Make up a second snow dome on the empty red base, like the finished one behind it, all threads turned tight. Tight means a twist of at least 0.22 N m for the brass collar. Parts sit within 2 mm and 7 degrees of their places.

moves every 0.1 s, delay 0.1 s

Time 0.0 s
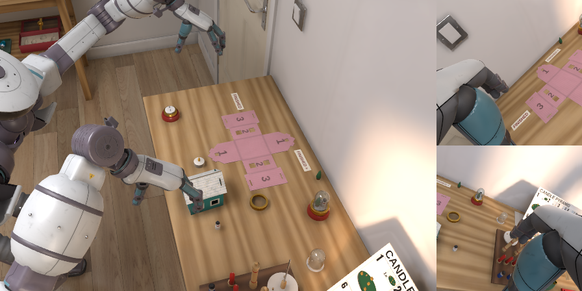C549 R470717398500600500600500497119t521486652i530630654m506630655e392714309 L485722557500600500400500503119t521514652i530370654m506370654e391733626

hold
Ri499500500m500498500
Ri497500500m500476498
Ri494500500m501446482
Ri493500499m502434454
Rm502454449
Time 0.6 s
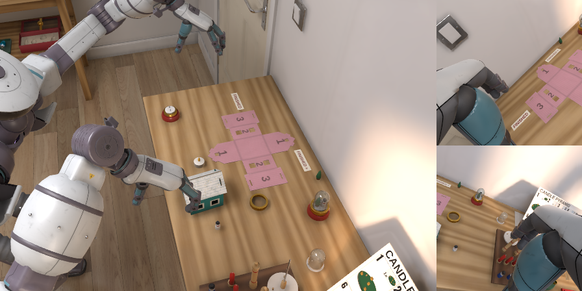C549 R470717398500600500600500497101t521486652i525629653m506587644e392714309 L485722557500600500400500503119t521514652i530370654m506370654e391733626

Rm502481465
Rm501495486
Rm500498492
Ri499499500m500500494
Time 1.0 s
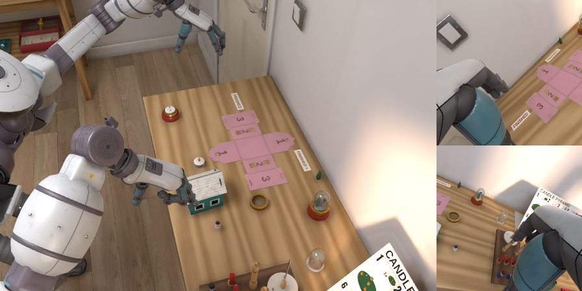C549 R470717398500600500600500497083t521486652i522626654m508555599e392714309 L484722557500600500400500503119t521514652i530370654m506370654e391733626

R502504502t500503501i499496500m500500496 L499500502
R505510505t500507501i500494500 L498500506
R510518509500499500500t500510501i500494499 L497500512
R514525513t500510501i500493499 L496500517
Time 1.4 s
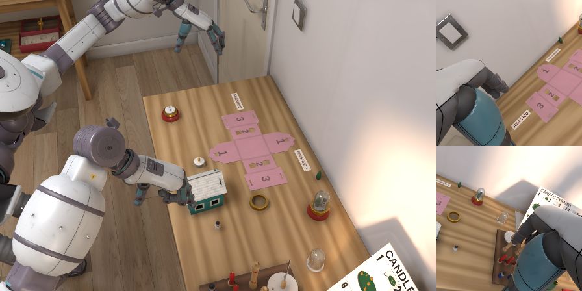C549 R471720399500600500600500497074t522492653i521618656m508554593e394715310 L484722559500600500400500503119t522514652i530370654m506370654e389733627

R517533516500499500500t500510500i500492499 L495500521
R520538520500498500500t500510500i500491500e515512506 L494500525
R522542521500498500500t500510500i500490500e516511507 L493500527
R522542521500498500500t500510500i500490500e517512509 L493500528
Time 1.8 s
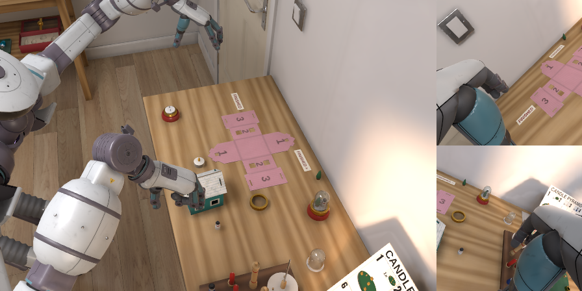C549 R479734406499600500600501500055t522505653i521607655m508554593e400720313 L482722568500600500400500503119t521514652i530370654m506370654e382734630

R522542521500498499500t500511500i500489500e517513509 L493500528
R523543521500498499500t500510500i501489500 L493500527
R523543521t500510500i501489500 L493500527
R522543520501498500500t500509500i500495500 L493500527
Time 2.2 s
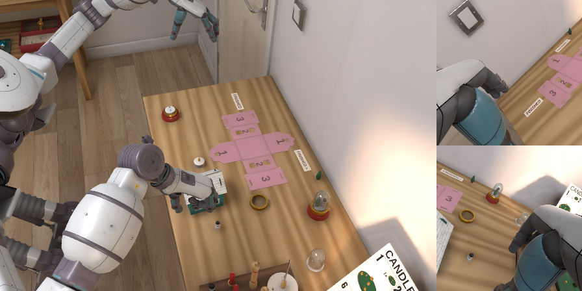C549 R487749414499600499600501502038t522516653i522595655m508554593e406724316 L479722578500600500400500503119t522514652i530370654m506370654e375734632

R521542520t500510500i500495500 L493500527
R520540519500498499500t500499500i500498500e516515511 L493499527
R518535517t500507498i501488498m500500498e514513510 L493500527
R515530513500499499500t500501500i500498500m500501500e512512510 L493500527
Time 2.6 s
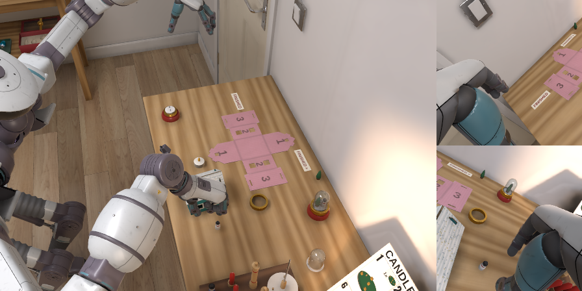C549 R496769424499600500600501505026t522524654i522587655m508554593e416733323 L475722591500600499400500503119t521514652i530370654m506370654e365734635

R511524509t500504500m500500501e507510505 L493500527
R506519507t500504500i500498500m500500501 L493500525
R503511503500499499500t501514497i502486497m500500496 L494500523
R501504501t499500500i500501500m500501500 L495499519
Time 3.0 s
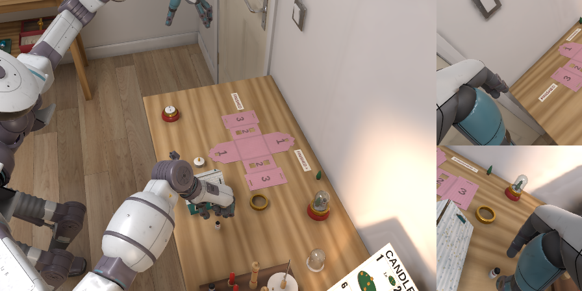C549 R500778427499600500600501505020t522529653i523584655m508554593e418736325 L473722600500600499400500503119t521514652i530370654m506370654e360734636

Rt499497501i499507501m500500501 L496500515
R500500500 L497500511
L499500506
L500500502
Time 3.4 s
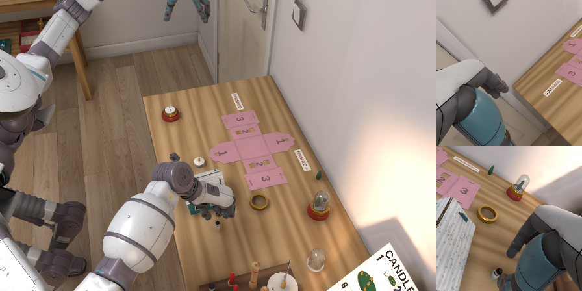C549 R500779428500600500600500506019t521531653i523585655m509554593e418736325 L471722607500600499400500503119t521514652i530370654m506370654e356733637

hold
hold
R500500500
R500502500
R500505500
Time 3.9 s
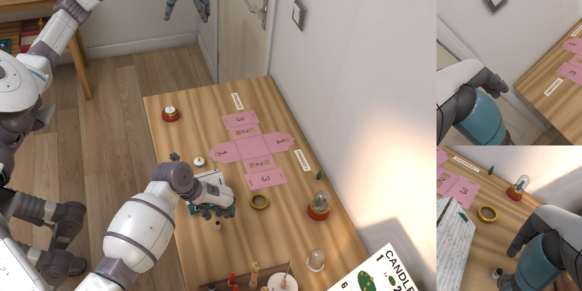C549 R500779428500600500600500506019t521530653i523586655m509554593e418736325 L471722608500600499400500503119t521514652i530370654m506370654e355733637

R500506500 L500500500
R500506500
R500506500
R500506500
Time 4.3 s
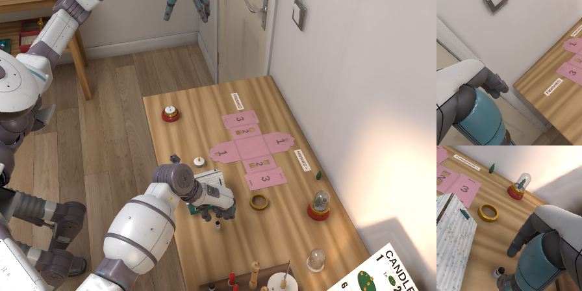C549 R501781428500600500600500506019t521530653i523586655m509554593e418738325 L471722608500600499400500503119t521514652i530370654m506370654e355733637

R500506500
R500506500
R500506500
R500505500
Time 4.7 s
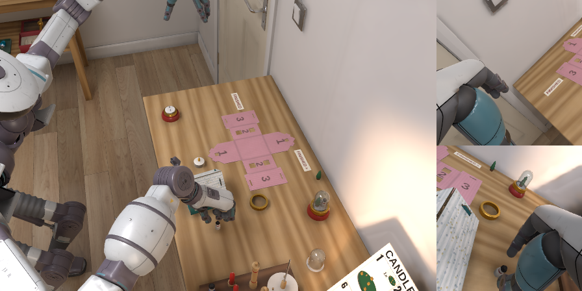C549 R501784428500600500600500506019t521530653i523586655m509554593e418739325 L471722608500600499400500503119t521514652i530370654m506370654e355733637

R500505500
R500506500
R500506500
R500506500
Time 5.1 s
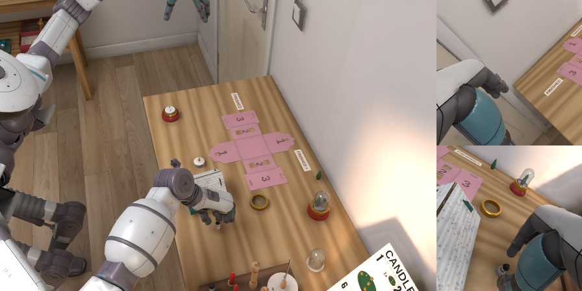C549 R501786428500600500600500506019t521530653i523586655m509554593e418740325 L471722608500600499400500503119t521514652i530370654m506370654e355733637

R500506500
R500506500
R500505500
R500505500
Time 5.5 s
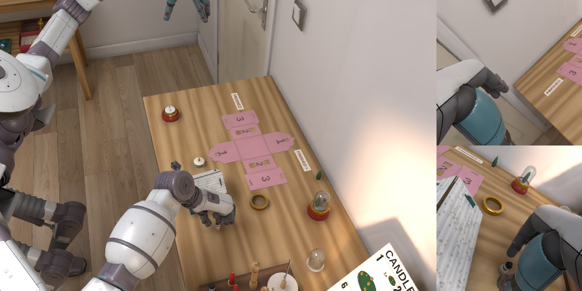C549 R501789428500600500600500506019t521530653i523586655m509554593e418742325 L471722608500600499400500503119t521514652i530370654m506370654e355733637

R500505500e499499499
R500505500
R500505500
R500507500
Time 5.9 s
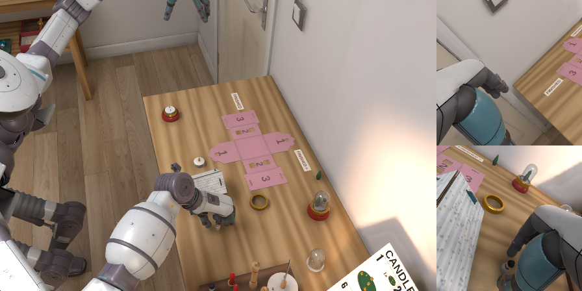C549 R501791428500600500600500506019t521530653i523586655m509554593e418742325 L471722608500600499400500503119t521514652i530370654m506370654e355733637

R500506500
R500506500
R500506500
R500500500
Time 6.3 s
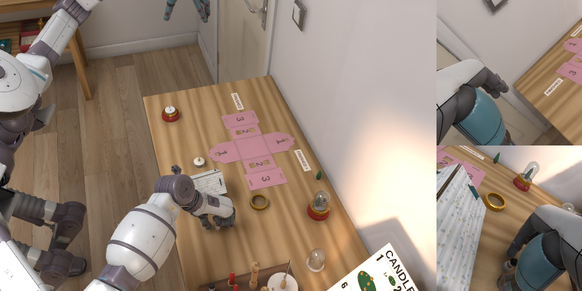C549 R501792428500600500600500506019t521530653i523586655m509554593e418743325 L471722608500600499400500503119t522514652i530370654m506370654e355733637

hold
hold
hold
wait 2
R500498499t500503500i500499500
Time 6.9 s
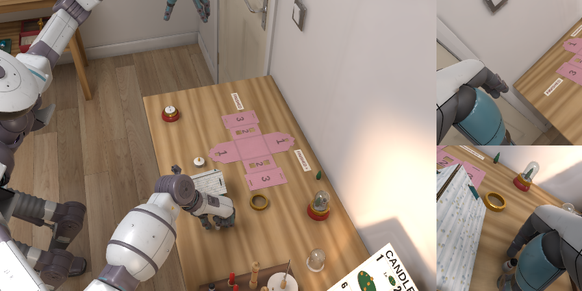C549 R501792428500600500600500506020t521530653i523586655m509554593e418743325 L471722608500600499400500503119t521514652i530370654m506370654e355733637

R501497498t500507500i500496500
R501497499
Rt500505500i500495500
Rt500504500i500495500
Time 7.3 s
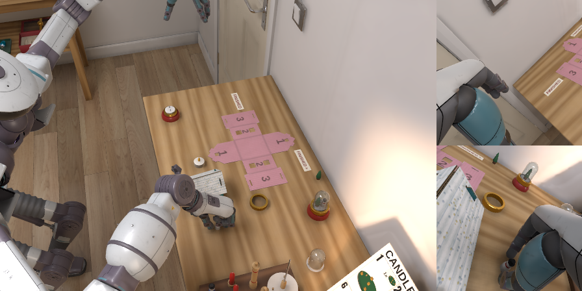C549 R501791427500600500600500506012t521536653i523583655m509554593e418742324 L471722608500600499400500503119t521514652i530370654m506370654e355733637

Rt500504500i500495500
Rt500504500i500495500
Rt500505500i500495500
Rt500505500i501495500
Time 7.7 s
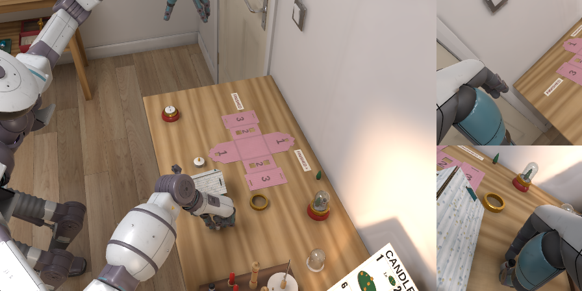C549 R501791427500600500600500506003t521542653i524576655m509554593e418742324 L471722608500600499400500503119t522514652i530370654m506370654e355733637

Rt500505500i501495500
Rt501503499i501497499
Rt501506498i501494498m500500496
Rt501506497i501493497
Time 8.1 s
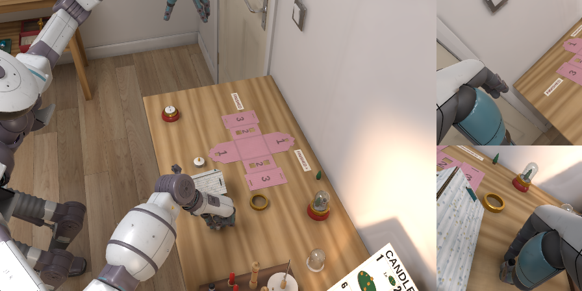C549 R501791427500600500600500506001t521543654i524574655m509554592e418742324 L471722608500600499400500503119t521514652i530370654m506370654e355733637

R500499500t501508498i501492498m500500496
R500492500m500500496
R500482500500501500500m500500496
R500471501500502500500m500500496
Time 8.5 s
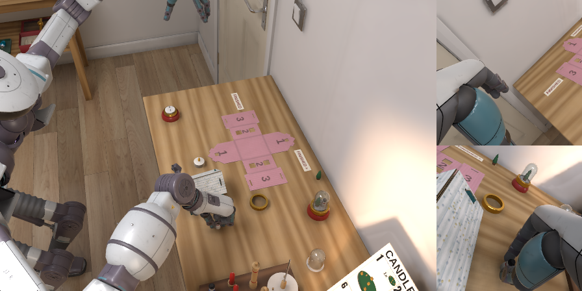C549 R501788427500600500600500506000t521543653i524573655m509555586e418741325 L471722608500600499400500503119t521514652i530370654m506370654e355733637

R499462502500503500500e504481503
R498453506500504501500m500500496e507475506
R496447510500504500500e510472511
R494446517500504500500m500500496
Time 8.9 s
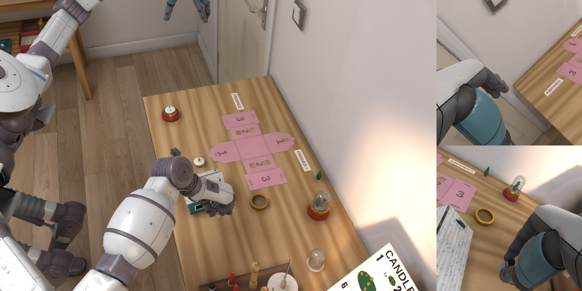C549 R500770429500600500600500501000t521543654i524573655m509555581e420732327 L471722608500600499400500503119t521514652i530370654m506370654e355733637

R491450523500504500500
R488456531499504501500m500501498
R484463538499504501500e523472531
R482472546500505500500e524474534
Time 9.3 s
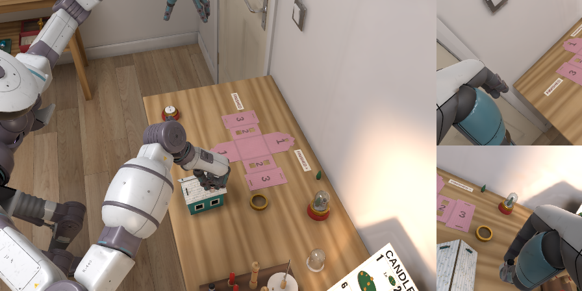C549 R496753439500600500600500496000t521545653i524572655m509555579e426725334 L471722608500600500400500503119t522514652i530370654m506370654e355733637

R480481550500505500500e525478538
R479491552500504500500
R479498552499504500500
R479505552499504500500e524488546
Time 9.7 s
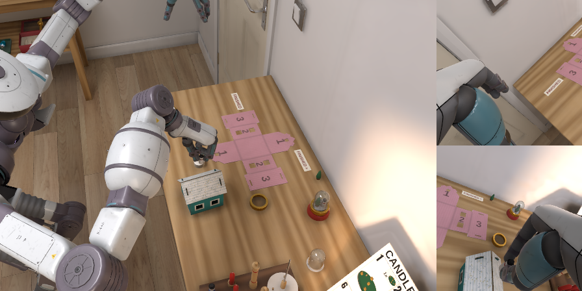C549 R486746462500600500599500488000t521545653i524572655m509556579e439715354 L471722608500600500400500503119t521514652i530370654m506370654e355733637

R479508553500504500500e518475546 Le500500500
R479512552500504500500e515475546
R479513551500504500500e513476547
R479517550500504501500e511477550
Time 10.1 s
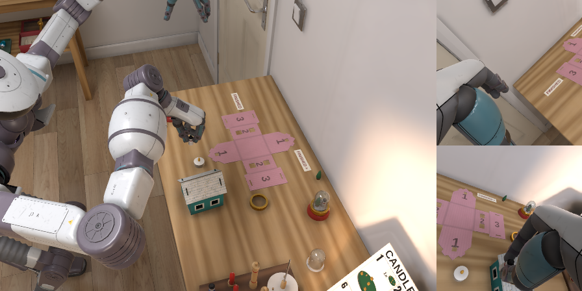C549 R477751484500600500598500482000t521545653i524572655m509556579e445706374 L471722608500600500400500503119t521514652i530370654m506370654e355733637

R481518550500505500500e512487552
R481518550501505500500e511492554
R480520550501504500500e506486556
R480517549500504500500e503484556
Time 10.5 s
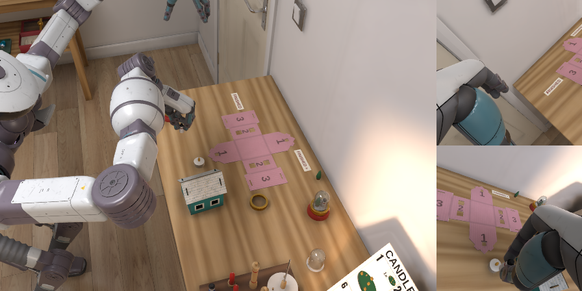C549 R470757502500600500597500476000t521545653i524572655m509556579e448702391 L471722608500600500400500503119t521514652i530370654m506370654e356733637

R478518549500504500500t502507498e504496556
R480518550501504500500e504505556
R480520550500504500500e502508557
R481520547500504500500e499508555
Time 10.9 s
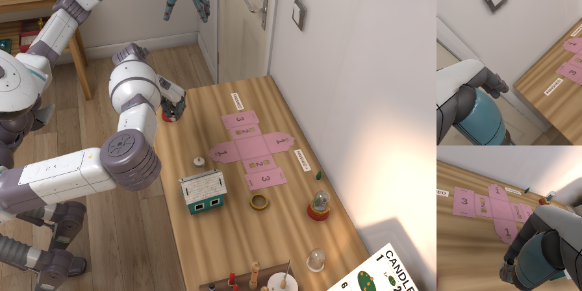C549 R460766525500600500595500470000t522545653i524572655m509556579e449700421 L471722608500600500400500503119t521514652i530370654m506370654e355733637

R482518544500504500500
R484516538501503500500
R487514531501503500500
R491512522
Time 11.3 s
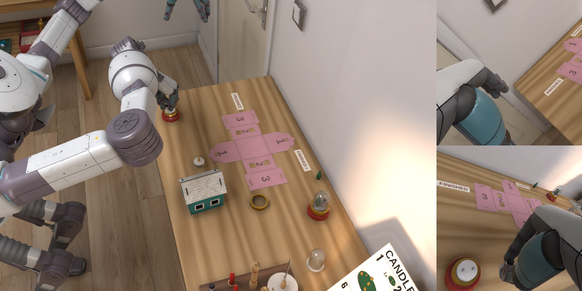C549 R453773541499600500594501465000t522545653i524572655m509556579e448704439 L471722608500600499400500503119t521514652i530370654m506370654e356733637

R494510515500501499500
R497506507
hold
R500499500501500500500
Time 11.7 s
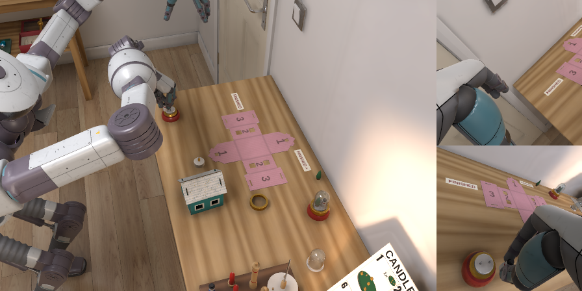C549 R451776545500600499593500464000t522545653i524572655m509556579e447706444 L471722608500600499400500503119t521514652i530370654m506370654e356733637

hold
hold
R502501502
R504502503
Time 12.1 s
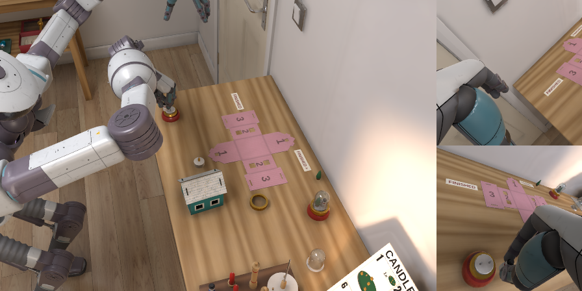C549 R451776546500600500593500464000t522545653i524572655m509556579e447706444 L471722608500600499400500503119t521514652i530370654m506370654e356733637

R504502504
R504502504e498497504
R504502504e498497504
R504501503e499500504
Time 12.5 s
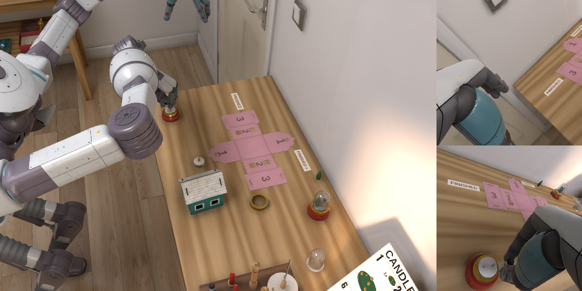C549 R453776547500600500593500464000t522545653i524572655m509556579e447706446 L471722608500600499400500503119t522514652i530370654m506370654e356734637

R504502503
R504503503
R504504503
R504503504
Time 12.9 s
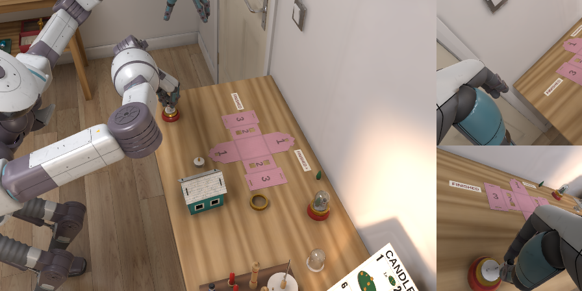C549 R455778549500600500593500464000t522545653i524572655m509556579e447707447 L471722608500600499400500503119t521514652i530370654m506370654e355733637

R503504503
R502504502
R501504501
R500503501
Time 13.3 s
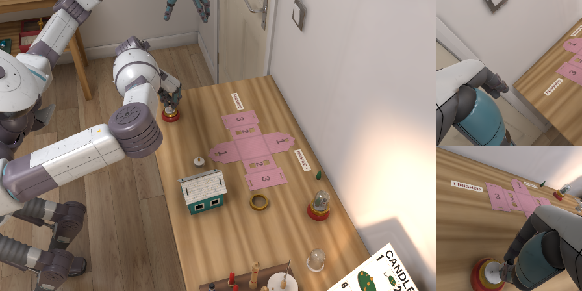C549 R456779550500600500593500464000t522545653i524572655m509556579e447708448 L471722608500600499400500503119t521514652i530370654m506370654e355733637

R500503500
R500503500
R500503500
R500500500
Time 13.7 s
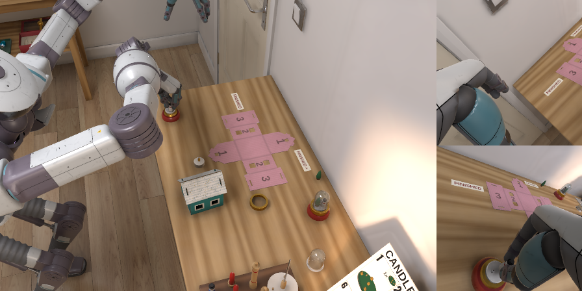C549 R456780550500600500593500464000t522545653i524572655m509556579e447709448 L471722608500600499400500503119t521514652i530370654m506370654e355733637

hold
hold
hold
hold
hold
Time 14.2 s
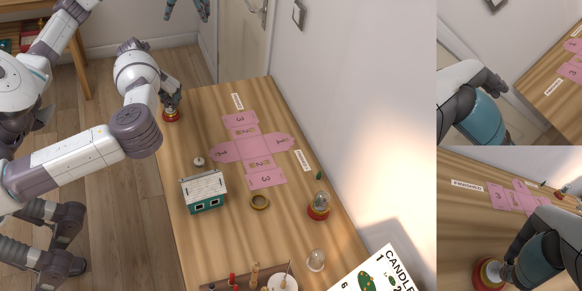C549 R456780550500600500593500464000t522545653i524572655m509556579e447708448 L471722608500600499400500503119t521514652i530370654m506370654e355733637

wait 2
R500501500
R500502500
R500502500
R500502500
hold
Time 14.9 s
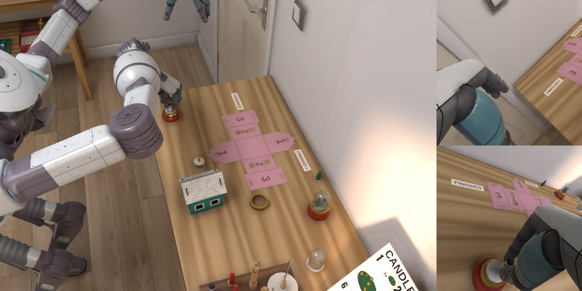C549 R456780550500600500593500464000t522545653i524572655m509556579e447709448 L471722608500600499400500503119t522514652i530370654m506370654e355733637

R500502500
R500502500
R500502500
R500501500
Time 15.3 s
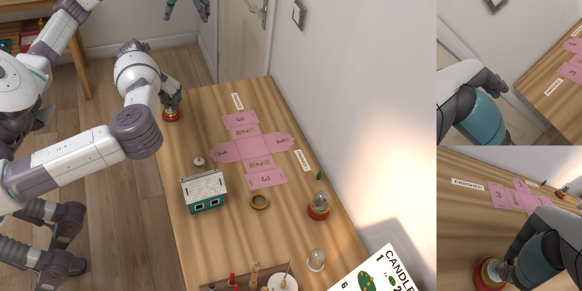C549 R456781550500600500593500464000t522545653i524572655m509556579e447709448 L471722608500600499400500503119t522514652i530370654m506370654e355733637

R500502500
hold
hold
hold
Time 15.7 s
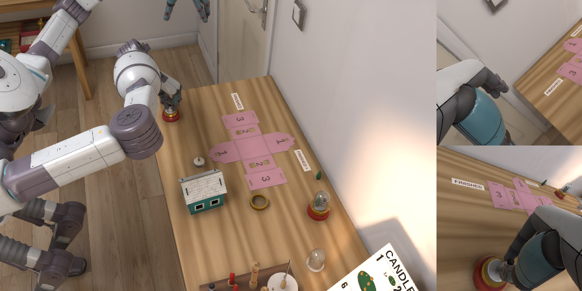C549 R456781550500600500593500464000t522545653i524572655m509556579e447709448 L471722608500600499400500503119t521514652i530370654m506370654e355733637

R500501500
R500500499
hold
R499499500
R499498502
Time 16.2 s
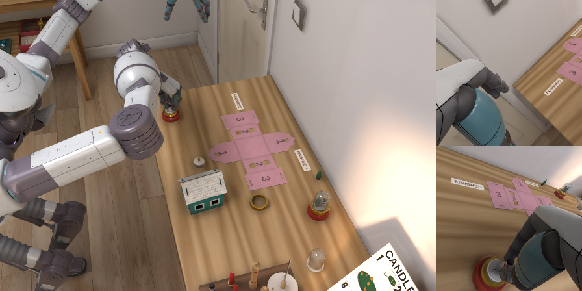C549 R456781549500600500593500464000t522545653i524572655m509556579e447709448 L471722608500600499400500503119t521514652i530370654m506370654e355733637

R500499502
R501501501
R501502500
R500502500
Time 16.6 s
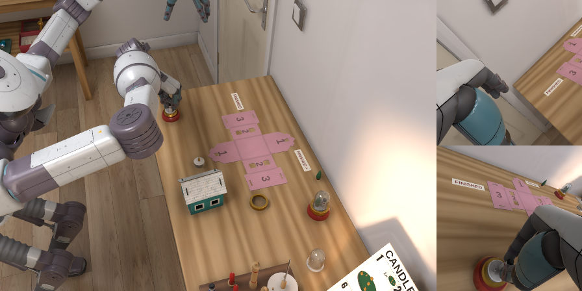C549 R456781550500600500593500464000t522545653i524572655m509556579e447709448 L471722608500600499400500503119t521514652i530370654m506370654e355733637

R500502500
hold
R500502499
R500501500
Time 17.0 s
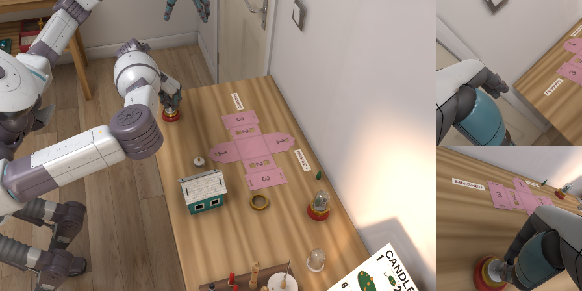C549 R455781550500600500593500464000t522545653i524572655m509556579e447710448 L471722608500600499400500503119t521514652i530370654m506370654e355733637

R501500500
R502500499
hold
R501499499
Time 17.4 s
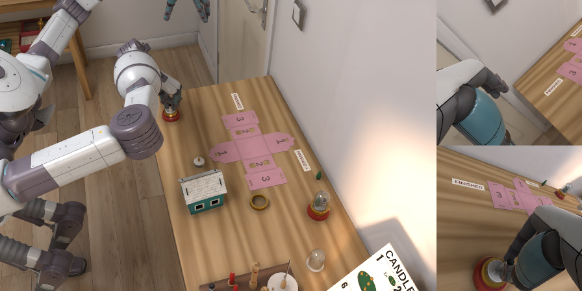C549 R456781550500600500593500464000t522545653i524572655m509556579e447710448 L471722608500600499400500503119t521514652i530370654m506370654e355733637

R500499499
R500501499
hold
R500502500
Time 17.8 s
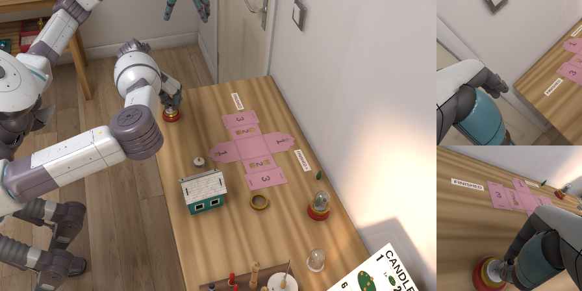C549 R456781549500600500593500464000t522545653i524572655m509556579e447710447 L471722608500600499400500503119t522514652i530370654m506370654e355733637

R500502500
hold
R500502501
R499500500
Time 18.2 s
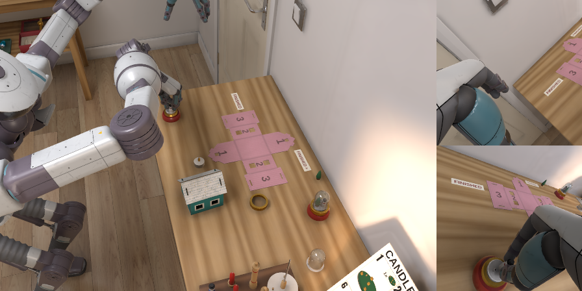C549 R456781549500600500593500464000t522545653i524572655m509556579e447710448 L471722608500600499400500503119t521514652i530370654m506370654e355733637

R499500499
R499500499
R498499500
hold
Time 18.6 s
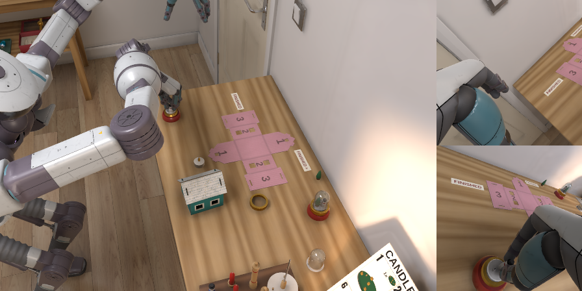C549 R456781549500600500593500464000t522545653i524572655m509556579e447710447 L471722608500600499400500503119t521514652i530370654m506370654e355733637

R499500500
R500501500
R500502500
hold
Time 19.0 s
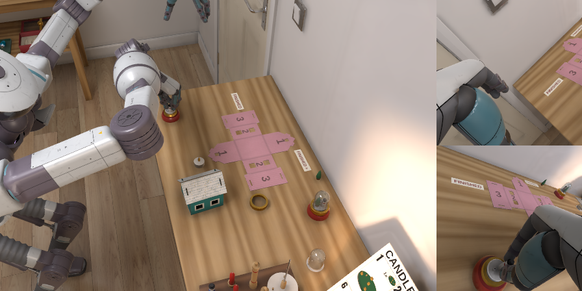C549 R455781549500600500593500464000t522545653i524572655m509556579e447710447 L471722608500600499400500503119t521514652i530370654m506370654e355733637

R500502500
hold
R500501500
R500500501
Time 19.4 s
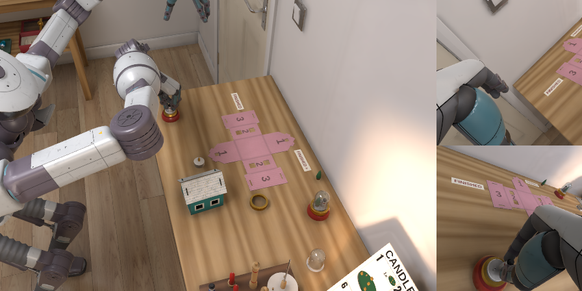C549 R455781549500600500593500464000t522545653i524572655m509556579e447710447 L471722608500600499400500503119t521514652i530370654m506370654e355733637

R500500502
R500499502
R500499502
hold
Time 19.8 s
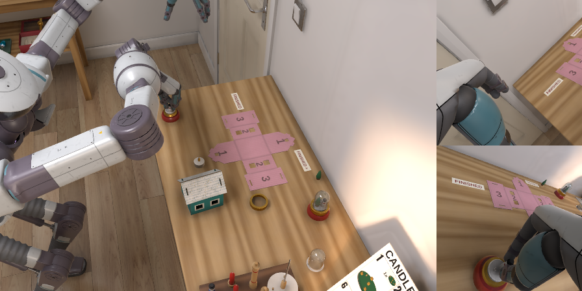C549 R455781550500600500593500464000t522545653i524572655m509556579e447710448 L471722608500600499400500503119t521514652i530370654m506370654e355733637

R500501501
R500502500
hold
R500502500
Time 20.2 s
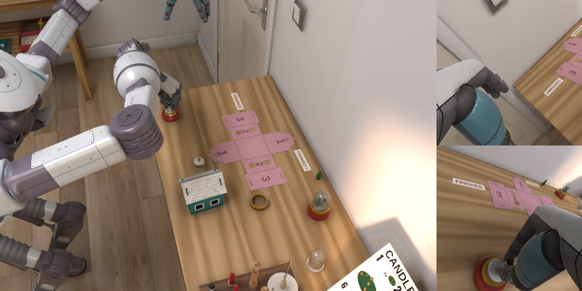C549 R455781550500600500593500464000t522545653i524572655m509556579e447710448 L471722608500600499400500503119t521514652i530370654m506370654e355733637

R501502499
R501501499
R501500500
R502500501
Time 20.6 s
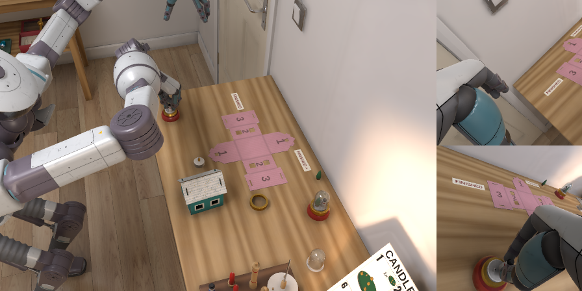C549 R455781550500600500593500464000t522545653i524572655m509556579e447710448 L471722608500600499400500503119t521514652i530370654m506370654e355733637

hold
R502499500
hold
R501501500
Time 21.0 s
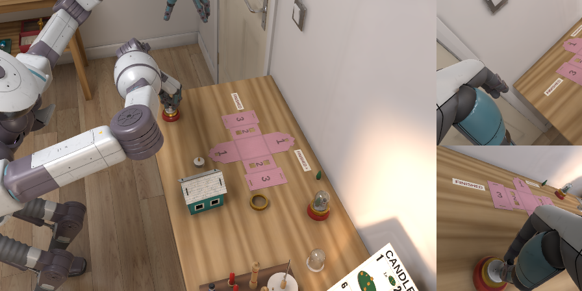C549 R456781550500600500593500464000t522545653i524572655m509556579e447710448 L471722608500600499400500503119t521514652i530370654m506370654e355733637

hold
R500502500
R500502500
R499502500
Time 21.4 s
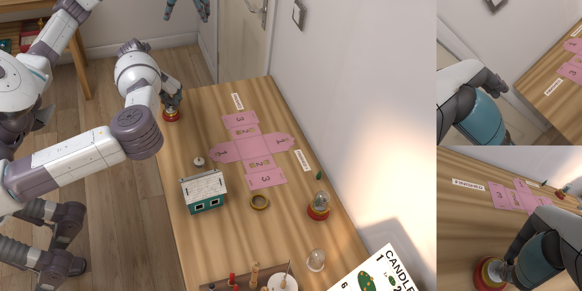C549 R456781550500600500593500464000t522545653i524572655m509556579e447710448 L471722608500600499400500503119t521514652i530370654m506370654e355733637

hold
R500501500
R501500499
hold
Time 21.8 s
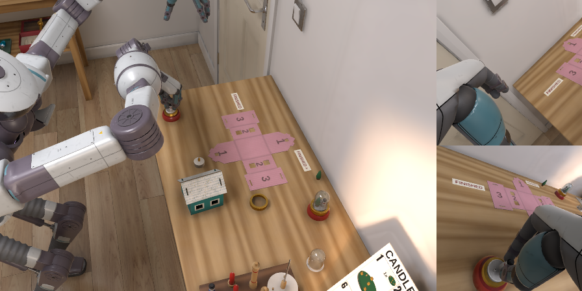C549 R456781550500600500593500464000t522545653i524572655m509556579e447710448 L471722608500600499400500503119t522514652i530370654m506370654e355733637

R500499499
R501499498
hold
R501501499
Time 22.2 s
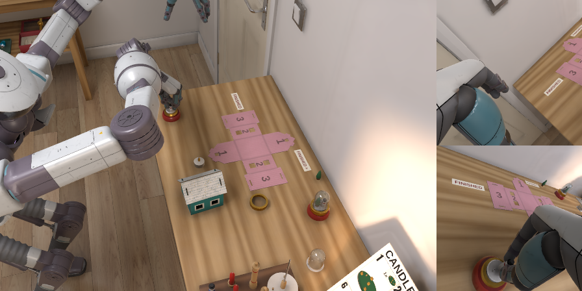C549 R456781550500600500593500464000t522545653i524572655m509556579e447710447 L471722608500600499400500503119t521514652i530370654m506370654e355733637

R500502500
hold
R500502500
R500502501
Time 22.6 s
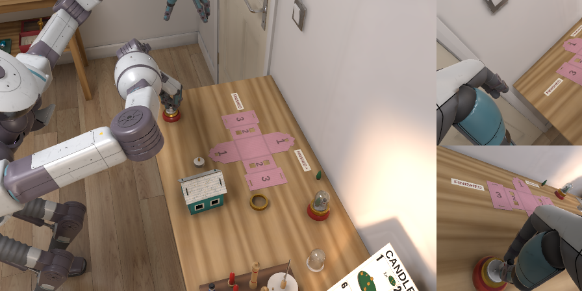C549 R456781549500600500593500464000t522545653i524572655m509556579e447710447 L471722608500600499400500503119t521514652i530370654m506370654e355733637

hold
R500500499
R499500498
hold
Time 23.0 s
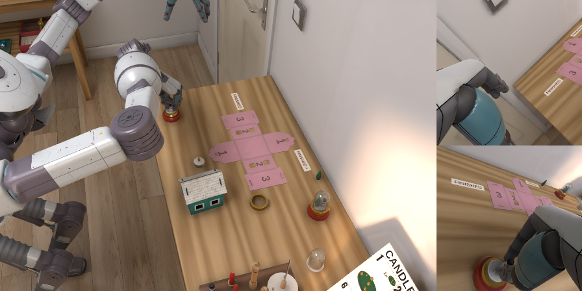C549 R456781549500600500593500464000t522545653i524572655m509556579e447710447 L471722608500600499400500503119t521514652i530370654m506370654e355733637

R499499499
hold
R500501499
hold
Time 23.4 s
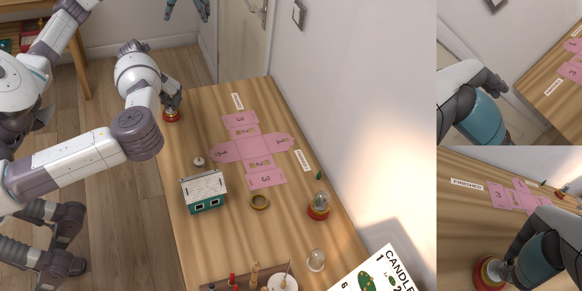C549 R456781549500600500593500464000t522545653i524572655m509556579e448710447 L471722608500600499400500503119t521514652i530370654m506370654e355733637

R500502500t500507498i501493498
hold
R501502500
R501501500
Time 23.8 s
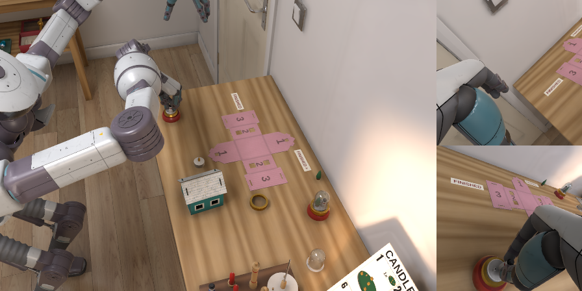C549 R456781549500600500593500464000t522545653i524572655m509556579e448711447 L471722608500600499400500503119t521514652i530370654m506370654e355733637

R499500500
R498500500
R499500499
R498499500
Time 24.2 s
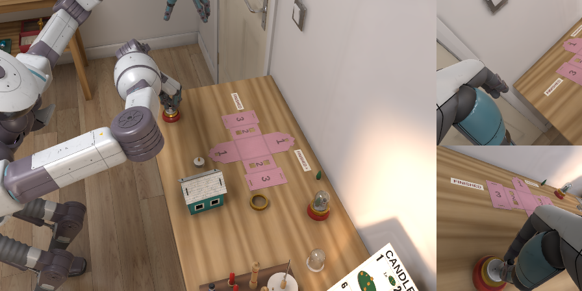C549 R456781549500600500593500464000t522545653i524572655m509556579e448711447 L471722608500600499400500503119t522514652i530370654m506370654e355733637

hold
R498500501
R499501500
R500502500
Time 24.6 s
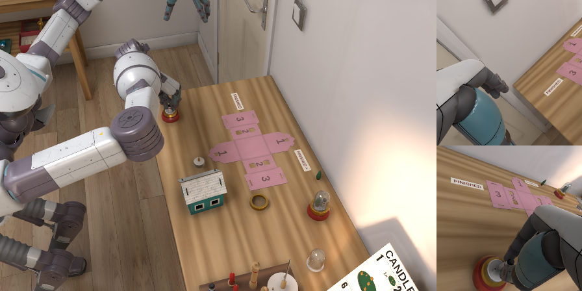C549 R455781549500600500593500464000t522545653i524572655m509556579e448711447 L471722608500600499400500503119t521514652i530370654m506370654e355733637

hold
R500502500
R501502500
R501501500
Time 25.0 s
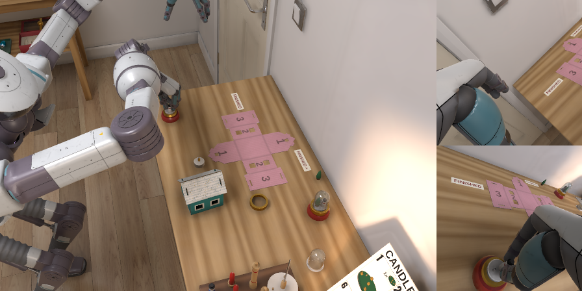C549 R455781549500600500593500464000t522545653i524572655m509556579e448711447 L471722608500600499400500503119t521514652i530370654m506370654e355733637

R500500501
hold
R500499501
R499499501
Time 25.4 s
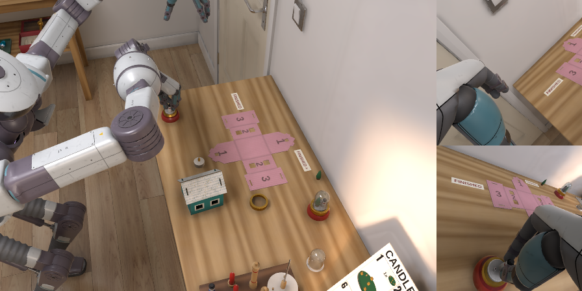C549 R455781549500600500593500464000t522545653i524572655m509556579e447711447 L471722608500600499400500503119t521514652i530370654m506370654e355733637

R499500501
hold
R500502501
hold
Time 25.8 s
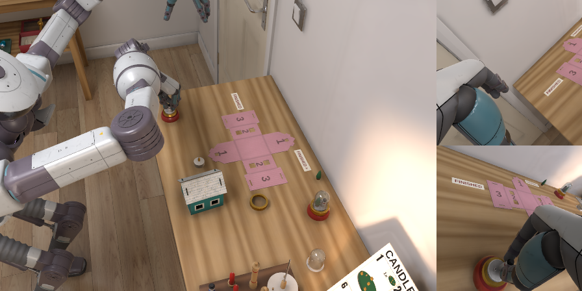C549 R455781550500600500593500464000t522545653i524572655m509556579e447711448 L471722608500600499400500503119t521514652i530370654m506370654e355733637

R500502500
hold
R501501500
R501500501
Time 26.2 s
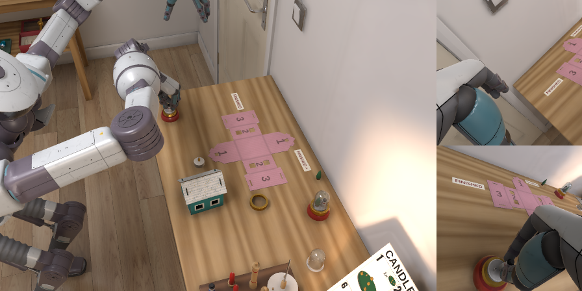C549 R455781550500600500593500464000t522545653i524572655m509556579e447711448 L471722608500600499400500503119t521514652i530370654m506370654e355733637

hold
R501499501
R501499501
hold
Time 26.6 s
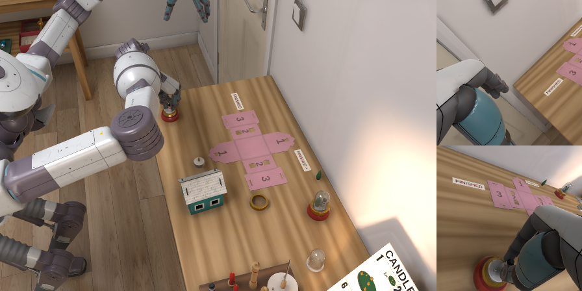C549 R455781550500600500593500464000t521545653i524572655m509556579e447711448 L471722608500600499400500503119t521514652i530370654m506370654e355733637

R500501501
R500502501
R500502500
R500502500
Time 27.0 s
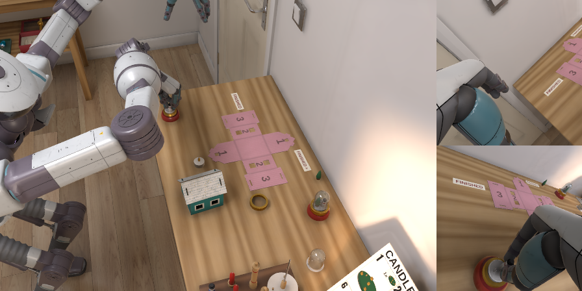C549 R455781550500600500593500464000t521545653i524572655m509556579e447711448 L471722608500600499400500503119t521514652i530370654m506370654e355733637

hold
R500501499
R501500500
R502500501
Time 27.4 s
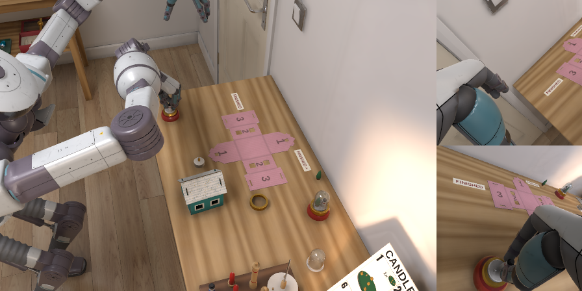C549 R455781550500600500593500464000t521545653i524572655m509556579e447711448 L471722608500600499400500503119t521514652i530370654m506370654e355733637

R502499501
R502499500
hold
R500501500
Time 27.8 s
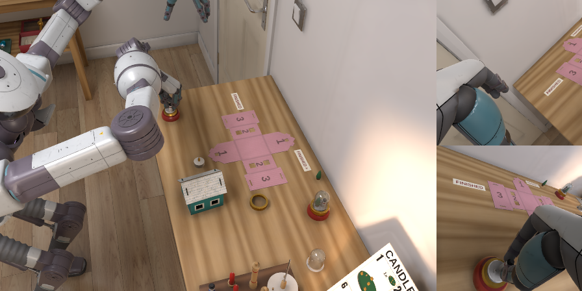C549 R456781551500600500593500464000t521545653i524572655m509556579e447711448 L471722608500600499400500503119t521514652i530370654m506370654e355733637

R500502500
R500502500
R500502500
R499502500
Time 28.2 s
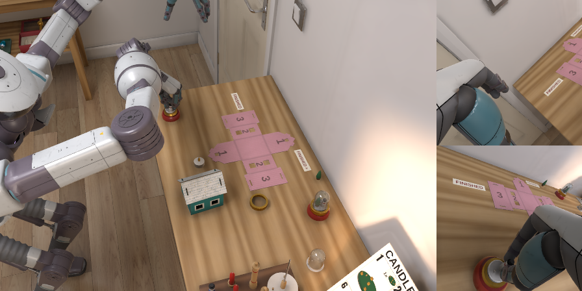C549 R456781550500600500593500464000t521545653i524572655m509556579e447711448 L471722608500600499400500503119t521514652i530370654m506370654e355733637

R500501500
R501500500
R502500500t502507498
R501499500
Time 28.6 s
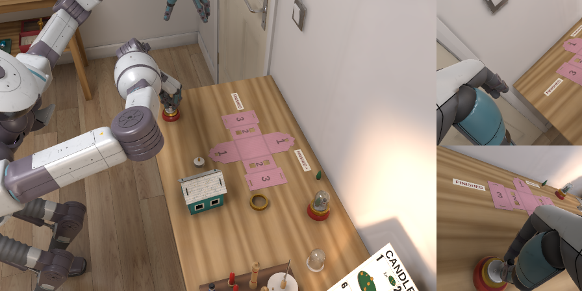C549 R456781550500600500593500464000t521545653i524572655m509556579e447711448 L471722608500600499400500503119t521514652i530370654m506370654e355733637

R501499499
R501500499
R501501499
hold
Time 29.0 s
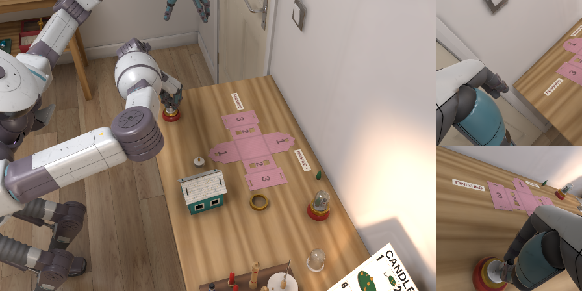C549 R456781550500600500593500464000t522545653i524572655m509556579e448712448 L471722608500600499400500503119t521514652i530370654m506370654e355733637

R500502500
R500502500
R500502500
hold
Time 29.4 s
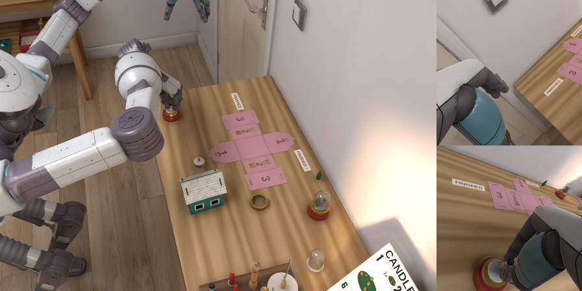C549 R456781550500600500593500464000t522545653i524572655m509556579e448712448 L471722608500600499400500503119t521514652i530370654m506370654e355733637

R500501500
R500500499
R501500499
R501499499
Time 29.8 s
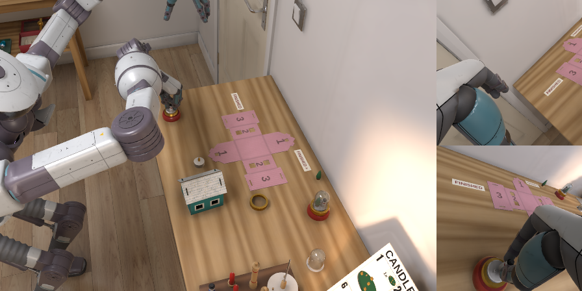C549 R456781550500600500593500464000t522545653i524572655m509556579e448712448 L471722608500600499400500503119t521514652i530370654m506370654e355733637

R500499498
R500500498
R500501499
R500502500
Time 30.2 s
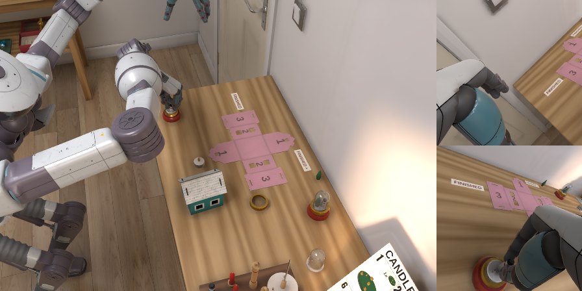C549 R456781549500600500593500464000t522545653i524572655m509556579e448712447 L471722608500600499400500503119t521514652i530370654m506370654e355733637

R500502500
R500502500
R501502500
R500501500
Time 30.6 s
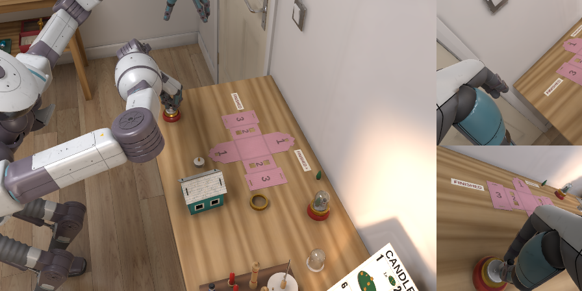C549 R456781549500600500593500464000t522545653i524572655m509556579e448712447 L471722608500600499400500503119t521514652i530370654m506370654e355733637

R500500499
hold
R500499499
R499499498
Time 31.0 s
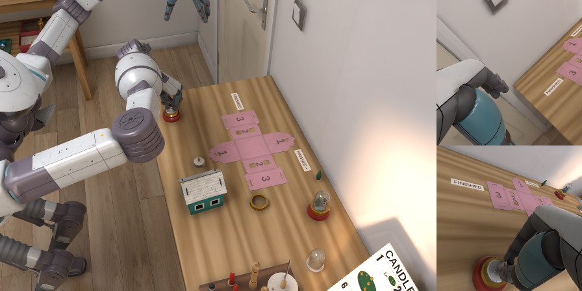C549 R456781549500600500593500464000t522545653i524572655m509556579e448712447 L471722608500600499400500503119t521514652i530370654m506370654e355733637

hold
R500501499
R500502500
R500502500
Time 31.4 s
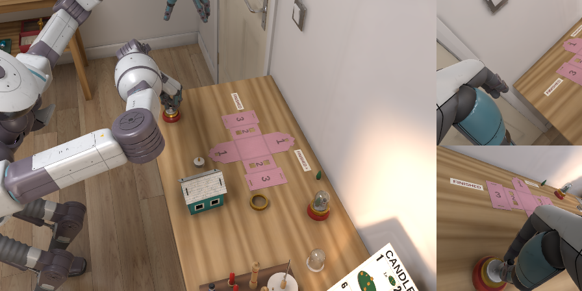C549 R456781549500600500593500464000t522545653i524572655m509556579e448712447 L471722608500600499400500503119t521514652i530370654m506370654e355733637

R500502500
R500502501
hold
R501501500
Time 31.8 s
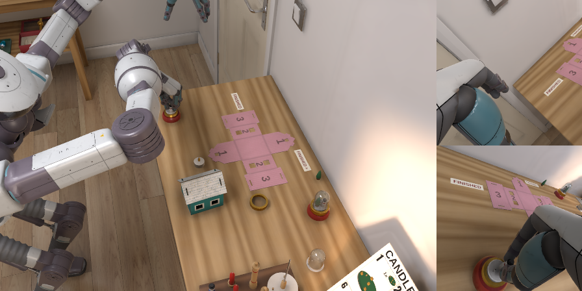C549 R456781549500600500593500464000t522545653i524572655m509556579e448712447 L471722608500600499400500503119t521514652i530370654m506370654e355733637

hold
hold
R500500500t501506498i500494498
Rt500503499i500497499
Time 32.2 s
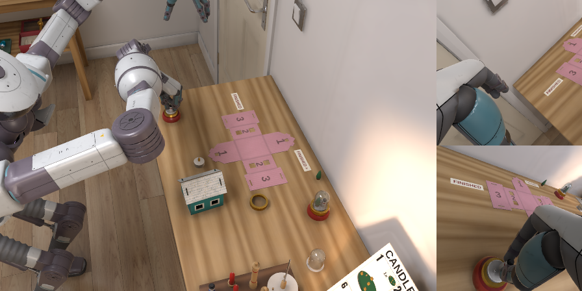C549 R456781549500600500593500464000t522545653i524572655m509556579e448712447 L471722608500600499400500503119t521514652i530370654m506370654e355733637

Rt500499500i501500500
R500498500i500501500
R500492500i500501500
R500483500t500499500
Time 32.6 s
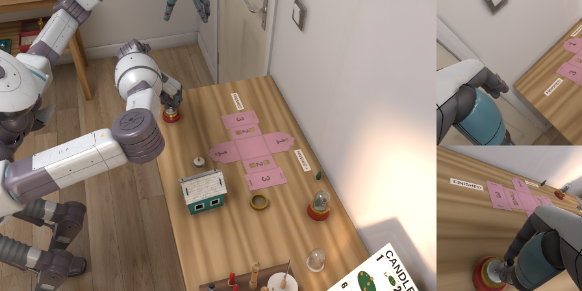C549 R456781549500600500593500464001t522543653i524573655m509556579e448712447 L471722608500600499400500503119t521514652i530370654m506370654e355733637

R501472500500501500500t500498500i500502500
R504465498501502500500t500493500i499506500m500500502e493470495
R517467489502505499500t500491500i499509500e493464486
R532472479504508498500t500490500i499510500m500499508e498474475
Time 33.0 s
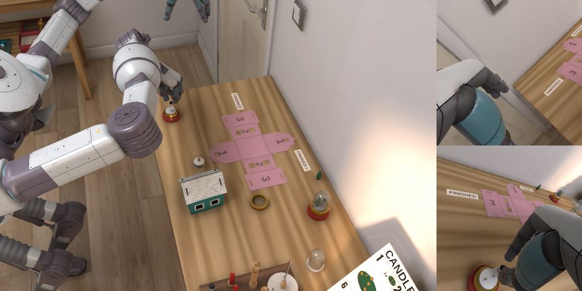C549 R459767547501600502592500461010t522537653i524579655m509556580e446701444 L471722608500600499400500503119t522514652i530370654m506370654e356733637

R542483472505509498500i499507500m500499505e504490469
R547491469505509498500m500499509e506498469
R548497469505509497500m500500507e507504470
R547499470505510497500m500500506e506505471
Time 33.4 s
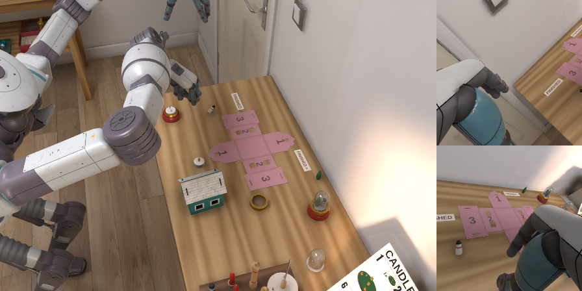C549 R478762536505600508586500449019t522531653i523586655m509554590e448699431 L471722608500600499400500503119t522514652i530370654m506370654e355733637

R546501470505510497500e505505475
R546502470504509496500t500499500e505508476
R547504470504509496500e504508476
R547505470504510496500e503507479
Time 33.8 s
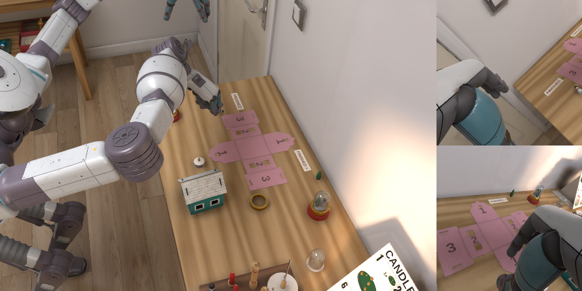C549 R495763525510599513579500439020t522530653i523586655m509554592e450701423 L471722608500600499400500503119t521514652i530370654m506370654e355733637

R546505470504510496500e503508481
R546505470504509495500e503509482
R546506470504509495500e503509486
R546507470504509495500e503510487
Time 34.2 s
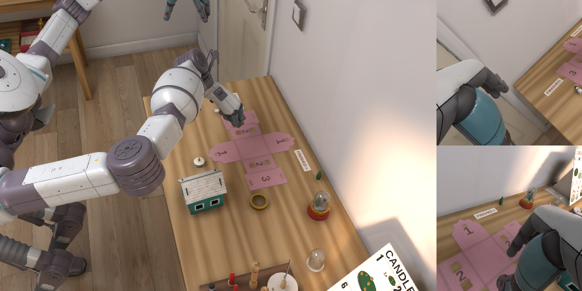C549 R517766512518597518569501428020t522530653i523586655m509554592e452706414 L471722608500600499400500503119t522514652i530370654m506370654e355733637

R546506471503508496500e504517489
R546507471502506497500e504518490
R547508471501504498500
R547507471
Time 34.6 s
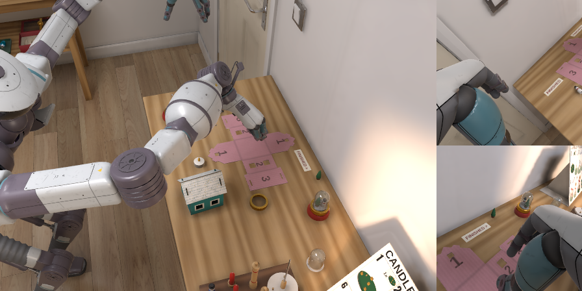C549 R537768500523596519562501422020t522530653i523586655m509554592e453712410 L471722608500600500400500503119t522514652i530370654m506370654e355733637

R547507471e501510495
R547507471e501510498
R547507471e501511501
R546508472e501512504
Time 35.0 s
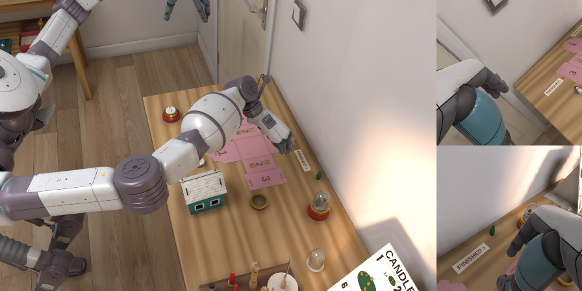C549 R557771488523596519562501421020t522530653i523586655m509554592e454717410 L471722608500600500400500503119t522514652i530370654m506370654e355733637

R545508473e501512508
R542509475e501513512
R537507478500500498500e501512513
R530507483e501510515
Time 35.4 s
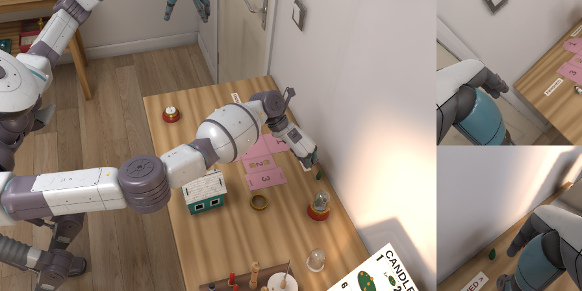C549 R575775477523596519562501421020t522530653i523586655m509554592e455722415 L471722608500600500400500503119t521514652i530370654m506370654e355733637

R522507488e500509512
R515506492
R507504497
hold
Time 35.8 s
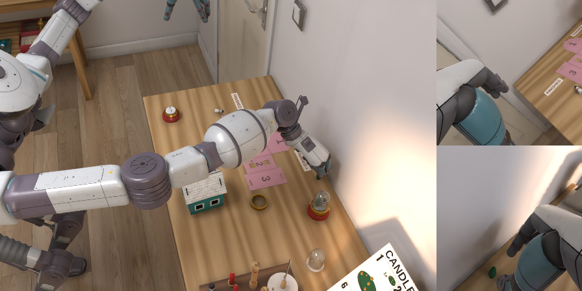C549 R581777473523595519562501421020t522530653i523586655m509554592e455725419 L471722608500600499400500503119t521514652i530370654m506370654e355733637

R500500500
hold
hold
R502501502
R504502502
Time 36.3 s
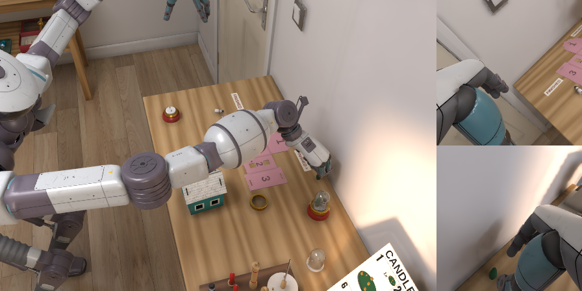C549 R582777473524595519562500421020t522530653i523586655m509554592e455725420 L471722608500600499400500503119t521514652i530370654m506370654e355733637

R504502503
R505502503
R505502504e499509511
R505502503e499510510
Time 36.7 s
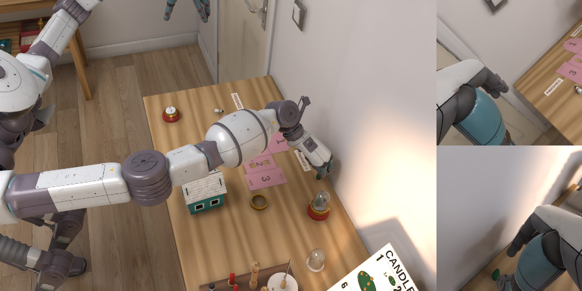C549 R584778474524595519562500421020t522530653i523586655m509554592e455728425 L471722608500600499400500503119t522514652i530370654m506370654e355733637

R504503502
R504503502
R504504502
R503504502
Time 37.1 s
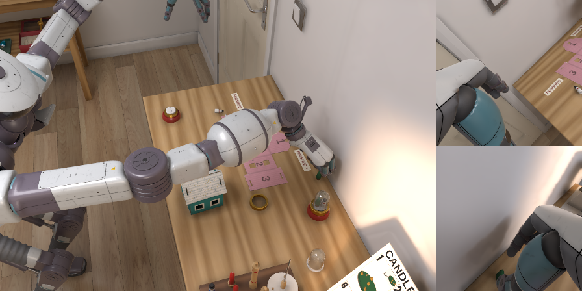C549 R585779475524595519562500421020t522530653i523586655m509554592e455730429 L471722608500600499400500503119t521514652i530370654m506370654e355733637

R502505502
R502505501
R501505500
R500505499
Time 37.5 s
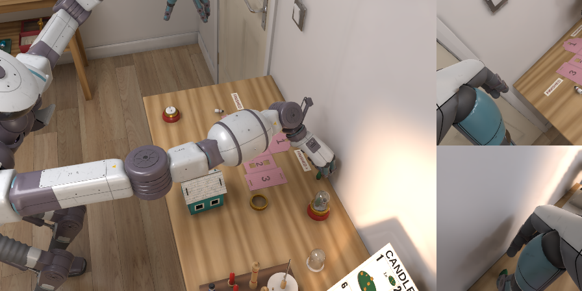C549 R586781476524595519562500421020t522530653i523586655m509554592e454731431 L471722608500600499400500503119t522514652i530370654m506370654e355733637

R500506500
R500506500
R500506500
R500506500
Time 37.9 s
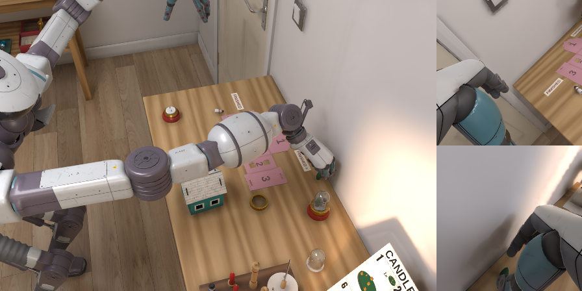C549 R586784476524595519562500421020t522530653i523586655m509554592e454733431 L471722608500600499400500503119t521514652i530370654m506370654e355733637

R500506500
R500505500
R500505499
R500505500
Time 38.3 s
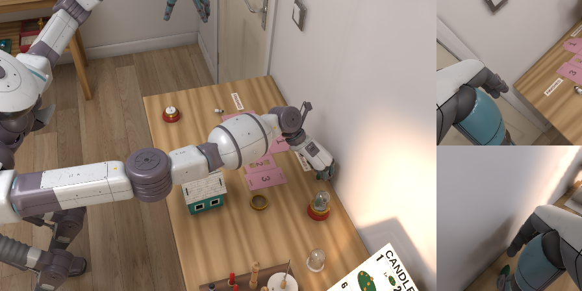C549 R586786475524595519562500421020t522530653i523586655m509554592e455734430 L471722608500600499400500503119t521514652i530370654m506370654e355733637

R500506500
R500506501
R500506500
R500505500
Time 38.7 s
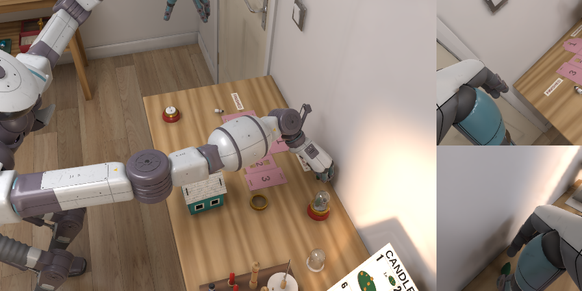C549 R586788476524595519562500421020t522530653i523586655m509554592e455735430 L471722608500600499400500503119t521514652i530370654m506370654e355733637

R500505500
R500506500
R500506500
R500506500
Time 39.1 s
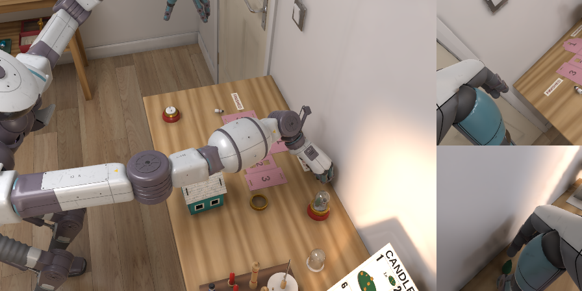C549 R586791476524595519562500421020t522530653i523586655m509554592e455737430 L471722608500600499400500503119t521514652i530370654m506370654e355733637

R500506500
R500506500
R500505500
R500500500
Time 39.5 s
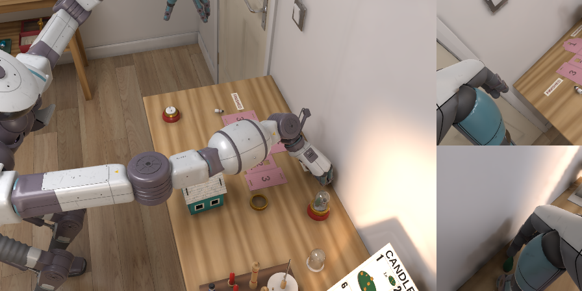C549 R586793476524595519562500421020t522530653i523586655m509554592e455738431 L471722608500600499400500503119t521514652i530370654m506370654e355733637

Rt499500500
hold
hold
hold
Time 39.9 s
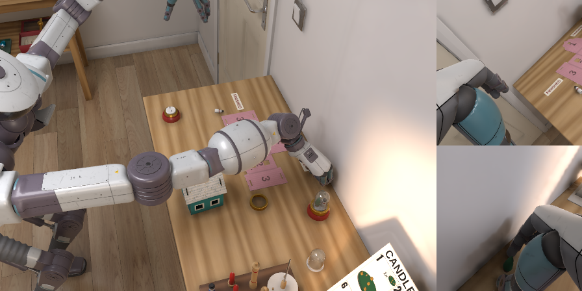C549 R586793476524595519562500421020t521530653i523586655m509554592e455738430 L471722608500600499400500503119t521514652i530370654m506370654e355733637

hold
R500498499t500501500i500498500
R500497499t500505500i500494500
hold
Rt500504500i501494500
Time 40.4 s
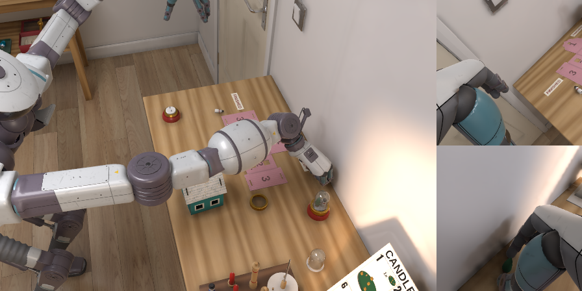C549 R586792475524595519562500421014t522534653i523582655m509554592e455737430 L471722608500600499400500503119t521514652i530370654m506370654e355733637

Rt500504500i501494500
Ri501494500
Rt500504500i501494500
Rt500504500i501494500
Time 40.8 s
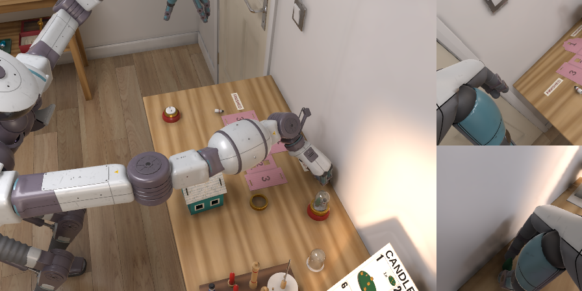C549 R586792475524595519562500421006t522538653i524575655m509554592e455737430 L471722608500600499400500503119t521514652i530370654m506370654e355733637

Rt499504500i500494500
Rt499504500i500494500
Rt500503499i500497498
Rt501506498i501494497m500500497
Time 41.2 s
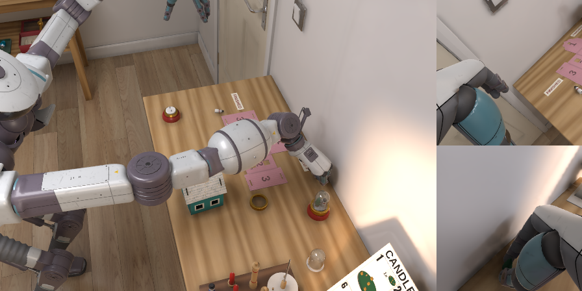C549 R586792475524595519562500421003t521539654i524571656m509554592e455737430 L471722608500600499400500503119t521514652i530370654m506370654e355733637

Rt501507498i501494497m500499496
R500498500t501508498i501493498m500500496
R499492501500499500500m500500496
R496486503500497500500m500500496
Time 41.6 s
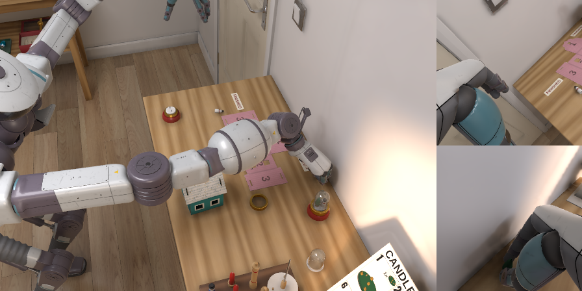C549 R586791475524595519562500422002t521540653i524571655m509554588e455737430 L471722608500600499400500503119t521514652i530370654m506370654e355733637

R485484508500494500500m500500496
R473485514500491500500
R462487519501489500500m500500496e501486450
R455489523501487501500e499485454
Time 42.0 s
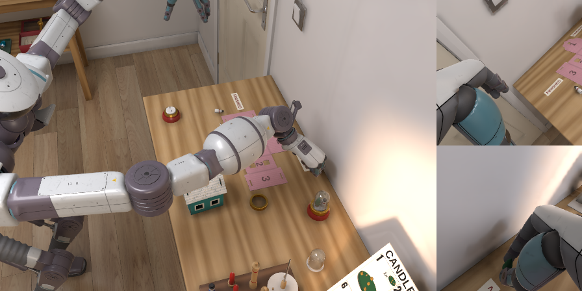C549 R576784481523595521571499429002t521540653i524571655m509554583e456732414 L471722608500600499400500503119t522514652i530370654m506370654e355733637

R451491525500485501500m500500496
R451493526500485501500
R452493526501485502500t502507498m500501498e496493471
R452494526501485502500e496493476
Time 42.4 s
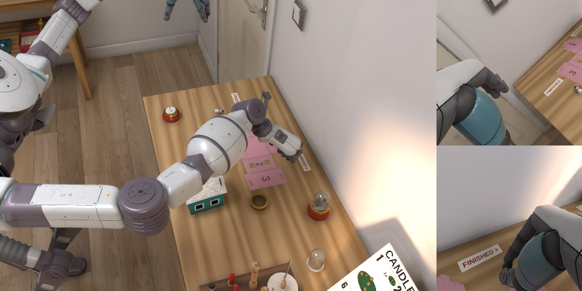C549 R558781490519595525582499443002t521540653i524571655m509554579e455729402 L471722608500600499400500503119t521514652i530370654m506370654e355733637

R452494526500485501500e496495479
R451495526500485501500e497496483
R452496526500485502500e497496486
R452496526500485502500e497494489
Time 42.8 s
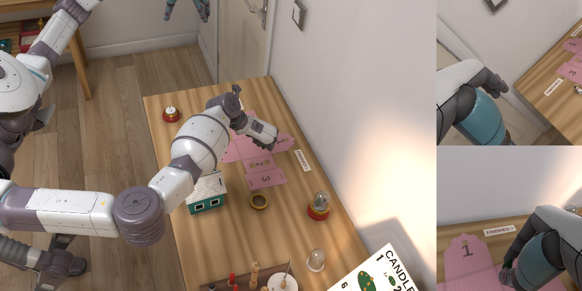C549 R536779501512595528593499463002t522541653i524571655m509555579e454725392 L471722608500600499400500503119t521514652i530370654m506370654e356733637

R451496527500485501500e498497492
R451496527501485501500e499498495
R452497526501485501500e499498496
R452496526500485501500e499496498
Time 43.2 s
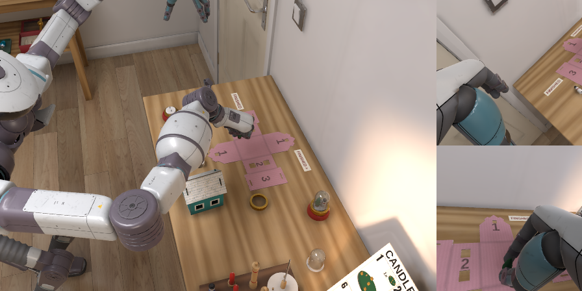C549 R515777512506595530599499484002t522541653i524571655m509555579e453724389 L471722608500600499400500503119t521514652i530370654m506370654e355733637

R452496527500485501500e500498501
R452497527500485501500e501500504
R452497527500485501500e501499505
R452497526500486501500e501497507
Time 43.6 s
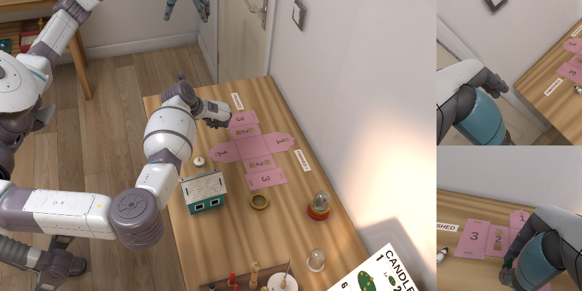C549 R498776521500595530600499502002t522541653i524571655m509555579e453723390 L471722608500600499400500503119t521514652i530370654m506370654e356733637

R452496526500486501500e501496508
R452497526500485501500e502500511
R454498526501486501500e502500512
R457500524501487501500e502500513
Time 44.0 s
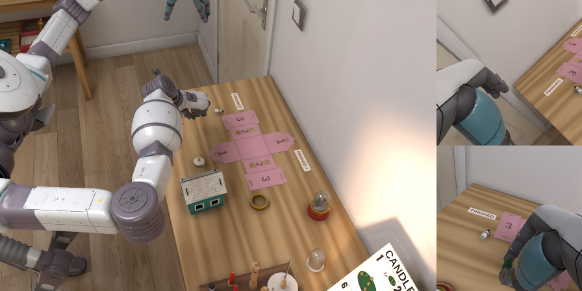C549 R475774533493595529597500525002t522541653i524571655m509555579e454722395 L471722608500600499400500503119t521514652i530370654m506370654e356733637

R463499521500489501500e502499512
R469501517500490501500e502502511
R477502513500492501500e501501509
R485503508500495500500
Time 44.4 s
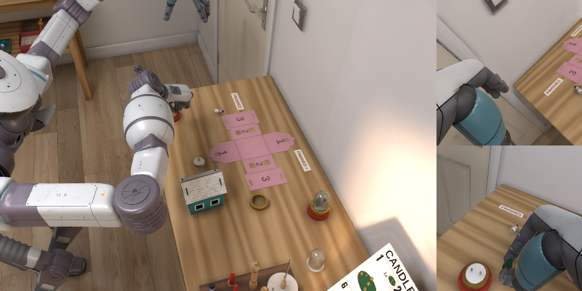C549 R461775541488595528592500538002t522541653i524571655m509555579e454722399 L471722608500600499400500503119t521514652i530370654m506370654e356733637

R492502504
R497502501501499501500
hold
hold
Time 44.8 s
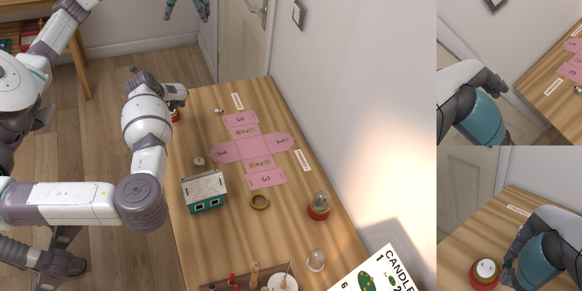C549 R459775542487595528592500540002t522541653i524571655m509555579e454723400 L471722608500600499400500503119t521514652i530370654m506370654e355733637

R500500501
R500500503
R499501505500499500500
R499501505
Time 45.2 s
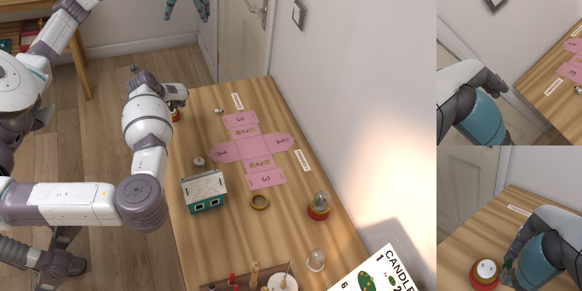C549 R459775543487595528591501541002t522541653i524571655m509555579e454723401 L471722608500600499400500503119t521514652i530370654m506370654e355733637

R499501505500499500500
R499501505500499499500
R498502506500498499500
R498502506
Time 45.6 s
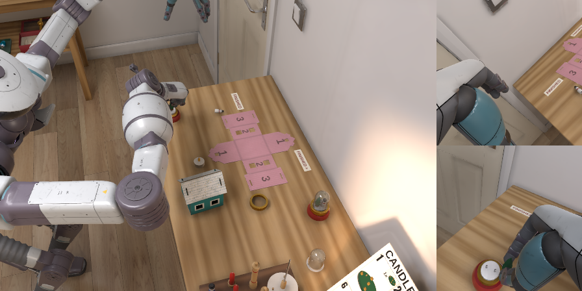C549 R458776545487595528591500542002t522541653i524571655m509555579e455723403 L471722608500600499400500503119t522514652i530370654m506370654e355733637

R499501506500499500500
R499501506500499500500
R498501505500498500500
R498501505500498500500
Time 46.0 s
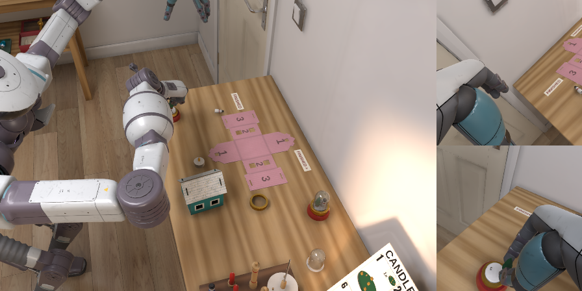C549 R458776547487595527590500544002t522541653i524571655m509555579e455724405 L471722608500600499400500503119t521514652i530370654m506370654e355733637

R499501505500498500500
R499502505
R499502505500498500500
R499502506500498500500
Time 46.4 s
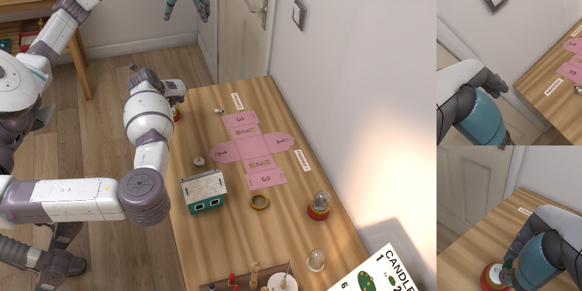C549 R457777549486595527588500547002t522541653i524571655m509555579e455725407 L471722608500600499400500503119t521514652i530370654m506370654e355733637

R499501506500498500500e500497506
R498502506500498500500
R498502505500497500500
R499503505500497500500
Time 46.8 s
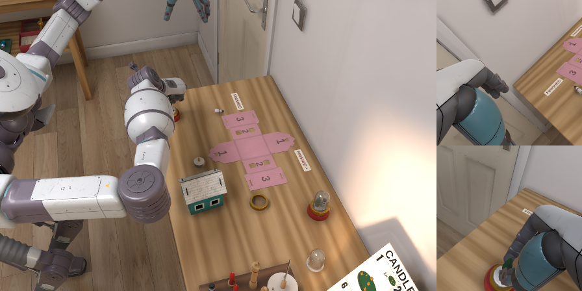C549 R456778552485595526587500550002t522541653i524571655m509555579e455725409 L471722608500600499400500503119t521514652i530370654m506370654e355733637

R500503504500497500500
R499504504500496500500
R499504503501496500500
R500504501501497500500
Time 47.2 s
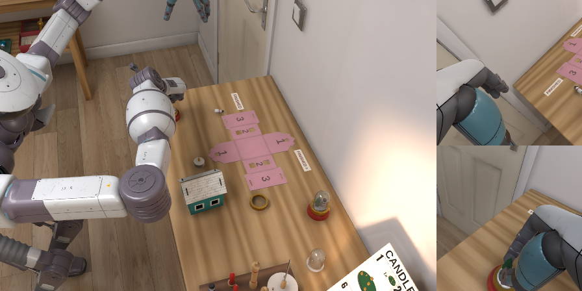C549 R456779553484595526584500554002t522541653i524571655m509555579e455726409 L471722608500600499400500503119t521514652i530370654m506370654e355733637

R501504500
R500503500
R499503500
R500503500
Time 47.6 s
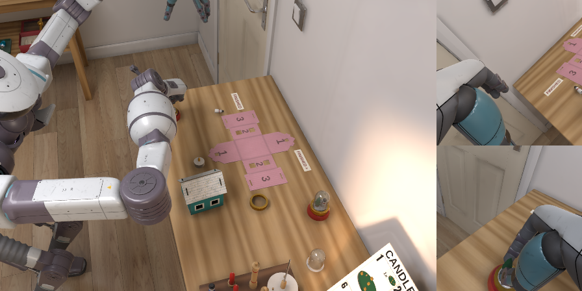C549 R456780553483595526583500555002t522541653i524571655m509555579e455727409 L471722608500600499400500503119t521514652i530370654m506370654e355733637

R500503500
R500503500
R500503500
R500503500
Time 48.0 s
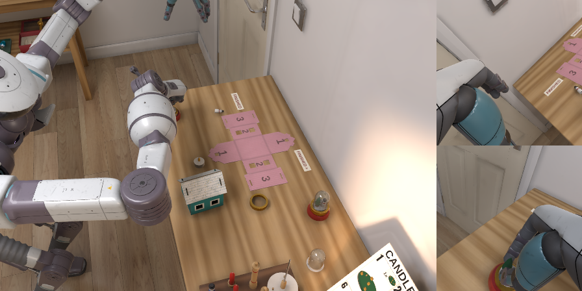C549 R456782553483595526583500555002t522541653i524571655m509555579e456729409 L471722608500600499400500503119t521514652i530370654m506370654e355733637

R500503500
R500504500
R500504500
R500500500
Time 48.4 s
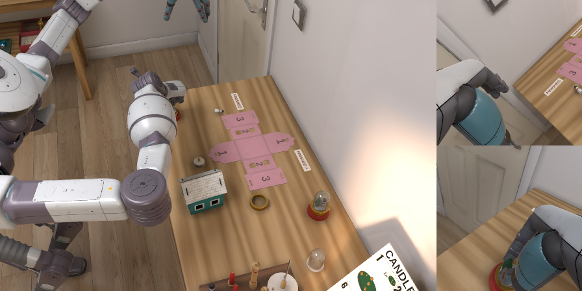C549 R456783553483595526583500555002t522541653i524571655m509555579e456729409 L471722608500600499400500503119t521514652i530370654m506370654e355733637

hold
hold
hold
hold
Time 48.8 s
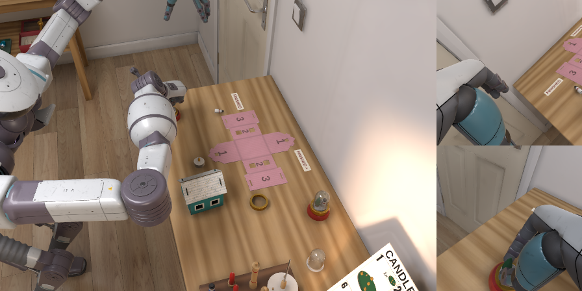C549 R456783553483595526583500555002t522541653i524571655m509555579e456729409 L471722608500600499400500503119t521514652i530370654m506370654e355733637

hold
Rt500505499i501495499
Rt500501500i500498500
Rt500499500i500501500
hold
Rt500499500
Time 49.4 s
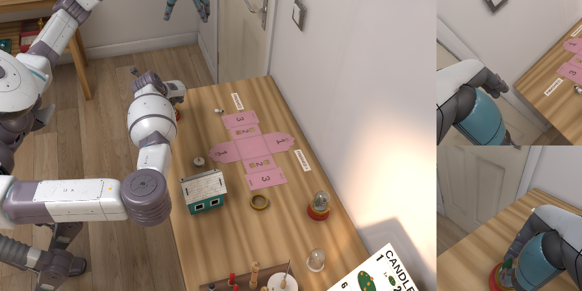C549 R456782553483595526583500555004t522539653i524572655m509555579e456729409 L471722608500600499400500503119t521514652i530370654m506370654e355733637

Rt500499500i500501500
Rt500496500i499504500
Rt500492500i498511499m500498503
Rt500490500i498513499m500499509
Rt500493500m500501507
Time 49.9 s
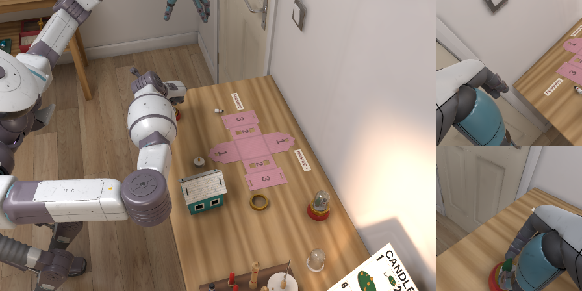C549 R456783553483595526583500555016t521532653i523582654m509553583e456729409 L471722608500600499400500503119t521514652i530370654m506370654e355733637

Rt500498500m500500504
Rm500500503
Rt500501500m500500503
Rm500500503
Rm500500503
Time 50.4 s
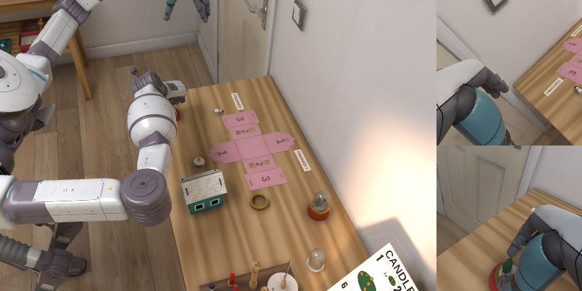C549 R456783553483595526583500555020t521530653i522587654m509554589e456729409 L471722608500600499400500503119t521514652i530370654m506370654e355733637

Rm500500503
hold
R500498500m500501502
R500493500
R500486500
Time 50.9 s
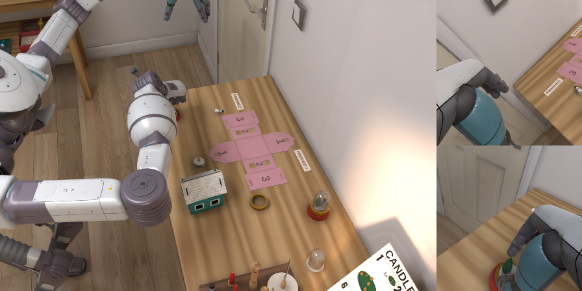C549 R456782553483595526583500555021t521530653i522587654m509554593e456729409 L471722608500600499400500503119t521514652i530370654m506370654e355733637

R500477500499500500500
R500470500e498480501
R500466500e497477501
R500467500e497479501
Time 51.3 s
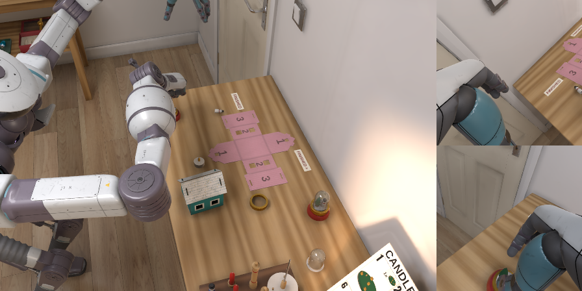C549 R456772553483595525583500555021t521530653i522587654m509555593e455724409 L471722608500600499400500503119t521514652i530370654m506370654e355733637

R500472500
R500481500
R501490500
hold
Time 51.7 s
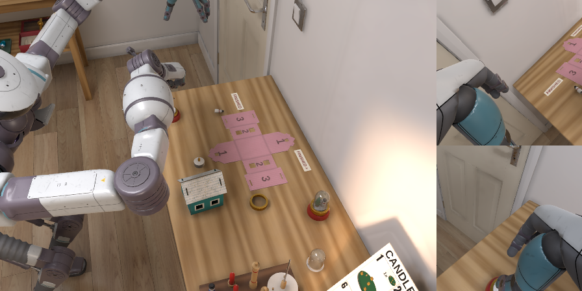C549 R456762553483595525583500555021t521530653i522587654m509555593e454717409 L471722608500600499400500503119t521514652i530370654m506370654e355733637

hold
hold
B503503500
B512510500
B523518500
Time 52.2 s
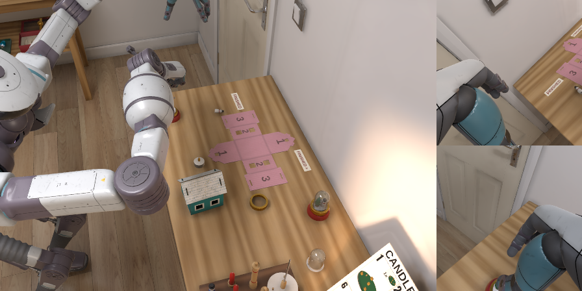C549 R456761554483595525583500555021t521530653i522587654m509555593e454717410 L471722608501600500400501503119t522514652i530370654m506370654e355733637

R503503503500500501500 B530523500
B530524500
B523519500
B512510500
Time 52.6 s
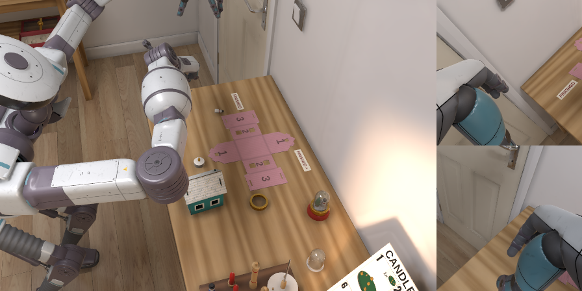C549 R470762564482595525583501555021t521530653i522587654m509555593e468717420 L486724619500600499400500503119t521514652i530370654m506370654e369733647

hold
hold
hold
hold
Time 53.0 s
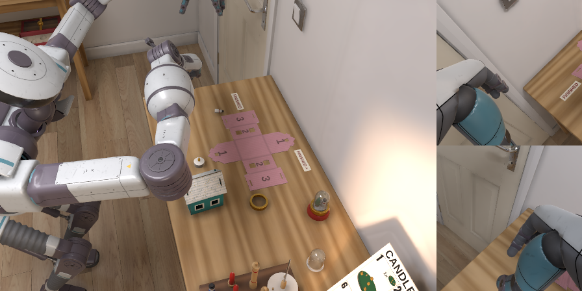C549 R470761564483595526583500555021t521530653i522587654m509555593e468717420 L484722618500600500400501503119t522514652i530370654m506370654e369733648

hold
hold
hold
hold
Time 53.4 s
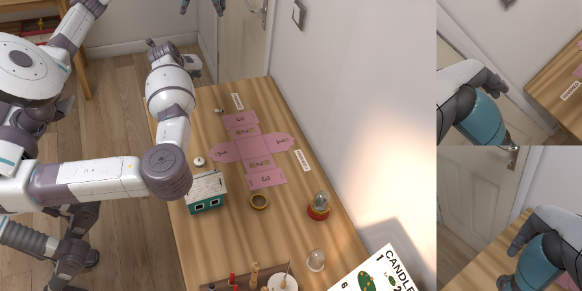C549 R470762564483595525583500555021t521530653i522587654m509555593e468717420 L485722619500600499400500503119t521514652i530370654m506370654e369733648

Li499500500m500504500
Li497500500m500529496
Li494500499m501561476
Li493500499m502562452
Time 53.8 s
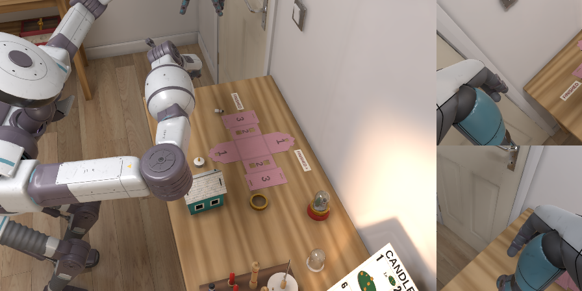C549 R470761564483595525583500555021t521530653i522587654m509555593e468717420 L485722619500600499400500503113t522514652i528371653m506391652e369733648

Lm502539449
Lm502515469
Lm501504489
Lm500502493
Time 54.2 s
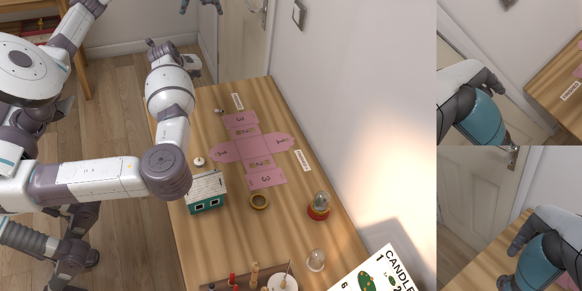C549 R470761564483595525583500555021t521530653i522587654m509555593e468717420 L485722618500600499400500503086t522514652i522371653m508445599e369733648

hold
Ri500500501
Rt500494502i501508502m499500508
Rt499479503i503521503m498506530
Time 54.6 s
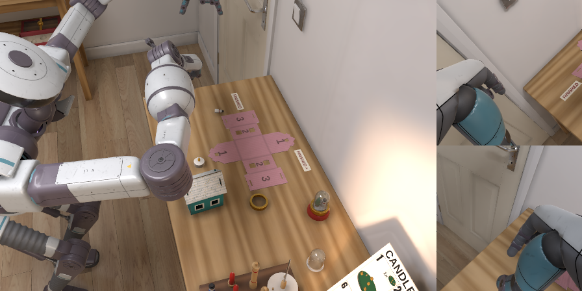C549 R470761564483595525583500555023t521528654i523589655m509554595e468717420 L485722618500600499400500503085t522514652i522371653m508446593e369733648

Rt500470501i507534500m498535553
Rt501469498i508528498m500562549
Rt501476496i504520496m502560527
Ri505510498m502538508
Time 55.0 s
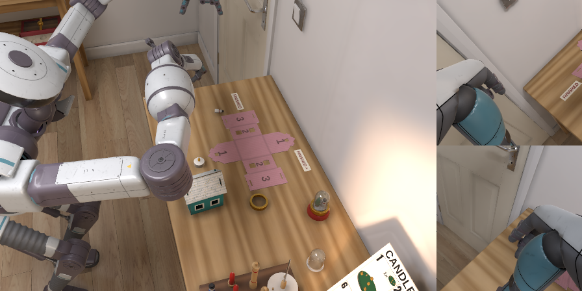C549 R470761564483595525583500555096t522496654i530623656m507601653e468717420 L485722619500600499400500503085t522514652i522371653m508446593e369733648

Rm501520500
hold
hold
R504500493499501500500t500502501i500497501m500497500 Lt500497501i500510502
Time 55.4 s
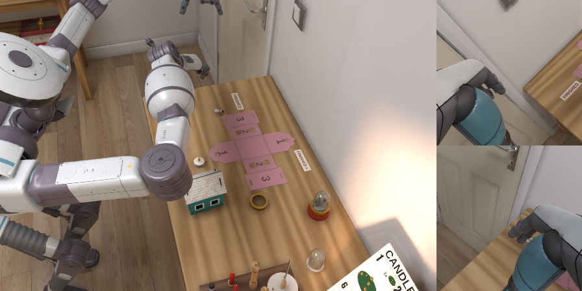C549 R470761564483595525583500555119t522486652i534628654m509630654e468717420 L485722618500600499400500503085t522514652i522371653m508446593e369733648

R509501485499503499500t500506501i500494500m500493500 Lt500494501i500513502
R515501475498505499500t500509501i500491500m500490500 Lt500491501i500514501
R518501468498506499500t500511501i500491499m500489500e497496475 Lt500490500i500511500
R523501461497508498500t500511501i500491500m500489500e495492468 Lt500490500i500510500
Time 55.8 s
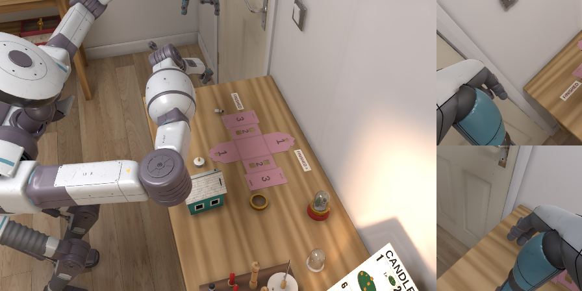C549 R476762555485596524587501550104t522495653i533618655m509619654e468717413 L485722619500600499400500503067t522504653i522387654m508446593e369733648

R526501456496509498500i500490500m500489500e494492468 Lt500490500i500510500
R527501453496509498500i500489500m500490500e493494466 Lt500490500i500511500
R527503452495509499500t499501498i500496500m500495500e492495465 Lt500489500i500511500
R529502453495510499500t499504499i500496500m500495500e491495468 Lt500489500i500511500e500499500
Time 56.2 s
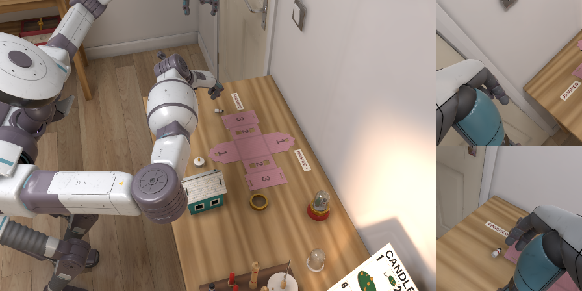C549 R485763539491597522592500540084t522503654i533606655m509607655e466715402 L485722619500600499400500503050t522493653i522399654m508446593e369733648

R528501453495510498500t500508499i500497500m500496500e491495469 Lt499489500i500511500
R527503453495509498500t500499500i500499500m500499500e491498471 Lt500489500i501510500
R529501453495509499500t500503500i500497500m500497500e490496472 Lt500490500i500504500
R528502453496510499500i500499500m500499500e489495473 Lt500490500i500503500
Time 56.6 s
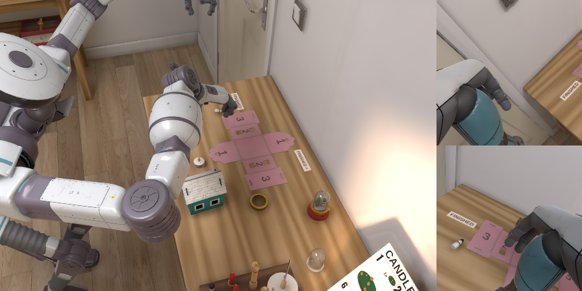C549 R499763516496599516597500525077t521507653i533604655m509604655e461713386 L485722619500600499400500503028t522478653i523412655m508446593e369733648

R528502453496510499500t500504500 Lt500499500i500503500
R528501453495509499500t500501500 Lt501490498i502515497m500500497
R528503453495509500500t500504500i500498500m500498500e490497479 Lt500499500i500501500m501500500
R529503453495510500500t500501500i501500500m501500500 Lm500500501
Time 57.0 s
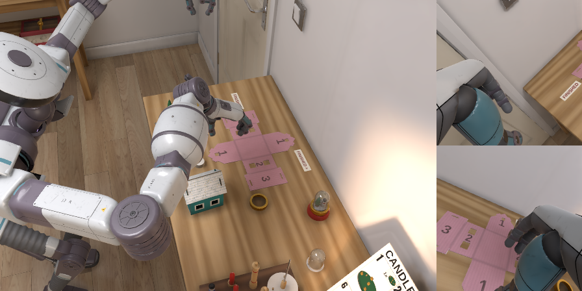C549 R511765496498599510599501512072t521510653i533602655m509603655e457712375 L485722618500600499400500503016t522470652i524421653m508446591e369733648

R529501453495510499500i501500500 Lt500500501
R528501453495510499500t500501500i500501500m500501500e491499483 Lt500499500
R528502453495509500500e491498484 L500501499500501500500i500499500
R528502453495509500500e492497486 L501506494498504500500
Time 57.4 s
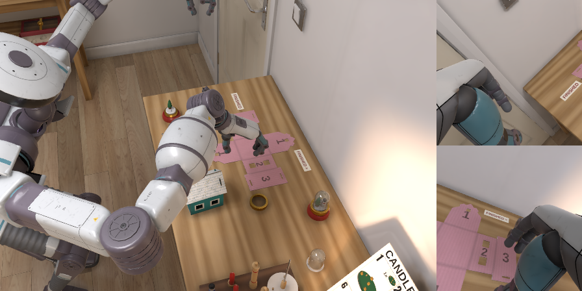C549 R522765479500600505600501499070t521512653i534602655m509603655e454712369 L485722618500600499400500503020t522470653i523415655m508446593e369733648

R529502453496509500500e492499486 L503513487496509501500
R529502453497506500500e491502483 L506521479493515501500
R529502453e489506481 L508528473491520502500e499504500
R529503452e488508479 L510534466488525504500e509505499
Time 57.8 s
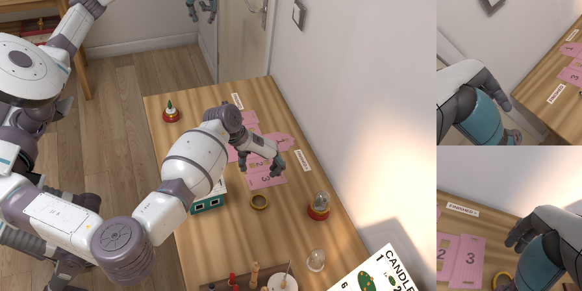C549 R536766457499600500599501489070t521512653i534603655m509603655e449713360 L487730610498600491403500522020t522470653i523415655m508446593e369734648

R529502452e488507480 L511539460487528505500e519507497
R528504452e489508482 L513543457487530507500e531513494
R528503453e490508484 L514543457487530508500e540516491
R529503452500501499500e491508486 L514542456488531509500
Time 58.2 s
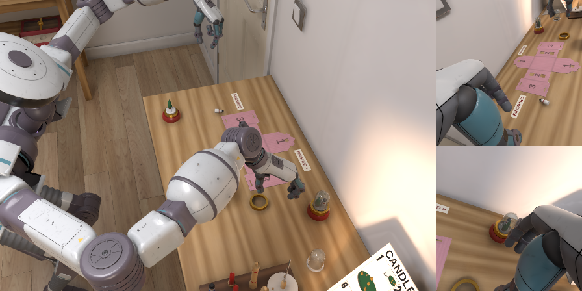C549 R546767440499600500599501489070t521512653i534603655m509603655e446715355 L491744595486597479417500555020t522470653i523415655m508446593e376737647

R529503452e493507489 L514542456489531510500
R529503452e494506491 L514543455491530512500
R528504452e495508492 L514544455492530513500
R527505454e496506494 L513543456494529513500
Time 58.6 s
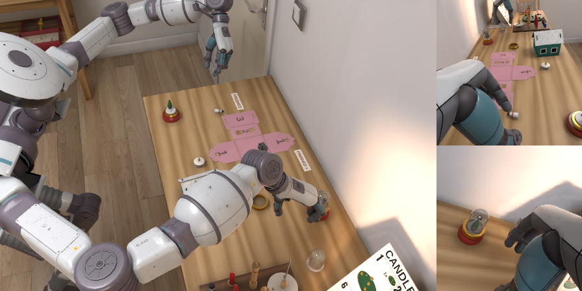C549 R558768420499600500599501489070t521512653i534603655m509603655e443718350 L496761576462590477448500585020t522470653i523414655m508446593e398746640

R525504457 L512540459495527512500
R522503463 L510534465497523511500
R518504469 L508529471499520509500
R513505478 L505523479500515507500
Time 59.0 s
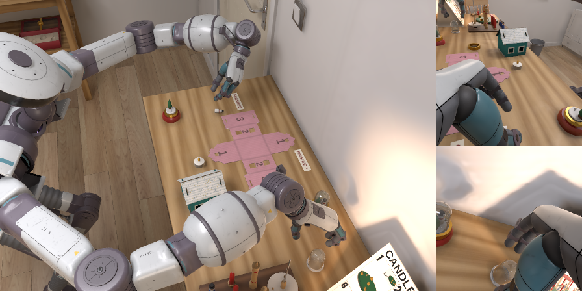C549 R570770402499600500599501488070t521512653i534603655m509603655e443722349 L500778560440580491486501599020t522470653i523414655m508446593e427758621

R509504485 L503517486500510505500
R504502493 L501509494500505502500
R501500498
L500500501
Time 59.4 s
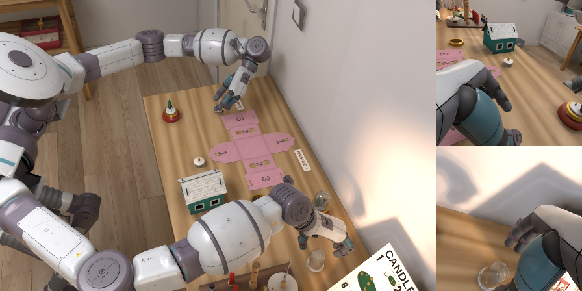C549 R572772398499600500599501489070t521512653i534603655m509603655e443723349 L501783556436577497495500600020t522470653i523414655m508446593e432761615

L500500501500500500500
hold
hold
L501502500
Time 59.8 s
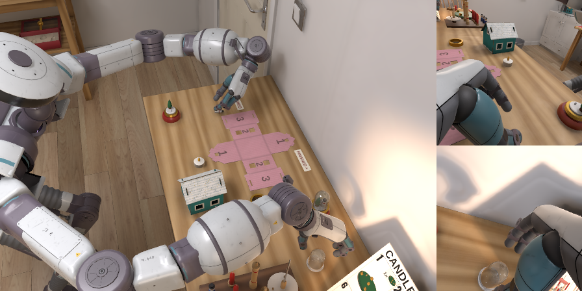C549 R572772397500600500599500488070t521512653i534603655m509603655e443723349 L501783556436577497495500600020t522470653i523414655m508446593e432761615

L502504500
L503506500
L502506500
L501505500
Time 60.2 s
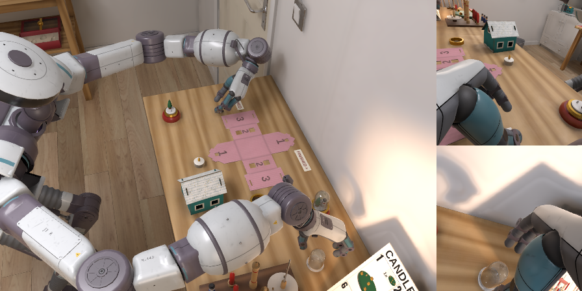C549 R572772398500600500599500488070t521512653i534603655m509603655e443723349 L502784556436577497495500600020t522470653i523414655m508446593e433761615

L501505500
L501505500
L500506500
L500505500
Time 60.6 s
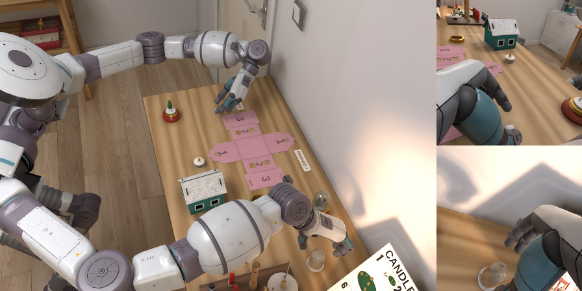C549 R572772398500600500599500488070t521512653i534603655m509603655e443723349 L502787557436577497495500600020t522470653i523414655m508446593e433763614

L500505500
L500506500
L500506500
L500506500
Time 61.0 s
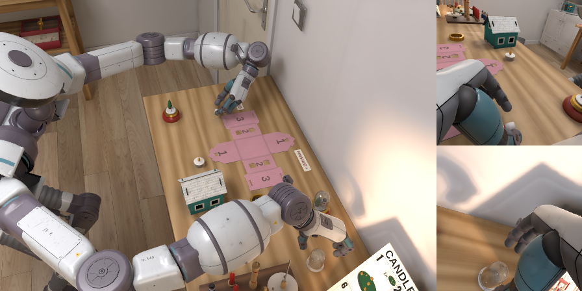C549 R572772398500600500599500488070t521512653i534603655m509603655e443723349 L502789557436577497495500600020t522470653i523414655m508446593e433763614

L500506500
L500506500
L500505500
L500505500
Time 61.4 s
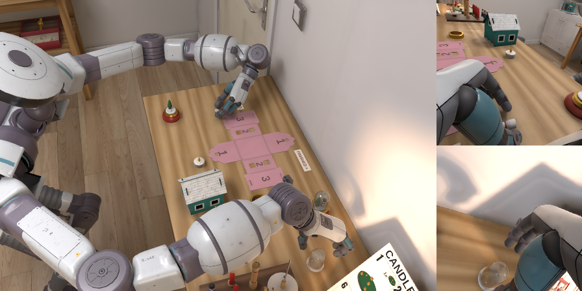C549 R572772398500600500599500488070t521512653i534603655m509603655e443723349 L502792557436577497495500600020t522470653i523414655m508446593e432764614

L500505500
L500500500
hold
Lt498500500
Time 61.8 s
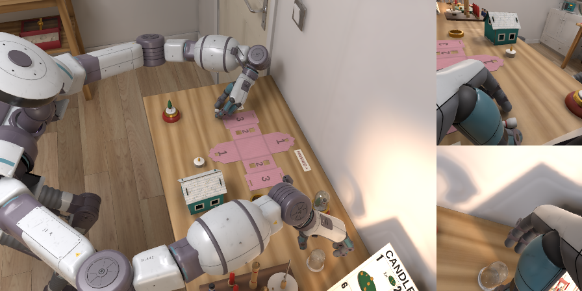C549 R572772397500600500599500488070t521512653i534603655m509603655e443723349 L502792557436577497495500600020t522470653i523414655m508446593e433765614

Lt499500500
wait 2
L502500502
L504500504t499497500i500503500
L503500504t500496500i500504500
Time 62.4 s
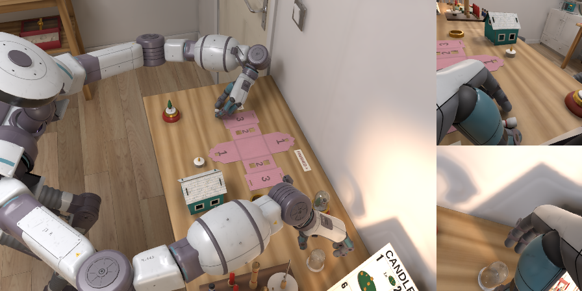C549 R572772398500600500599500488070t521512653i534603655m509603655e443723349 L503792557436577497495500600018t522469653i523415655m508446593e433765614

hold
Lt499497500i500504500
L500500500t499497500i500504500
Li500504500
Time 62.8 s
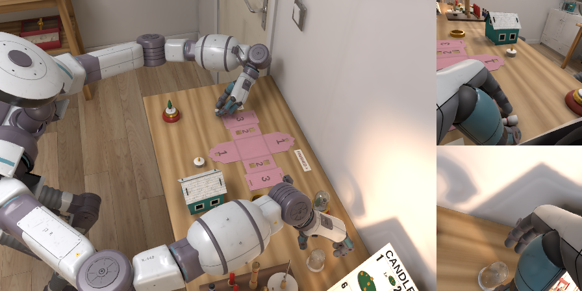C549 R572772398500600500599500488070t521512653i534603655m509603655e443723349 L503792558436577497495500600013t522466653i523419655m508446593e433765614

Lt500497500i501504500
Lt500497500i501504500
Lt500496500i501504500
Lt499496500i500504500
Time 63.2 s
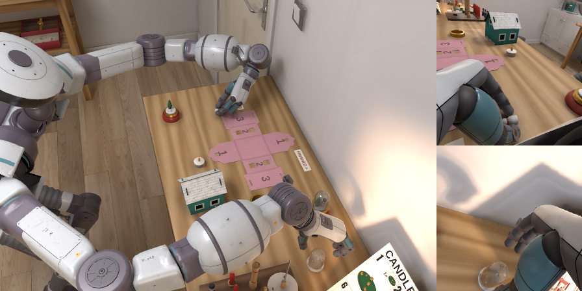C549 R572772398500600500599500488070t521512653i534603655m509603655e443723349 L503792558436577497495500600006t522462653i524425655m508446593e433765614

Lt499496500i500504500
Lt499496500i500504500
Lt500496500i501504500
Lt500499499i500502499
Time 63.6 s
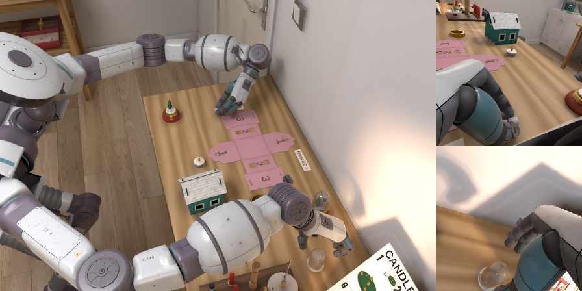C549 R572772398500600500599500488070t521512653i534603655m509603655e443723349 L503792558436577497495500600001t522459653i524428655m508446593e433765614

Lt500496498i500505498m500500498
Li500504498m500501496
Lt500497499i500502499
L500499500m500500496
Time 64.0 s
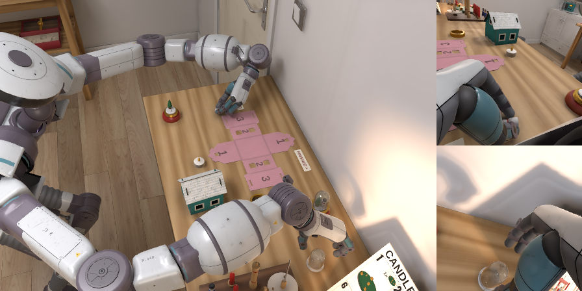C549 R572772398500600500599500488070t521512653i534603655m509603655e443723349 L503792558436577497495500600000t521458653i524429654m508446590e433765614

L500493500
L500487500m500499497
L498487500499501496500
L497491501499502491500
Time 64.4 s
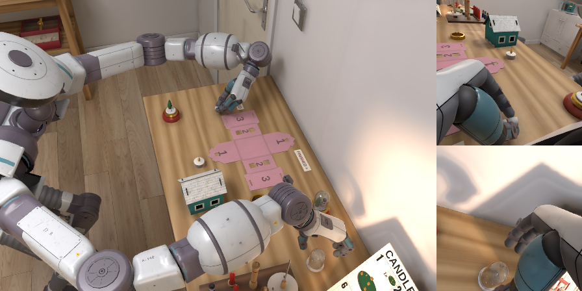C549 R572772397500600500599500488070t521512653i534603655m509603655e443723349 L503788558438578497496501600001t521458653i524429654m508445586e433763614

L495494502498503486500
L494496502497503483500
L492497502497503482500
L492497502497503481500e476494521
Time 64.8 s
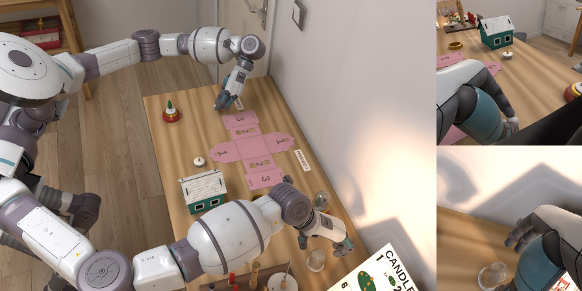C549 R572772398500600500599500488070t521512653i534603655m509603655e443723349 L501787559457590497501504600001t521458653i524429654m508445586e426762621

L493497502496503481500
L493497502496503482500
L493498502497503482500
L493498503497503482500
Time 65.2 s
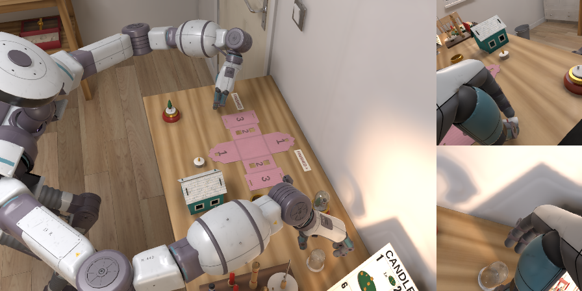C549 R572772398500600500599500488070t521512653i534603655m509603655e443723349 L499786559479598495506507600001t521458653i524429654m508445586e418761627

L492497503496503482500
L492498503496503482500
L492499502497503481500
L493500502497504482500e469490517
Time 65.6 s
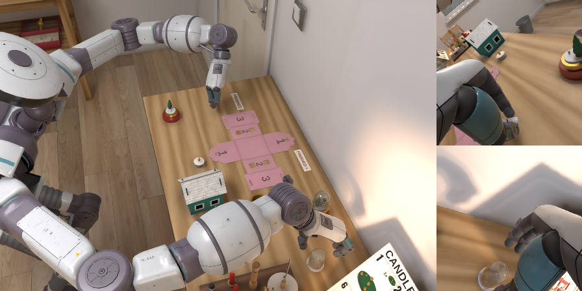C549 R572772398500600500599500488070t521512653i534603655m509603655e443723349 L497786560508599491513508599001t521458653i524429654m508445586e403759636

L493501502497504482500
L492502502496504482500
L492502502496503482500
L493502503496503482500t501496499i500504499m500500498
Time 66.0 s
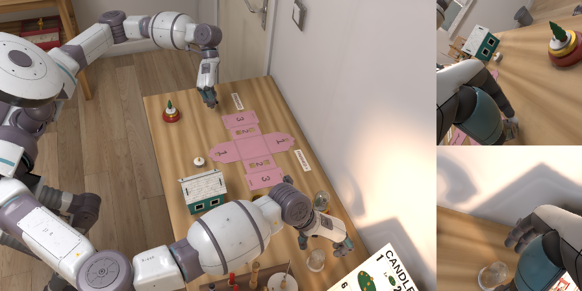C549 R572772398500600500599500488070t521512653i534603655m509603655e443723349 L495786561533593486521507598001t521458653i524429654m508445586e389754642

L493502503497504481500t501495499
L493503502497504481500i501505499m500500497
L493503502496504482500t502494499m500500497
L493503502496504482500t500497499i500503499m501500497
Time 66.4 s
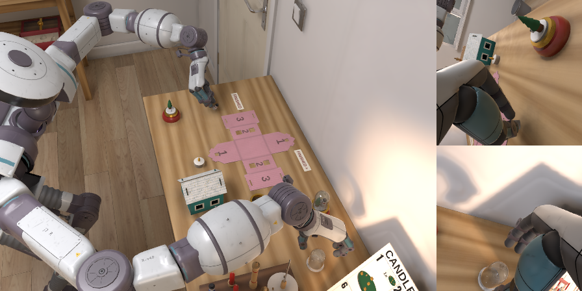C549 R572772398500600500599500488070t521512653i534603655m509603655e443723349 L494787561556581480527505596000t522454652i525433653m508445582e375747646

L494503502496504482500t500498500m500499497
L495503501497503486500t499503502i500497502m500500512
Lt499501502i500499502
Lt499498501i500501501m500500510
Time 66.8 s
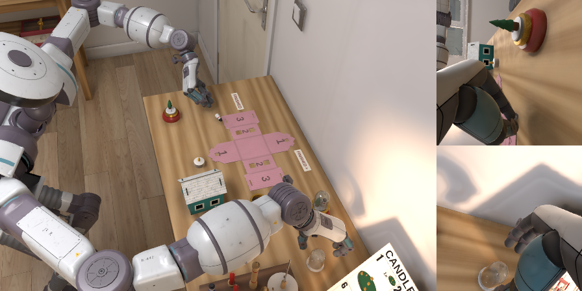C549 R572771398500600500599500488070t521512653i534603655m509603655e443723349 L492787562569568476531502595000t522455653i525431655m509446591e366739648

L501500500500500500500t499495500i500504500
Lt500495500
Lt500497499i500504499m500500499
Lt501493498i501508498m500500496
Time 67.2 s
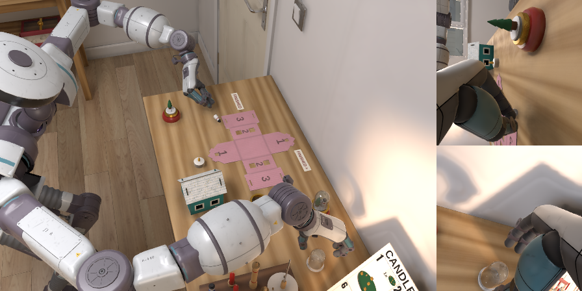C549 R572772398500600500599500488070t521512653i534603655m509603655e443723349 L492787562569568476531502595000t521451654i525434656m509445593e366739648

Lt501495499i501505499
Lt501496499
L501499499502501502500t501501500i500498500
L502497497503502504500t500511500i498486502m500500502
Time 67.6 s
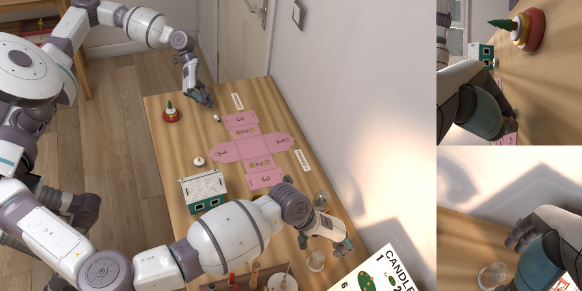C549 R572772398500600500599500488070t521512653i534603655m509603655e443723349 L492787562569569476532502595000t521452654i525436655m509445589e367740648

L504496496505503507500t500517499i497478500m500500504
L505495495507503510500
L506494494509504512500t500509500i499487498
L507493492511505514500i499495499
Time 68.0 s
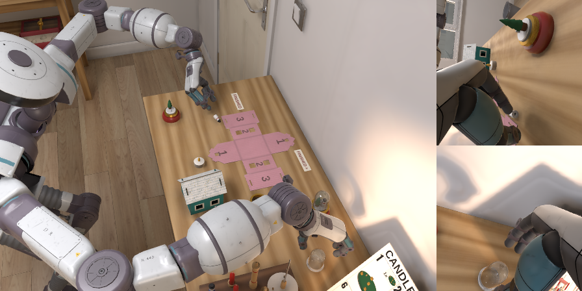C549 R572772398500600500599500488070t521512653i534603655m509603655e443723349 L494785560558579479537498593018t521468653i523415655m509445593e377749646

L507492492512506515500
L508492491512505515500
L507492491512505515500
L507493490512506515500
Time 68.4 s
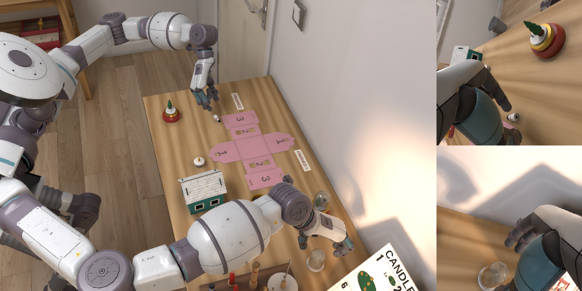C549 R572772398500600500599500488070t521512653i534603655m509603655e443723349 L495783557541590487544493589020t521470654i522414655m509445593e393757640

L507493490511506515500
L508493490511506515500
L507494490512506515500
L507496489512506515500e543494471
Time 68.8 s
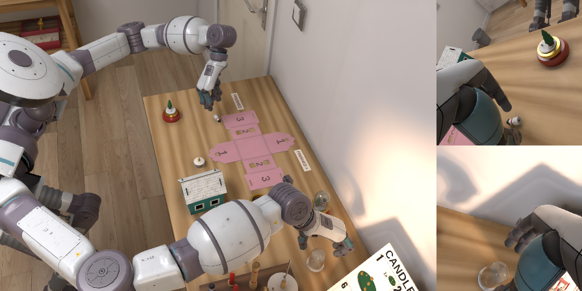C549 R572772398500600500599500488070t521512653i534603655m509603655e443723349 L498780553518598500555490583020t521470654i522414655m509445593e418761627

L507499489512505514500e539489473
L507502489512506514500e536484474
L507506489512506515500e533484474
L507506489511506515500e531482474
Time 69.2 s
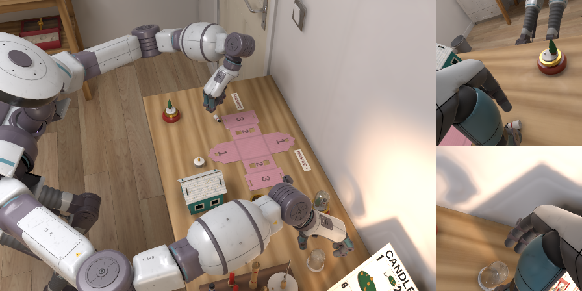C549 R572772398500600500599500488070t521512653i534603655m509603655e443723349 L500780550498599516564489576020t521470654i522414655m509445593e433755616

L507506488511506514500e528472476
L506506488511507514500e527456476
L506505488511506514500e527446473
L506506489511506514500e526446468
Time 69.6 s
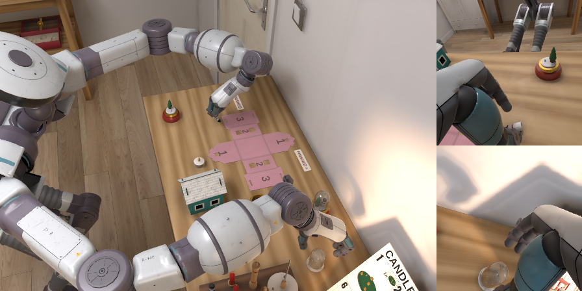C549 R572771398500600500599500488070t521512653i534603655m509603655e443723349 L501782546482594530572492569020t521470654i522414655m509445593e442745609

L506507489511506514500e526448461
L505507490510506513500e524451457
L504506492509505511500e520459458
L503506494507504509500e516465460
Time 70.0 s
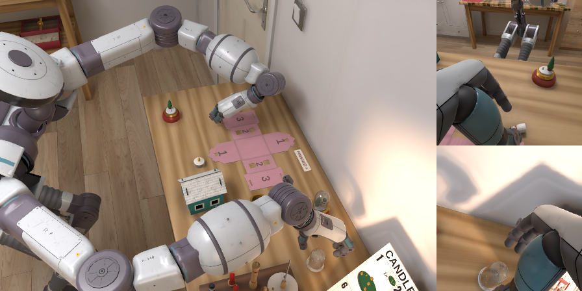C549 R572772397500600500599500488070t521512653i534603655m509603655e443723349 L503784543466582546578498562020t521470654i522414655m509445593e455720589

L502505495505503506500e513473466
L502502497504502504500e509481474
L501502499
hold
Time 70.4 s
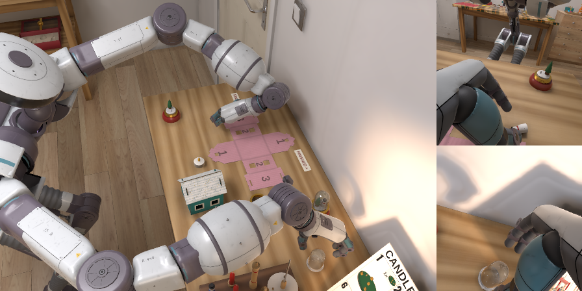C549 R572771397500600500599500488070t521512653i534603655m509603655e443723349 L504785542462577552580500560020t521470654i522414655m509445593e459712578

hold
hold
L498501501t500496500i500502500
L497501504t500496499
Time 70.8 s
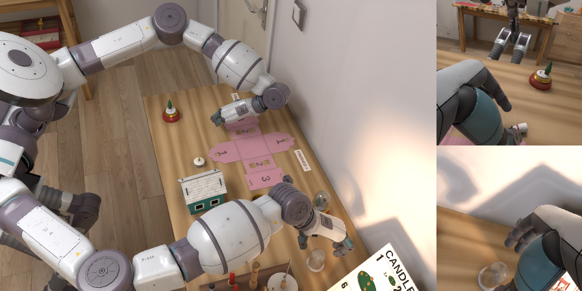C549 R572772398500600500599500488070t521512653i534603655m509603655e443723349 L504785542462577552580500560019t521469654i522414655m509445593e459712579

L495502508t500493499i501506499m500500498e498497506
L494503510t500499500i500502500m500501500
L494505509t500498500i500503500m500500499
L495508508t500502500i500499500m500500501
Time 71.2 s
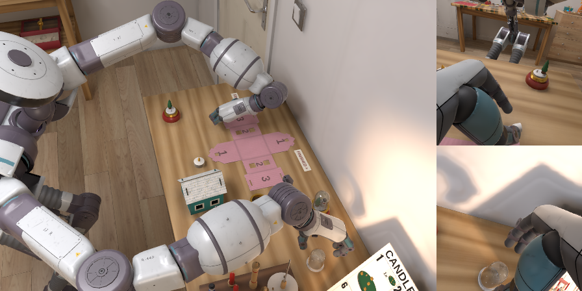C549 R572772398500600500599500488070t521512653i534603655m509603655e443723349 L502786545462577552580500560012t521465653i523418655m509446592e458711581

L497510505
L498510503i500499500
L499508501
L500506501
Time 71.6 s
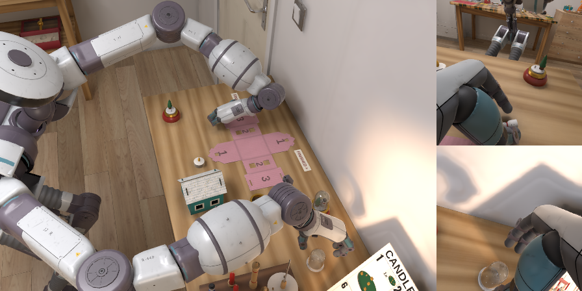C549 R572772398500600500599500488070t521512653i534603655m509603655e443723349 L500791547462577552580500560014t521466653i523417655m509446593e457713583

hold
hold
hold
L500501500501500500500t499498500i500503500
L500501500502500498500t499499500i500501500
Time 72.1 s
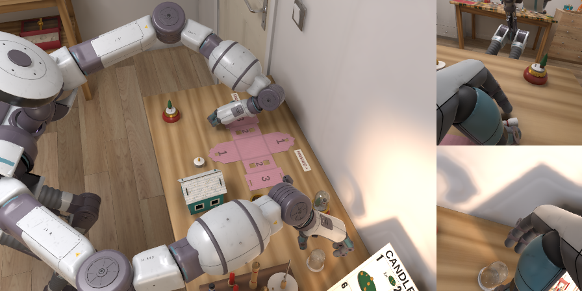C549 R572772398500600500599500488070t521512653i534603655m509603655e443723349 L501791547462576552580499560013t522465653i523418655m509446593e457714583

L500501500503500497500t500496499i501505499m500500497
L500501500503500496500t500494499i501506499m500501496
L500500500502500497500m500501496
Lt500496499i500503499m500500496
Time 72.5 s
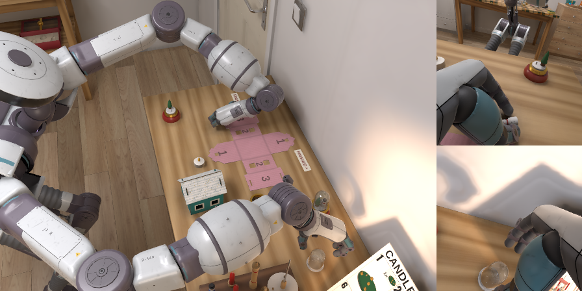C549 R572772398500600500599500488070t521512653i534603655m509603655e443723349 L501791547466576555580493559004t522460652i524424654m509446589e457712583

Lt500497500i500502500m500500496
Lt499504501i499496501m500499505
L500501500t499504501i499497501
Lt499504501i499497501
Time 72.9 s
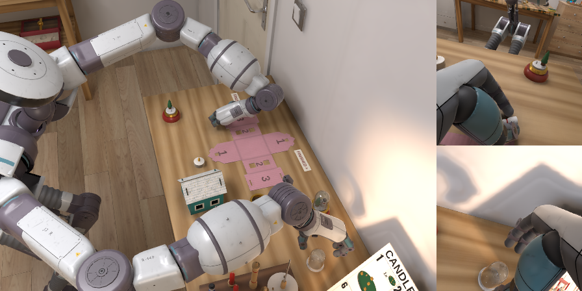C549 R572772398500600500599500488070t521512653i534603655m509603655e443723349 L501791547466576555580493559007t522461652i523423654m509446591e457712583

hold
Li500499500
hold
Lt499501501
hold
Lt499498500i500502500
Lt500494500i500504501
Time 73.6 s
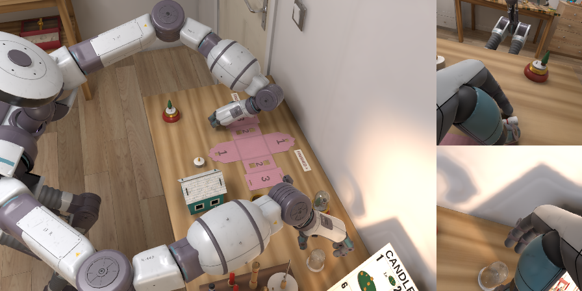C549 R572772398500600500599500488070t521512653i534603655m509603655e443723349 L501791547466576555580493559008t521462654i523422655m509445593e457712583

hold
Lt500495500i501505500
Lt500495500i501507500
Lt500499499i501503499
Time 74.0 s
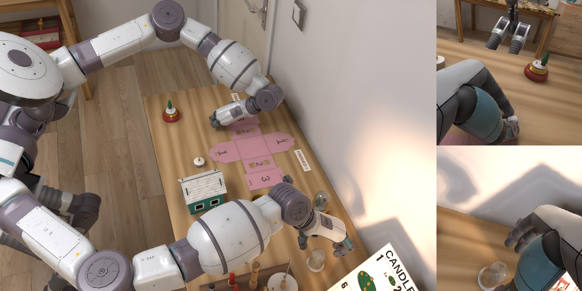C549 R572772398500600500599500488070t521512653i534603655m509603655e443723349 L501791547466576555580493559001t521457654i524426656m509445593e457712583

Lt501495498i501506498m500501498
L500501500t501493497i501507497m500501496
hold
Lm500500496
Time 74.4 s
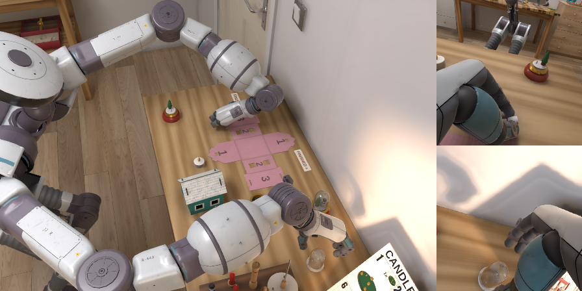C549 R572772398500600500599500488070t521512653i534603655m509603655e443723349 L501792547466576555580493559000t522457653i524428655m509446589e457712583

Lt501494499m500500496
Lm500500496
Lm500500496
hold
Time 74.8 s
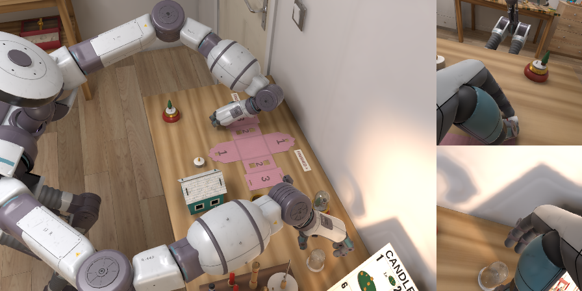C549 R572772398500600500599500488070t521512653i534603655m509603655e443723349 L501792547466576555580493559000t522457653i524428655m509446585e457712583

Lm500500497
L500498500499500499500
L500495501497500497500m500499498
L499493502495499495500
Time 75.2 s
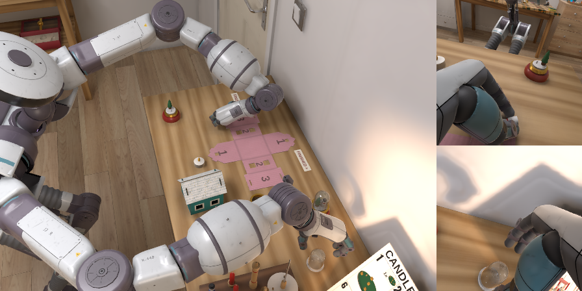C549 R572772397500600500599500488070t521512653i534603655m509603655e443723349 L501791547467577554580493559000t522457653i524428655m509446582e456712584

L498493503493498493500
L497494505490498491500
L495496506488498489500e477493533
L495496506487497488500e474493535
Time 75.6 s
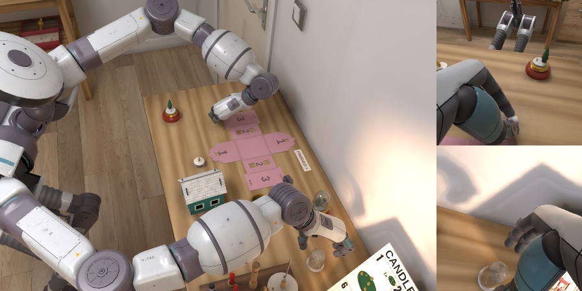C549 R572772397500600500599500488070t521512653i534603655m509603655e443723349 L500789548475586545578491562000t522457653i524428655m509445581e451710592

L495496506487497487500e473500537
L495496507487497487500e472512540
L495498508487497488500t501493498i500505499e470517540
L495498508487497488500e468512537
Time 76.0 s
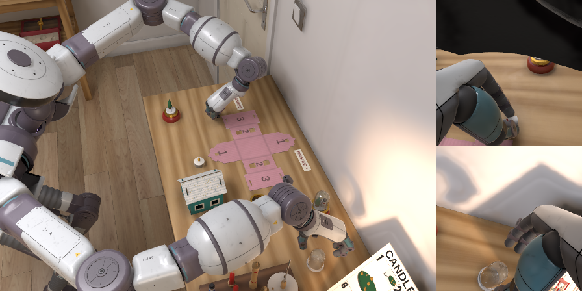C549 R572772397500600500599500488070t521512653i534603655m509603655e443723349 L499788550492596526573488567000t521457653i524427655m509445581e437712611

L495498507487497488500
L495497506487497487500
L494498507487497488500
L495499507487497488500
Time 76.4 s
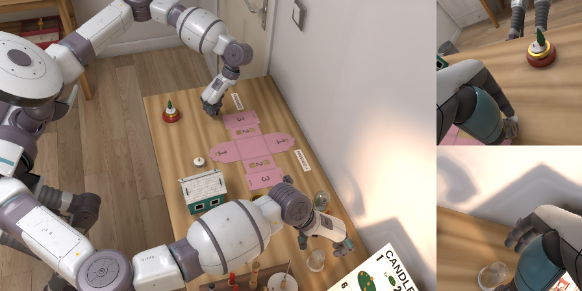C549 R572772397500600500599500488070t521512653i534603655m509603655e443723349 L497788552510599508568487572000t522456653i524427655m509445581e423716624

L495500507487497488500
L495501507487498487500
L494501507487498487500e462513524
L494502507487497488500
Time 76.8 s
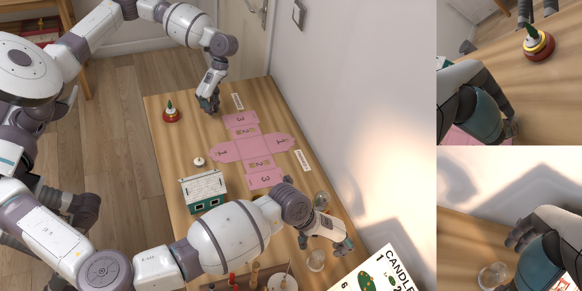C549 R572772398500600500599500488070t521512653i534603655m509603655e443723349 L496788554528596492563488577000t522456653i524427655m509445581e408722634

L495502506487497488500
L495503506487498488500
L495502506486498487500
L495503506486498487500
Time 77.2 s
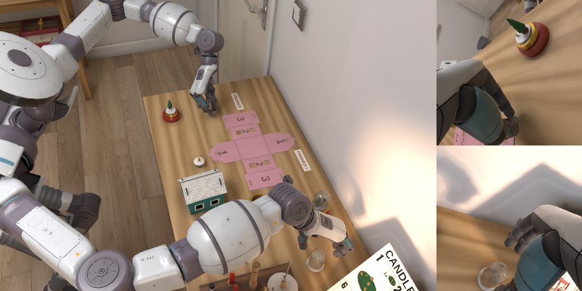C549 R572772398500600500599500488070t521512653i534603655m509603655e443723349 L495789556545586476558492581000t522456653i524427655m509445581e393729642

L495503506487497488500
L495503505488497488500
L495503505488498488500
L496502504489498489500
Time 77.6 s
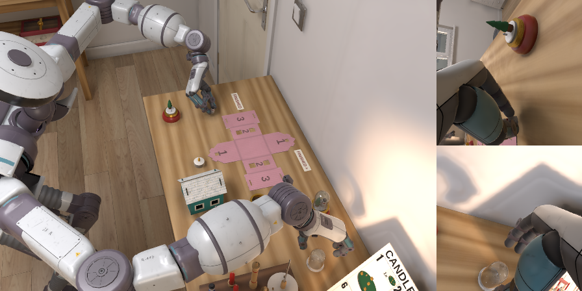C549 R572772398500600500599500488070t521512653i534603655m509603655e443723349 L493789557560572465554496584000t522456653i524427655m509445581e379734646

L497503504490498491500
L497502503492499493500
L498502502494499495500
L499501502497499496500
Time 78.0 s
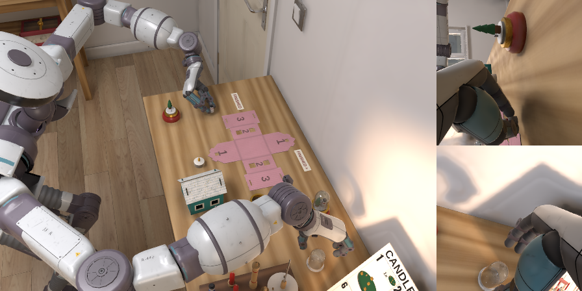C549 R572772398500600500599500488070t521512653i534603655m509603655e443723349 L493789558568560458552500585000t522456653i524427655m509445581e371737647

L499501501499500498500
L500500500
hold
hold
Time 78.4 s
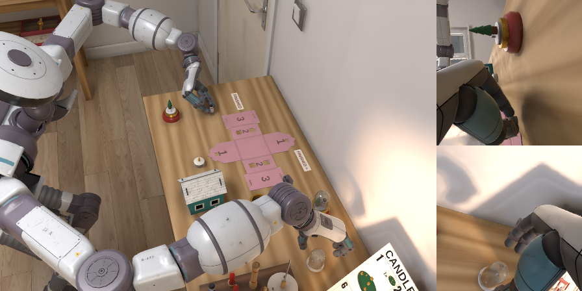C549 R572772398500600500599500488070t521512653i534603655m509603655e443723349 L493790558569559458552500585000t522456653i524427655m509445581e371737647

L500501500
L500502500
L500504500
L500504500
L500504500
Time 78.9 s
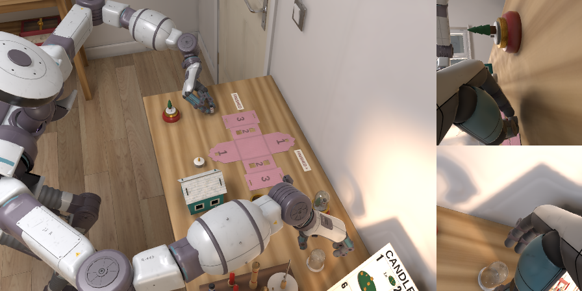C549 R572772398500600500599500488070t521512653i534603655m509603655e443723349 L493791558569559458552500585000t522456653i524427655m509445581e371737647

L500503500
L500503500
L500503500
L500503500
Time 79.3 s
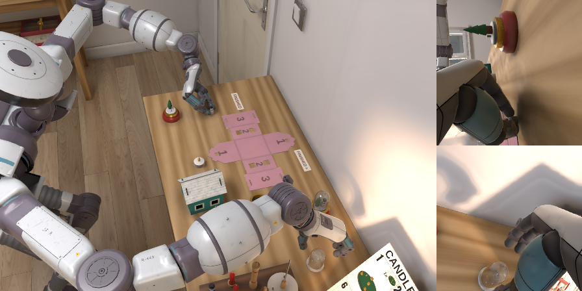C549 R572772398500600500599500488070t521512653i534603655m509603655e443723349 L493792558569559458552500585000t522456653i524427655m509445581e371737647

L500503500
L500503500
L500503500
L500500500
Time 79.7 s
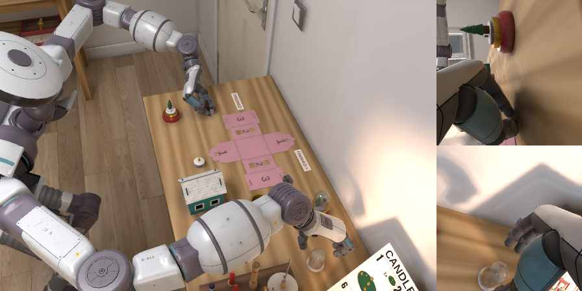C549 R572772398500600500599500488070t521512653i534603655m509603655e443723349 L493793559569559458552500585000t521456653i524427655m509445581e371737647

Lt503494499i501507498
hold
hold
hold
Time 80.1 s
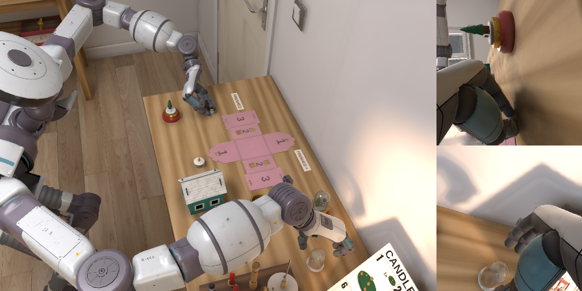C549 R572772398500600500599500488070t521512653i534603655m509603655e443723349 L493793559569559458552500585000t522456654i524427655m509445581e371737647

hold
Lt501494498i501505498
Lt500497499i500502499
Lt500501500i500499500
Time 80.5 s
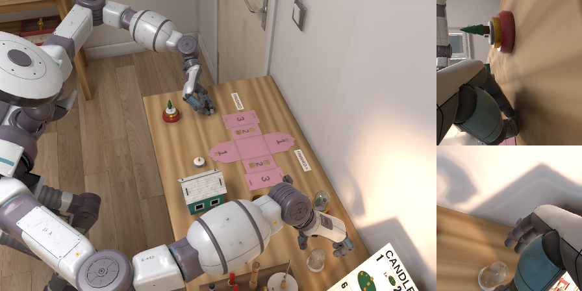C549 R572772398500600500599500488070t521512653i534603655m509603655e443723349 L493793558569559458552500585000t522456653i524427655m509445581e371737647

hold
hold
Lt501501500i500499500
Lt501502500i500498500
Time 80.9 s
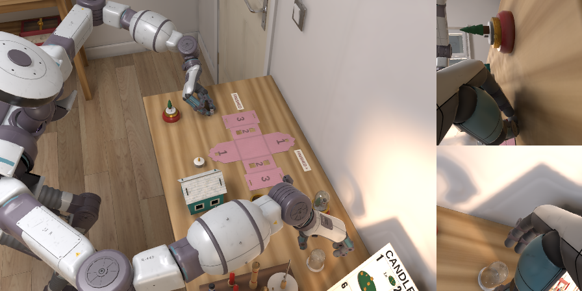C549 R572772398500600500599500488070t521512653i534603655m509603655e443723349 L493793558569559458552500585002t522458654i524426655m509445581e371737647

Lt500506500i499494500m500500502
Lt500508500i499490500m500499504
Lt499510500i498489500m500499505
Li499493500m500499505
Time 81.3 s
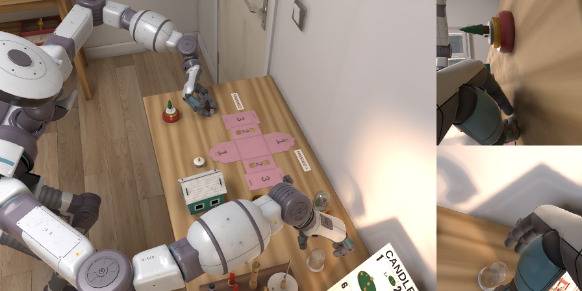C549 R572772398500600500599500488070t521512653i534603655m509603655e443723349 L493793558569559458552500585013t522465654i523418655m509444584e371737647

Li500498500m500502506
Lm500502505
Lm499501504
hold
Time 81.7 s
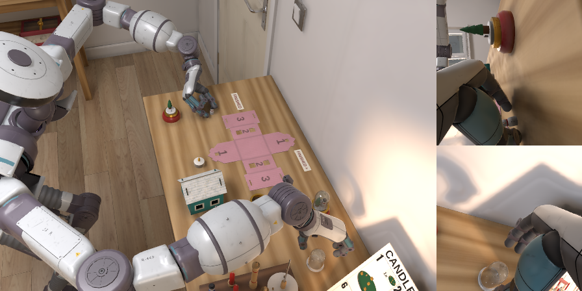C549 R572772398500600500599500488070t521512653i534603655m509603655e443723349 L493793558569559458552500585020t521470654i523414655m509446591e371737647

Lm500500502
hold
L500499500501501502500
L500499500503501503500
L502498499505502505500
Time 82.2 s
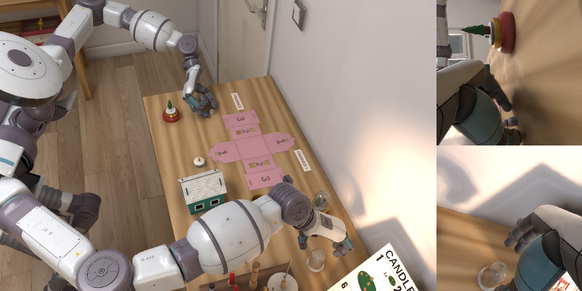C549 R572772398500600500599500488070t521512653i534603655m509603655e443723349 L493793559568561458553500585020t521470654i523414655m509446593e372737647

L502497499506503508500
L503496498508504510500
L503496498510505512500
L504496498511505513500
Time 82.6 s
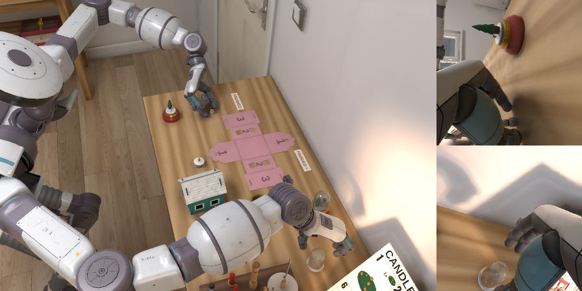C549 R572772398500600500599500488070t521512653i534603655m509603655e443723349 L493792558556573462558498582020t521470654i523414655m509446593e381735645

L504496498512505513500
L504496498512505513500
L504496497512505513500
L504497497511505513500e536485485
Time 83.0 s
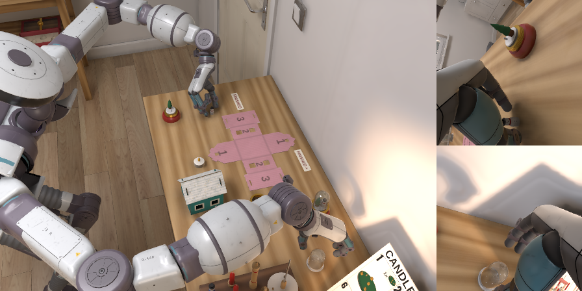C549 R572772398500600500599500488070t521512653i534603655m509603655e443723349 L494791558539588471564497577020t521470654i523414655m509446593e395731641

L504498497511505512500
L504499497512505512500
L504500497512505513500
L504500497511505513500
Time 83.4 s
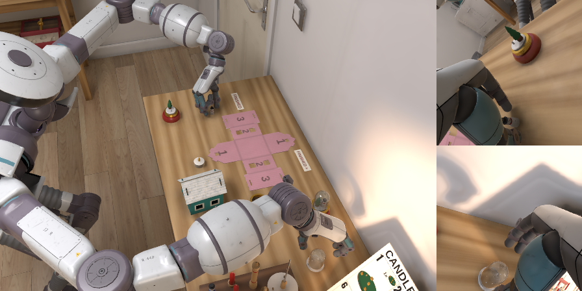C549 R572771398500600500599500488070t521512653i534603655m509603655e443723349 L494790557520597484570497571020t521470654i523414655m509446593e409726634

L504501497510505512500
L503501497509505511500
L503500498508504509500
L502500498507503506500e518492486
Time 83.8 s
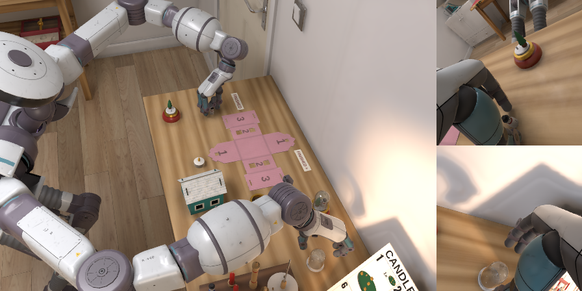C549 R572772398500600500599500488070t521512653i534603655m509603655e443723349 L495791557505600494574500567020t521470654i523414655m509446593e418724628

L501500499505502505500
L500500499503501503500
hold
hold
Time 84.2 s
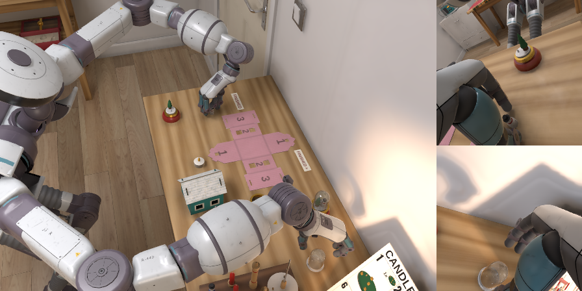C549 R572772398500600500599500488070t521512653i534603655m509603655e443723349 L495791557499600500576500565020t521470654i523414655m509446593e424721624

hold
L501501499t500496500i500505500
L502503498t500494500i500507500
Lt500494500i500507500
Lt500495500i501507500
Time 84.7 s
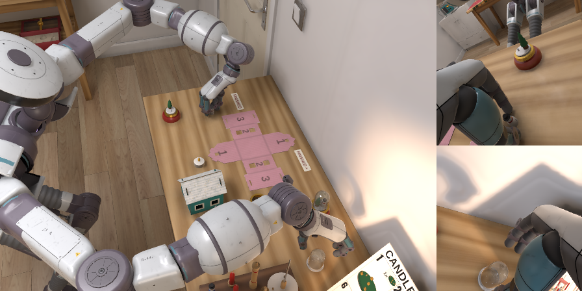C549 R572772398500600500599500488070t521512653i534603655m509603655e443723349 L496791556499600500576500565011t521465654i523420655m509446593e425722624

Lt500495500i501507500
Lt500495500i501507500
Lt500495500i501507500
Lt500497500
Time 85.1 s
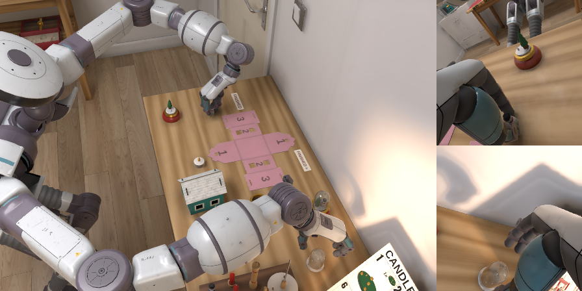C549 R572772398500600500599500488070t521512653i534603655m509603655e443723349 L495791556500600500576500565003t521460654i524427656m509446593e425722624

Lt500496498i501505498m500500499
Lt501492497i501508497m500500496
hold
Lt501491498i501508498m500500496
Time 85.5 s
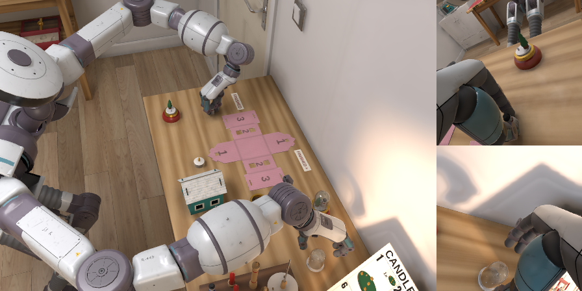C549 R572772398500600500599500488070t521512653i534603655m509603655e443723349 L496791556499600500576500565002t521459653i524429655m509446590e425722624

Lm500500496
L500499500m500500496
L499492500
L497483499m500500496
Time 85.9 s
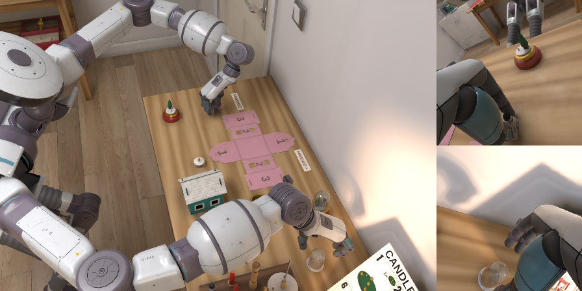C549 R572772398500600500599500488070t521512653i534603655m509603655e443723349 L495791556499600500576500565002t521459653i524428656m509446586e425722624

Re500500500 L487474497e490490506
L475471494500501500500t501492498m500500496e485488509
L461470491500505500500e479489513
L453471489500510500500m500499497e479493513
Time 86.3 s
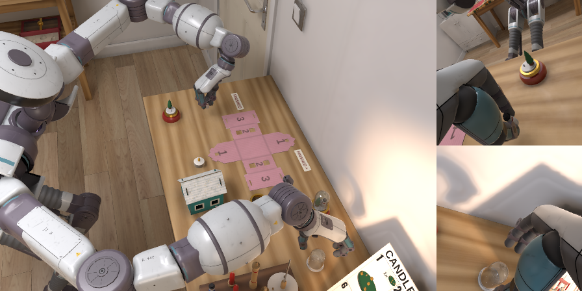C549 R572772398500600500599500488070t521512653i534603655m509603655e443723349 L486779554500600500578500563002t521459653i524428656m509446581e419717627

L450473488500517501500e485495509
L451477488500523501500e491492504
L458482490500523501500
L464487491500519501500
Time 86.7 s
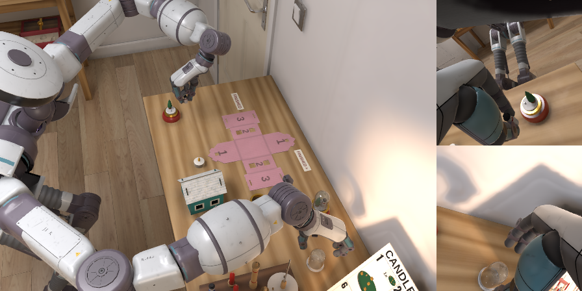C549 R572771398500600500599500488070t521512653i534603655m509603655e443723349 L468770549501600500591499542002t521459653i524428656m509445579e414715630

L473495494500515502500
L482500496500511502500
L491502498500506501500
hold
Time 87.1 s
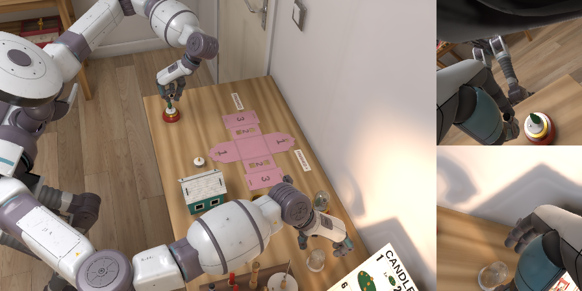C549 R572772398500600500599500488070t521512653i534603655m509603655e443723349 L458768547500600500597500524002t521459653i524428656m509445579e413715630

L500500499500500501500
hold
L500501500
L499502502
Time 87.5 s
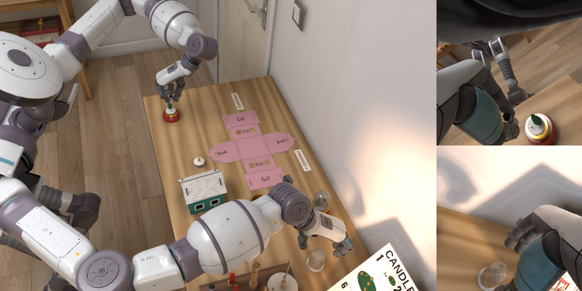C549 R572772398500600500599500488070t521512653i534603655m509603655e443723349 L458768546499600500597501524002t521459653i524428656m509445579e413715630

L498503503
L498503504
L499504503
L499504503
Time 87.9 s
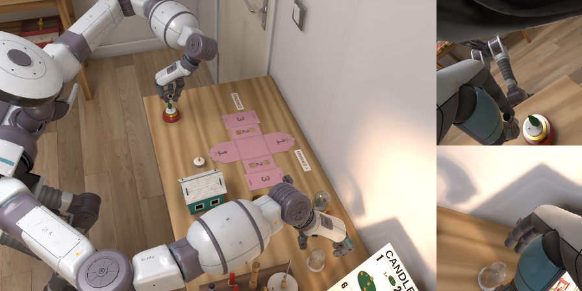C549 R572772398500600500599500488070t521512653i534603655m509603655e443723349 L457769548499600500597501524002t521459653i524428656m509445579e412716631

L499504503e497500502
L499504503e496497502
L499504502e498499501
L499505502
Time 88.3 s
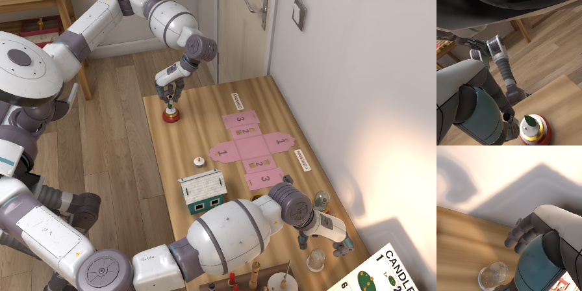C549 R572772398500600500599500488070t521512653i534603655m509603655e443723349 L457771549499600500597501524002t521459653i524428656m509445579e411715631

L499505502
L499505501
L500505500
L500506500
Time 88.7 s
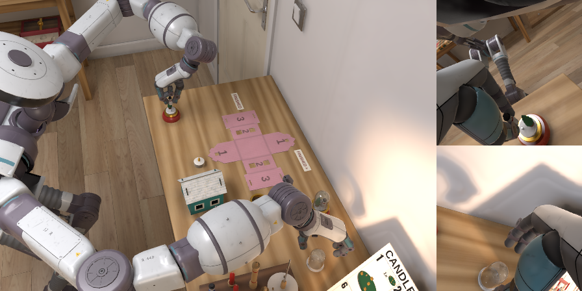C549 R572771398500600500599500488070t521512653i534603655m509603655e443723349 L456773549499600500597501524002t521459653i524428656m509445579e411717632

L500506500
L500505500
L500505500
L500505500
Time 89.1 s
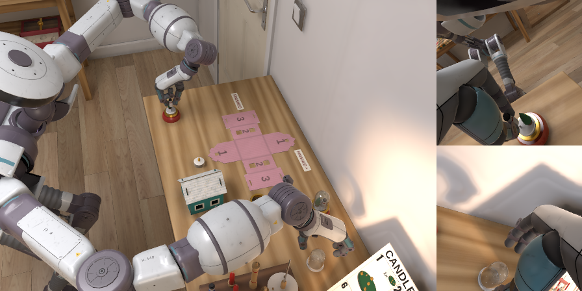C549 R572772398500600500599500488070t521512653i534603655m509603655e443723349 L456776549499600500597501524002t521459653i524428656m509445579e411718632

L500505500
L500505500
L500506500
L500506500
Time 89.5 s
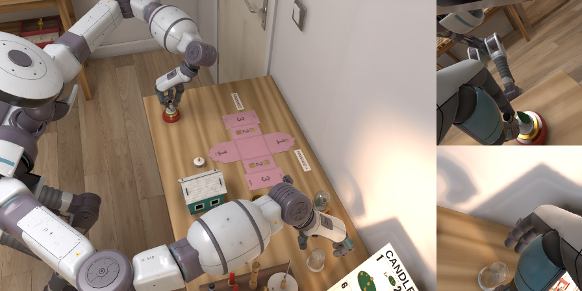C549 R572772398500600500599500488070t521512653i534603655m509603655e443723349 L456778549499600500597501524002t521459653i524428656m509445579e411718632

L500505500
L500504500
L500503500
L500503500
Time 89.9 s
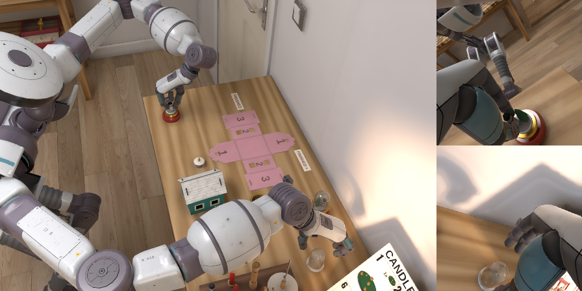C549 R572772398500600500599500488070t521512653i534603655m509603655e443723349 L456780549499600500597501524002t521459653i524428656m509445579e411719632

L500503500
L500503500
L500502500
L500502500
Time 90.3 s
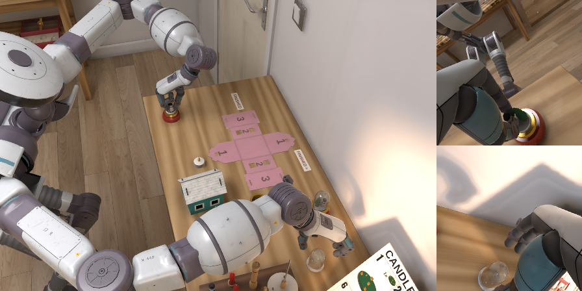C549 R572772398500600500599500488070t521512653i534603655m509603655e443723349 L456781549499600500597501524002t521459653i524428656m509445579e411720632

L500503500
L500504500
L500500500
hold
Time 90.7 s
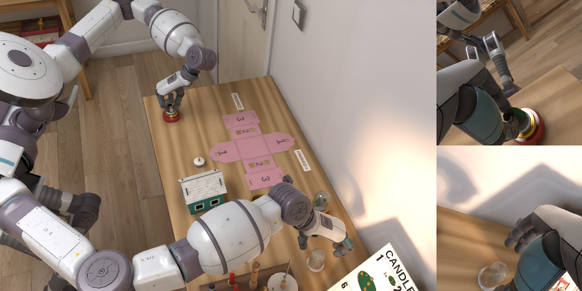C549 R572772398500600500599500488070t521512653i534603655m509603655e443723349 L456782549499600500597501524002t521459653i524428656m509445579e411720632

hold
hold
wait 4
L500501500
L500503500
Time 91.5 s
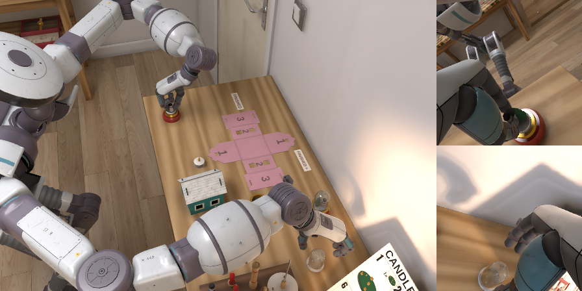C549 R572772398500600500599500488070t521512653i534603655m509603655e443723349 L456781549499600500597501524002t521459653i524428656m509445579e411720632

L500504500t501493498i501509497
L500504500
L500503500
L500502500
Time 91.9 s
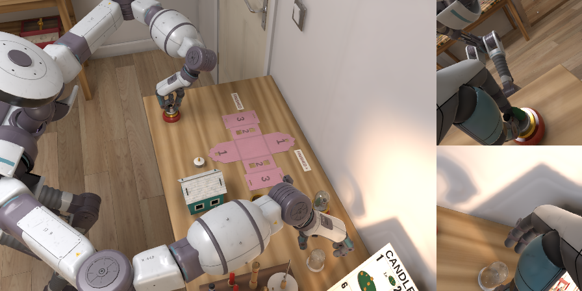C549 R572772398500600500599500488070t521512653i534603655m509603655e443723349 L456783549499600500597501524002t521460653i524429655m509445579e411721632

hold
L500500500
hold
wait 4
R501504499 Lt502493499i501506498
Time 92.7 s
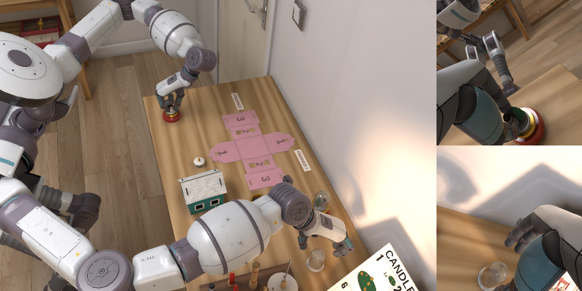C549 R572772398500600500599500488070t521512653i534603655m509603655e443723349 L456783549499600500597501524003t521460653i524430655m509445579e411721632

R503510499 Lt501497499i501503499
R502517499 Lt499500500i500499500
R501521500 Lt500501500
R500520500 Lt500501500
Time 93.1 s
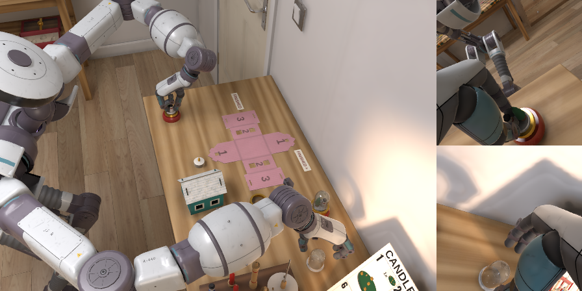C549 R573775397499600500599501488070t521512653i534603655m509603655e444725349 L456783549499600500597501524004t522461653i524428655m509445579e411721632

R500518500 Lt500501500i500499500
R500515500 Lt500503500i500498500
R500513500e499502499 Lt500506499i499492499m500500502
R500510500 Lt500508499i498489499m500500505
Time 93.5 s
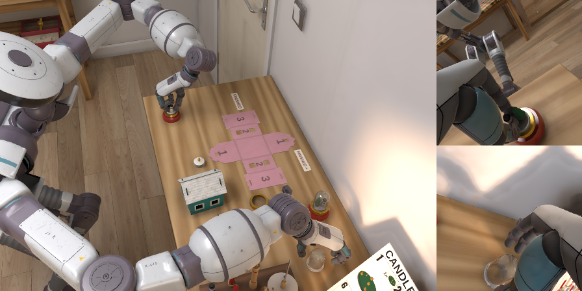C549 R573784397500600500599500488070t521512653i534603655m509603655e443729348 L456783549499600500597501524007t521463654i524426655m509445579e411721632

R500506500 Lt500509500i498489500m500501505
R500503500 Lt500505500m500501509
Lt500501500
Lt500498500m500500506
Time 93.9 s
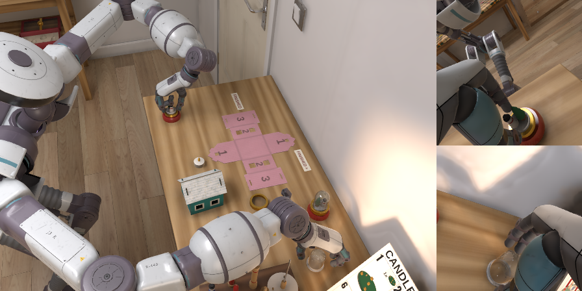C549 R573786397500600500599500488070t521512653i534603655m509603655e444729348 L456783549499600500597501524021t521472653i522414655m509446588e411721632

hold
Lm500500503
hold
Rt500502500i500498500m500498500
Rt500505500i500495500m500495500
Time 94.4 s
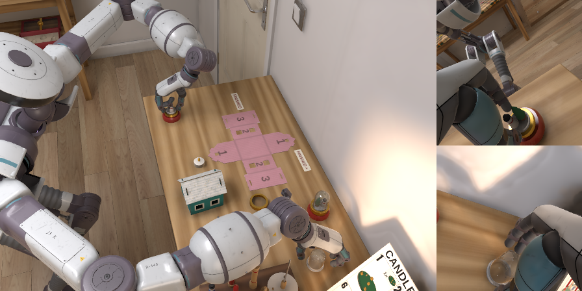C549 R573786397500600500599500488070t521512653i534603655m509603655e444729348 L456783549499600500597501524019t521470653i522414655m509446593e411721632

Rm500495500
Rt500504500i500495500m500495500
Rt500504500i500495500m500495500
Rt500504500i500495500m500495500
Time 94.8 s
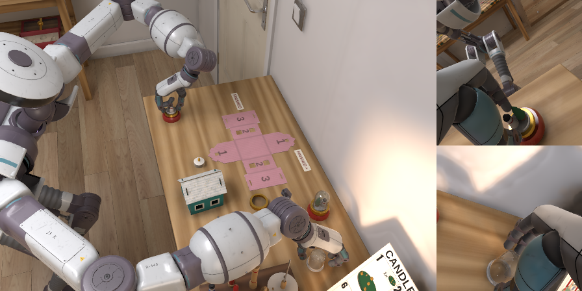C549 R573786397500600500599500488057t521518653i534596655m509596655e444729348 L456783549499600500597501524019t521470653i522414655m509446593e411721632

Rt500504500i500495500m500495500
Rt500504500i500495500m500495500
Rt500504500i500495500m500495500
Rt500504500i500495500m500495500
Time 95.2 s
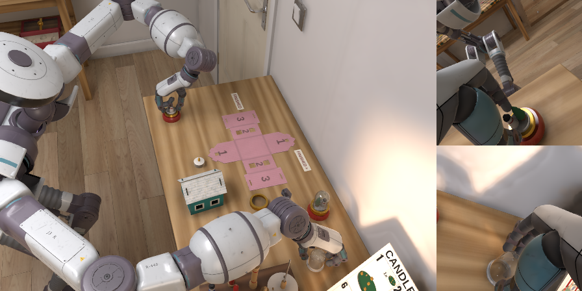C549 R573786397500600500599500488046t522523653i534589655m509589655e444729348 L456783549499600500597501524019t521470653i522414655m509446593e411721632

Rt500505500i500495500m500495500
Rt500505500i500495500m500495500
Rt499500500i500498500m500499500
Rt500504499m500499499
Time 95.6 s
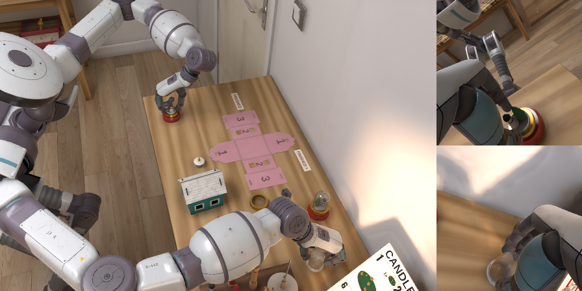C549 R573786397500600500599500488040t522525654i534585655m509585655e444729348 L456783549499600500597501524019t521470653i522414655m509446593e411721632

Rt500508499i500497499m500497499
Rt501511498i499496498m500496498
R500499500 L501499500
R500491500t501510498i499494499m500494498 L501493500
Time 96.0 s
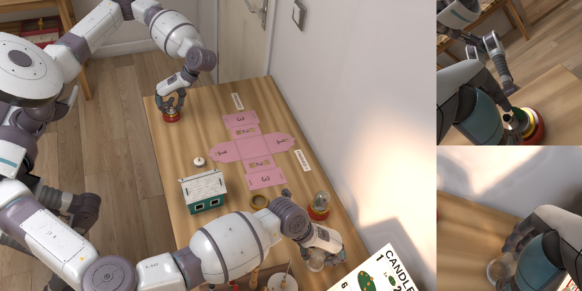C549 R573786397500600500599500488038t522527653i534585654m509585654e444729348 L456783549499600500597501524019t521470653i522414655m509446593e411721632

R499481501m500494499 L500484500
R496469506500499500500 L499474501
R491461512e497482500 L500467501500499500500e496489500
R482458523500499500500e496478499 L505462504500494500500e494487501
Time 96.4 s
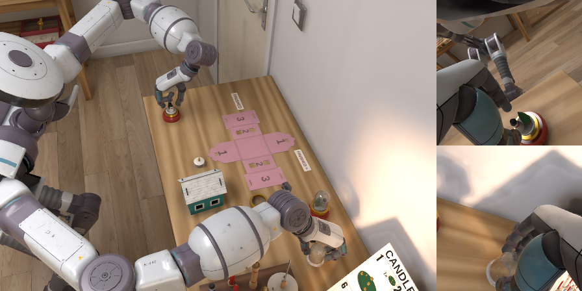C549 R571775399500600500599500489038t522527653i534585655m509585655e443725348 L457773549499600500597501524019t521470653i522414655m509446593e411718632

R474461534500499500500e495479498 L510460507500488500500e492487502
R468469542500498500500e494483497 L516464512500484500500
R466475546e496485499 L521470516500481500500
R464483547500498501500e499486502 L526478519500480500500
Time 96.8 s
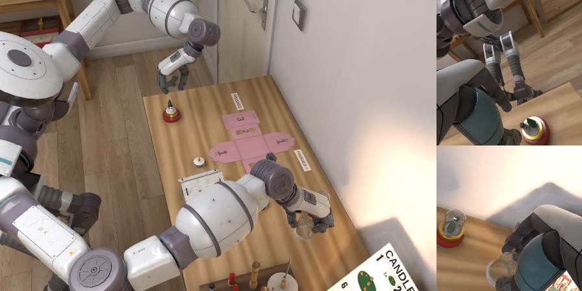C549 R559761415501600500600499491038t522526653i534585655m509584655e441717347 L462758554499600500590501544019t521470653i522414655m509446593e407714633

R463488549 L529484522500480500500e498510503
R463489550500498501500 L531489523500481500500
R463492550500498501500 L531494524500481500500
R463495550 L532495523501480499500
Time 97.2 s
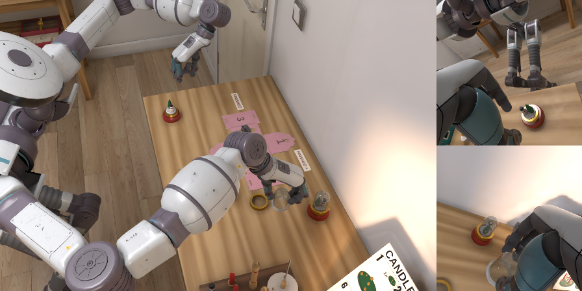C549 R545757433501600500600499493038t522526653i534585655m509584655e441713348 L473753562499600499576501565019t521470653i522414655m509446593e406716634

R462496550500498501500e508491513 L533496523501480499500
R462498550e509490515 L533497523501480499500
R462498551500498501500e511489518 L533498524500481499500e501499499
R462500550e512490521 L533500524500481499500e501496499
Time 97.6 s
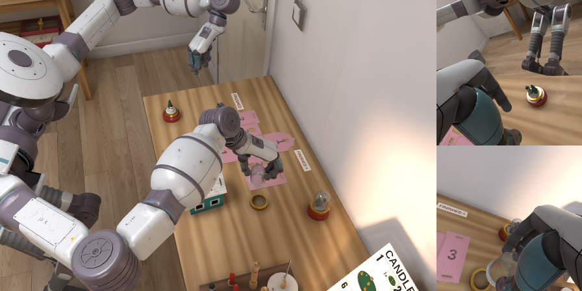C549 R527755456500600500600500496038t522526653i534585655m509584655e445709355 L488751573499600499552501585019t521470653i522414655m509446593e406717634

R463500550500498501500e513491522 L533500524501481499500
R463502550e515491527 L531500522501481499500
R463502550500498501500e515490529 L529501521501482499500
R462502550e515491530 L526503518500484499500
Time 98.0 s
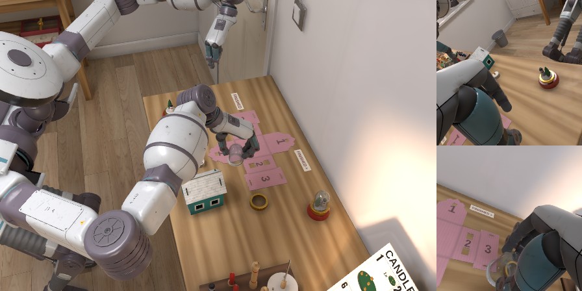C549 R511756476500600500600500498038t522526653i534585655m509584655e451705366 L501750583499600499527501596019t521470653i522414655m509446593e408716633

R462502549500498501500e515491533 L521504515500487499500
R462503550e516492538 L515504511501491499500
R463502550500498500500e515491540 L510504507501494499500
R462503550e515493543 L505504503500496499500
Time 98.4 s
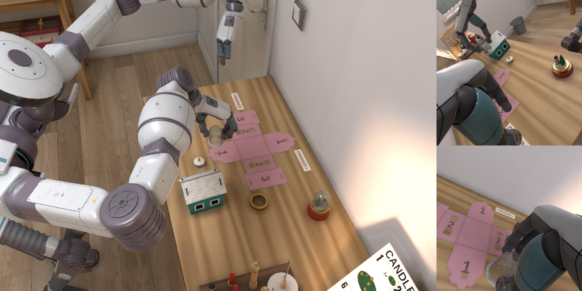C549 R497757494500600500600500500038t522526653i534585655m509584655e455702377 L507751588499600500514501599019t521470653i522414655m509446593e409716633

R463502550501498500500e512490545 L502501501
R462503550500498501500
R462503549500498501500
R463503549e508493552
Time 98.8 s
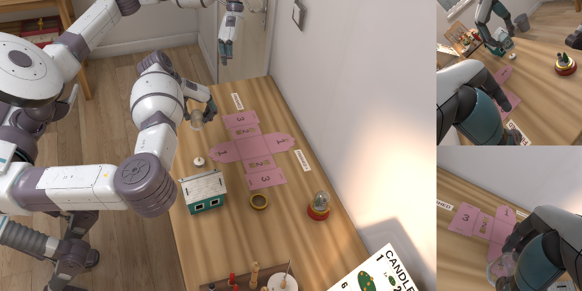C549 R479758517500600500600500503038t522526653i534585655m509584655e461698402 L508752589500600499511501599019t521470653i522414655m509446593e409716633

R463504549500498500500e506494553
R464504548500498500500e503493553
R466505545
R471505538
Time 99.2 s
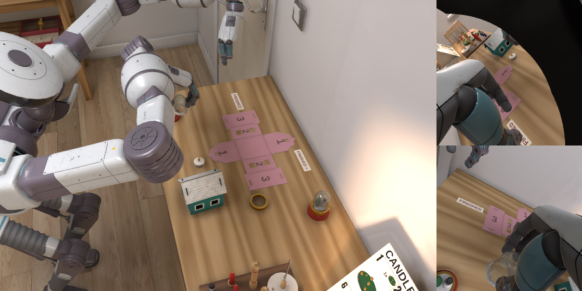C549 R464760537500600500600500505038t522526653i534585655m509584655e462695424 L508752589500600499511501599019t521470653i522414655m509446593e409716633

R476504531501499500500
R483504523
R488505516
R493504508500499501500
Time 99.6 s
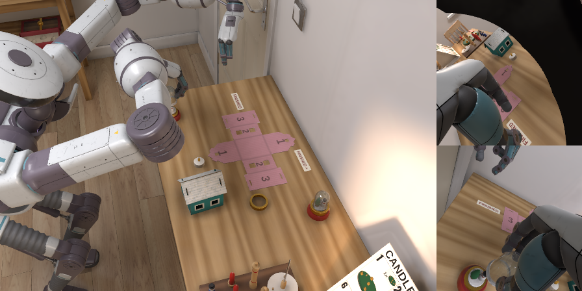C549 R456761547500600500600500506038t522526653i534585655m509584655e462696436 L508752588500600499511501599019t521470653i522414655m509446593e409716633

hold
R500500500
hold
hold
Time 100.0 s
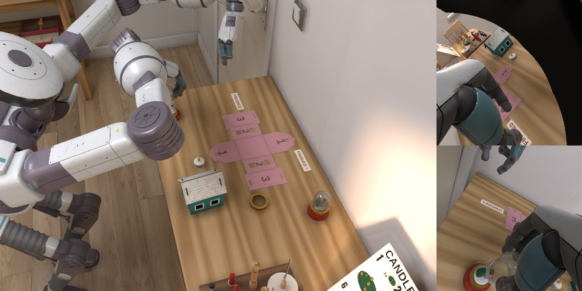C549 R455762548499600500600501506038t522526653i534585655m509584655e462697437 L508752588500600499511501599019t521470653i522414655m509446593e409716633

R501501503
R502502506e498497506
R502506508t499510498i500495499e499500508
R502509509
R501514506
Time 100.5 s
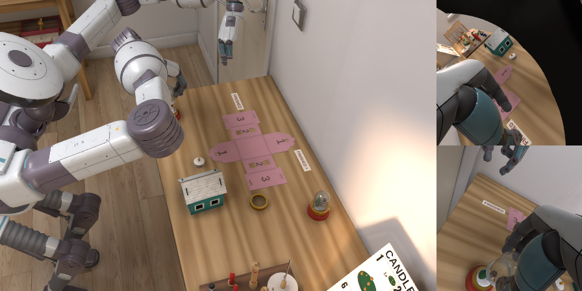C549 R456763550499600500600501506038t522526653i534585655m509584655e462696439 L508752588500600499511501599019t521470653i522414655m509446593e409716633

R501516502500500499500
R500517500
R500515500
R499514500
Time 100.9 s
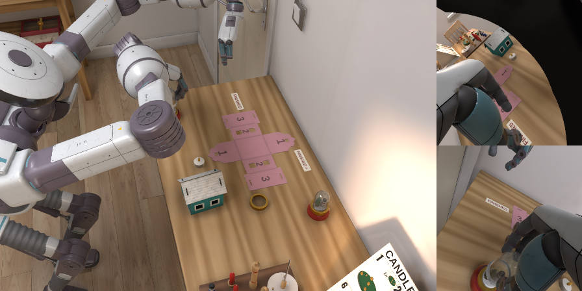C549 R456770552500600500600500506038t521526653i534584655m509585655e463701441 L508752588500600499511501599019t521470653i522414655m509446593e409716633

R500512500e501503501
R500511500
R500510500t501510499
R500509500
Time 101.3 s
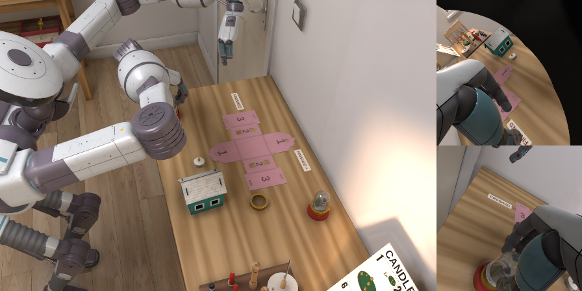C549 R456775552500600500600500506038t521526653i534584655m509585655e463703442 L508752588500600499511501599019t521470653i522414655m509446593e409716633

R501506500
R500504499
R500503499
hold
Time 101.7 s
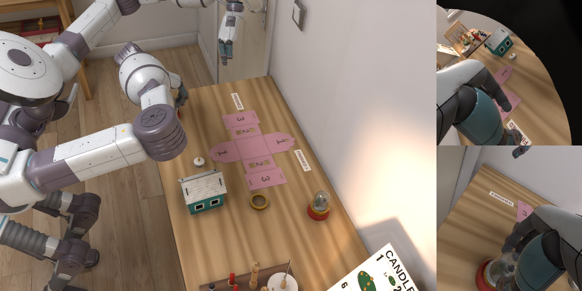C549 R456778552500600500600500507038t521526653i534584655m509585655e464704442 L508752588500600499511501599019t521470653i522414655m509446593e409716633

hold
hold
Rt501505499i499498499m500497499
Rt500499500i500499500m500499500
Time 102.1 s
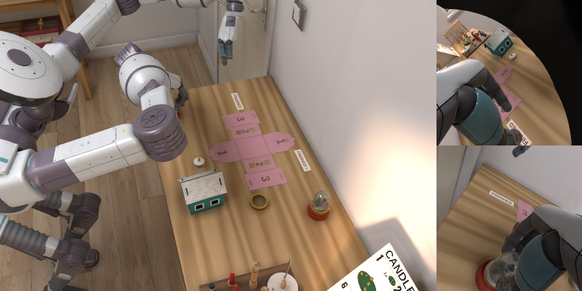C549 R456778552500600500600500506038t521526653i534585655m509585655e464704442 L508752588500600499511501599019t521470653i522414655m509446593e409716633

Ri500501500m500501500
hold
Rt499500500i500501500m500502500
Rt500499500i500502500
Rt500495500i500506500m500505500
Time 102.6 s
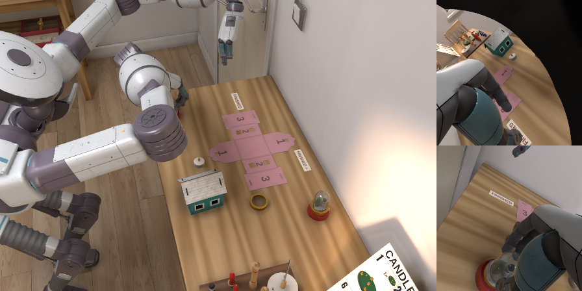C549 R456778552500600500600500506042t521524654i534586655m509587655e464704442 L508752588500600499511501599019t521470653i522414655m509446593e409716633

Rt500493500i500509500m500509500
Rt500495500i500508500m500508500
Rt500499500
hold
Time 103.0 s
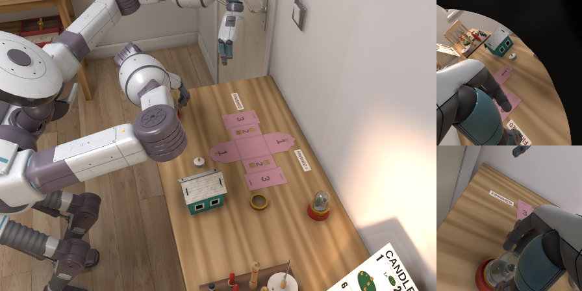C549 R456778551500600500600500506057t521519653i534596655m509596655e464704442 L508752588500600499511501599019t521470653i522414655m509446593e409716633

hold
R500496500
R500488500
R500477500
R500466501i499500500e495483497
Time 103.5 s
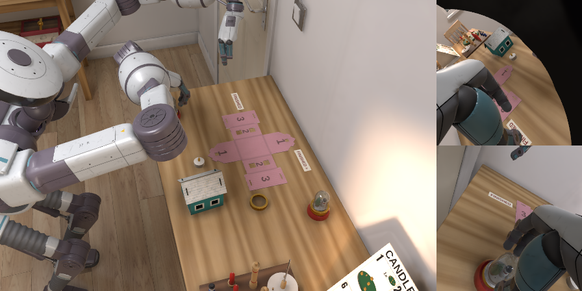C549 R456773551500600500600500506056t521519654i534596655m509596655e463702441 L508752588500600499511501599019t521470653i522414655m509446593e409716633

R500462490e494478487 L500501496500499500500
R500464472500501500500e496480470 L501502489500498500500
R501471455e498485454 L503504478501495500500e505507499
R501478446500501501500e498489446 L506505468501493500500e504509498
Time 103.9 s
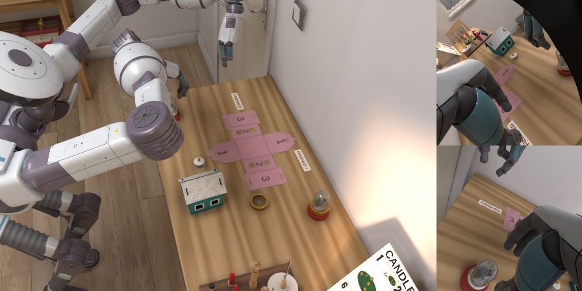C549 R456760545500600500600500506056t521519654i533596655m509596655e462696435 L509753586500600499509501600019t521470653i522414655m509446593e409716633

R502483444e496493444 L507508460500491500500e506506498
R502486444e494495443 L508509454499489500500e505501496
R501487444499501500500e491496442 L508510450499488500500e509499496
R501487444e489498442 L508511448500488499500e509498493
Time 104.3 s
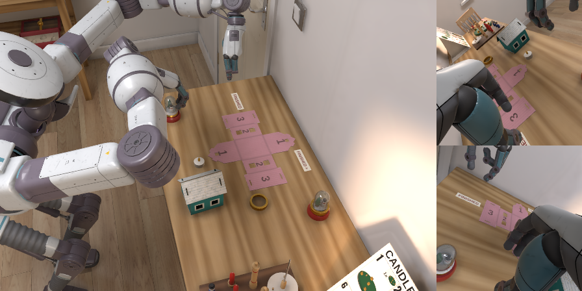C549 R457752519500600500600500505056t521519654i533596655m509596655e460692406 L512757566499600500493500600019t521470653i522414655m509446593e413718631

R501488444499502501500e486500442 L508511447500488499500e511496494
R502488443e483501440 L509510447499488499500e512495490
R501488444e479503440 L509511448499488499500e516495490
R501489444500501500500e476505440 L509511448499487499500e516495487
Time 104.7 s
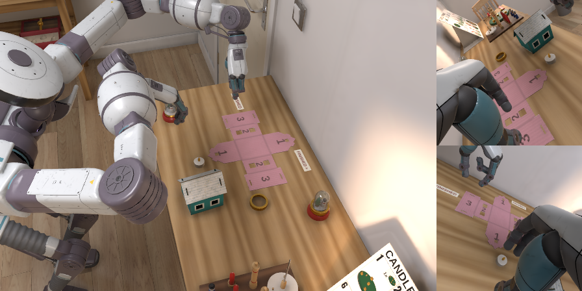C549 R458747495500600500600500503056t521519654i533596655m509596655e453692381 L516761545499600500476500597019t521470653i522414655m509446593e418716627

R501490444e473508440 L508511448499487500500e517493485
R502489443e469509441 L508510447499488499500e518491482
R501489443499501501500e466510444 L508511447500488499500e520490480
R502489444e463511446 L509510447500488499500e522489477
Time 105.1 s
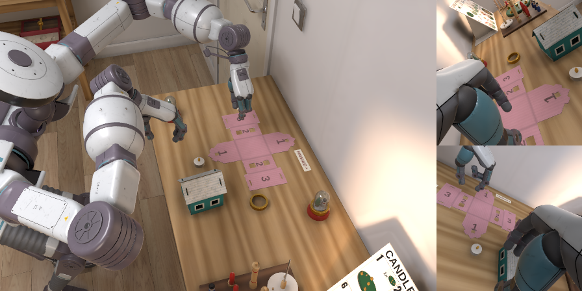C549 R459743475500600501600500502056t521519654i533596655m509596655e444695362 L520765526499600500461500592019t521470653i522414655m509446593e424714622

R501490444499501500500e460513448 L509510447499488499500e523486474
R501490444499501500500e457515450 L509511448499487499500e523484473
R501490444e454517453 L508511448500487499500e525483469
R502489444500501500500e452518456 L508511447500488499500e525482464
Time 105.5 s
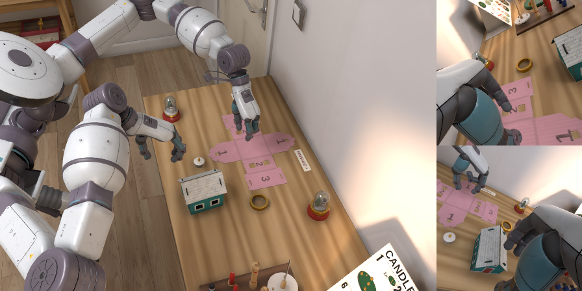C549 R460739448500600500600500501056t521519654i533596655m509596655e423703334 L524770502499600500444500583019t521470653i522414655m509446593e437706609

R502490444500502500500e451519460 L509511447500488499500e525482462
R502490444e450520464 L509511448500488499500e526490462
R501491444e450520468 L509512448500487499500e526498461
R501490444500501500500e449520471 L509512448500487499500e525496457
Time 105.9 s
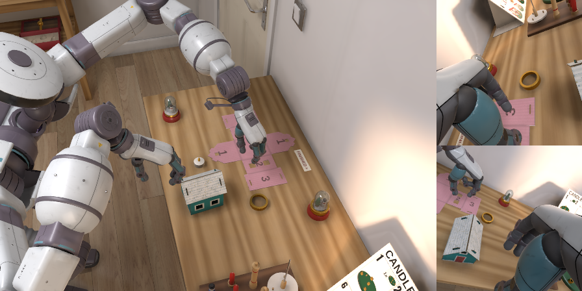C549 R461734425500600500600500499056t521519654i533596655m509596655e402711318 L528775480499600500430500572019t521470653i522414655m509446593e448702593

R502491445e452520476 L509512449500488499500e523491453
R501492446500501500500e455519481 L509512451500488499500e521492453
R501494452e461516485 L508511456500489499500e518494455
R501495460499501500500 L507511463500491499500e514495462
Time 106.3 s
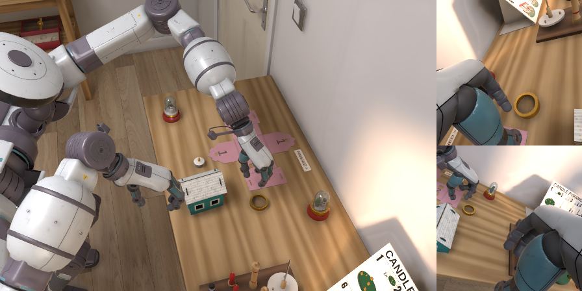C549 R461731403500600501600500498056t521519654i533596655m509596655e383719309 L532780460499600500419500559019t521470653i522414655m509446593e457700574

R501497469499501500500 L506510472500493499500e510497470
R501500477 L504509481500495499500e508500477
R501501486 L502507489500497500500
R500500494 L501502495
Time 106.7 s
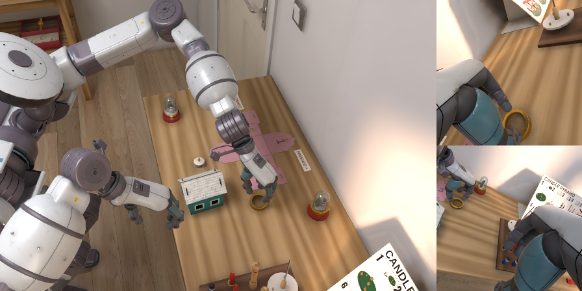C549 R462731393500600500600500497056t521519654i533596655m509596655e376722307 L534783451500600500415500553019t521470653i522414655m509446593e460699566

hold
R500500501
hold
Lt500501500i500498500
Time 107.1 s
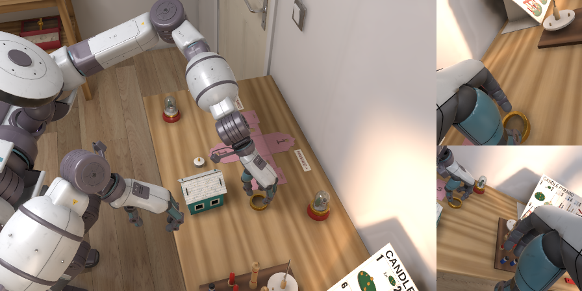C549 R462731392500600500600500497056t521519654i533596655m509596655e375723307 L534784451500600500415500553019t521470653i522414655m509446593e461699564

Lt500510502i500487502m499498511
Lt500526502i505472502m498482541
Lt501533500i509465499m498453556
Lt501531497i508474497m501435544
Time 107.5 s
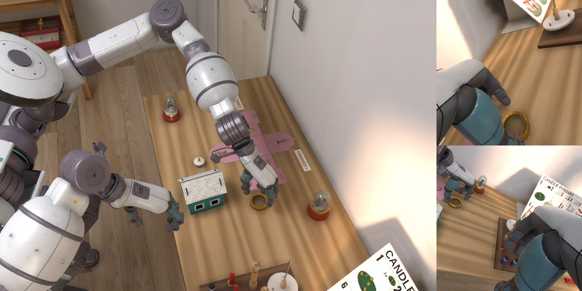C549 R462731392500600500600500497056t521519654i533596655m509596655e375723307 L534784451500600500415500553052t521488655i525392658m507438623e461699564

Lt500520497i507484497m502449519
Lm502469503
Lm501485500
Lt500501500
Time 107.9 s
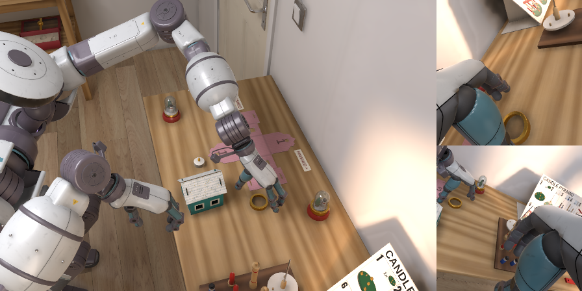C549 R462731392500600500600500497056t521519654i533596655m509596655e375723307 L534783451500600500415500553119t521513652i534372654m509372655e461699564

hold
Lt500494501i500501500m500501499
L501502501t500491501i500505500m500505499
L503503502t500488501i500507500m500508500
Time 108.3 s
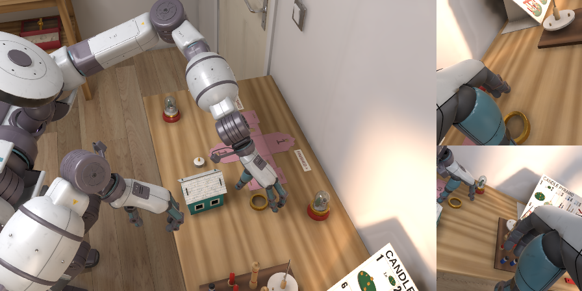C549 R462731392500600500600500497056t521519654i533596655m509596655e375723307 L534784451500600500415500553114t521510652i533378656m509372654e461700564

L503504502t500489501i500506499m500510501
L503504502m500510500
L502505502i500505499m500511500
L503505502t500499498i500507500m500511500
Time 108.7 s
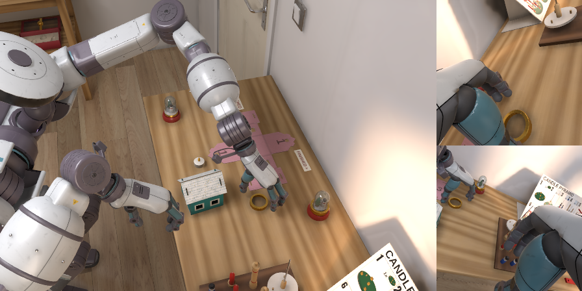C549 R462731392500600500600500497056t521519654i533596655m509596655e375723307 L535785452500600500415500553092t521498654i533385655m509385654e461701565

L502505502t500495499i500509500m500505500
L502505501t500497500i500504500m500505500
L501505501t500496500i500503500
L501505501t500499500i500499500m500501500
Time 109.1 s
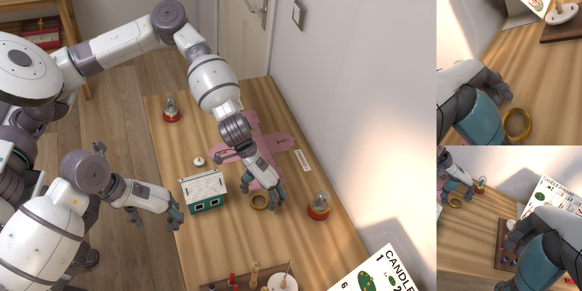C549 R462731392500600500600500497056t521519654i533596655m509596655e375723307 L536787452500600500415500553082t521494653i533392655m509392655e462702565

L500506500t500495500i500501500m500501500
L500506500t500499500
L500506500t500499500i500499500
L500505500t500496500i500502500m500503500e500498498
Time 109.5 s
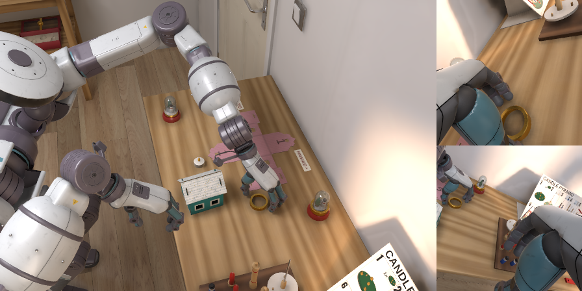C549 R462731392500600500600500497056t521519654i533596655m509596655e375723307 L536790452500600500415500553078t522491653i533393655m509393655e462704565

L500505500t500499500i501501500m501500500e500498498
L500504500t500497500i500501500m500501500
L500506500t500501500m500499500
L500506500500499500500
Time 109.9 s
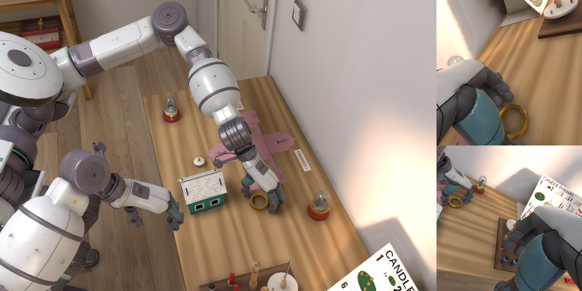C549 R462731392500600500600500497056t521519654i533596655m509596655e375723307 L536791452500600499415501553074t522489653i533394655m509395654e462704564

L500500500500500500500
Lt500502500m500498501
hold
Lt500501500m500499500
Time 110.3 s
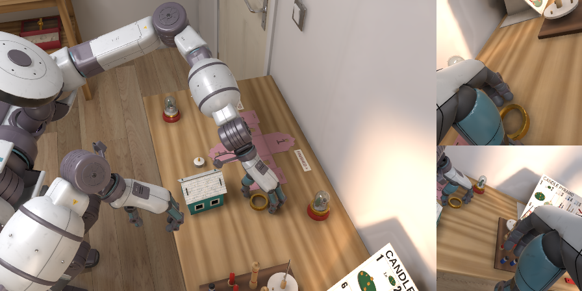C549 R462731392500600500600500497056t521519654i533596655m509596655e375723307 L536791452501600499415501553076t521491653i533394655m509394655e462704564

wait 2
Lt500498500i500501500m500502500
Lt500496500i500504500m500505500
Lt500496500
Lt500496500i500504500m500505500
Lt500496500i500504500m500505500
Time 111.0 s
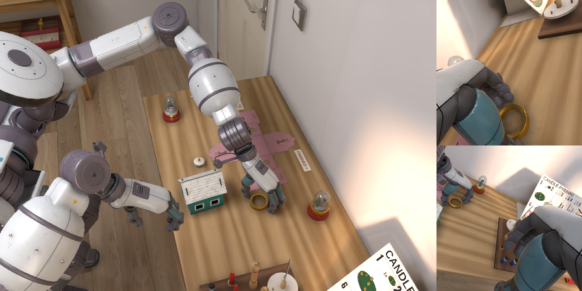C549 R462731392500600500600500497056t521519654i533596655m509596655e375723307 L536791452500600499415501553069t521487653i533397655m509398654e462704564

Lt500496500i500504500m500505500
Lt500496500i500505500m500505500
Lt500496500i500505500m500505500
Lt500496500i501505500m500505500
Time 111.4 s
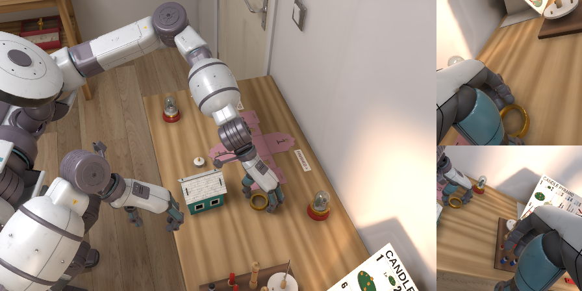C549 R462731392500600500600500497056t521519654i533596655m509596655e375723307 L536791452500600499415501553059t521483653i533403655m509404654e462704564

Lt500496500i501506500m500505500
Lt500501500i500506500m500505500
Lt500492499i499504499m500503499
Lt501478496i499509498m500508497
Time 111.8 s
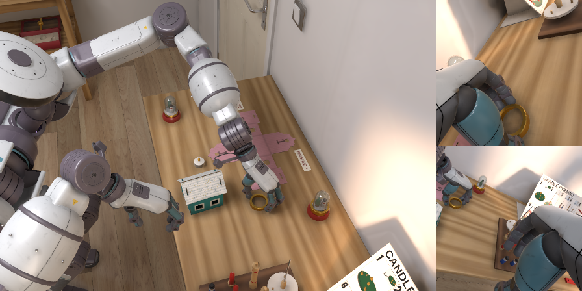C549 R462731392500600500600500497056t521519654i533596655m509596655e375723307 L536791452500600499415501553054t521483654i534408655m509409655e462704564

Lt503465493i499514497m499512496
L500498501t503465492i498516497m499514496
L499491502t503464491i498519496m499516495
L496484505
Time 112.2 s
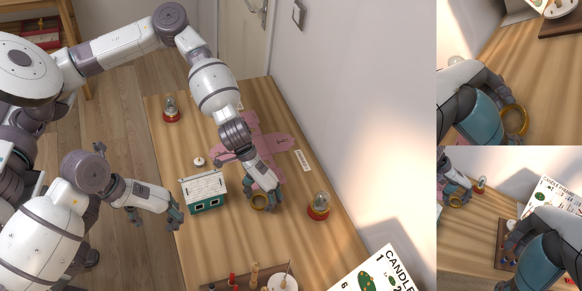C549 R462731392500600500600500497056t521519654i533596655m509596655e375723307 L536791453500600500415500553050t521479653i534407655m508409654e462704565

L489480514
L481480524e485484527
L475481535e480486538
L471481541e478500549
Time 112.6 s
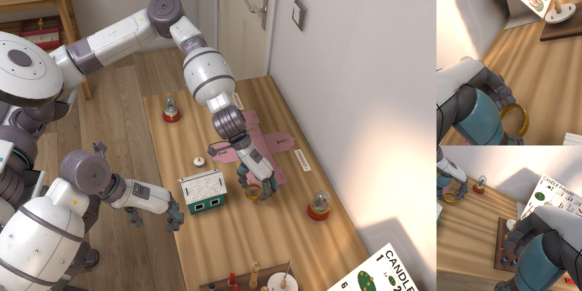C549 R462731392500600500600500497056t521519654i533596655m509596655e375723307 L529782461501600499415501553050t521478653i534407655m508409654e456698576

L469483544e476507552
L469484544e473505550
L468484544e471513552
L467485544
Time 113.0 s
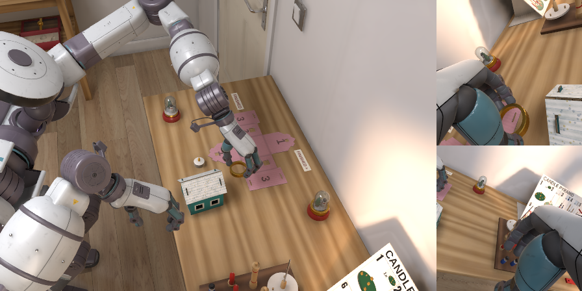C549 R462731392500600500600500497056t521519654i533596655m509596655e375723307 L515775479501600499415501553050t521478653i534407655m508409654e445701597

L468487545501501501500e468519548
L468487545e465518546
L468488545e462514543
L467487544e460516541
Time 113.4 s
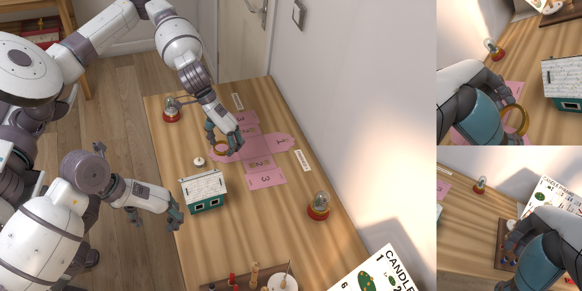C549 R462731392500600500600500497056t521519654i533596655m509596655e375723307 L502770497501600499415501553050t521478653i534407655m508409654e430708616

L467487544e458521540
L467489545e455520538
L468489546
L467488545501501500500e451521532
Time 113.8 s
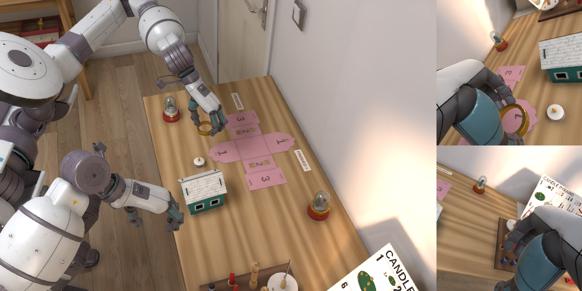C549 R462731392500600500600500497056t521519654i533596655m509596655e375723307 L488765515501600499415501553050t521478653i534407655m508409654e411716632

L467490545
L467491545
L467492545
L467493545
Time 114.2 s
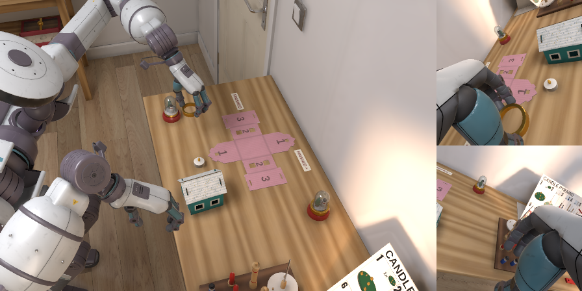C549 R462731392500600500600500497056t521519654i533596655m509596655e375723307 L473761533501600499416502554050t521478653i534407655m508409654e388725643

L468495544
L470498541
L475503535
L480507528
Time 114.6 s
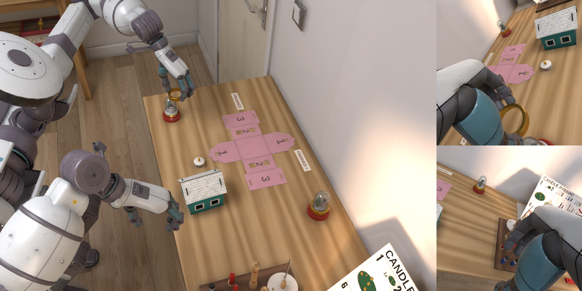C549 R462731392500600500600500497056t521519654i533596655m509596655e375723307 L462760548502600499416502554050t521478653i534407655m508409654e370732648

L487510518
L493511510501501501500
L497507504
hold
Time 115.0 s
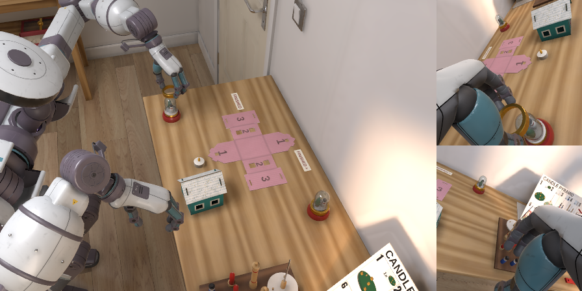C549 R462731392500600500600500497056t521519654i533596655m509596655e375723307 L457764555501600499417501555050t521478653i534407655m508409654e357737649

L500500500
hold
L500500499
L499502497
L499504494
L498509493
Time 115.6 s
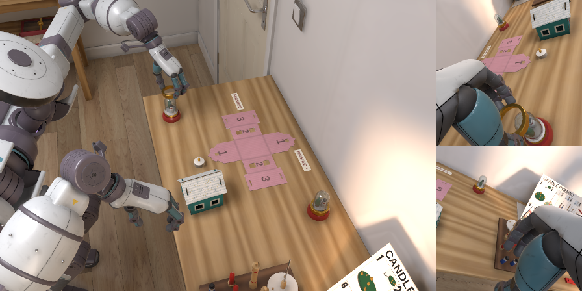C549 R462731392500600500600500497056t521519654i533596655m509596655e375723307 L457765554500600500417501555050t521478653i534407655m508409654e357736649

L498513494
L499517497
L500518499
L500519500
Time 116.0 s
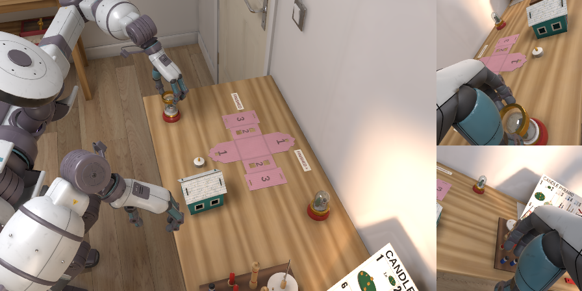C549 R462731392500600500600500497056t521519654i533596655m509596655e375723307 L456771552500600500417500555050t521478653i534407655m508409654e357737649

L500518500
L500518500
L500516500
L499515500t504465492m500516496
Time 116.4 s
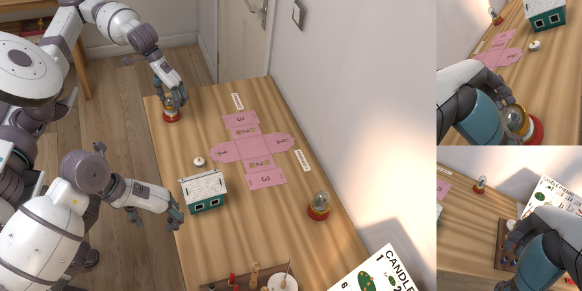C549 R462731392500600500600500497056t521519654i533596655m509596655e375723307 L456778552500600500417500555050t521478653i534407655m508409654e356737649

L500512500
L500511500
L500510500
L500508500
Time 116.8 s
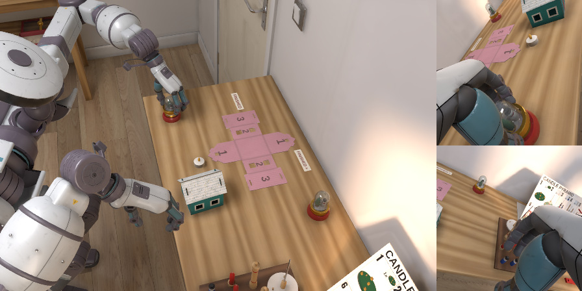C549 R462731392500600500600500497056t521519654i533596655m509596655e375723307 L456784552500600500417500555050t522479653i534407655m509409654e355738649

L500506500
L500505500
L500505500
hold
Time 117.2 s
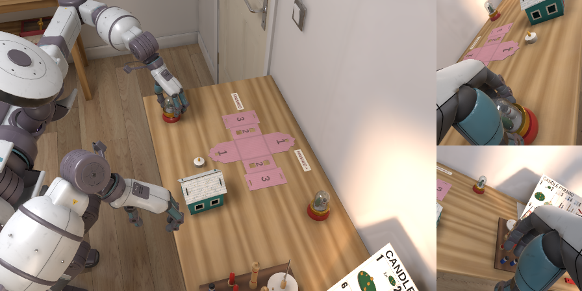C549 R462731392500600500600500497056t521519654i533596655m509596655e375723307 L456786552501600500416501555050t522479653i534407655m509409654e354738649

hold
hold
hold
hold
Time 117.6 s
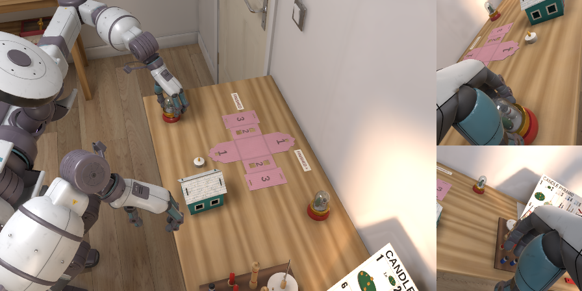C549 R462731392500600500600500497056t521519654i533596655m509596655e375723307 L456786552501600500416501555050t522479653i534407655m509409654e354738649

hold
hold
hold
hold
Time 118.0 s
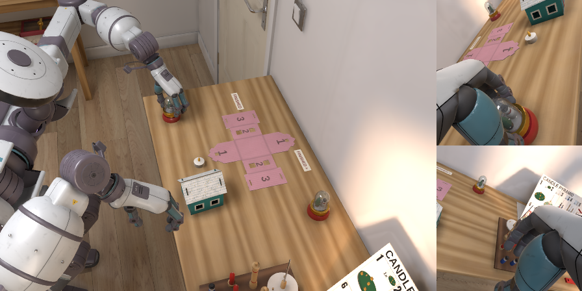C549 R462731392500600500600500497056t521519654i533596655m509596655e375723307 L456786552501600500416501555050t522479653i534407655m509409654e354738649

L500505500500503500500
L500505500500507500500
L500505500500517501500
L500505500500527501500
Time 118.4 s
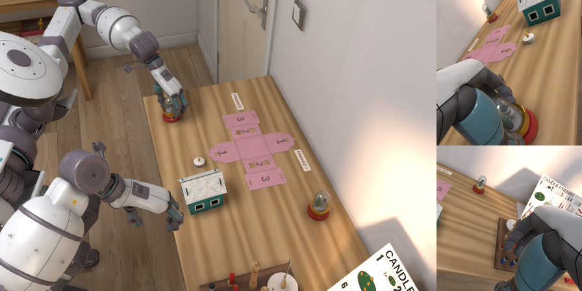C549 R462731392500600500600500497056t521519654i533596655m509596655e375723307 L456786552501600500419501559050t522479653i534407655m509409654e354738649

L500505500500535501500
L499505500500539501500
L499505501500542501500
L500505501500546501500
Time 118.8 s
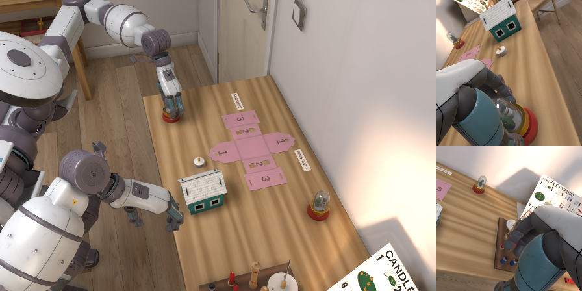C549 R462731392500600500600500497056t521519654i533596655m509596655e375723307 L456786552501600500452501588050t522478653i534407655m509409654e360737649

L500505501500549502500e549492493
L500505501500553502500e556489490
L500505501500556501500e561488484
L500505501501558501500e562490481
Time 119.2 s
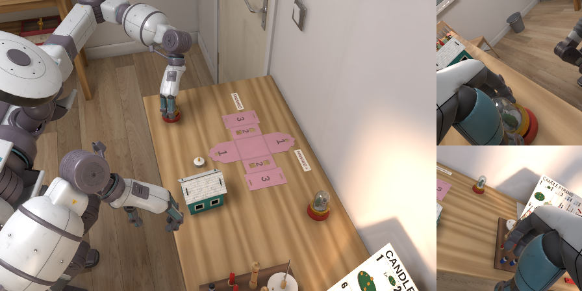C549 R462731392500600500600500497056t521519654i533596655m509596655e375723307 L456786552501600499528501596050t522478653i534407655m508409654e384733645

L501505501501559501500e561491478
L501505501501559501500e560492474
L501505501501558501500e553493474
L502505501502558501500e547494475
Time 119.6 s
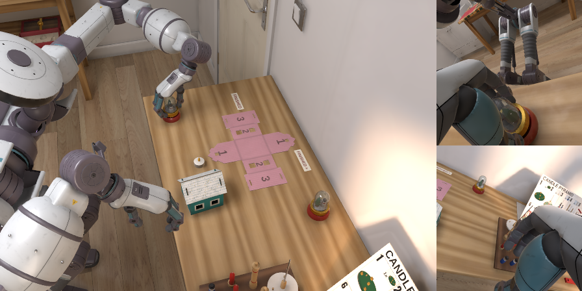C549 R462731392500600500600500497056t521519654i533596655m509596655e375723307 L456786552501600499585500553050t522478653i534407655m508409654e401730638

L502505501502557500500e541496475
L502505501502552500500e531496481
L502505501501546500500e523482482
L502504500501542500500e517471485
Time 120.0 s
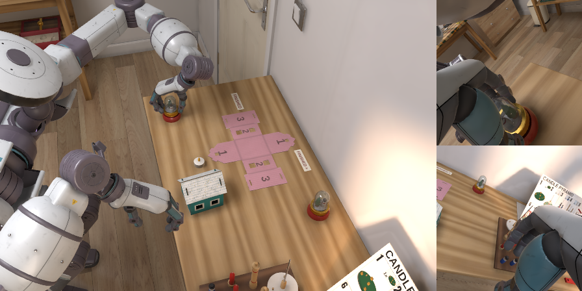C549 R462731392500600500600500497056t521519654i533596655m509596655e375723307 L456786552500600500595500470050t522478653i534407655m508409654e419725628

L502504500501537500500e511468487
L500504500501530500500e507476490
L501504500501517500500e504486494
L501504500500506500500t502465491m500516495
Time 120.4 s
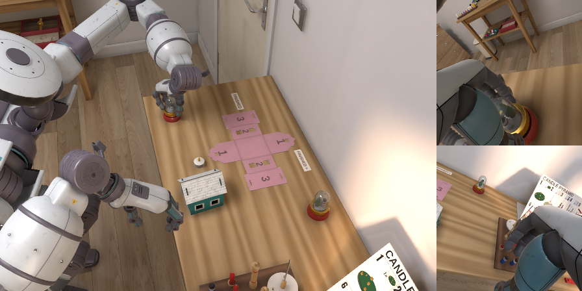C549 R461731392500600500600500497056t521519654i533596655m509596655e375723307 L456786552500600501571500429050t523478653i534407655m508409654e422715625

hold
hold
L501503499t501475495i498513498m500511497
L501502499t500493499i500504499m500503499
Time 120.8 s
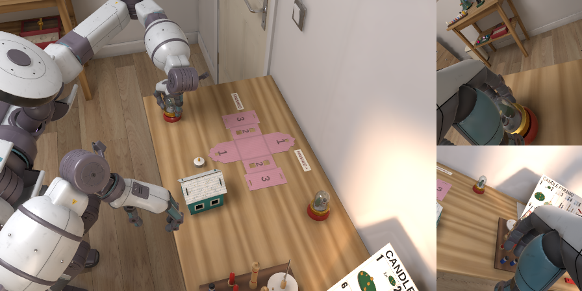C549 R462731392500600500600500497056t521519654i533596655m509596655e375723307 L456786552500600501569500428050t523478653i534407655m508409654e422715624

L501501500500499500500t500501500i500499500m500500501
L501500500500498500500m500499500
L501499500500493500500t500501500
L500499499500487500500i500499500
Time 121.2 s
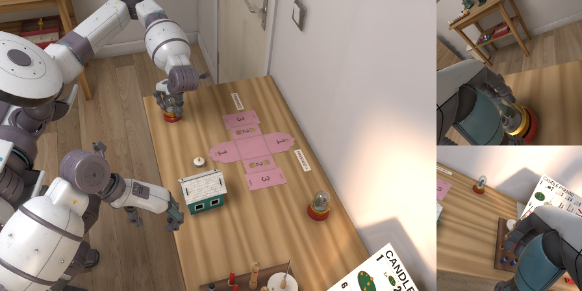C549 R462731392500600500600500497056t521519654i533596655m509596655e375723307 L456786552500600501573500431055t522481653i535405655m508406655e422715625

L500499500500473500500t501503500i500497500m500498500e495499503
L500499500500461500500t500505500i499494500m500494500
L500499501500452500500t500504500i499496500e482505514
L500500501499448500500t499501500i499499500
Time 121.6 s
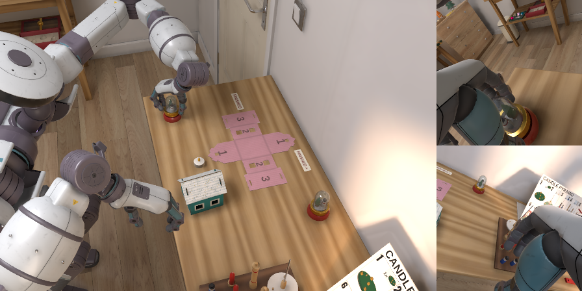C549 R462731392500600500600500497056t521519654i533596655m509596655e375723307 L456785552500600501597500475064t522485653i534400655m508402655e418716627

L500500501499446500500t499499500i500501500e469509521
L499500501499446501500
L499500500499446500500t500499500
L499500500499446500500t500499500m501500500
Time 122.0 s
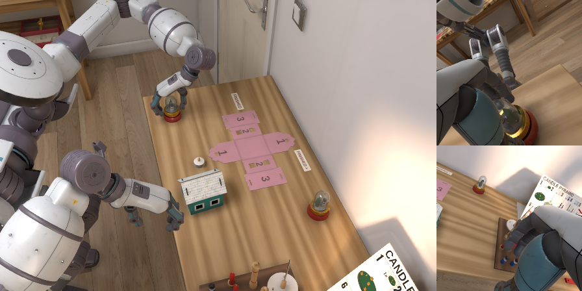C549 R462731392500600500600500497056t521519654i533596655m509596655e375723307 L456785552499600501591500541063t521484653i534401655m508401655e408719634

L499500501499445500500
L499500501499445499500
L499500501499446499500t500499500
L500499500499446499500
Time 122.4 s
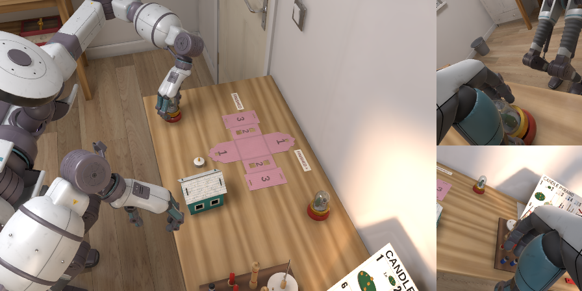C549 R462731392500600500600500497056t521519654i533596655m509596655e375723307 L456785552499600501527499596063t521484653i534401655m509401655e382730645

L500500500499448499500
L499499500499451498500
L499499500499455498500
L500499500499458498500
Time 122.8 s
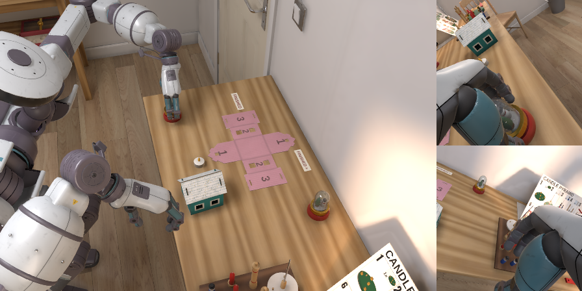C549 R462731392500600500600500497056t521519654i533596655m509596655e375723307 L456785552499600500459500591062t521483653i534401655m509401655e362737648

L500500500500460499500
L500500500500463499500
L500499499500468498500
L500500499500480498500
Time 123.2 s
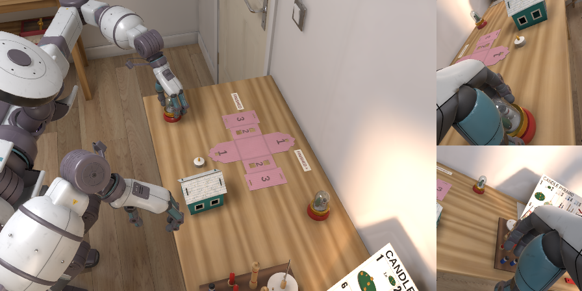C549 R462731392500600500600500497056t521519654i533596655m509596655e375723307 L456785552499600499422500562062t521483653i534401655m509401655e356739649

L500500500e497504499
L500500501
hold
hold
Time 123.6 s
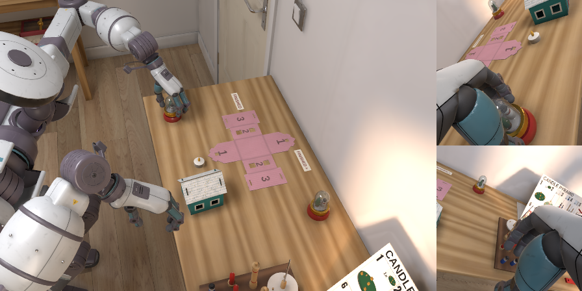C549 R462731392500600500600500497056t521519654i533596655m509596655e375723307 L456785552501600499415501552062t521483653i534401655m509401655e354740649

Lt500498500i500502500m500502500
Lt500495500i500505500m500505500
Li500505500m500505500
Lt500495500i500505500m500501500
Lt500496500i500501500
Lt500489498i499506499m499506498
Lt501477496i499512498m499513497
Lt503467492i498518496m499518495
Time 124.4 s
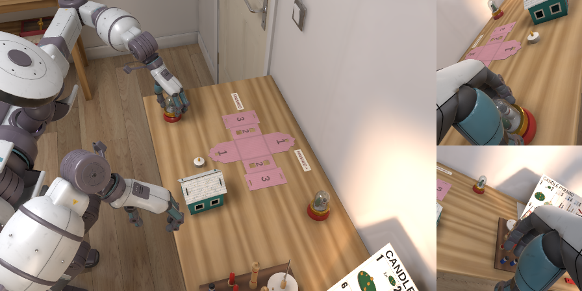C549 R462731392500600500600500497056t521519654i533596655m509596655e375723307 L456785552501600499415501553052t522478653i534406655m509404654e354740649

L500501500
L500505500500503500500t502466491i498518496m500518495
L500508500500508500500
L500509500500517501500
L500508500500525501500
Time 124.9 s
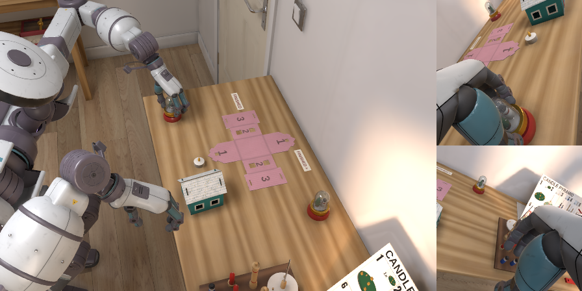C549 R462731392500600500600500497056t521519654i533596655m509596655e375723307 L456786552501600499418501557050t521477653i534408654m508406654e354740649

L500508500500524501500
L500508500500518501500
L500507500500514501500
L500507500500514501500
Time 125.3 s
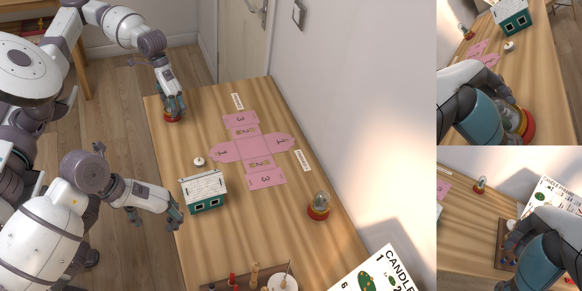C549 R462731392500600500600500497056t521519654i533596655m509596655e375723307 L456786552501600499440501580050t520478653i534409654m508406654e357738649

L500508500500514501500
L500508500500514501500
L500507500500513501500
L500508500500520501500
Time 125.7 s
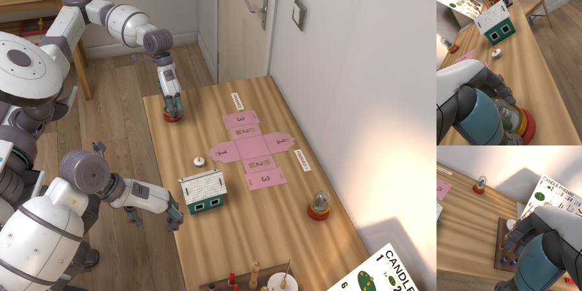C549 R462731392500600500600500497056t521519654i533596655m509596655e375723307 L456786552501600499456501590050t520478653i534409654m508406654e361737649

L500508500500533501500
L500508500500545501500
Re500500501 L500508499500550501500e552483490
L501507499500551501500
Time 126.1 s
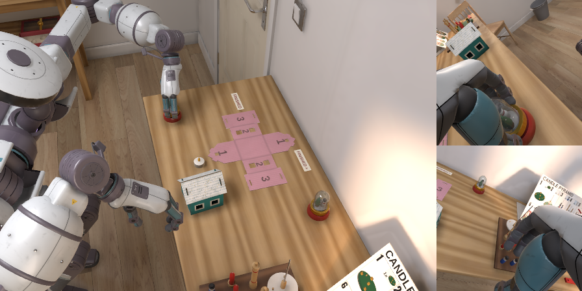C549 R462731392500600500600500497056t521519654i533596655m509596655e375723307 L456786552501600499504501600050t519478653i534409654m508407653e376733647

L501507499501552501500
L500507499501552501500e558486480
L501507498501552502500e555485479
L501507498501551501500e552487475
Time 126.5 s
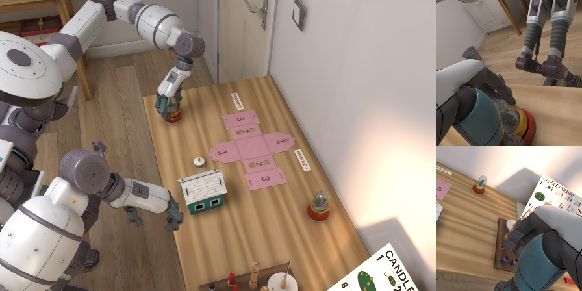C549 R462731392500600500600500497056t521519654i533596655m509596655e375723307 L456786552501600499570500572050t521479653i534410654m509408653e397726640

L500507498501551501500e547491475
L500507498501552501500e543492476
L500507498501552501500e537494476
Re501501500 L500507498501552500500e532495479
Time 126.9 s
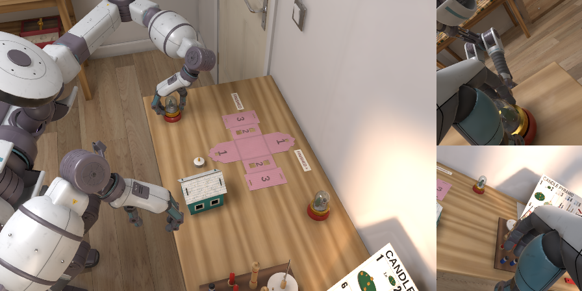C549 R462731392500600500600500497056t521519654i533596655m509596655e375723307 L456786552500600499599500516050t522479653i534410654m509408653e410723633

L500507498501551500500e525496483
L500507498501548500500e520491484
L499507498501540501500e514486487
L499507498501529501500e508482491
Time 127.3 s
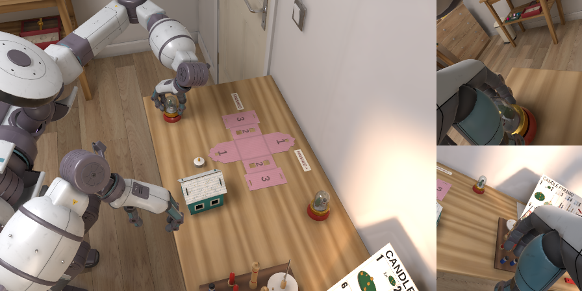C549 R462731392500600500600500497056t521519654i533596655m509596655e375723307 L456786552500600500581500442050t523479653i534409654m509408653e421718626

L499506498500515500500
L499506499500505500500
hold
hold
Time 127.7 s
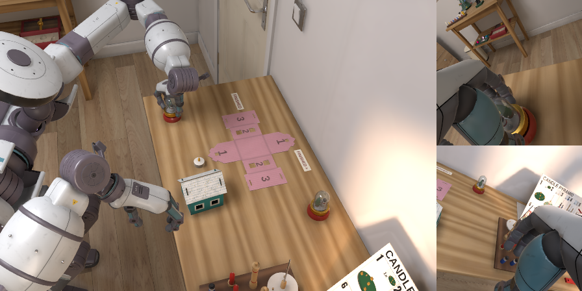C549 R462731392500600500600500497056t521519654i533596655m509596655e375723307 L456786552500600501569500427050t523479653i534409654m509408653e422715624

L499505499t501478496i499510499m500509498
L499504499t500496500i500502500m500502500
L499503499t500501500i500499500m500499500
L499501499500498500500
L500500500500493500500t499500500i499500500
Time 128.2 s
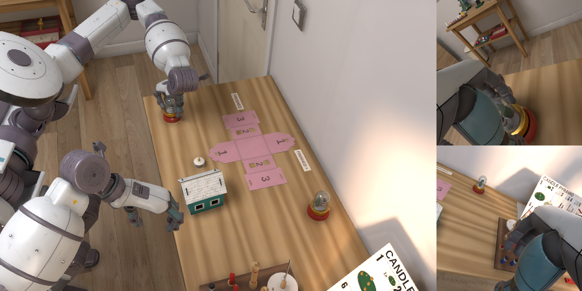C549 R462731392500600500600500497056t521519654i533596655m509596655e375723307 L456786552500600501569501428054t524481653i535407654m509406654e422715624

L500499500500486500500t499500500i499500500m500499500e498499501
L500499500500473500500t500503500i500496500m500496500
L500499500500461500500t500504500i500494500m500494500e489502509
L500500501499452500500t499503500i499494500m500496501
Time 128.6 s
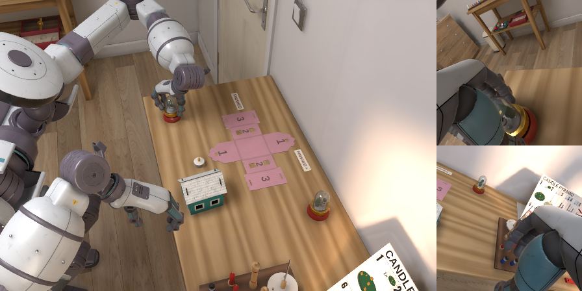C549 R462731392500600500600500497056t521519654i533596655m509596655e375723307 L456786552500600501590500457060t523484653i534403654m509402654e420716626

L500500501499448500500t499500500i499498501e476507517
L500501501500446501500
L500500500500445500500i500501500e463509523
Re497496500 L500500500499445500500
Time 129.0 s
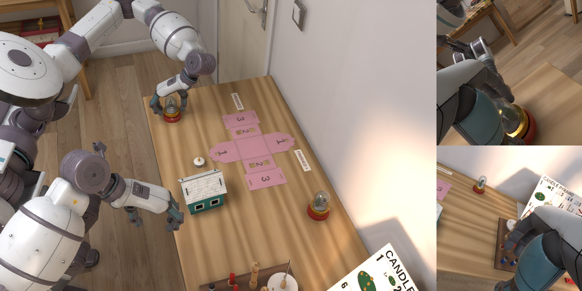C549 R462731392500600500600500497056t521519654i533596655m509596655e375723307 L456786552499600502595500531063t522484653i533401655m509401655e408719634

L499499501499446499500e451523527
L499500502499446499500
L499501502499446499500
L500500500499445499500
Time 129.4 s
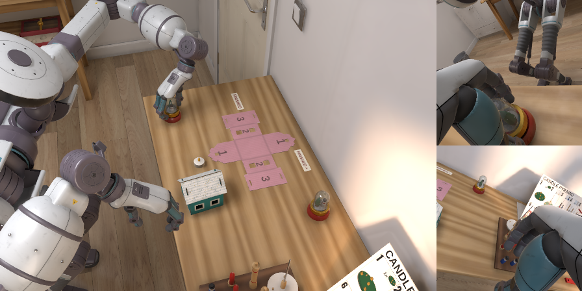C549 R462731392500600500600500497056t521519654i533596655m509596655e374722307 L456786552499600501554499584062t522484653i534401654m509401655e393726641

L499499500499446499500
L499499500499448499500
L499500501499451498500
L500500500499454498500
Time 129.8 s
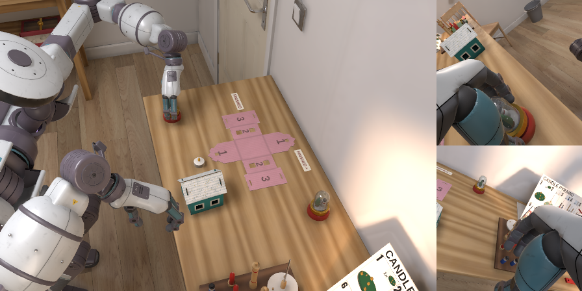C549 R462731392500600500600500497056t521519654i533596655m509596655e374722307 L456786552499600500473499596062t522484653i534401654m509401655e366736648

L500500500499458498500
L500500500500460498500
L500500500500463498500
L500499499500468498500
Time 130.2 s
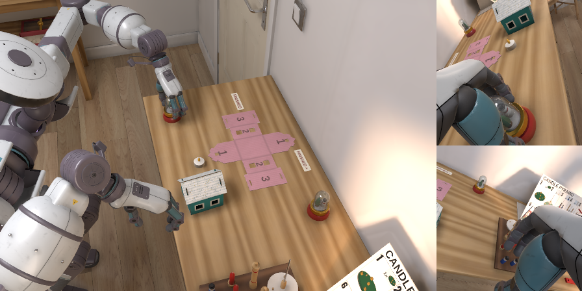C549 R462731392500600500600500497056t521519654i533596655m509596655e374722307 L456786552499600499425500566062t522484653i534401654m509401655e355739649

L500499500500481499500
L500500500500493499500
hold
hold
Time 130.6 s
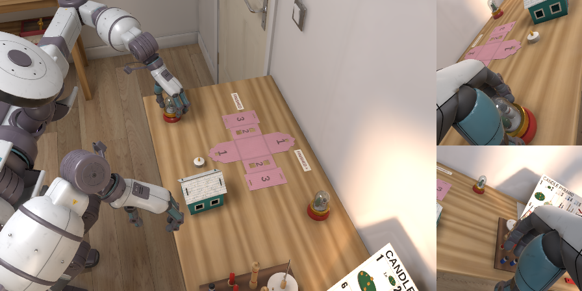C549 R462731392500600500600500497056t521519654i533596655m509596655e374722307 L456786552500600499415501552062t522484653i534401654m509401655e354739649

Lt499498500i500502500m500502500
Lt499495500i500505500m500505500
Lm500505500
Lt500496500i500505500m500505500
Lt500501500i500501500m500501500
Lt501488498i499505499m500505498
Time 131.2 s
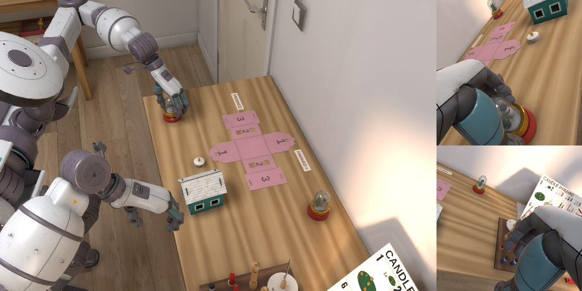C549 R462731392500600500600500497056t521519654i533596655m509596655e374722307 L456786552500600499415501553051t521478653i534406654m509406654e354739649

Lt502475495i499511498m500511497
Lt503466492i499516497m500516495
L500500500i499516497
L500504500500503500500t503467492i498518497m499517496
L500509500500507500500
L500509500500517501500
L500509500501527501500
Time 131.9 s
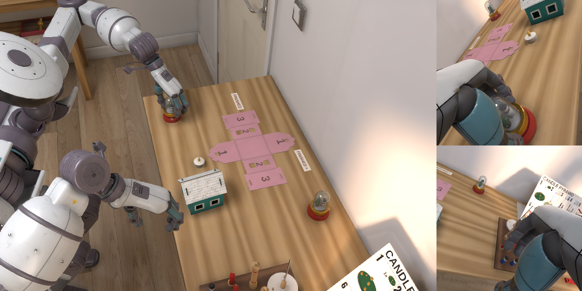C549 R461731392500600500600500497056t521519654i533596655m509596655e374722307 L456787552501600499419501558050t521477653i533406654m508407654e354739649

L500509500501535501500
L499508500500539501500
L499508500500542502500
L500509500500544502500
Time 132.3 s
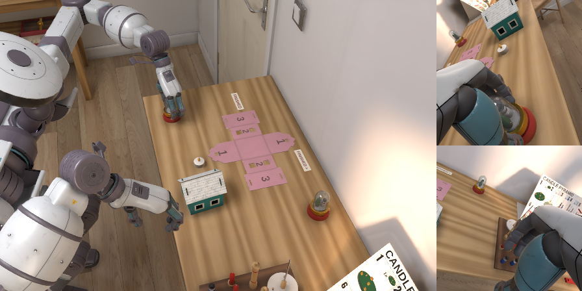C549 R462731392500600500600500497056t521519654i533596655m509596655e374722307 L456787552501600499457501590050t521477653i533406654m508407654e362737648

Re500500501 L500508500500547502500e545487493
L499508500500549502500e552484491
L500508500501551501500e555483488
L499508500501552501500e557485483
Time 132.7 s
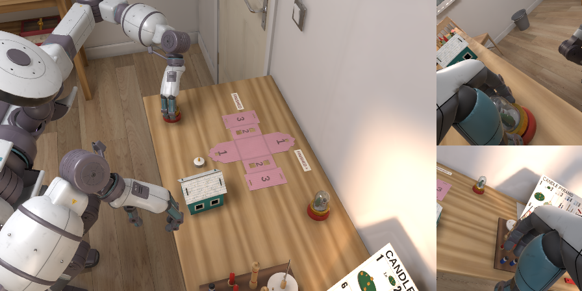C549 R462731392500600500600500497056t521519654i533596655m509596655e375723307 L456787552501600499522501598050t520478653i533407654m508407654e381731645

L499508500501552501500e557486480
L500508500501551502500e555487478
L500508500502551501500e550490477
L500508500502552501500e547491476
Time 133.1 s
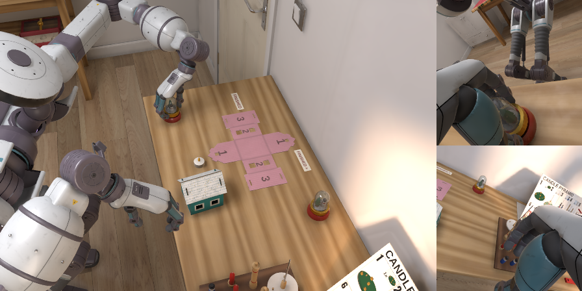C549 R462731392500600500600500497056t521519654i533596655m509596655e375723307 L456787552501600499576501565050t520478653i533407654m508408654e397727640

L500508500501552501500e542493477
L500508501501551501500e535494479
L500508501501551500500e529496481
L500508500502552500500e526495482
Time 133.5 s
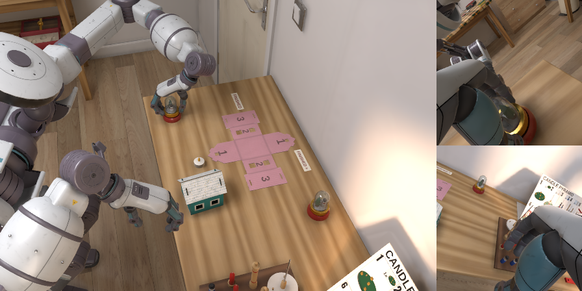C549 R462731392500600500600500497056t521519654i533596655m509596655e375723307 L456787552500600499599500489050t521478653i533407654m508408654e417723629

L500508500502548500500e520492486
L500507500501540500500e512486489
L500507501500529500500e506486492
L500507501500515500500e503490495
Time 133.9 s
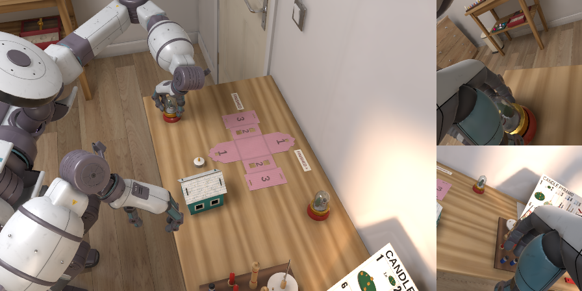C549 R462731392500600500600500497056t521519654i533596655m509596655e375723307 L456787552500600500574500433050t522478653i534407654m508408654e422717625

Le501498499
hold
hold
L500506501t501479497i499510499m500509498
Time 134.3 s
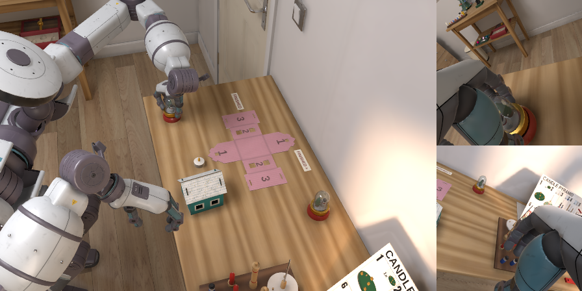C549 R462731392500600500600500497056t521519654i533596655m509596655e374722307 L456787552500600500569500427050t522478653i533407654m508408654e422716624

L500504501t500496500i500502500m500502500
L501502501500499500500t500501500i500499500m500499500
L501500500500498500500
L500499500500493500500i500499500m500499500e498496501
L500499500500486500500t501500500i500499500
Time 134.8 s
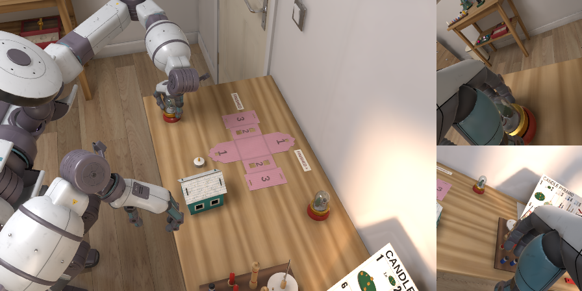C549 R462731392500600500600500497056t521519654i533596655m509596655e375723307 L456787552500600500571501429055t521481653i534405654m508406654e422715625

L500499500500473500500t501503500i500496500m500496500
L501499501500461500500t501504500i500494500m501494500e489503509
L500500501500452500500t500503500i500496500
L500500501500448500500t500501500i500499500m501498500e477506516
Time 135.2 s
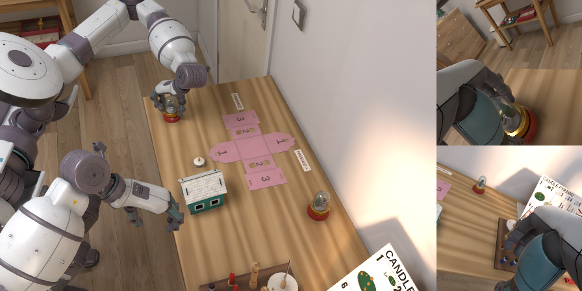C549 R462731392500600500600500497056t521519654i533596655m509596655e375722307 L456786552500600501594500465062t522484653i534400654m508401654e418717628

L499501501500446500500t500499500i500501500
L500500500499446500500e463510523
L500500500499446500500
L499499501499445500500e452523526
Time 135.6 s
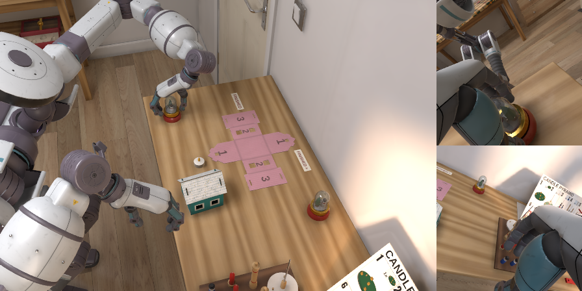C549 R462731392500600500600500497056t521519654i533596655m509596655e375723307 L456786552500600501592500540063t522483653i534401655m509400654e404721636

L499500501499445500500
L499500501499445499500
L500500500499446499500
L499500500499446499500
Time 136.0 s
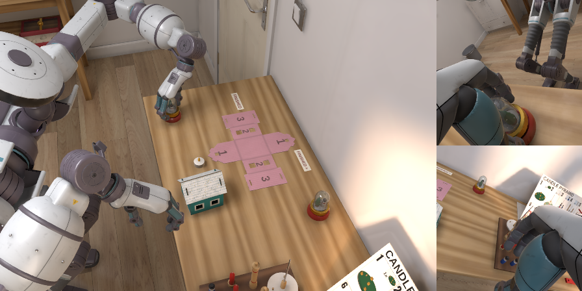C549 R462731392500600500600500497056t521519654i533596655m509596655e375723307 L456786552499600501536499593062t522483653i534401655m509400654e382730645

L500499500499448498500
L499500501499451498500
L500500500499455498500
L500500500500457499500
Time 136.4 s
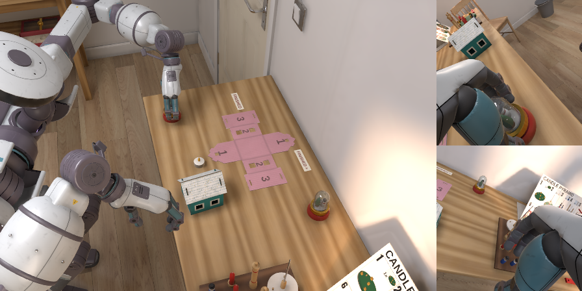C549 R462731392500600500600500497056t521519654i533596655m509596655e375723307 L456786552499600500473499596062t522483653i534401655m509400654e366736648

L500499500500460498500
L499500500500463498500
L500499500500468498500
L500499500500480499500
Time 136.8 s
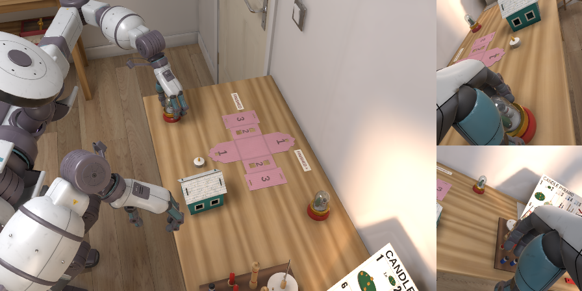C549 R462731392500600500600500497056t521519654i533596655m509596655e375723307 L456786552499600500425500566062t522483653i534401655m509400654e355739649

L500500499500493499500
hold
L500500500
Lt499498500i500502500m500501500
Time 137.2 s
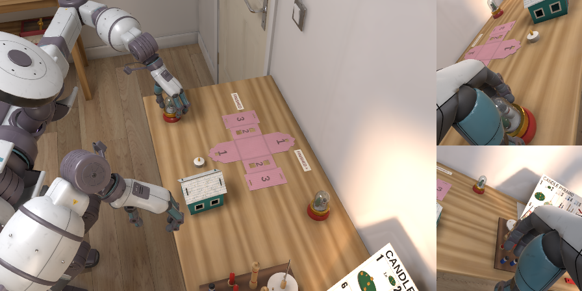C549 R462731392500600500600500497056t521519654i533596655m509596655e375723307 L456786552500600499415501552062t522483653i534401655m509400654e354739649

Lt499495500i500505500m500505500
Li500505500
Lt500496500i500505500m500505500
Lt500501500i500501500m500501500
Lt501489498i499505499m500505499
Lt502476495i499511498m500510497
Lt503466492i498516497m499515496
L500501500
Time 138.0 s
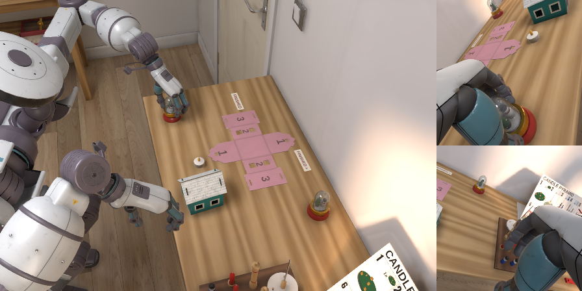C549 R462731392500600500600500497056t521519654i533596655m509596655e375723307 L456786552500600499415501553051t522477653i534406654m509406654e354739649

L500505500500503500500t502467492i498518497m500517496
L500509500500507500500
L500510500500517501500m500516496
L500509500500527501500
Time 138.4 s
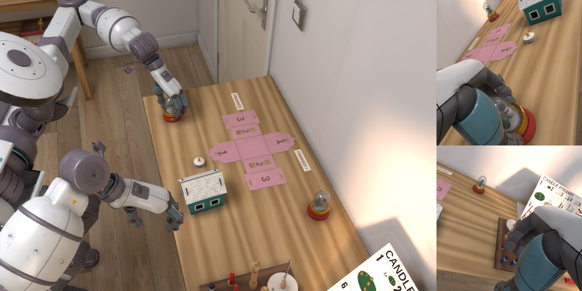C549 R461731392500600500600500497056t521519654i533596655m509596655e375723307 L456787552501600499422501562050t520477653i534407654m509406654e354739649

L500509500500535501500
L500509500500539501500
L500509500500542502500
L500509500500544502500
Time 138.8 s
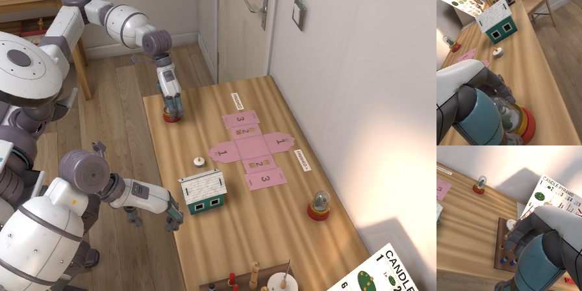C549 R461731392500600500600500497056t521519654i533596655m509596655e375723307 L456787552501600499457501590050t520477653i534407654m508407654e359738649

Re500500501 L500509500500547502500e546487493
L500509500501549501500e552485491
L501509500501551501500e556483488
L500509500501552502500e558486483
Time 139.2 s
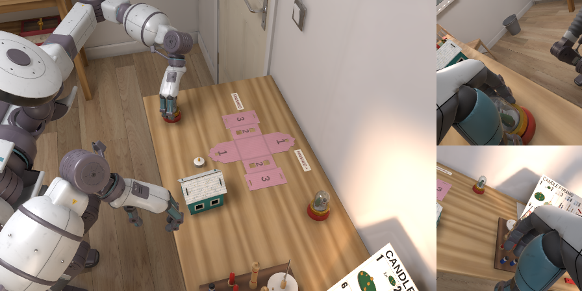C549 R461731392500600500600500497056t521519654i533596655m509596655e375723307 L456787552501600499530500595050t519478653i534408654m508407654e381731645

L501508500501552502500e558486480
L500508499501551501500e554489478
L500509499501551501500e552490476
L500509500501552501500e547491476
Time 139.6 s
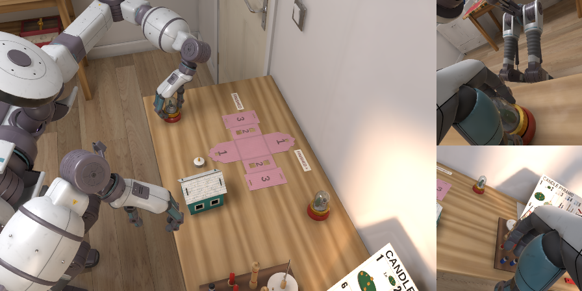C549 R462731392500600500600500497056t521519654i533596655m509596655e375723307 L456787552501600499581500558050t520478653i534408654m508407654e397727640

L500508500502552501500e543492476
L500508499502551500500e537493477
L500508499501551500500e531497480
L500508500501551500500e525497483
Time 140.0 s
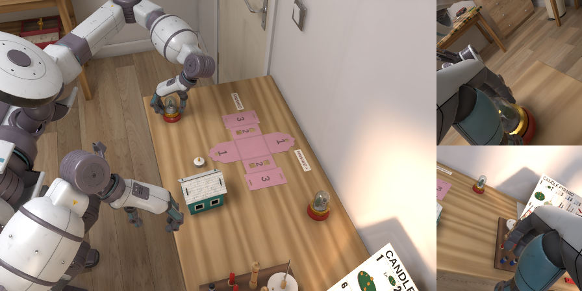C549 R462731392500600500600500497056t521519654i533596655m509596655e375723307 L456787552500600500599500489050t521478653i534408654m508407653e414723631

Re499499500 L500508500501548500500e521492486
L500508499501541500500e513484487
L500508500501529500500e508485491
L500508500501515500500e504493496
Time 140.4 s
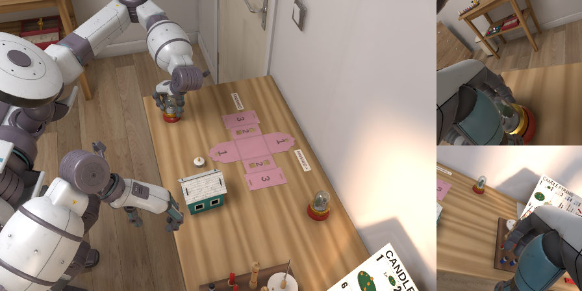C549 R461731392500600500600500497056t521519654i533596655m509596655e375723307 L456787552500600500574500433050t521478653i534408654m508408653e421719626

L500508500e502497498
Le501502500
hold
hold
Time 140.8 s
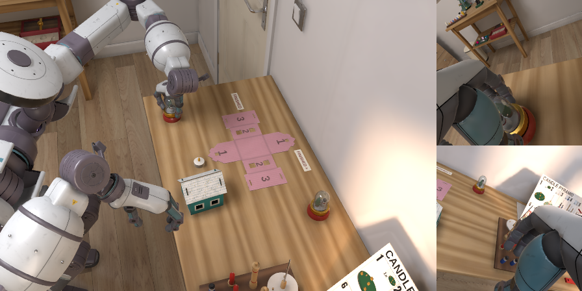C549 R462731392500600500600500497056t521519654i533596655m509596655e375723307 L456787552500600501569500427050t521478653i534408654m508408653e422716624

L500506500t502479496i499510498m500509498
L500504500t500496500i500502500m500502500
L500503500499499501500t500501500i500499500m500499500
L500501500499497501500e499497500
L500500500500493500500t500500499i500499500e499496500
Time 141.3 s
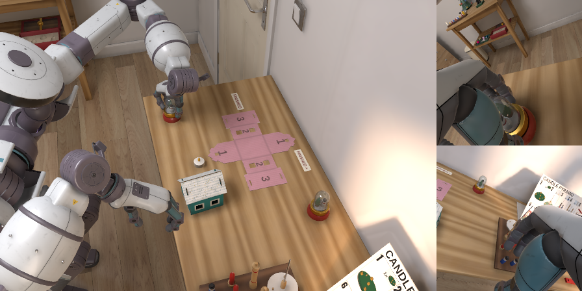C549 R462731392500600500600500497056t521519654i533596655m509596655e375723307 L456787552499600500570501429054t521480653i534406654m508406654e422716625

L500499500500487500500t500501500m500499500
L500499500500474500500t500503500i500496500m500496500
L500499500500461500500t501504500i499495500m500494500e489503509
L500500501500452500500t501502500i499495500m501496500
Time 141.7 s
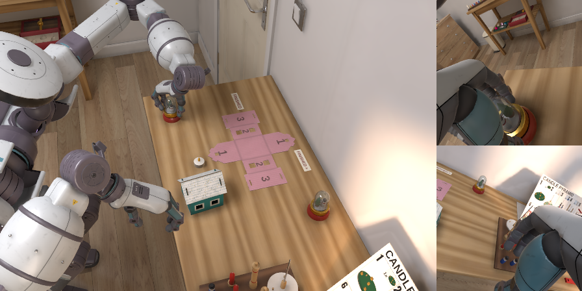C549 R462731392500600500600500497056t521519654i533596655m509596655e375723307 L456786552500600501586500450059t521482653i534403654m508403654e421716625

L500500501500447500500i500498500e475506518
L500500501500446500500
L499500500499446500500i500501500e464510522
L499500500499446500500
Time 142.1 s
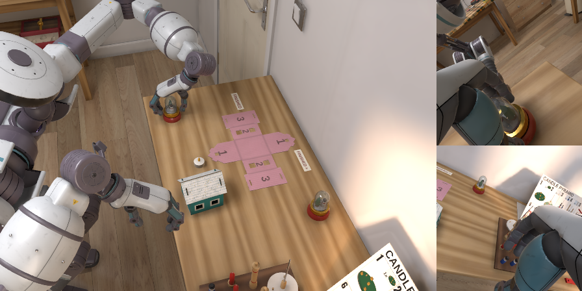C549 R462731392500600500600500497056t521519654i533596655m509596655e375723307 L456787552500600501595500531063t521484653i534400654m509400654e408720634

L500500501499445500500m500501501
L500500501499445499500
L499500501499445499500
L499499500499446499500
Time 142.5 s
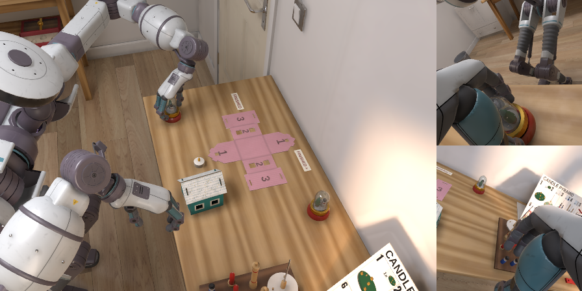C549 R462731392500600500600500497056t521519654i533596655m509596655e375723307 L457787552499600501554499584062t521484653i533401654m509401655e393725641

L499500500499446499500
L500500500499448498500
L499500501499451498500
L499499500499455498500
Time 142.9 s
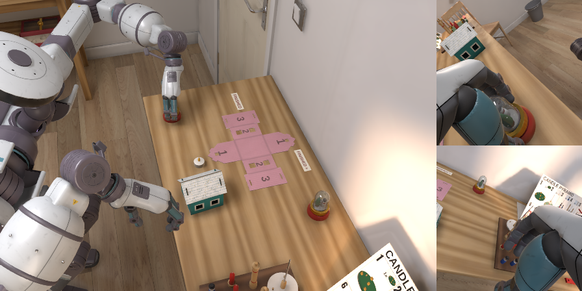C549 R462731392500600500600500497056t521519654i533596655m509596655e375723307 L456787552499600500473499596062t521484653i533401654m509401655e366736648

L500499500499458498500
L500499500500460498500
L500500500500463499500
L500500499500468499500
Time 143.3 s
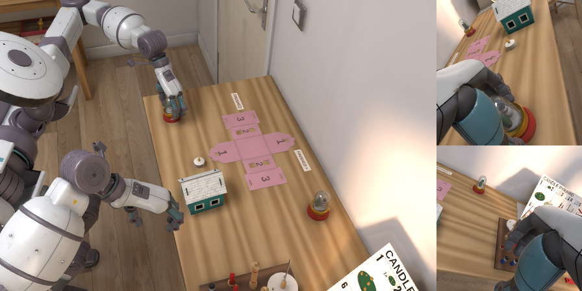C549 R462731392500600500600500497056t521519654i533596655m509596655e375723307 L456787552499600499425500566062t521484653i533401654m509401655e356739649

L500500499500481498500
L500500500500493498500
hold
L500500500
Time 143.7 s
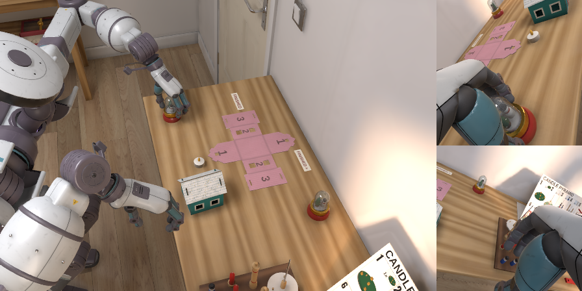C549 R462731392500600500600500497056t521519654i533596655m509596655e375723307 L456787552500600499415501552062t521484653i533401654m509401655e354739649

Lt500498500i500502500m500502500
Lt500495500i500505500m500505500
Lm500505500
Lt500495500i500505500m500505500
Lt500496500i500502500m500503499
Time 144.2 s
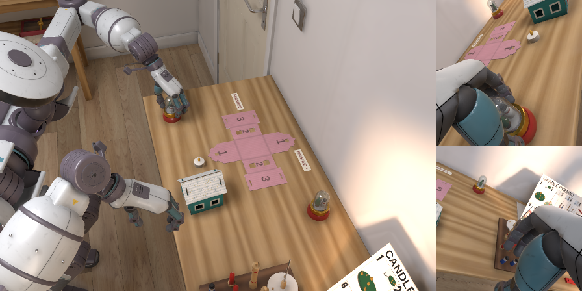C549 R462731392500600500600500497056t521519654i533596655m509596655e375723307 L456787552501600499415501552053t522479653i533406655m509406655e354739649

Lt501483498i499508499m500508498
Lt502470494i499514498m499514496
Lt503467492i499516497m499516495
Lt503466492i499518497m499518495
L500505500500503500500
L500509500500507500500
L499509500500517501500t502465491
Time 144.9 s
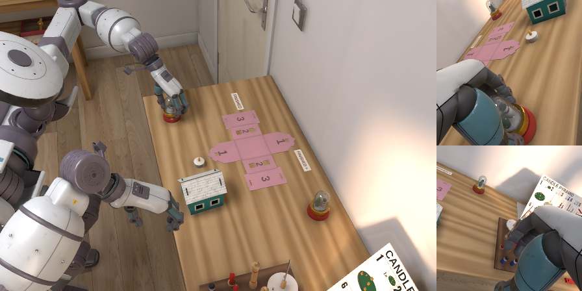C549 R462731392500600500600500497056t521519654i533596655m509596655e375723307 L456787552501600499417502556051t522478653i534407655m509407654e354739649

L500509500500525501500
L500509500500524501500
L500508501500518501500
L500508501500514501500
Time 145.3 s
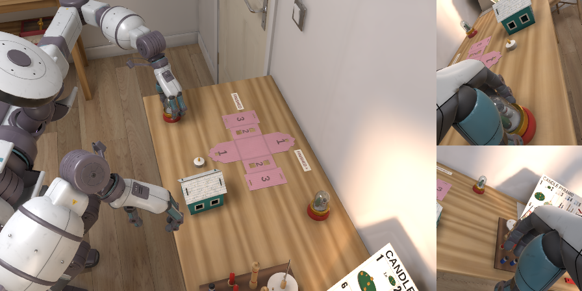C549 R462731392500600500600500497056t521519654i533596655m509596655e375723307 L456787552501600499436501577051t520478653i534407655m509407654e356739649

L500509500500513501500
L500509500500513501500
L500508500500514501500
L500508501501514501500
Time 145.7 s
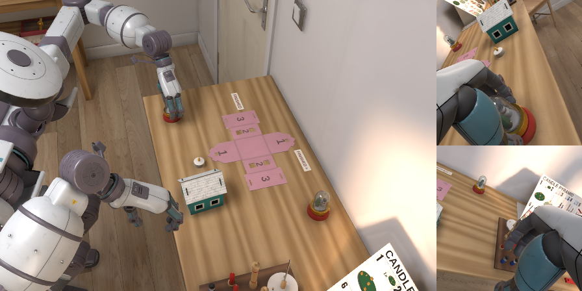C549 R461731392500600500600500497056t521519654i533596655m509596655e375723307 L456787552501600499451502587051t520478653i534407655m509407654e359738649

L500509500501518501500
L499509501501530502500
L500509501500542502500e540490495
Re499498501 L500509500500549502500e549485491
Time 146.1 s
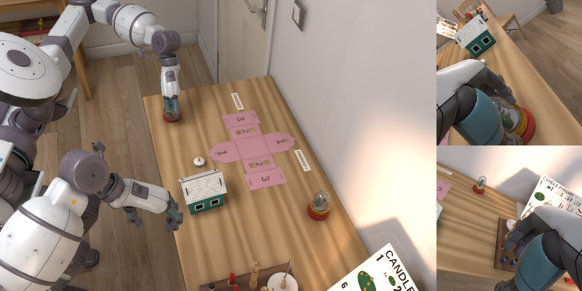C549 R461731392500600500600500497056t521519654i533596655m509596655e375723307 L456787552501600499492501600050t519478653i534408655m508407654e370735648

L500509500500551501500e555484488
L500508500501551501500e557485484
L500508500501551501500e556487481
L500509500501552501500e554489479
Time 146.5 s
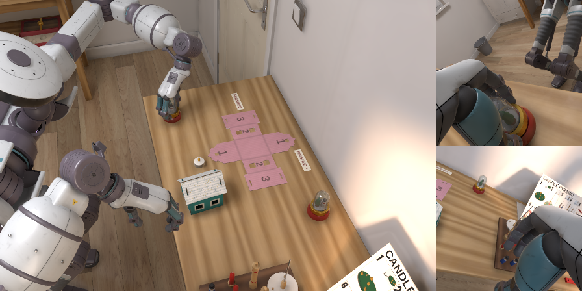C549 R462731392500600500600500497056t521519654i533596655m509596655e375723307 L456787552501600499552500585051t519478653i534408655m509407654e386730644

L500508500501552501500e552490477
L500508500502551501500e548490476
L500508500502551501500e544493476
L500508500501552501500e539493476
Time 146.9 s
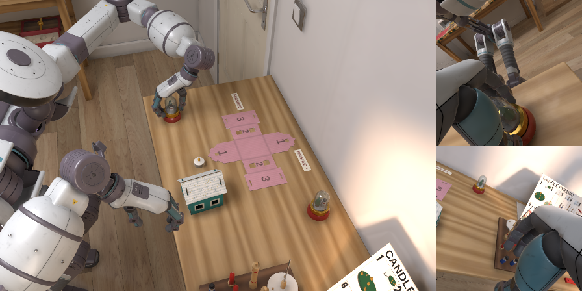C549 R462731392500600500600500497056t521519654i533596655m509596655e375723307 L456787552500600499596500529051t519478653i534408655m509407654e406725636

L500508500501552501500e533497479
L500508500501551500500e527496481
L500508500501549500500e521493484
Re499499500 L500508500501542500500e514486488
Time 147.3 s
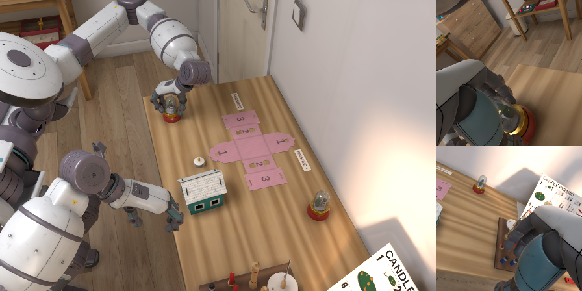C549 R462731392500600500600500497056t521519654i533596655m509596655e375723307 L456787552500600499591500458051t520479653i534408655m509407654e419723628

L500508500501532500500e508483491
L500508500501517500500
hold
L500508500500501500500
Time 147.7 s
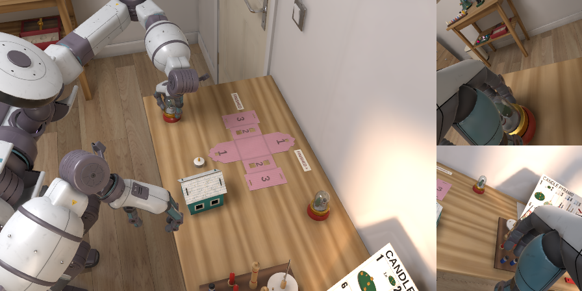C549 R461731392500600500600500497056t521519654i533596655m509596655e375723307 L456787552500600501569500428051t520478653i534408655m509407654e422716624

hold
L500507500t503475495i498512498m500512497
L500506500t501493499i499503499m500504499
L500504500t500501500i500499500m500499500
L500502500500499501500
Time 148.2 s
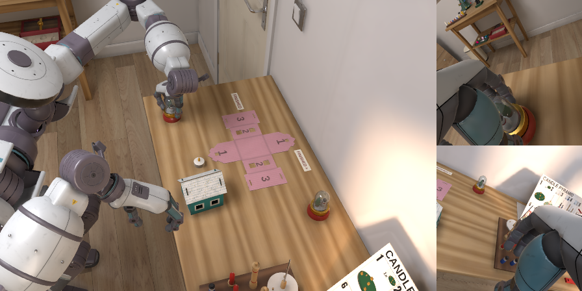C549 R462731392500600500600500497056t521519654i533596655m509596655e375723307 L456787552500600501569500427052t520479653i534407654m509406654e422716624

L500500500500497501500e499496501
L500498500500492500500t500501500i500499500m500499500e498495501
L500498500500485500500t500503500i500497500m500497500
L500499500500472500500t501504500i500494500m500494500
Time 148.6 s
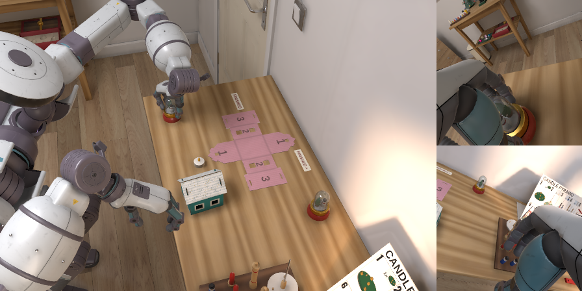C549 R462731392500600500600500497056t521519654i533596655m509596655e375723307 L456787552500600501572501431055t520481653i534406655m509405654e422715624

L501500501500460500500t501502500i499496500m500496500e488504510
L500500501500451500500m500499500
L500500501499448500500t501499500e475505517
L499500501499446500500
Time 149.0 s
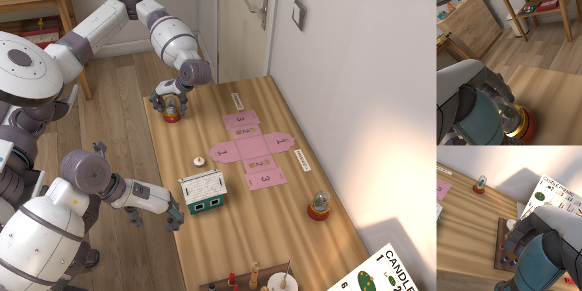C549 R462731392500600500600500497056t521519654i533596655m509596655e375723307 L456787552500600501599500485063t521484653i534401655m509400654e415718629

L500499500499446500500
L500499500499445500500
L499500501499445500500
L499500501499446500500
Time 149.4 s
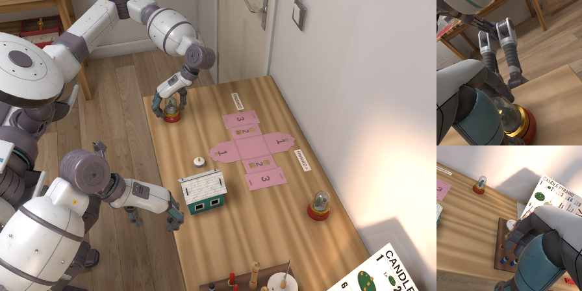C549 R462731392500600500600500497056t521519654i533596655m509596655e375723307 L457787552500600501586500551062t521483653i533401655m509401654e403722637

L499500501499446499500
L499500500499445499500
L499500500499446499500
L500500501499449499500
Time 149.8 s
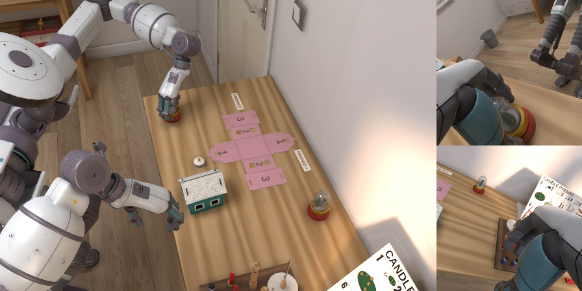C549 R462731392500600500600500497056t521519654i533596655m509596655e375723307 L456787552499600501516499599062t521483653i533401655m509401654e376733647

L500499501499451498500
L500499500499454498500
L499499499500458498500
L499500500500461499500
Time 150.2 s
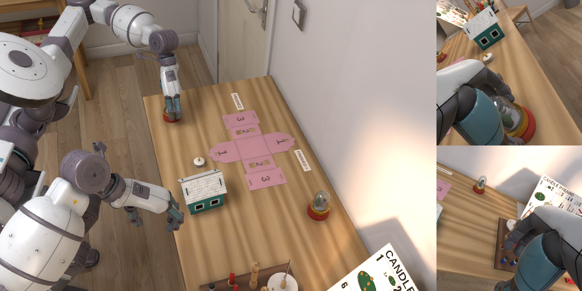C549 R462731392500600500600500497056t521519654i533596655m509596655e375723307 L456787552499600500450500587062t521483653i533401655m509401654e359739649

L500500500500464498500
L500499500500469498500
L500499499500481498500
L500499500500493499500
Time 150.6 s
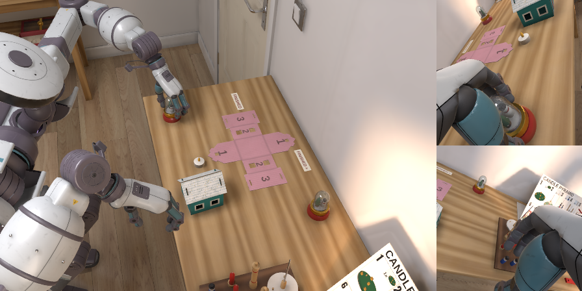C549 R462731392500600500600500497056t521519654i533596655m509596655e375723307 L456787552500600499416500554062t521483653i533401655m509401654e355740649

hold
L500501500
Lt500498500i500502500m500502500
Lt500495500i500505500m500504500
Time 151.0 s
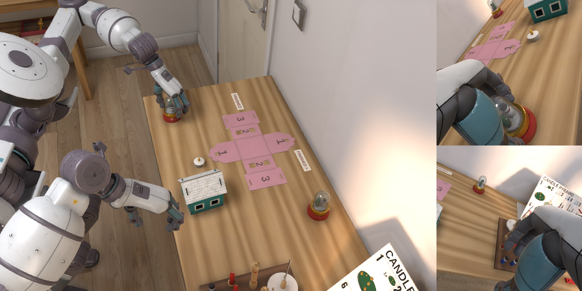C549 R462731392500600500600500497056t521519654i533596655m509596655e375723307 L456787552500600499415501552062t521483653i533401655m509401654e354740649

Lm500504500
Lt500496500i500505500m500504500
Lt500501500i500499500m500504500
Lt500499500i500501500m501500500
Lt501486498i499507499m500505499
Lt502473495i499514498m500511497
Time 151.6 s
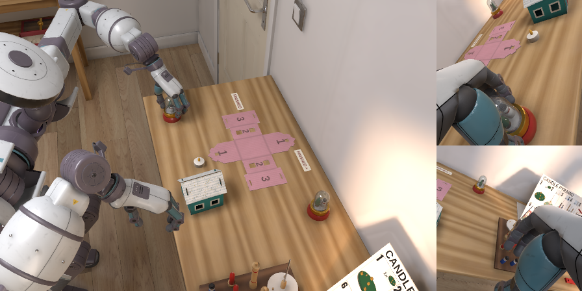C549 R462731392500600500600500497056t521519654i533596655m509596655e375723307 L456787552500600499415501553053t521479653i534405655m509406654e355740649

L500501500500501500500t503466492i499517497m499515496
L500505500500503500500
L500509500500508500500t503466492i498518497m500517496
L500509500500518501500
L500508500500528501500m500516496
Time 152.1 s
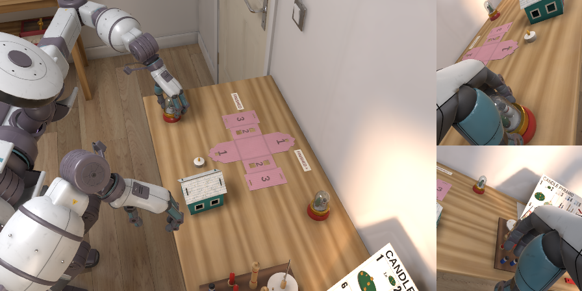C549 R461731392500600500600500497056t521519654i533596655m509596655e375723307 L456787552501600499420501559050t521477653i534406654m509407654e355739649

L500508500500535501500
L499508500500539501500
L499508500500542502500
L500508500500545502500e540489496
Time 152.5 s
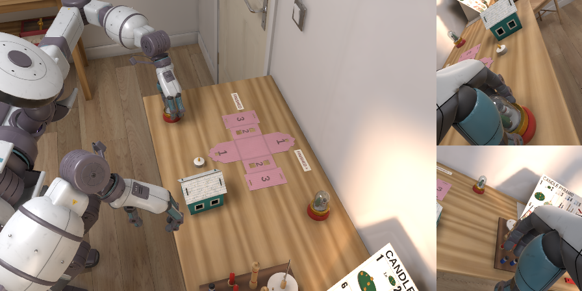C549 R462731392500600500600500497056t521519654i533596655m509596655e375723307 L456787552501600499451501587050t520477653i534407655m508407654e359738649

L500508500500548502500e547485493
Re496496500 L500508500501549501500e552484490
Re501502500 L500508500501547501500e552486488
L500508500501543502500e549488486
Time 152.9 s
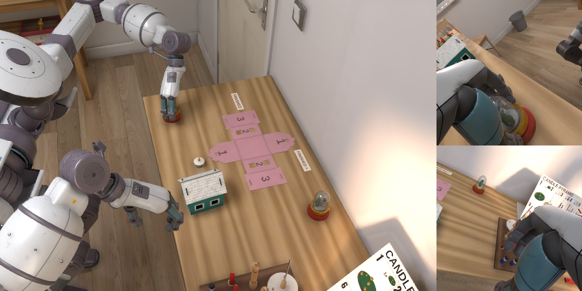C549 R462731392500600500600500497056t521519654i533596655m509596655e374722307 L456787552501600499523501597050t520477653i534407655m508407654e381731645

L500508500501536502500e541490487
L499508500501529501500
L499508501501525501500
L500508501501524501500
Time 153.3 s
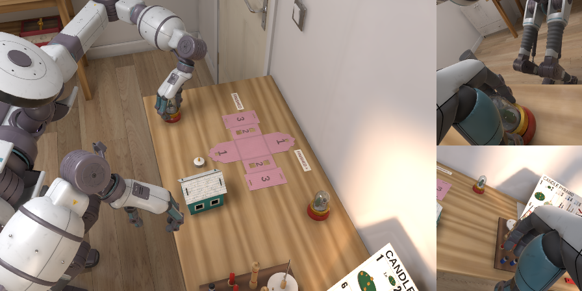C549 R462731392500600500600500497056t521519654i533596655m509596655e375723307 L456787552501600499566500575050t521478653i534407655m508408654e395728641

L500508501501523501500
L500508501501523501500e522495490
L500508501501523501500e521494490
L500508501501523500500
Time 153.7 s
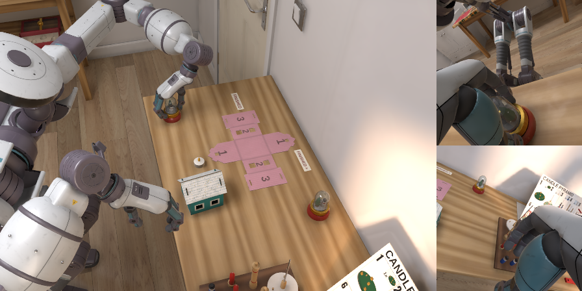C549 R462731392500600500600500497056t521519654i533596655m509596655e375723307 L456787552500600499584501554050t520478653i534407655m508408654e402727638

L500508501501523500500
L500507501501523501500
L500508501500520501500
L500508501500514500500
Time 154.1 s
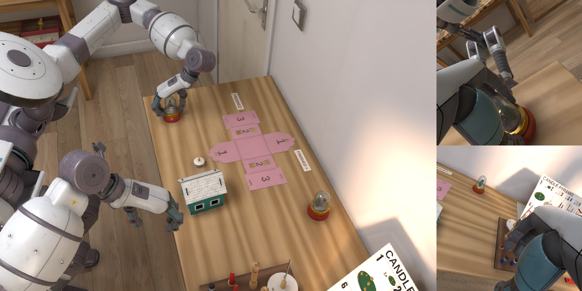C549 R462731392500600500600500497056t521519654i533596655m509596655e375723307 L456787552500600500597500524050t521478653i534407655m508408654e410725634

L500507501501509500500e507498496
L501501501500499500500e500501500
Le497503502
hold
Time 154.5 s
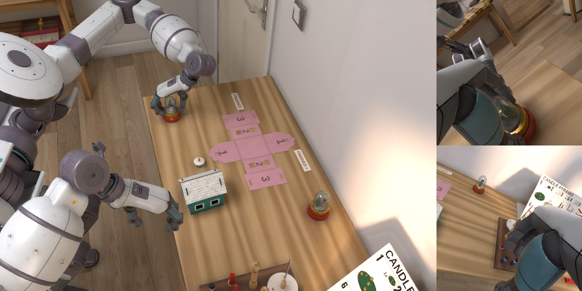C549 R462731392500600500600500497056t521519654i533596655m509596655e375723307 L456787552499600500599501512050t522478653i534407655m508408654e412725632

hold
hold
hold
L500504500
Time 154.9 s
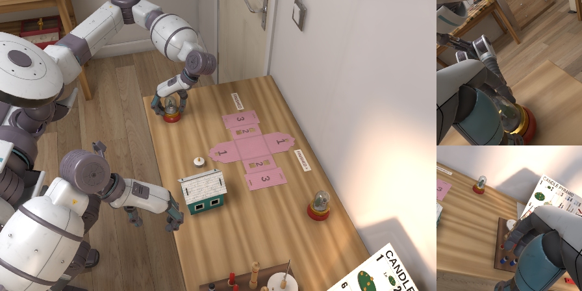C549 R462731392500600500600500497056t521519654i533596655m509596655e375723307 L456787552499600499599501514050t521477653i534407655m508407654e411725633

L500506500
L500507500500505500500
L500508501500511500500
L500508501500514500500
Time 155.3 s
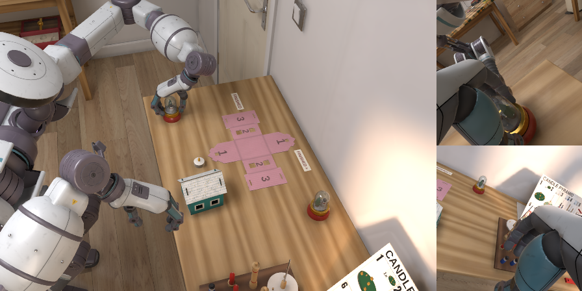C549 R462731392500600500600500497056t521519654i533596655m509596655e375723307 L456787552499600499600501510050t522478653i534407655m508408654e412725633

L500508501500515500500
L500508501500515500500
L501508501501516500500
L501508501501516500500
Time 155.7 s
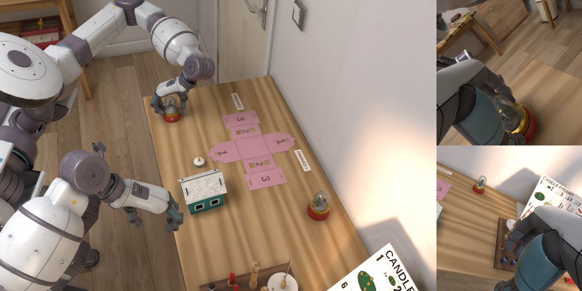C549 R461731392500600500600500497056t521519654i533596655m509596655e375723307 L456787552500600499599500487050t524478653i534407655m508408654e416726630

L501508501500515500500
hold
L501509501500504500500
hold
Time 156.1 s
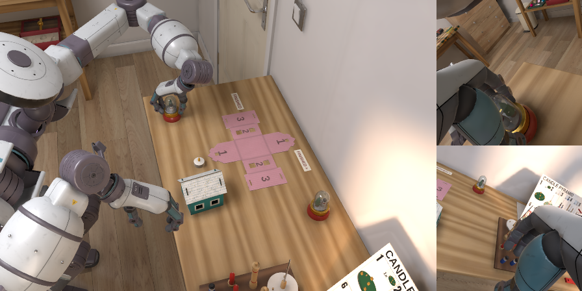C549 R461731392500600500600500497056t521519654i533596655m509596655e375723307 L456787552499600499597500474049t526478653i534406655m508409653e418726629

hold
L501508501
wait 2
L501501501t499482497i499509499m500507499
L501500501t500499500i500501500m500501500
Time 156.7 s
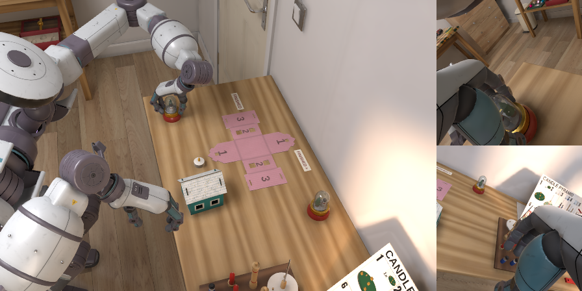C549 R461731392500600500600500497056t521519654i533596655m509596655e375723307 L456787552499600500597501474050t526478653i534406655m508409653e418726629

L501500501t500501500i500499500m500500499
L500498500500501500500m500500499e501492498
L500492500t501500500i500499500m500499500e500484499
L501484500e498484499
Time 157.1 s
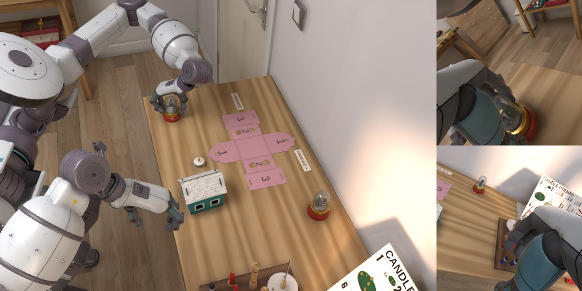C549 R462731392500600500600500497056t521519654i533596655m509596655e375723307 L456786552499600500596501473054t526480653i534404655m508407653e418723628

L500474500t500504500i500495500m500495501e497487500
L500466500t498507500i500492500m501491501e498488499
L500459500t497510500i500490500m501489501e497480498
L500456499t497510500i499490500m501489500e495467496
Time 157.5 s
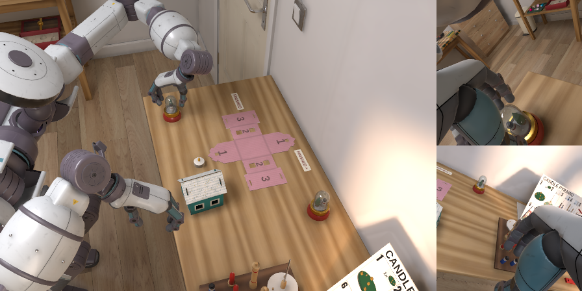C549 R462731392500600500600500497056t521519654i533596655m509596655e375723307 L456773552499600499596500473069t524487654i534397655m508398655e417716628

L495457493t497510500i499490500m501489500e496463493
L488461485t498510500i500490500m500489500e499469491
L484470481t499508500m500492500
L484477481
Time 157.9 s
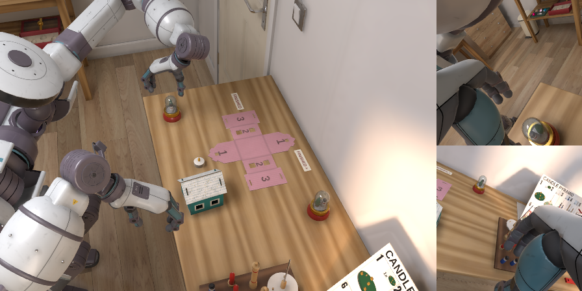C549 R462731392500600500600500497056t521519654i533596655m509596655e375723307 L452756547500600500596500473094t522499654i534384655m509385655e416704625

L487486484
L490492488
L494497493
hold
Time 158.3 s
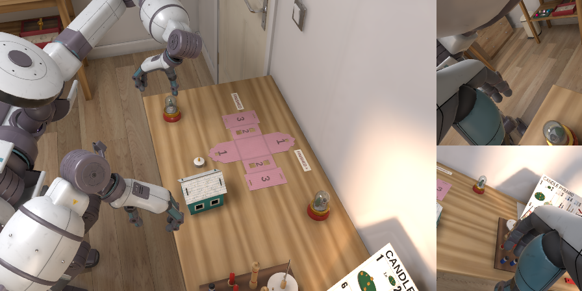C549 R462731392500600500600500497056t521519654i533596655m509596655e375723307 L448752542500600500596500473097t522501654i534383655m509384654e417701624

L500501500
hold
hold
hold
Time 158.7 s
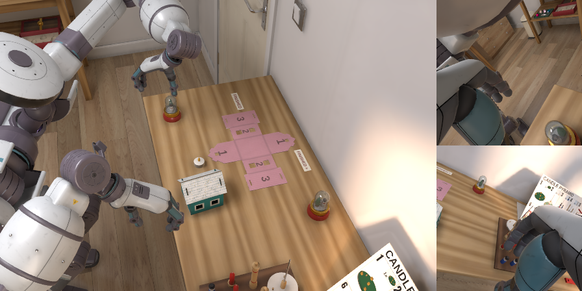C549 R462731392500600500600500497056t521519654i533596655m509596655e375723307 L448752541499600499596501473097t522501654i534383655m509383654e417701623

hold
hold
hold
hold
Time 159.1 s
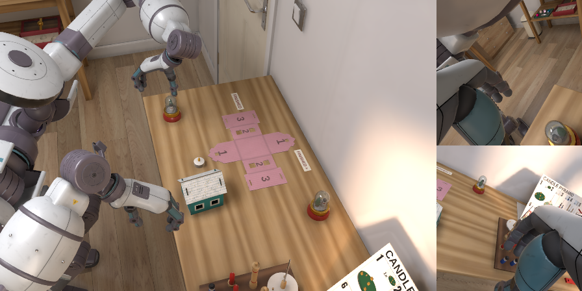C549 R462731392500600500600500497056t521519654i533596655m509596655e375723307 L448752541499600499596501473097t522501654i534383655m509383654e417701623

hold
hold
hold
hold
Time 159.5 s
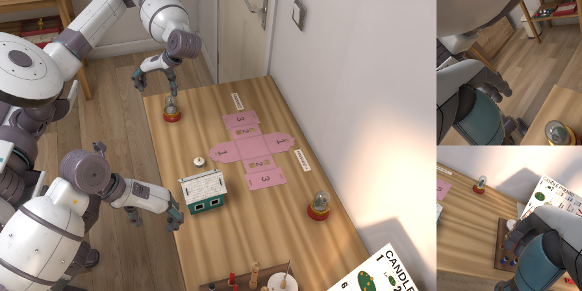C549 R462731392500600500600500497056t521519654i533596655m509596655e375723307 L448752541499600499596501473097t522501654i534383655m509383654e417701623

done
